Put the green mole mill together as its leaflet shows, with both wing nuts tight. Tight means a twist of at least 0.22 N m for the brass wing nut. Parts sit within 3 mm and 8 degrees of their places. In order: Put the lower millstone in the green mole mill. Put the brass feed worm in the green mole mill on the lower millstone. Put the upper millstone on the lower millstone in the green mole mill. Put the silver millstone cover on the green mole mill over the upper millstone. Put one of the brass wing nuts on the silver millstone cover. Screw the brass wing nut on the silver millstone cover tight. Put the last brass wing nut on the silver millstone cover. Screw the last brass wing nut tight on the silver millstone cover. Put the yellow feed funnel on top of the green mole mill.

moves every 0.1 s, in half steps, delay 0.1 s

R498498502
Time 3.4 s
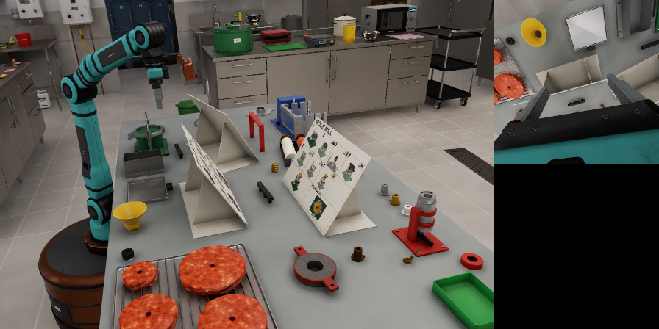C525 R419603597500600500482500598110

R498498502 B498502500
B494508500
B487517500
B480525500
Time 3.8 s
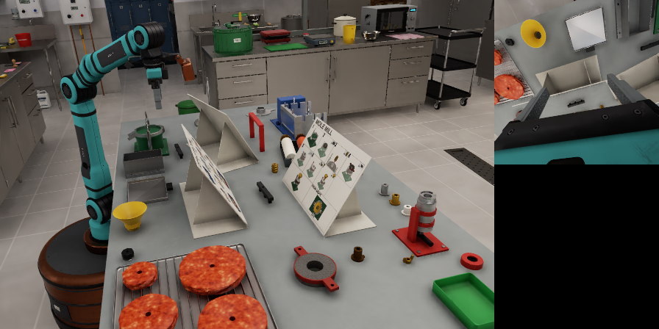C525 R416603600499600500482500598110

B474532500
B469539499
B465545499
B461549499
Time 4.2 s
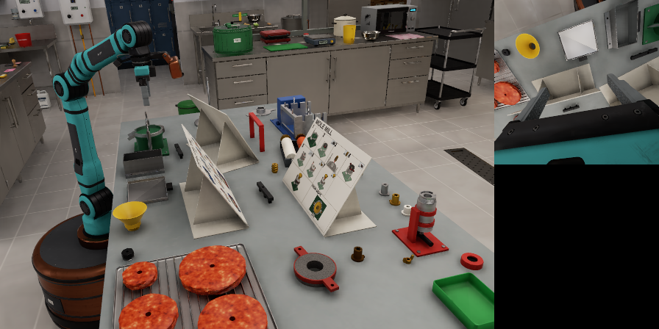C525 R401603613500600500482500598110

B459552500
B457554500
B457555500
B457554499
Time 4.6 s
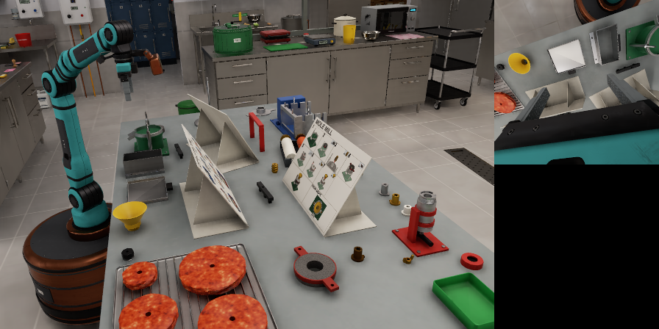C525 R379603632500600500482500598110

B459552499
B462549499
B466544500
B471538500
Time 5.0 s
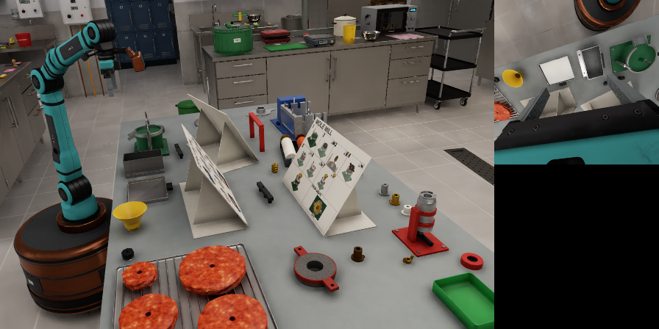C525 R359603650500600500482500598110

B476530500
B482523500
B488515500
hold
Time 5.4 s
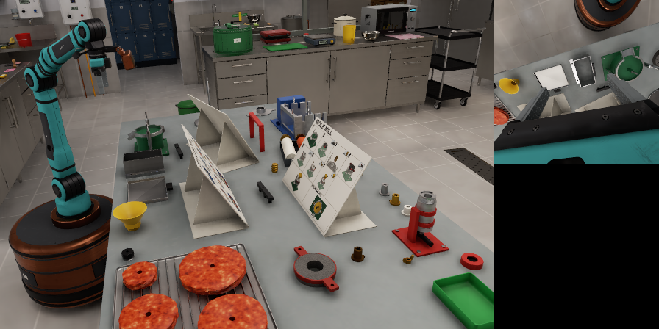C525 R349603659500600500482500598110

hold
hold
hold
hold
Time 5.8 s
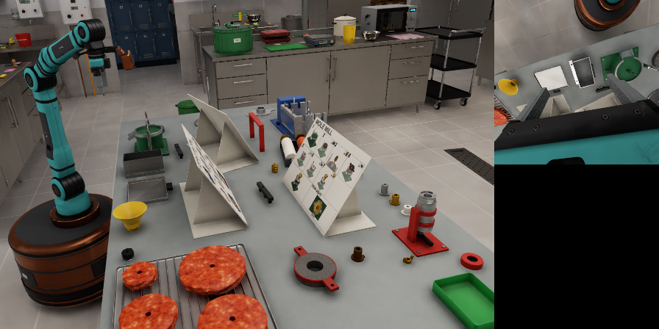C525 R349603658500600500482500598110

hold
hold
R500512533500494500460
R502528567500486500460
R506544609500478500460
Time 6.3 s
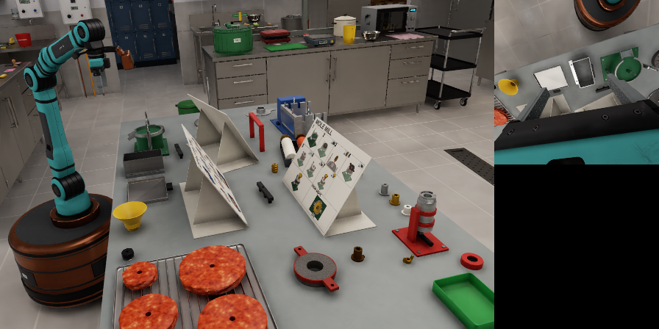C525 R349604660500600500481500598095

R507554634500474500472
R511562649500470498500
R511566653501470498500
R510568655501468498500
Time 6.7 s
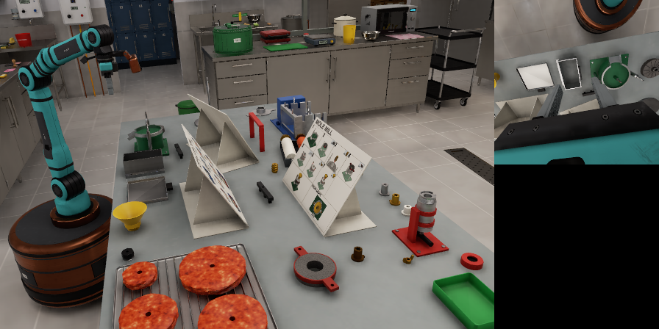C525 R351614682499600500466500594056

R511568656501468498500
R511568655503468499500
R511566655503470499500
R511568654503470499500
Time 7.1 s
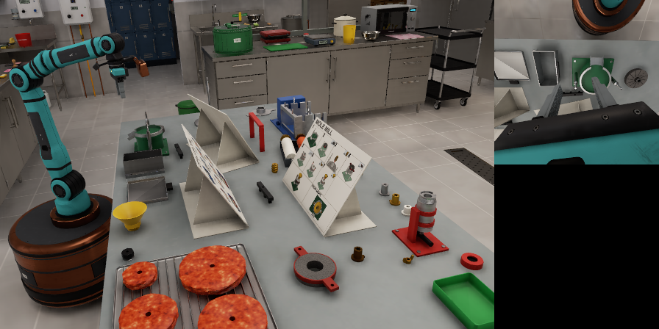C525 R353625707499600499450501587056

R511568656503468499500
R511568656501468498500
R513568655503468500500
R512566654503470500500
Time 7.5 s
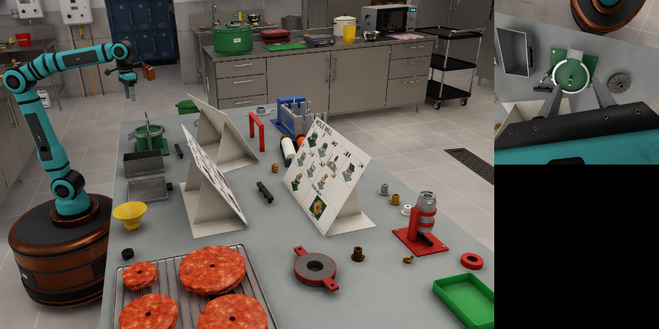C525 R356637732500600499435501576056

R512568655503470500500
R511568655503468500500
R513568656501468499500
R512570654502468499500
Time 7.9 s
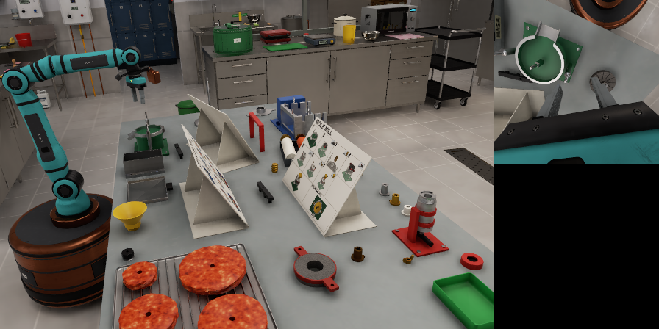C525 R358648757499600499423500564056

R511572649503470500500
R509576633503474500500
R508580612503478501500
R506574576503484498500
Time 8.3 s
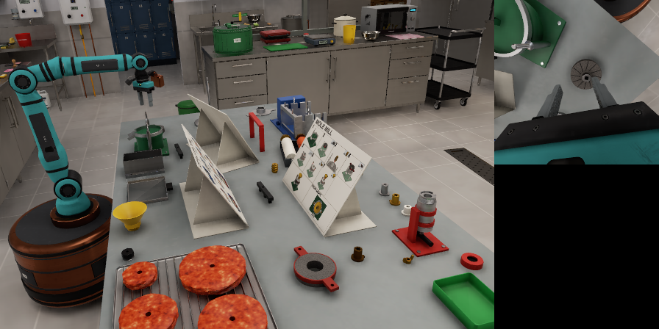C525 R360661781500600499413500550056

R502564545
R501542520
hold
hold
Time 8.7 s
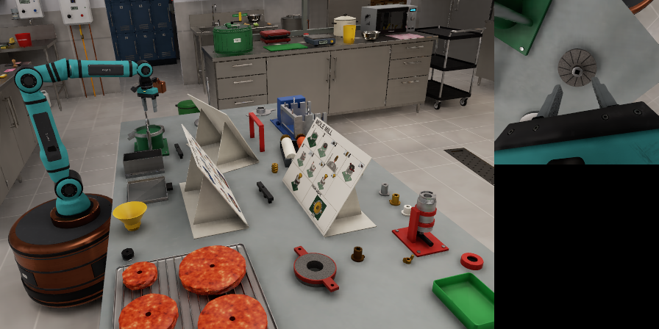C525 R360671789500600499411500545056

hold
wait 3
R496496497
hold
hold
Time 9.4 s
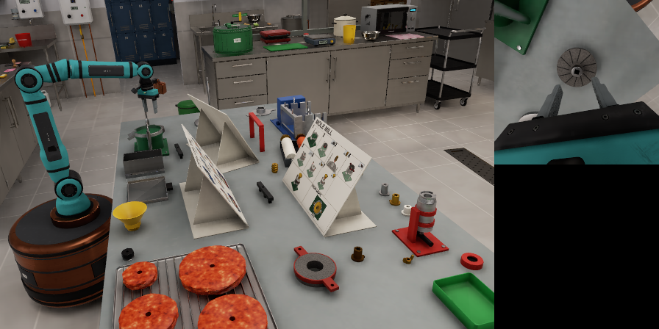C525 R361671789500600500411500545056

hold
hold
R500522500
R499544503500498500500
R499564503
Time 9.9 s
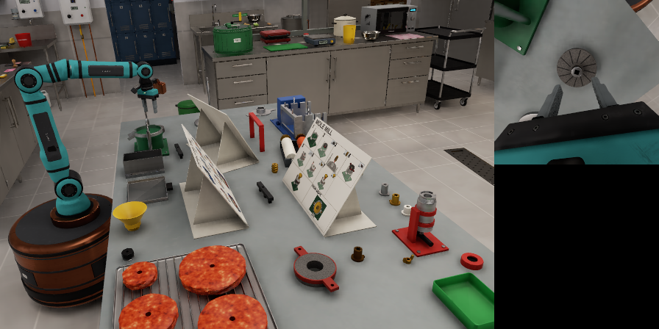C525 R361672789500600500411500545056

R499568503
R498560501
R499546498
R499526498500500500500
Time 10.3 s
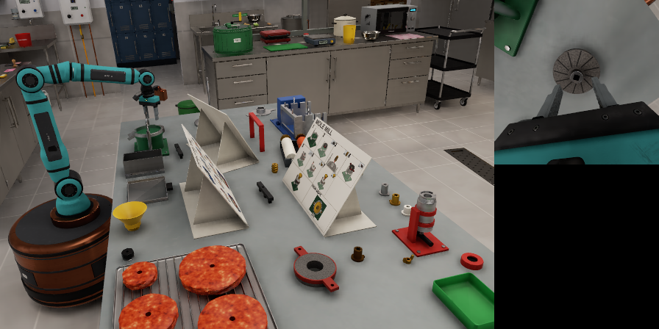C525 R361683789500600500410500544056

hold
R497502499
hold
hold
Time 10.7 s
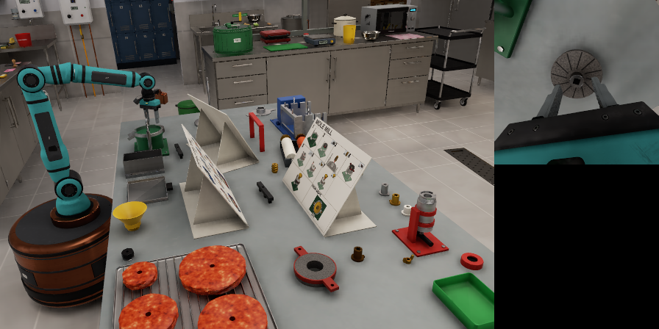C525 R361686789500600500410500544056

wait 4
R500516500
R500532500
R500544500
R500542500
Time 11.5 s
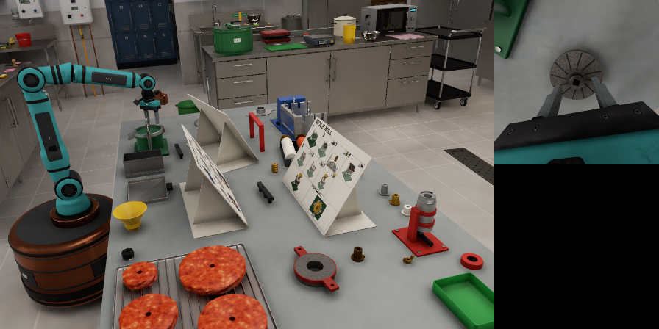C525 R361689790500600500410500544056

R499528498
hold
hold
hold
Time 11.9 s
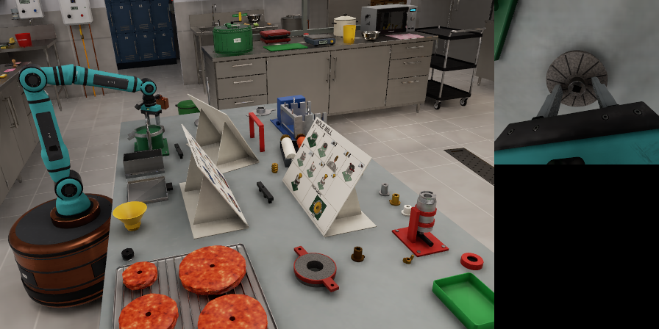C525 R361694789500600500410500544056

R497498499
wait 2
R497498499500500500460
R497498499500500500460
R497498499500500500460
R500498500500500500465
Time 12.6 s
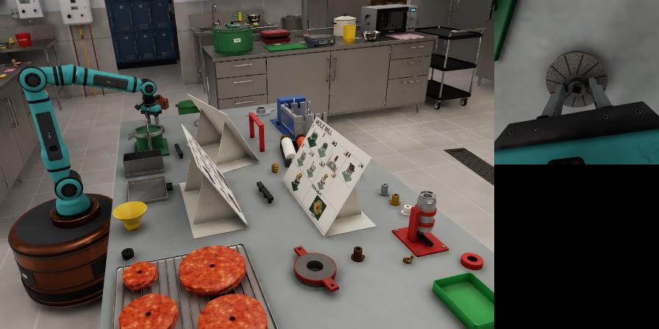C525 R361694789500600500410500544029

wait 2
R499484498
R497462499
R497426499
R497386499
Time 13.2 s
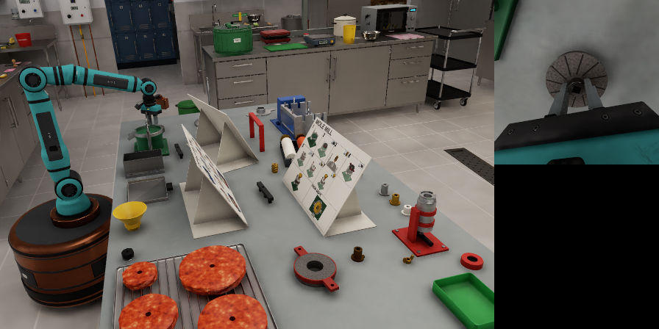C525 R361692789500600500410500544029

R499354498
R499342498
R499340489500502500500
R498344474500504500500
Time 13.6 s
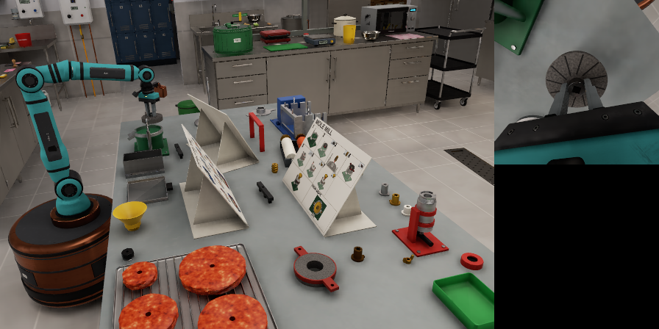C525 R361670789500600500410500544029

R498354447500508500500
R497370419502512499500
R497392391500516500500
R497414369500520500500
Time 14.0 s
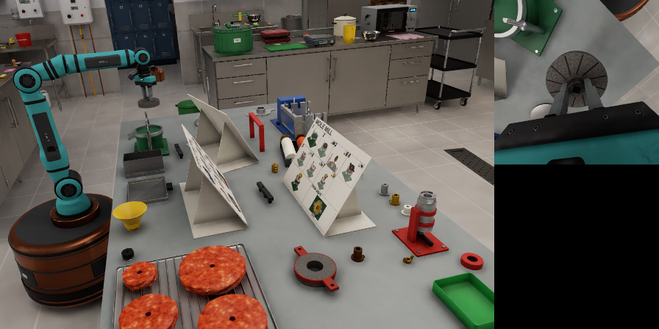C525 R361647781500600500413499549029

R502432358499522498500
R507448350499522498500
R515458349499524498500
R525468348498524501500
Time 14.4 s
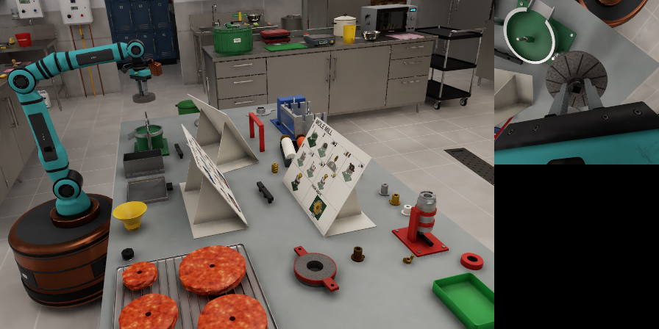C525 R361637758500600501419500559029

R532478356498524501500
R534486370497520500500
R529490390497518500500
R525492415499514499500
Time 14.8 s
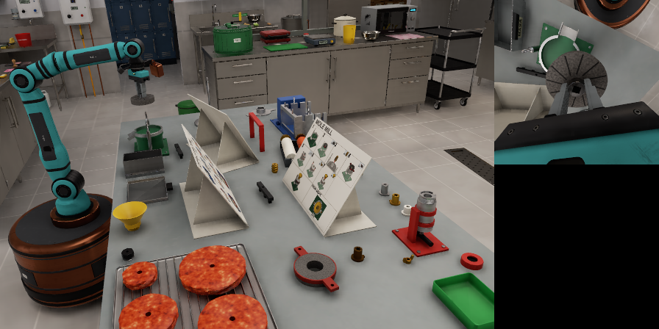C525 R367634735500600501427499569029

R518494441
hold
hold
R498494496
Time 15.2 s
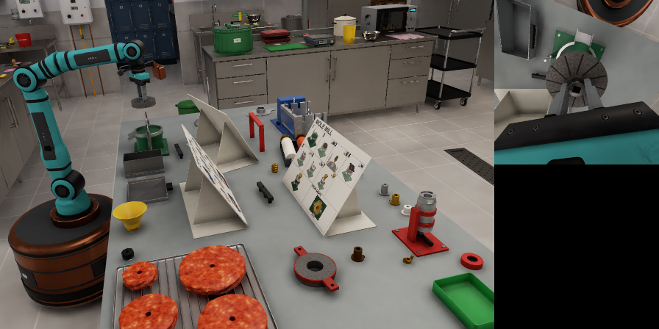C525 R370634726500600500431500572029

hold
hold
R497518503499500501500
R499542504
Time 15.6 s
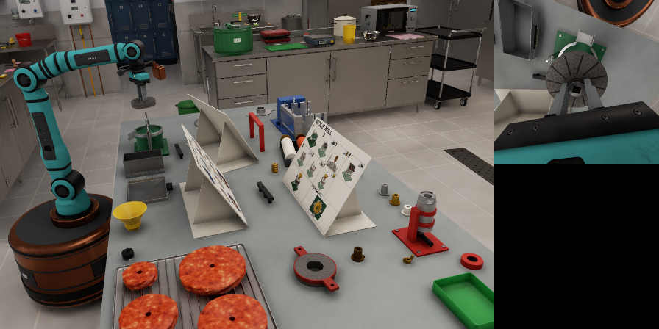C525 R370634725500600500431500572029

R499562504
R499564504
R497552503
R496538502
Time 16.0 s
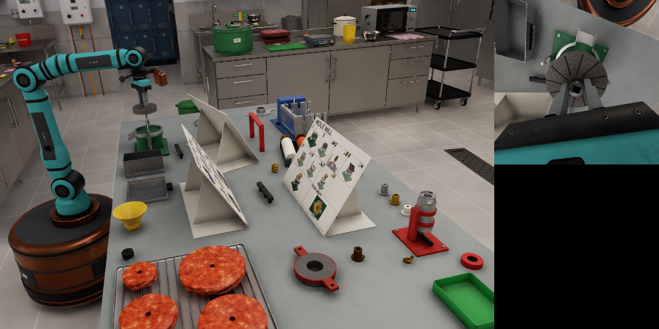C525 R370645726499600499431500572029

R497520500
hold
hold
hold
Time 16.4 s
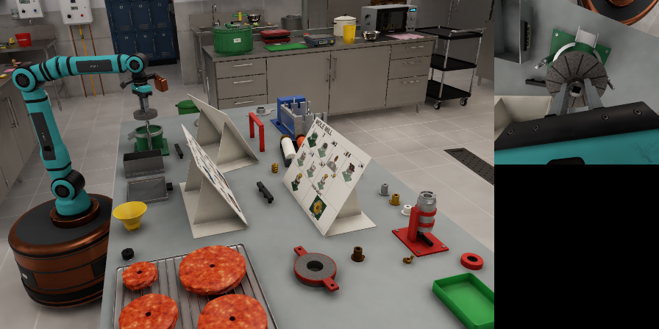C525 R370649726499600500431500572029

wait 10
R496492502
hold
hold
R499496501
R497502503
R497506503
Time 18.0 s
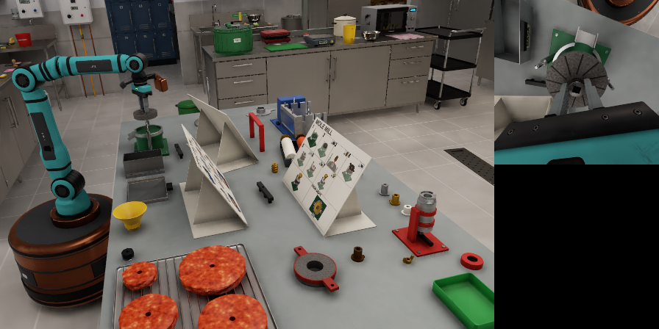C525 R370649726499600500431500572029

R496508504
R497508503
R499508501
R497508500
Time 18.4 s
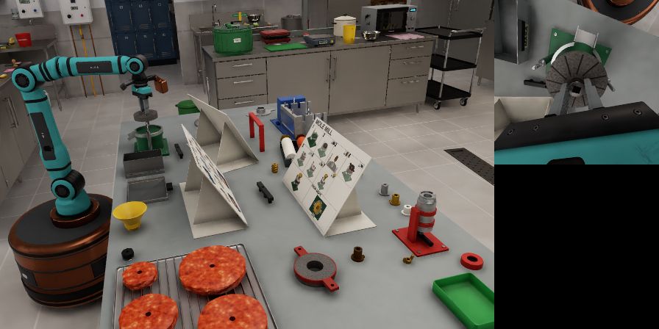C525 R370652727499600499431500572029

R497508500
R497508500
R497508500
R497508500
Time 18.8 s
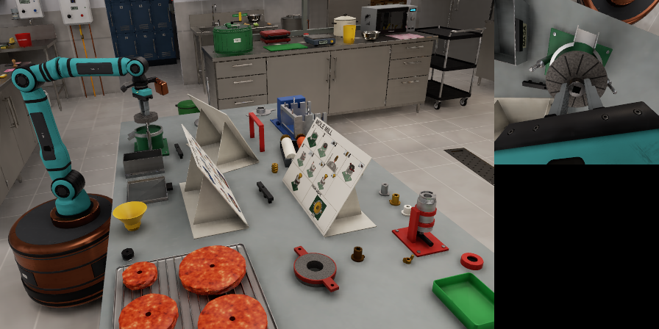C525 R369654726499600500431500572029

R497508500
R497508500
R499508501
R499508501
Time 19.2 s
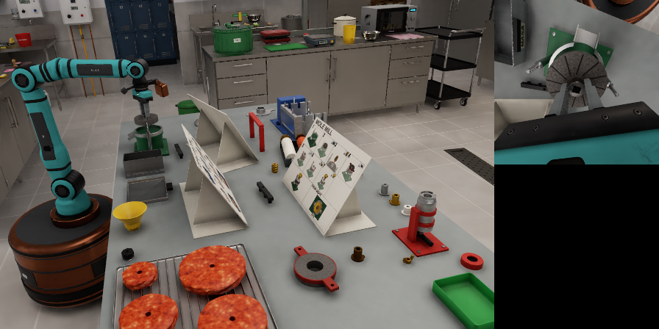C525 R369657726499600500431500572029

R499508501
R497508500
R497508500
R497508500
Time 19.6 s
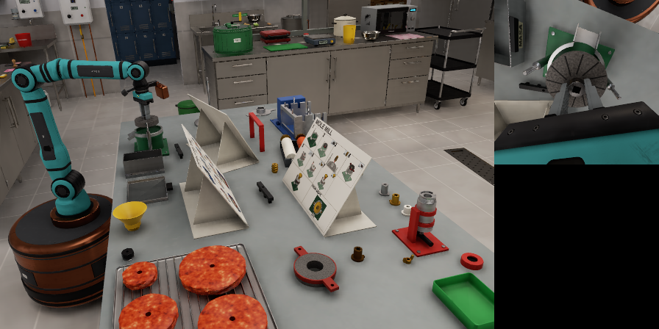C525 R370659727499600500431500572029

R497508500
R497508500
R497508500
R497510500
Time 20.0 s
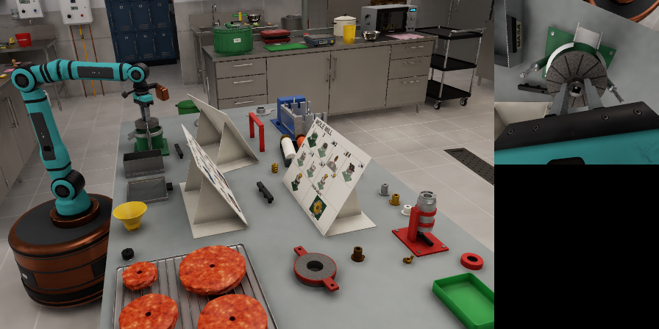C525 R369662726500600499431500572029

R497510500
R497510500
R497508500
R497508500
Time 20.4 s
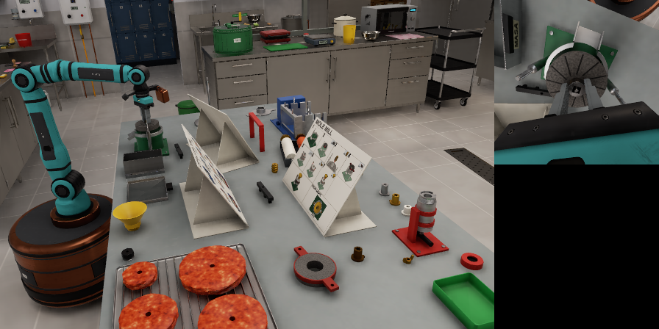C525 R369664726499600500431500572029

R497508500
R497508500
R497508500
R497508500
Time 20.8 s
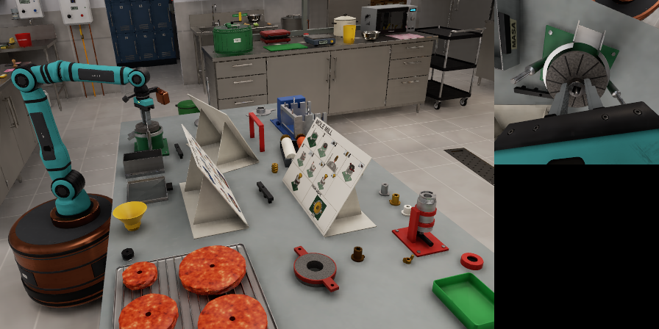C525 R369667726500600500431500572029

R497508500
R497510500
R497510500
R497506500
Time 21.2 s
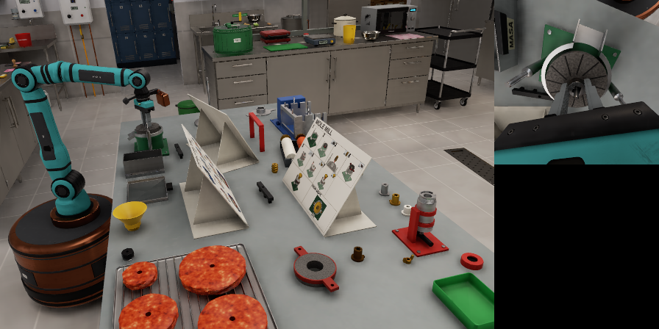C525 R369669726500600500431500572029

hold
hold
hold
R496498502500500500516
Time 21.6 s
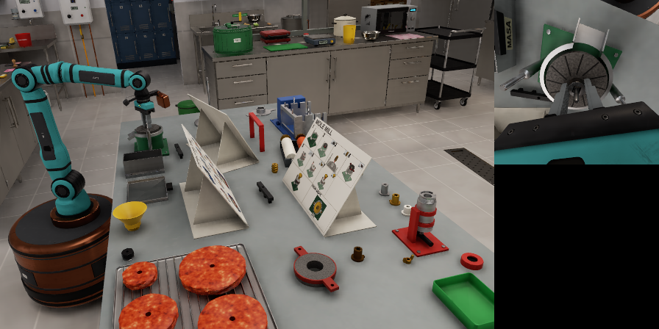C525 R369670726500600500431500572029

hold
hold
R499500501
R500494500
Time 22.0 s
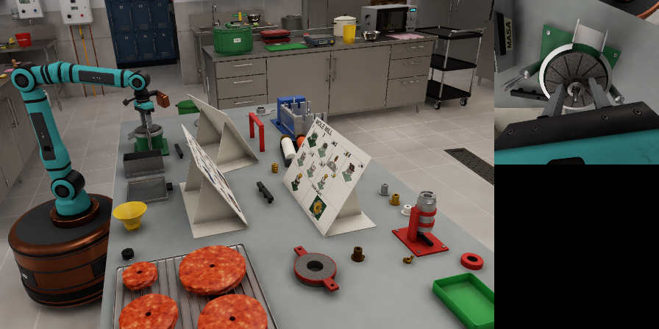C525 R369670726499600500431500572045

R500464500
R500428500
R503384500500502500500
R513360498500506500500
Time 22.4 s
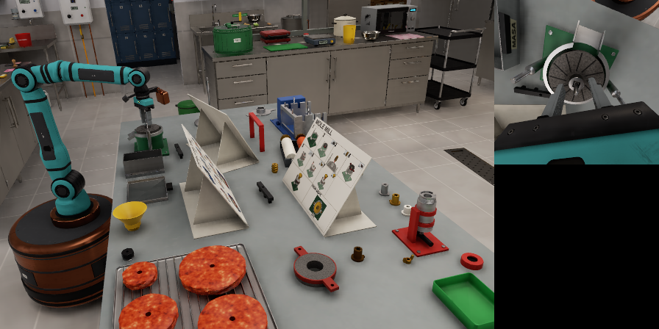C525 R370661726500600500431500572045

R545360496500516500500
R582376495500530500500
R621408491500542500500
R645436490500552500500
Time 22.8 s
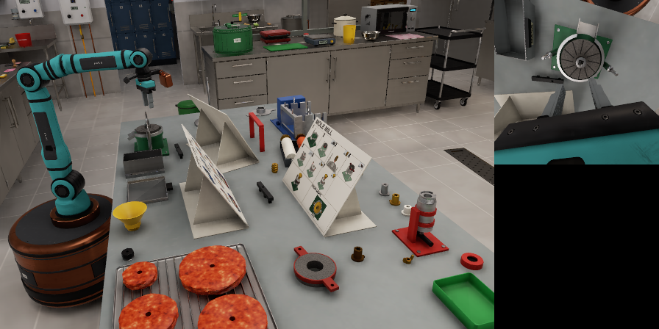C525 R381640726500600500441500581045

R657454488500556500500
R663462487500558500500
R664464486500558500500
R665466487500556500500
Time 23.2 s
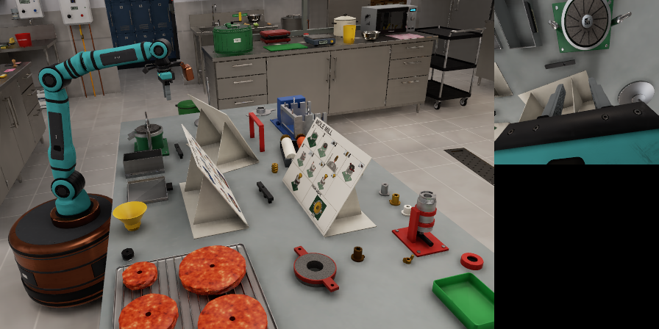C525 R407633724499600500470500595045

R661468488500556500500
R654468490498554498500
R637472490498548498500
R611476493498540498500
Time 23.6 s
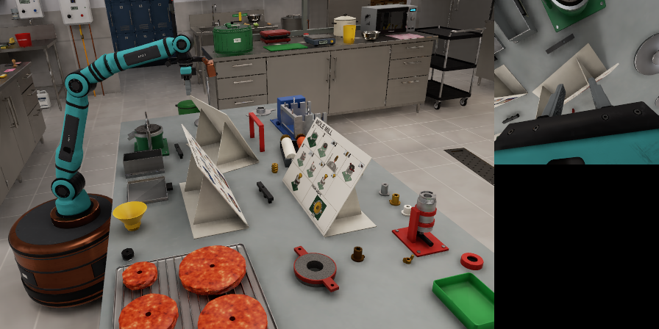C525 R433627721500600500500500600045

R572486496500526500500
hold
hold
hold
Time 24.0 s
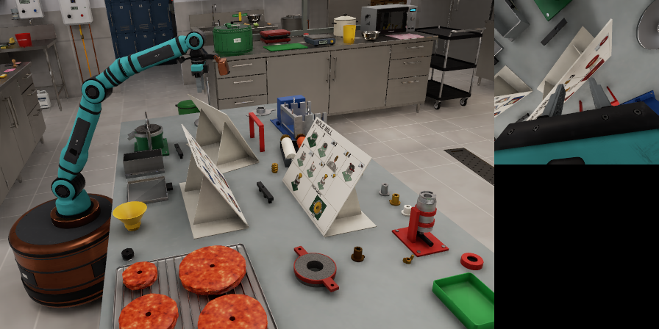C525 R442626721499600500512500599045

hold
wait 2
R498496502
hold
hold
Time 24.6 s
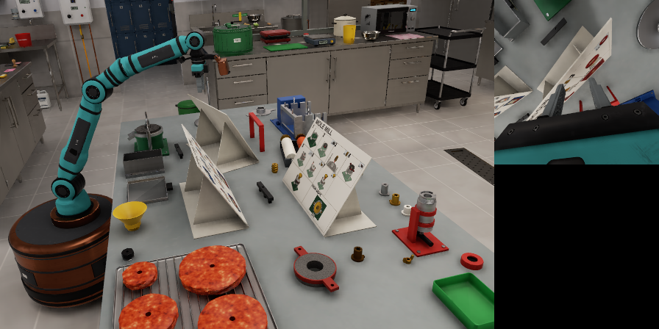C525 R442626721499600500512500599045

hold
hold
B499503497
B497507493
R497496504 B494512488
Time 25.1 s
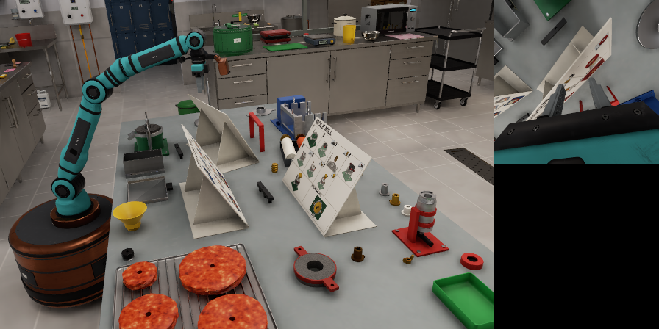C525 R442626720499600500512500599045

B492517482
R496496503 B490523477
B489528472
B487532467
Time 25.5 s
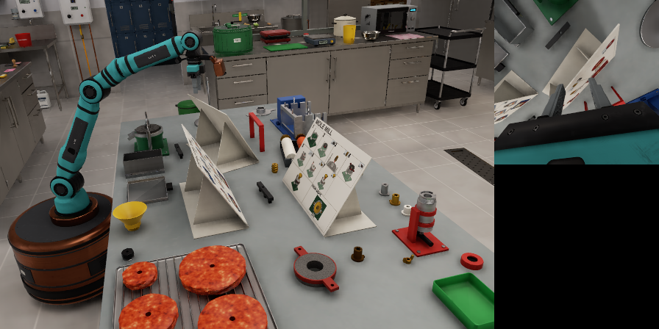C525 R436626716499600500518500598045

B485537462
B482541458
B481545454
B480549450
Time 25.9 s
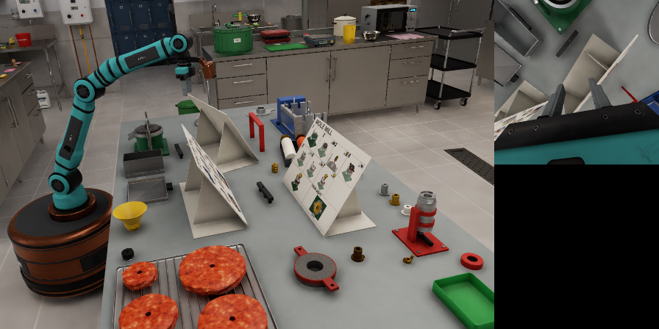C525 R423626707499600500529500596045

B479554446
B478557442
B477560439
B475562436
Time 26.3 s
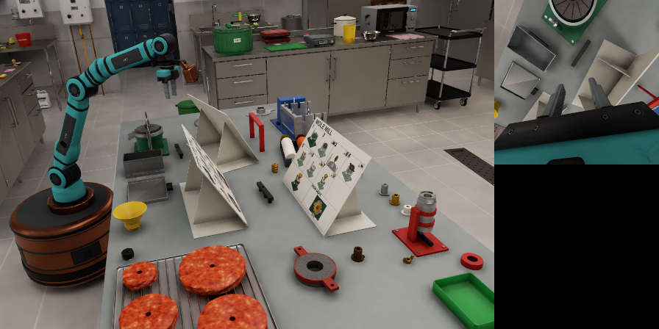C525 R404626698500600500544500590045

B474565434
B474567432
B474569431
B474570430
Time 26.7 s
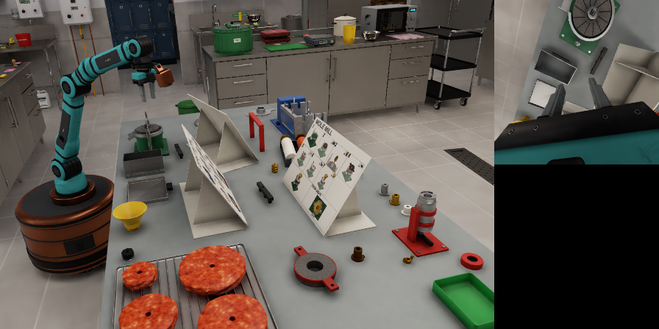C525 R379626690500600500561500579045

B473571428
B473572427
B473572428
B473571428
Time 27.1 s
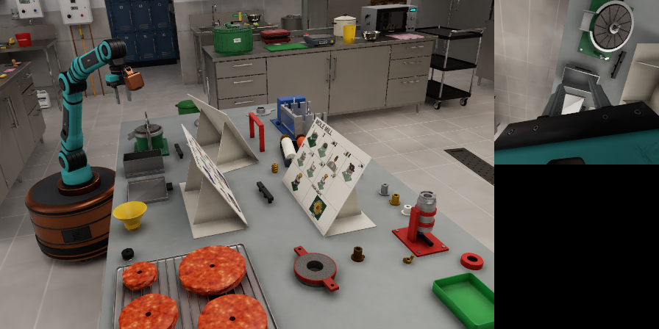C525 R351626688500600501576500565045

B473570429
B473569430
B474568432
B475566433
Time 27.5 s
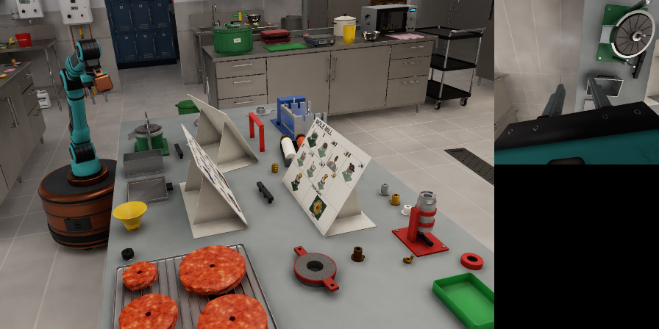C525 R324626692500600501588500547045

B476564435
B476561438
B477558441
B478554445
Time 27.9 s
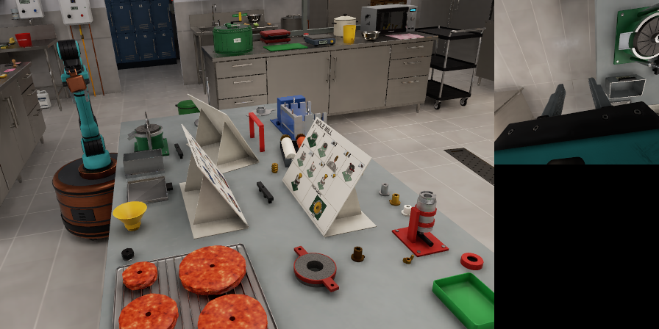C525 R301626700500600501595500530045

B480551448
B481547452
B483543456
B484538461
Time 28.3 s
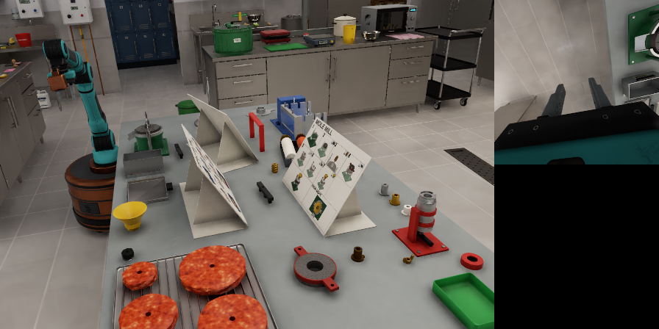C525 R284626710500600501599500515045

B486534465
B487529470
B490525475
B492519480
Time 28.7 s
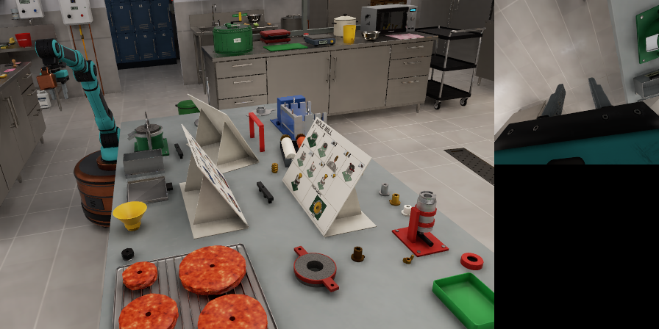C525 R273626717500600501600500506045

B494514485
B496509491
hold
hold
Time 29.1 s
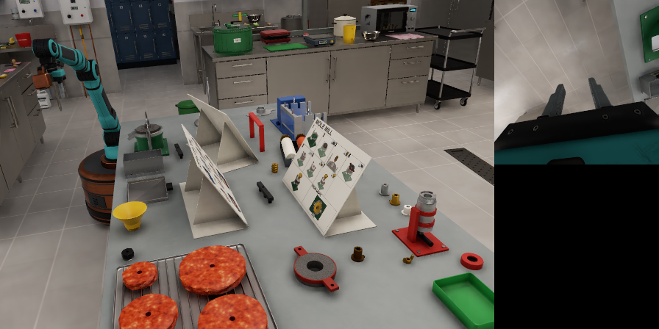C525 R269626721500600500600500502045

hold
hold
hold
hold
B500503500
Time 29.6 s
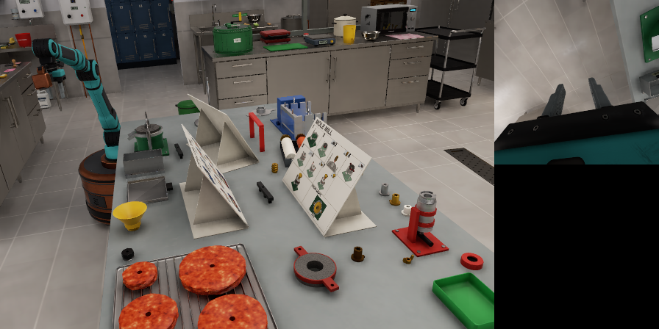C525 R269626720500600501600500502045

B501506500
B501510500
B502513500
B502517500
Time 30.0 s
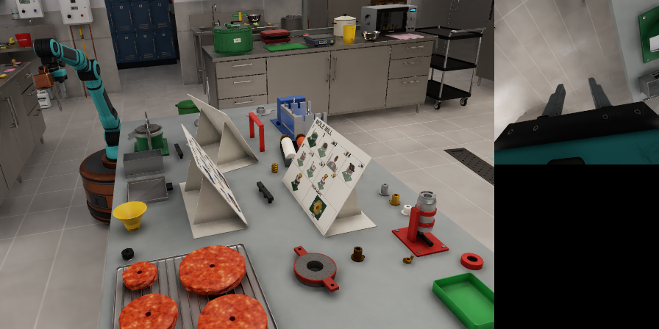C525 R272626721500600501600500502045

B502520500
B502523501
B503527501
B504530501
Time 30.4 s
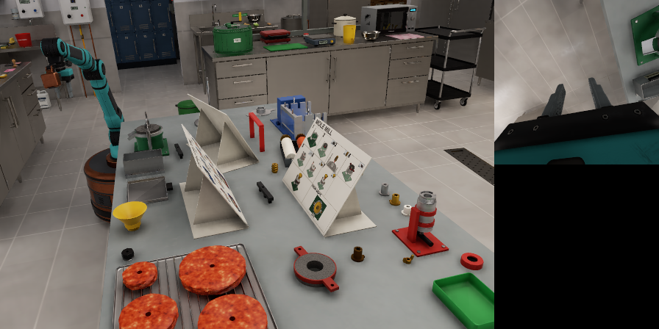C525 R281626723500600501600500502045

B504533500
B504536500
B504540501
B505542501
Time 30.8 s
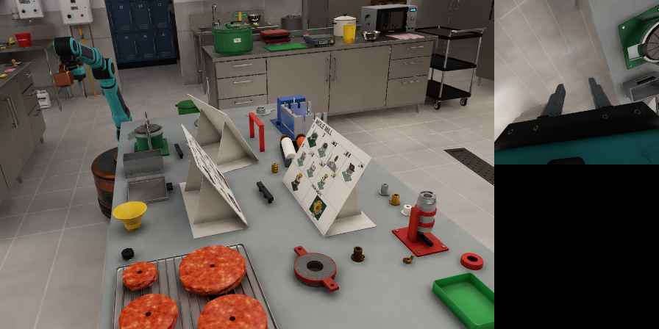C525 R296626726500600501600500502045

B505545501
B505548501
B506551501
B506553501
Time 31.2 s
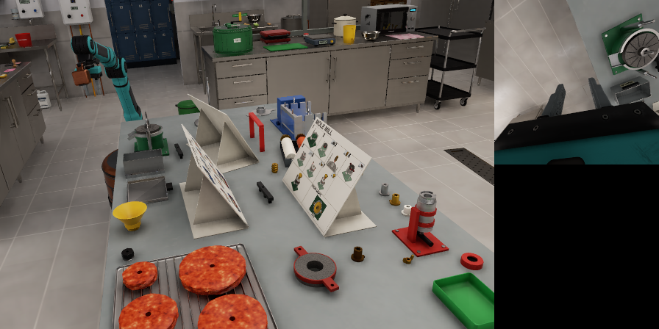C525 R316626730500600501600500502045

B506556501
B507558501
B507561501
B507563501
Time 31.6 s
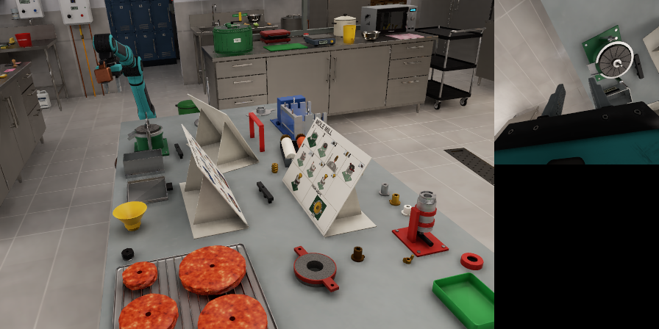C525 R340626735500600500600500503045

B507565501
B508566501
B508568501
B508570501
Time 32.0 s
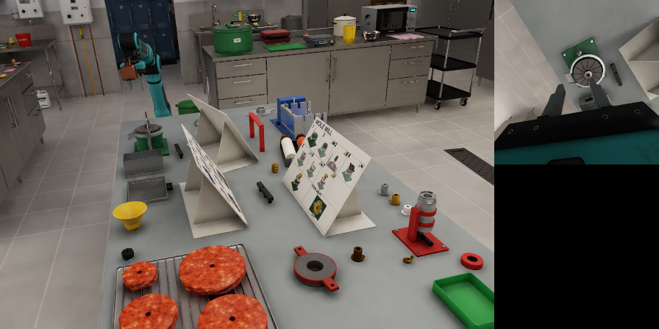C525 R368626740500600501600500503045

B508572502
B508573502
B508574501
B509575501
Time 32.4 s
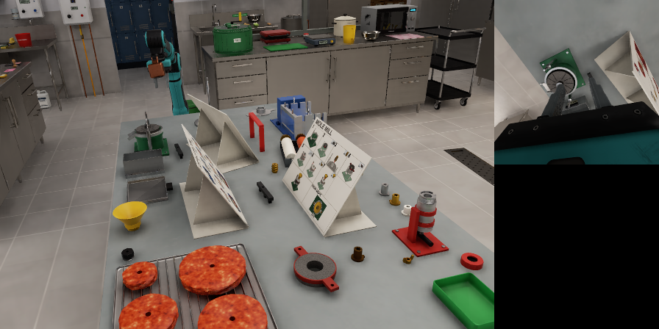C525 R399626747500600501600500503045

B509576502
B509577502
B508578501
B509578501
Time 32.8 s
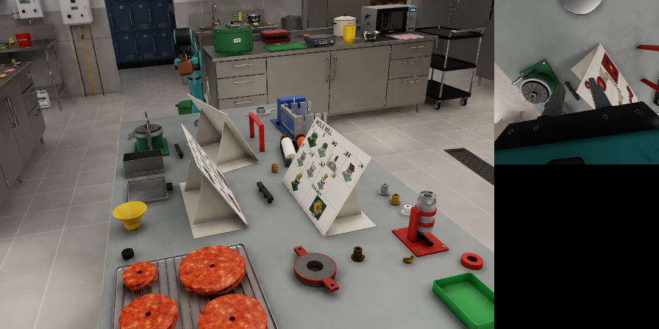C525 R432626754500600501600500504045

B509578501
B509578501
B508578501
B509578502
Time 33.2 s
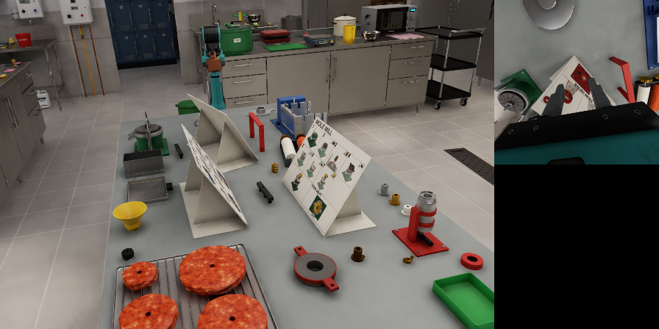C525 R465626761500600501600500504045

B509578502
B509578502
B508577501
B508576501
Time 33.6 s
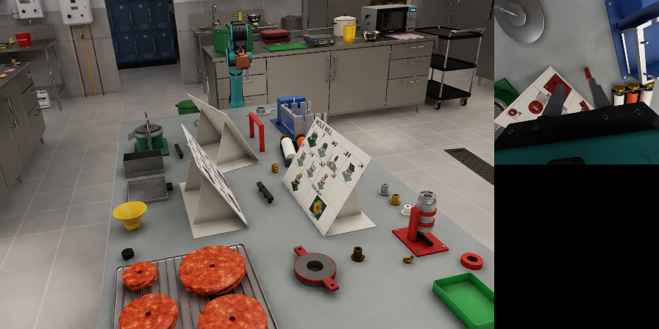C525 R499626769500600501600500505045

B509575501
B509574502
B508573501
B508571501
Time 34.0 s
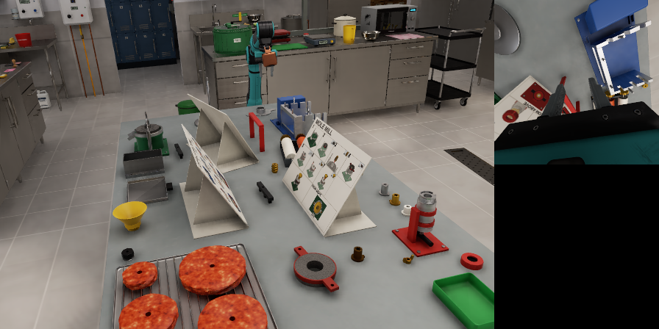C525 R531626776500600501600500505045

B508570501
B508568502
B507566501
B507564501
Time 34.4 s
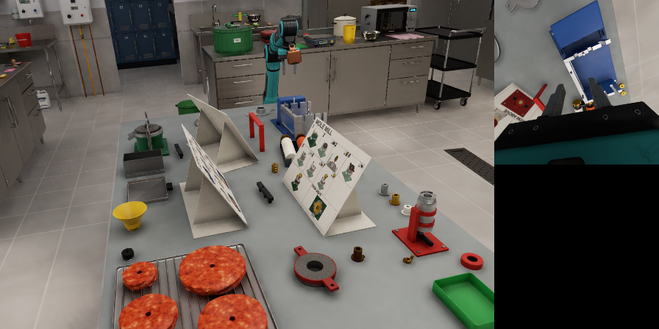C525 R560626783500600501600500505045

B507563501
B507561501
B507558501
B506555501
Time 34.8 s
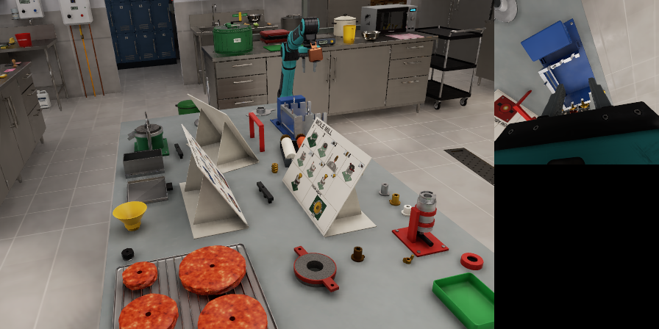C525 R586626789500600501600500506045

B506553501
B506550501
B506548501
B505545501
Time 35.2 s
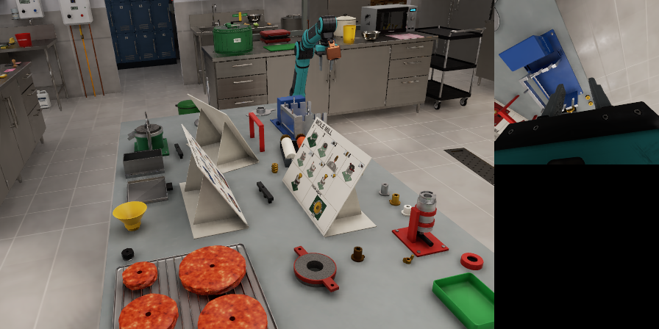C525 R609626795500600501600500506045

B504542501
B504539501
B504536500
B504532500
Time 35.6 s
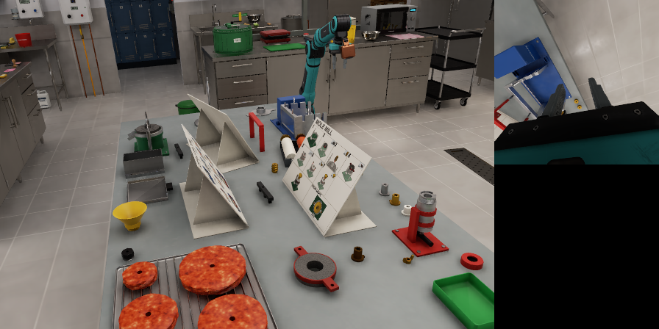C525 R626626799500600500600500506045

R500498502 B503529501
B503526501
B503523500
B503520500
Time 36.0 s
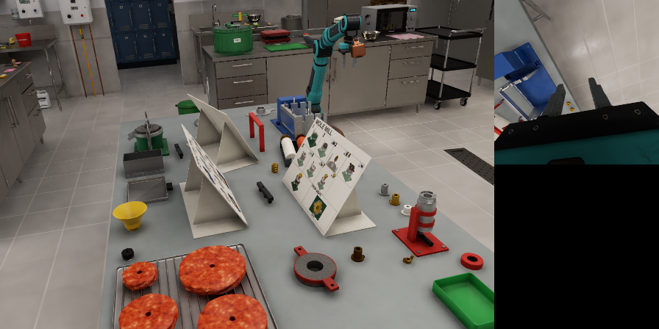C525 R638626802500600500600500506045

B502516500
B501512500
B501509500
B501506500
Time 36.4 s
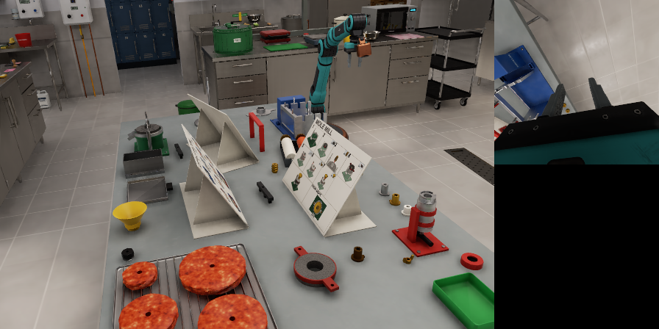C525 R645626804500600501600500506045

hold
hold
hold
B501501499
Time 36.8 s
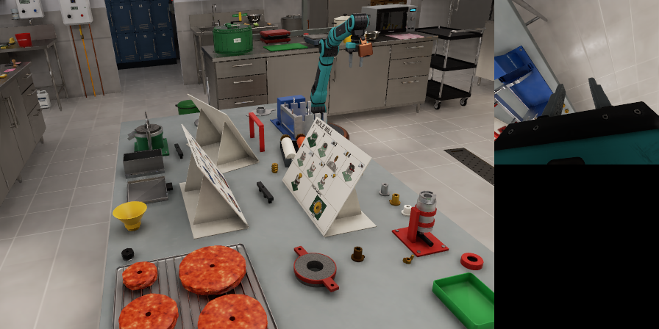C525 R646626804500600501600500506045

B504502497
B508504495
B513506492
B518508488
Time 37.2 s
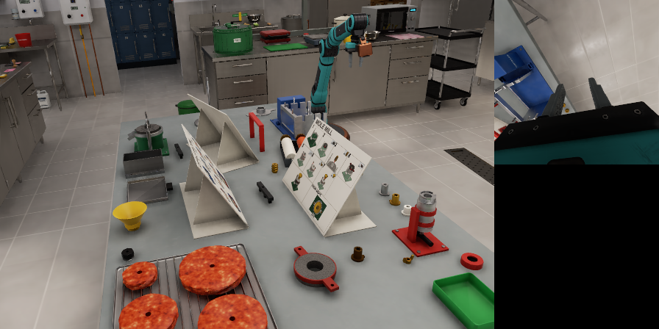C525 R645626802500600501600500505045

B523509485
B527511482
B531514480
B535516477
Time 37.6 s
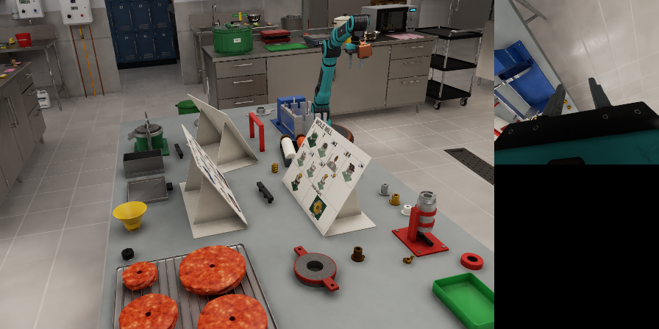C525 R643626793500600501600500501045

B539517475
B543518472
B546519469
B550521467
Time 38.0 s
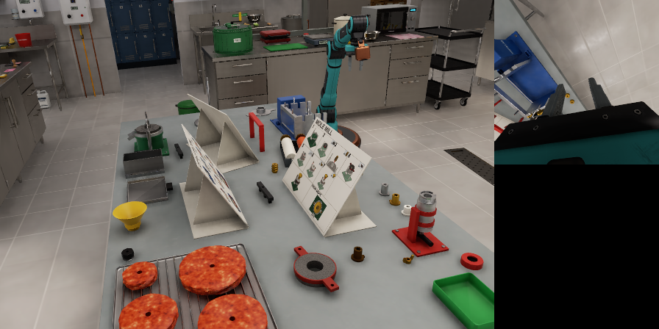C525 R638626778500600501600500493045

B553522466
B556523464
B558524462
B561525460
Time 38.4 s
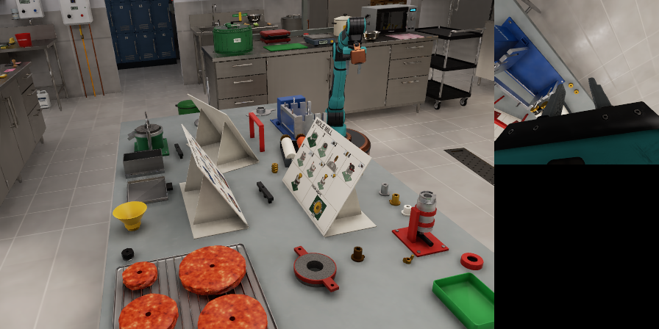C525 R630626759500600500598500483045

B563526459
B565527458
B566527457
B567527456
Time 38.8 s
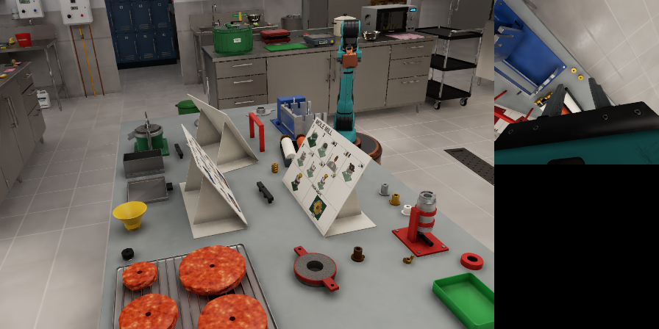C525 R618626738500600500596500471045

B568527455
B569528455
B569528455
B568528455
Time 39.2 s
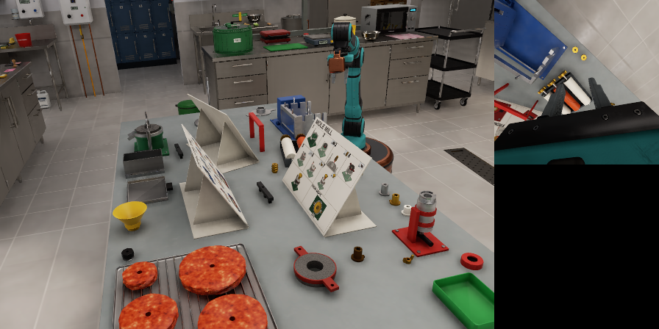C525 R602626717500600500591500458045

B568528456
B567528456
B566527457
B565526458
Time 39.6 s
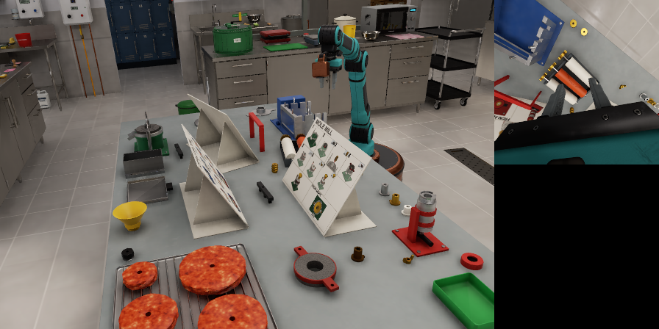C525 R584626698500600500585500447045

B563526459
B561525460
B559524461
B556523463
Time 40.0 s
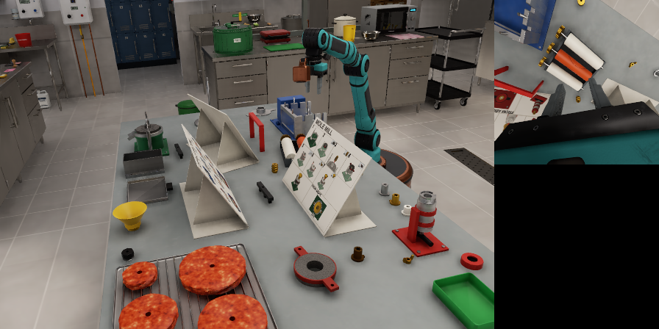C525 R566626684500600500578500437045

B553522465
B550521468
B547520470
B543519472
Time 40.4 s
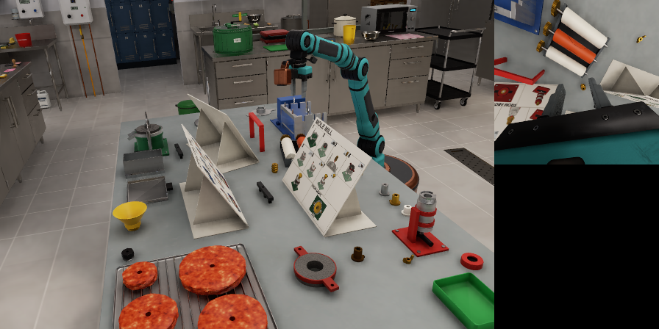C525 R548626673501600500571500429045

B539517474
B535515476
B531513479
B527512482
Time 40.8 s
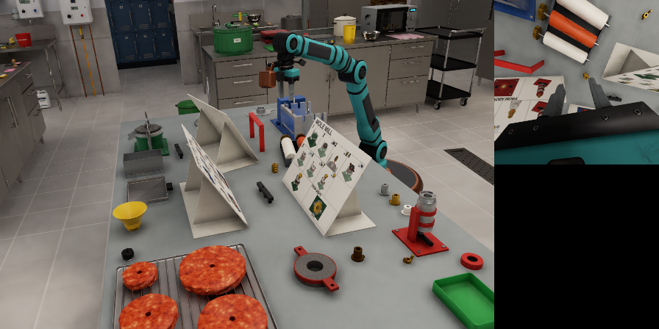C525 R535626666500600500565500424045

B523510485
B518508488
B513506491
B509504494
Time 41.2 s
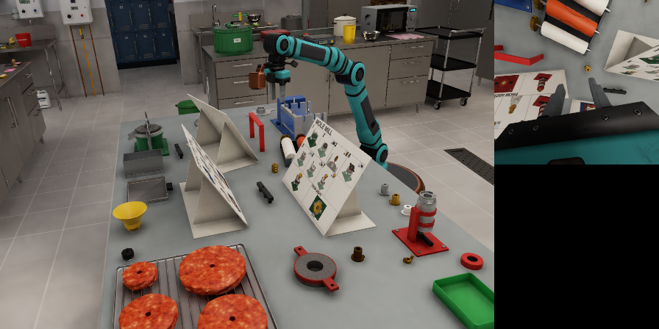C525 R528626663501600500562500422045

hold
hold
hold
hold
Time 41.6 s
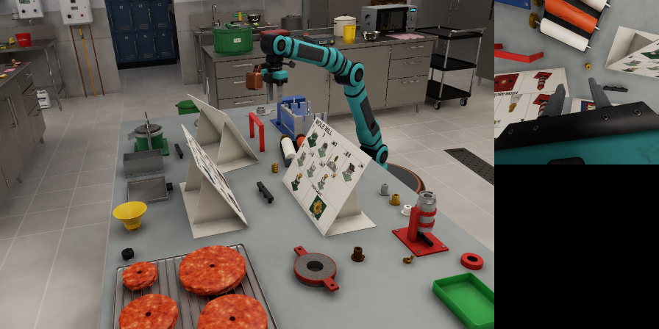C525 R526626663500600500562500421045

hold
R501530488500500500507
R500564477500498500500
R497608465
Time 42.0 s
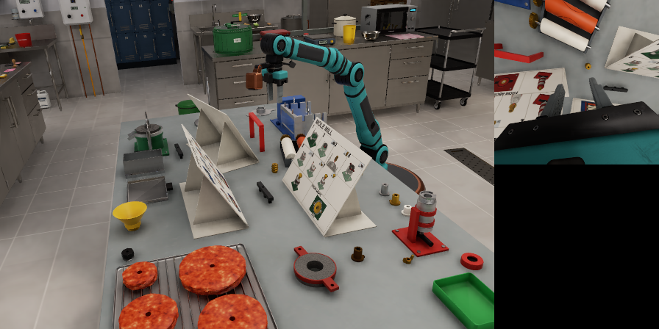C525 R526628662501600500562500421052

R495632455500496500500
R494648449
R493654448499496502500
R494656447
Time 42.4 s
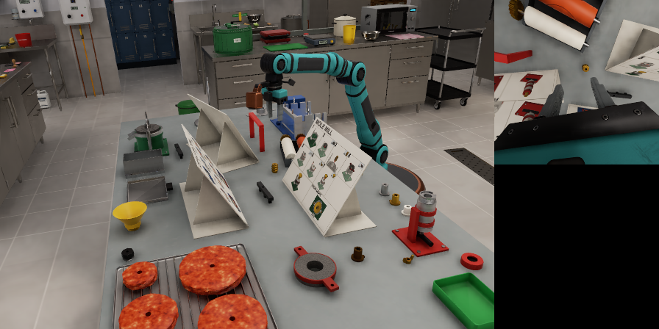C525 R525650654501600501563500422052

R495652449
R496638461499498502500
R498622475
R500596487
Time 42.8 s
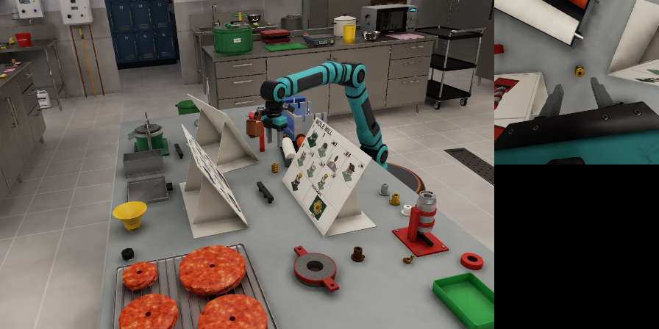C525 R523675646500600500564500423052

R502570494
R503540497
R503516500
hold
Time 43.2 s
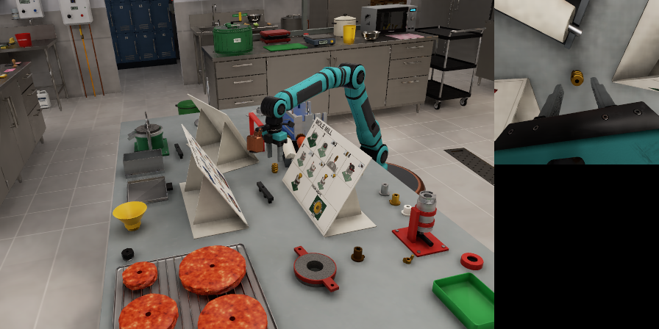C525 R523687645500600500564500424052

hold
hold
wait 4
R500510500
R500524500
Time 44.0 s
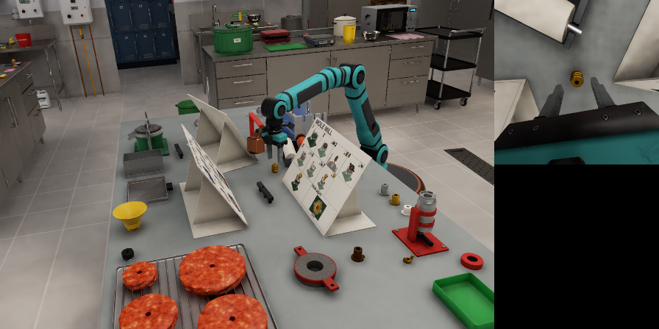C525 R523687645500600500564500424052

R500536500
R501538498
R503536500
R503530500
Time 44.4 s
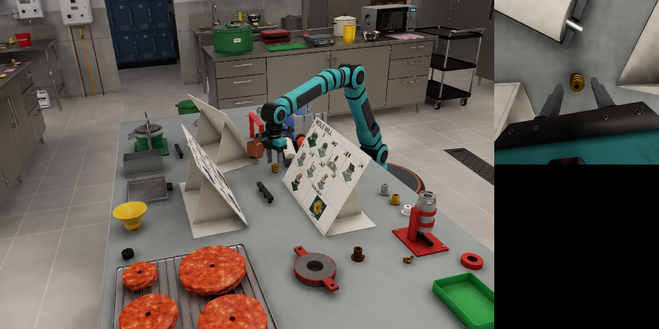C525 R523694645500600500564500424052

R502518501
hold
hold
hold
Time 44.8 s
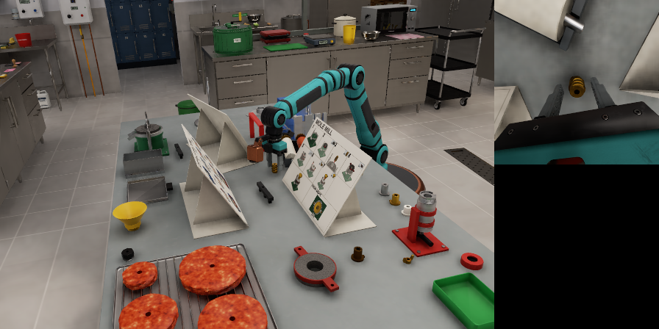C525 R523696645500600500564500424052

R503498500500502500460
R503498500500502500460
R503498500500500500460
R502496501500500500490
R502492501500500500490
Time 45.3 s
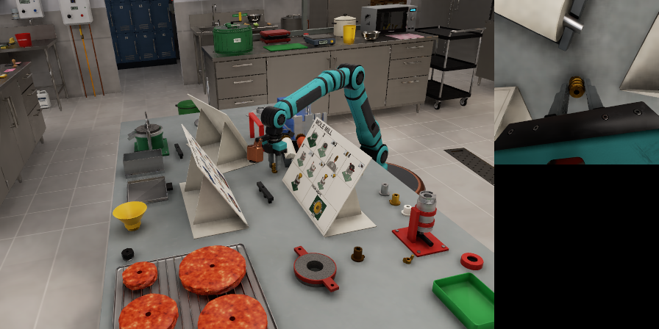C525 R523696645500600500564500423029

R503472500500500500490
R503444500
R503404500
R505374504
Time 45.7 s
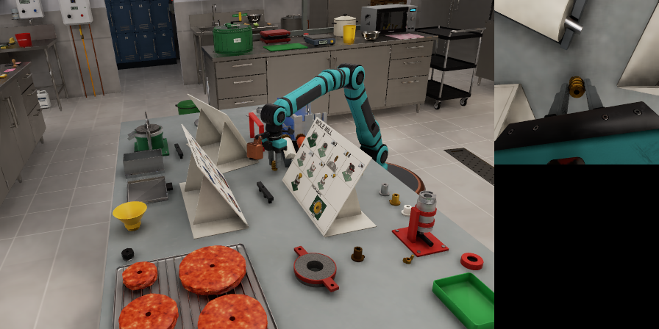C525 R523690645500600500564500423029

R517358514
R533356530
R556366549500502500500
R573378566
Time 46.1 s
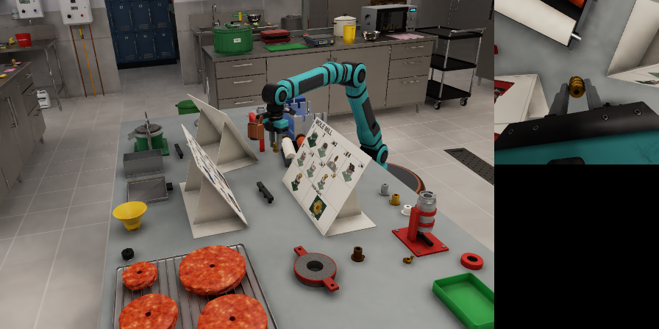C525 R527667649500600500564500423029

R586390579
R591398585
R594404587500502500500
R596406588
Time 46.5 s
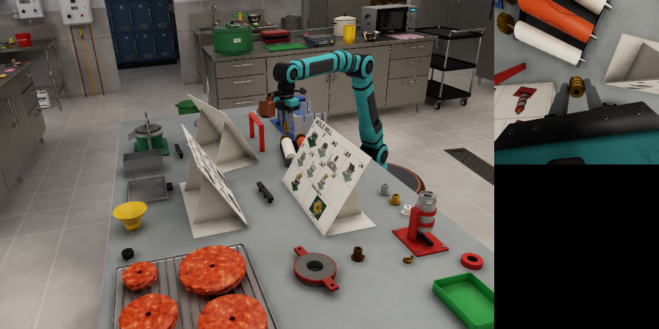C525 R541650662500600500563500423029

R597406590
R596406591501502498500
R595406589
R595406589
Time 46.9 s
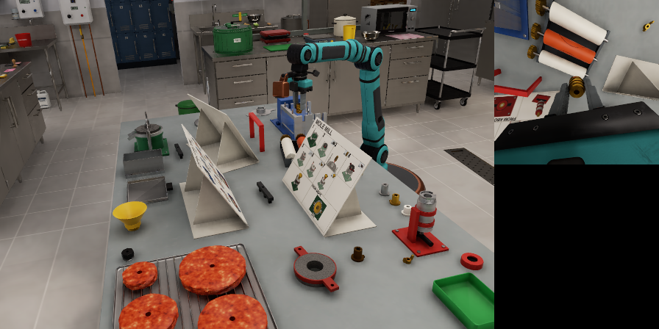C525 R557635677500600500562500422029

R592408586
R589412584500502500500
R578424572
R565438559
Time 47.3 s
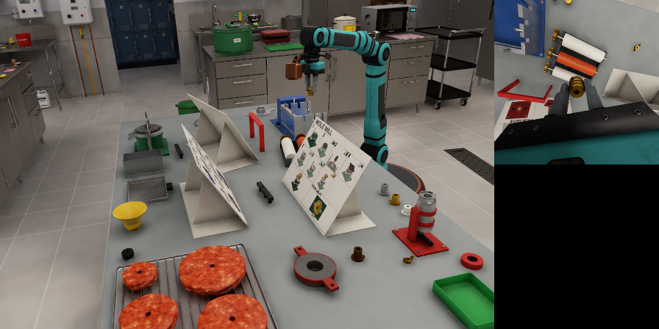C525 R571621690500600500562500421029

R543458539
hold
hold
hold
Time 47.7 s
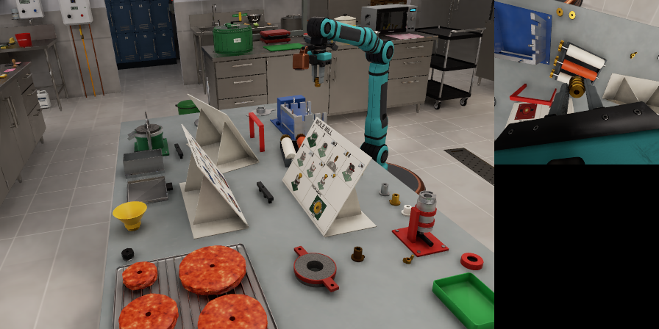C525 R576616695500600500562500421029

hold
hold
hold
R500496503
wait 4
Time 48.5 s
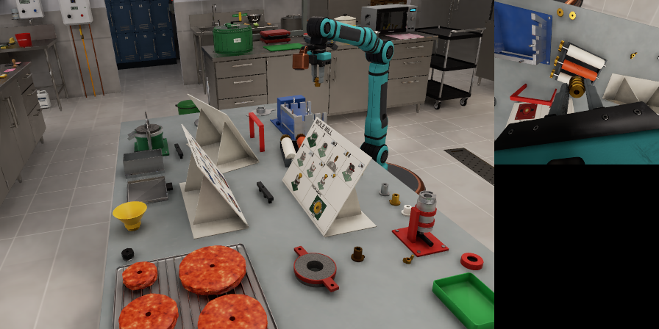C525 R576616695500600500562500421029

B498499501
B494496503
B489493506
B484491509
B480488512
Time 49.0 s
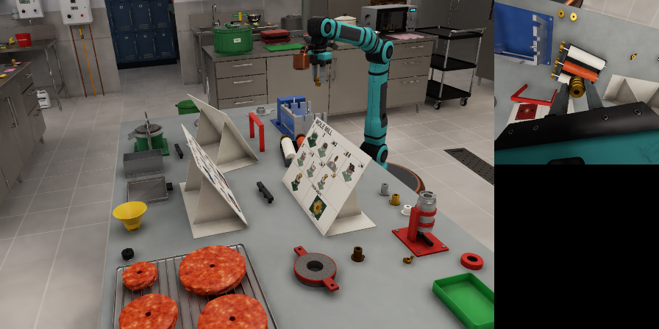C525 R578616698500600500563500422029

B475485514
B471482517
B467480519
B463477521
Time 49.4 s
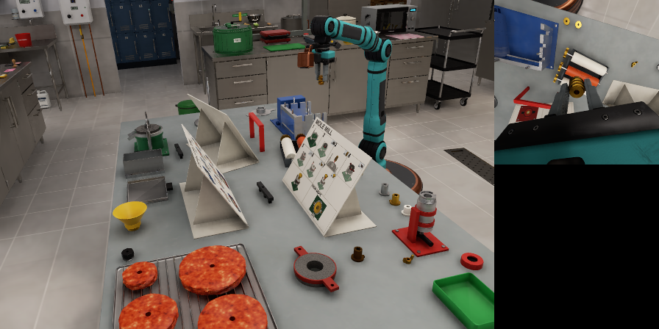C525 R583616706500600500566500425029

B459475523
B456473525
B453471527
B450468529
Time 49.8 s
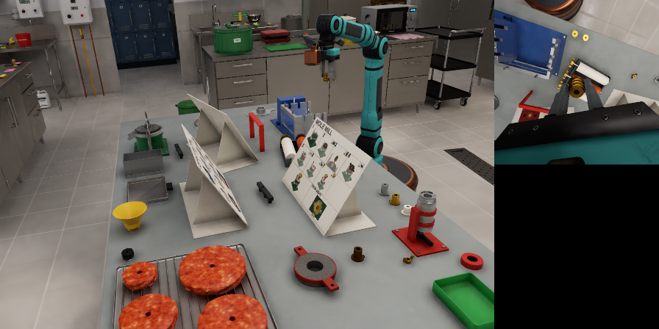C525 R591616719500600500571500430029

B447466531
B444465532
B442464534
B440462535
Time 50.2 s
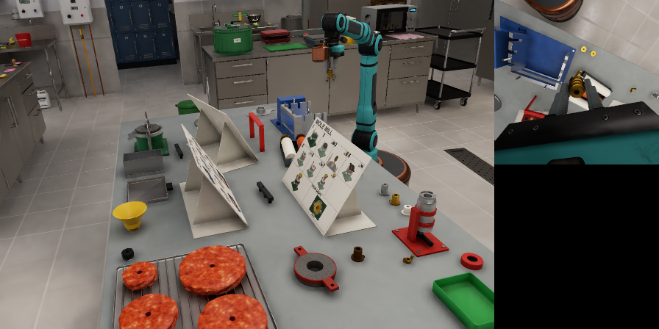C525 R600616738500600500577500436029

B439461536
B438460536
B436460537
B435459537
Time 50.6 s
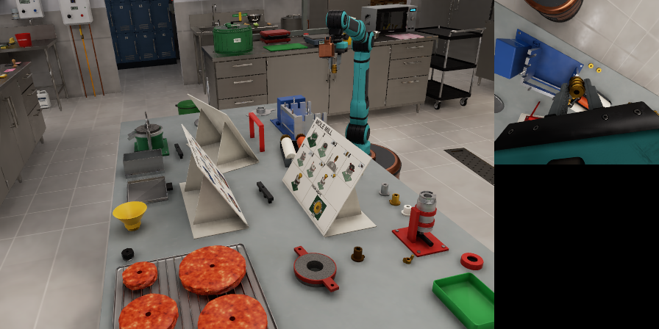C525 R608616760500600500584500445029

B435459537
B436459537
R501498502 B436459538
B436459537
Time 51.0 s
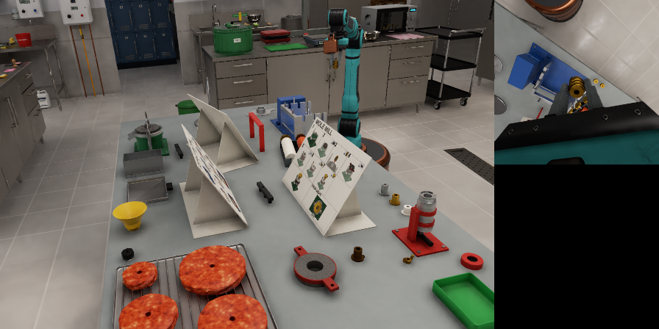C525 R614616785500600500589500455029

B437460536
B439461536
B441462535
B442464533
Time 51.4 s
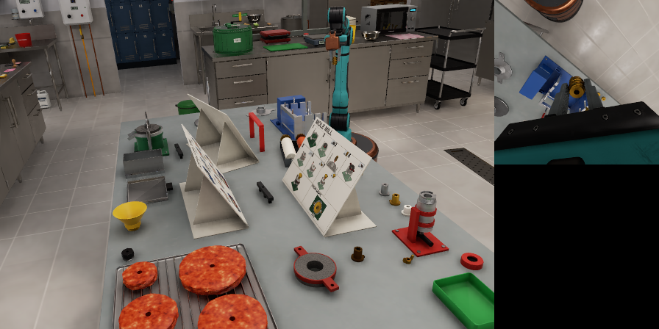C525 R618616809500600500593500464029

B444465532
B447467531
B450468529
B452470527
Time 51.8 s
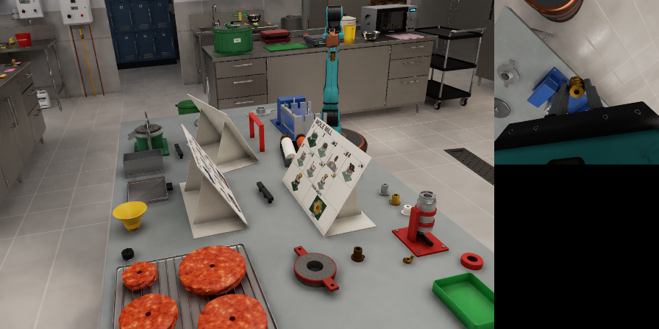C525 R618616830500600500596500473029

B455472526
B459475524
B463477521
B467480519
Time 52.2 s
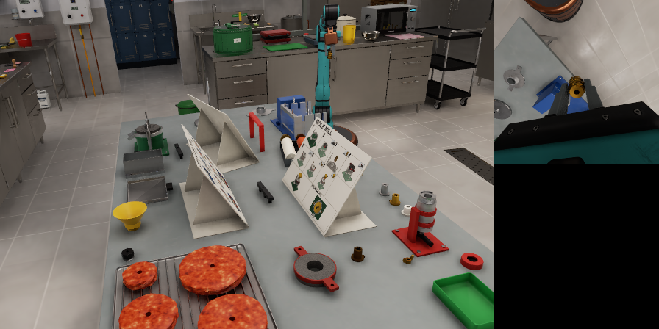C525 R617616846500600500598500481029

B471482517
B475485514
B480488512
B484491509
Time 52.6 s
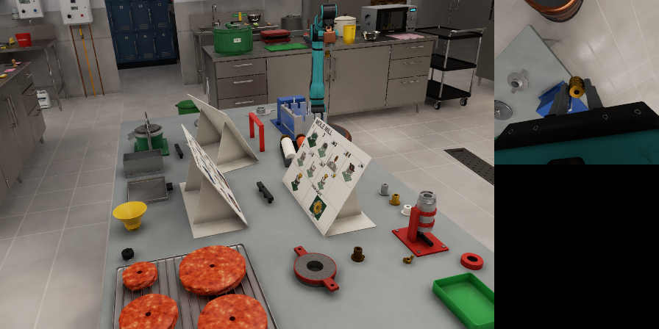C525 R616616857500600500599500485029

B489493507
B493496504
hold
hold
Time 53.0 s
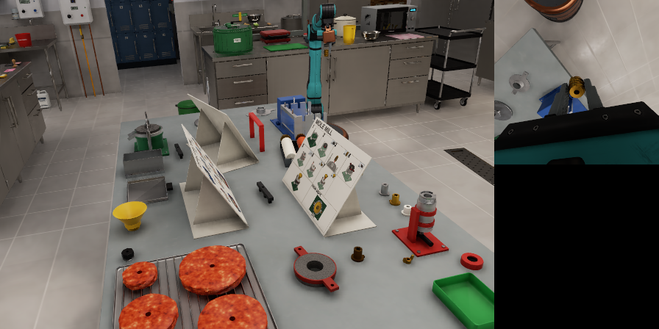C525 R615616861500600500599500487029

hold
hold
hold
B500499500
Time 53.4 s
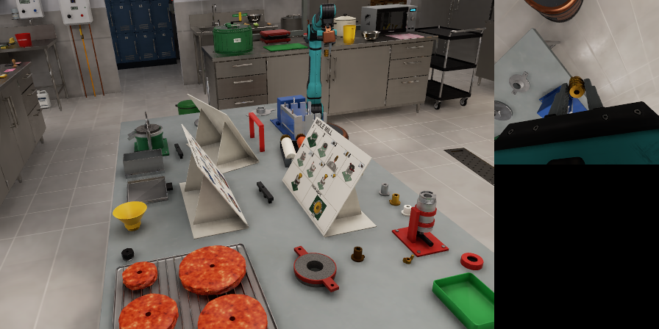C525 R616616861500600500599500487029

B500496500
B501493500
B501489499
B501485499
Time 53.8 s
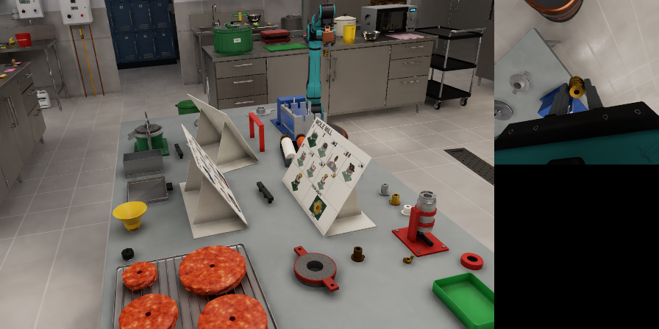C525 R614616860500600500599500487029

B502482499
B502479499
B502475499
B503471499
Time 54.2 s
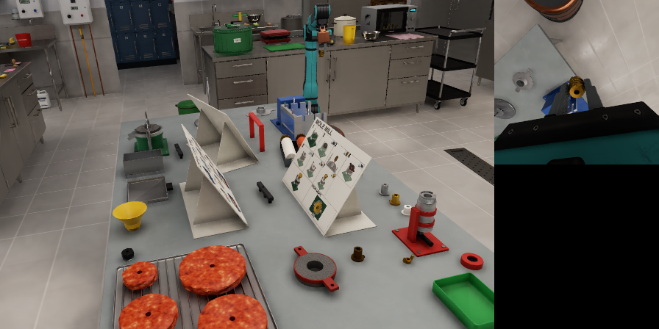C525 R606616858500600500599500487029

B503468498
B503465498
B504462498
B504459498
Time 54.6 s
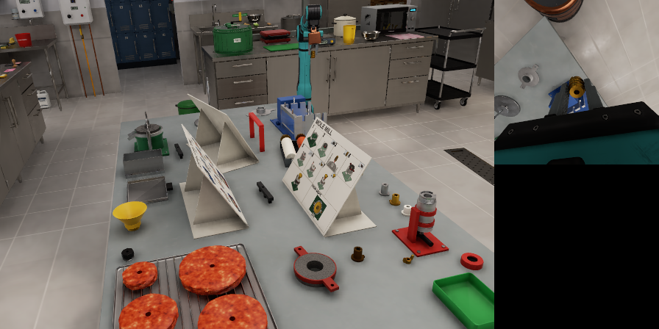C525 R591616855500600500599500486029

B504456498
B504453498
B505450497
B505447497
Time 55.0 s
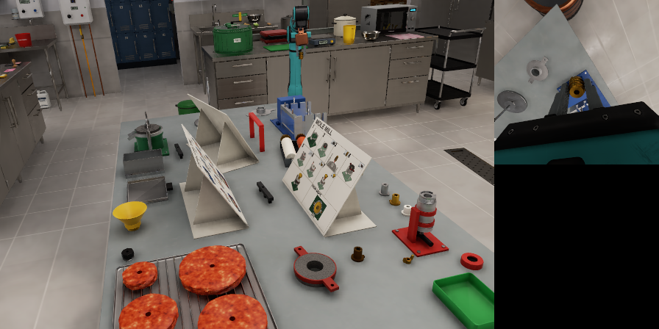C525 R572616850500600500599500485029

B505445497
B506442497
B506440497
B506438497
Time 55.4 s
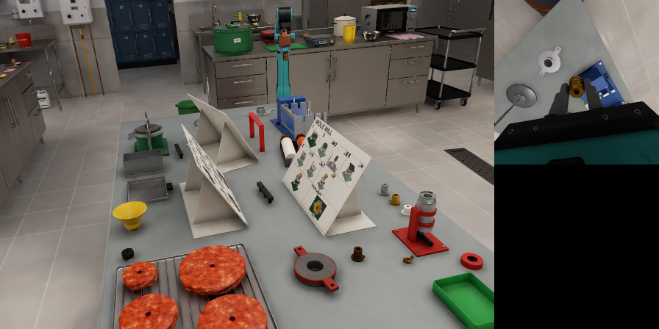C525 R547616844500600500599500485029

B506436497
B506433497
B506431497
B507430496
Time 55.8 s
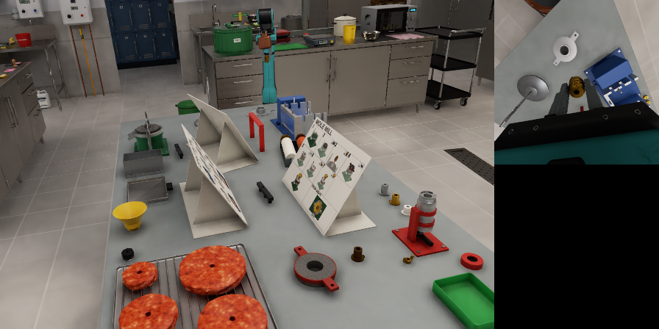C525 R519616838500600500599500484029

B507429496
B507427496
B507426497
B507425497
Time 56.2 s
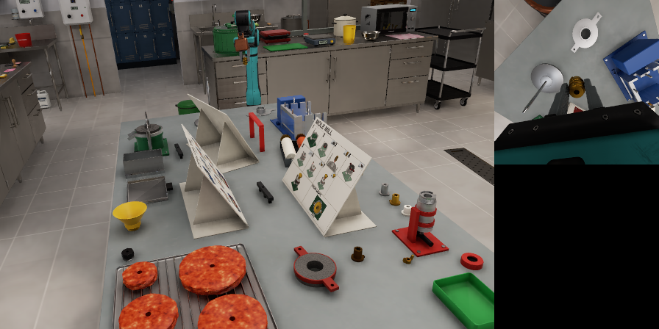C525 R487616831500600500598500483029

B507424496
B507423496
B507422496
B507422496
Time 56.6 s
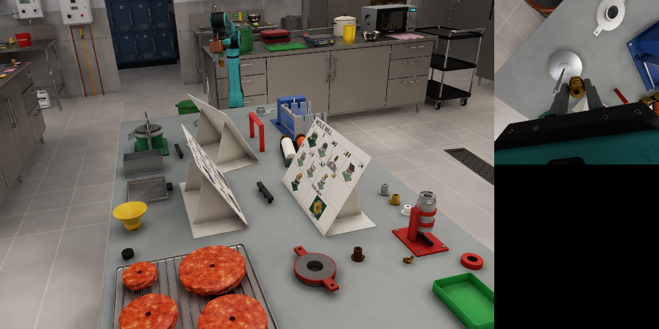C525 R453616825500600500598500482029

B507422496
B507421496
B507421496
B508422496
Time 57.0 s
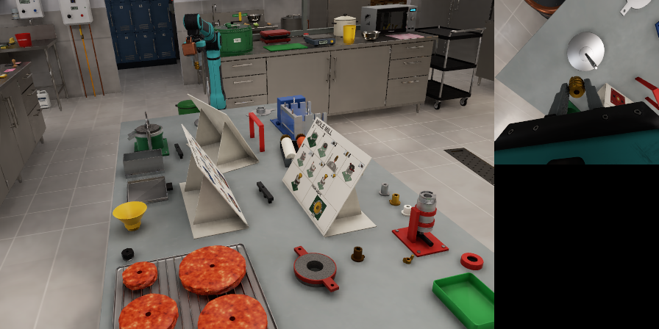C525 R419616818500600500598500480029

B508423496
B507423496
B507423496
B507424496
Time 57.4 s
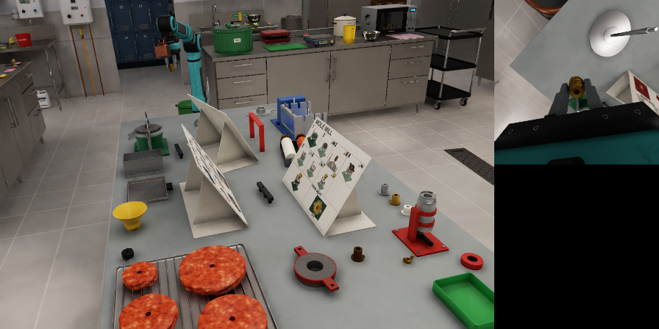C525 R385616812500600500598500479029

B507426496
B507427497
B507428497
B506429497
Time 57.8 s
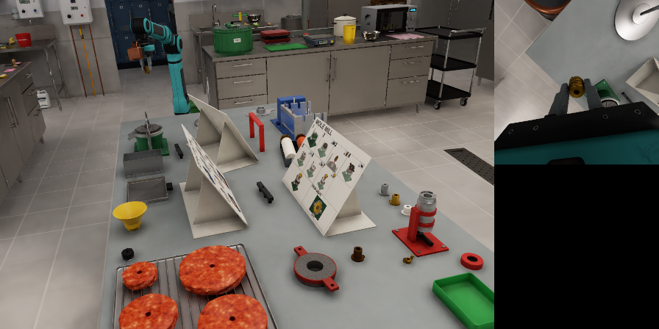C525 R352616807500600500598500478029

B506431496
B506433496
B506435497
B506437497
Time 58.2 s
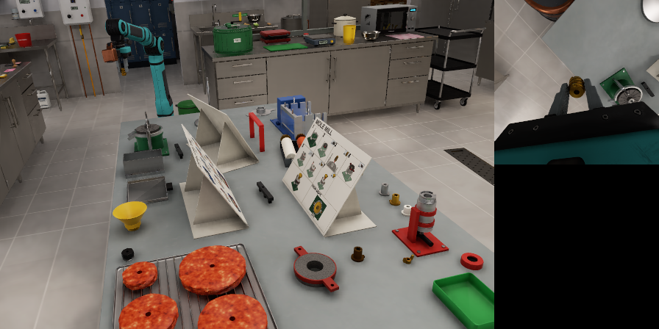C525 R321616802501600500597500477029

B506439497
B506441497
B506444497
B505446497
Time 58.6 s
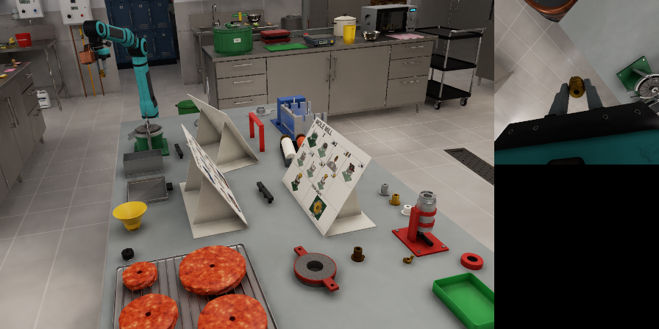C525 R294616798500600500597500476029

B505449498
B504452498
B504455498
B504458498
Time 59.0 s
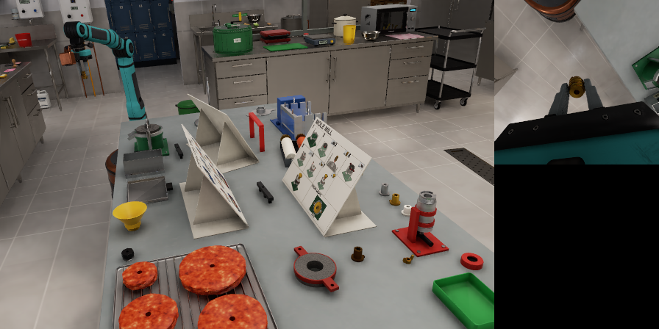C525 R272616795501600500597500476029

B504461498
B503464498
B503467498
B503470498
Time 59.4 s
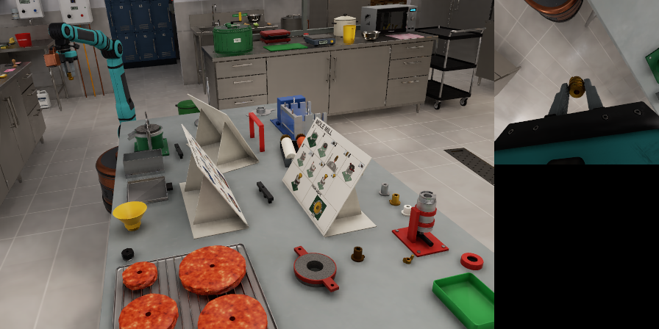C525 R255616793501600500597500475029

B503473499
B502477499
B502481499
B501485499
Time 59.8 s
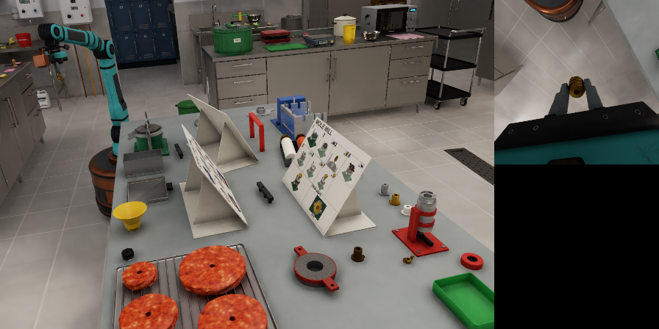C525 R244616792501600500597500475029

B501488499
B501491500
B501494500
hold
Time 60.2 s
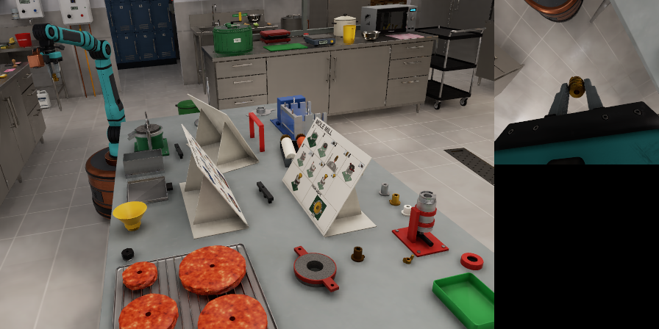C525 R239616791501600500597499475029

hold
hold
hold
hold
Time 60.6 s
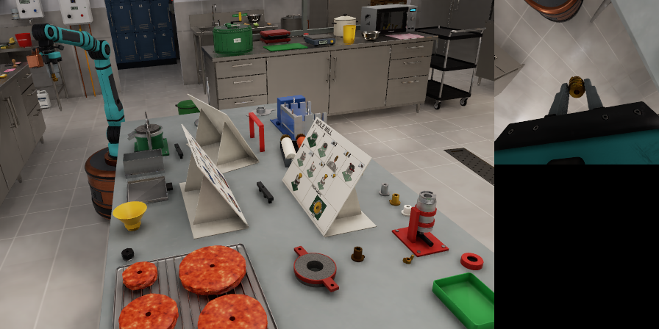C525 R239616791500600500597500474029

B500499501
B502497504
B506492511
B510487518
B514481525
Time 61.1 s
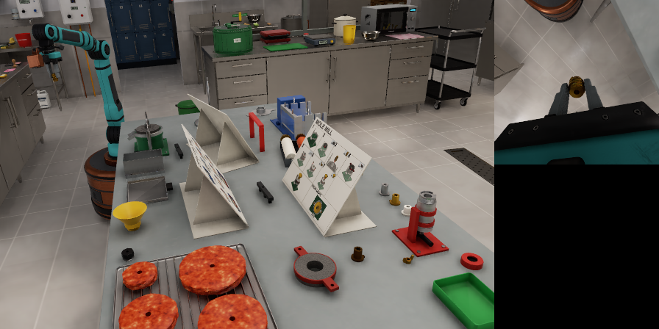C525 R240616789500600500597500477029

B518476532
B522471539
B526468545
B529464551
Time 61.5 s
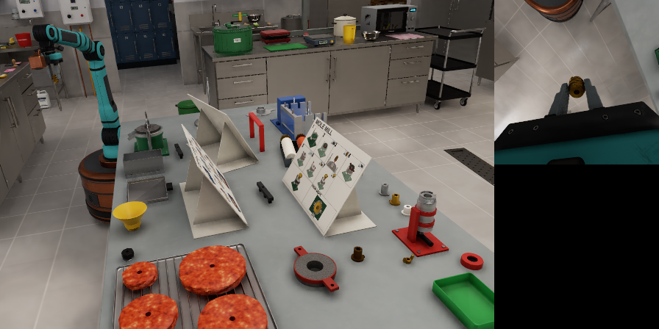C525 R245616779500600500599500486029

B532460556
B535456561
B539453566
B541450570
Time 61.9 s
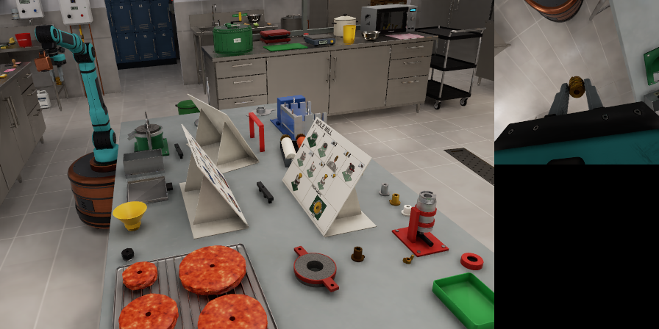C525 R257616764500600500600500503029

B543448573
B545446576
B546444579
B547443580
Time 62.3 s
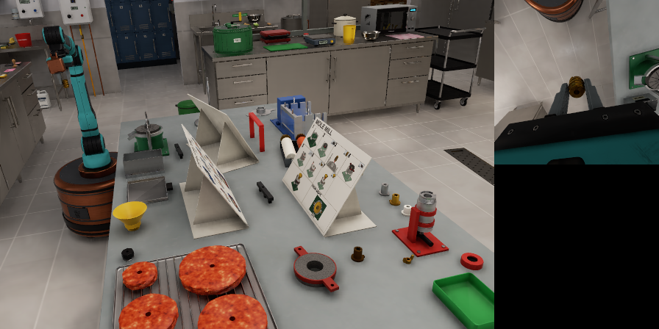C525 R275616747500600500597500525029

B548443581
B549443582
B548443582
B548443581
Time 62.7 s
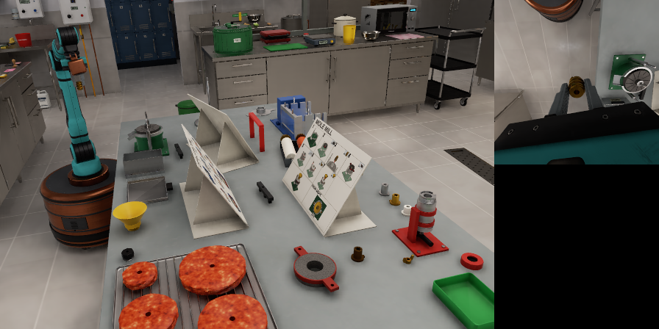C525 R299616734500600500588500548029

B547444579
B545445577
B543447575
B542449571
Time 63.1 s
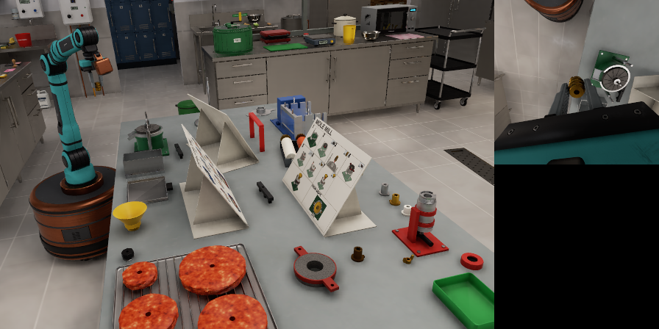C525 R324616727500600501575500567029

B540452567
B537455563
B533459559
B530462553
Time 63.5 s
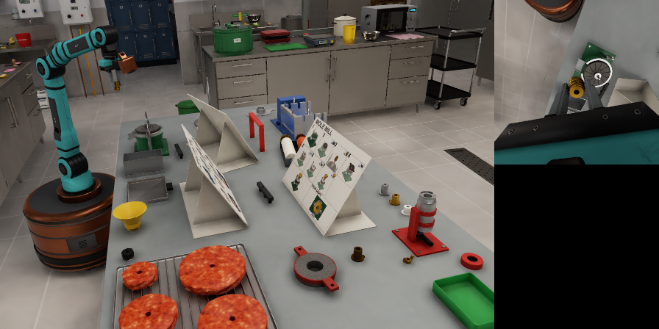C525 R346616725500600501560500580029

B527466547
B523470541
B519475535
B516480528
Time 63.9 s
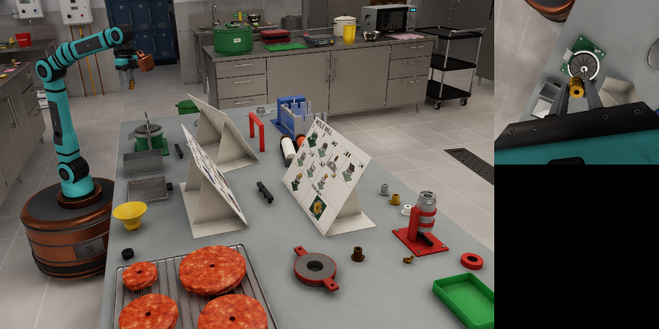C525 R361616727500600501549500587029

B512485521
B508490514
B503495507
hold
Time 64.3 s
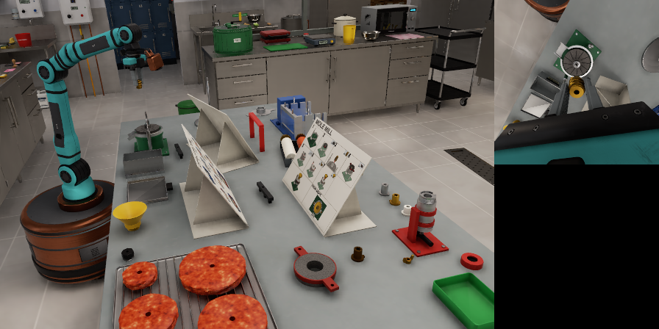C525 R368616728500600501544500590029

hold
hold
hold
hold
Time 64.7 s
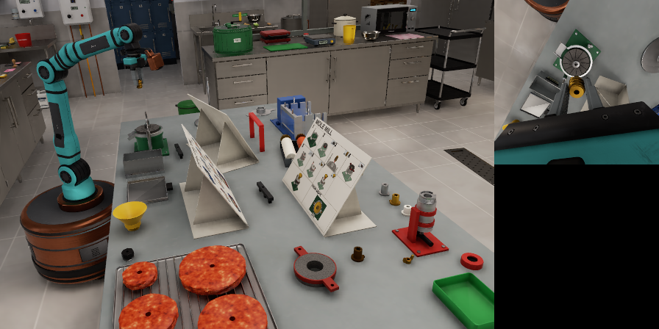C525 R367616729500600500544500590029

R502532499
R505568496500502500500
R507612492
R509634491
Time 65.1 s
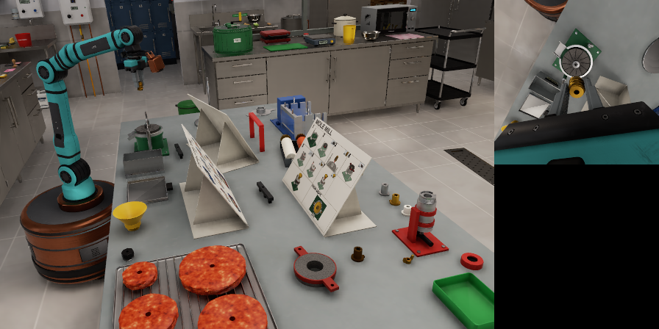C525 R368623728500600501544500590029

R507636492500502500500
R505622493
R503594496499502498500
R500566500
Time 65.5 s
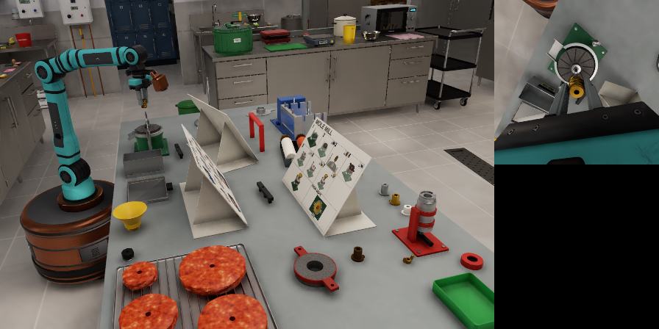C525 R370645727499600501545500589029

R498536501
R498516501
hold
hold
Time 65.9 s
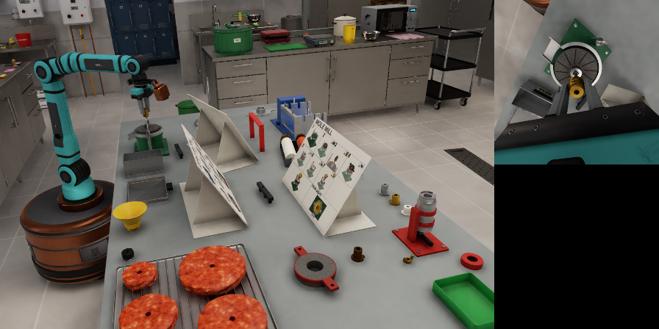C525 R370652726500600500546500589029

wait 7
R496500502
R496504502
R496508502
R498510501
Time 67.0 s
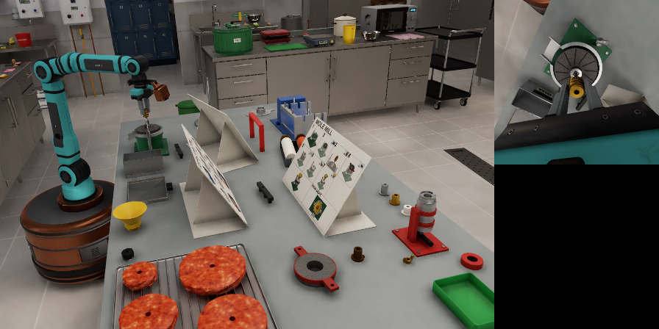C525 R370653726500600500546500589029

R498512501
R498512501
R498512501
R496510502
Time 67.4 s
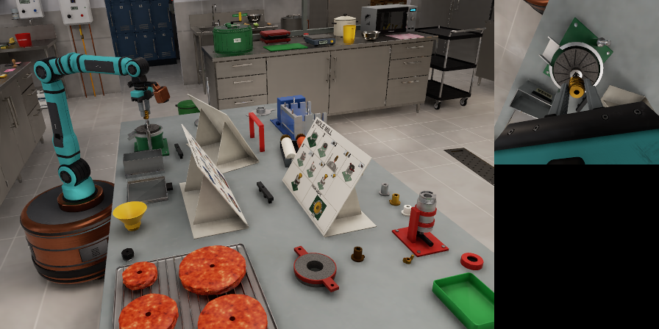C525 R370655726500600500546500589029

R498512501
R498512501
R498512501
R498510501
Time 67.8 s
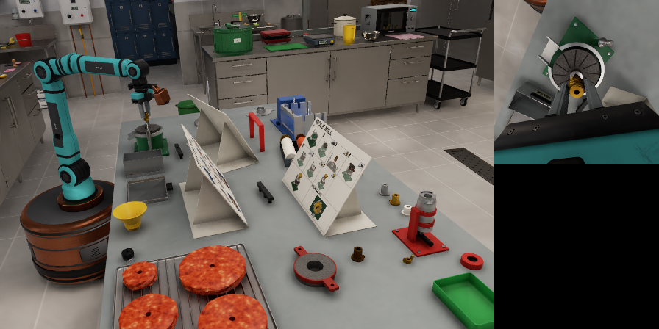C525 R370658726500600500546500589029

R498510501
R498510501
R498512501
R496512502
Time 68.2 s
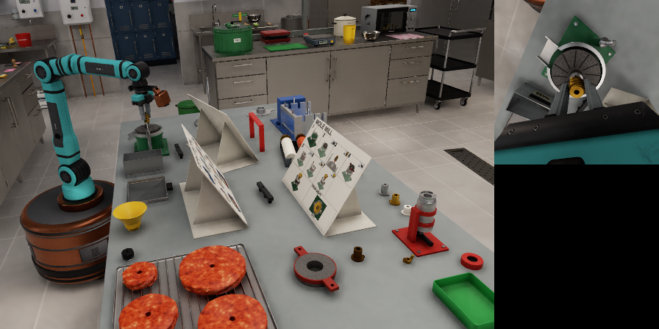C525 R370660726500600500546500589029

R496512502
R498508501
hold
hold
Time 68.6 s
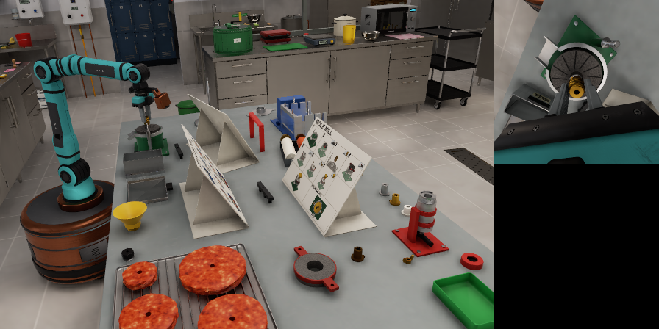C525 R370662726500600500546500589029

R498500501500500500516
hold
R498498501
R498474501
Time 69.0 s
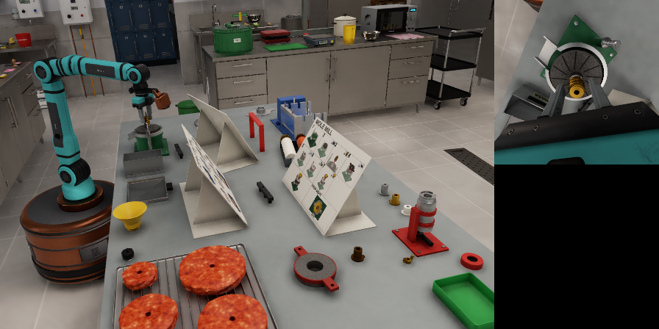C525 R370662726500600500546500589045

R498440501
R498398501
R498368501
R498348501
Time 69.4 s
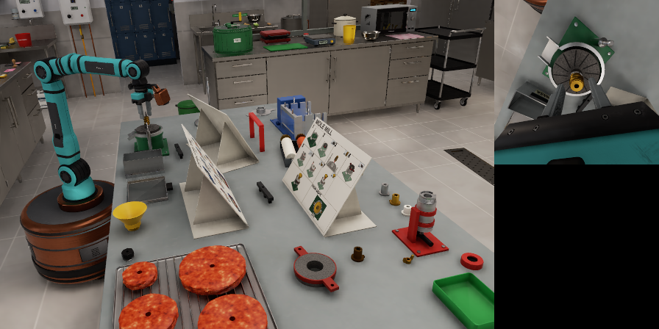C525 R370652726500600500546500589045

R498338501
R504336498500506500500
R513336495499512498500
R536354486495532494500
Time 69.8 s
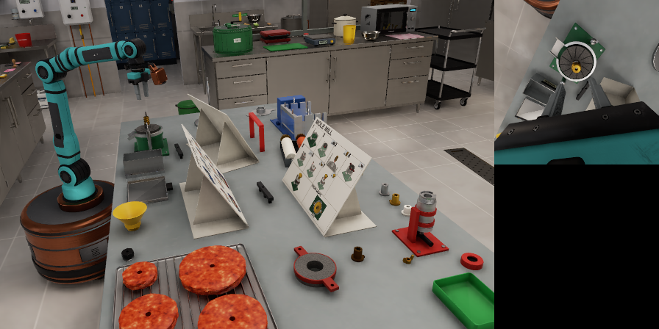C525 R370626726500600500547500588045

R564380474492556489500
R591424462486578485500
R613466451484590484500
R628502444481590488500
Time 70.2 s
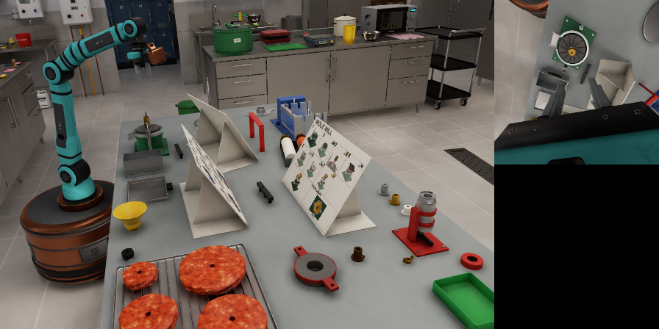C525 R381608722506600494572500569045

R639526440481584489500
R643542439481576492500
R644550441481568493500
R640554442484560496500
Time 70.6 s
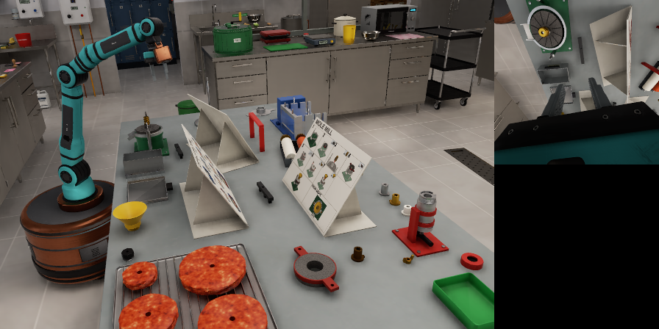C525 R403611712506598481596500529045

R635556446484554498500
R620552450486546499500
R602544457488540501500
R570530470492528500500
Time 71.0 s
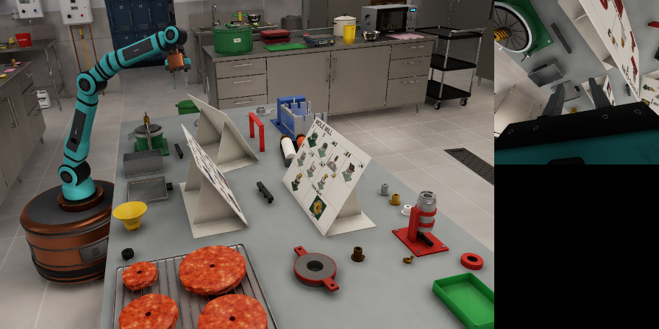C525 R425620703500596472600500499045

hold
R512504495
hold
hold
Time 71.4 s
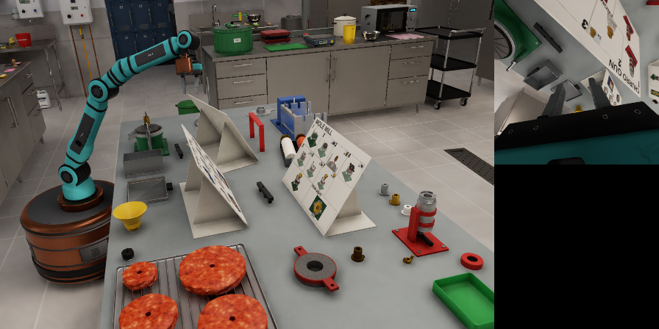C525 R432623700497595470599500489045

hold
hold
hold
B500499500
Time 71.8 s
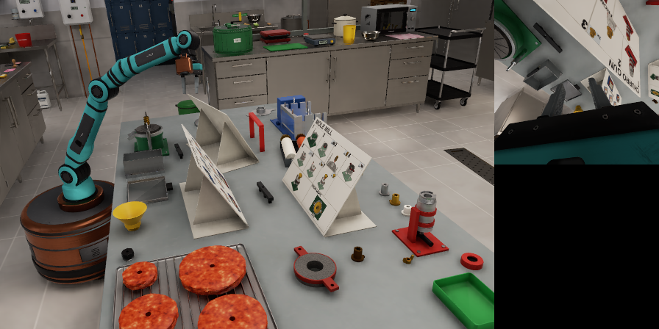C525 R432623700497595470599500489045

B501496501
B501492502
B502488503
B502484503
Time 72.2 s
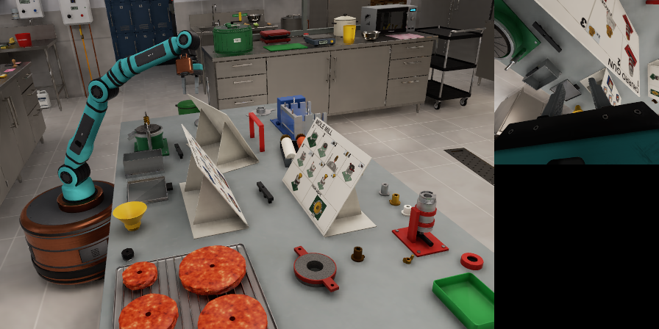C525 R432623698497595470599500490045

B503480504
B504476505
B504472506
B505469507
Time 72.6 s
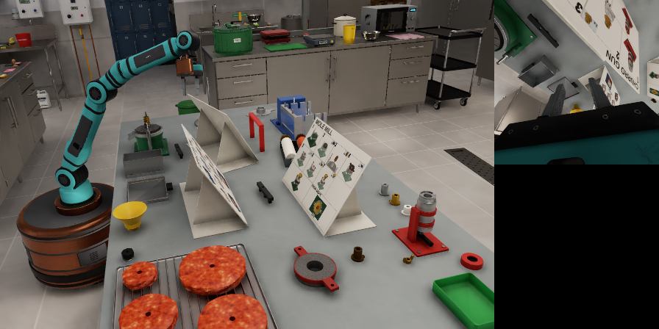C525 R434623691498595470600500491045

B505466508
B506462509
B507458509
B507455510
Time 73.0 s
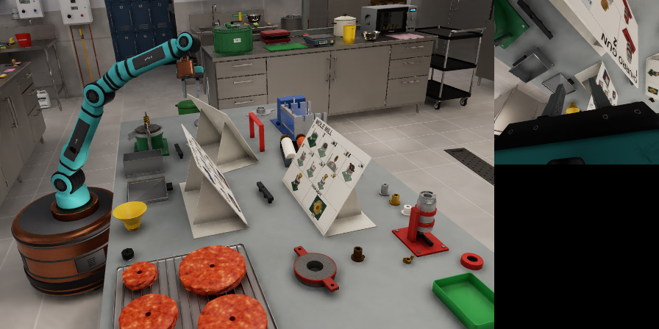C525 R436623680498595470600500494045

B507452510
B508449511
B509446512
B509444513
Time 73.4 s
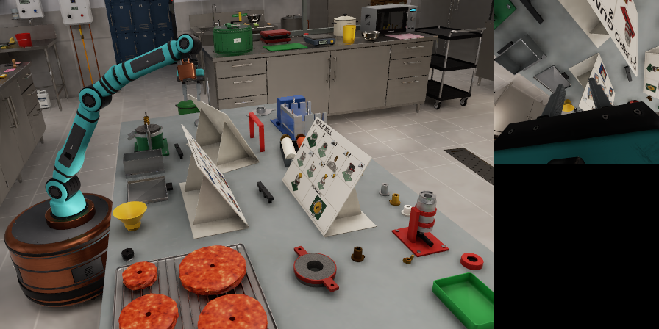C525 R439623666499595470600500497045

B509441513
B510438513
B511436514
B511434515
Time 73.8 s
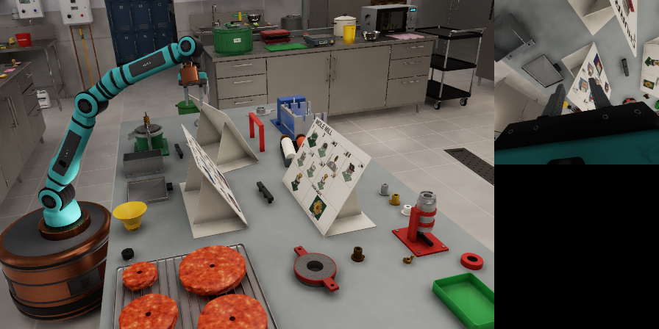C525 R443623648501595470600500501045

B511432515
B511430515
B511428516
B512427516
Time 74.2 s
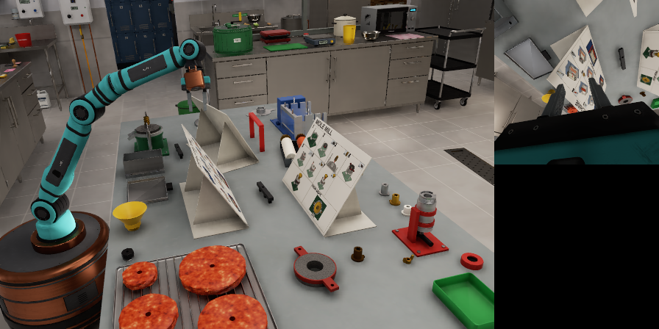C525 R449623628502595470600500506045

B512426516
B512425516
B512424517
B513423517
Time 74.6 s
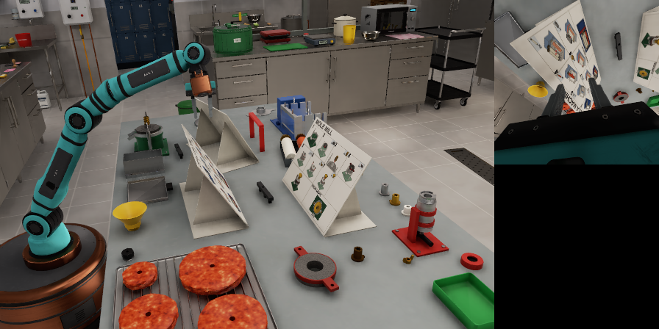C525 R457623607503595470599500510045

B513423517
B513423517
B513423517
B513423517
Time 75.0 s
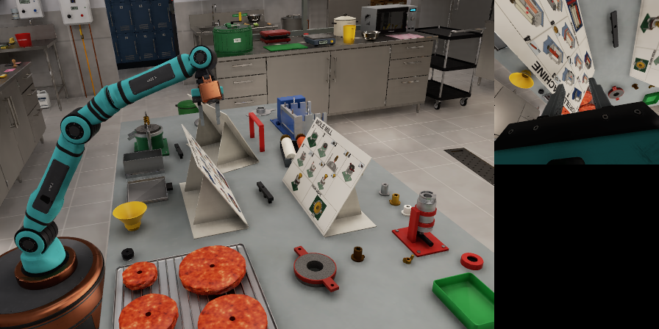C525 R466623586505595470599500515045

B512423517
B512424517
B512425517
B512425516
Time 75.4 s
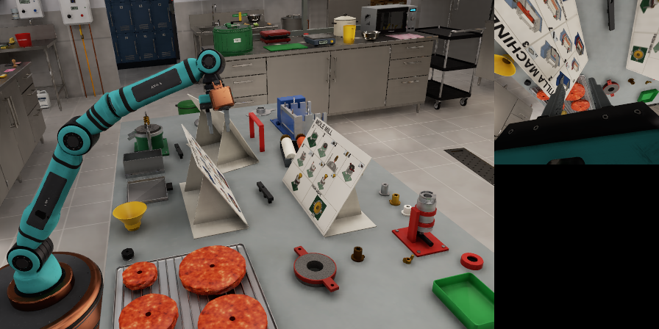C525 R475623566506595470598500520045

B512426516
B512428516
B512430516
B511431515
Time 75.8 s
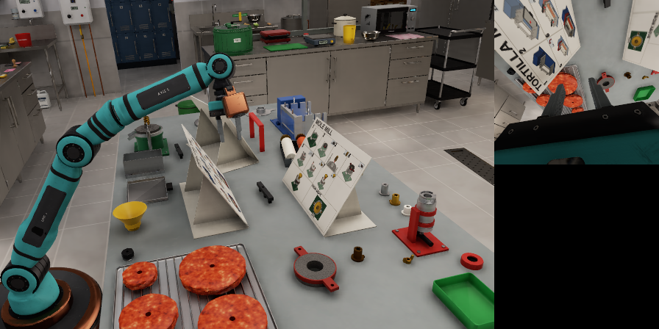C525 R485623547508595471597500525045

B511433514
B510435514
B510438514
B510440514
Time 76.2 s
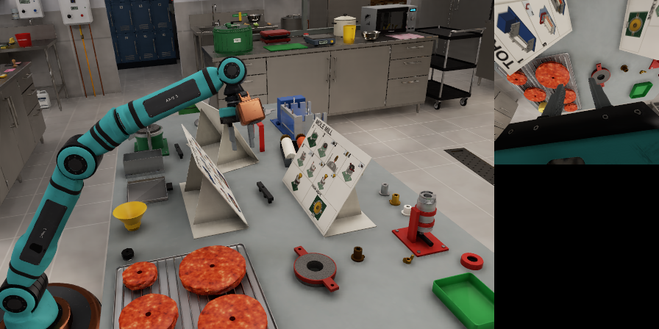C525 R495623530509595471596500529045

B510442513
B509445512
B508448511
B507451511
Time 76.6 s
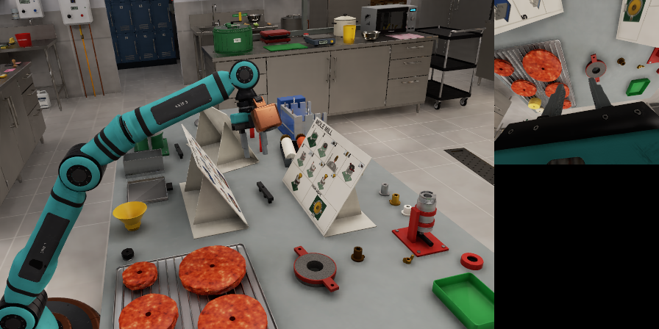C525 R504623516510595471595500533045

B507454510
B507458509
B506461509
B505464508
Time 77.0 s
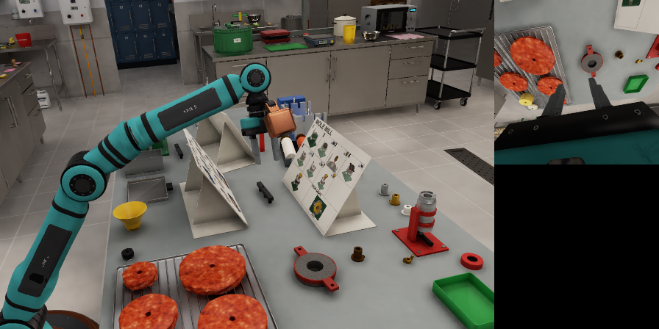C525 R512623506511595472594500535045

B505467507
B505471506
B504475506
B503479505
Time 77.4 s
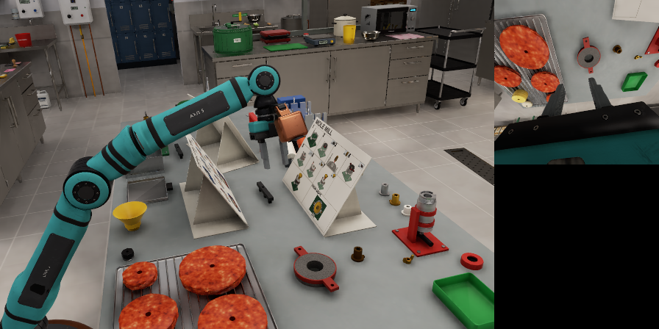C525 R517623498511595472593500537045

B503483504
B502487503
B501490502
B501494501
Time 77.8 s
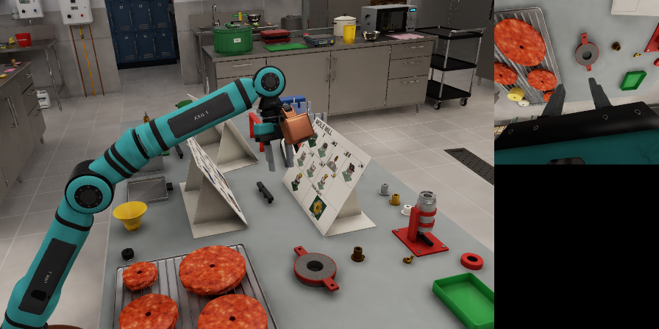C525 R519623495512595472593500538045

hold
hold
hold
hold
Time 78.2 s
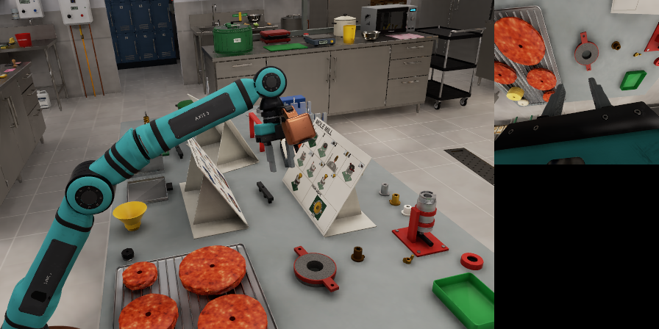C525 R520623495512595472593500538045

R504526502
R512558503
R520596505
R526620505
R528634506
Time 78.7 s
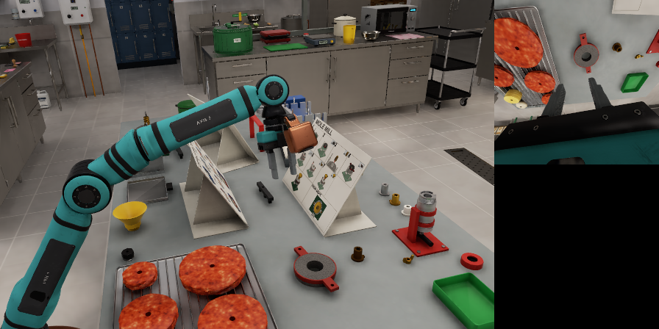C525 R522634495511595472593500538045

R530640507
R532642508500498500500
R532642508
R532642506
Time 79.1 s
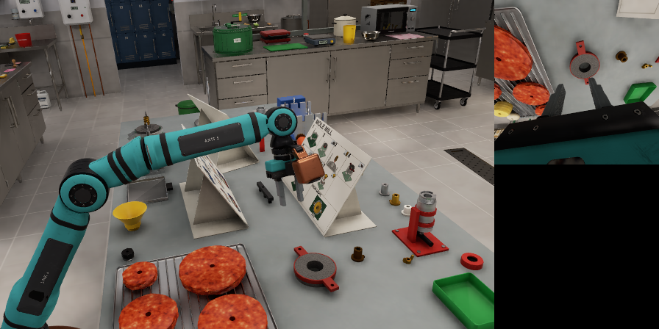C525 R528657496511595472592500538045

R528636506
R520622505
R510604502
R504580502
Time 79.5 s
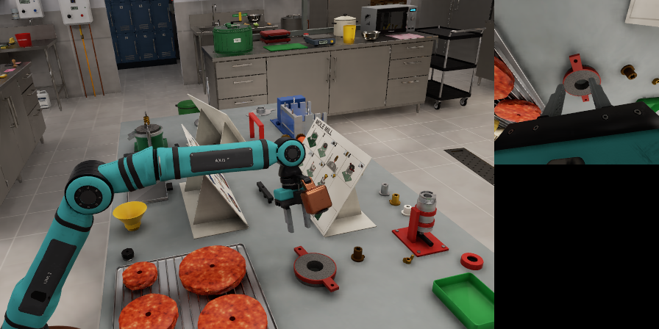C525 R532680497511595472592501539045

R500556500
R499532502
hold
hold
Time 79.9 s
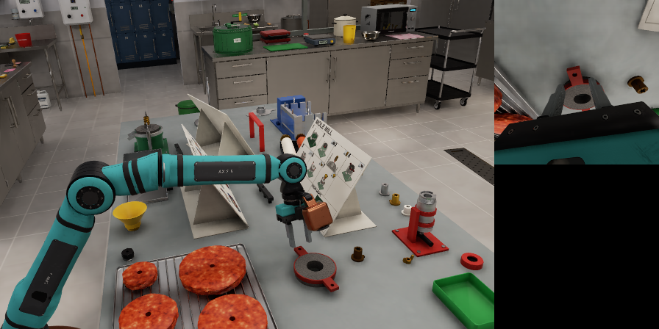C525 R533689497512595472592500539045

hold
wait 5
R498510495
R501524489
R502538486
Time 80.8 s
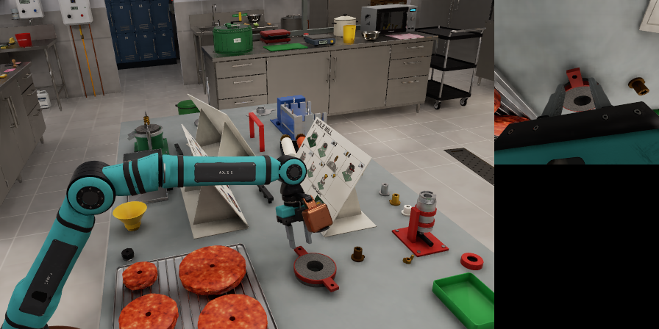C525 R533690497512595472592500539045

R503542484
R504538486
R502532490
R501520494
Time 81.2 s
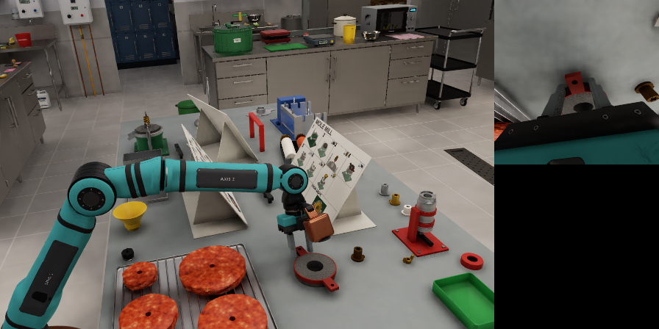C525 R534697494511595472592500539045

hold
hold
hold
R497496501499498497460
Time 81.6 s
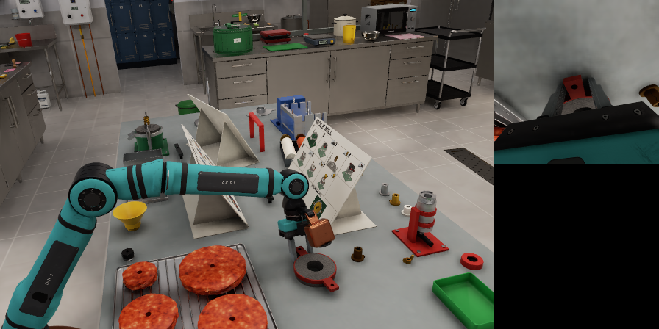C525 R534700494512595472592500539045

R497496501499498497460
R497496501500500500461
R497496501500500500500
R498492499
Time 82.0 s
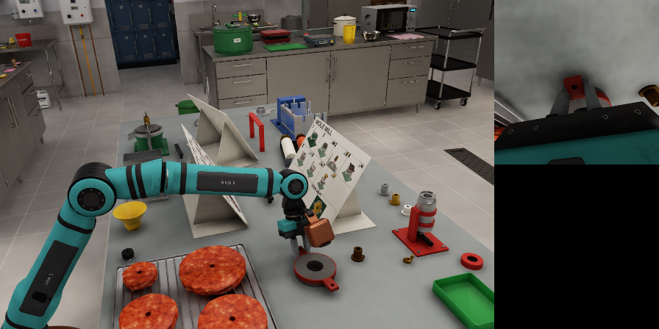C525 R534700494512595472592500539026

R498470499
R494442499
R470406497498498499500
R441380494496496498500
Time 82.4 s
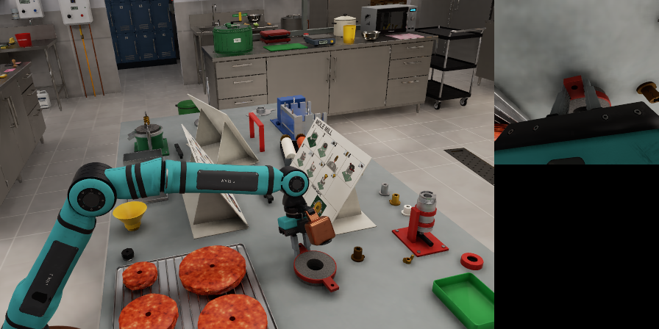C525 R533694494511596473592500539025

R411366491493494497500
R390368489494492495500
R379376488495490497500
R377382487495490497500
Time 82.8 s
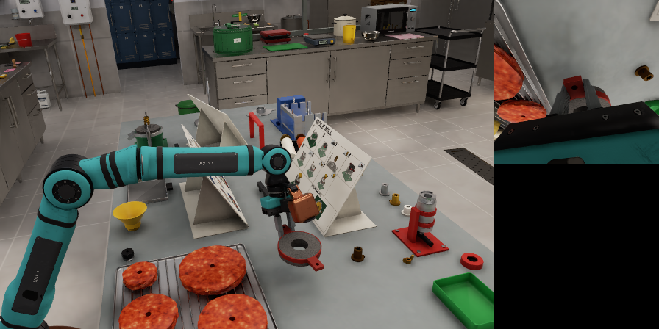C525 R517673492514595473590499543026

R377384485494492499500
R376384485494492499500
R375382485495492497500
R374382486497490498500
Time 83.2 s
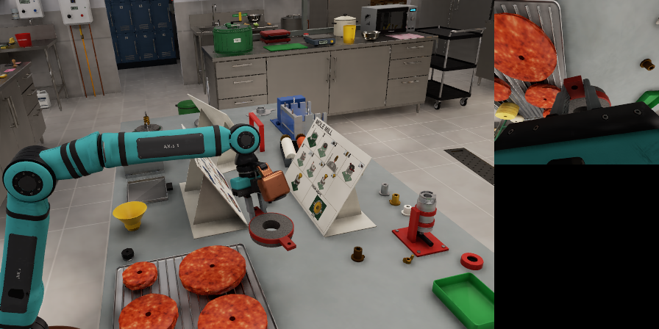C525 R497655490515595473588500547026

R374382486497490498500
R373384486496492500500
R375384485495492497500
R376384487495492497500
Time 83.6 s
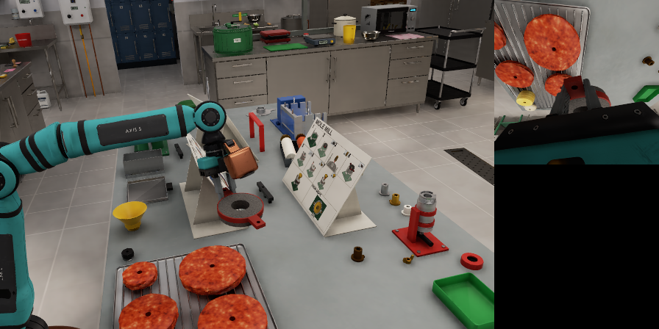C525 R477637487516595473586500551026

R377386487495490497500
R384390487494492498500
R397404487494492498500
R415420488496494499500
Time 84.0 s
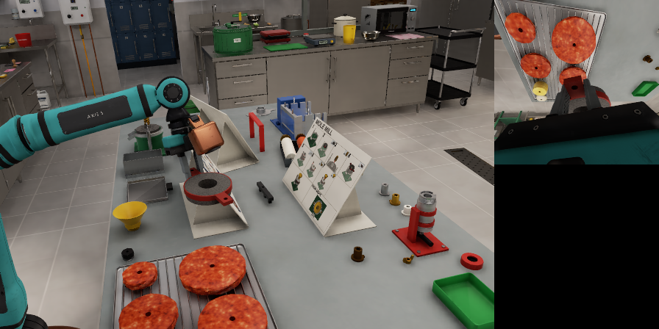C525 R457620485518594473583500555026

R445446494
R472468497
hold
hold
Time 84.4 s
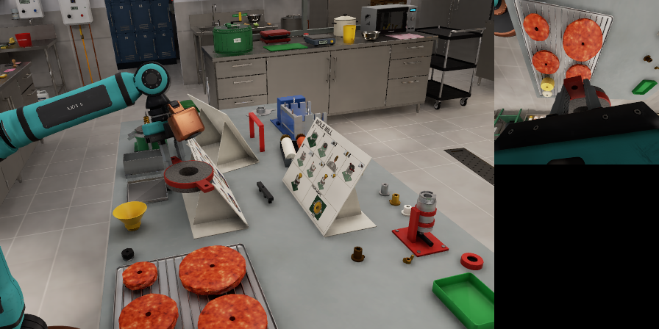C525 R451614484518595473582500557026

R498494499495500496500
hold
hold
hold
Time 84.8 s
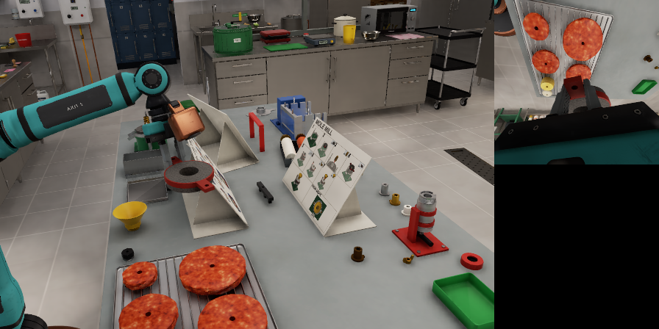C525 R451614484519594472582500557026

hold
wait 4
R498492499495500496500 B500503499
B499507499
B499512498
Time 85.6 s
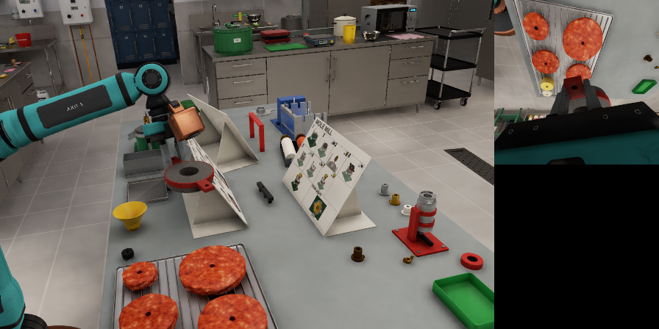C525 R450614485519594472582500557026

B499515498
B499519497
B498523497
B497527496
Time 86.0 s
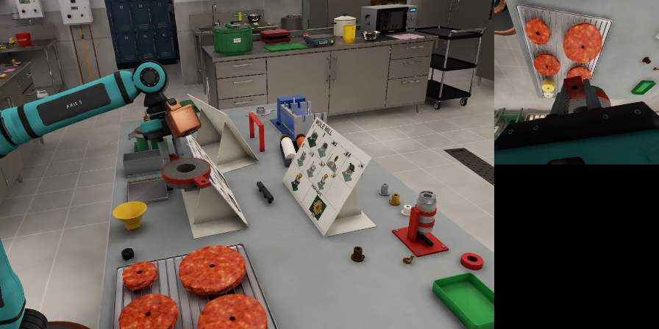C525 R448614491519594472583500556026

B497530495
B497534495
B497537494
B497540494
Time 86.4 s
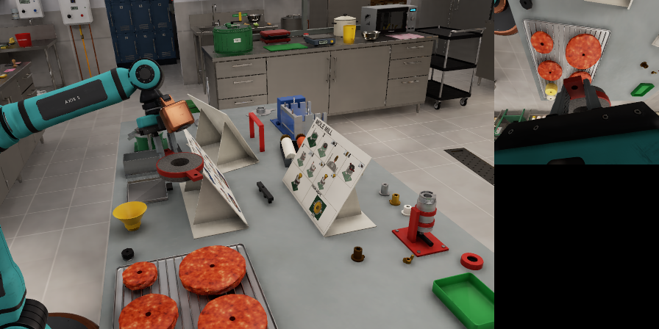C525 R442614501518594472584500555026

B497544493
B496547493
B496550492
B496553492
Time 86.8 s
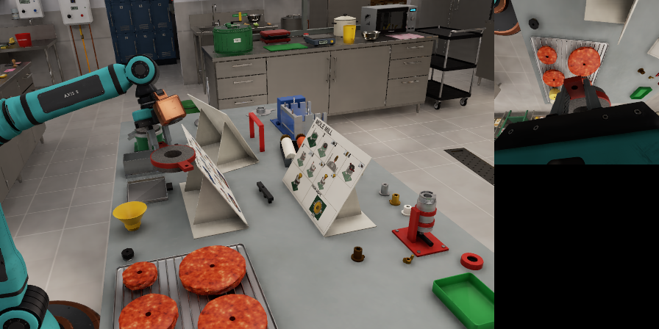C525 R435614516518594471585500553026

B496556491
B495559491
B495561491
B495564491
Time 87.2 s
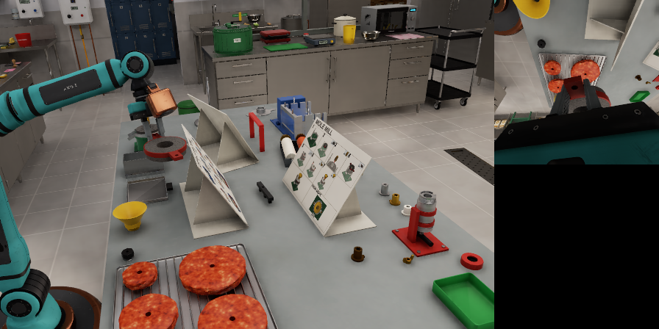C525 R426614535517594471586500551026

B495566490
B494568489
R497494501 B494570489
B495571489
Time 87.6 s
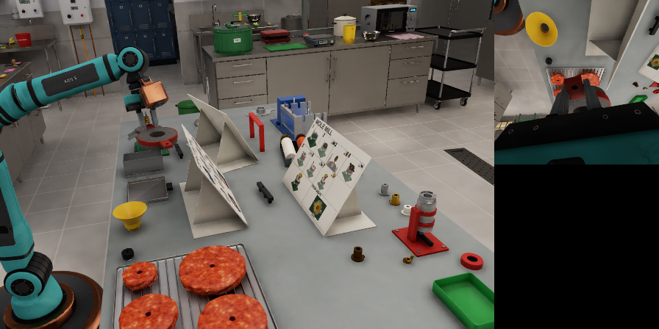C525 R417614558516594470588500548026

B495573489
B494574489
B494575488
B494576488
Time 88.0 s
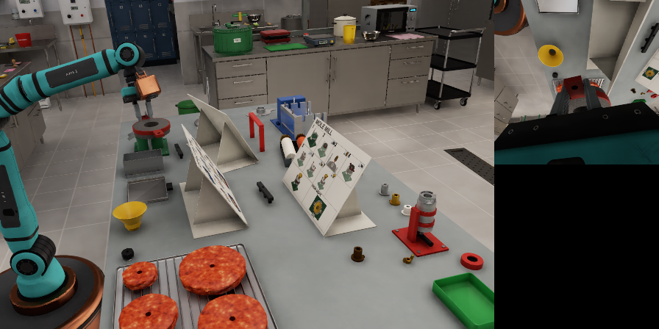C525 R408614583515594470589500545026

B494577488
B494578488
B494578488
B494578488
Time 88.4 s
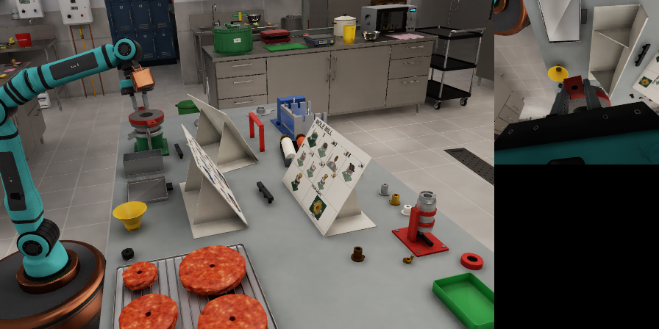C525 R399614609514594469591500542026

B494578488
B494578488
B494578488
B494577488
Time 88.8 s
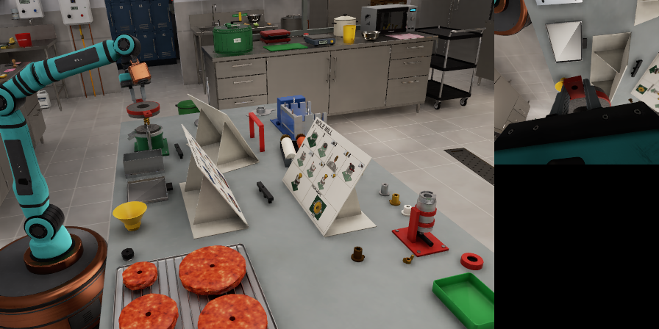C525 R391614636513594469592500539026

B494576488
B494575489
B494574489
B495573489
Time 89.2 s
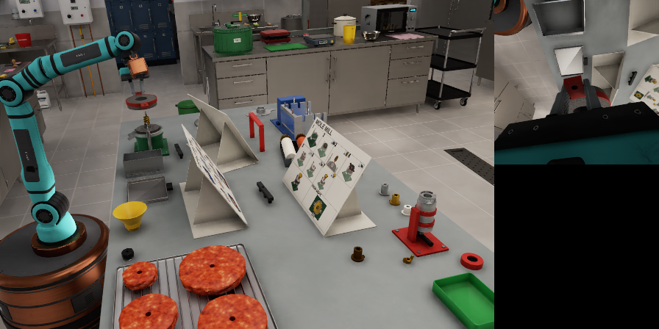C525 R384614662512594468594500535026

B495571489
B495569489
B494567490
B495565490
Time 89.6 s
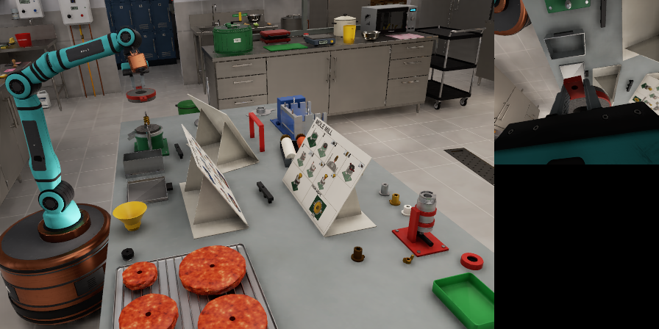C525 R378614687511594468595500532026

B495563490
B495561490
B495558491
B496555492
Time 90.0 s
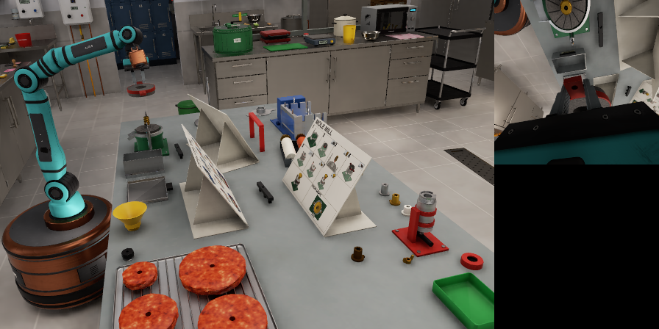C525 R374614708510594467595500530026

B496553492
B496550492
B496546493
B497543494
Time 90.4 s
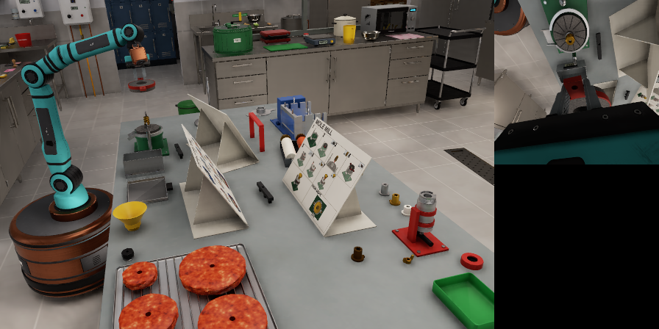C525 R371614726509594467596500528026

B497540494
B497537494
B497533495
B497529496
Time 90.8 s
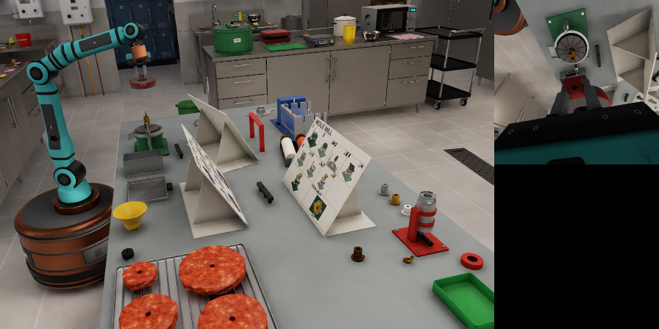C525 R369614740508594467597500526026

B498525496
B498522496
B499518497
B499514498
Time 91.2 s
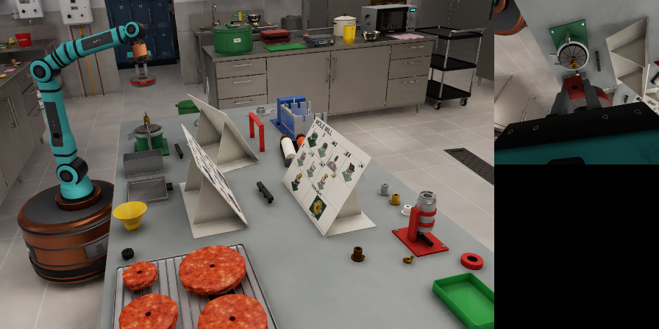C525 R368614748508594467597500525026

B499510499
B499507499
hold
hold
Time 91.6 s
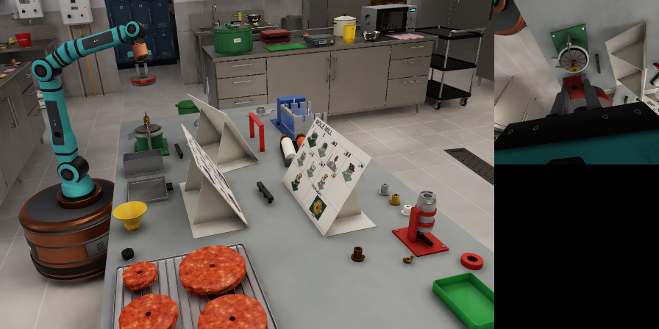C525 R368614750508594467597500525026

hold
hold
hold
R495520494
R493548488
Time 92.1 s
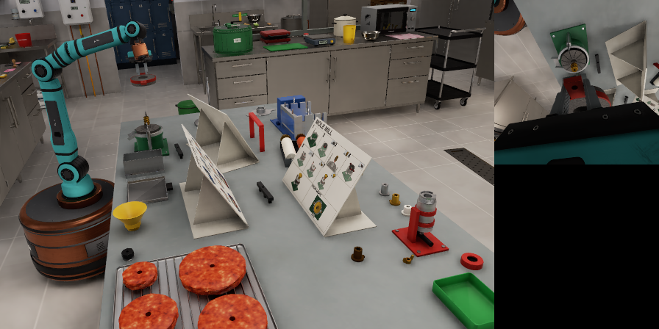C525 R368615750508594467597500525026

R490586478494502498500
R490606472
R488618469
R488618469494502498500
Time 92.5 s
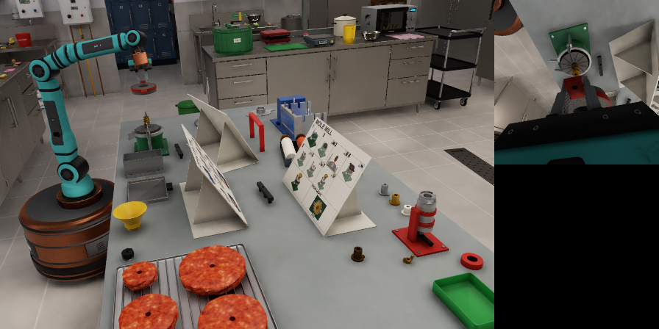C525 R367629746508594467597500524026

R490606478
R492590485
R493566494494502498500
R496546499
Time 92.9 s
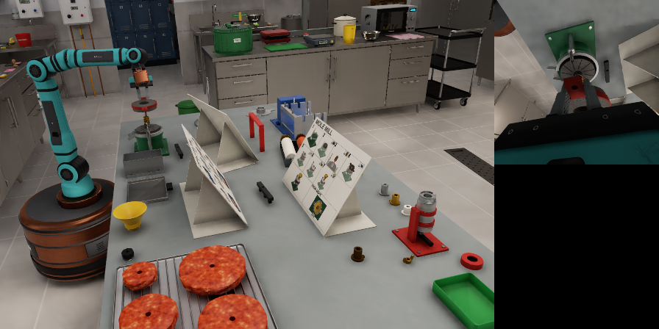C525 R366648742508594466597500524026

R496524501
hold
hold
hold
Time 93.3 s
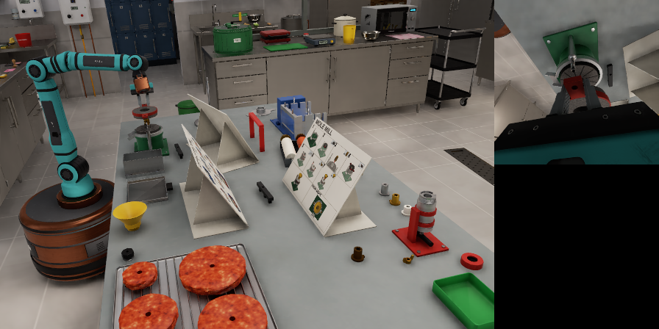C525 R366653742508594466597500523026

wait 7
R499494502
R499500502
R499504502
R500508500
R498508499
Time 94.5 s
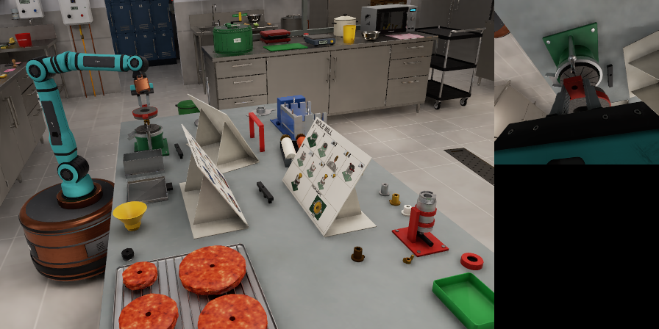C525 R366654743508594466597500523026

R498508499
R498508501
R498508501
R498508501
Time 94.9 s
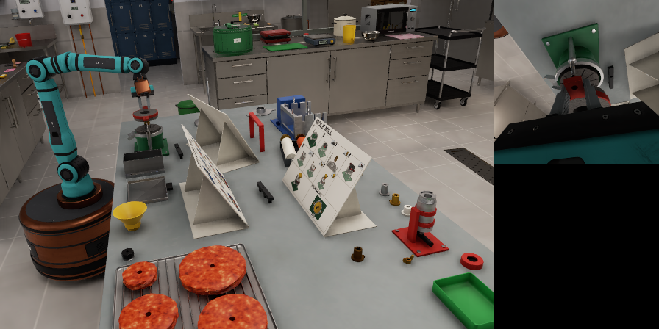C525 R366657742508594466597500523026

R498508501
R498508499
R498508499
R498508499
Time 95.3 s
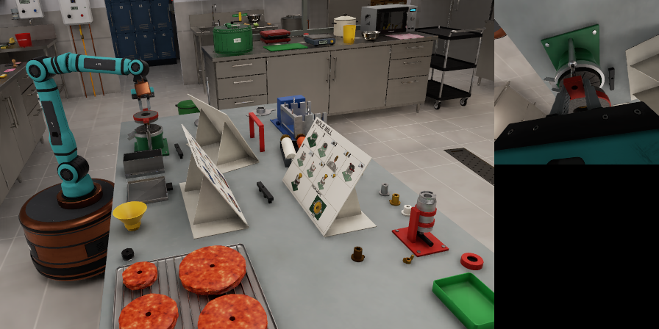C525 R366659742508594466597500523026

R498508501
R498508501
R498506501
R498506501
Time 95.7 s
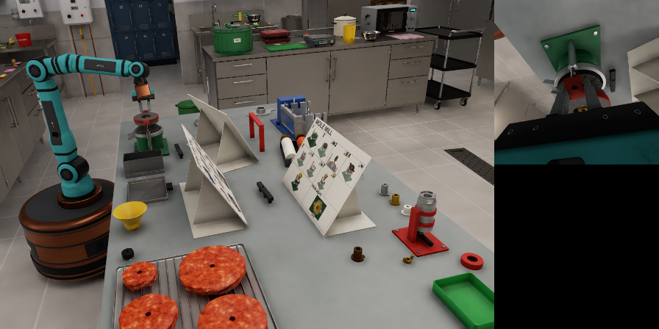C525 R366662742508594466597500523026

R498508499
R498508499
R498510499
R498508501
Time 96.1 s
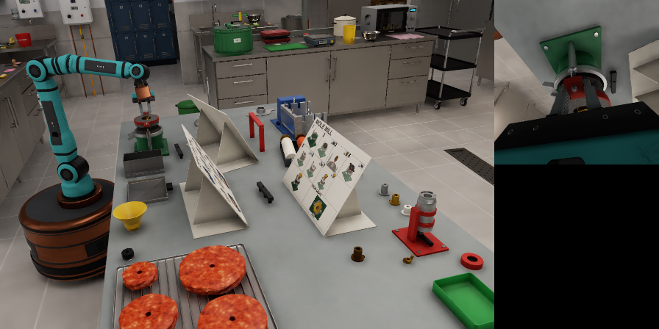C525 R366664742508594466597500523026

R498508501
R498506501
R498508501
R498508499
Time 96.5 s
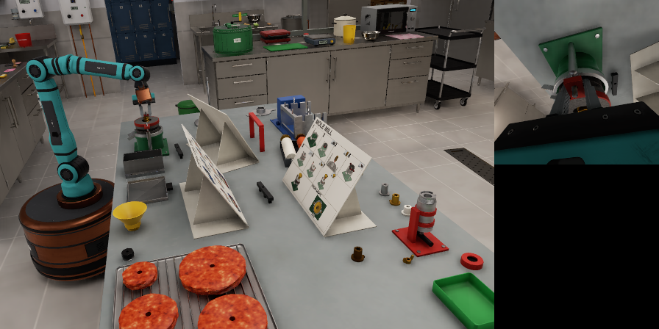C525 R366667742508594466597500523026

R498508499
R498506499
hold
hold
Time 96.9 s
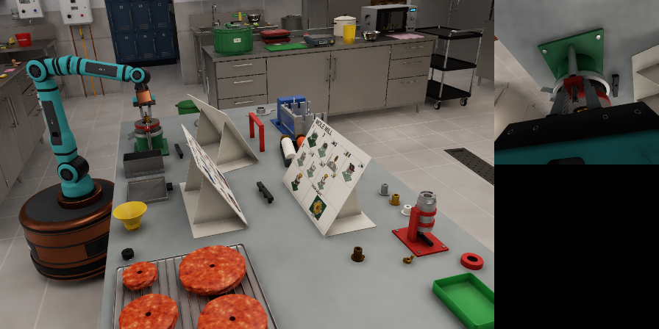C525 R366669742508593465597500523026

hold
R498498501500500500516
hold
hold
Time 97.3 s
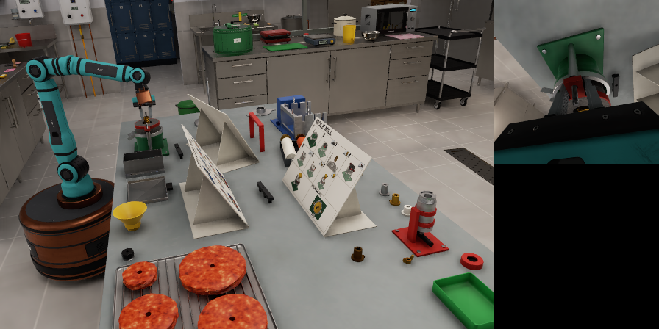C525 R366669742508593465597500523042

hold
R498496499
R497470503
R498438506
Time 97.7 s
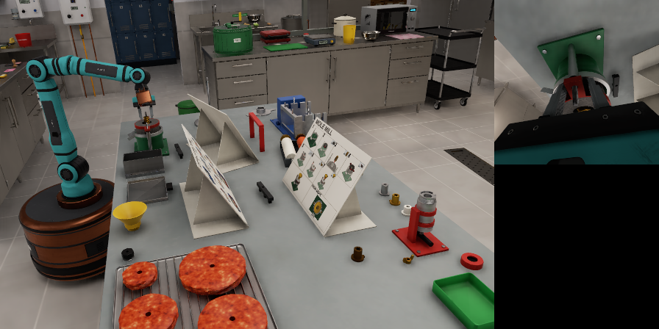C525 R366669742508593465597500523042

R504398509502498501500
R515374506504496501500
R547380495512490503500
R585398479517484505500
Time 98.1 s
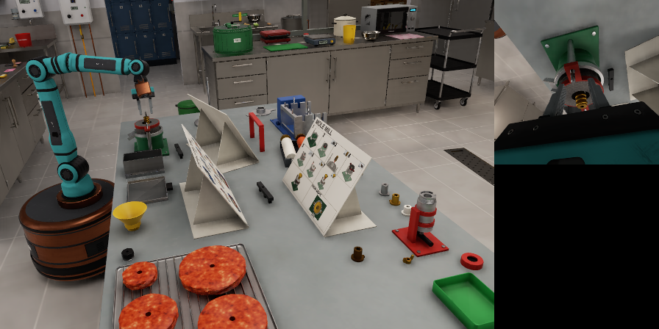C525 R367653744508594466597500524042

R617418467523478507500
R631428461525474508500
R632430458526474509500
R630432459526474510500
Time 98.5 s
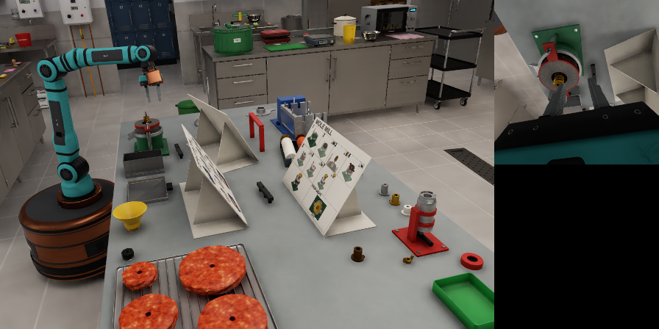C525 R386639739508598479593500536042

R629434460524474510500
R624436461524476511500
R610444464520478510500
R592454471518482510500
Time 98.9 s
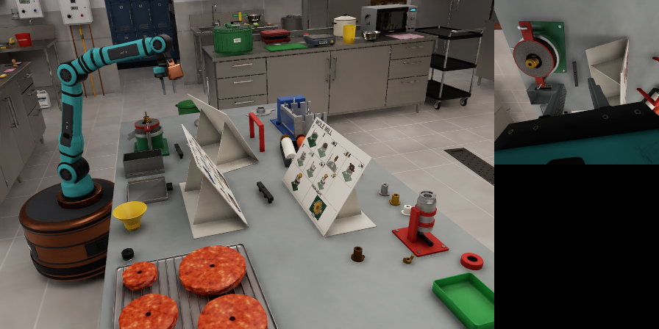C525 R407628732503600494587500549042

R558470481
hold
R508492498502498501500
hold
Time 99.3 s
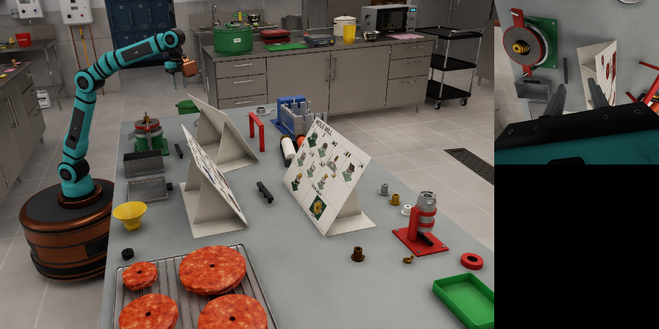C525 R416624729500600500584500554042

hold
hold
B499502500
B496509499
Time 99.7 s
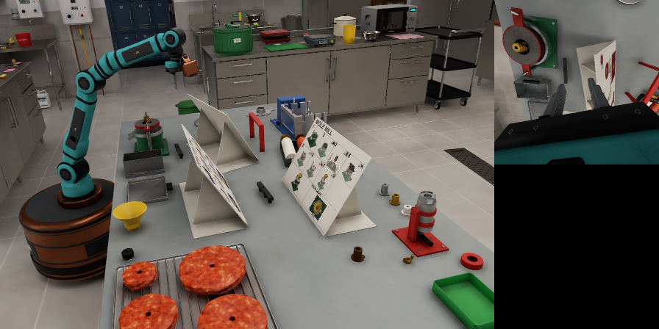C525 R417624729500600500584500554042

B492520497
B487532495
B483541493
B480549491
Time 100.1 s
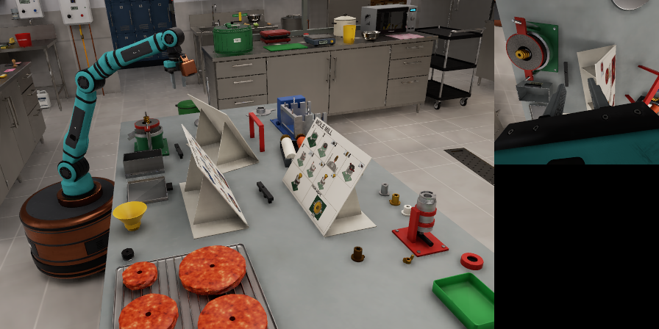C525 R412624737500600500584500554042

R497498501 B477556491
B475560490
B474562490
B475562490
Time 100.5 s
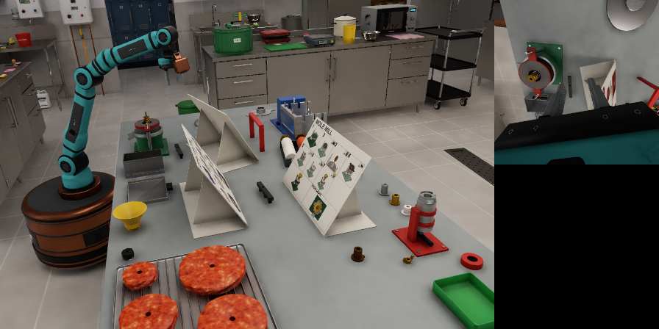C525 R401623755500600500586500551042

B476559491
B478554491
B480547492
B484539494
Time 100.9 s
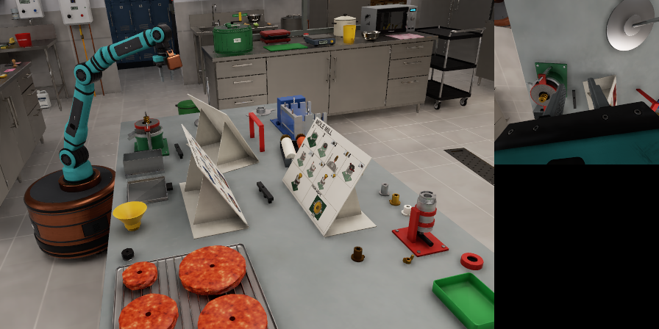C525 R391623775500600500587500549042

B488529495
B492518497
B497508499
B503506500
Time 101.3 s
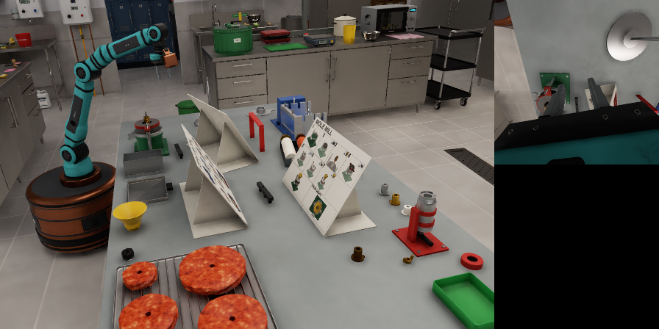C525 R387624784500600500588500548042

B509513500
B514523500
B518531500
B523539499
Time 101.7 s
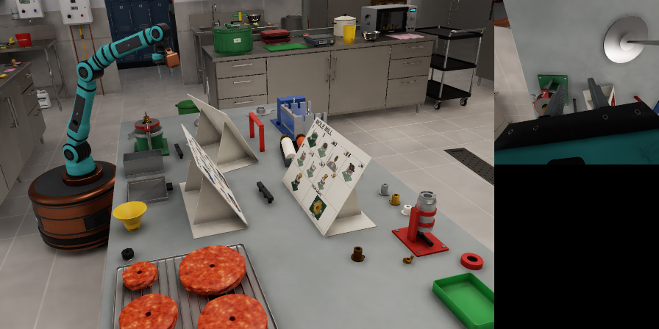C525 R392624790500600500588500548042

B527546499
B531551499
B533555500
B534558500
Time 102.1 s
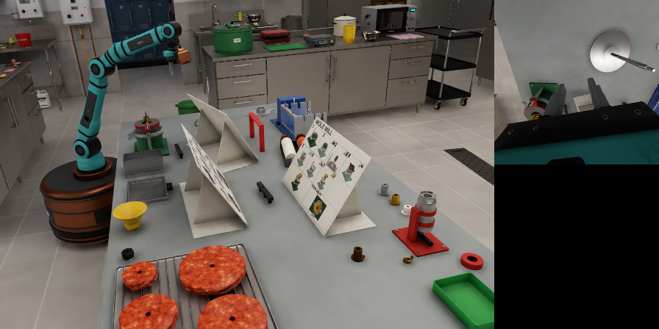C525 R405624808500600500588500548042

B535560500
B536560500
B535559500
B532555499
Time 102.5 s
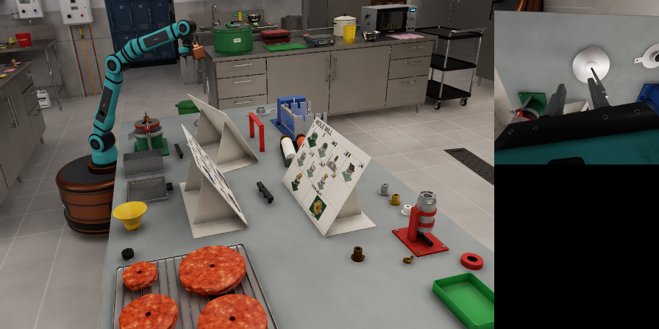C525 R423624832500600500588500548042

B530550499
B527545500
B523539500
B518531500
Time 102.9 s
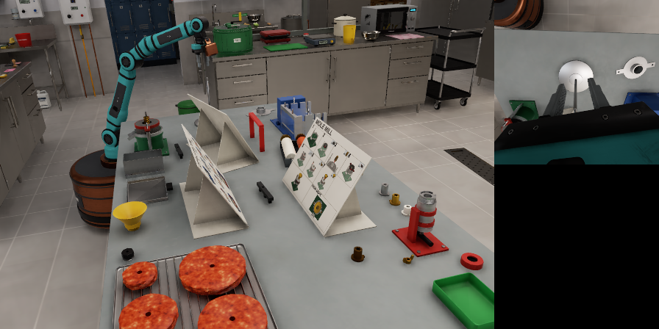C525 R437624851500600500588500547042

B513521500
B507512500
hold
hold
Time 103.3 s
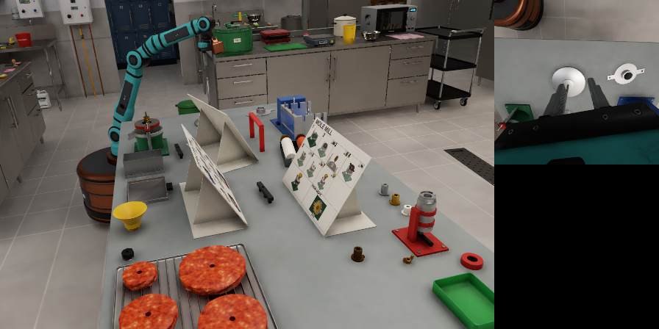C525 R442624858500600500588500547042

hold
hold
hold
hold
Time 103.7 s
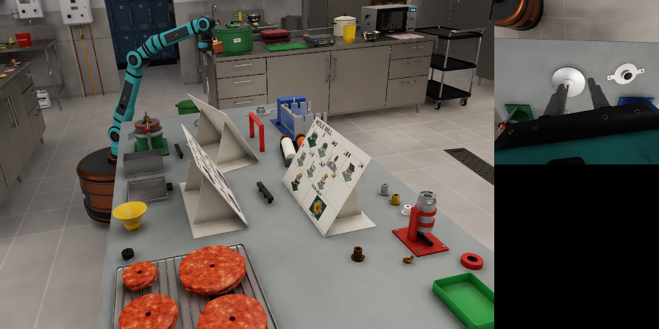C525 R442624858500600500588500547042

hold
B504501500
B514502500
B526503500
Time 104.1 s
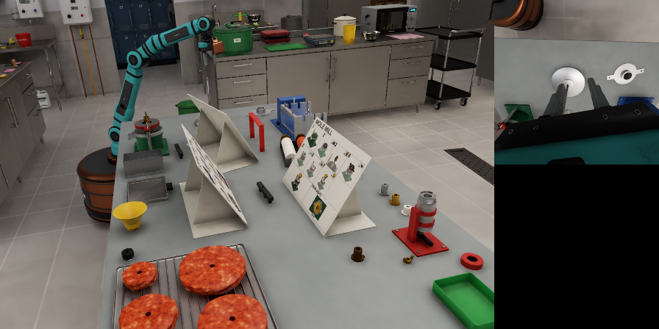C525 R444623858500600500588500547042

B537504501
B546505501
B552506501
B556506500
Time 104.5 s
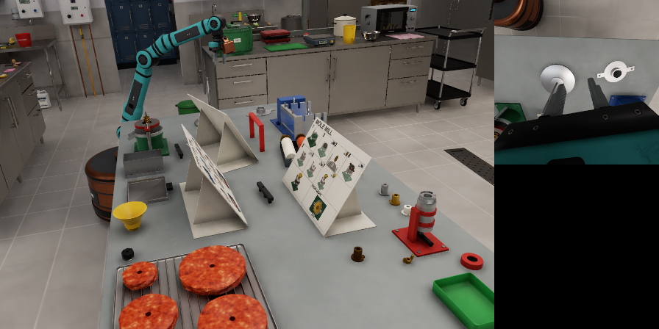C525 R463624859500600500588500548042

B558507501
B558507501
B554506501
B547505500
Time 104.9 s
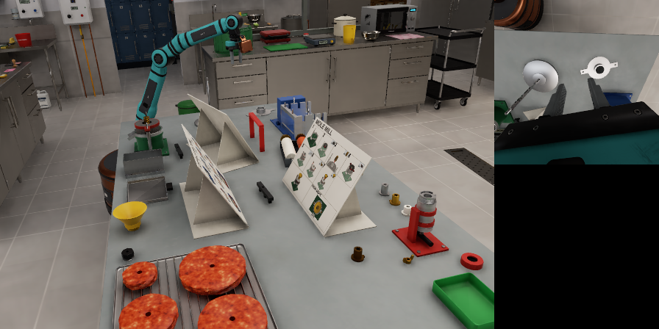C525 R488624860500600500588500548042

B539504500
B529504501
B518502501
hold
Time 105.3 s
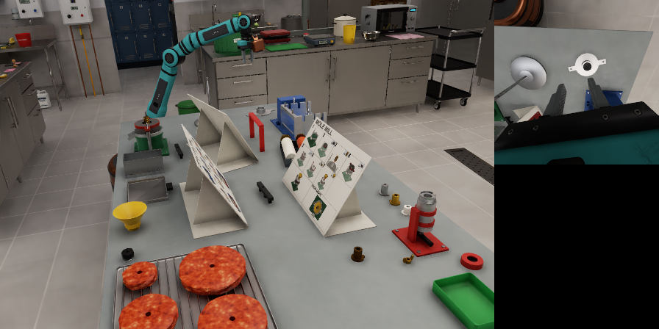C525 R501624860500600500588500548042

hold
hold
hold
R508526498500500500538
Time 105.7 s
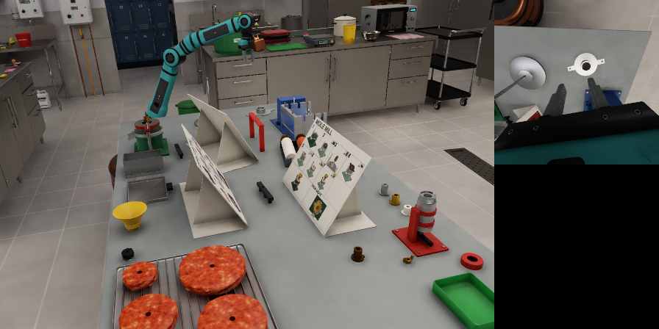C525 R501623860500600500588500548042

R513556493
R522592489
R528618486
R534634484
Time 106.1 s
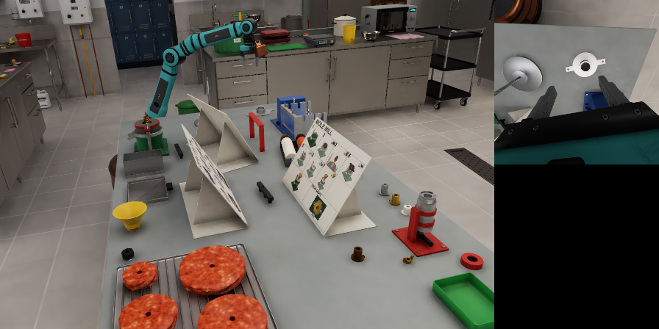C525 R504636858500600500588500548080

R535640482
R536640481
R536640481
R533638481
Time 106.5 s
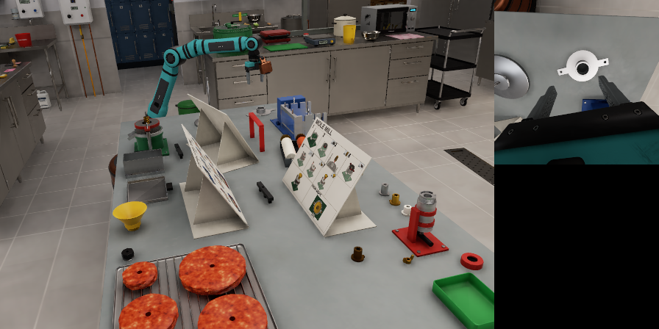C525 R510660854499600500588500548080

R531634485
R522620489
R515604494
R506578497
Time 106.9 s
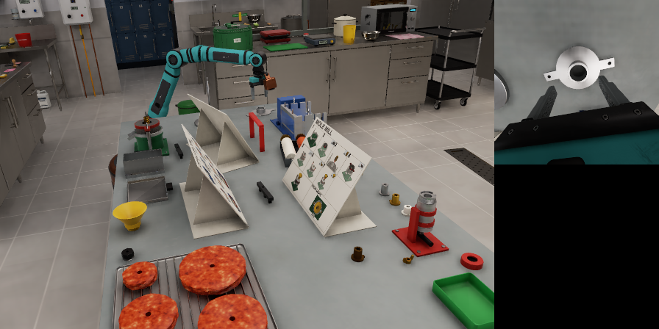C525 R515681852499600500588500548080

R500556500
R499532502
hold
hold
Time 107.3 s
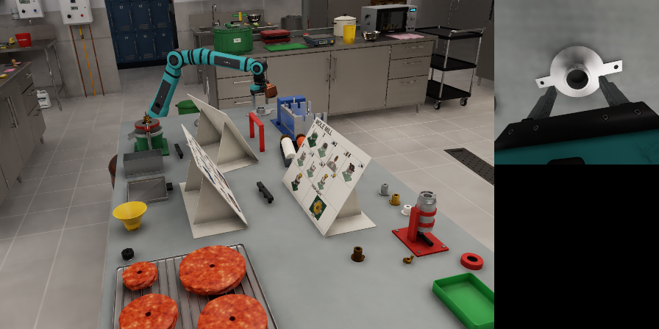C525 R515689852500600500588500548080

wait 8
R498496504
hold
hold
R500508504
R500522504
R500534504
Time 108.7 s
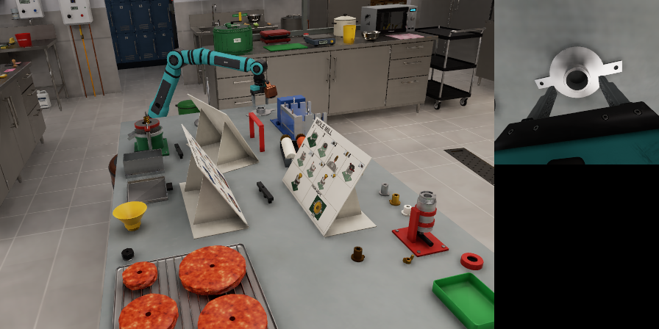C525 R515690852500600500588500548080

R500540504
R498536504
R498530504
hold
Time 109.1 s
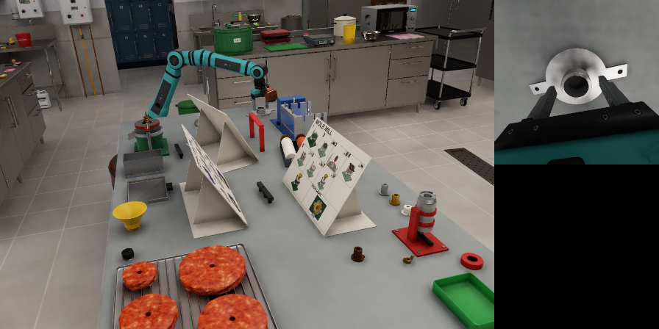C525 R515696853500600500588500548080

R499508502
hold
hold
hold
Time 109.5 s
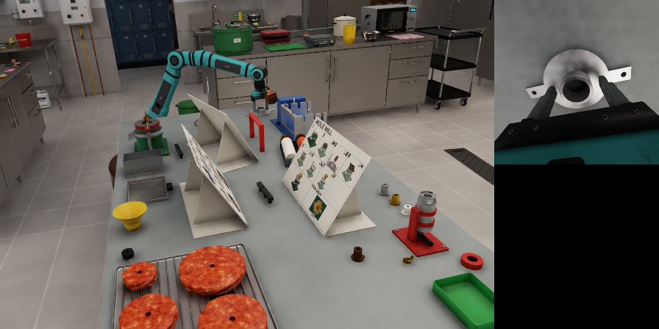C525 R515698853500600500588500548080

R499496502500500500460
R499496502500500500460
R498496504500500500460
R496498503498500499460
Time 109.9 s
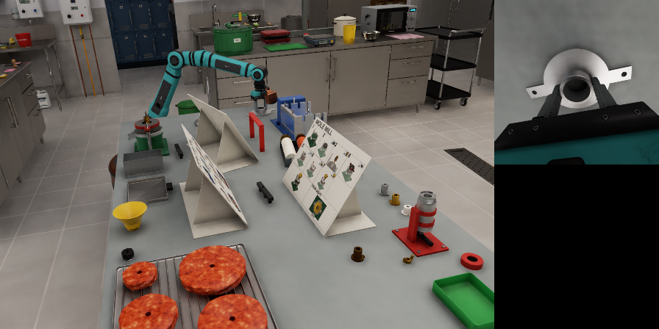C525 R515698853500600500588500548055

R496494503498500499490
R497472501500500500490
R499442502500500500490
R499400502
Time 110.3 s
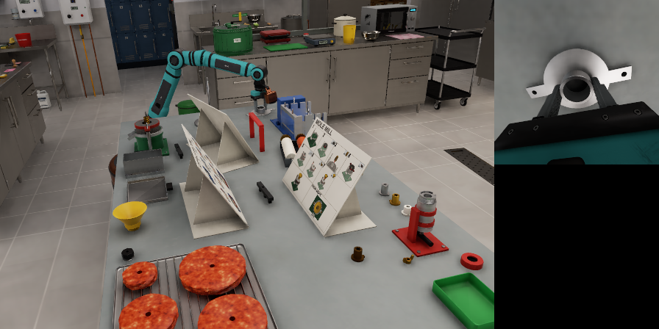C525 R515695853500600500588500548055

R496366503
R496346503
R497336501
R499336502
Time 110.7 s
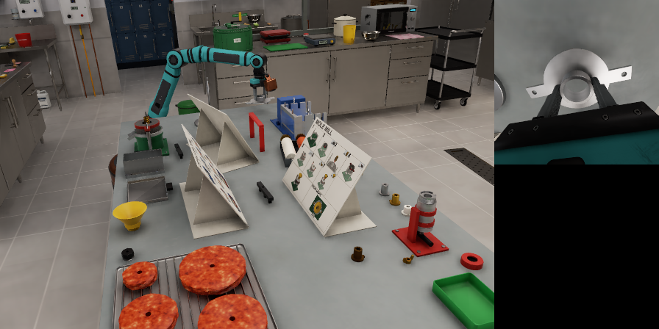C525 R515672853500600500588500548055

R499334502
R496336500500502500500
R488338493500504500500
R469348474500512500500
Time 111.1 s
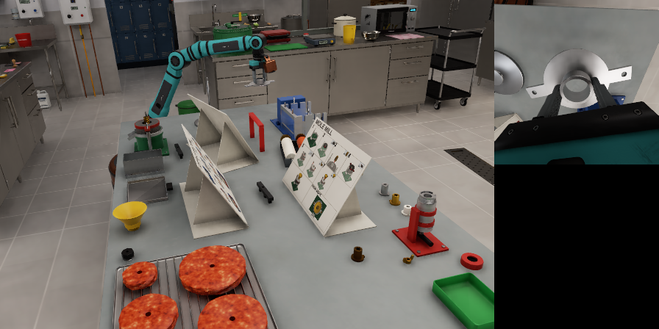C525 R515646852500600500588500547055

R446364453500520500500
R420396428500528500500
R401428409500536500500
R389458397500540500500
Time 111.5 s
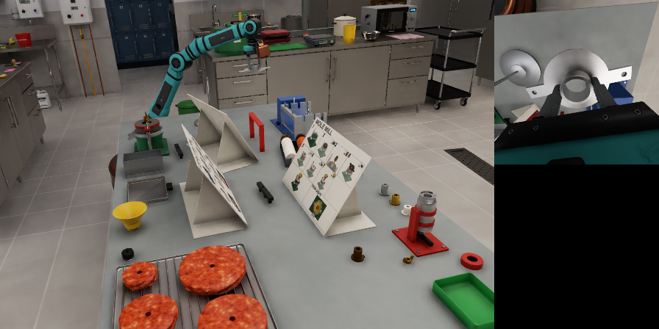C525 R504627842500600500594500534055

R384478392500544500500
R382488390500544500500
R382492389498544502500
R382492388498544502500
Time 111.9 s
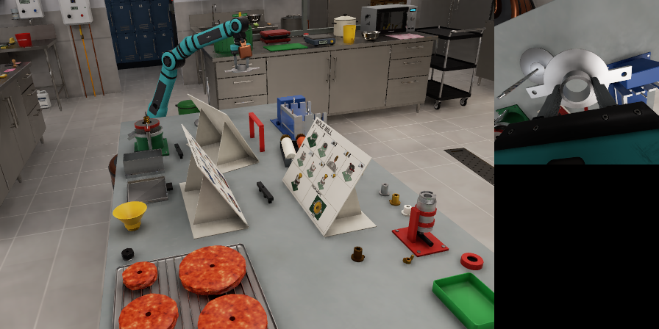C525 R485624823501600500600499510055

R382492388498544502500
R381492388500544500500
R380492390500544500500
R381492389498544500500
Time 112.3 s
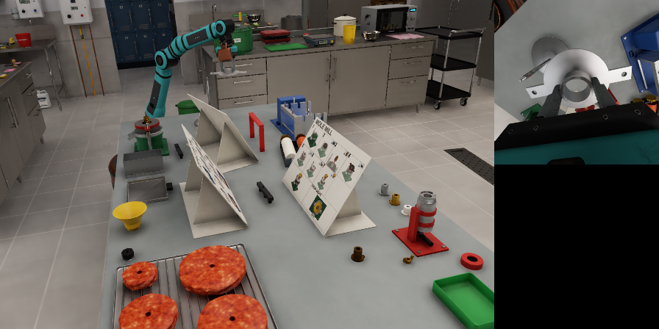C525 R466624805501600501599500484055

R381492390498544500500
R379494390498544502500
R376494391499544502500
R376494392498544501500
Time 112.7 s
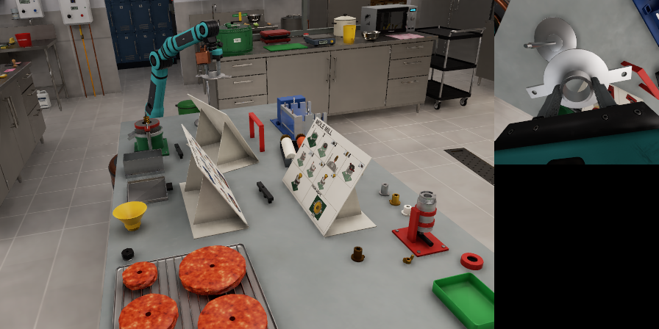C525 R447623786500600500592500460055

R374494396500544500500
R372494400500544500500
R369496402500544500500
R368498404498544501500
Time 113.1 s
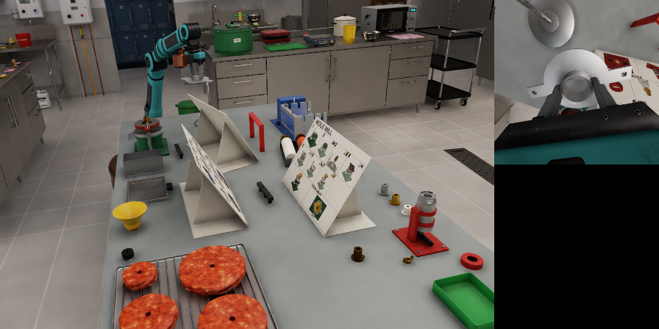C525 R426623769501600500579500438055

R366498404498544501500
R366496405499544501500
R366496405499544501500
R367498406499544502500
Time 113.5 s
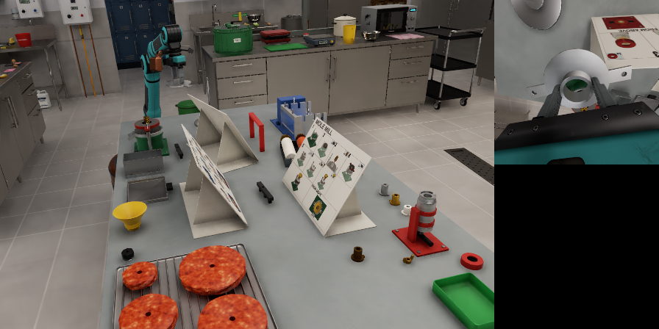C525 R405623753501600500561499420055

R366498406500544500500
R366500406500544500500
R369506406502542501500
R381516417499538502500
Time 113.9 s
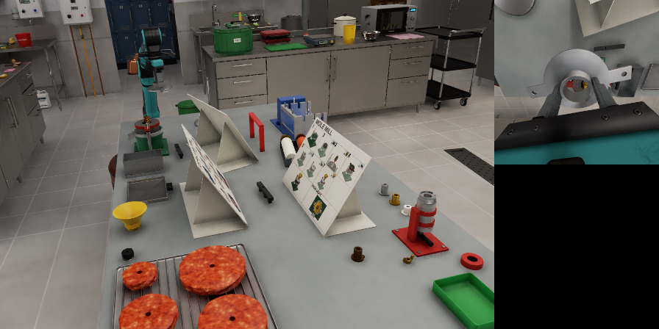C525 R383623737501600500539500408055

R398528429499532502500
R428538453499524502500
R458542474
R482532489
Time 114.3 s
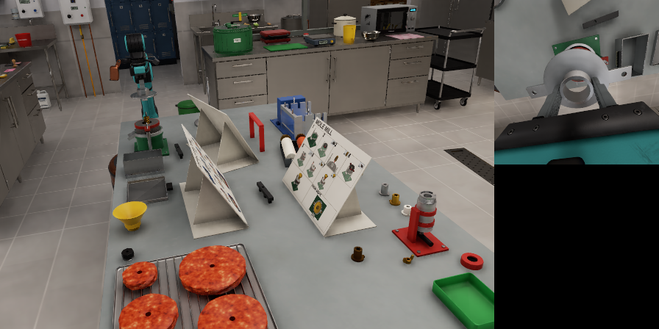C525 R370629728500600500524500403055

hold
R496502501
hold
hold
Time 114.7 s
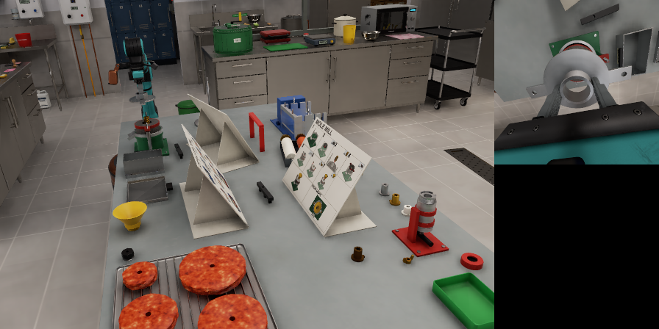C525 R369631727500600500524500403055

hold
R500520500
R502544499500502500500
R502564499
R502566500
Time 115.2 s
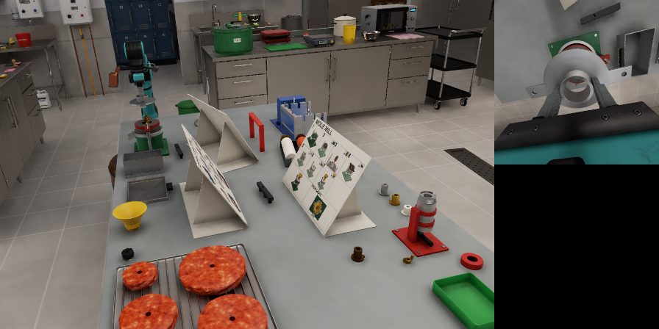C525 R369638726500600500523500403055

R500556502
R500542502
R497522503
hold
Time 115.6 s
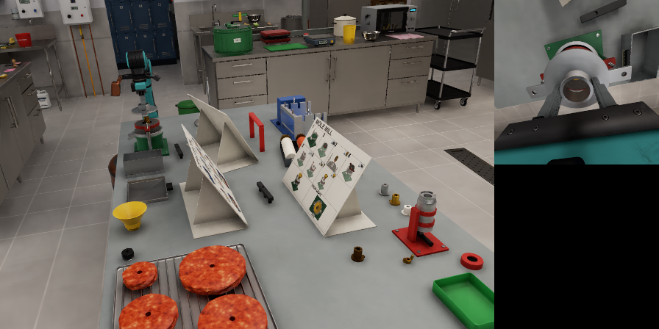C525 R370646726500600500523500403055

R497500503
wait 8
R500498502
R500504502
R500508502500498500500
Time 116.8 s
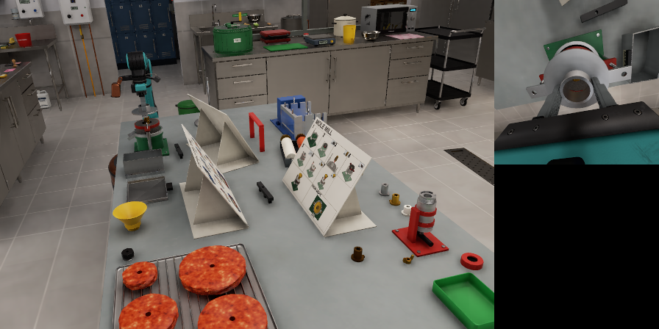C525 R370647726500600500523500403055

R500510502
R500510502
R500510502
R499510504
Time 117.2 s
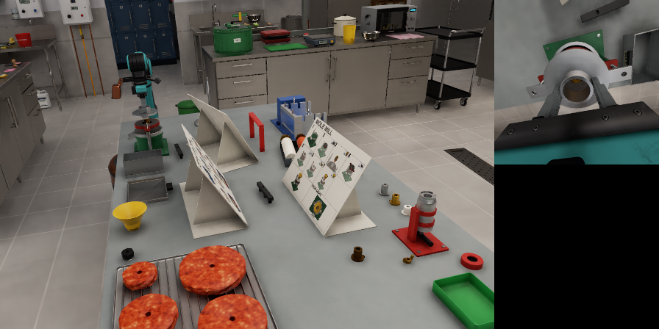C525 R370649726500600500524500403055

R497510503
R497510503
R498512501
R498512501
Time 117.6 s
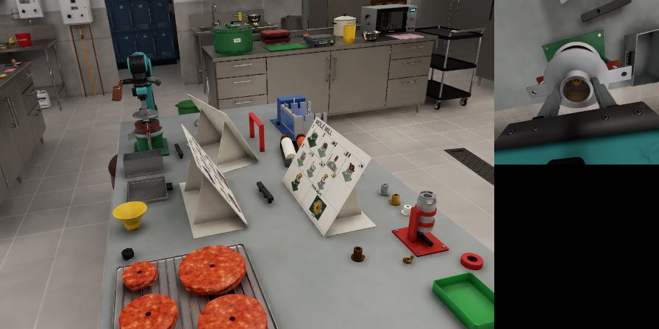C525 R370652726500600500524500403055

R498510501
R497510503
R499510504
R499510504
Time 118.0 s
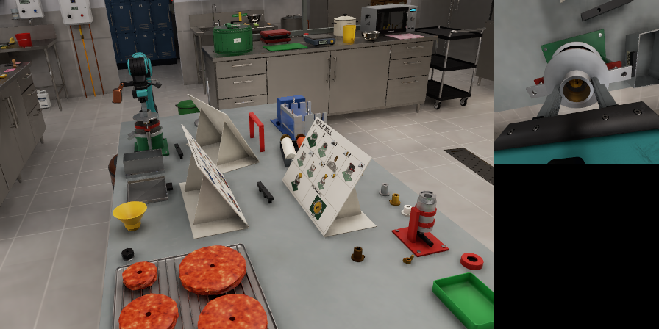C525 R370654726500600500524500403055

R500510502
R498510501
R498510501
R497510503
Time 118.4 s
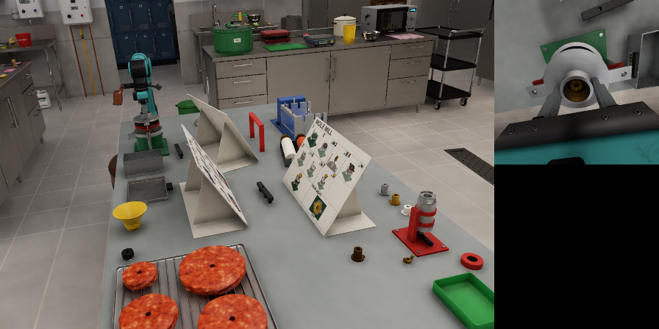C525 R370657726500600500524500403055

R497510503
R497512503
R498512501
R500510502
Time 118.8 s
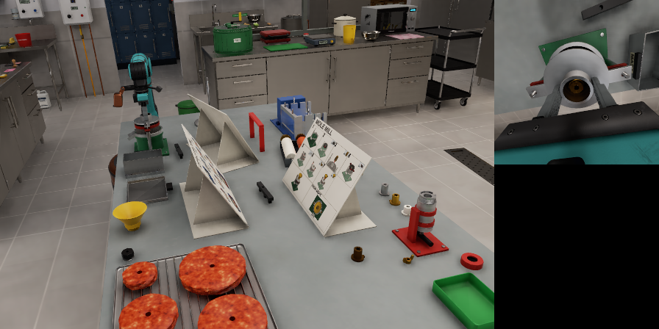C525 R370659726500600500524500403055

R500508502
hold
hold
hold
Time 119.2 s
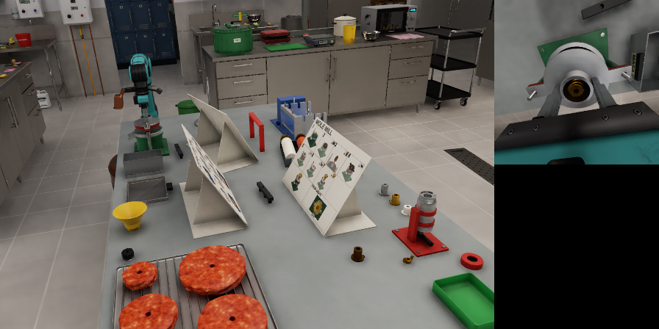C525 R370661726500600500524500403055

R497498503500500500516
hold
hold
R498498501
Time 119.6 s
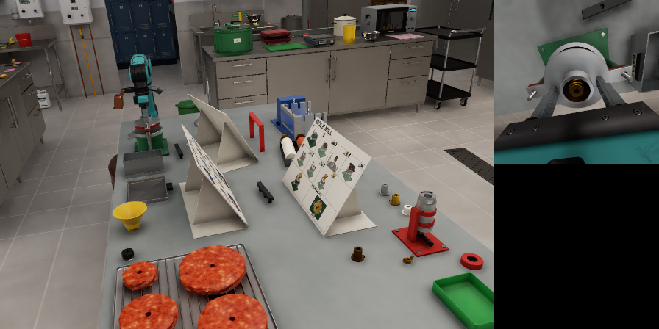C525 R370661726500600500524500403071

R500486502
R500454502
R513430515500488500500
R543422543500460500500
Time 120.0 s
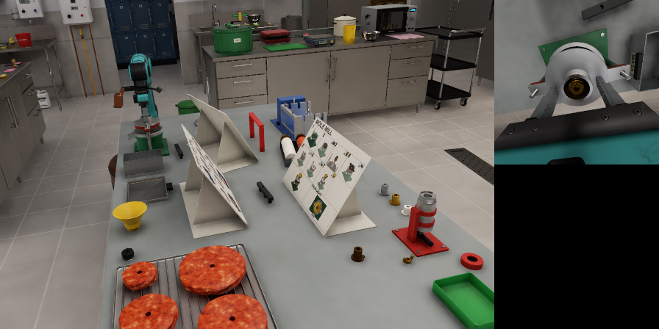C525 R370656727500600500525500403071

R578434576500432500500
R601450597500414500500
R611464606498406499500
R612472608498402499500
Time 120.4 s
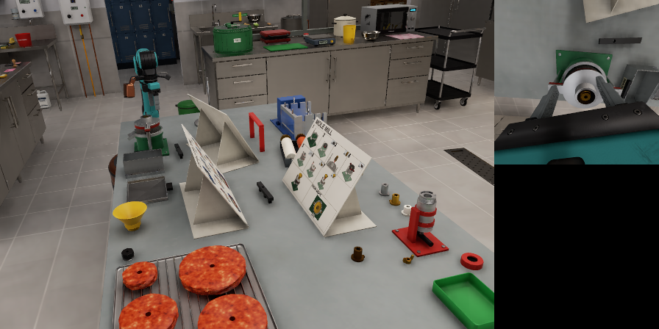C525 R385647740499600500563501422071

R614474610500400500500
R613474610500400500500
R615472610502400499500
R614474609501400497500
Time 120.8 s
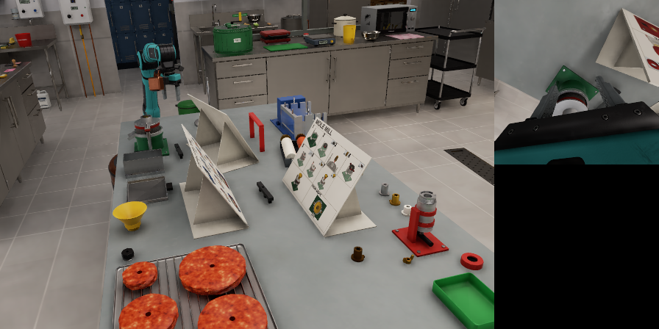C525 R404643758499600499595501469071

R615472610501400497500
R616474610500400498500
R615472609500402498500
R615472611500402498500
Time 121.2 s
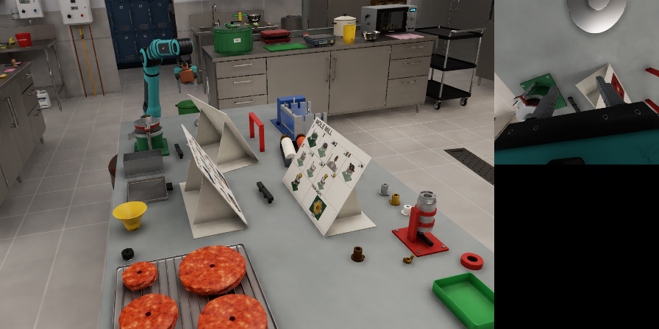C525 R423639775499600499597501526071

R615474610501402498500
R616474611501400498500
R614474609501400498500
R614472610501400498500
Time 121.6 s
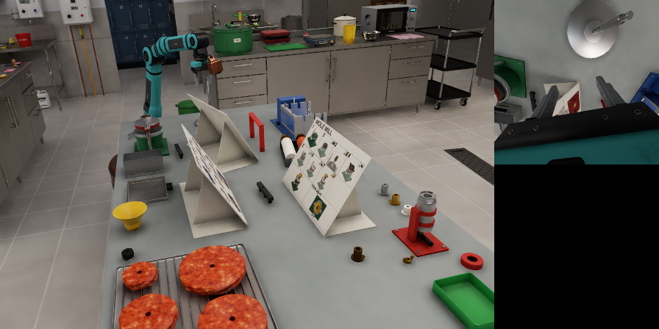C525 R442635793500600499567501574071

R615472609501400499500
R617472610502402499500
R617474611500402500500
R616474611500402500500
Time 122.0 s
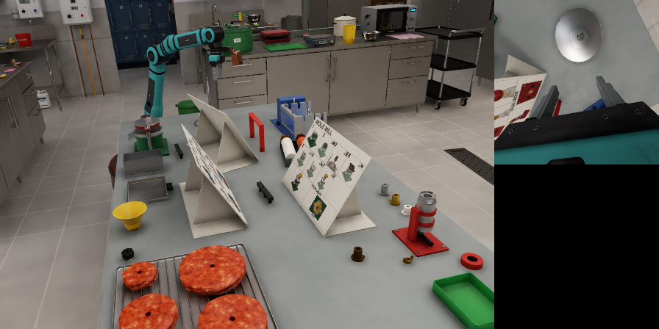C525 R461631811500600499516501599071

R615476611502400500500
R614474610502400500500
R613474609502402500500
R614474606502404501500
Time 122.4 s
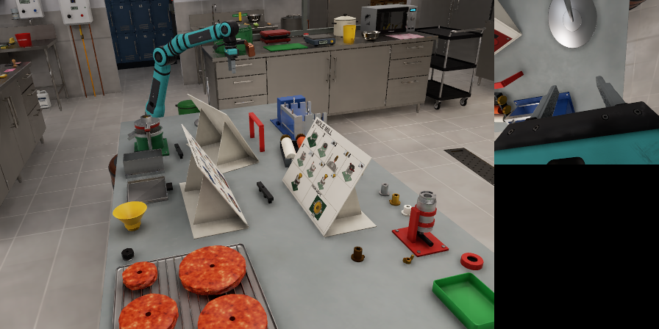C525 R481628829500600499460501591071

R605476599502410501500
R592480587501422498500
R571484568501440498500
R542488543501464499500
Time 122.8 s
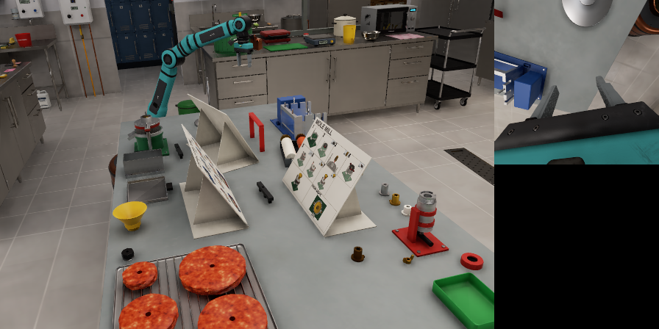C525 R497624843500600499423500563071

hold
hold
hold
R500498503500500500500
hold
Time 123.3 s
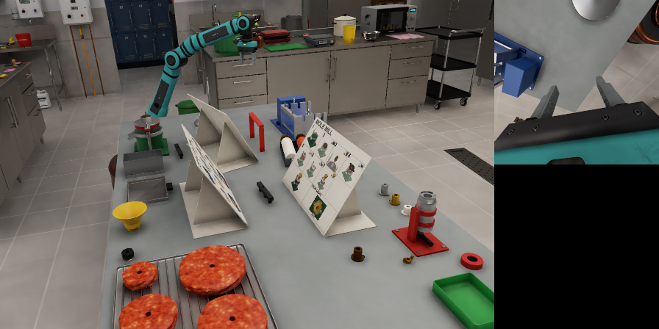C525 R499624846500600500418500557071

B501501500
R497496502 B504503499
B507505498
B511507497
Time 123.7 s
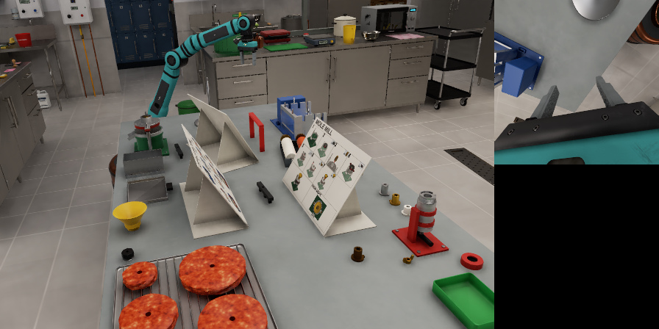C525 R500624846500600500418500557071

B514509496
B517511495
B520513494
B524515494
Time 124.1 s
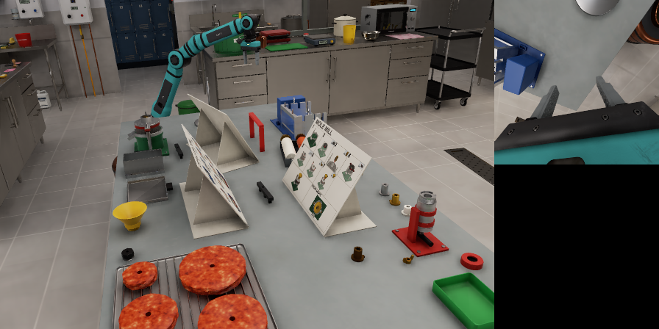C525 R506624847500600500419500559071

B527517493
B530519492
B532521491
B535523490
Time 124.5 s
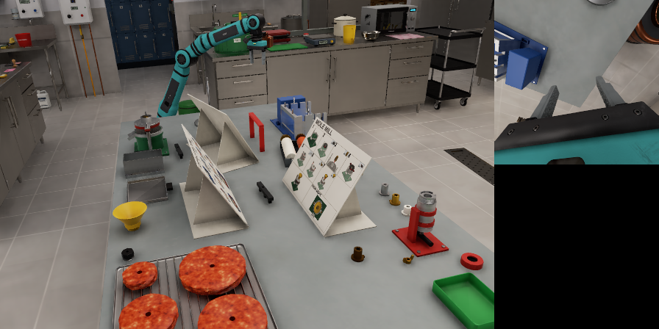C525 R516624849500600500420500560071

B538525489
B541527489
B544529488
B546530488
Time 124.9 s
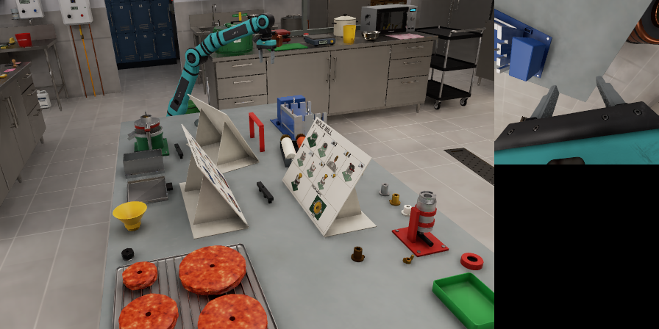C525 R531624851500600500422500563071

B548531487
B551532486
B553534485
B555535485
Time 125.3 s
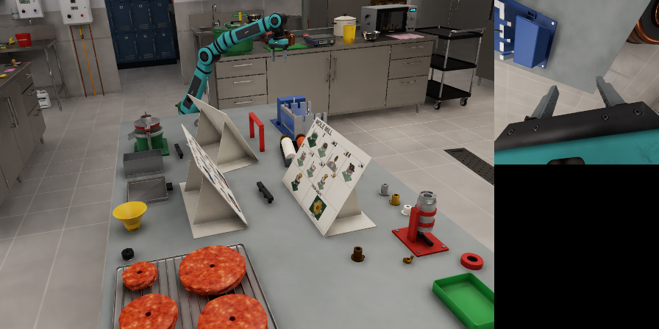C525 R550624853500600500425500566071

B556536485
B558537484
B560539484
B561540483
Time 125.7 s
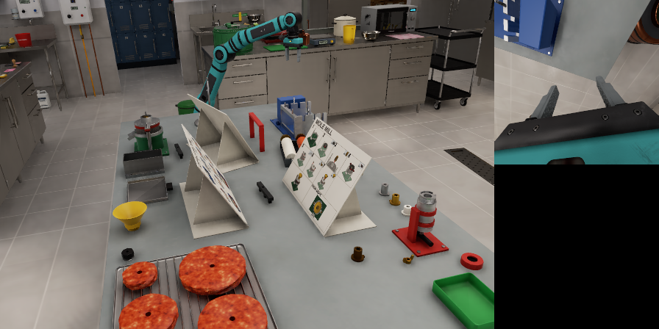C525 R571624855500600500428500569071

B562540483
B563540483
B565541483
B565542482
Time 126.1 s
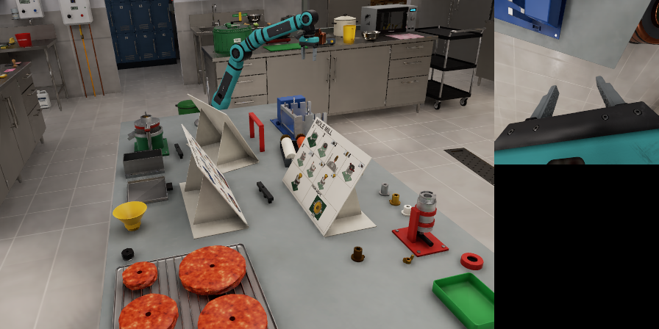C525 R595624856500600500431500573071

B565542482
B566542482
B566542482
B566542482
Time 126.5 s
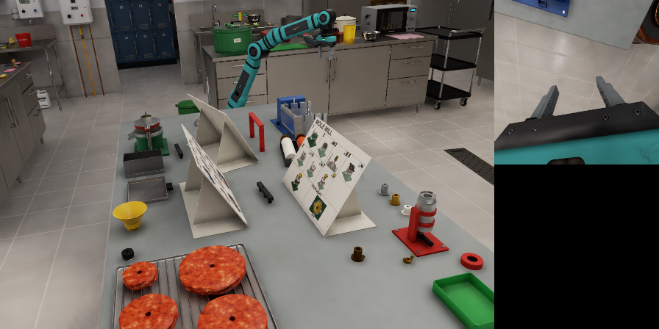C525 R621624856500600500435500576071

B566542482
B566542482
B565542482
B564541483
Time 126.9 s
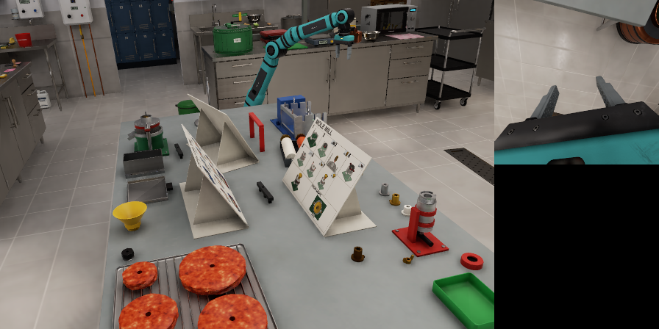C525 R646624854500600500440500580071

B564540483
B563540483
B561540483
B560539483
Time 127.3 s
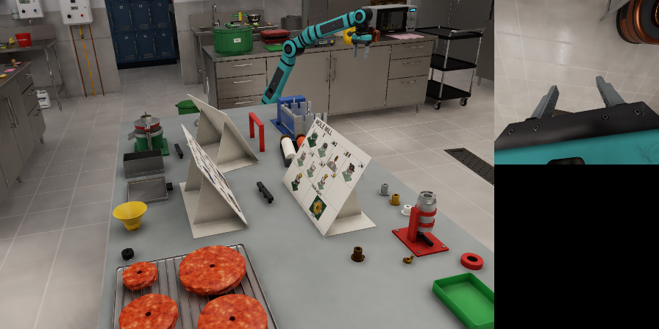C525 R670624851500600500444500583071

B559537484
B557536485
B555535485
B553534485
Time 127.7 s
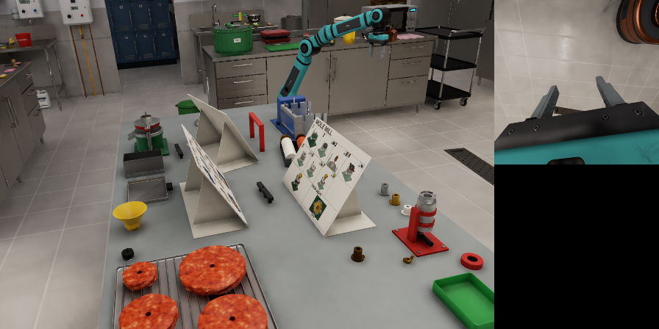C525 R692624847500600500448500585071

B551533486
B549532487
B547530487
B544529488
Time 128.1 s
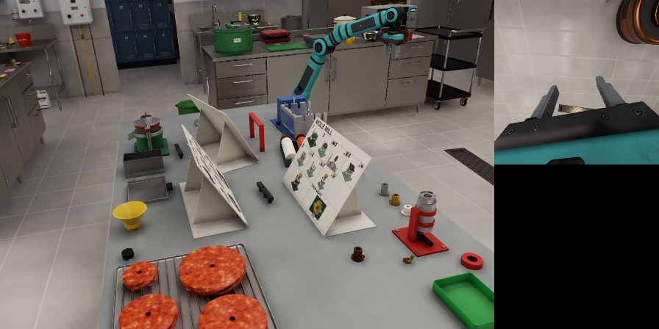C525 R711624843500600500451500587071

B542527488
B539525489
B536523490
B533522491
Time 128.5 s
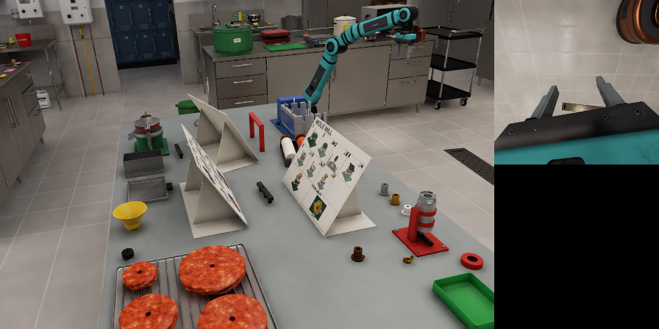C525 R726624838500600500454500589071

B531520492
B528518493
B524516493
B521514494
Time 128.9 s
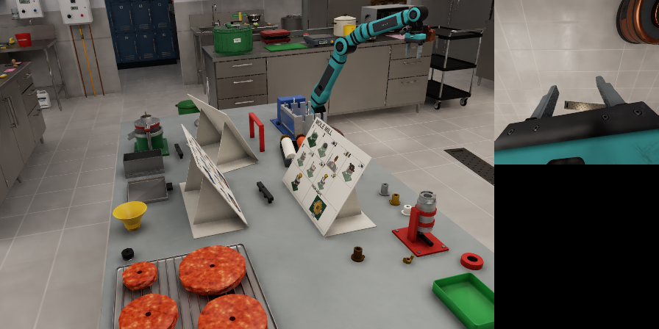C525 R737624835500600500456500590071

B518512495
B515510496
B511507497
B508505498
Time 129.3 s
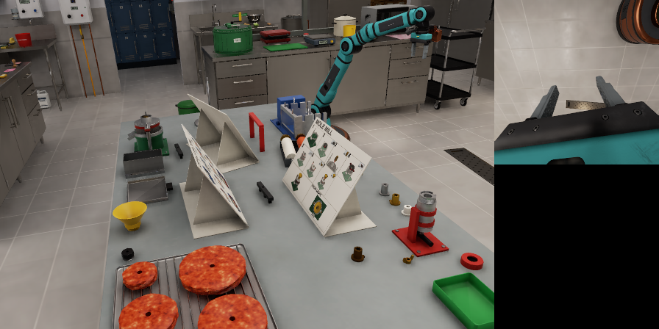C525 R744624834500600500458500591071

B505503498
hold
hold
hold
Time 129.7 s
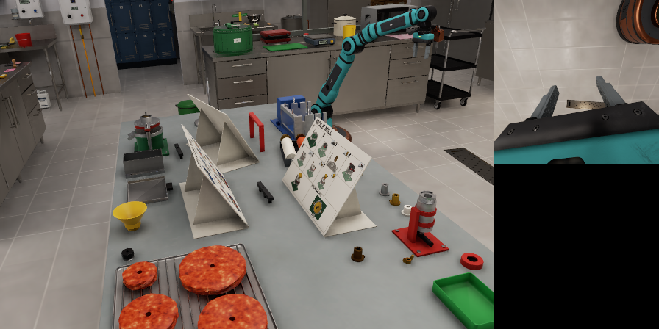C525 R745624833500600500458500591071

hold
hold
B502500499
B506499495
B511498491
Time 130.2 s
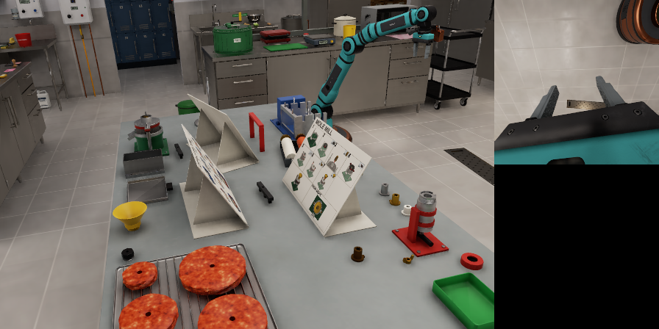C525 R745624832500600500458500591071

B517497487
B522496482
B527495478
B532494474
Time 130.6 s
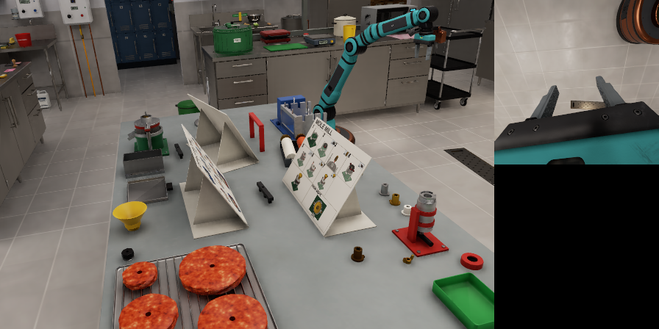C525 R742624819500600500463500593071

B537493470
B542492467
B546492464
B550491460
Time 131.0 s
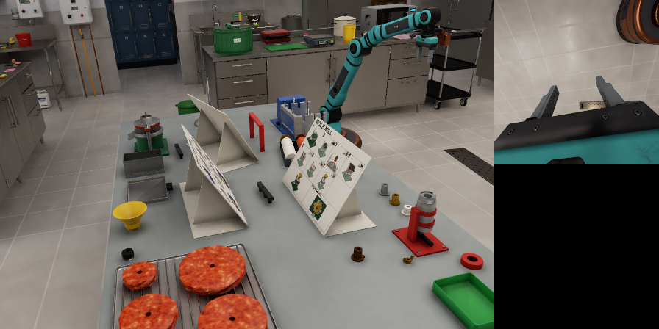C525 R736624796500600500472500596071

B553489457
B556488454
B559488452
B562488450
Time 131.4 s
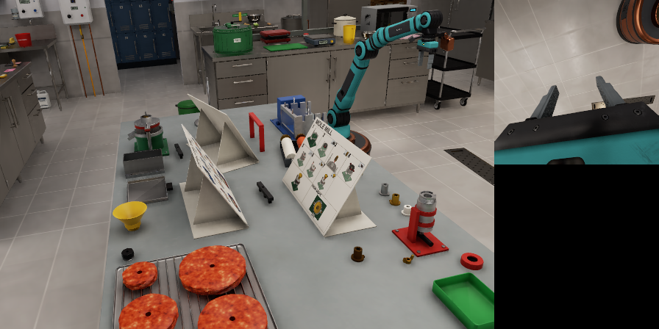C525 R723624764500600500485500599071

B563487449
B565487448
B566486447
B567486446
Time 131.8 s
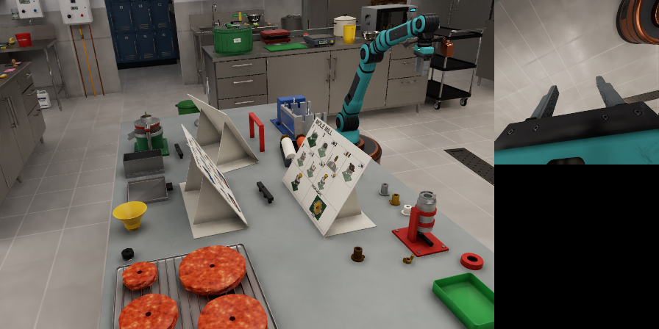C525 R703624731500600500501500600071

B567486446
B566486446
B566486447
B565487448
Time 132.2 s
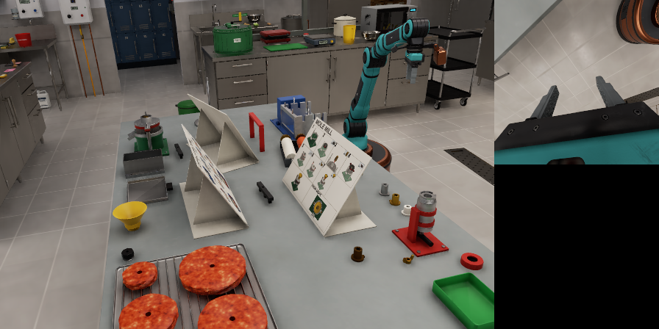C525 R677624700500600500516500599071

B563487449
B561487450
B559488452
B556489455
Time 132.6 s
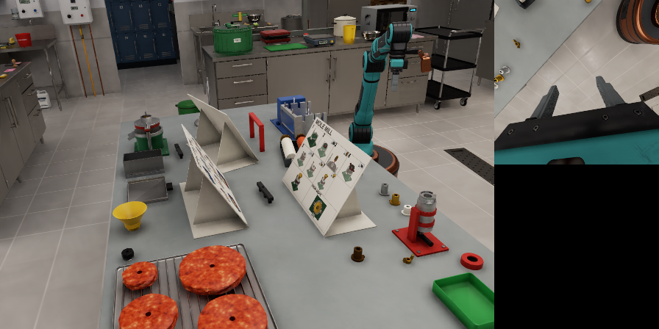C525 R650624675500600500531500595071

B552490458
B549490460
B545491463
B541492467
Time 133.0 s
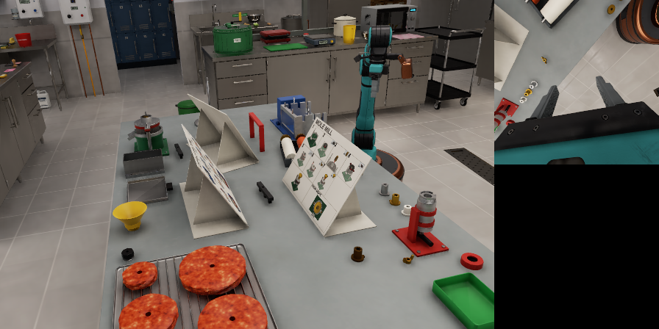C525 R625624658500600500542500591071

B536493471
B532494475
B527496478
B521497482
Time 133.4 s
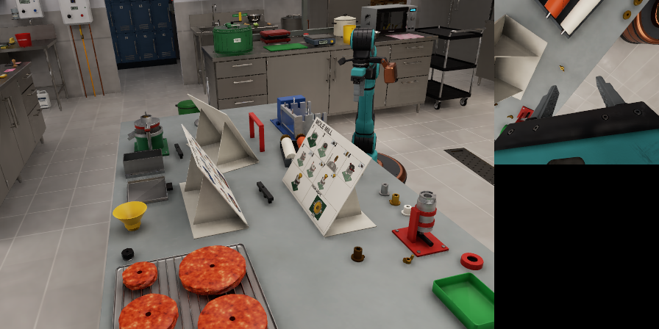C525 R607624648500600500549500587071

B516497487
B511498492
B505499496
hold
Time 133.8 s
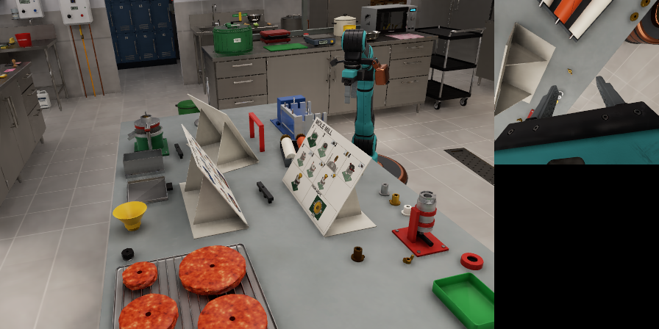C525 R601624645500600500551500586071

hold
hold
hold
hold
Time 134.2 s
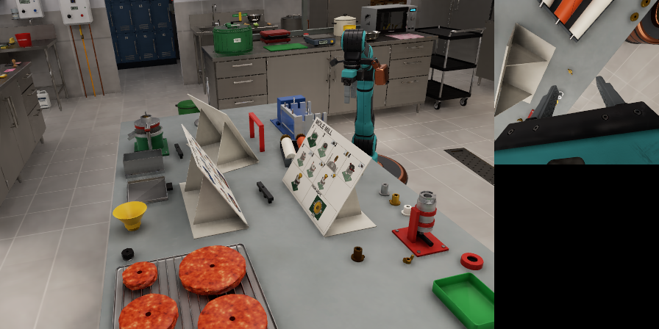C525 R601624645500600500551500586071

hold
R507526491500494500469
R512558481500490500500
R517598467500482500500
R520620459500478500500
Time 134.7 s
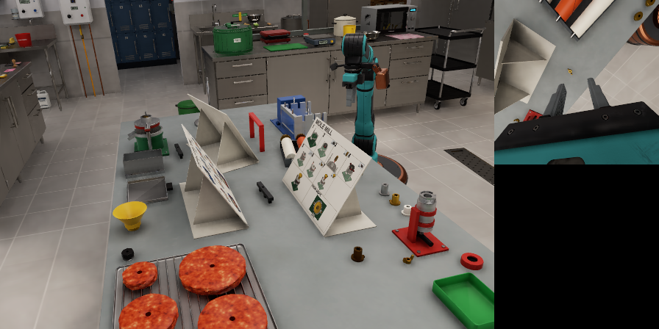C525 R602632643500600500547500588040

R521634455500474500500
R522642454498474501500
R523644453498474501500
R524642452498474501500
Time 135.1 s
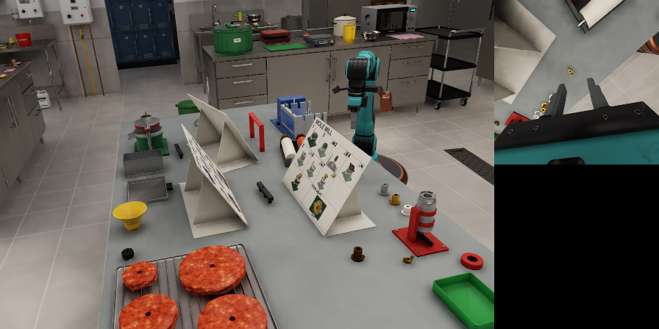C525 R605655635500600500534500594040

R524640453500474500500
R520636456500476500500
R516624469499482498500
R511608479498488499500
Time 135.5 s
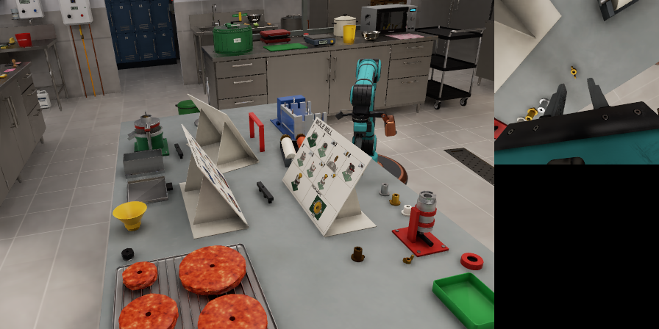C525 R609678627500600501520499598040

R508584490
R506558497
R504534501
hold
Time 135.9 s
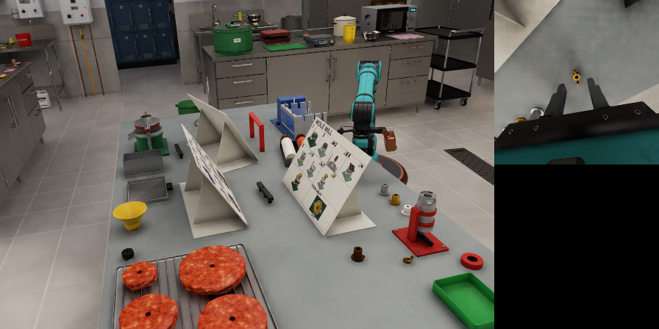C525 R609690626500600500518500598040

hold
hold
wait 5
R500516502
R500534500500498502500
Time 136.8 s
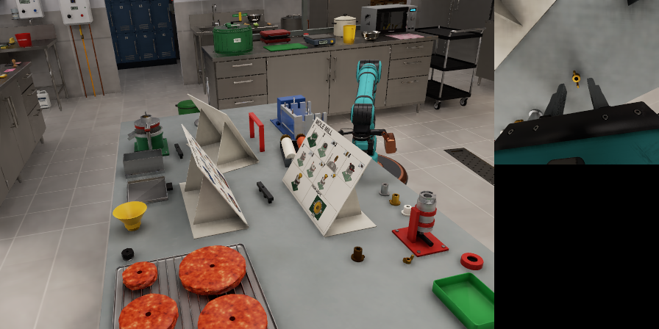C525 R609692626500600499518500598040

R500548500
R500546500
R500530502500500500500
hold
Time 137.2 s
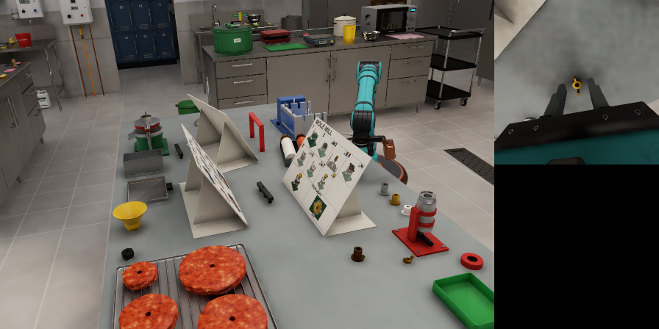C525 R609699625500600500517500599040

hold
hold
R502498502
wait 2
R502496502500500500460
hold
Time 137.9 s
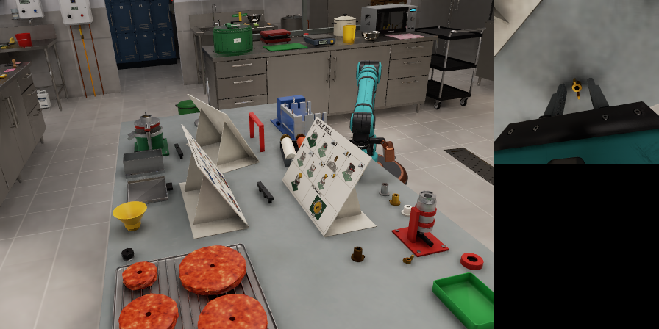C525 R609700626500600500517500599039

hold
hold
R502482502
R502456502
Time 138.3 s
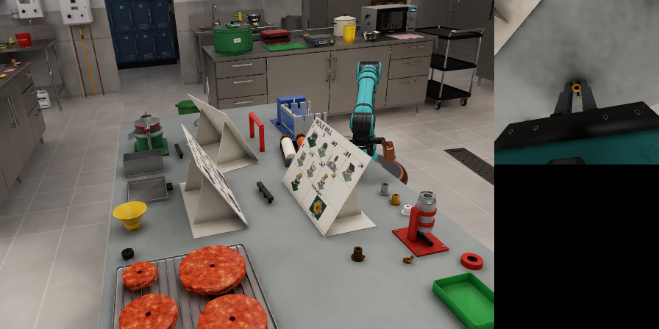C525 R609700626500600500517500599017

R507422517
R516394544500498500500
R525378575
R531374598500496500500
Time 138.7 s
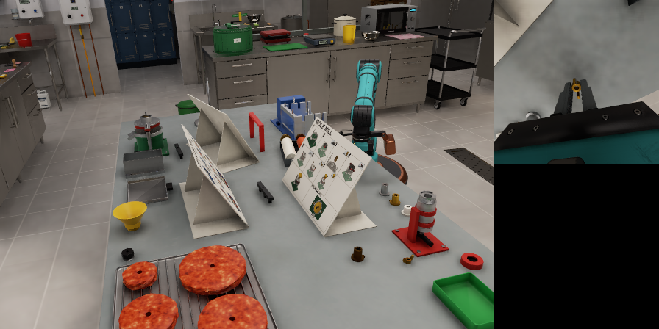C525 R610688629500600500517500599017

R537378611500496500500
R537380618500496500500
R539382619502496500500
R540382619502496500500
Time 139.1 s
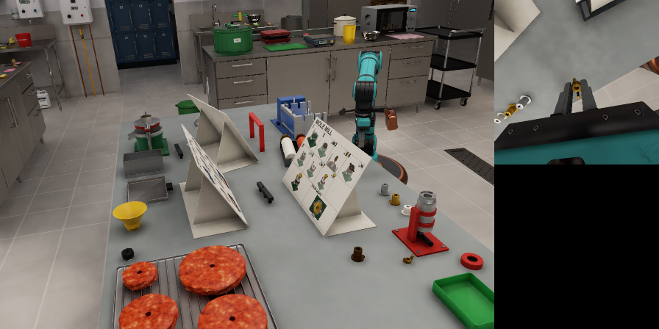C525 R616668647500600499514501599017

R539382620502496500500
R540382620500496500500
R540382622500496500500
R539382620500494500500
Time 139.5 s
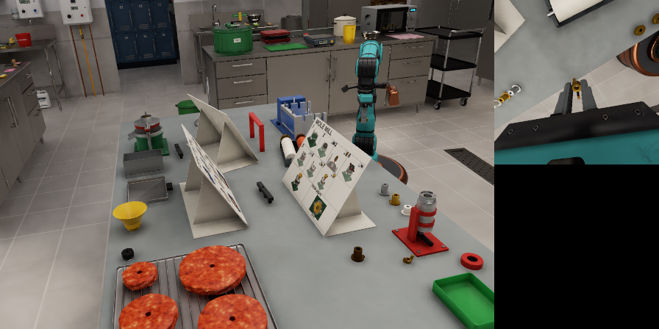C525 R622649666500600499512501599017

R538384620
R537386617502496500500
R535396607502496500500
R531408593
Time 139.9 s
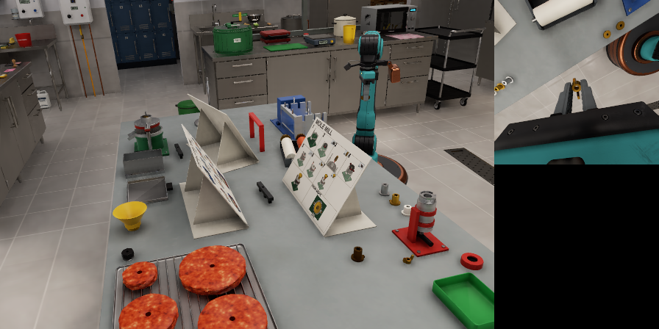C525 R628630686500600499509501600017

R522432568
R513460541
hold
hold
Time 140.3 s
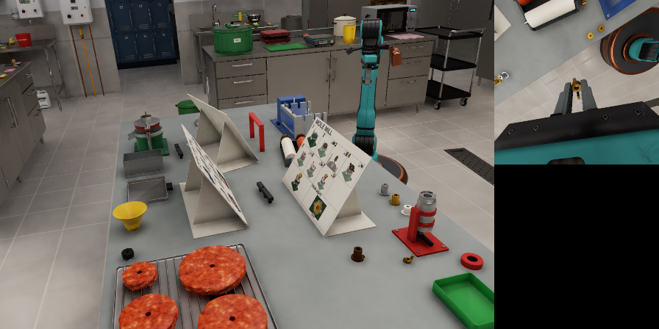C525 R631620696500600500508500600017

hold
hold
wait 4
B498500501
B492500503
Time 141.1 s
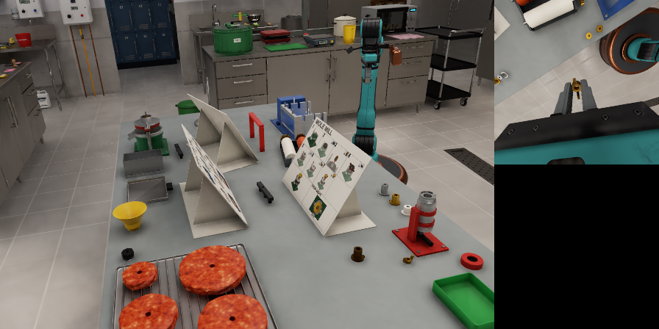C525 R632620696500600500508500600017

R500496504 B484501507
B475501511
B466501514
B458501517
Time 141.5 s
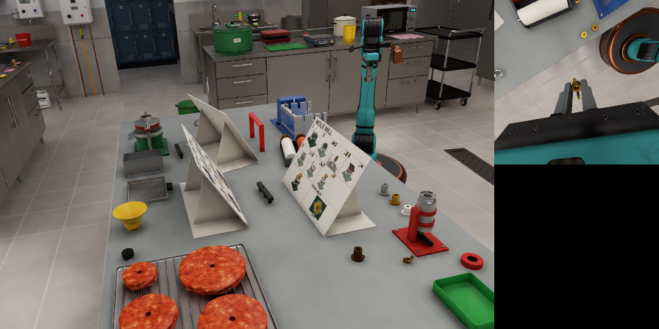C525 R636620705500600500505500600017

B451502520
B445502523
B440502526
B436502528
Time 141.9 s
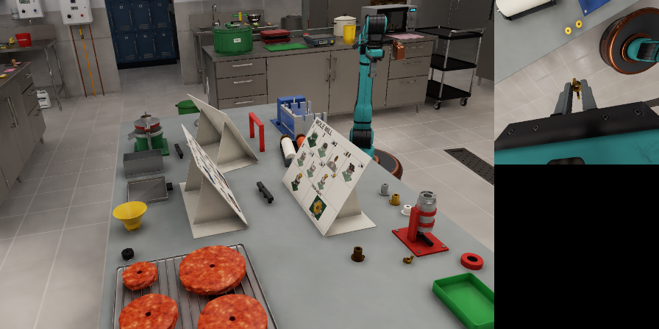C525 R647620726500600500499500600017

B432502529
B429501530
B427501530
B427502530
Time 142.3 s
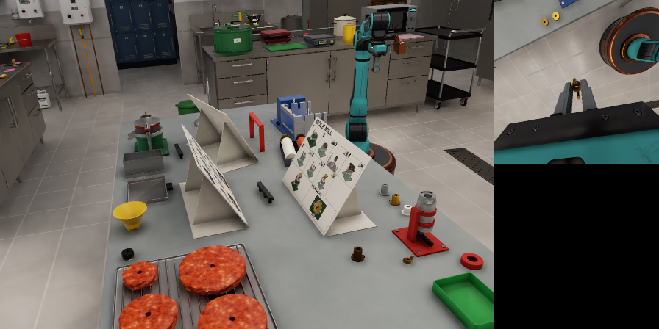C525 R658620754500600500490500599017

B428502530
B431502530
B434501528
B438501526
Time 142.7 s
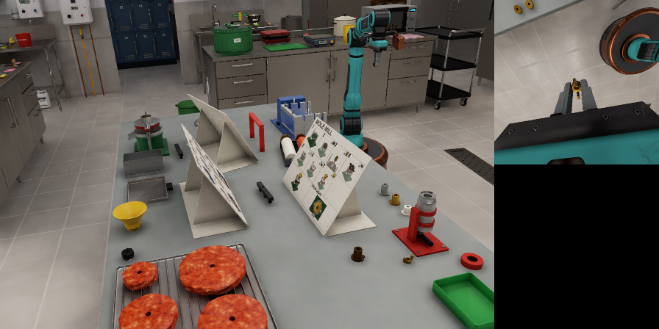C525 R667620782500600500481500598017

B443502524
B449502522
B456501519
B463501516
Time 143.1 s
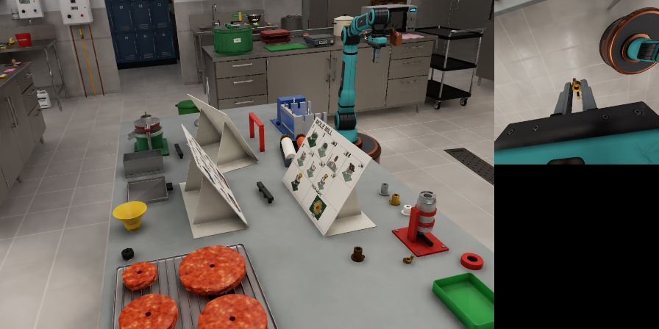C525 R672620804500600500475500597017

B471501512
B480501508
B489501505
B495499502
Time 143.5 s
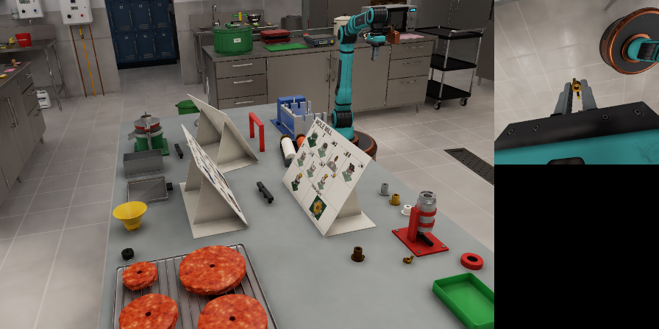C525 R673620813500600500472500596017

B493494500
B485486499
B475478499
B467471500
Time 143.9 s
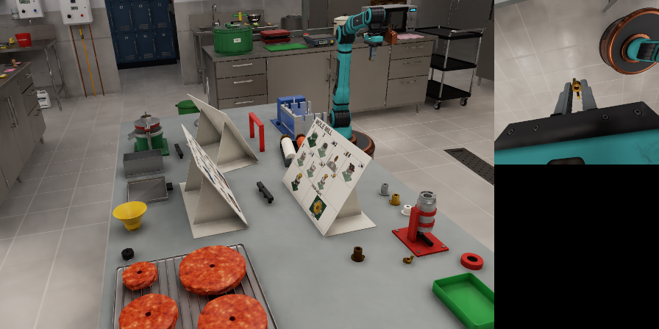C525 R666620817500600500472500596017

B461466500
B456461499
B452457499
B450455499
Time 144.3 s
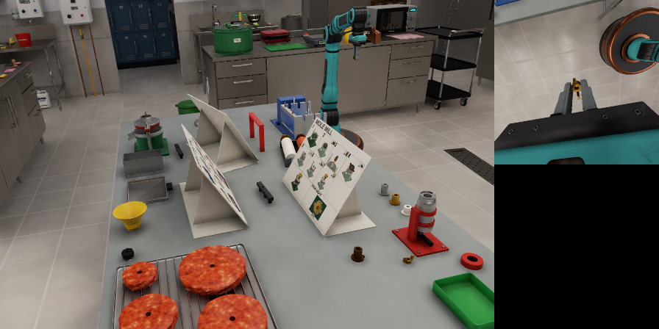C525 R645620829500600500472500596017

B449455500
B450456500
B453459499
B457463499
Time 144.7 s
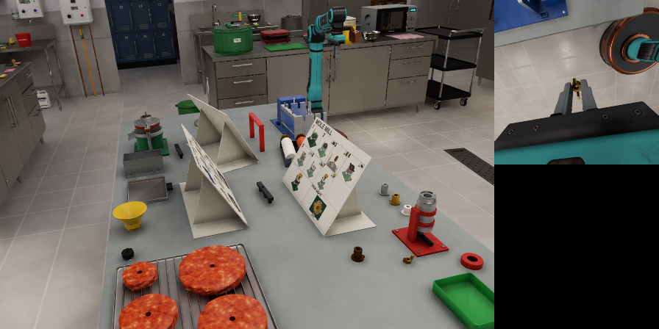C525 R620620842500600500473500596017

B463468499
B470473500
B478480500
B487488500
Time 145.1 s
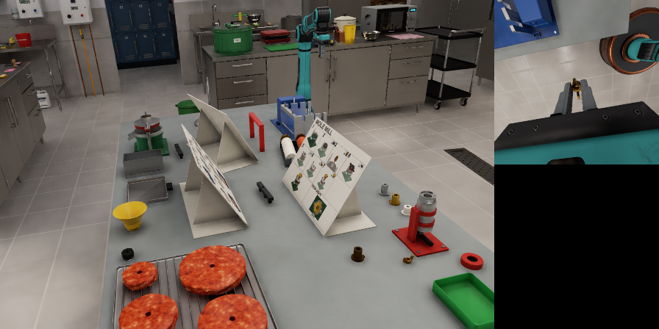C525 R604620851500600500473500596017

hold
hold
hold
hold
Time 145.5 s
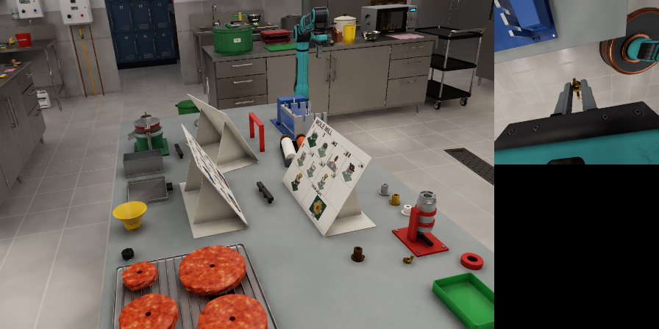C525 R603620851500600500473500596017

hold
R501498502 B500499500
B500496500
B499493500
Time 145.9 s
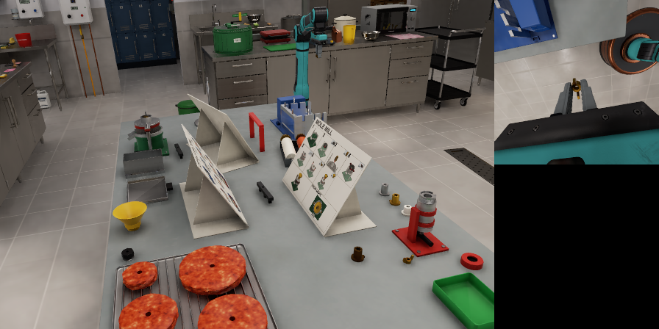C525 R603620852500600500473500596017

B498489500
B498486500
B498482501
B498479501
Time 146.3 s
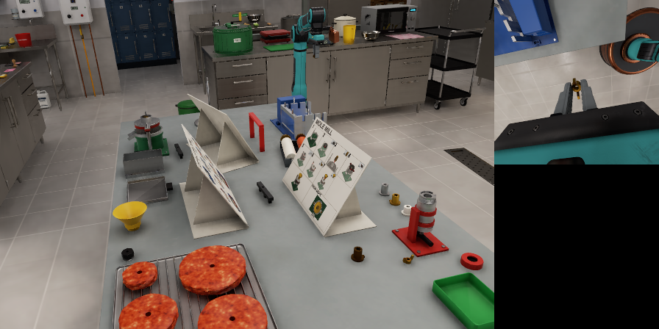C525 R597620850500600500473500596017

B497476501
B496473500
B496469500
B496465501
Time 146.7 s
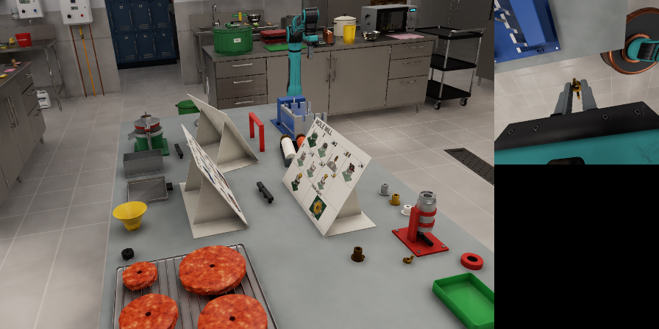C525 R586620848500600500472500596017

B495462501
B495460501
B494457501
B494454501
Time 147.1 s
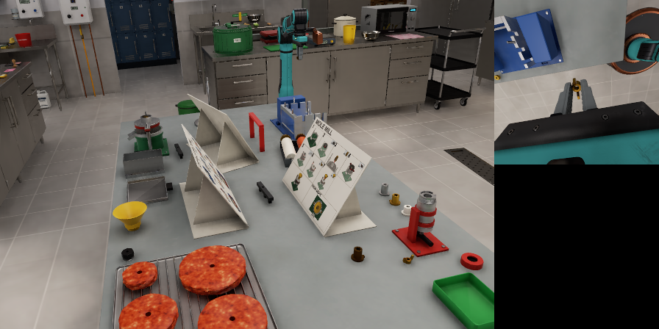C525 R570620844500600500472500596017

B494451501
B494448501
B493446501
B492444501
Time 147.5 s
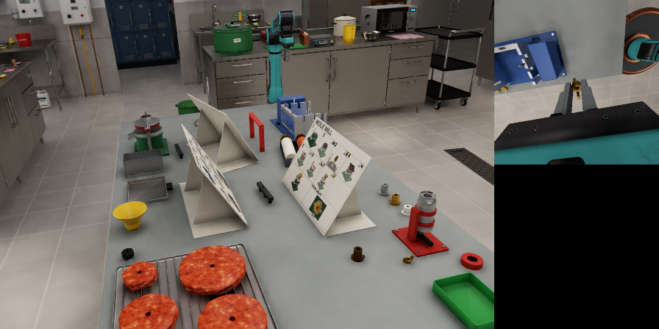C525 R549620840500600500472500596017

B492441501
B492438501
B492436501
B492435501
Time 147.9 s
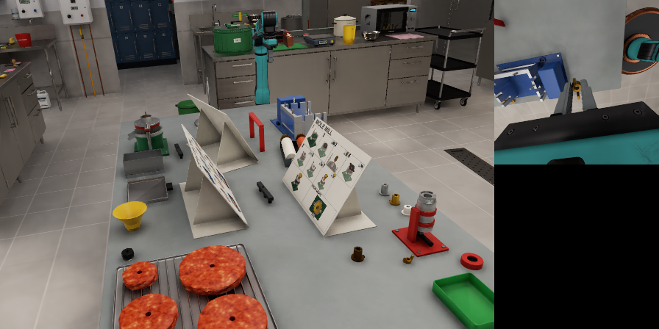C525 R524620834500600500472500596017

B492433502
B492431502
B491429501
B491428501
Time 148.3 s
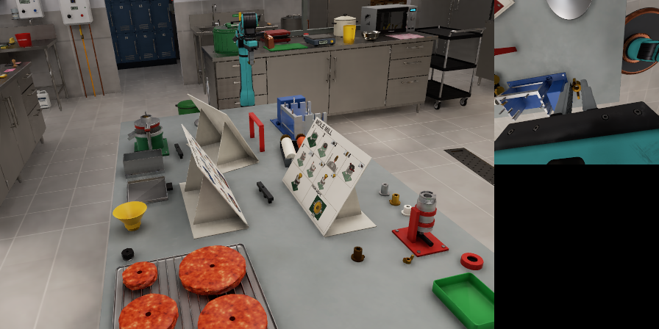C525 R496620828500600500471500596017

B491427502
B490426502
B490425501
B490424501
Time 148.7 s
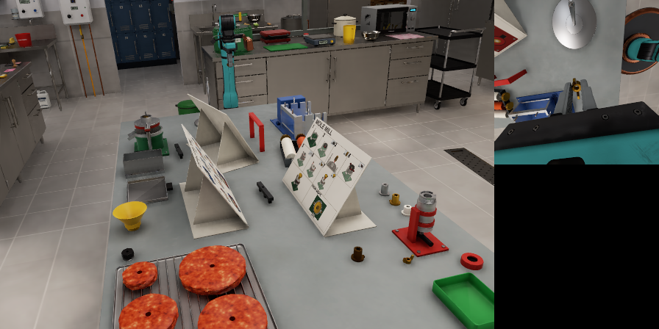C525 R466620821500600500471500596017

B490423502
B490422502
B490422502
B491422501
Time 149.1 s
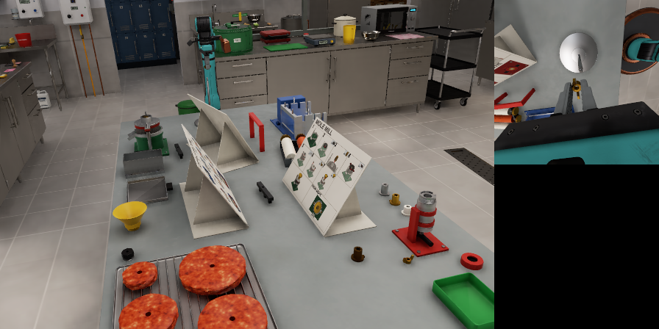C525 R434620813500600500470500595017

B491422501
B490422502
B490422502
B490422501
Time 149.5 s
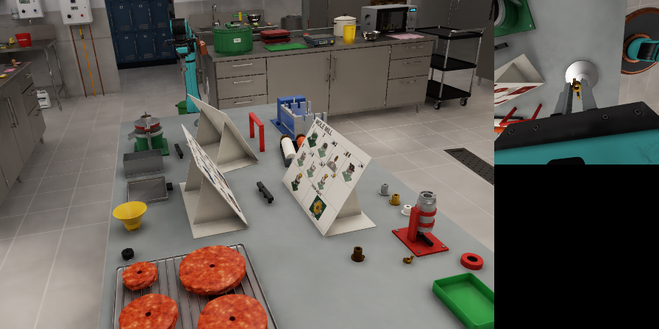C525 R403620806500600500470500595017

B490423501
B490424502
B491425502
B491425502
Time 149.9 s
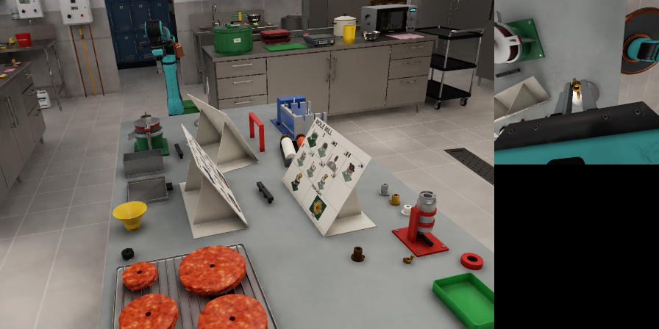C525 R372620798500600500469500595017

B491427501
B491428501
B491430501
B491431502
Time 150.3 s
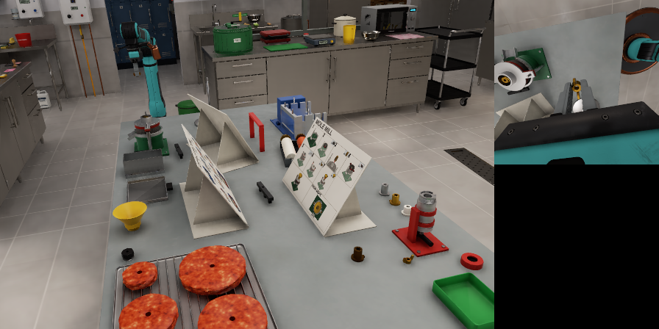C525 R342620790500600500469500595017

B491433502
B492435501
B492437501
B492439501
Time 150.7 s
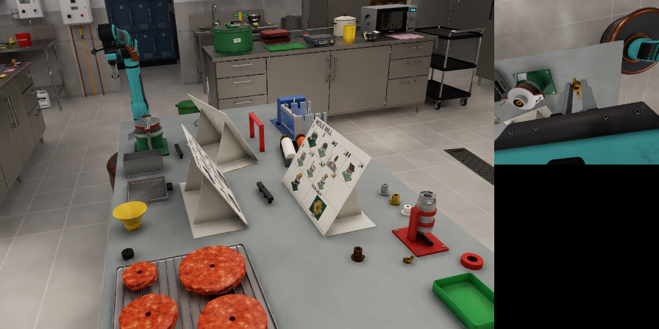C525 R316620784500600500469500595017

B492441501
B493444501
B494446502
B494449501
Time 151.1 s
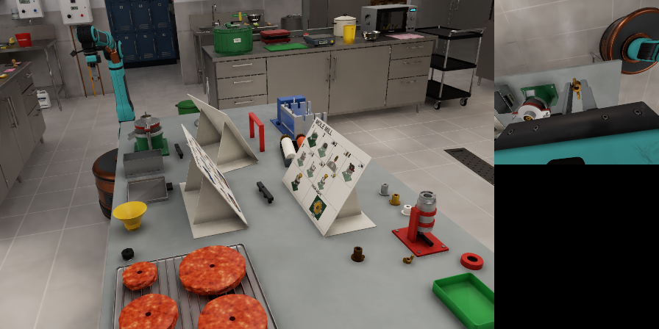C525 R293620778500600500468500595017

B494451501
B494454501
B494457501
B495460501
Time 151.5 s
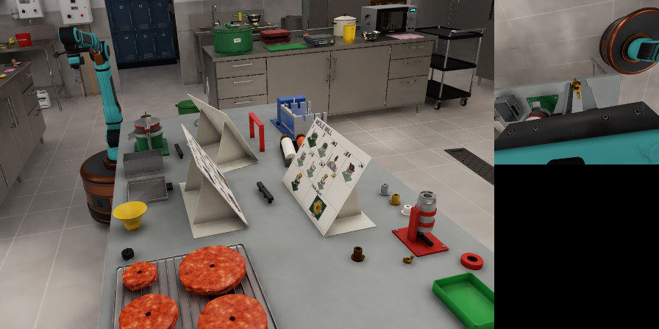C525 R274620773500600500468500595017

B495463501
B496466501
B496470500
B497473500
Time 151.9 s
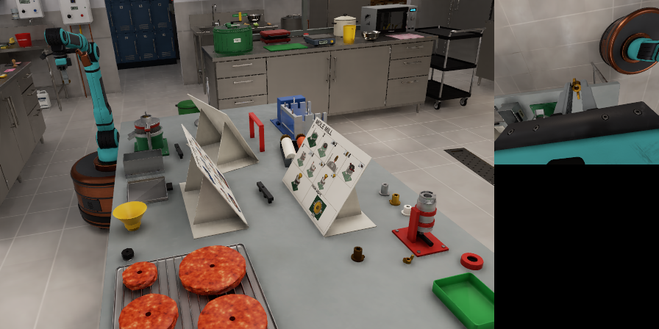C525 R260620769500600500468500595017

B497476500
B497479501
B498483501
B498487500
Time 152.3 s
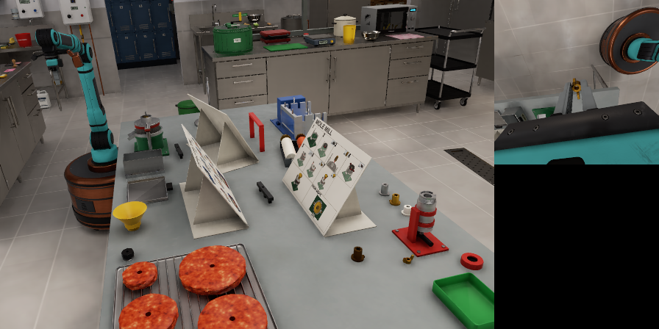C525 R251620767500600500468500595017

B499490500
B499493500
hold
hold
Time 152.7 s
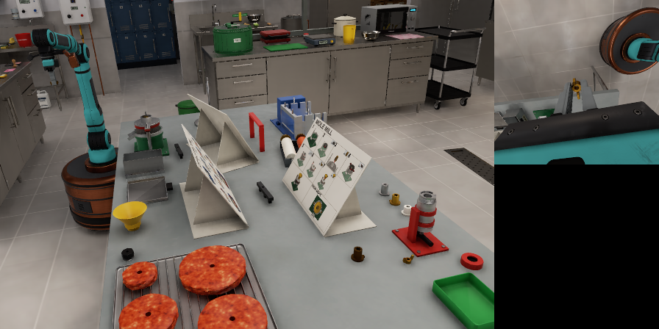C525 R248620766500600500468500595017

hold
hold
hold
B500499501
B502496505
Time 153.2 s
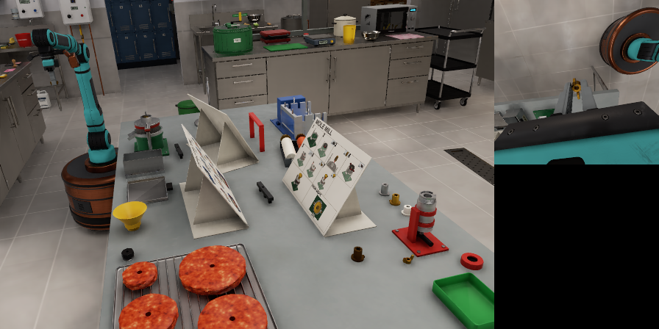C525 R248620766500600500468500595017

B506491513
B510485522
B513479530
B517473538
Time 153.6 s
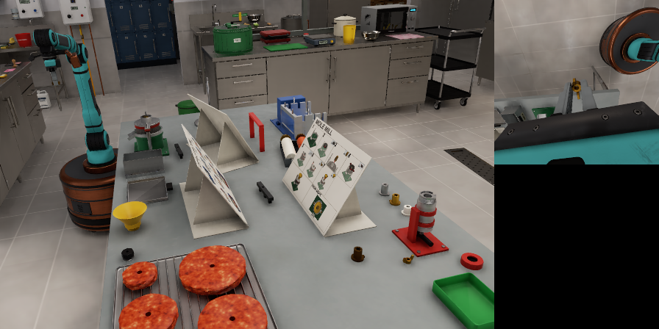C525 R253620762500600500462500593017

B521468546
B524464553
B527460559
B530456565
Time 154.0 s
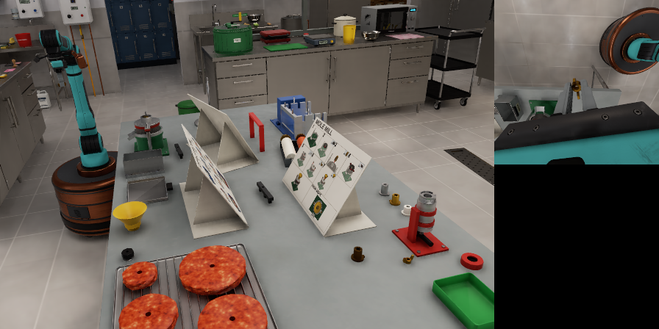C525 R267620752500600500448500586017

B533452571
B535449576
B537447579
B539445582
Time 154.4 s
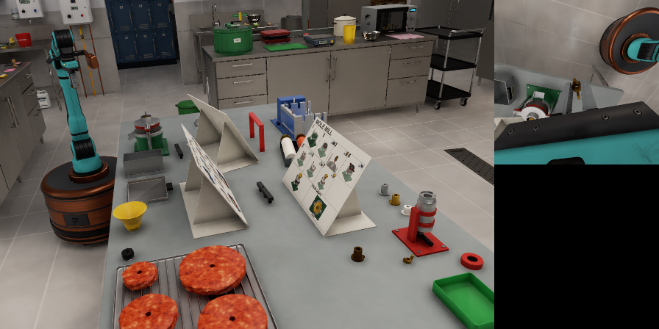C525 R289620743500600500431500572017

B540444584
B540443585
B540443585
B540443584
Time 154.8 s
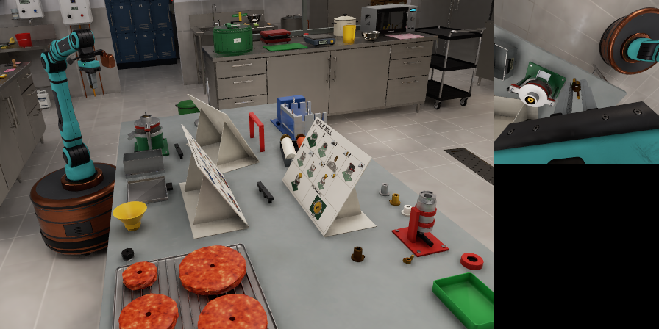C525 R315620738500600500415500553017

B539444583
B538446581
B536448578
B534451573
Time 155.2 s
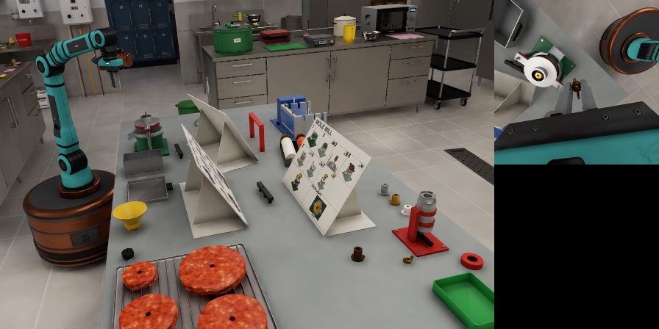C525 R341620739500600500405500531017

B532454568
B529457563
B526461557
B523466550
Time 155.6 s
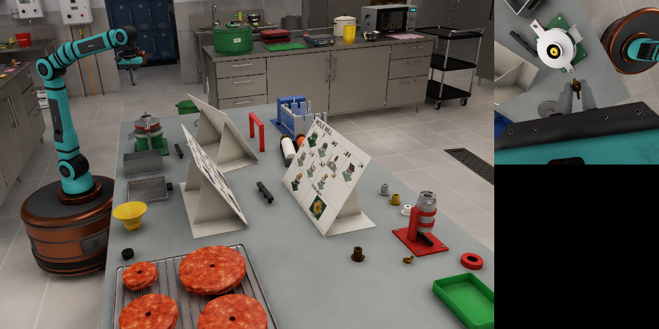C525 R361620745500600500401500513017

B520471543
B516476535
B511481527
B507487519
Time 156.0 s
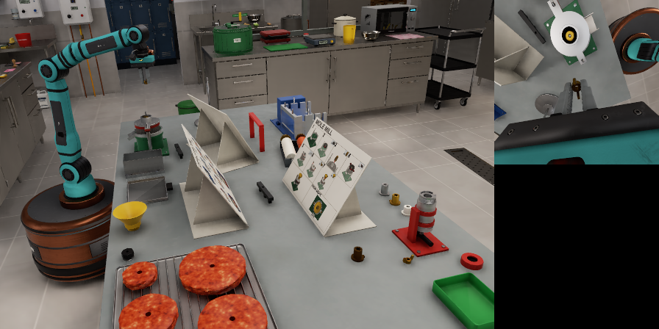C525 R372620750500600500400500502017

B504493510
hold
hold
hold
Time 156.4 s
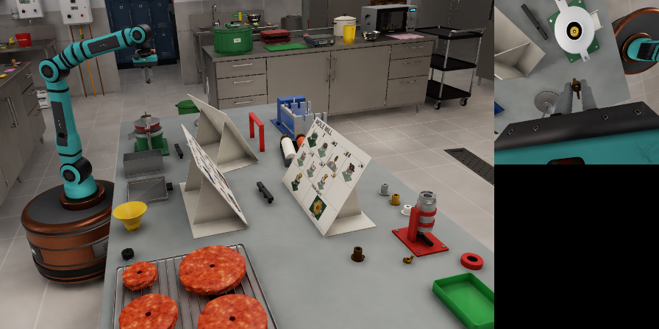C525 R374620751500600500400500500017

R486526498
R474556494500502500500
R460590490500504500500
R454610490
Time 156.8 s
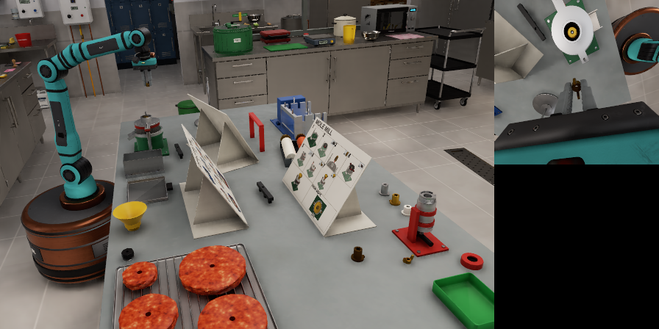C525 R371627750500600500400500501017

R460612491500504500500
R472602495
R484578496
R492558500
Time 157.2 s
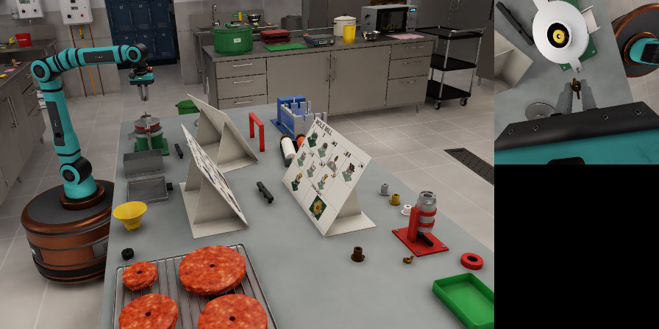C525 R366645748500600500400500503017

R496532500
hold
R498502500
hold
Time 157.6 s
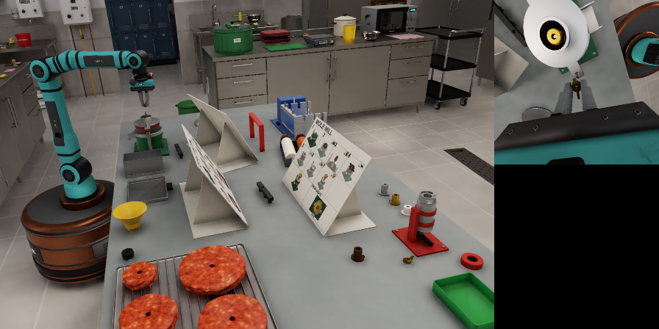C525 R365649748500600500400500503017

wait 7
R496500500
R494502500
R492506498
R492510498
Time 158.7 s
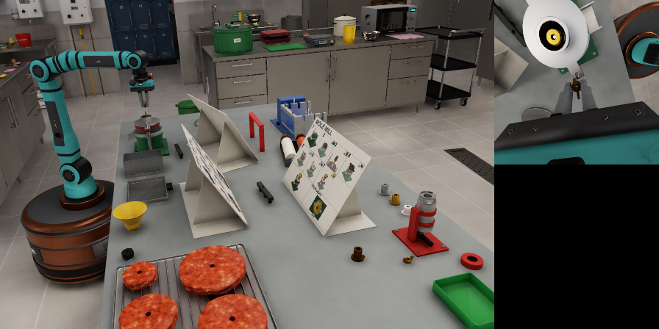C525 R365650748500600500400500503017

R494512498
R496512500
R498512500
R498512500
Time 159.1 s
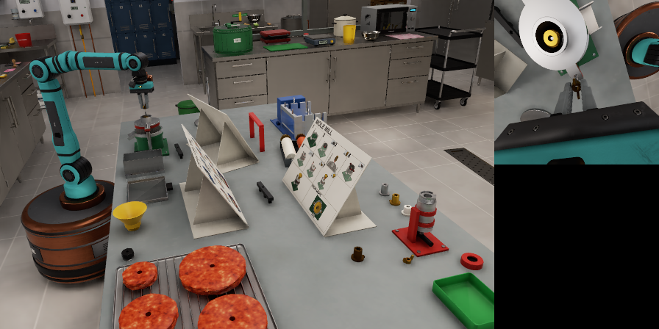C525 R364652748500600500400500503017

R498512500
R498512502
R498512502
R498512502
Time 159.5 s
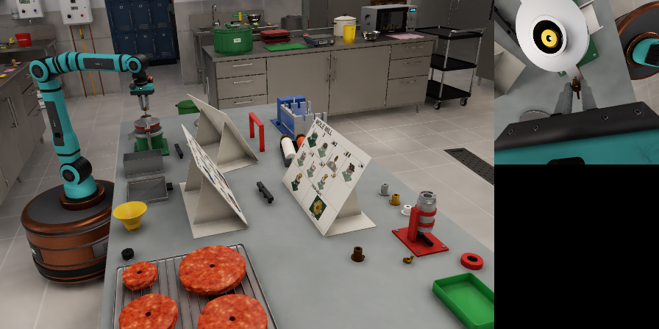C525 R365655748500600500400500503017

R498512500
R498512500
R498512500
R498514500
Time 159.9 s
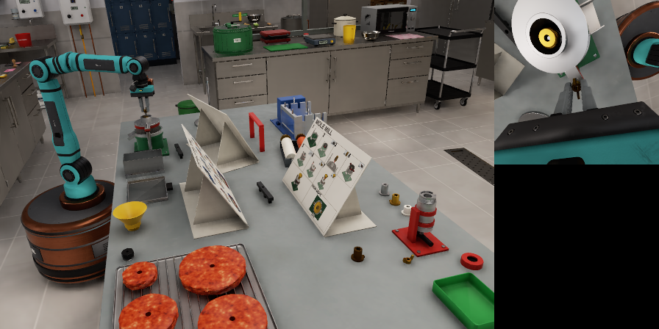C525 R364657748500600500400500503017

R498512500
R498512500
R498512502
R498512502
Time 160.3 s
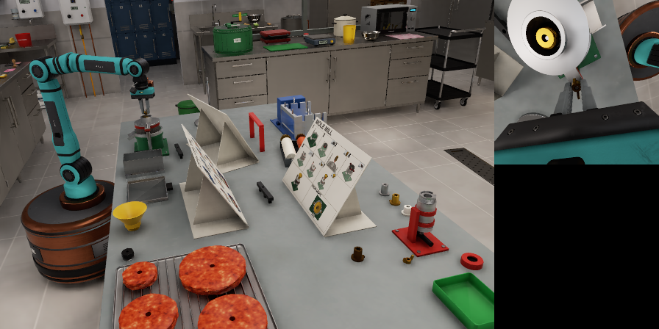C525 R365660748500600500400500503017

hold
R498504502500500498500
hold
hold
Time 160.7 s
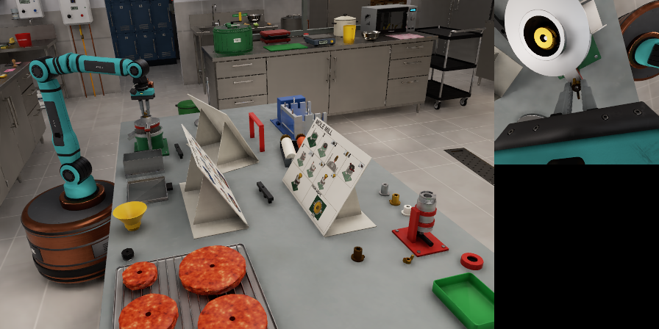C525 R364660748500600500400500503017

hold
R498498500
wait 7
R498498500500500500529
hold
hold
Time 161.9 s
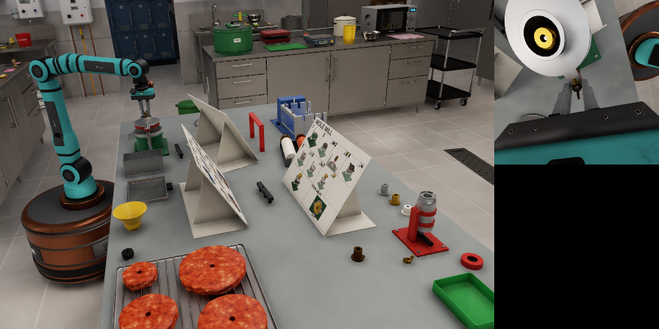C525 R364660748500600500400500503042

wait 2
R490490502
R482480503
R476478493
R477484477500498500500
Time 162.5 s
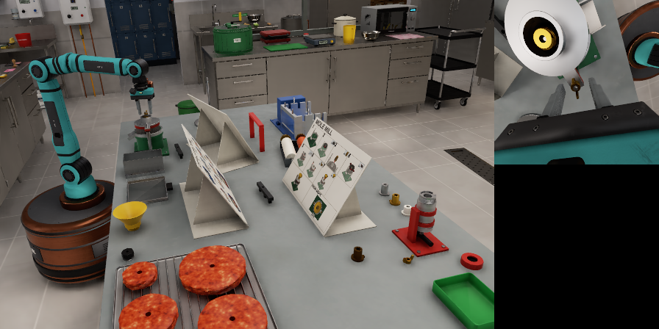C525 R363659748500600500400500503046

R475494469
R471498471500498500500
R464498485500498500500
R460498501
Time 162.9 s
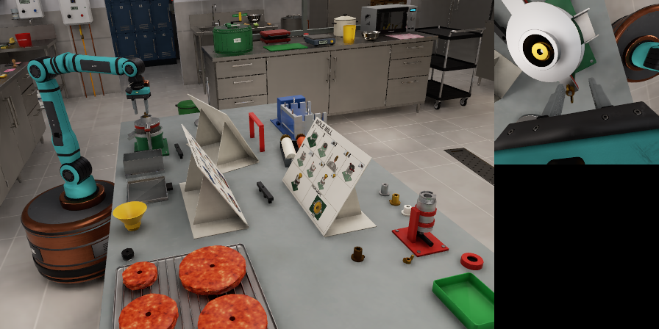C525 R359658743500600500400500502046

R462498517500496500500
R469498533
R483498544
R496498548500496502500
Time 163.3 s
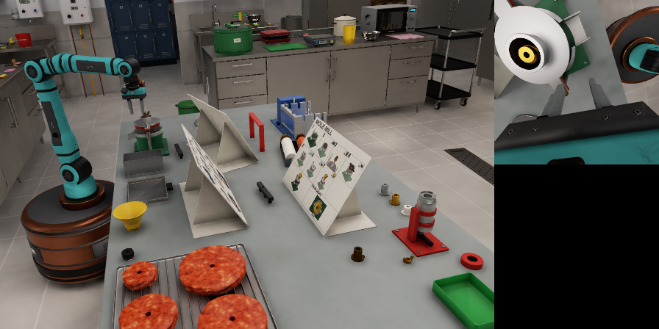C525 R354658746501600500400501500046

R510498546
R522498538500496500500
R532498520
R536498504500496500500
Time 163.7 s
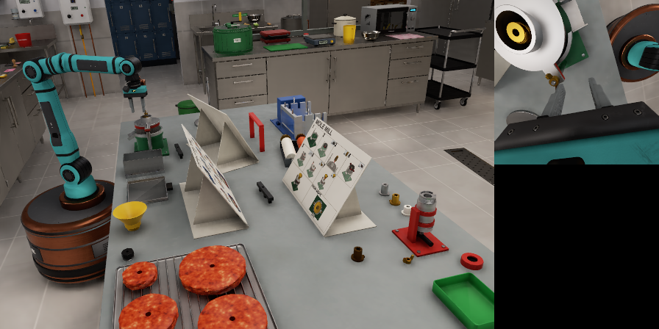C525 R356658753500600500400500499045

R534498484
R528498470
R515500458500496498500
R503498452
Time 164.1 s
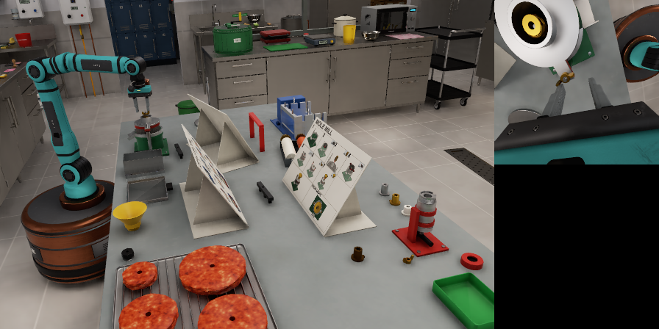C525 R361658750499600500400499497045

R488498454
R476498459500498500500
R467498475500498500500
R462498492
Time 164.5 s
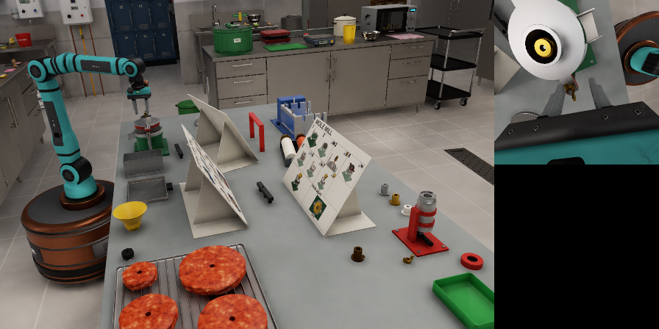C525 R360658743500600500400500495046

R461496512498496500500
R465496528
R476498541500496500500
R489498547
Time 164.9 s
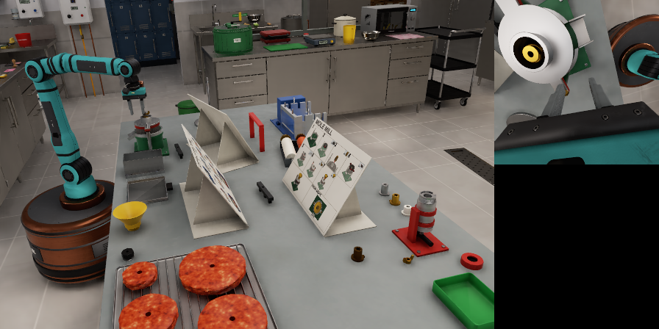C525 R354658745500600500400500494046

R503498546502496500500
R517498543
R530500526500496500500
R535500511
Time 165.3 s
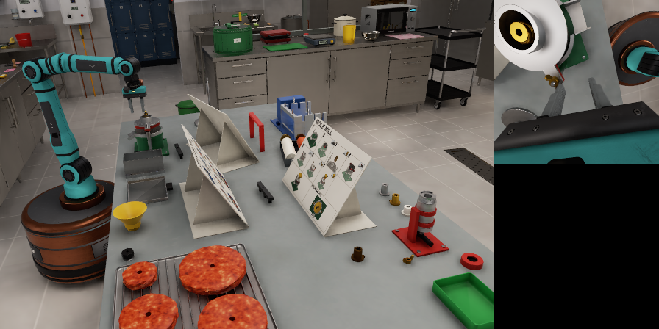C525 R355658752500600500400500492045

R535498491500496500500
R532498477
R521498462
R511498453500498500500
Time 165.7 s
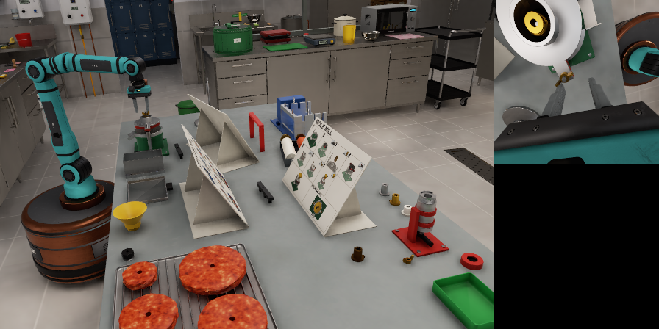C525 R361658750500600500400500490045

R495498451500496500500
R480498458
R469498470
R463498488500498498500
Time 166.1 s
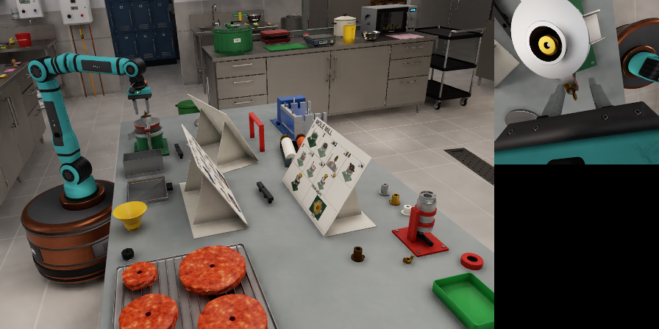C525 R360658743500600500401500488046

R461498505
R461496522498496500500
R471498537
R484498546500496502500
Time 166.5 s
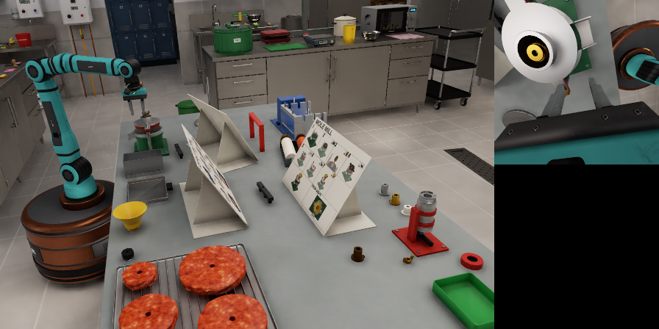C525 R355658743501600500401500487046

R500498548
R512498546502496500500
R524498532
R532498517500496500500
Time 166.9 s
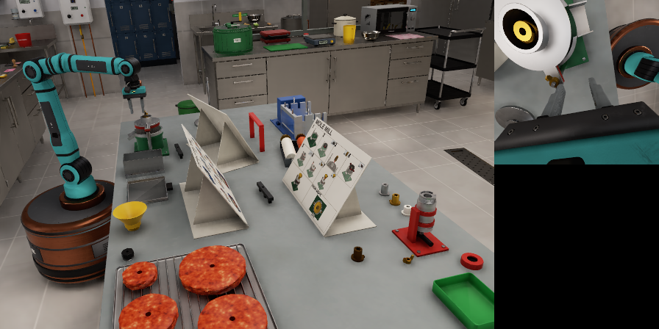C525 R355658751500600500401500486045

R535498497
R535498481500496500500
R526498466
R515500456500496498500
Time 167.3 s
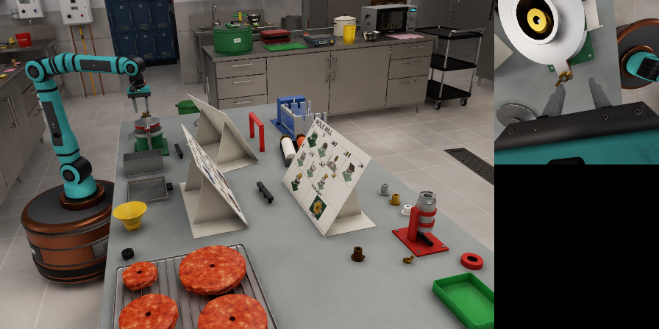C525 R360658750499600500401499484045

R500498451
R487498455
R476498465500498500500
R465498481
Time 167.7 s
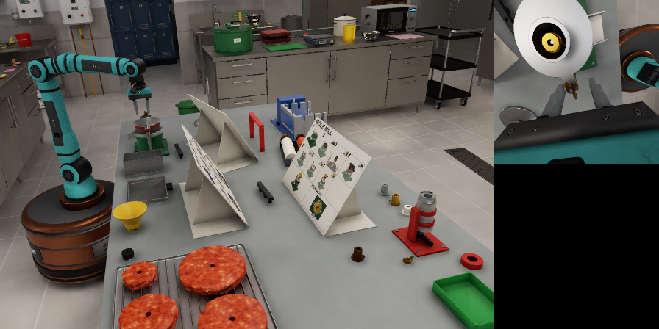C525 R361658743500600500402500482046

R462498499500496500500
R460496517
R467498532
R477498544500496502500
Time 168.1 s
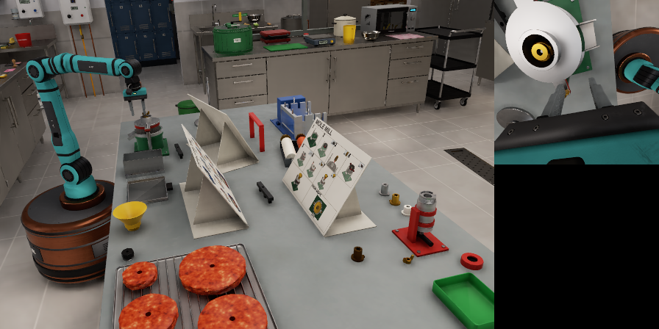C525 R355658743501600500402501481046

R491498547
R503498547500496502500
R519498539500496500500
R530500523
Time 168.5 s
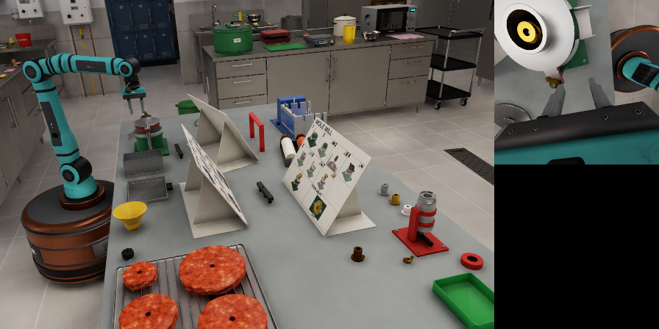C525 R354658750500600499402500479045

R536500504502496500500
R536498487
R531498470500496498500
R522498460
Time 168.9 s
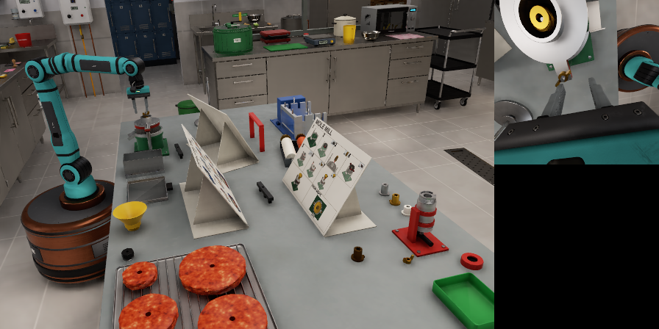C525 R360659750499600500403499477045

R517500471500498498500
R517504496
R516510512
R511514513
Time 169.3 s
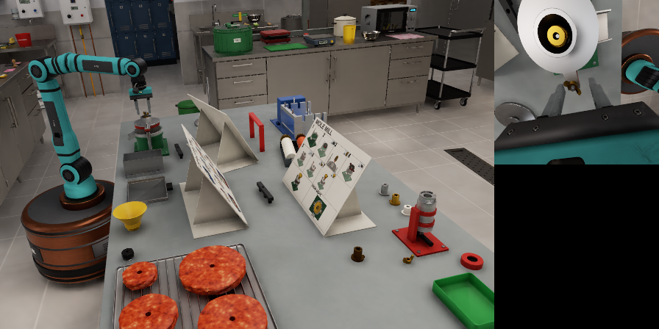C525 R364659747500600500403500476046

R502510507
hold
R498500501
hold
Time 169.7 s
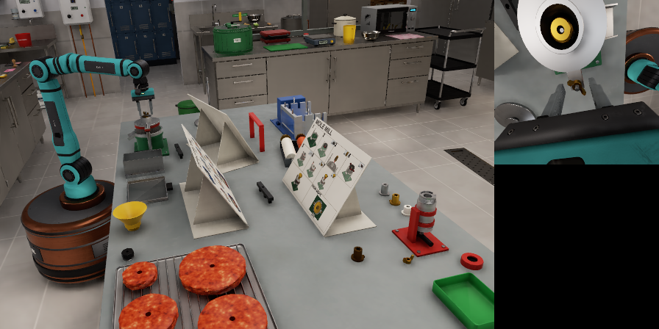C525 R365661748500600500403500476046

hold
R498498501500500500460
R498498501500500500460
R498498501500500500463
hold
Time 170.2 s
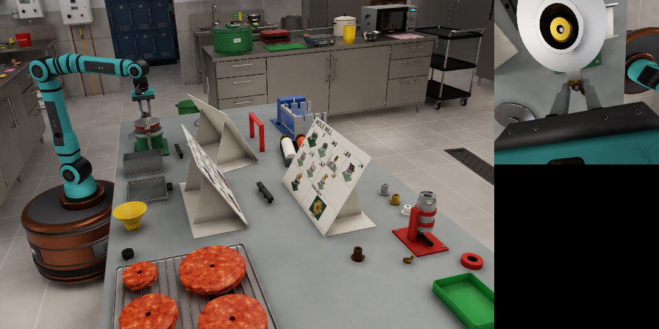C525 R364661748500600500403500476016

R500498500500512500500
R500498500500550500500
R500498500500592500500
R500498500500620500500
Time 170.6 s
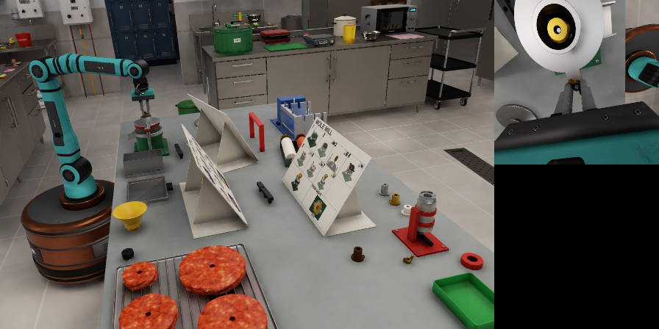C525 R364661748500600500400500490016

R500498500498632500500
R498498500500634498500
R498498501499636498500
R498498501499634498500
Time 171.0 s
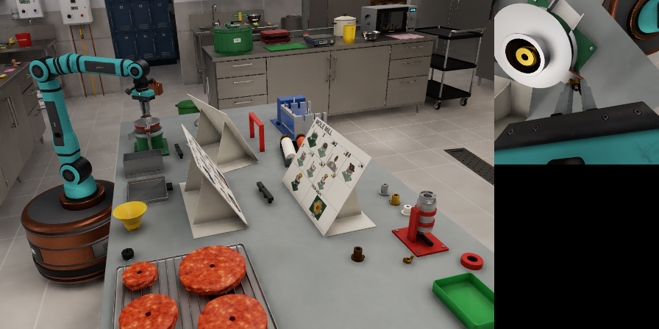C525 R365661748499600500420499560016

R499498501499634499500
R497498500498634499500
R497498501498636499500
R498498501500636500500
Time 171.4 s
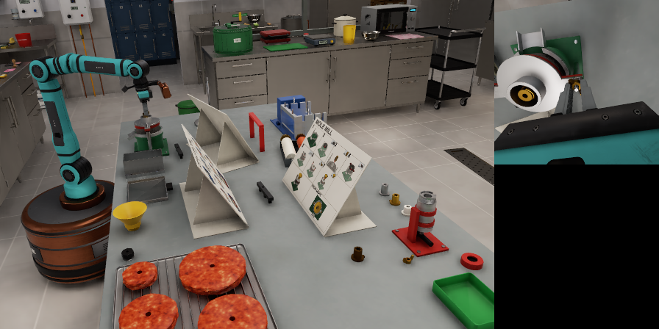C525 R365661748500600500484500599016

R498498502500636500500
R496498503500634500500
R497498503500634500500
R498498504500634500500
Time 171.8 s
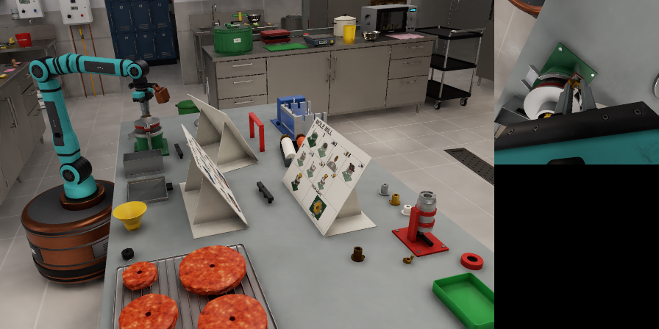C525 R365661748500600500558500581016

R498498504500636500500
R498498503500636500500
R498498504500630500500
R499498504500616500500
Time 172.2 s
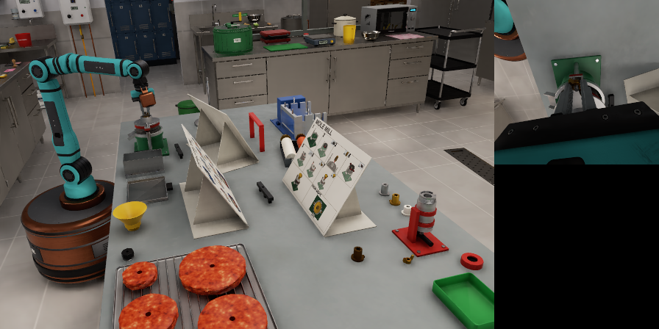C525 R365661747500600500598500517016

R500498504500598500500
R498498504500578500500
R499498504502560500500
R499498504502546499500
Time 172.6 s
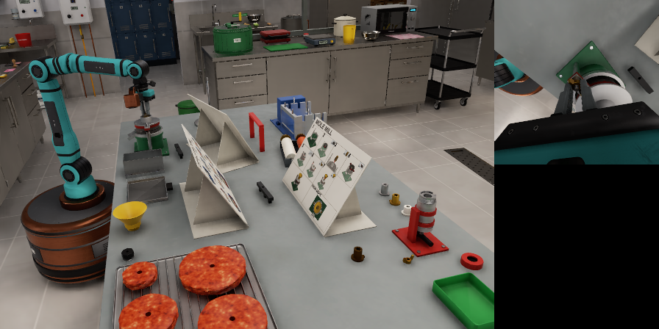C525 R364661747500600499593500463016

R500498504502536499500
R500498504500532500500
R500498504500530500500
R500498504502530499500
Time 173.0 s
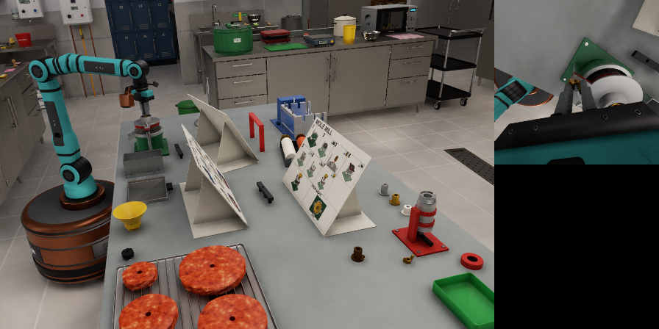C525 R364661747500600499583500444016

R501498504502530499500
R501498504502530499500
R501498504502530499500
R501498504501530499500
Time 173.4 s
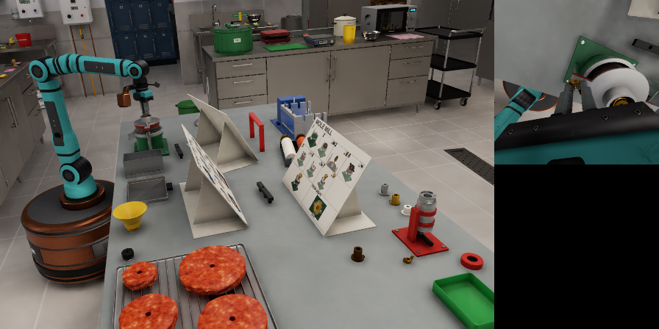C525 R364661747500600499572500430016

R501498504501530499500
R502498504501530499500
R500498503501530498500
R500498503501530498500
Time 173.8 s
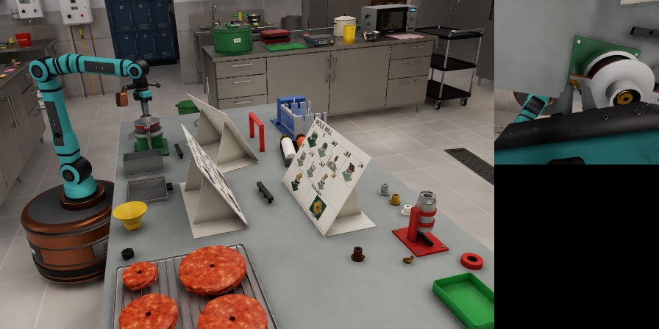C525 R364661748500600499559500419016

R501498503501530498500
R501498503501530498500
R501498503501532498500
R501498503501532498500
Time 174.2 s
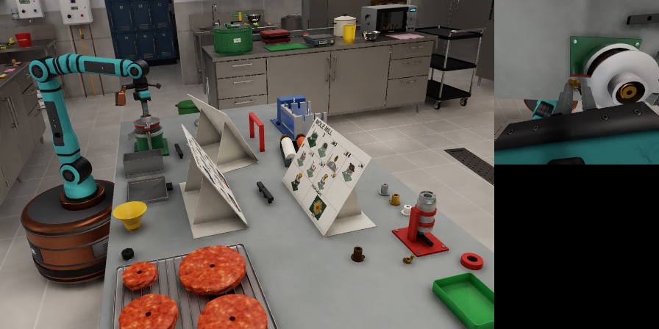C525 R364661748500600500545500411016

R501498503500534500500
R499498502500536500500
R499498502500538500500
R497498501500500500500
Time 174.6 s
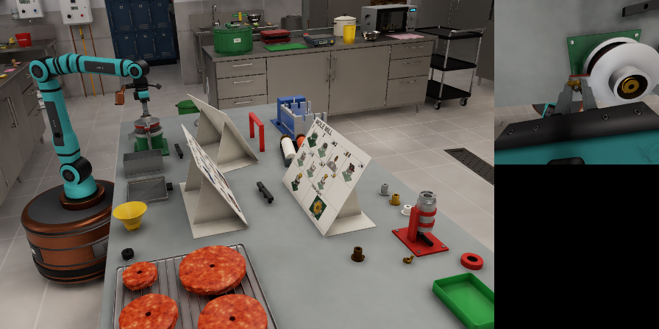C525 R365661748500600500532500405019

hold
hold
hold
hold
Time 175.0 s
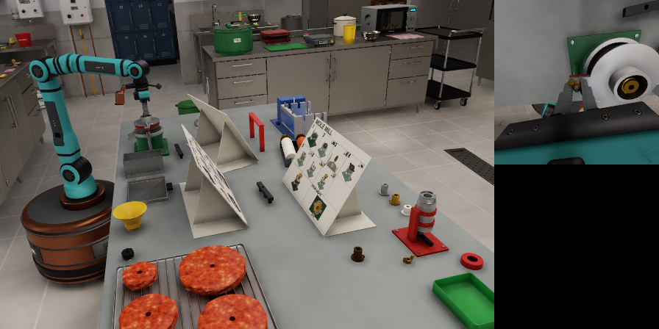C525 R365661748500600500537500407017

R497498501500508500516
hold
hold
hold
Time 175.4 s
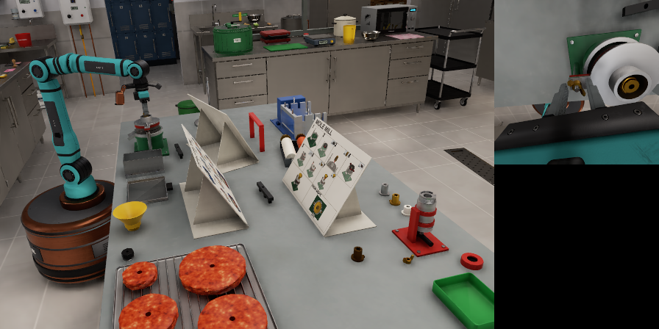C525 R364661748500600500535500406033

hold
R498478499
R500448500
R515414495500486500500
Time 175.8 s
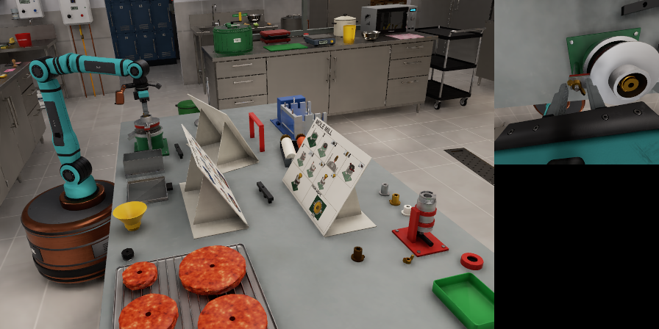C525 R365659748500600500534500406033

R540392489500466500500
R567382481500446500500
R588384473500432500500
R604392467500424500500
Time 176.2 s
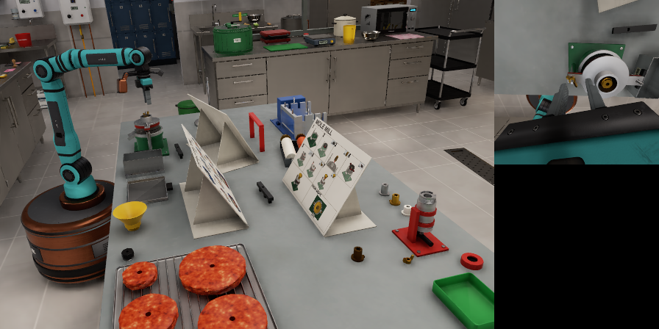C525 R374641745500600499556500417033

R616404465501422498500
R627422461501422498500
R634438459501426499500
R642458456500432500500
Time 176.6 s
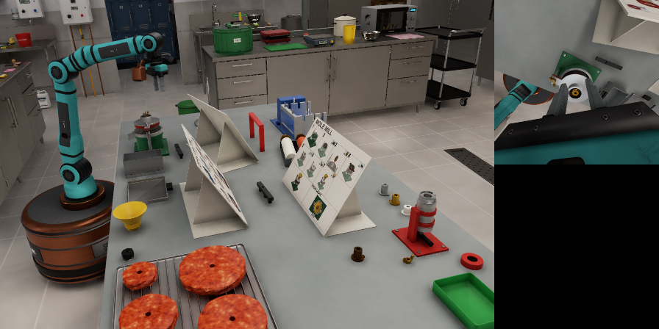C525 R394626739500600500586500449033

R646476455500438500500
R645488456499442498500
R642496458499446498500
R629498462499452498500
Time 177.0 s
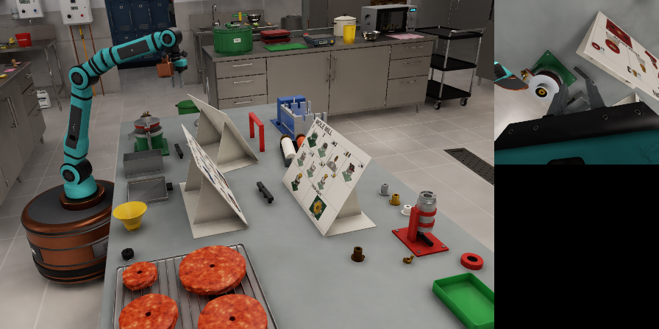C525 R418623731500600500598500481033

R612500468500460500500
R578500476500470500500
R543500487
hold
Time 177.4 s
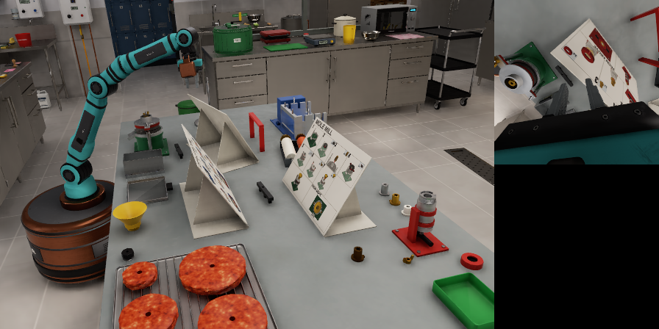C525 R433624727499600500600501500033

hold
hold
hold
hold
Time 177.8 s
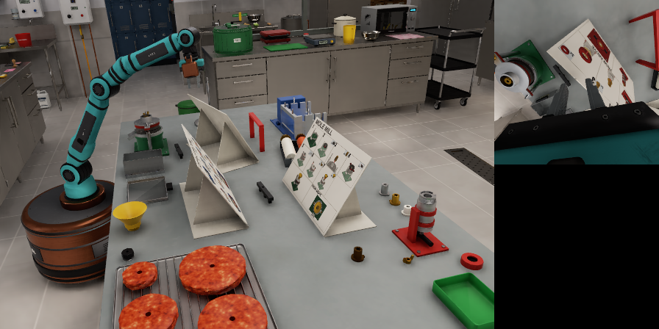C525 R433624727500600500600500501033

hold
B500496501
B500491502
B500484503
B499478503
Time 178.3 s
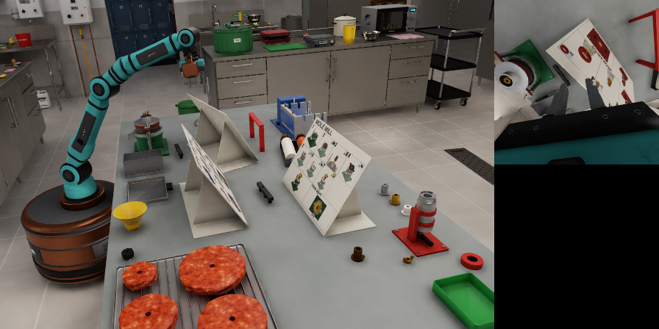C525 R434624725500600500600500501033

B499472505
B499466506
B499460507
B499455507
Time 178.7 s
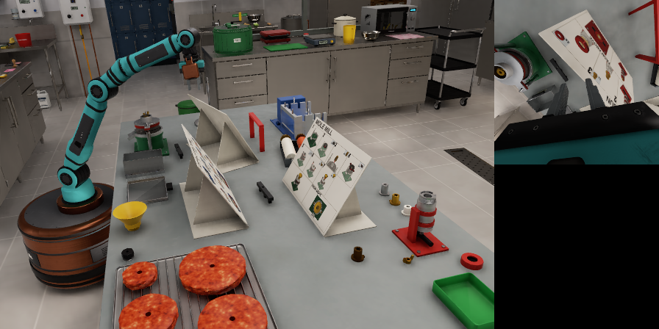C525 R435623716500600500600500502033

B499450508
B499445509
B499441510
B499437511
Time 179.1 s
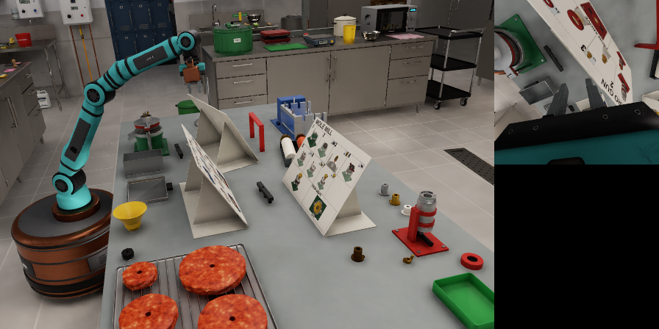C525 R437624699500600500600500505033

B499434512
B499431512
B499429512
B499427512
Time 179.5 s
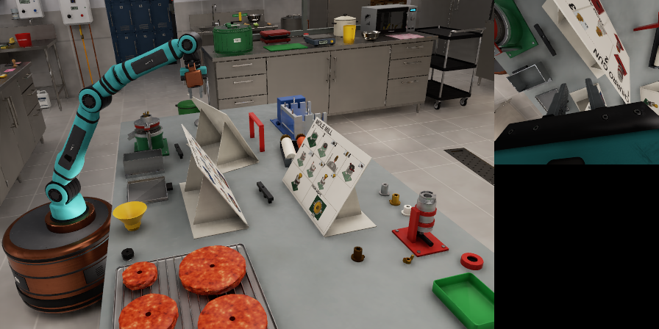C525 R441624678500600500600500508033

B499426513
B499425513
B499424513
B499424513
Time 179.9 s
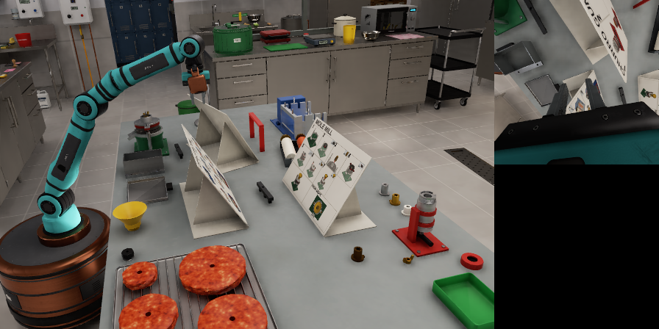C525 R447624655500600500599500512033

B499426513
B499428512
B498429512
B498431512
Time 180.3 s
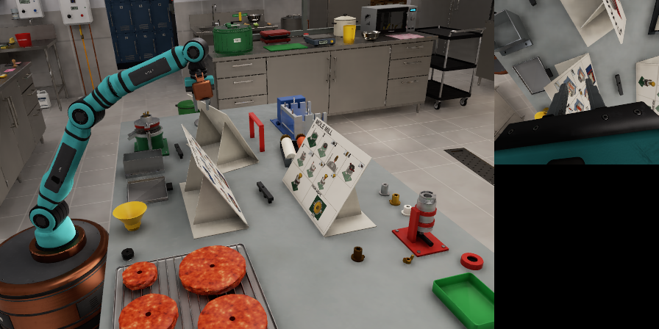C525 R453624632500600500599500516033

B499434511
B499438510
B499442510
B499447509
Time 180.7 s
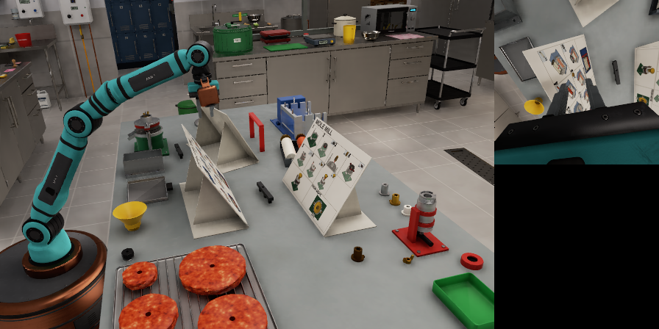C525 R459624612500600500598500519033

B499451508
B499456508
B499462507
B500468505
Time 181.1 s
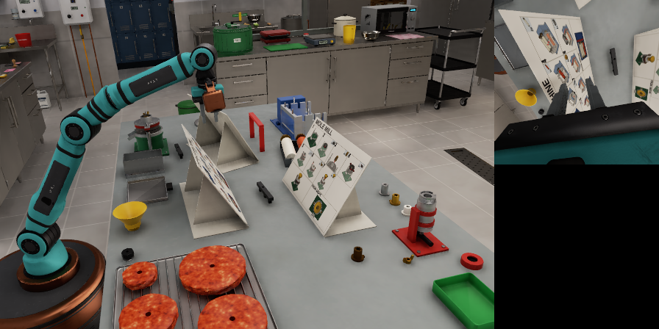C525 R463624597500600500598500521033

B500473504
B500479504
B499486503
B499492501
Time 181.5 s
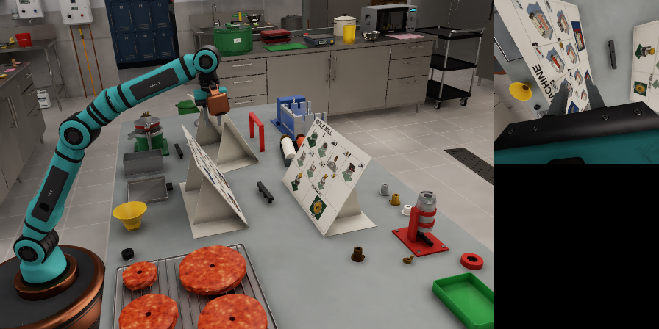C525 R466624590500600500597500523033

hold
hold
hold
hold
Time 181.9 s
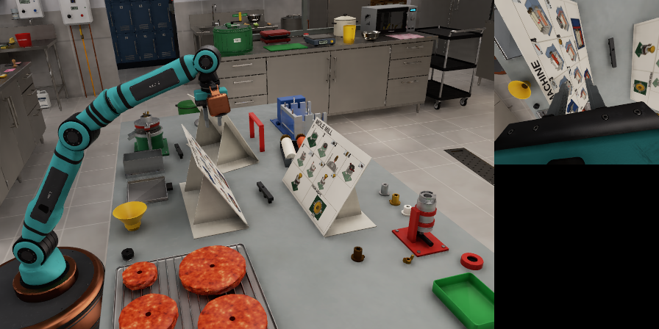C525 R466624589500600500597500523033

hold
B500498500
B500495500
B499492501
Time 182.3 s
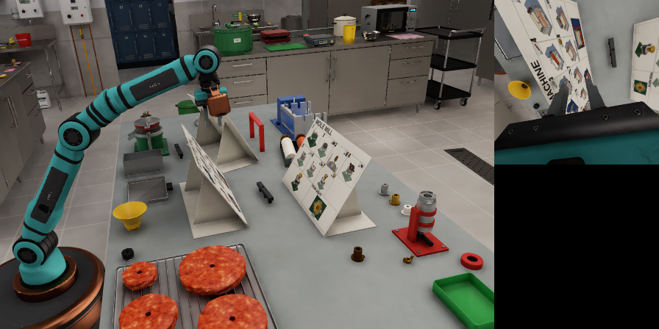C525 R466623588500600500597500523033

B499489501
B499485501
B498481501
B498477502
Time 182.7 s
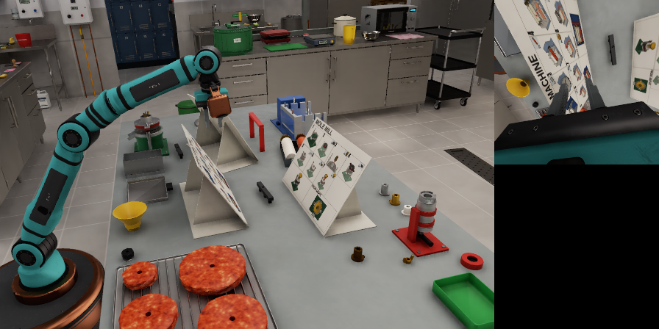C525 R467624584500600500597500523033

B498474502
B498471502
B497467503
B497464503
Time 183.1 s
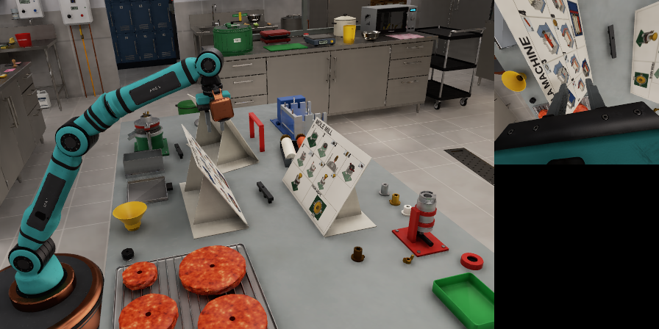C525 R470624574500600500597500524033

B497461503
B496458503
B496455504
B496452504
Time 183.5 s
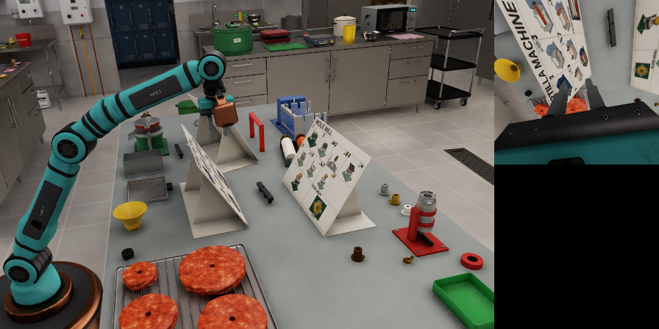C525 R473624559500600500597500524033

B496449504
B495446504
B495443504
B495441504
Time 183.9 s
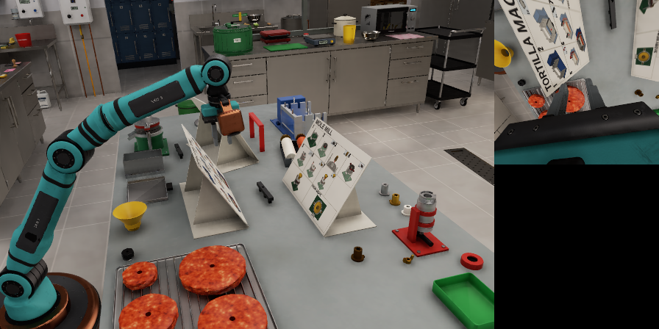C525 R478624540500600500597500526033

B495439505
B495437505
B495435505
B495433505
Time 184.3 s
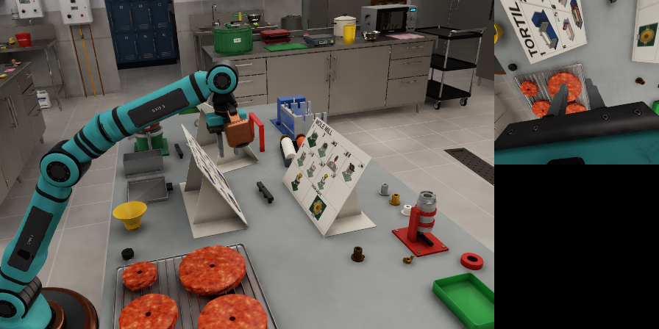C525 R484624518500600500596500527033

B494431505
B494429505
B494427505
B494426506
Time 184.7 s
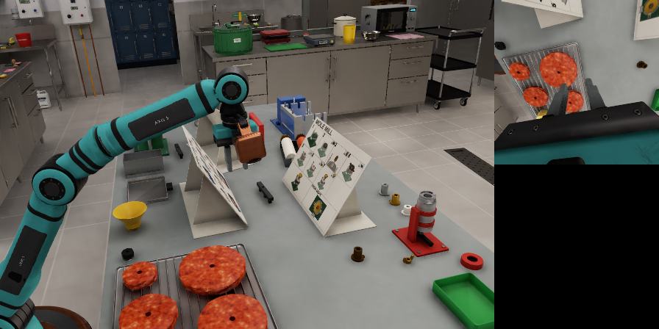C525 R491623492500600500596500528033

B494425506
B494425506
B494424506
B494423506
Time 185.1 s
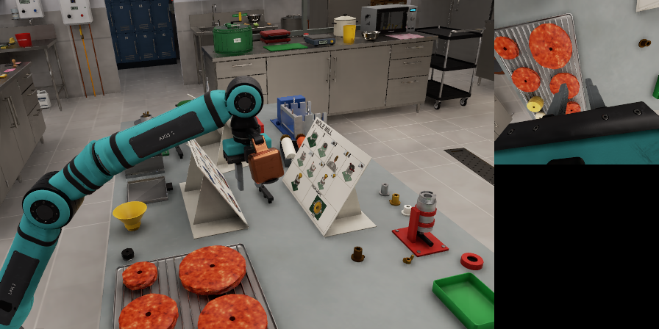C525 R499624465500600500595500530033

B494422506
B493421506
B493421506
B493421506
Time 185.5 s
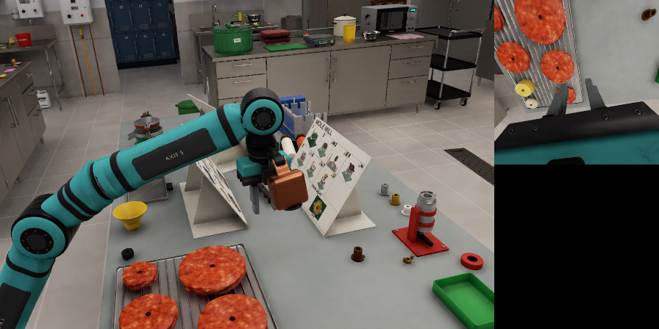C525 R508624437500600500595500532033

B494422506
B494422506
B494423506
B494423506
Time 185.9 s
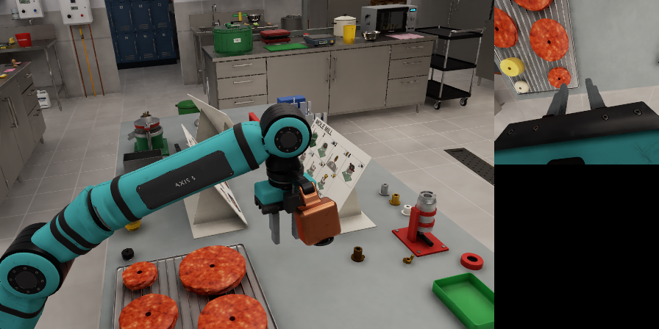C525 R517624409500600500594500534033

B494424505
B494425505
B494426506
B494427506
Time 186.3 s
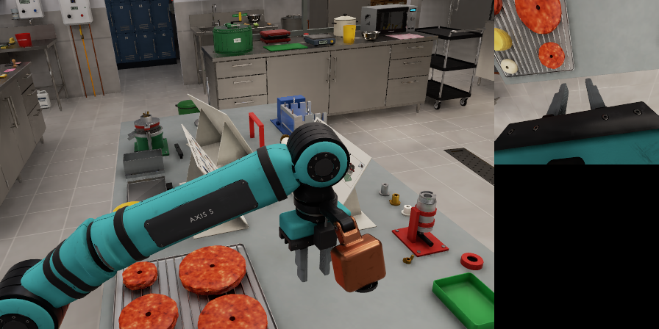C525 R527624382500600500594500535033

B494428506
B494430505
B494432505
B494434505
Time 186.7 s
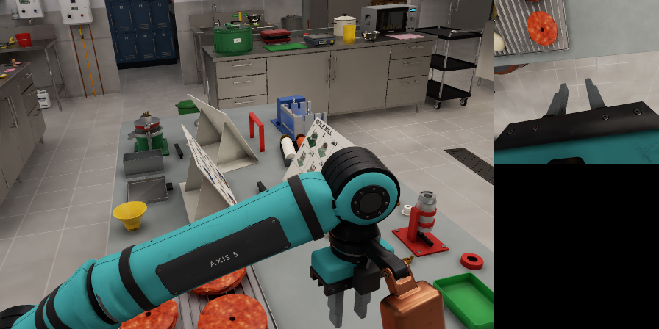C525 R536624356500600500593500537033

B495436505
B495438505
B495441505
B495443504
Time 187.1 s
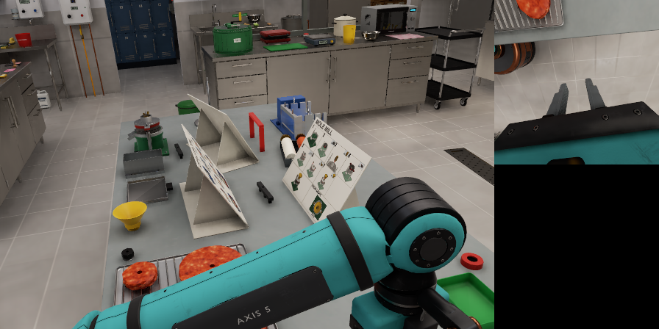C525 R545624334500600500592500538033

B496445504
B496448504
B496451504
B496454503
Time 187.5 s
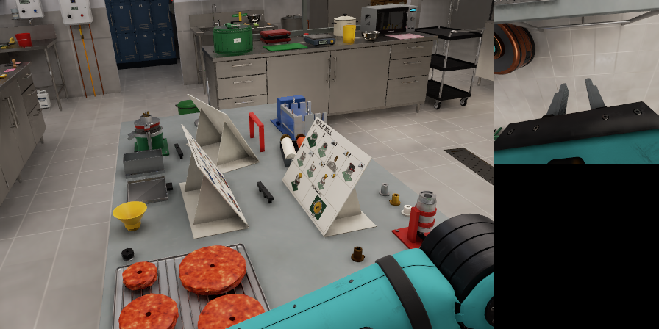C525 R553624315500600500592500539033

B496457503
B497460503
B497463503
B497466503
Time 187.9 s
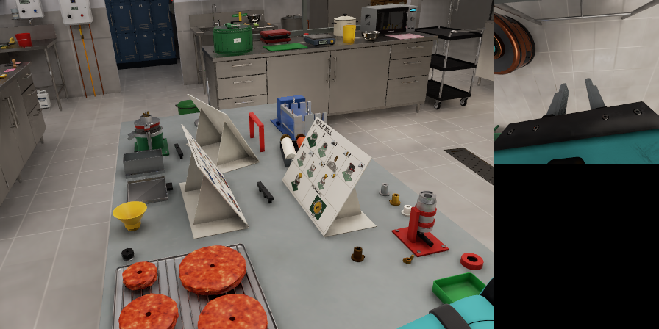C525 R559623301500600500592500540033

B497469503
B498473502
B498476502
B498480501
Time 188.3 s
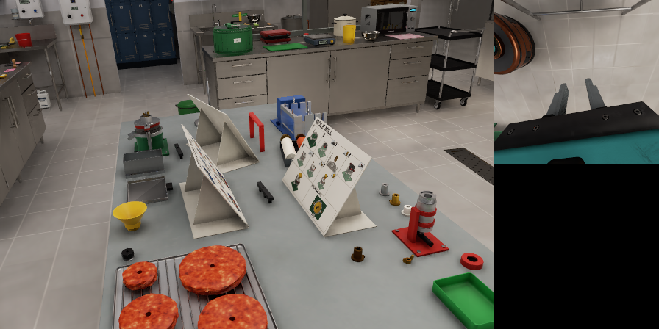C525 R563624290500600500591500541033

B499483501
B499487501
B499490501
B499494500
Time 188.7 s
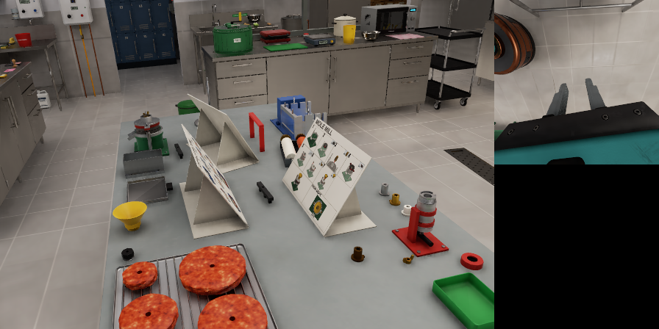C525 R566624285500600500591500541033

hold
hold
hold
B501499501
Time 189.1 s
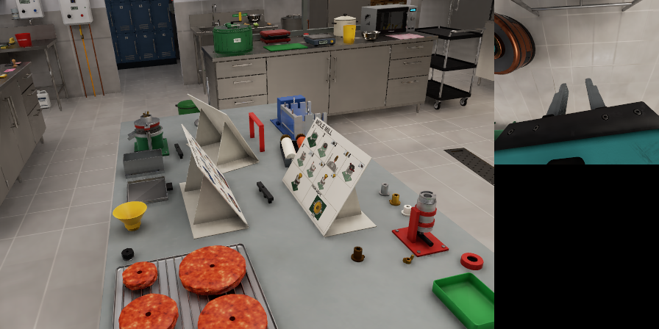C525 R566624284500600500591500541033

B503496504
B506491508
B510486512
B514482517
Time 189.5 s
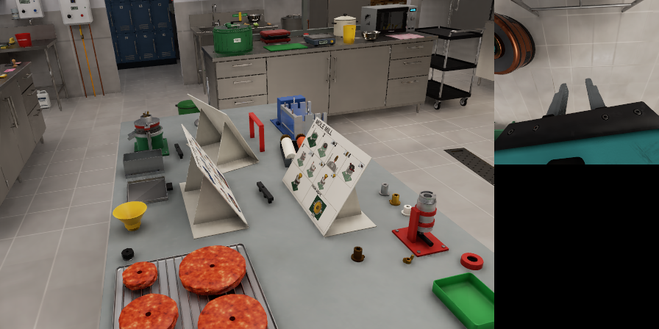C525 R568623286500600500591500542033

B517478522
B520474526
B523469529
B526465533
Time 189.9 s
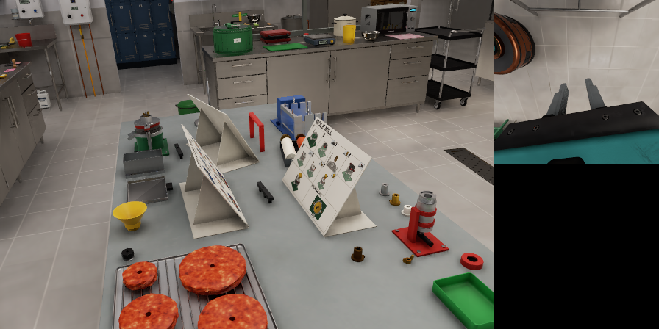C525 R576623295500600500588500548033

B530462537
B533459540
B535456543
B537453546
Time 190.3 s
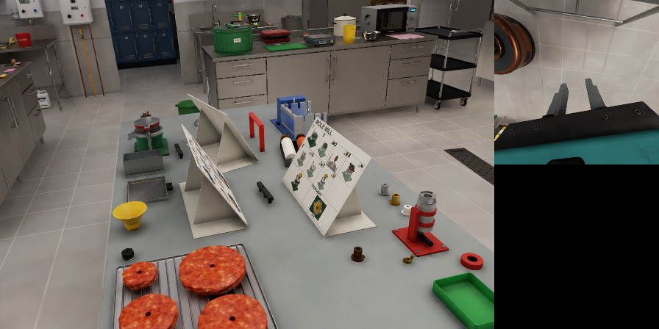C525 R589624311500600500582500558033

B540450548
B542448551
B543446553
B545444555
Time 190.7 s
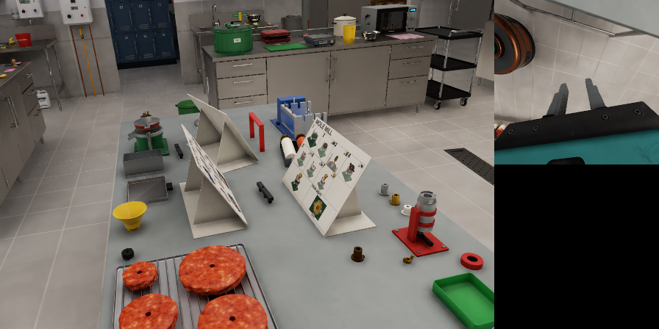C525 R603624334500600500572500569033

B546443556
B547442557
B548441558
B548440558
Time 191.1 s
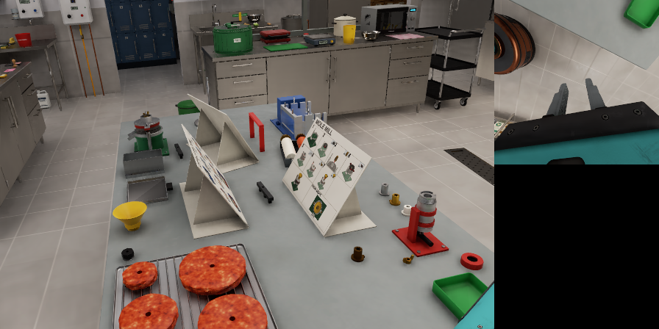C525 R614624363500600500560500580033

B548441558
B548441558
B547442557
B546443556
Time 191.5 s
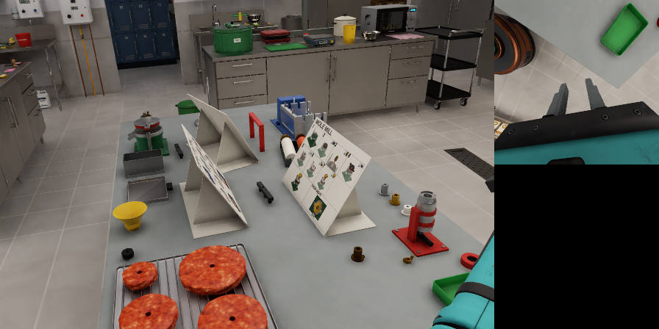C525 R620624394500600500545500589033

B545444555
B544446554
B542448551
B540450549
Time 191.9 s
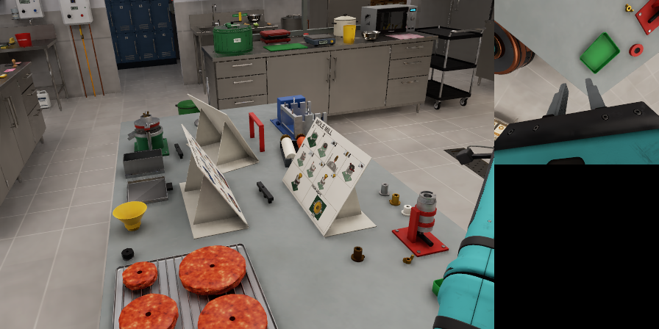C525 R622624423500600500530500595033

B537452546
B535455543
B533459540
B530462537
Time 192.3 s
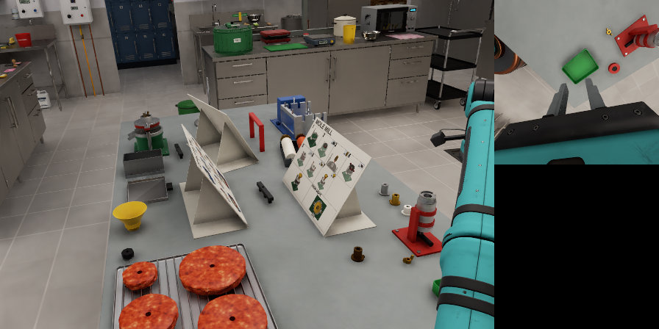C525 R619623448500600500517500598033

B527465534
B524469530
B520473526
B517478522
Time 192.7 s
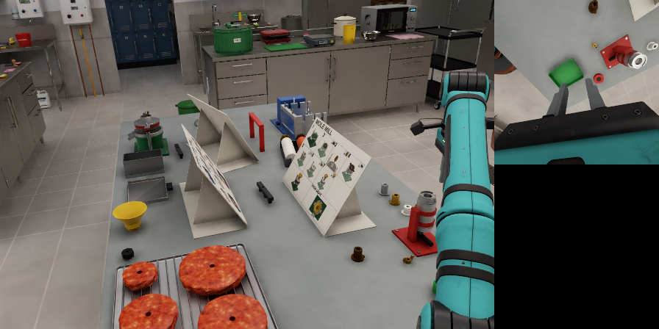C525 R615624465500600500508500600033

B514482517
B510486513
B506491509
B503496504
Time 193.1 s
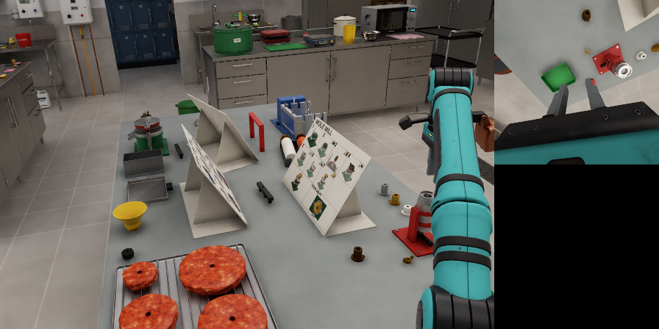C525 R613624473500600500503500600033

hold
hold
R498526504500500500506
R496554510500498500500
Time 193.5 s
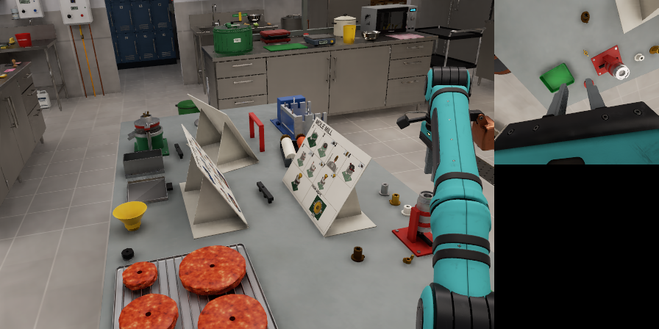C525 R612624474500600500503500600033

R494580516
R494588518500496500500
R494592518
R494594518
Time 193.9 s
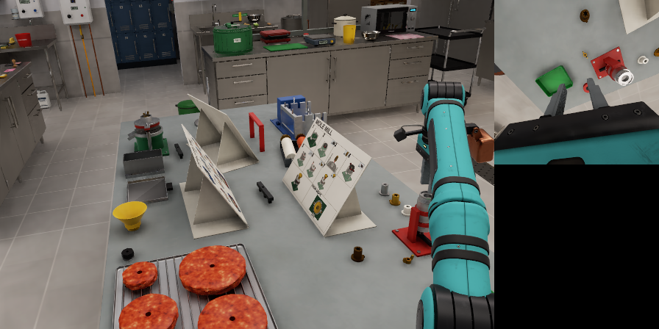C525 R612636477500600499501501600039

R494594518502498500500
R494594518
R496594520502496500500
R496594520
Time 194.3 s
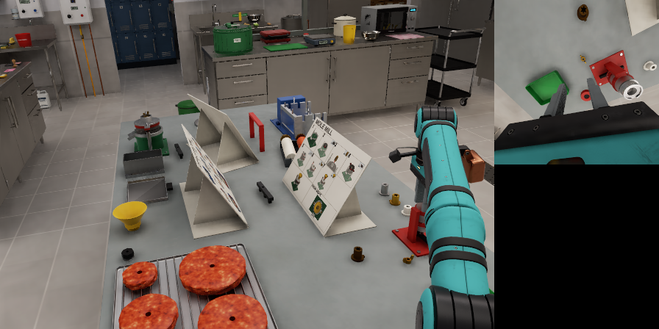C525 R611653480500600500500500600039

R496594520500496498500
R494594520
R494594518500496500500
R496594518
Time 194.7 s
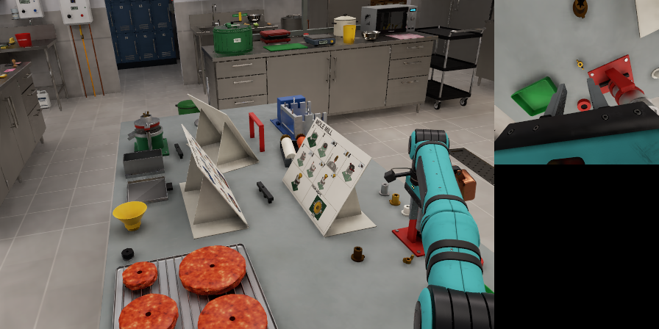C525 R611669484500600499498501600039

R498592514
R498590510
R498578504
R498562500
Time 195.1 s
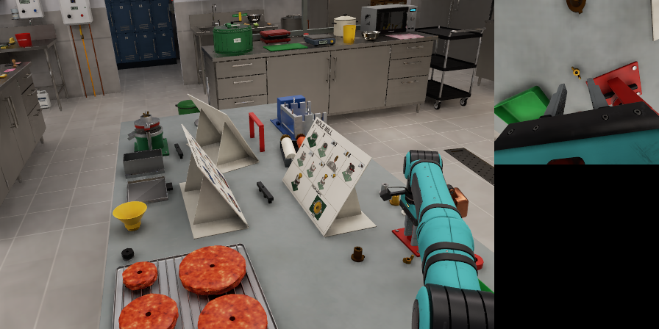C525 R611685487500600500497500600039

R498536498
hold
hold
hold
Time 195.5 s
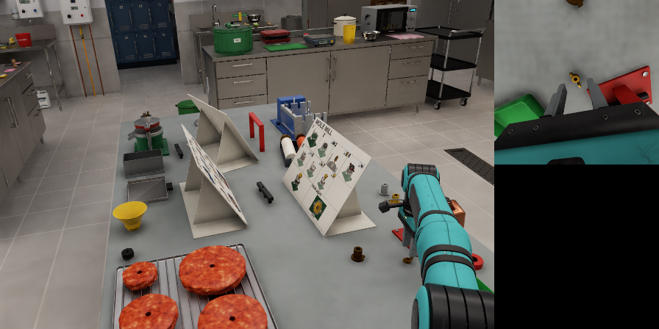C525 R611691487500600500497500600039

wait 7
R498496500
hold
hold
hold
R498516496
R498536494500502498500
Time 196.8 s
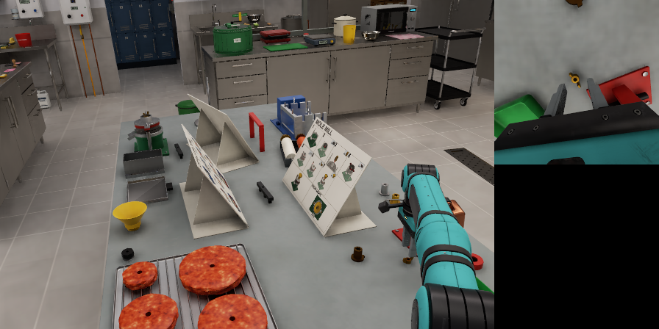C525 R611691487500600500497500600039

R498548494
R498546494
R498530496
hold
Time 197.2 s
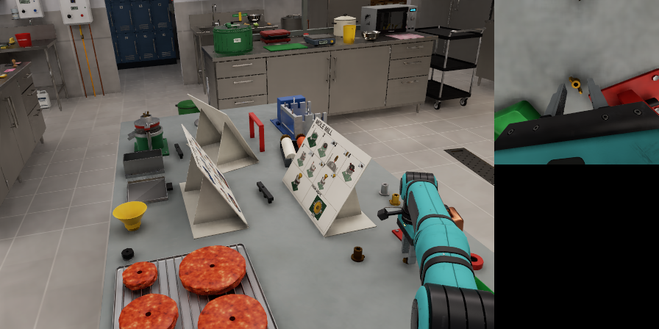C525 R611699486500600500498500600039

hold
hold
hold
R498498498502500500460
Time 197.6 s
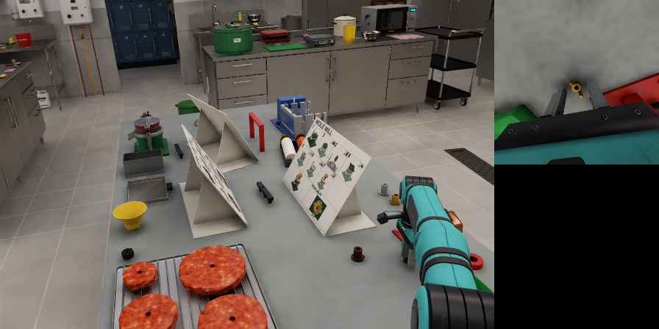C525 R611700486500600500498500600039

hold
hold
hold
R498482498
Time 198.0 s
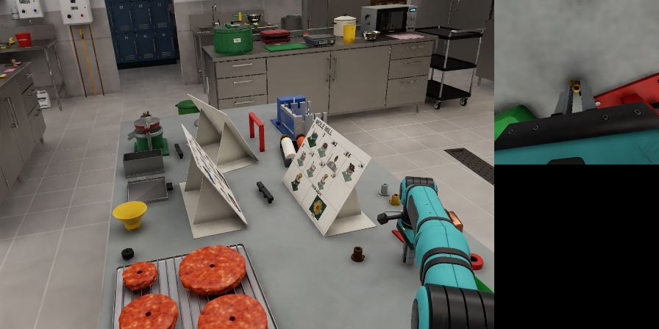C525 R610700486500600500498500600015

R500456498
R496418490500492500500
R493382474500478500500
R485358452500460500500
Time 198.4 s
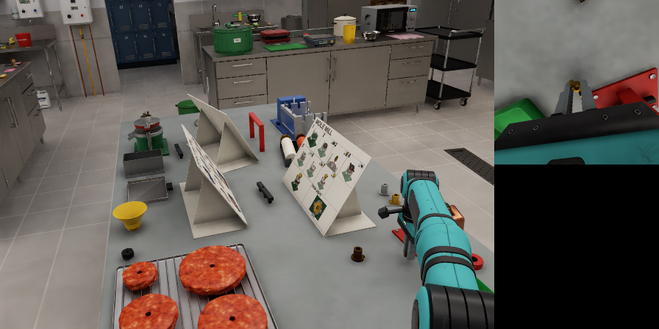C525 R610690485500600500494500600015

R480348435500446500500
R475348424500438500500
R474348421498434500500
R475348419498432499500
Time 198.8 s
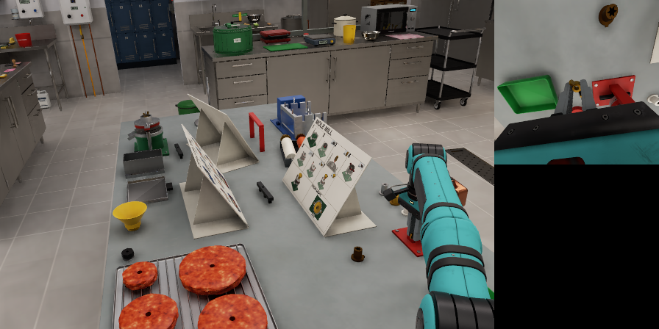C525 R607665474500600501462500592015

R476350418498432499500
R476350419500428500500
R475350418500424500500
R476360423500418500500
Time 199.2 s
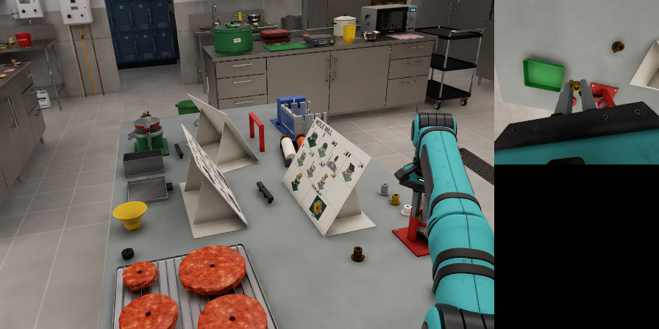C525 R603641461501600500428500569015

R478378430500410500500
R481406442498402501500
R485430453498398501500
R488454464498398501500
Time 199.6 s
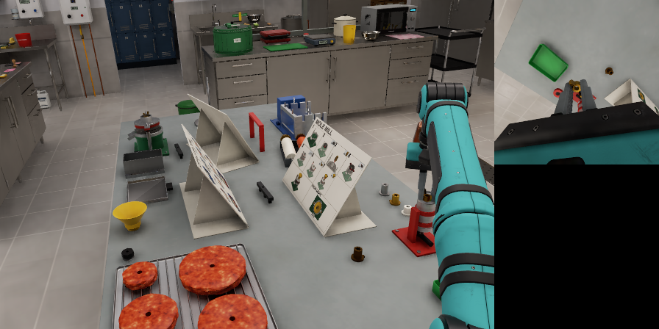C525 R600624451500600500402500522015

R490470474500400500500
R492482479500408500500
R493490483500420500500
R496494489500442500500
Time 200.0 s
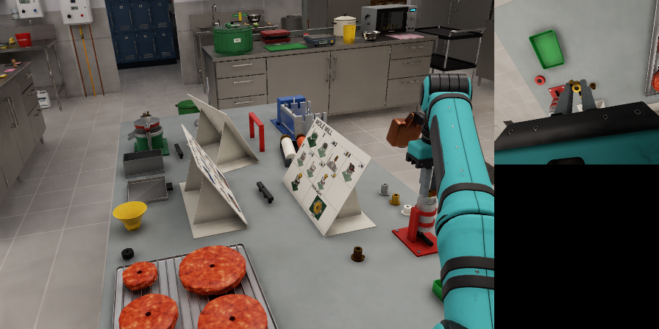C525 R599620447500600500405500469015

R498496493500466500500
hold
hold
hold
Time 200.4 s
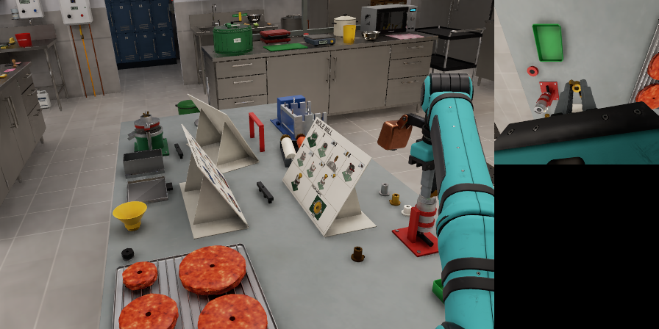C525 R599620447500600500411500455015

R496498498
hold
hold
hold
R497498496
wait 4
B500503500
B499508500
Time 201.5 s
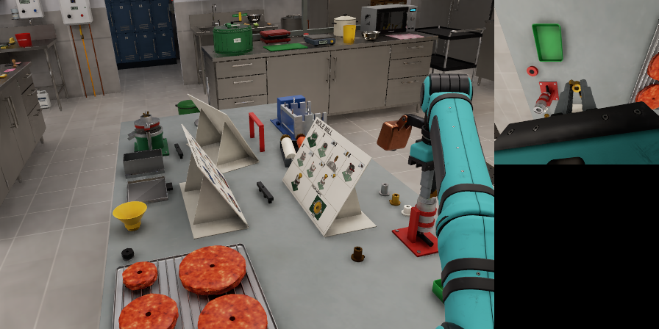C525 R599620447500600500411500455015

B497514500
B496520499
B495526499
B494532499
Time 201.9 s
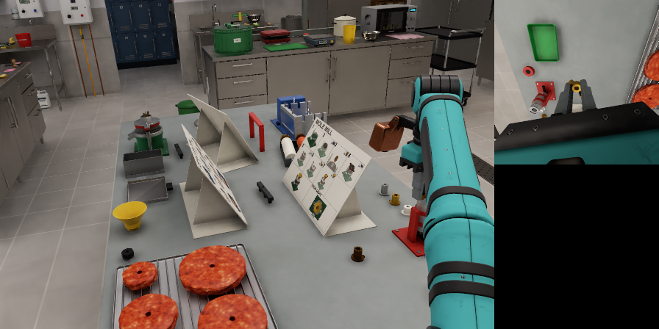C525 R591620445500600500411500455015

B492538499
B491543498
B491547498
B490552498
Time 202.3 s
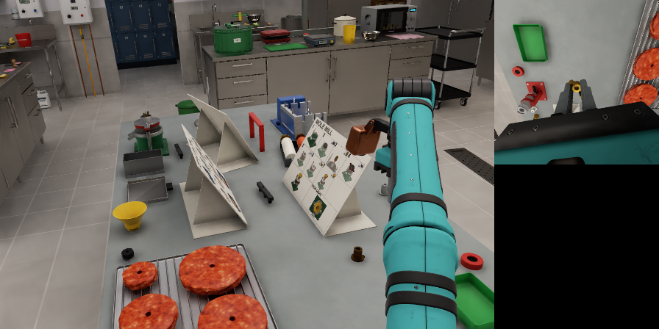C525 R574620441500600500410500456015

B489556498
B488560498
B488563498
B487566497
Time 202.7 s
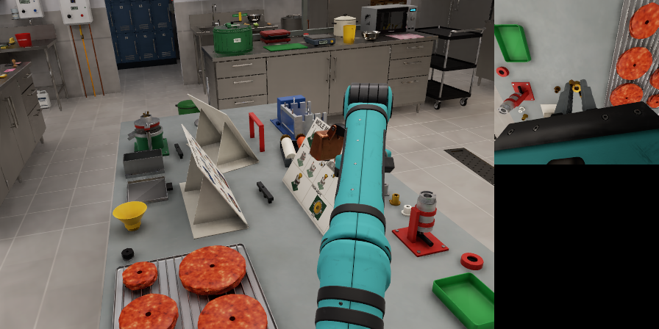C525 R550620435500600500410500456015

B487569497
B486571497
B486573498
B486574498
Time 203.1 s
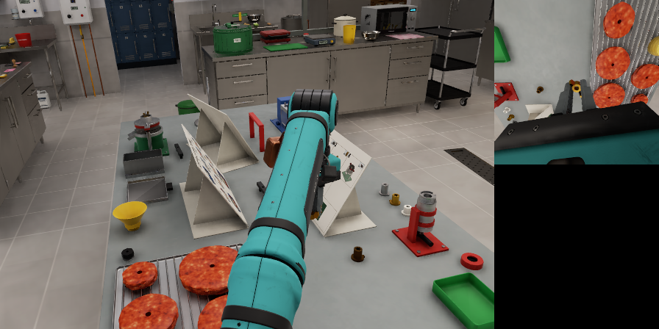C525 R522620429500600500410500457015

B486574497
B486574497
B485574497
B485573497
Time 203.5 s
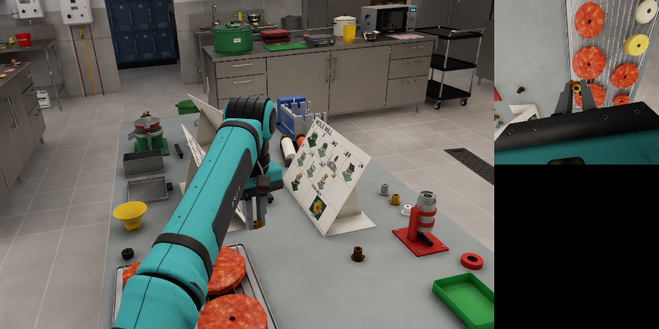C525 R492620422500600500409500458015

B486572497
B487570498
B487567498
B487564498
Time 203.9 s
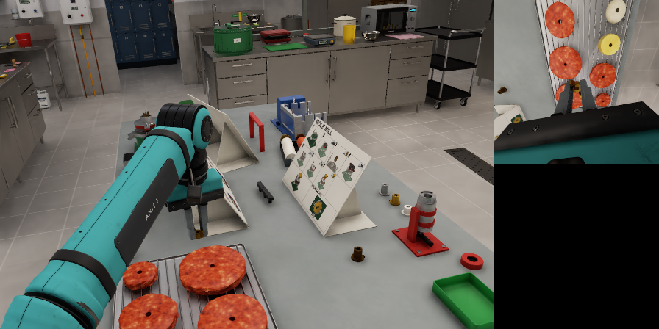C525 R463620416500600500409500458015

B488561497
B489558497
B490554498
B491549499
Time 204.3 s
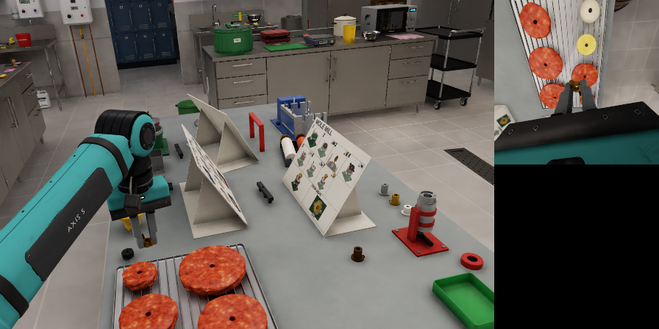C525 R440620412500600500409500459015

B491544499
B492539498
B493534498
B495528499
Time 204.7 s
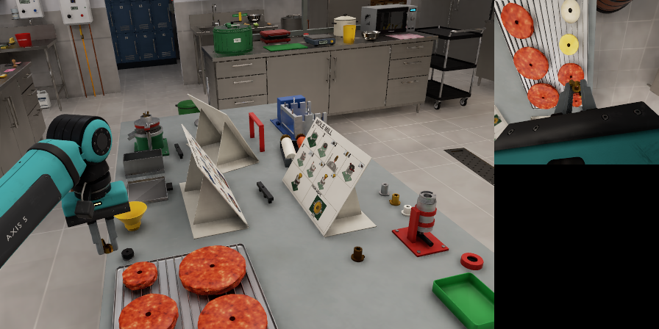C525 R423620408500600500409500459015

B496523499
B497517499
B498511500
hold
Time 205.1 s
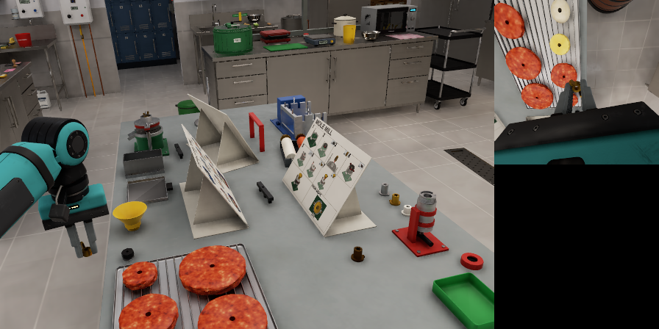C525 R416620407500600500409500459015

hold
hold
hold
B503502500
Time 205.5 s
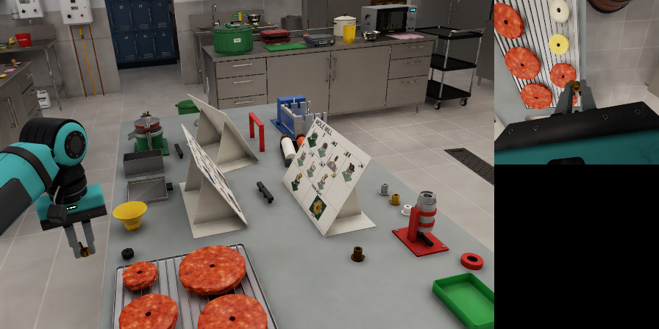C525 R416620407500600500409500459015

B506503499
B510504498
B513505498
B516507498
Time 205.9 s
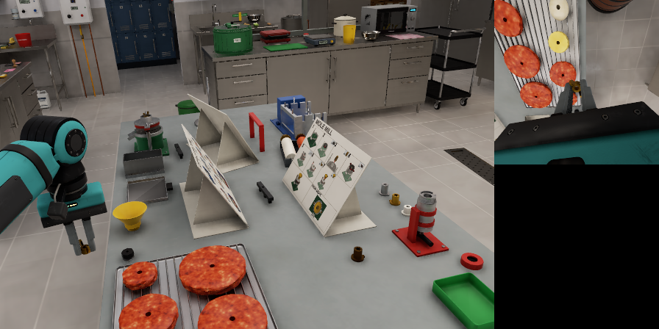C525 R415620411500600500408500460015

B520509497
B523510497
B527511497
B530513496
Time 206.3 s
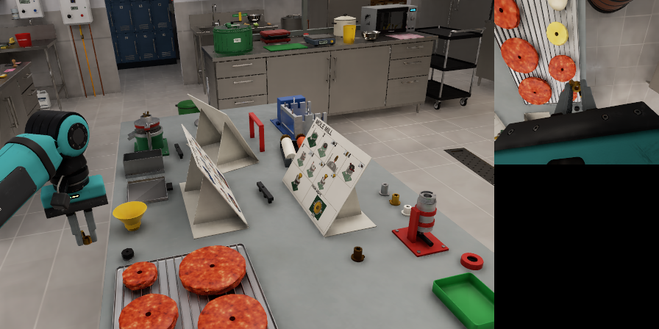C525 R413620420500600500408500461015

B533514495
B535515495
B538516495
B542518494
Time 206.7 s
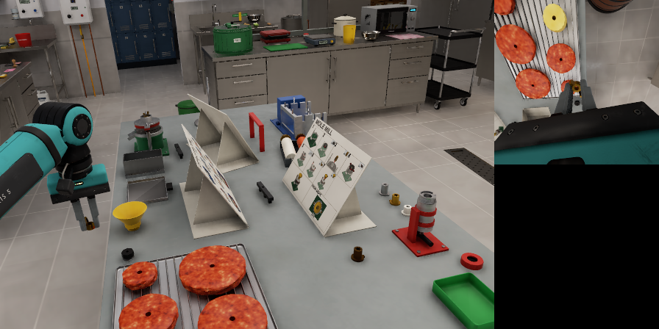C525 R410620434500600500408500462015

B545519494
B547520494
B550521493
B552522493
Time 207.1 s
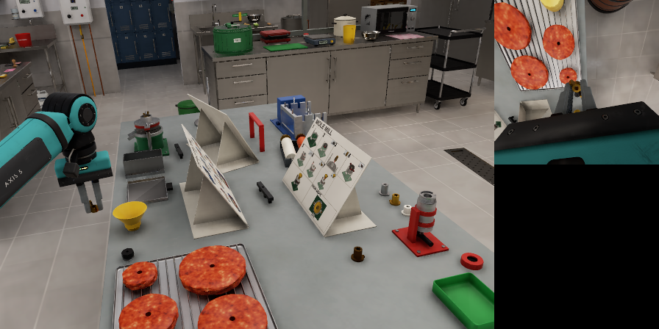C525 R406620453500600500407500464015

B555523493
B557524492
B559525491
B561526492
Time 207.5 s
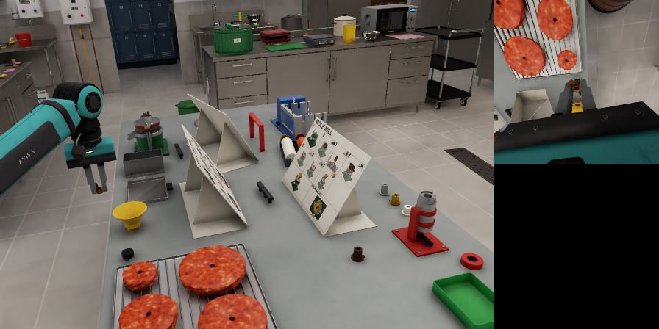C525 R402620476500600500406500466015

B563526492
B564527491
B566528491
B567528491
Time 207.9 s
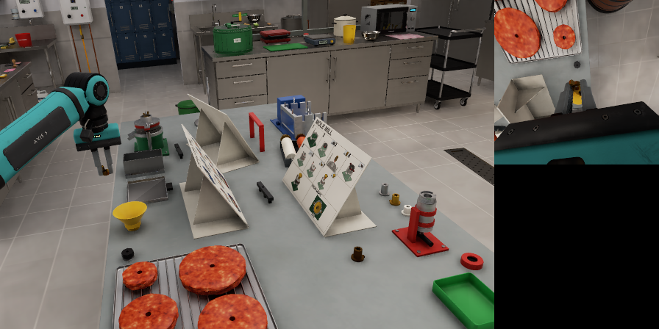C525 R397620503500600500405500468015

B569529491
B570529490
B571530490
B571530490
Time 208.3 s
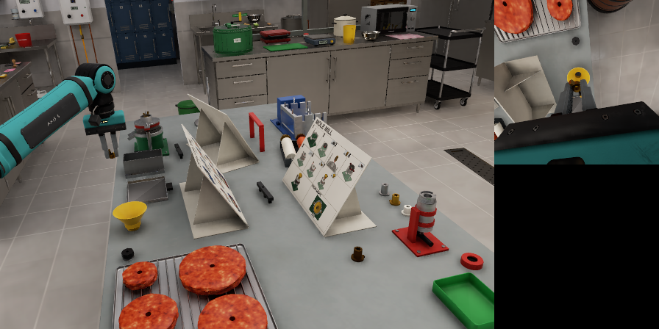C525 R394620531500600500404500471015

B571530490
B572530490
B572530490
B573530490
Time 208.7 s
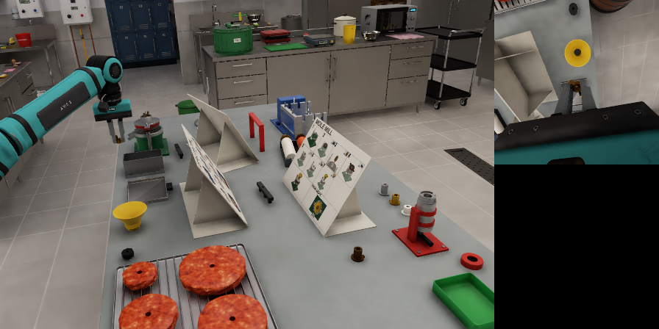C525 R391620561500600500403500474015

B573530490
B572531491
B571531491
B571530490
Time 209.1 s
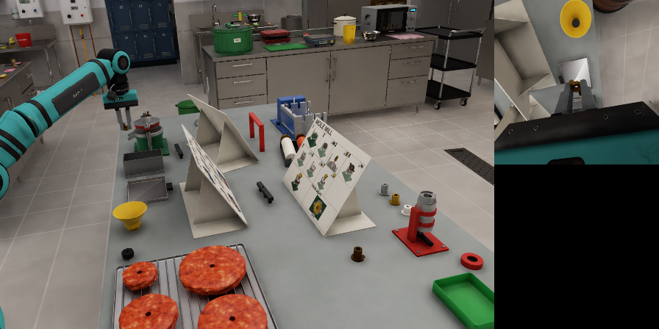C525 R388620591500600500403500477015

B570529490
B569529490
B568529491
B567528491
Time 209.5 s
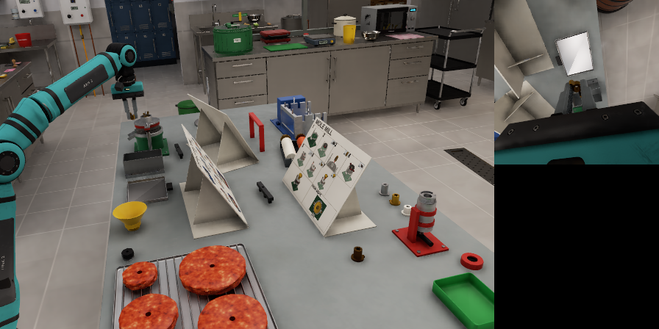C525 R387620620500600500402500479015

B566527491
B565527491
B563526492
B560525492
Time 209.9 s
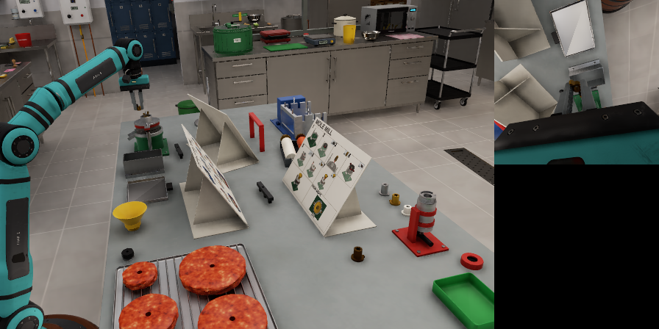C525 R387620647500600500402500482015

B558525492
B556524492
B554523492
B552522493
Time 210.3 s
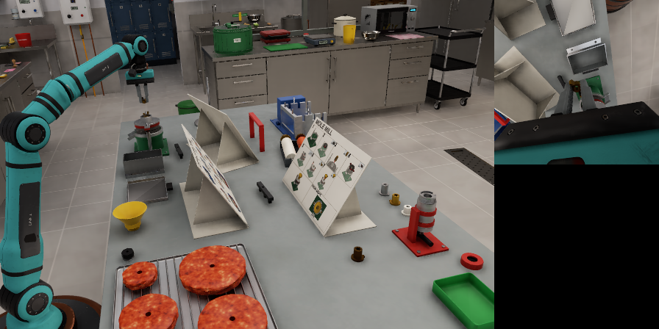C525 R387620671500600500401500484015

B549521493
B547519494
B544518494
B541517494
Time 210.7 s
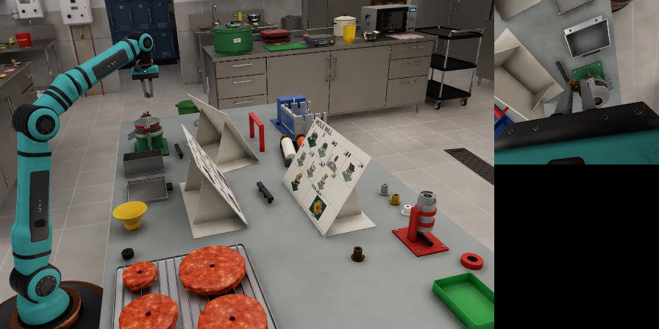C525 R388620691500600500401500486015

B538517495
B535515496
B532514496
B529512496
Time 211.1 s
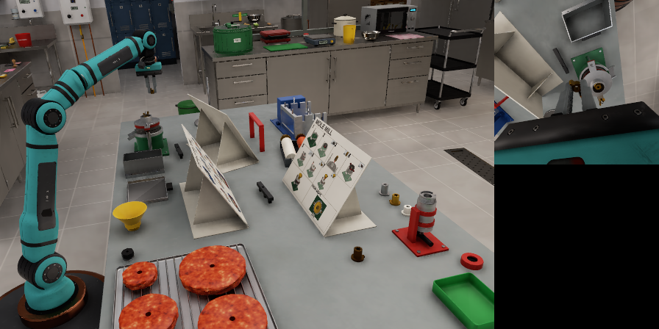C525 R389620705500600500401500487015

B526511496
B522509497
B519508497
B516507498
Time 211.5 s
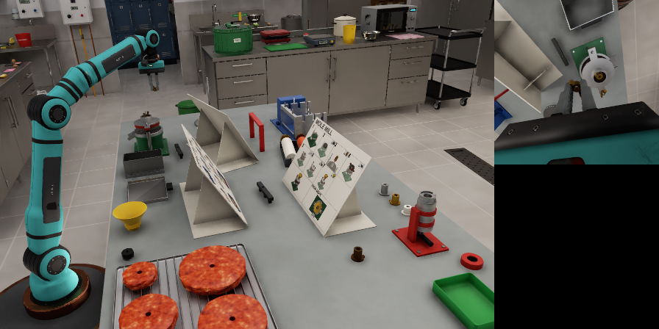C525 R389620715500600500401500488015

B512505498
B508504499
B505502499
hold
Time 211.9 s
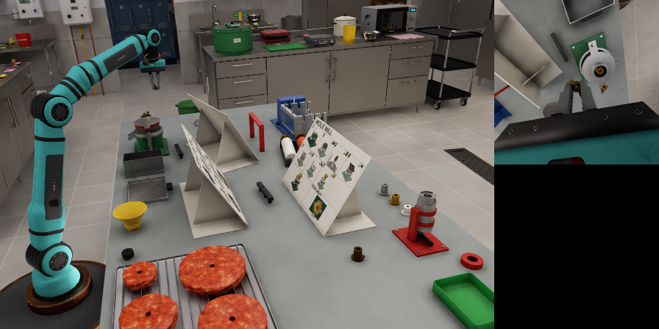C525 R389620719500600500401500489015

hold
hold
hold
R494500497
R483516486
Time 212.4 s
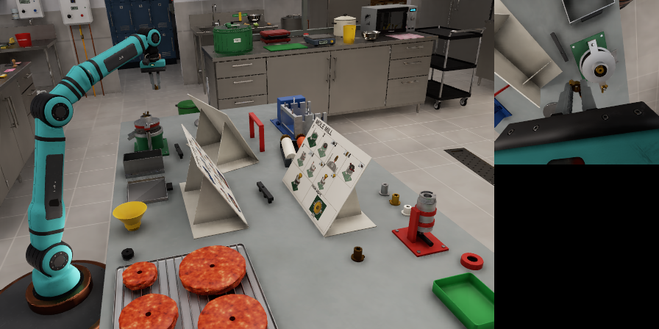C525 R390620719500600500401500489015

R469534470
R453558455500498500500
R440574441
R435584438500496500500
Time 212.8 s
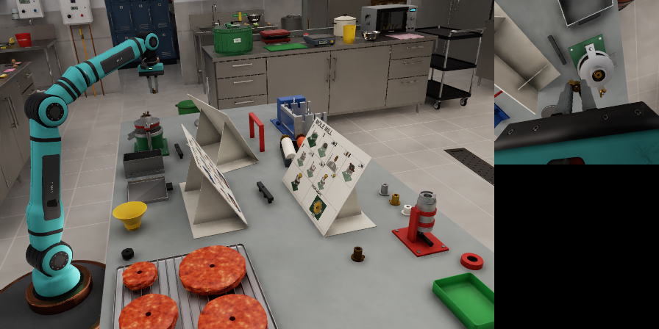C525 R385627714500600500401500488015

R437586440
R453582456
R469576472
R486562486
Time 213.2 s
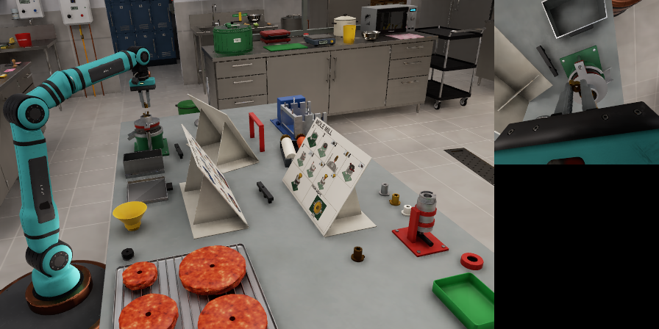C525 R376641705500600500401500487015

R493546493
R497526496
hold
hold
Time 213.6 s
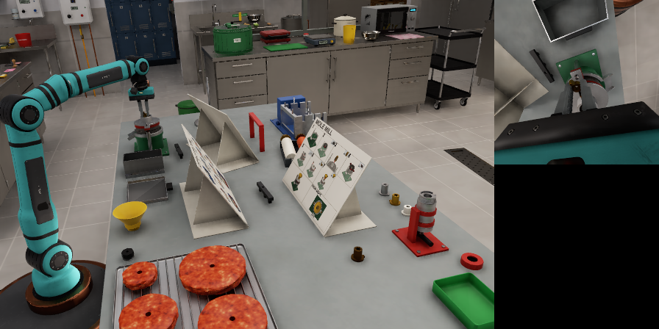C525 R375649704500600500401500487015

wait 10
R500498498
hold
hold
hold
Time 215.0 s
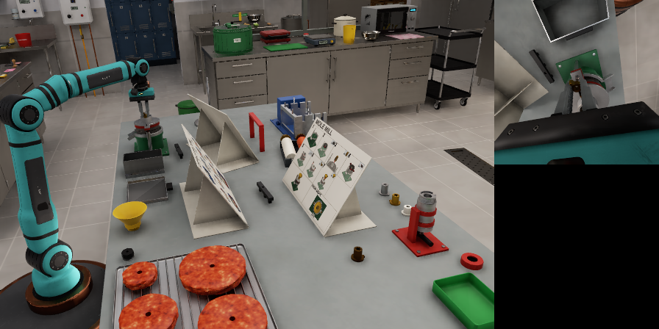C525 R375650704500600500401500487015

hold
R498500500
R498504500
R498508500
R498512498
R498512498
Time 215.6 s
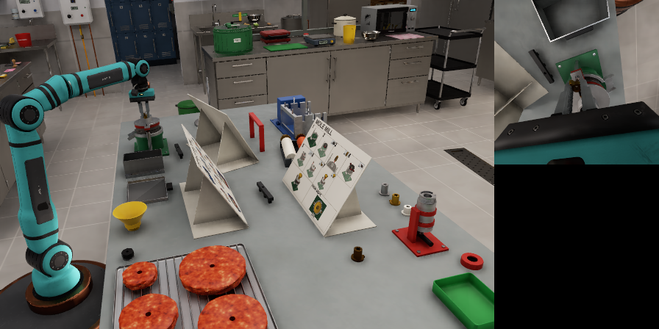C525 R375651704500600500401500487015

R498512498
R498512500
R498512500
R498512500
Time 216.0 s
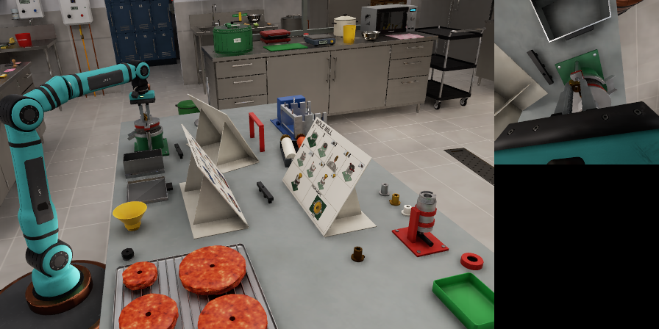C525 R375653705500600500401500487015

R498512498
R498512498
R498512498
R498512498
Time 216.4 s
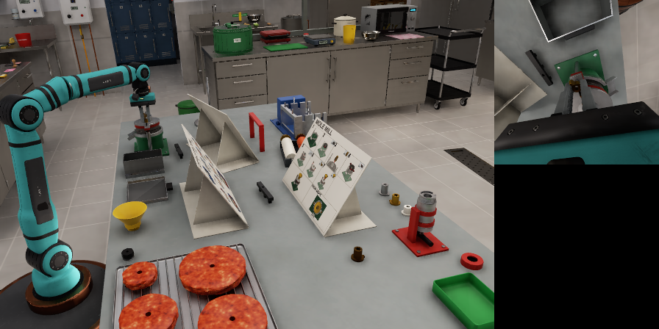C525 R375656704500600500401500487015

R498512498
R498516498
R498498500
hold
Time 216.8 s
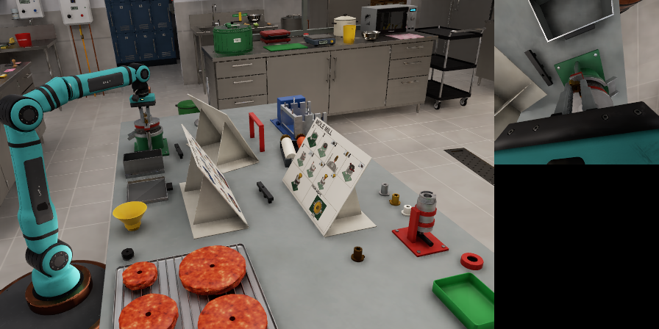C525 R375656704500600501401500487015

hold
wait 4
R499496496
R499496496502500498500
R499500496
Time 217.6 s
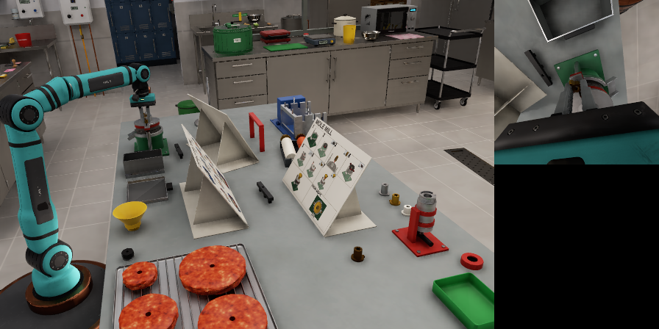C525 R375656704500600500401500487015

R498506498
R498510498
R498516500
R498498500
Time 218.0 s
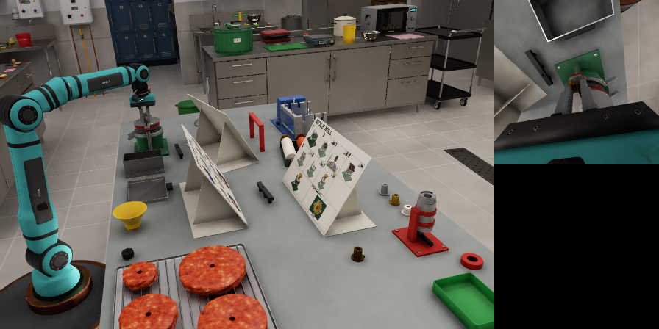C525 R375656704501600501401501487015

hold
hold
R498498498
hold
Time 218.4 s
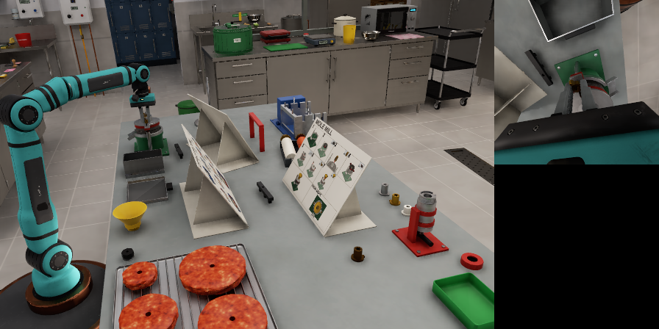C525 R375656704501600501401501487015

hold
hold
R498500498
R500502498498500502500
R498502500
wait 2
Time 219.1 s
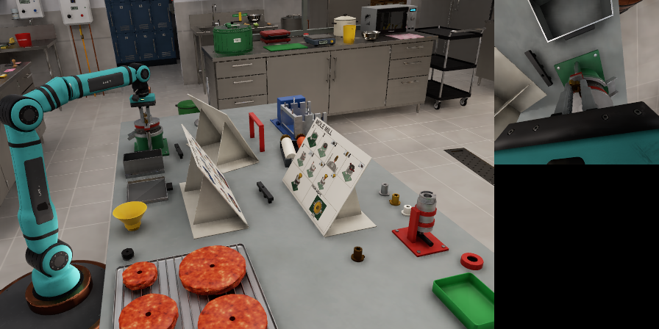C525 R375656704500600500401500487015

R496502501
R496502499
hold
R497500496
hold
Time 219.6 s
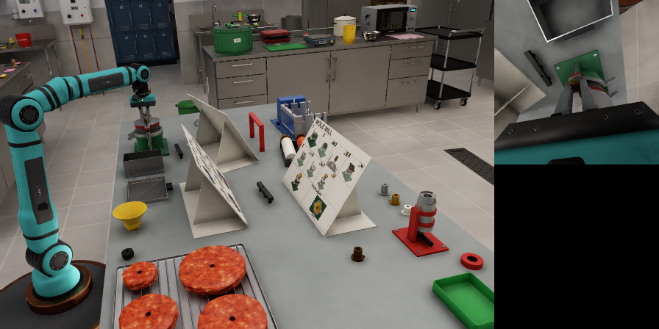C525 R375657705500600500401500487015

R501496496
hold
hold
hold
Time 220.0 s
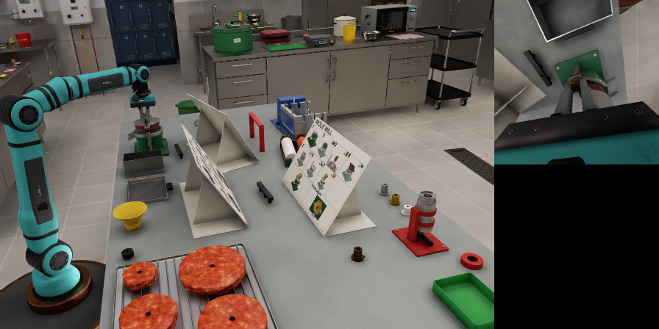C525 R375657704500600500401500487015

R500496498
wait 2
R498498498
R498502498
R498506498
R498512498
R498512498
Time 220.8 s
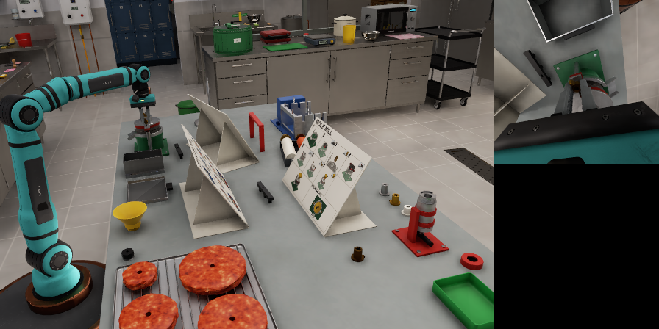C525 R375658705500600500401500487015

R498514498
R498512498
R498510498
hold
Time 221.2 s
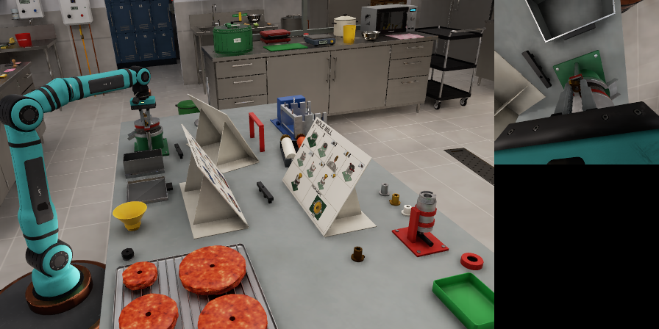C525 R375660705500600500401500487016

hold
R498498498
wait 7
R498498498500500500530
hold
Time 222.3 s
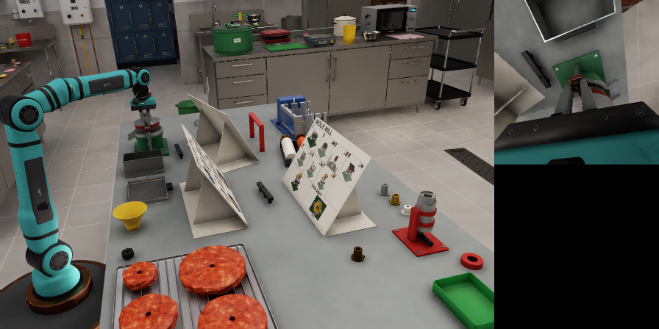C525 R375660705500600500401500487026

hold
hold
hold
R504490501
R514480502
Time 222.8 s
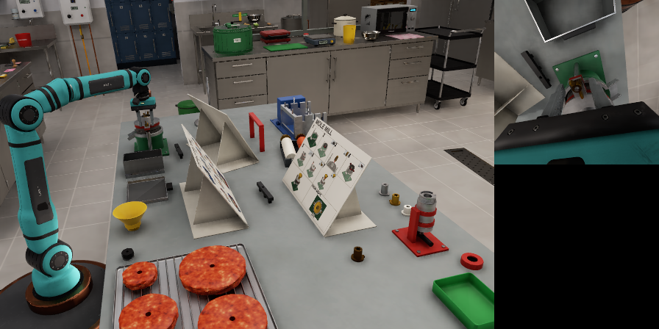C525 R375660705500600500401500487045

R519478512500498500500
R517484526500496500500
R516494534
R519496535500496500500
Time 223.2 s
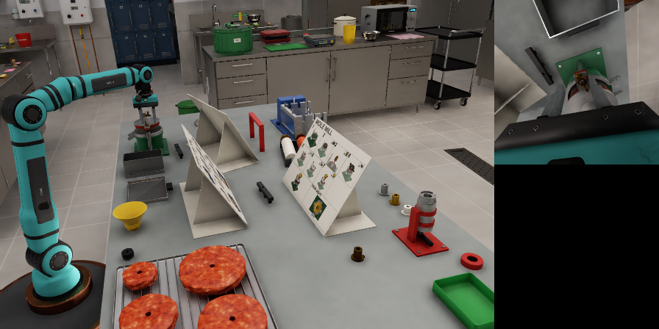C525 R378658708500600500401500485046

R527498522500494500500
R533498509
R533498493500494498500
R532498477500494498500
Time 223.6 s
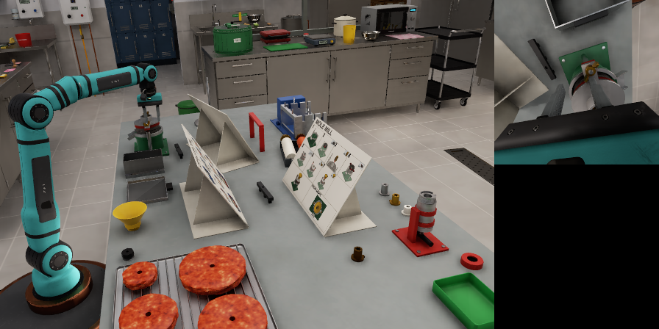C525 R383658711499600500402499483046

R524498466
R516498456500494500500
R503498454500494500500
R491498453500494500500
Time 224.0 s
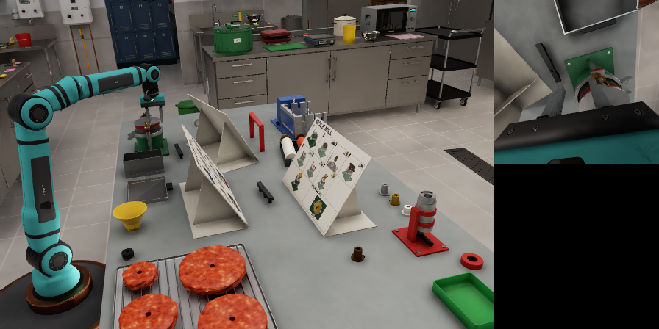C525 R386658705499600500402500480045

R477496465500494500500
R466496478500494500500
R460498497498494500500
R458498511498494500500
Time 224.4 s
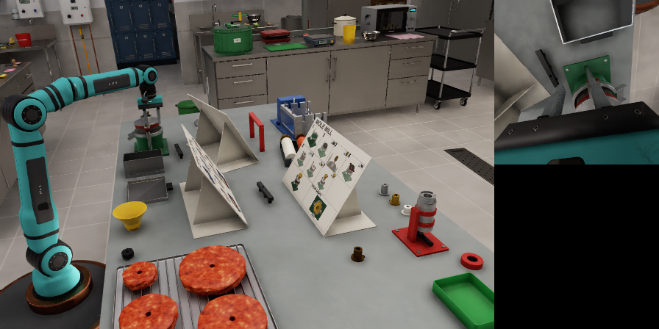C525 R383658701500600500403500477044

R461498526498494500500
R468498538500494500500
R472500530500494502500
R469506508
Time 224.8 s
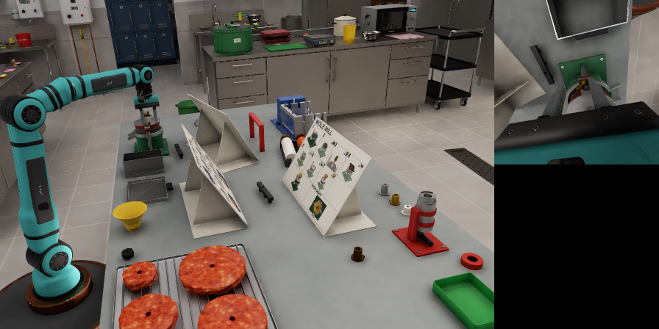C525 R379658705501600499404501474044

R468510497
R470516496
R471518498
hold
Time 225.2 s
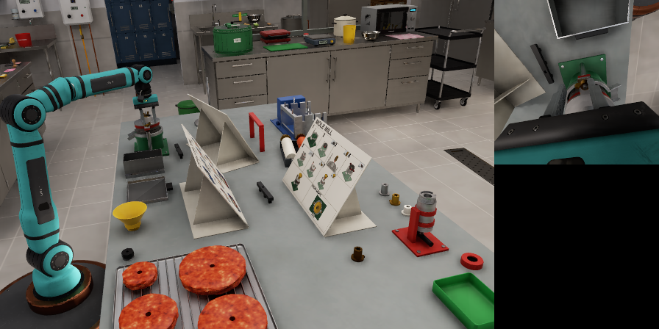C525 R379658704503600500404503473040

R473518501500500506500
hold
hold
hold
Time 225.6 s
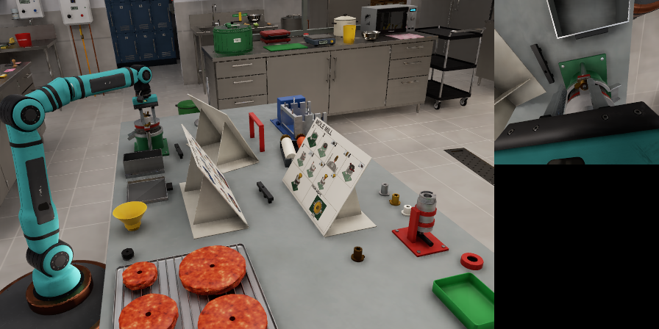C525 R379658704504600500404503474040

R468506502
R464494503499498510500
R455488505499498512500
R447486506500498515500
R447488506
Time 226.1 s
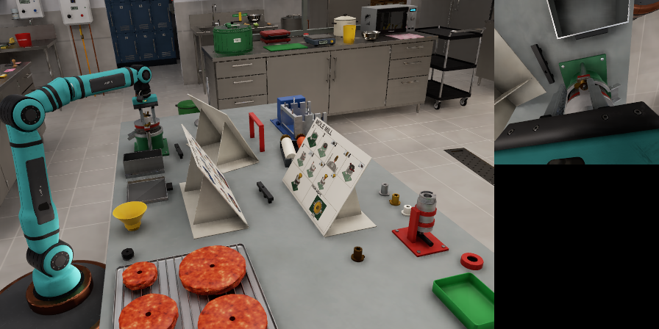C525 R378657704504600499404503474038

R448496507502500517500
R522502496499500496492 B500500498
hold
hold
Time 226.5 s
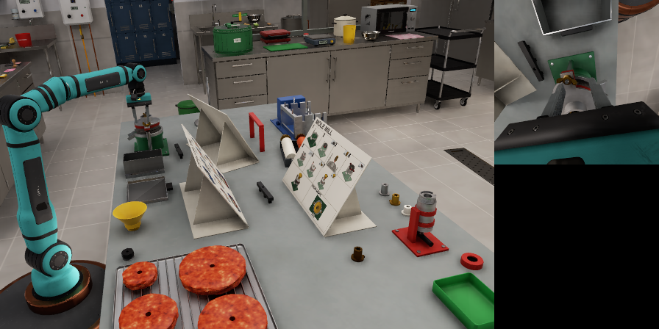C525 R373656705502600499404502473037

R509498496
hold
R494494500502500501514
R489486501503500505500
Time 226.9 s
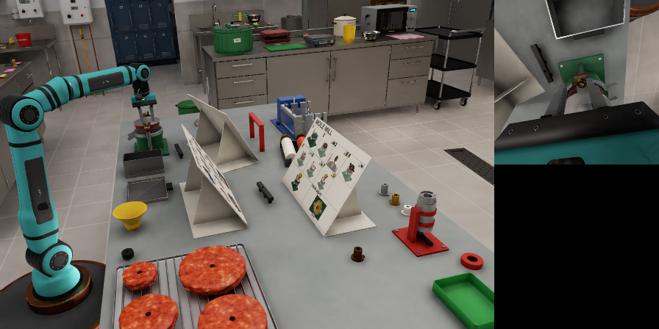C525 R377656704503600499404503473038

R487482503
R489486501
hold
hold
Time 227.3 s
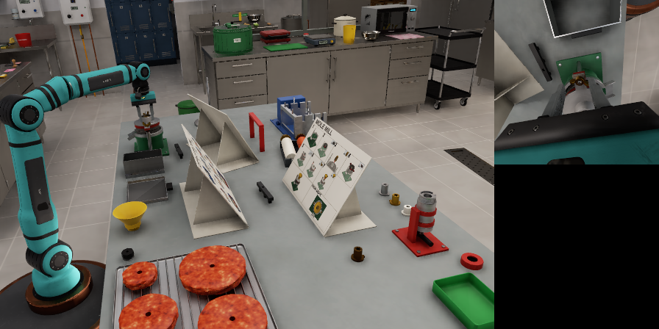C525 R376654705501600500404501473052

hold
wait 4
R498498499500496500500
R498504499500466500500
R496508499499432502500
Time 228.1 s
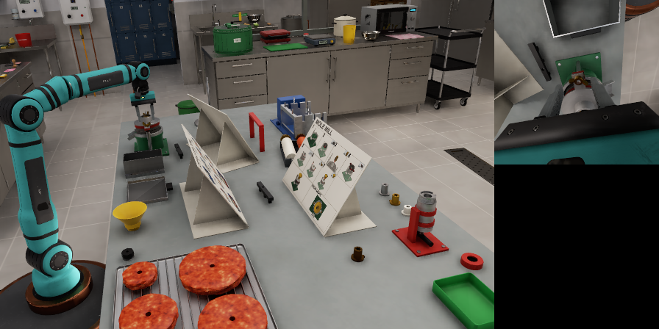C525 R376654705501600500405501469052

R496514499499404502500
R495516498499392502500
R496518500500388500500
R494520500500388500500
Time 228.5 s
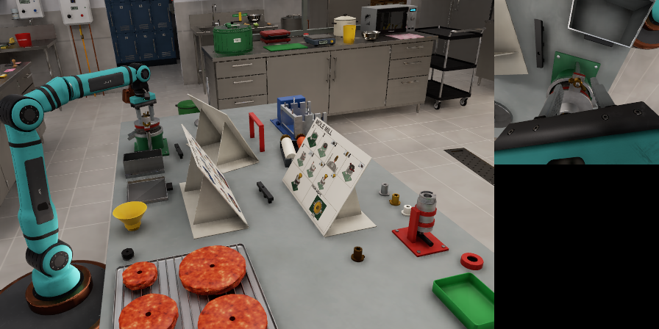C525 R375657705500600500437500422052

R494518499500396500500
R495516499500410500500
R497510499500440500500
R498504499
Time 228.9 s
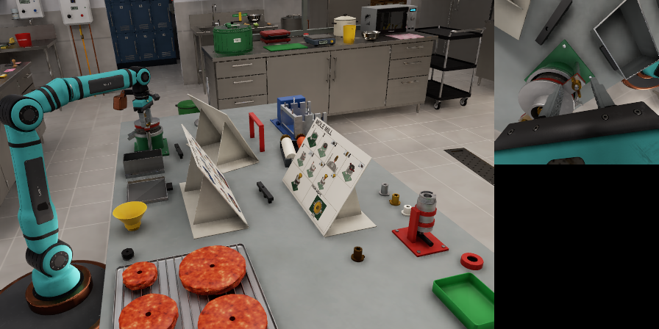C525 R375660705500600500486500401052

hold
hold
hold
R498498498500500500460
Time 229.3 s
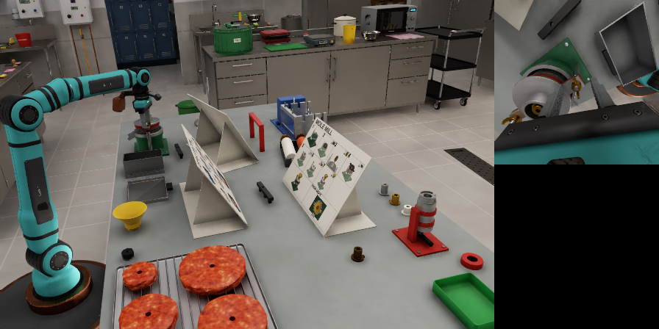C525 R375661705500600500490500401052

R498498498500500500460
R498498498500500500461
hold
hold
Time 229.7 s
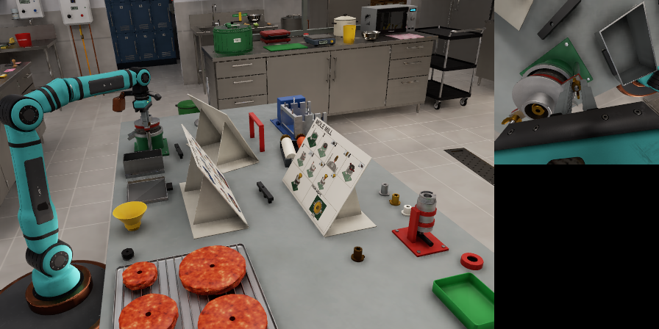C525 R375661705500600500490500400017

hold
R500498498500508500500
R500498498500544500500
R500498498500584500500
R500498498500616500500
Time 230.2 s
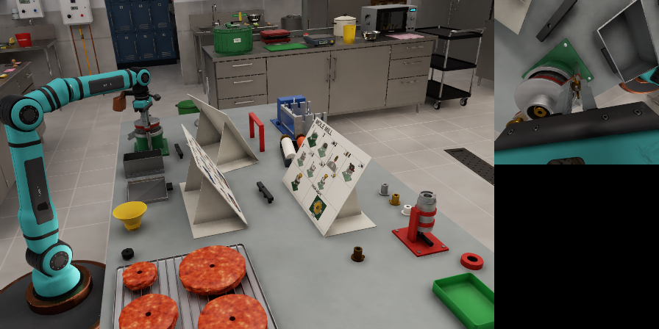C525 R375661705500600500471500404017

R499498498500630500500
R499498498500636500500
R499498498500636500500
R498498499500636500500
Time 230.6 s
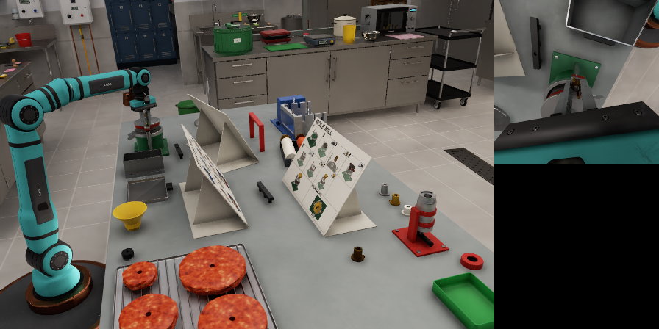C525 R375661705500600500413500450017

R498498499500636500500
R498498499500636500500
R498498498500634500500
R498498498500636498500
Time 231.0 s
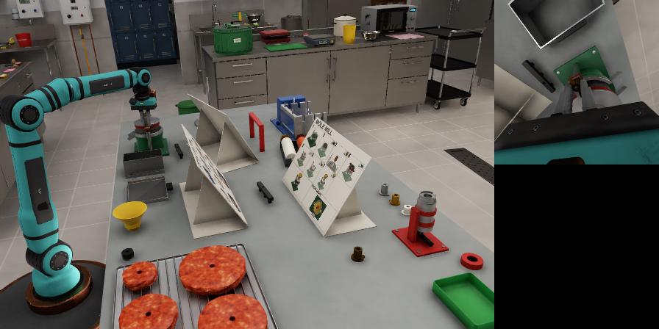C525 R375661705499600500403499525016

R498498499500636498500
R499498498499636498500
R499498498500636500500
R499498499500636500500
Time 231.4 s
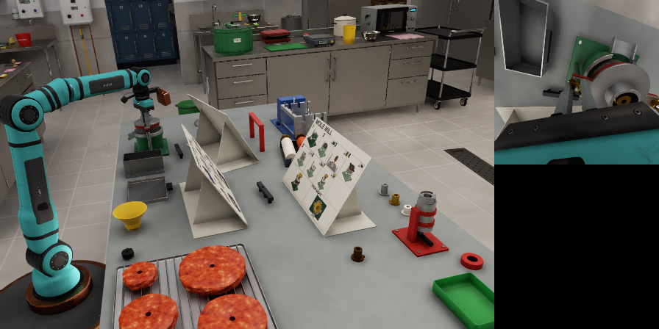C525 R375661705500600500448500585015

R498498499500636500500
R499498497500636500500
R498498498498636500500
R498498498498636500500
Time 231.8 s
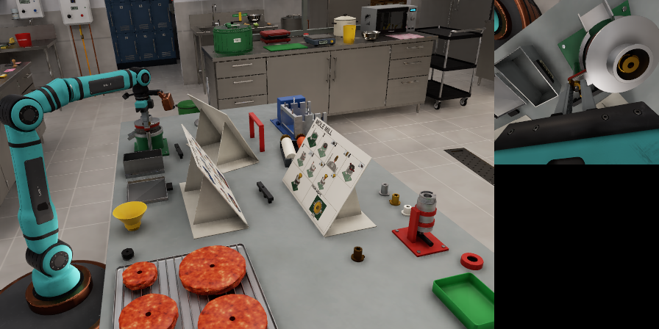C525 R375661705500600501522499597016

R498498498498636500500
R497498499498636501500
R497498500498636501500
R499498499500636500500
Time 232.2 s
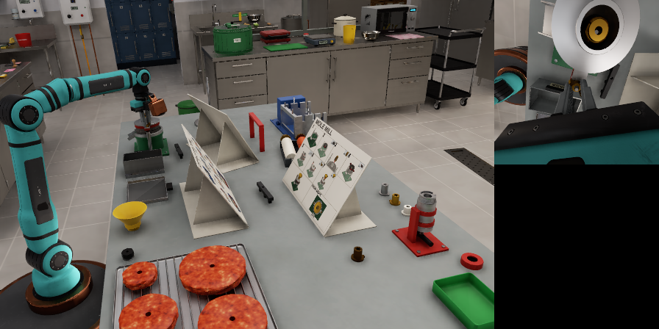C525 R375661705500600500584500554016

R498498499502636501500
R498498499502638501500
R498498498500630502500
R498498498500594502500
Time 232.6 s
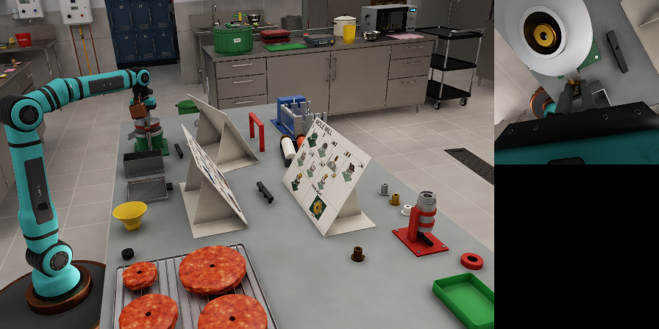C525 R375661705500600500598500481016

R498498498500552502500
hold
hold
hold
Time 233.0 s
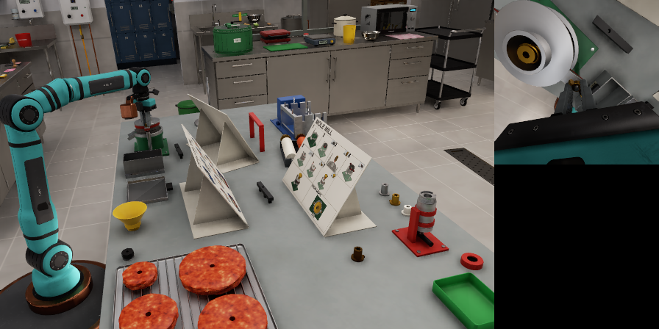C525 R375661705500600500592500460016

hold
R499498498500502500532
hold
hold
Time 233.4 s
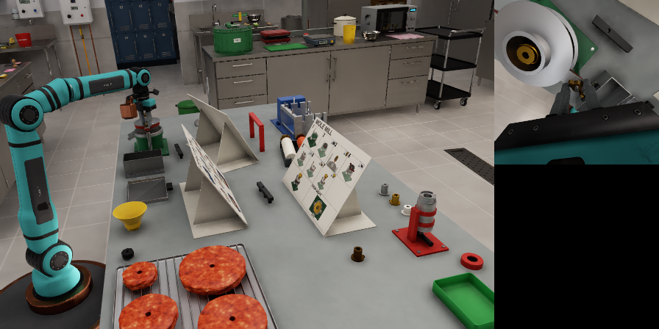C525 R375661705500600500591500459047

hold
R497498499500476500500
R497498499500430500500
R497498499500390500500
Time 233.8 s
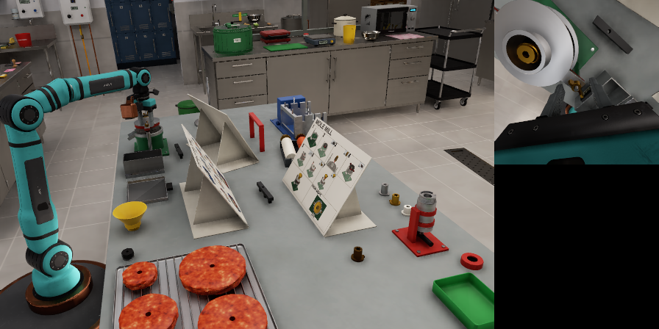C525 R375661705500600500596500471048

R498496499502366499500
R498496498502358500500
R498496498500354500500
R499498498501354498500
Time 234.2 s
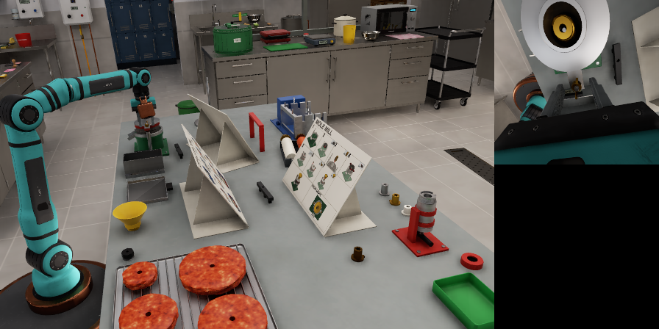C525 R375661705499600500588500547048

R498498499501354498500
R498498499501356498500
R497498500502356499500
R497498499502356499500
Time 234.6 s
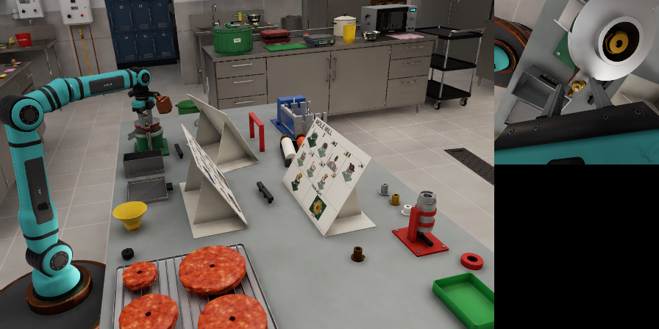C525 R375661705500600500524500597048

R498498499500354500500
R498496498500354500500
R498498498500354500500
R499498497502356501500
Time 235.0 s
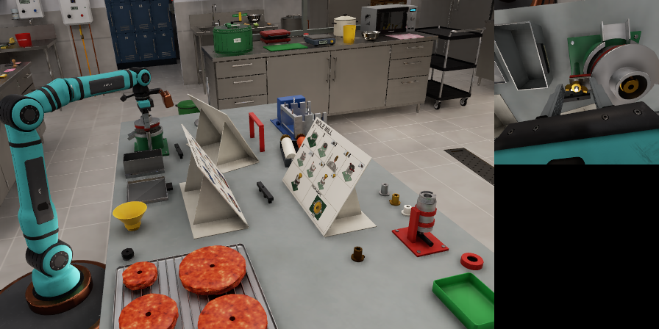C525 R375661705500600499444500583048

R499498497503356499500
R499496499503380500500
R499496498502424499500
R497498499500466500500
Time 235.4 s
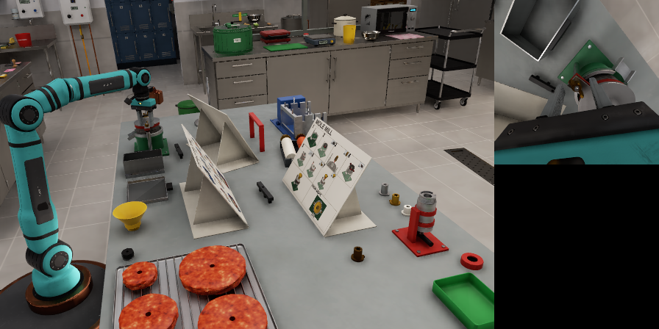C525 R375661705500600500404500527048

hold
R498498499
hold
R500496498500500500460
R500498498500500500460
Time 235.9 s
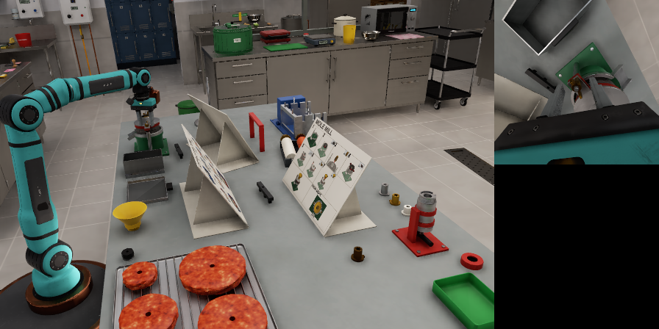C525 R375661705500600500403500523048

R498498499500500500460
R498498499500500500476
hold
hold
R498498499500508500500
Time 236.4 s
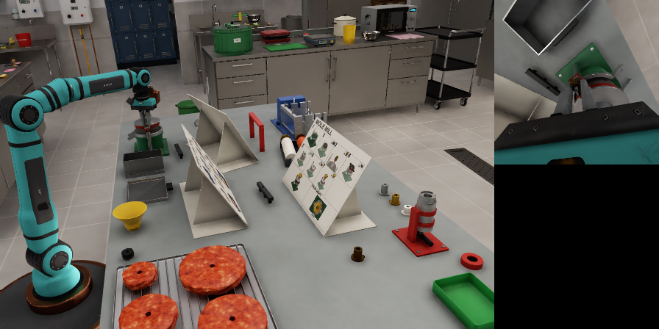C525 R375661705500600500403500523016

R498498499500546500500
R498498499500590500500
R498498499500626500500
R499498498500642500500
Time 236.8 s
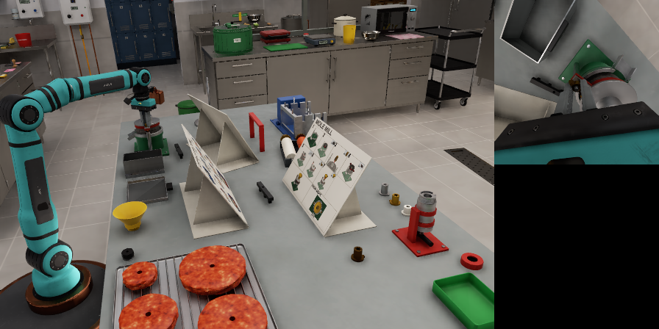C525 R375661705499600500419500558016

R499498498500646500500
R499498499500646500500
R498498499498646499500
R499498497498648499500
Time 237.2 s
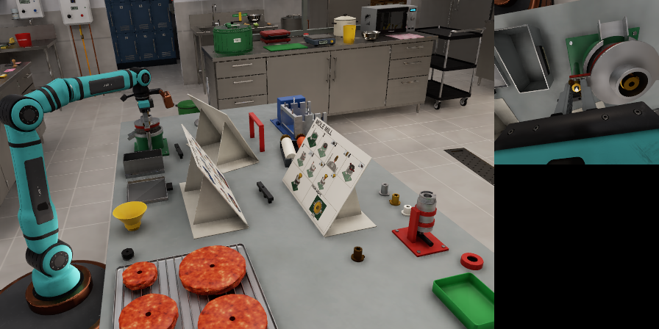C525 R375661705500600501488499599016

R498498498498648500500
R498498498498648500500
R498498499498648501500
R499498498498648501500
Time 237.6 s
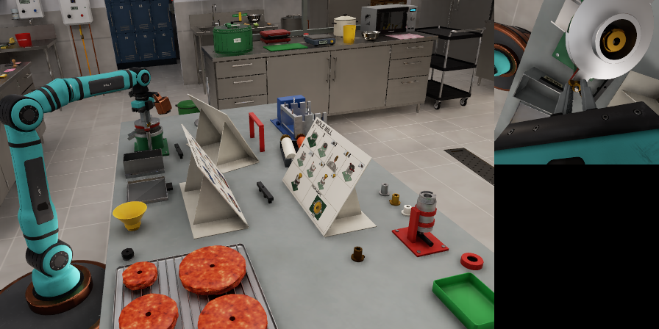C525 R375661705500600500565500576016

R499498498498648501500
R498498499500648500500
R499498497500648500500
R499498498500640500500
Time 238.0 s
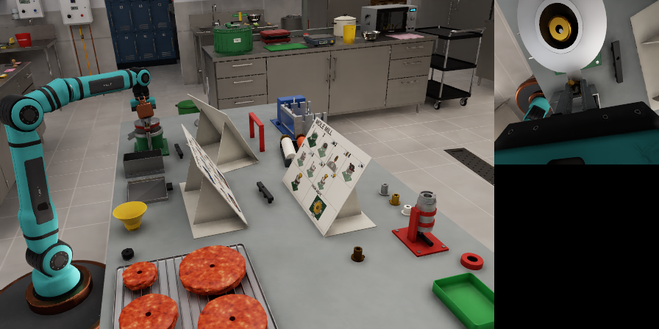C525 R375661705500600500600500503016

R498498498500602502500
hold
hold
hold
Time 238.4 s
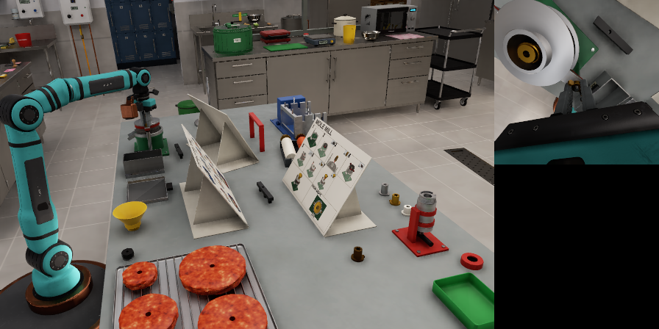C525 R375661705500600500592500461016

hold
hold
R497498499500502500532
hold
hold
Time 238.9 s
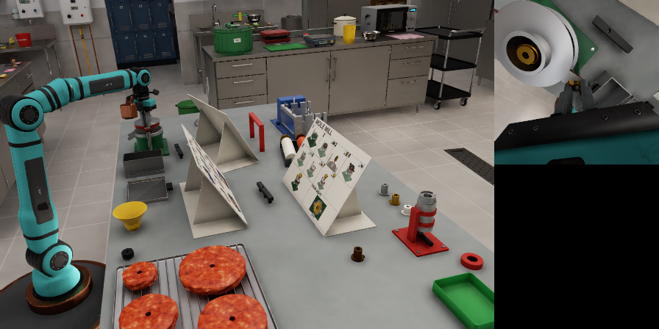C525 R375661705500600500592500460031

R499498498
R499498498500476500500
R499498498500432500500
R497498499500390500500
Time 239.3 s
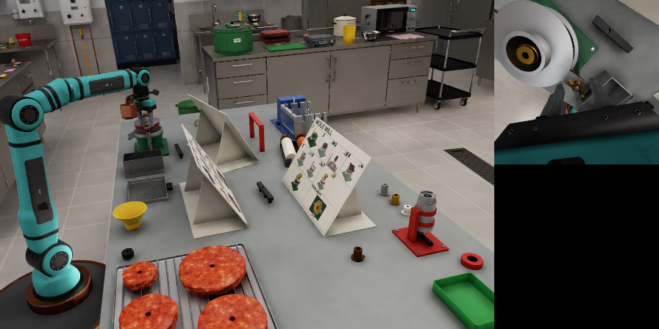C525 R375661705500600500594500465048

R498498499502366499500
R498496498502358500500
R498496498502356500500
R499496498501354498500
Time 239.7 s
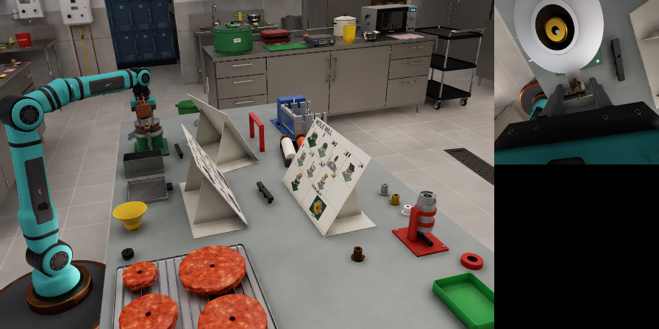C525 R375661705499600500593500538048

R498498499501354498500
R498498499501354498500
R499498498502356499500
R499498498502356499500
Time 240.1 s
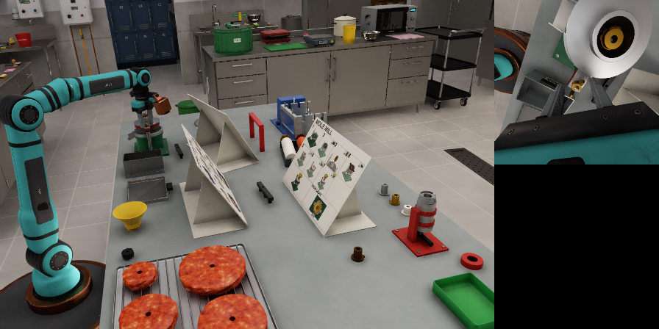C525 R375661705499600500534500594048

R498498499502356500500
R498498498500354500500
R498498498500354498500
R499498497501354498500
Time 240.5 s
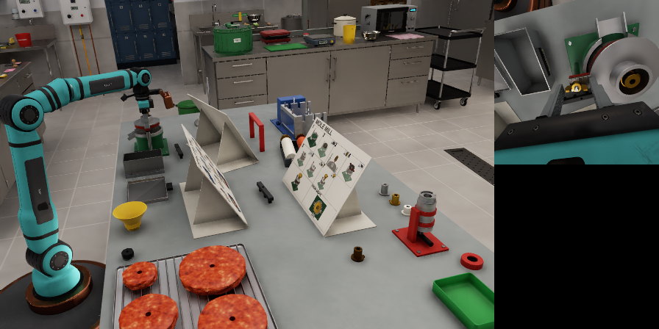C525 R375661705500600500453500588048

R497496498503356499500
R499496499501380501500
R499498498500424500500
R499498498500466500500
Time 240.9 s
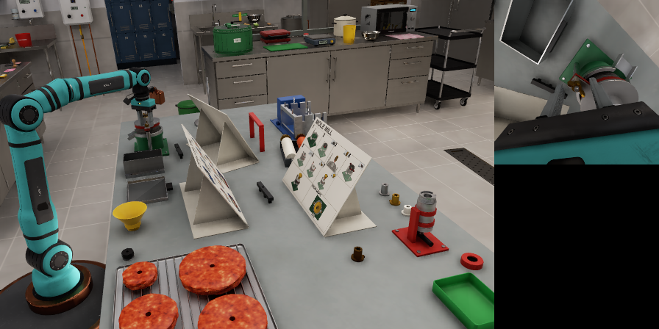C525 R375661705500600500405500531048

R498498499
hold
hold
R498498499500500500460
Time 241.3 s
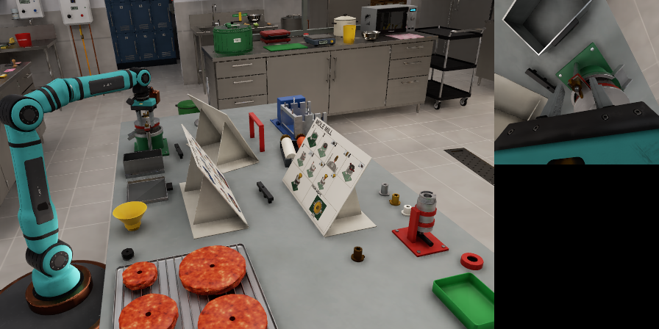C525 R375661705500600500403500523048

R498498499500500500460
R498498499500500500467
hold
R498498499500508500500
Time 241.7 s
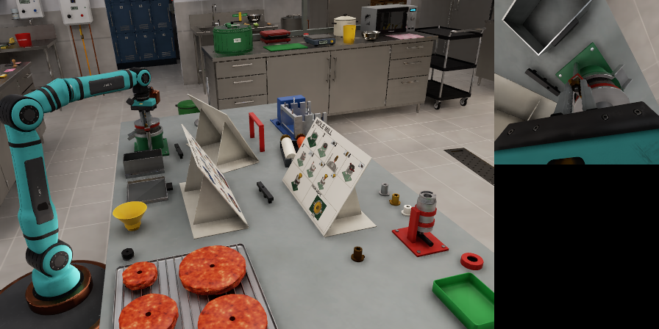C525 R375661705500600500403500523016

R498498499500546500500
R498498499500592500500
R498498499500626500500
R499498498500642500500
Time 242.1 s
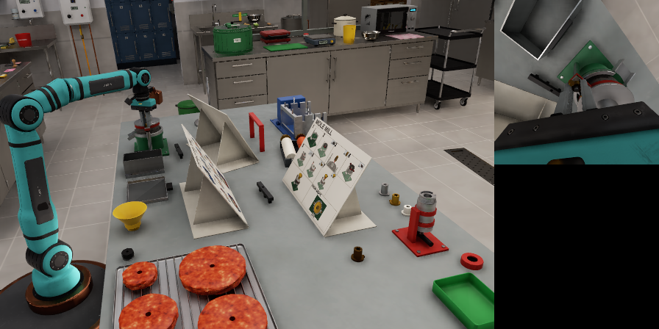C525 R375661705500600500413500550016

R499498498500646500500
R499498499500648500500
R498498499500648500500
R498498499500648500500
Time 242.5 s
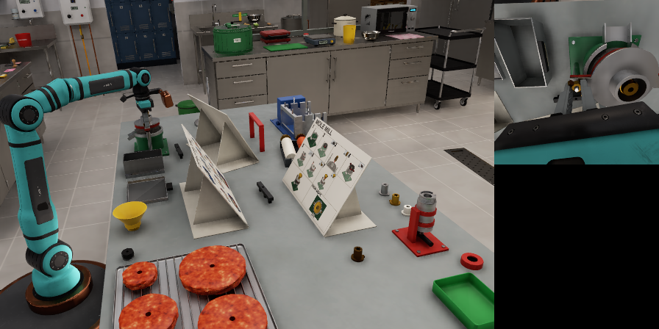C525 R375661705500600500477500597016

R498498498498648500500
R498498498498650500500
R498498499498650501500
R499498498498650501500
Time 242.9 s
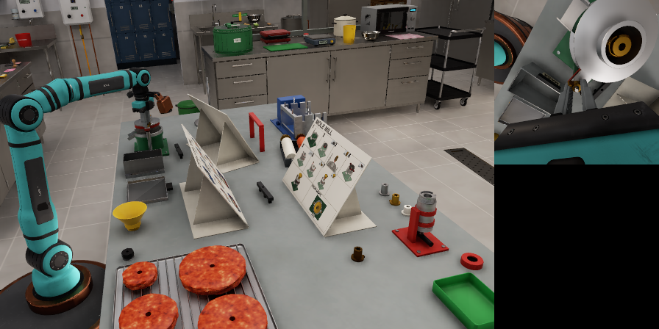C525 R375661705500600500557500582016

R499498498500648503500
R498498499500648503500
R499498497499648502500
R499498498500642502500
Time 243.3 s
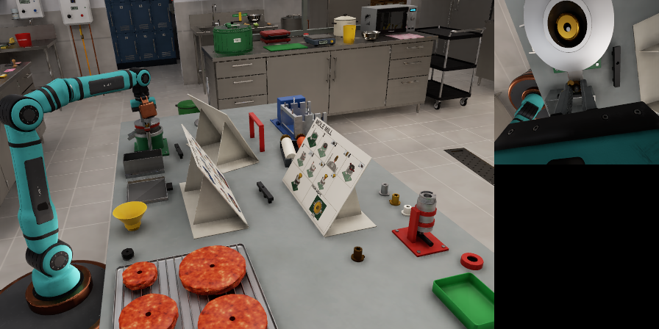C525 R375661705500600500599500514016

R498498498500604502500
hold
hold
R497498499500508500500
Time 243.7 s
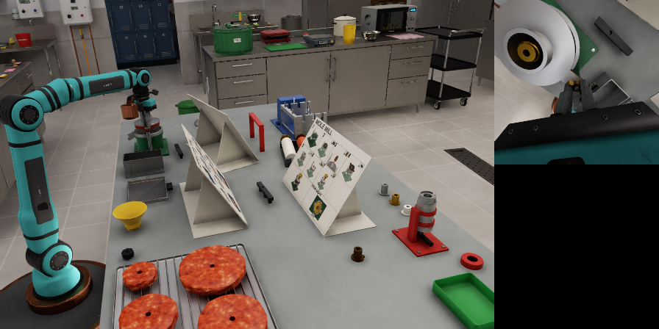C525 R375661705500600500592500461016

hold
hold
hold
R499498498500502500532
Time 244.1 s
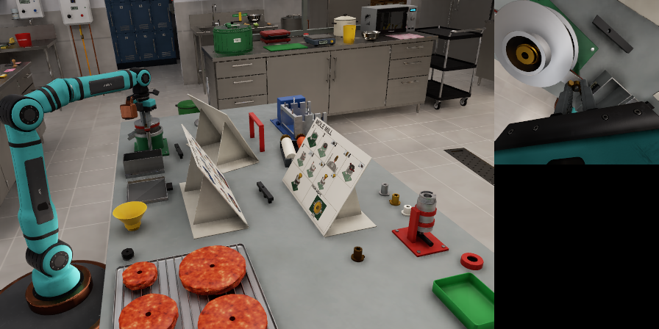C525 R375661705500600500592500460016

hold
hold
hold
R497496499500476500500
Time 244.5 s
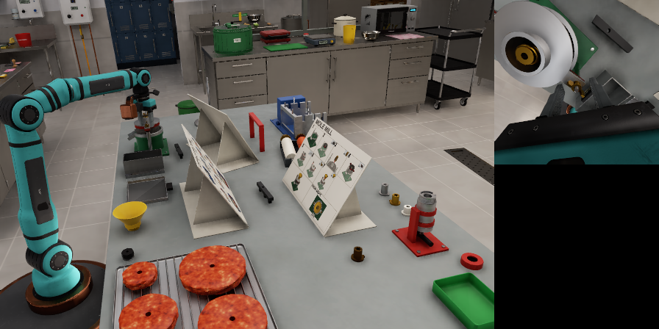C525 R375661705500600500591500459048

R497496499500432500500
R497498499500390500500
R498498499502366499500
R498498498502358500500
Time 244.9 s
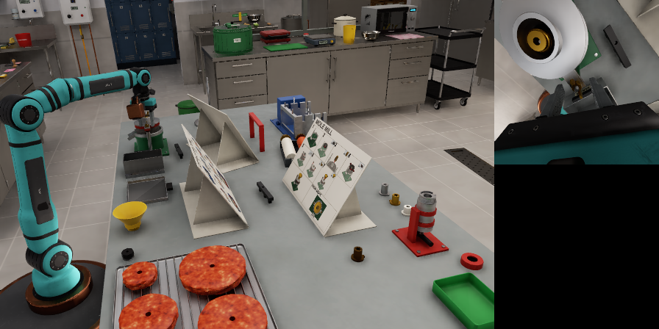C525 R375661705500600500600500508048

R498496498502356500500
R499498498501354498500
R499498497501354498500
R498498499501354498500
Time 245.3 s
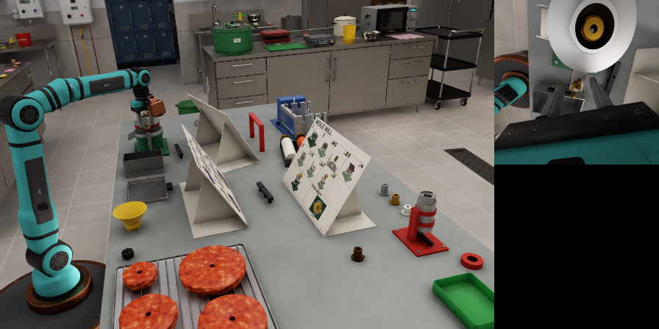C525 R375661705500600500561500579048

R499496498500354500500
R497498499500356500500
R498498499502356500500
R498498498502356500500
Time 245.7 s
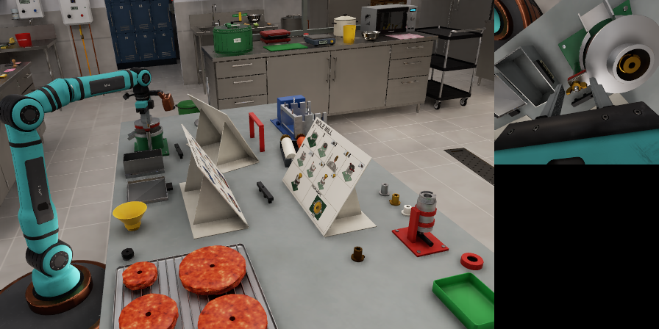C525 R375661705499600500483500599048

R498496498502354498500
R499498497501354498500
R498498499501354498500
R499498499500380500500
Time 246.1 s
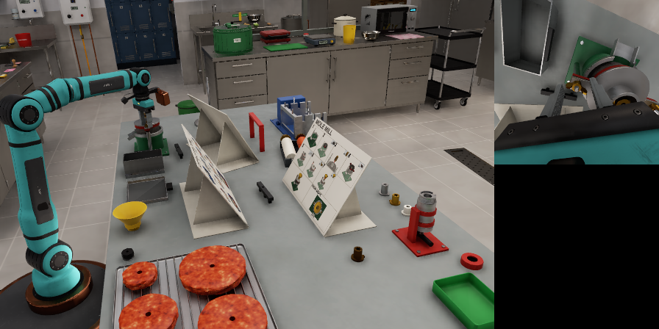C525 R375661705500600500415500553048

R499498498501424502500
hold
hold
R498496499
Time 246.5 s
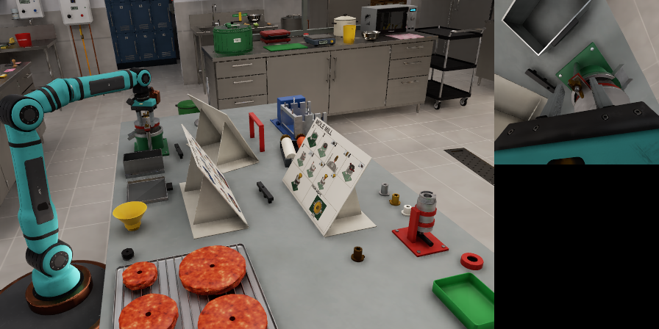C525 R375661705500600500403500522048

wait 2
R498498499
R498498499500500500460
R498498499500500500460
R498498499500500500460
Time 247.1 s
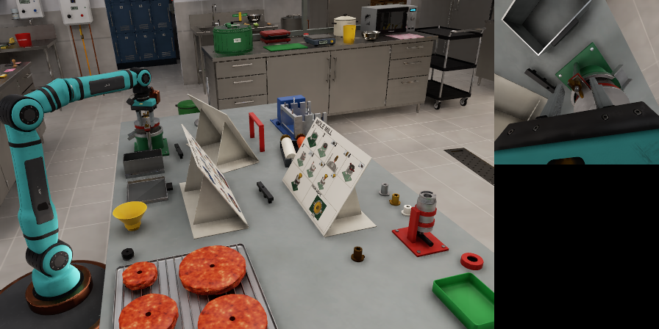C525 R375661705499600500403499523029

hold
hold
hold
R498498499500526500500
R498498499500570500500
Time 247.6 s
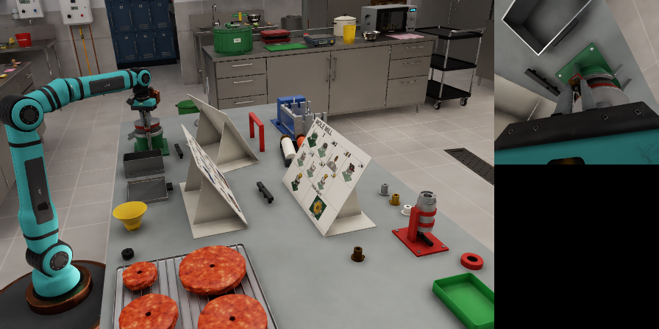C525 R375661705499600500403499523015

R498498499500612500500
R499498498500636500500
R499498498500644500500
R499498499499646499500
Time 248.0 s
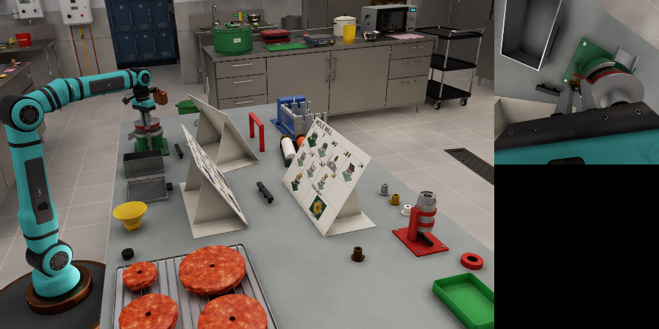C525 R375661705499600500432499573016

R498498499498648499500
R498498499498648499500
R499498498500648500500
R498498498500648500500
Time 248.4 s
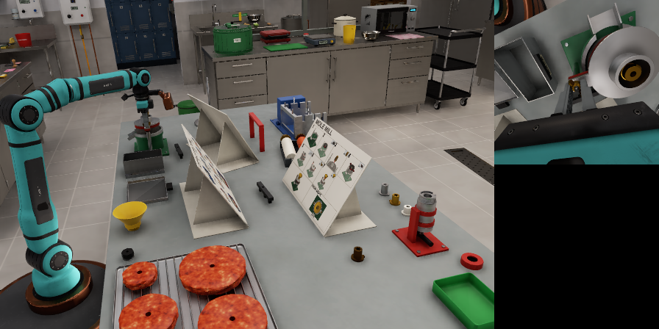C525 R375661705500600500509500600016

R498498498500648500500
R499498498500648500500
R499498498498648501500
R499498499500648503500
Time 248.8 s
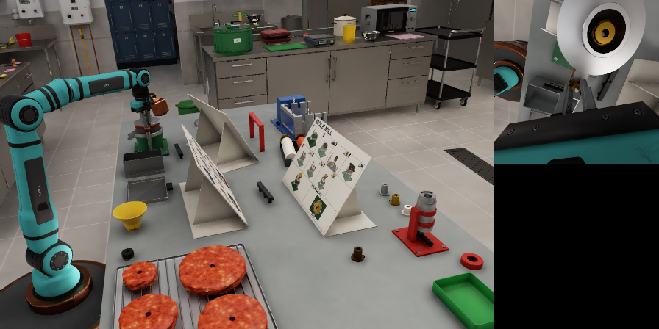C525 R375661705501600500579499561016

R498498499501648503500
R499498497499648502500
R498498498500624502500
R498498498500580502500
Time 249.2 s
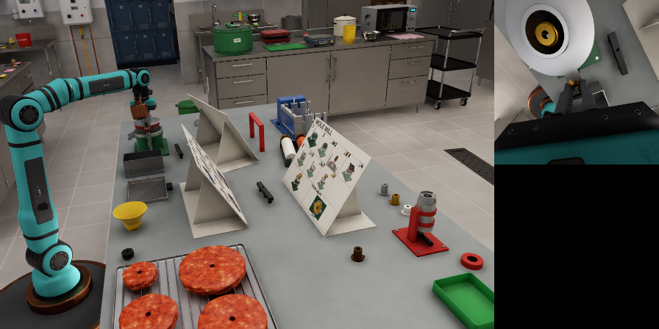C525 R375661705500600500599500483016

hold
hold
hold
hold
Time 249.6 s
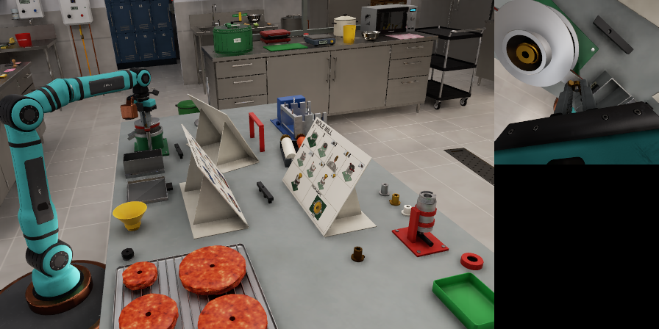C525 R375661705500600500592500461016

R499498498500506500532
hold
hold
hold
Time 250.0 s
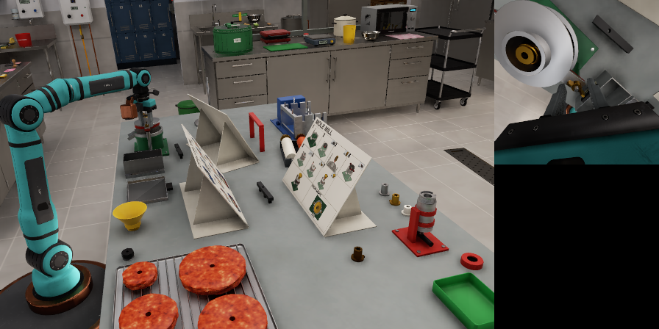C525 R375661705500600500591500459048

R497498499500492500500
R497498499500454500500
R497498499500408500500
R497498499502374499500
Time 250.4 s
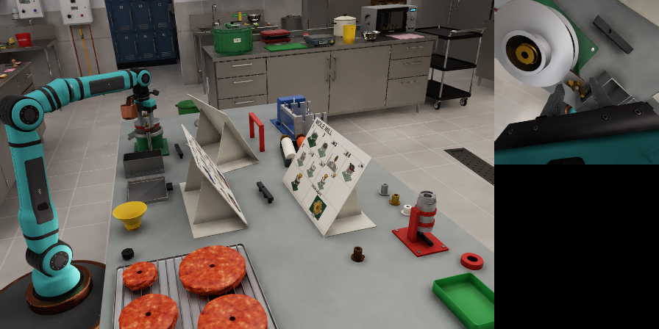C525 R375662705500600500596500471048

R498496498502360500500
R498496498502356500500
R498496498500356498500
R499498497501356498500
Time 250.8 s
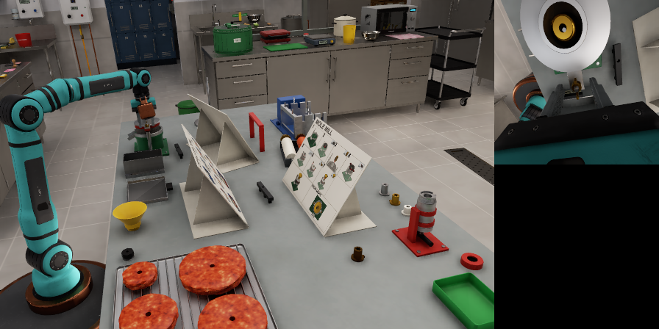C525 R375661705499600500588500548048

R498498499501356498500
R499498499500354500500
R497498499500354500500
R497498499502354499500
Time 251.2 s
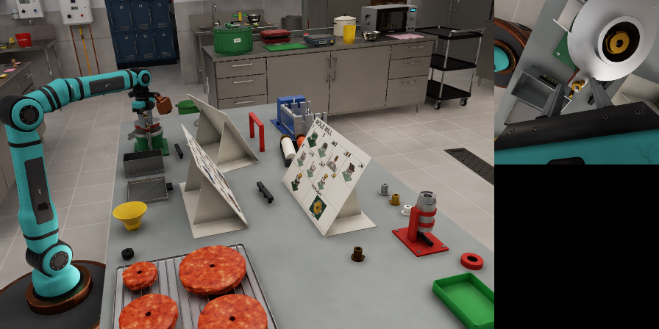C525 R375661705499600500524500597048

R498498498502356500500
R498496498502356498500
R499498498501356498500
R498498499500354500500
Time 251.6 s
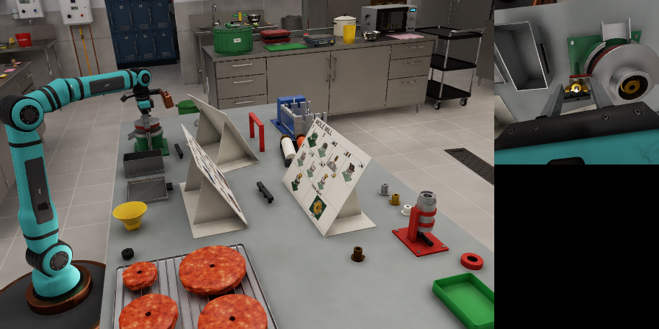C525 R375661705500600500444500583048

R498498499500362500500
R499498498501402502500
R498496496503446501500
hold
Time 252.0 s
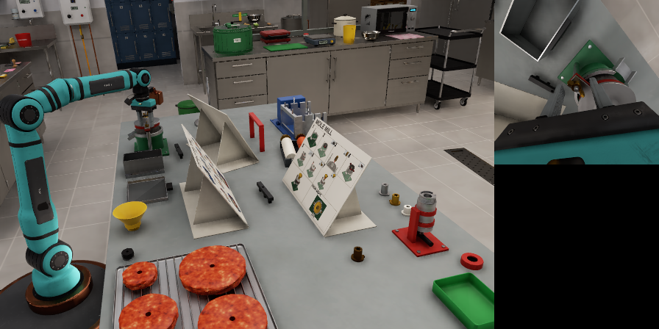C525 R375662705500600500404500527048

hold
R498498500500500500500
hold
hold
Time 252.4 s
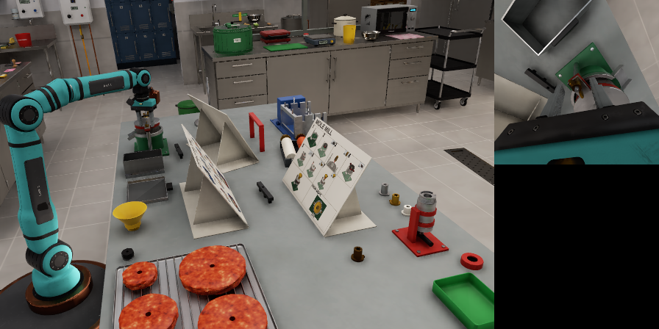C525 R375661705500600500403500522048

R498498499500500500460
R500498498500500500460
R500498498500500500460
R500498498500500500479
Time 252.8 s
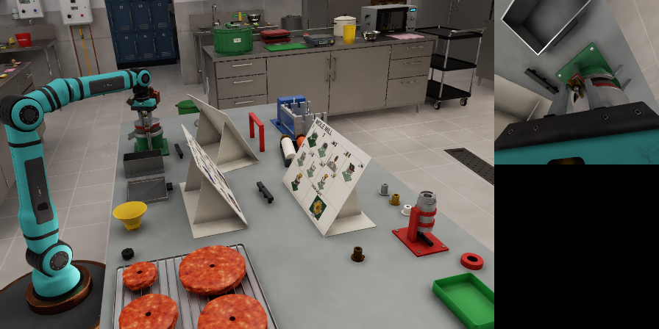C525 R375661705500600500403500523016

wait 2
R498498499500508500500
R498498499500546500500
R498498499500592500500
R498498499500628500500
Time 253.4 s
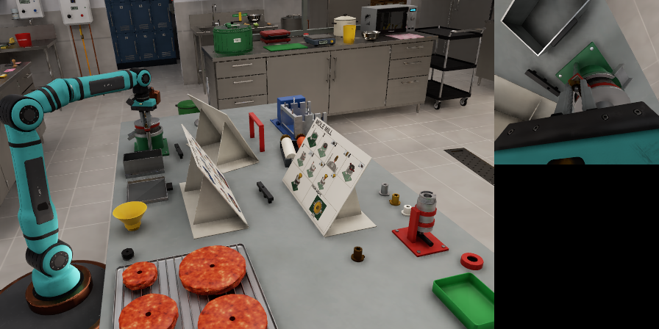C525 R375661705500600500406500534016

R499498498500644500500
R499498498500648500500
R499498499500648500500
R498498499499648502500
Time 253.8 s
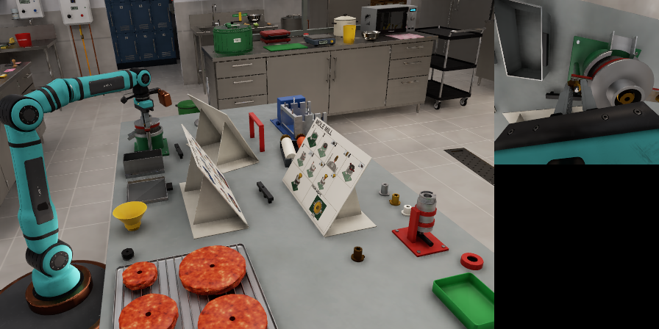C525 R375662705500600501457499590016

R499498497499648502500
R498498498500650502500
R498498498498650500500
R498498499498650501500
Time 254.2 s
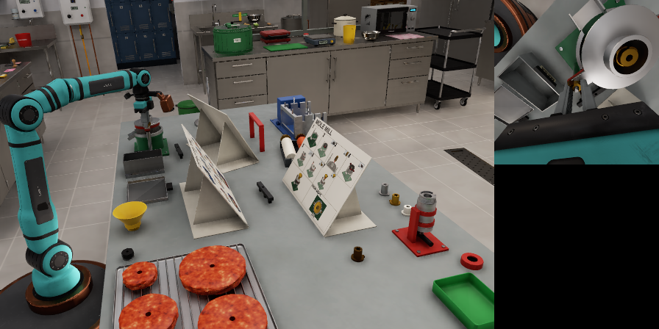C525 R375662705500600500538500593016

R499498498498650501500
R499498498501650502500
R498498499502650501500
R498498499502650501500
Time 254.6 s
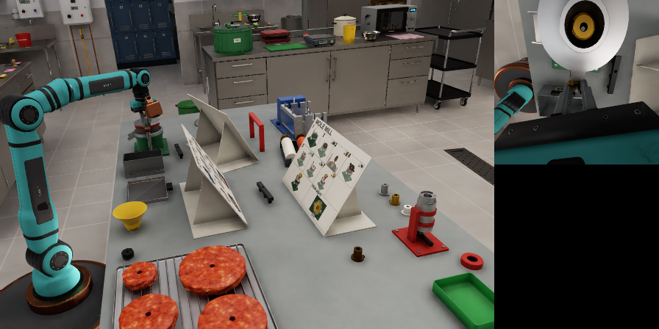C525 R375662705500600500594500535016

R499498498500644502500
R498498498500604502500
R498498498500560502500
hold
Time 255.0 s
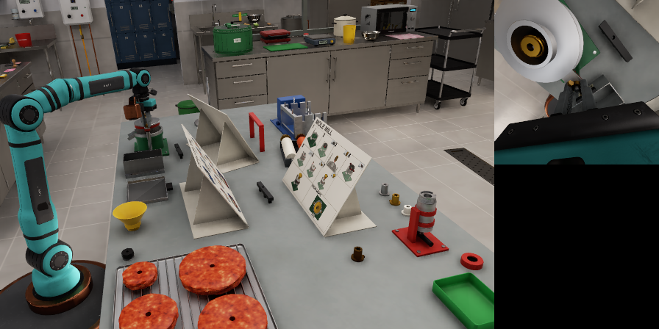C525 R375662705500600500594500466016

hold
hold
hold
R499498498500506500531
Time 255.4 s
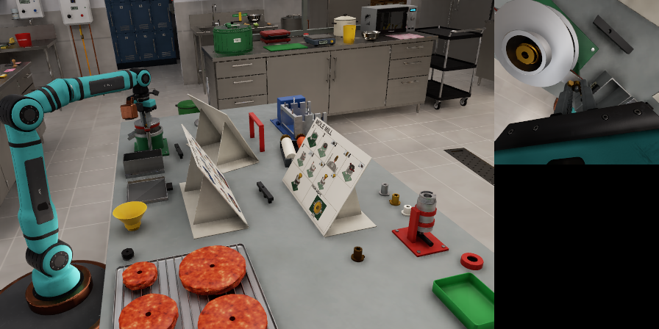C525 R375662705500600500592500461017

hold
hold
hold
hold
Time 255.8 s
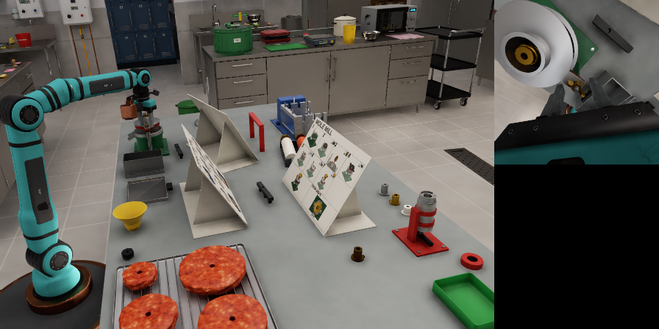C525 R375662705500600500591500459048

hold
R497498499500474500500
R497498499502430499500
R497498499502390499500
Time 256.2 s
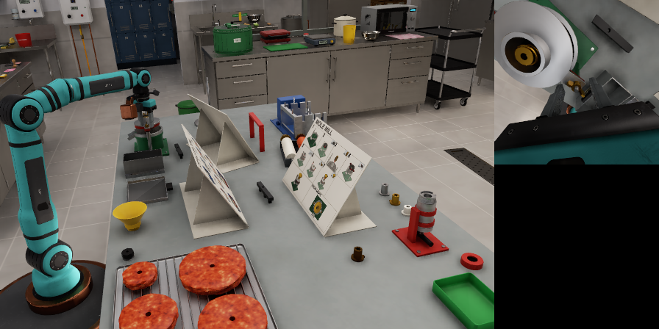C525 R375662705500600500594500465048

R498496499502366499500
R498496498500358500500
R498498498500354500500
R499498498501354498500
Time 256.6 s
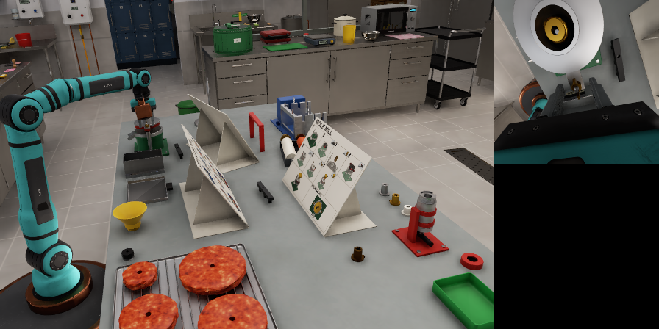C525 R375662705499600500593500538048

R498498499501354498500
R498496499501356498500
R499498498502356499500
R499498498502356499500
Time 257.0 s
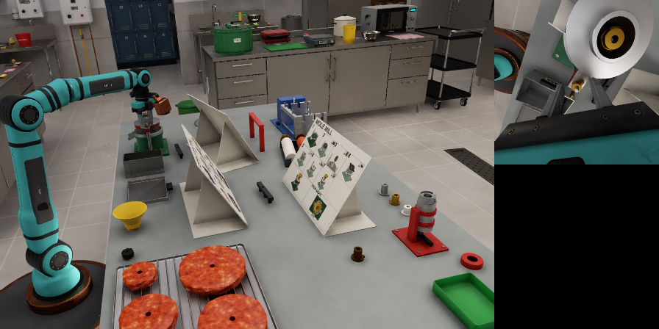C525 R375662705500600500534500594048

R497498497502354500500
R498496498500354500500
R498498498500354500500
R498498499501356498500
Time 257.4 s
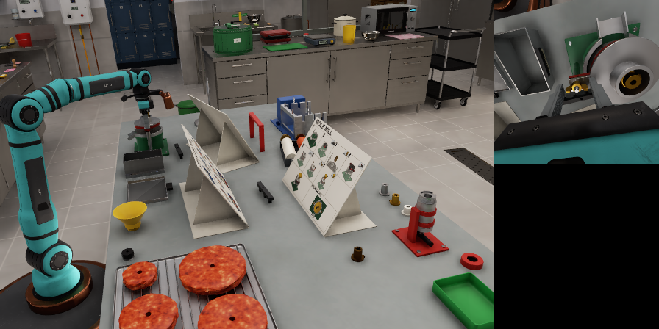C525 R375662705500600500453500588048

R498498499503356499500
R497496497503380500500
R499496498500424500500
R499498498500466500500
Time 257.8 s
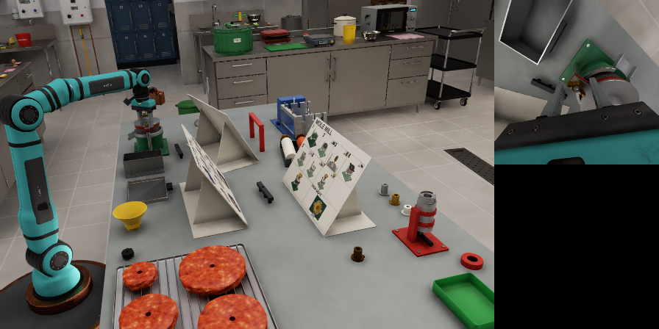C525 R375662705500600500405500531048

hold
R498498499
hold
R498498499500500500460
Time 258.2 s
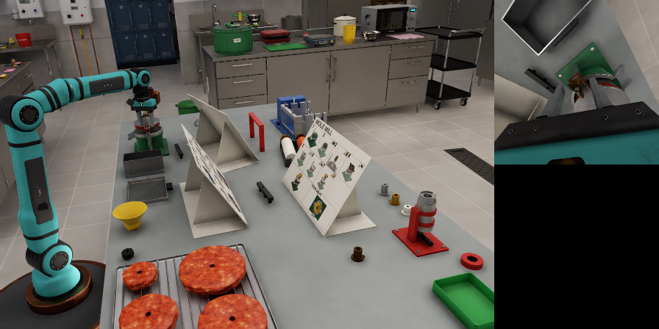C525 R375662705500600500403500523048

R498498499500500500460
R498498499500500500467
hold
R498498499500508500500
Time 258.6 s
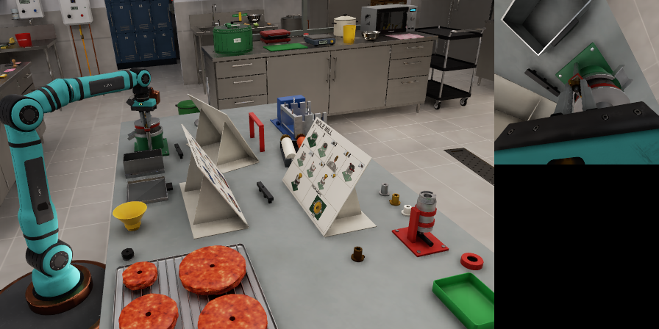C525 R375662705500600500403500523016

R498498499500546500500
R498498499500590500500
R498498499500624500500
R499498498500640500500
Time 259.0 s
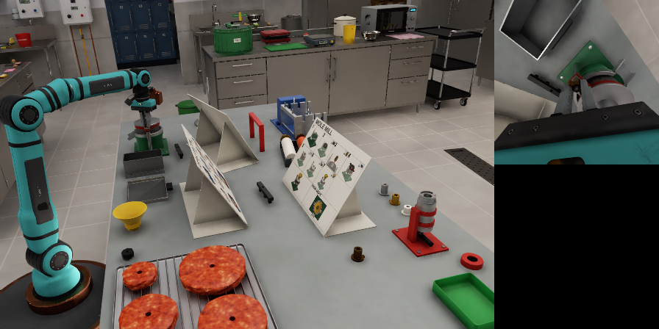C525 R375662705500600500413500548016

R499498498500646500500
R499498499500646500500
R498498499500646500500
R498498499499648502500
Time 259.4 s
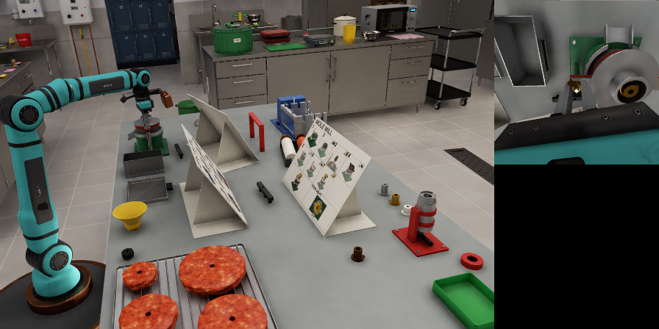C525 R375662705500600500473500596016

R498498498500648502500
R498498498500648502500
R498498499499648502500
R499498498498648501500
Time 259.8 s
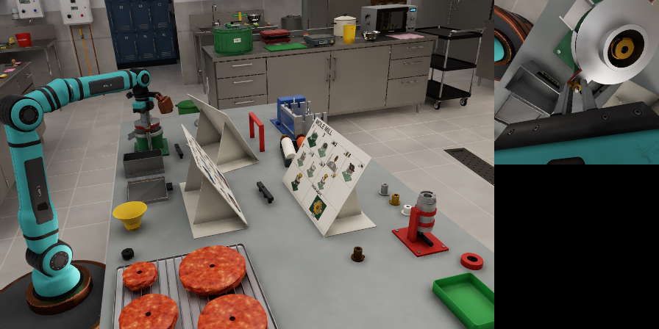C525 R375662705500600501551499586017

R499498498498648501500
R499498499499646501500
R498498499500628500500
R499498497500604500500
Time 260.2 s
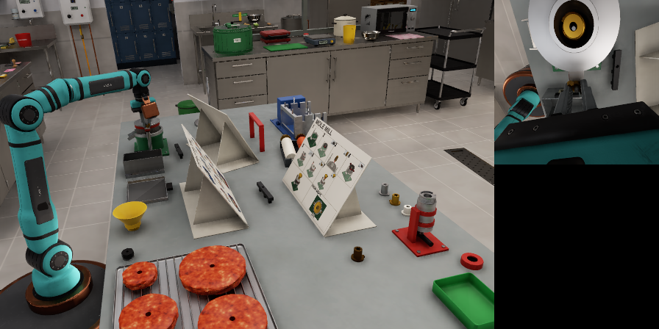C525 R375662705500600500597500523017

R498498498500578500500
R498498498500558500500
R498498498500540502500
hold
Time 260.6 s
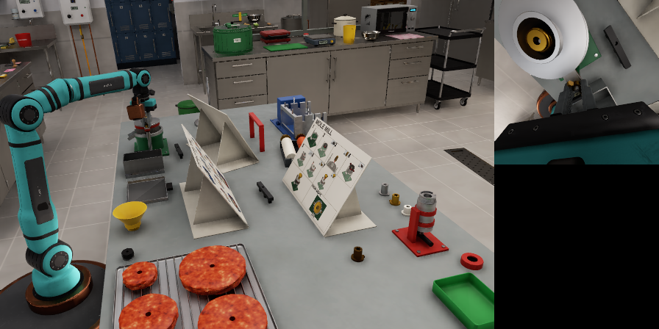C525 R375662705500600500599500485018

hold
hold
hold
hold
hold
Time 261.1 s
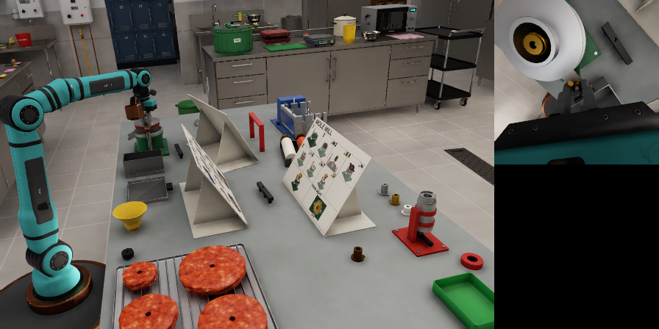C525 R375662705500600500598500481020

hold
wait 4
R498498498500512500516
hold
hold
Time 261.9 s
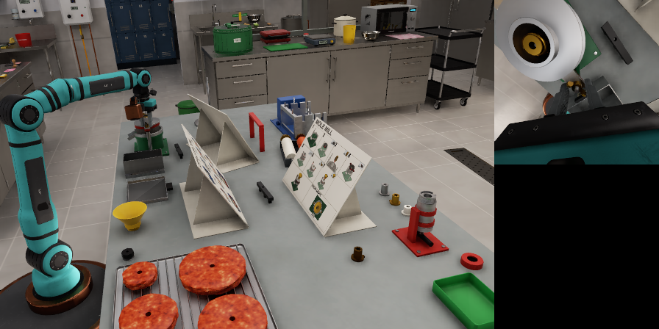C525 R375662705499600500598501478036

hold
R500496498
R500476498
R499444496
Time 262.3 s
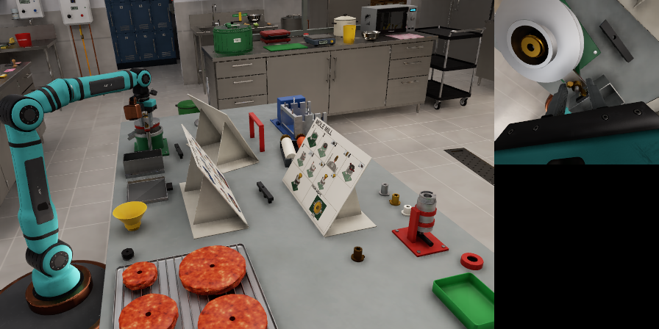C525 R375661705499600500597501476036

R499412480499504496500
R502392450498508492500
R504408410497514488500
R507442372496520485500
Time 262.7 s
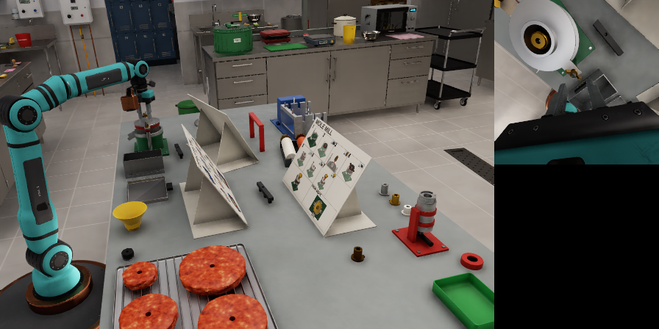C525 R375647699503600499596497472036

R507480348495524483500
R509502335492526482500
R509512333491528480500
R509516332489528479500
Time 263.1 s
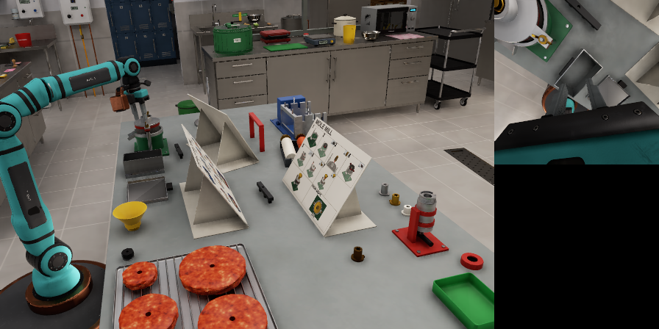C525 R377645673512599495590487459036

R509516331488528479500
R508516330487526480500
R508516330488526482500
R506516330487526482500
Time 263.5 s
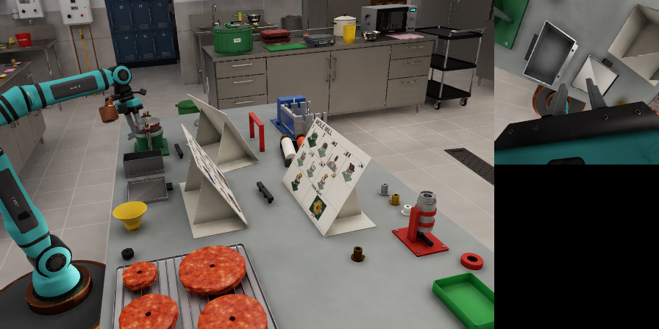C525 R379648646521597487581475447036

R508516330485528484500
R508516329483528483500
R508516330482528483500
R507514327483528483500
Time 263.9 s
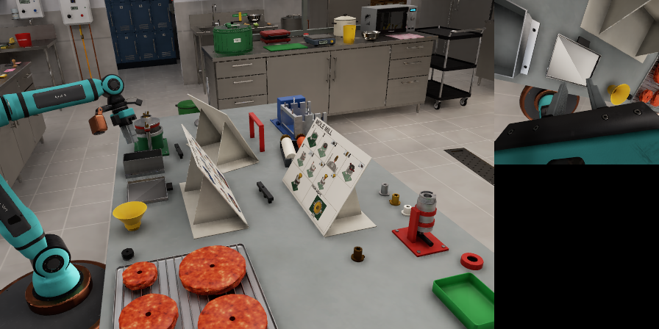C525 R380651618527593476569463438036

R506514328482528484500
R505514328482528484500
R505516329481526485500
R506518330481526486500
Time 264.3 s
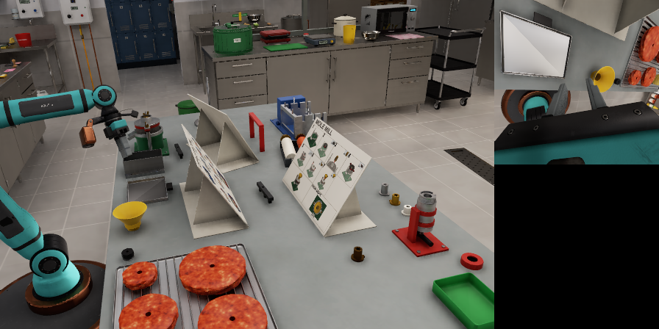C525 R381653590530588463555452432036

R505526342482526488500
R503536360483524490500
R501546393486518492500
R501552432
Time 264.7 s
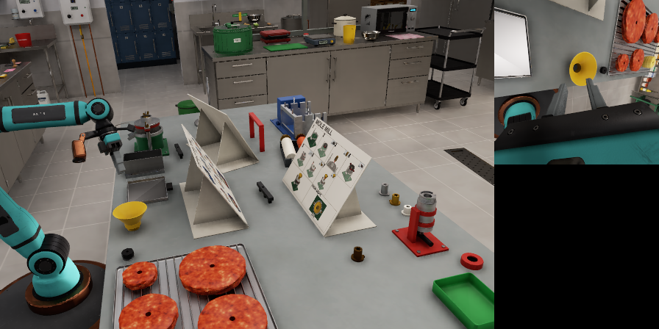C525 R382659567530582452543443430036

R500544465
R502528485
R501512494498502499500
hold
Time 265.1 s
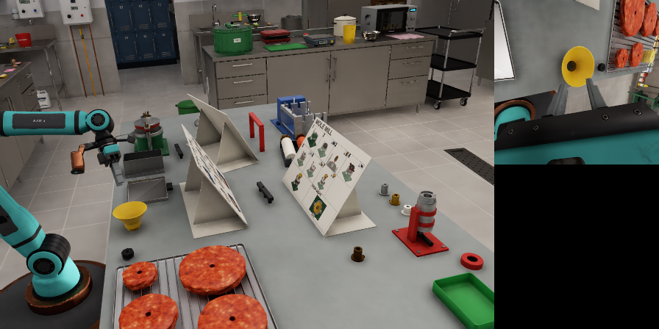C525 R382664562530581449541441430036

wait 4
R501500498
hold
hold
R501500498
hold
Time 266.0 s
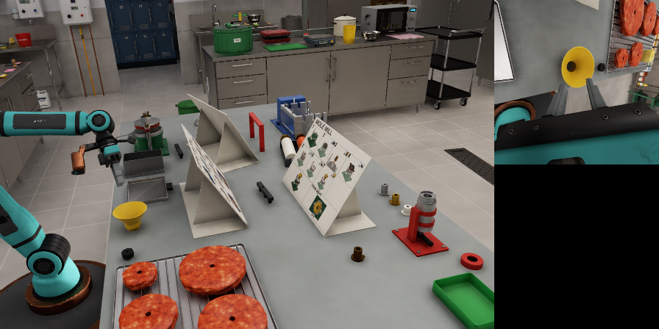C525 R383665562530581449541441430036

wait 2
R498522496500492500500
R494544494500486500500
R489564491500480500500
R488568493500478500500
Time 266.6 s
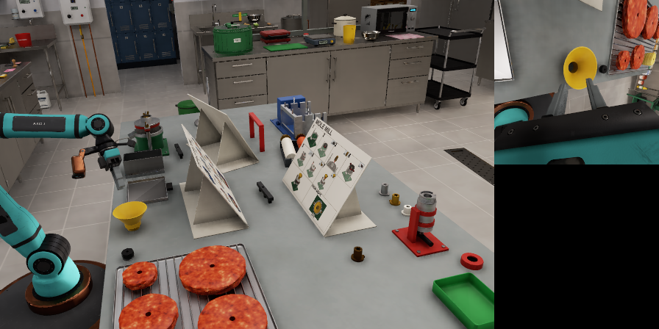C525 R382670562533581451545441433036

R490558493500480500500
R492544494502486501500
R495526496502492501500
hold
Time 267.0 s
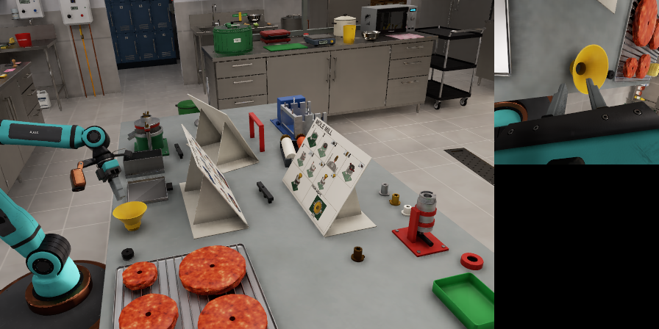C525 R380679561537581454551442437036

hold
hold
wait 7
R506512492
R513526485
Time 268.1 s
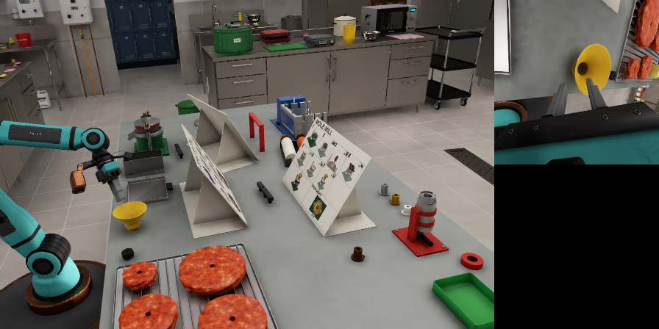C525 R381680561537581455552442437036

R518538478
R519542477
R518538478
R514530480
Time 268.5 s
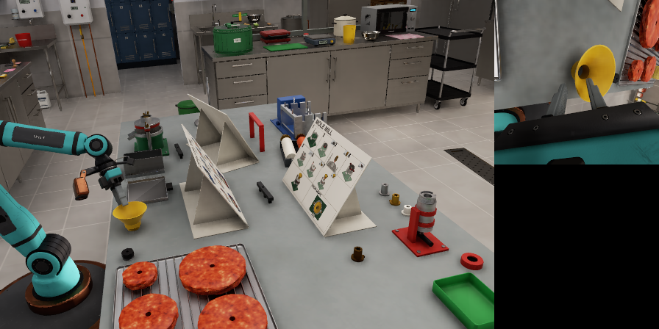C525 R384686557537581455552442437036

R509520486
hold
hold
hold
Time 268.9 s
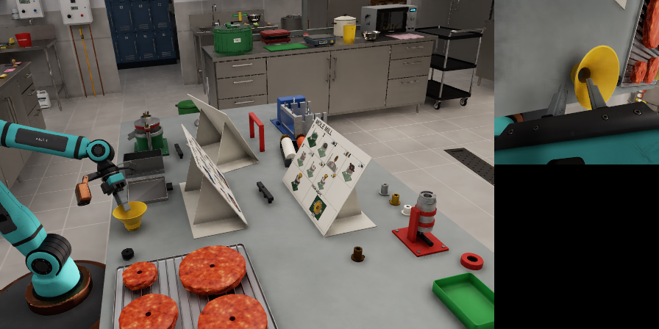C525 R385689556537581455552442437036

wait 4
R501498498500498500464
hold
hold
hold
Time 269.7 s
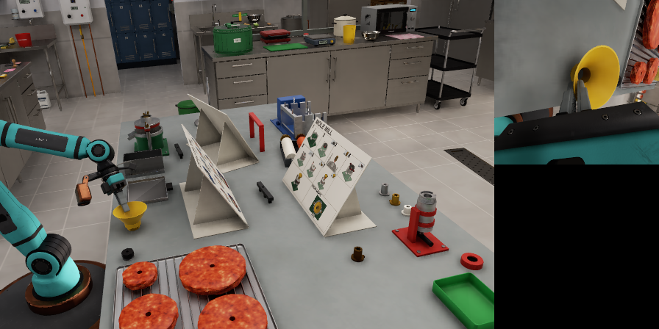C525 R385689556537581455552442438004

R500496497
R500476497
R500448500
R498410509498498499500
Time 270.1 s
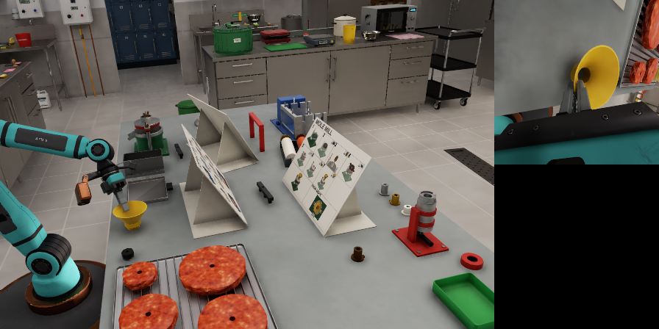C525 R385686556537581455552442438004

R496384523500494497500
R492388559500486497500
R486408599500474500500
R484432627500466500500
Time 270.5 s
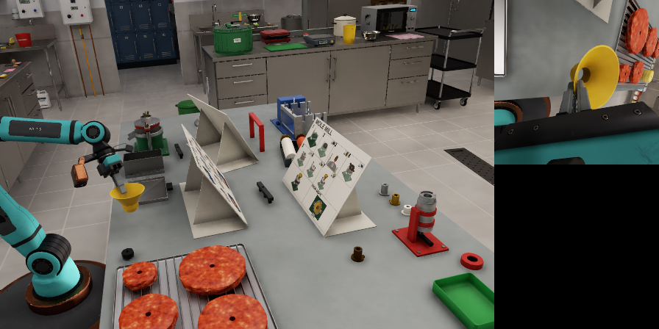C525 R384668564541581457556441442004

R484448642501462501500
R483458645503462500500
R482462649503460500500
R481462650503460500500
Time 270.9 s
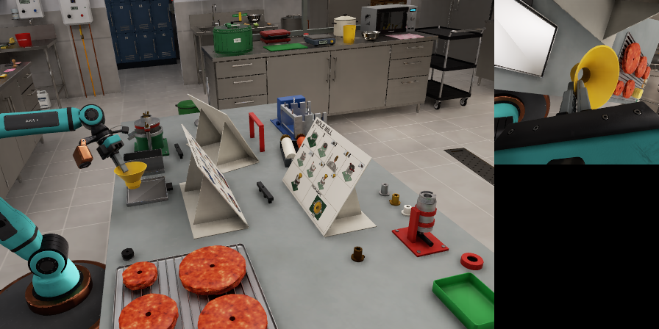C525 R381660587549580466566441455004

R481460656501458502500
R480460661501458502500
R478460665503458501500
R478460666503456501500
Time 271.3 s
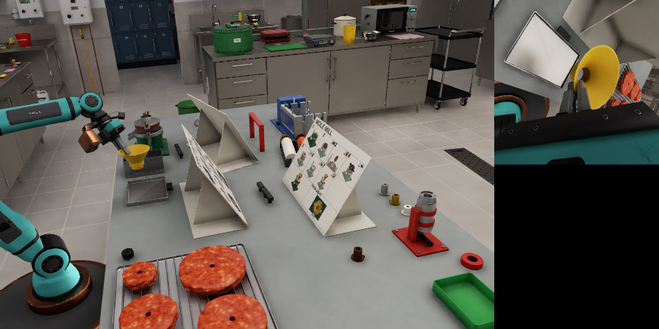C525 R378653613555581478575441471004

R477460665503456501500
R477460665503456501500
R478458666502458500500
R476458667502456500500
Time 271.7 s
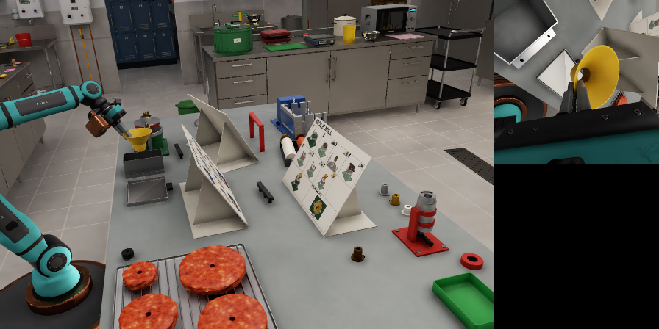C525 R374647640558581492580441490004

R475460667500456500500
R475458666502456500500
R475458666502458500500
R474458667502458500500
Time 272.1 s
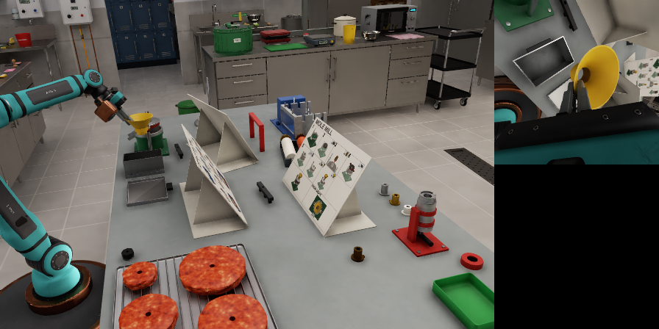C525 R370640667559581505580441509004

R475458666502458500500
R473458664502456500500
R473458664502456500500
R474458657502458501500
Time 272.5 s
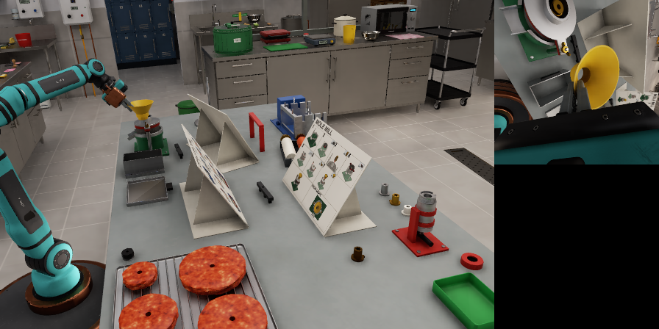C525 R366633694555581519576442528004

R476462647502462501500
R480468625502468501500
R485474597503474499500
R488482567501482498500
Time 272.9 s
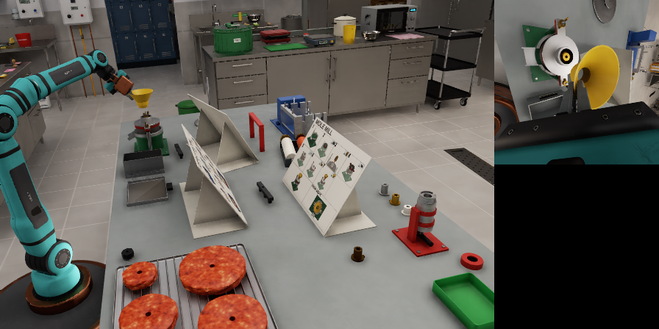C525 R362628716550582529570442542004

R492488537
hold
hold
hold
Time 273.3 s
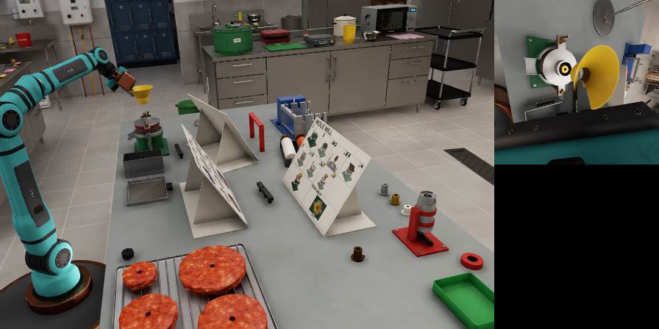C525 R361626721549581531568442545004

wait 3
R503522499502500501500
R504544501503500502500
R506564499
R502566497
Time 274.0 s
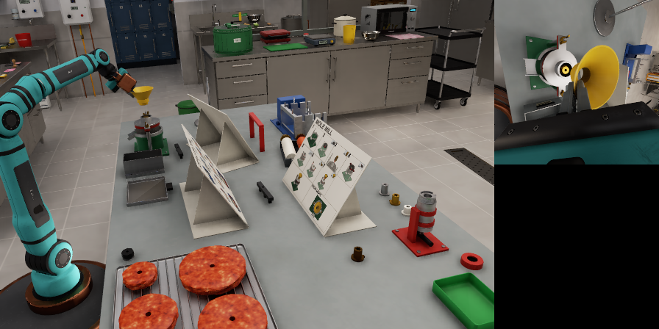C525 R362631721549581532568442545004

R499556497
R499542497
R498524499
hold
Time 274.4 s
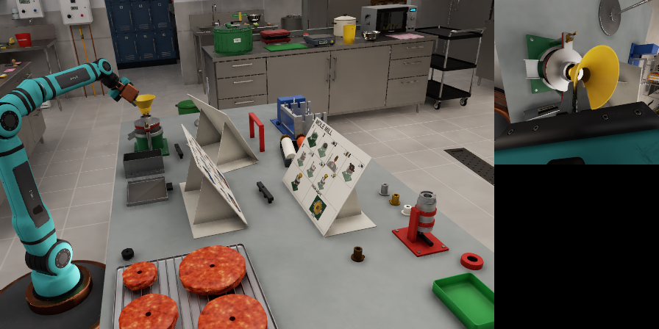C525 R362640721548581533568442544004

hold
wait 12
R498498496
R498504496
R498508496502498501500
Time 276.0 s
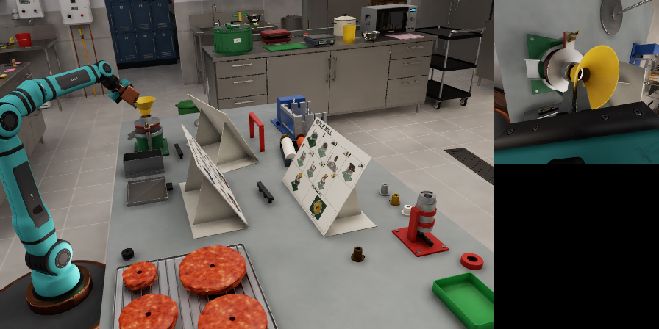C525 R362641721548581532568442544004

R498512499
R500512500
R498512499500500500500
R499512497
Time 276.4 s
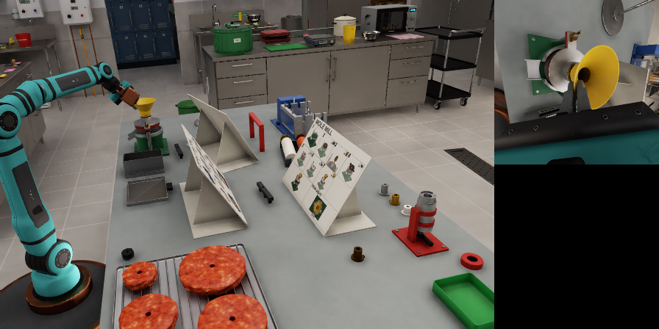C525 R362643721548581533568442544004

R499512497
R499512497
R498512499
R498510499
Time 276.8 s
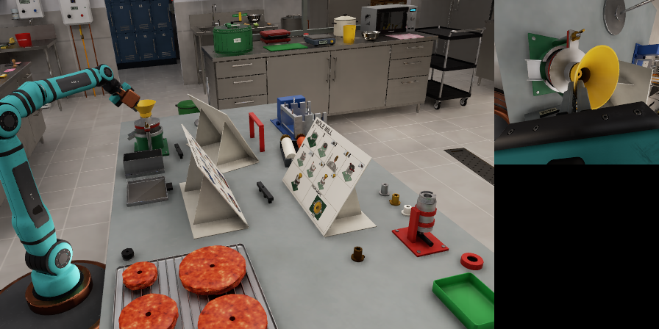C525 R362646721548581533568442544004

hold
hold
hold
hold
R499498497500500500522
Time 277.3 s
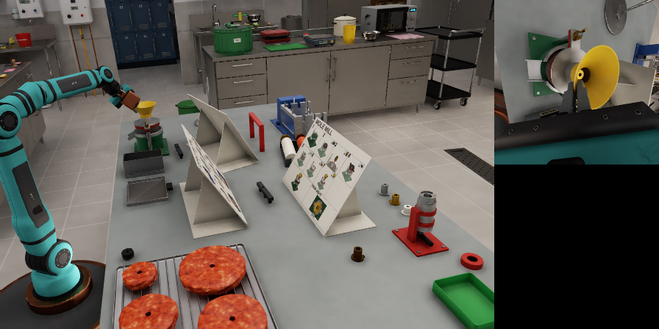C525 R362647721548581533568442544004

hold
hold
hold
R498494496
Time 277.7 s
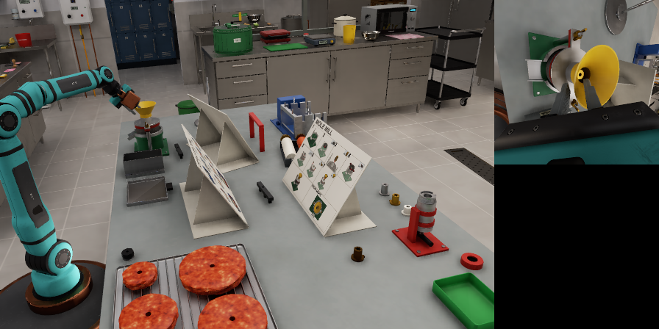C525 R362647721548581533568442545026

R486474489
R473444480
R466406475
R469380478
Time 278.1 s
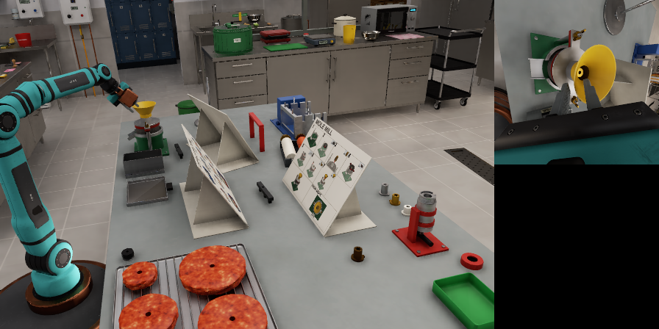C525 R359640719548581533568442544026

R479372484
R489380491
R495402497
R498424499
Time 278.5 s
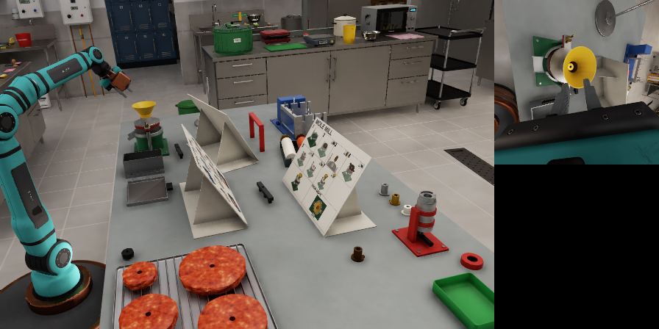C525 R356621717548581533568442545026

R500454500
R501476498
hold
R499496497
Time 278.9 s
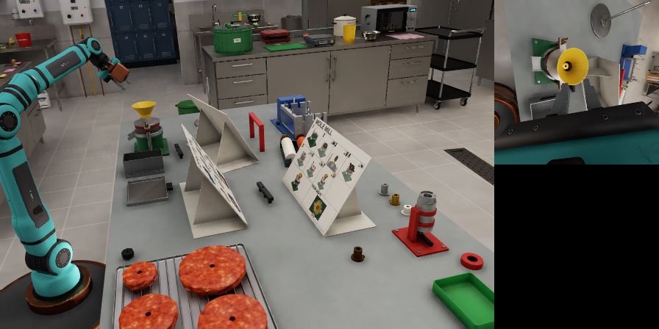C525 R356615717548581533568442545026

hold
hold
hold
hold
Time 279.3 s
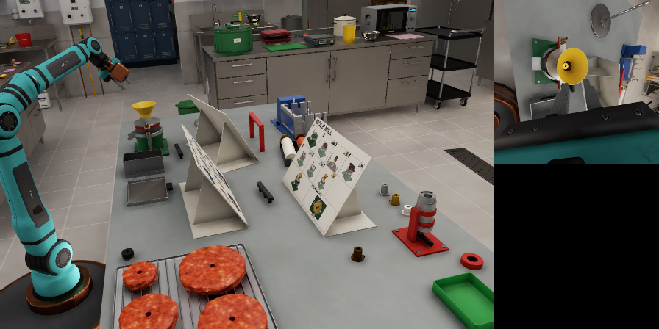C525 R356615717548581533568442545026

hold
hold
hold
hold
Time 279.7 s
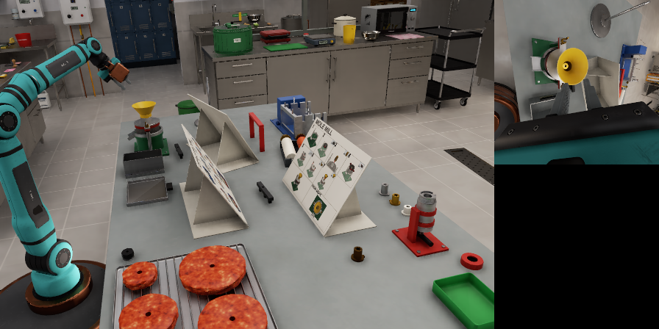C525 R356615717548581533568442544026

done
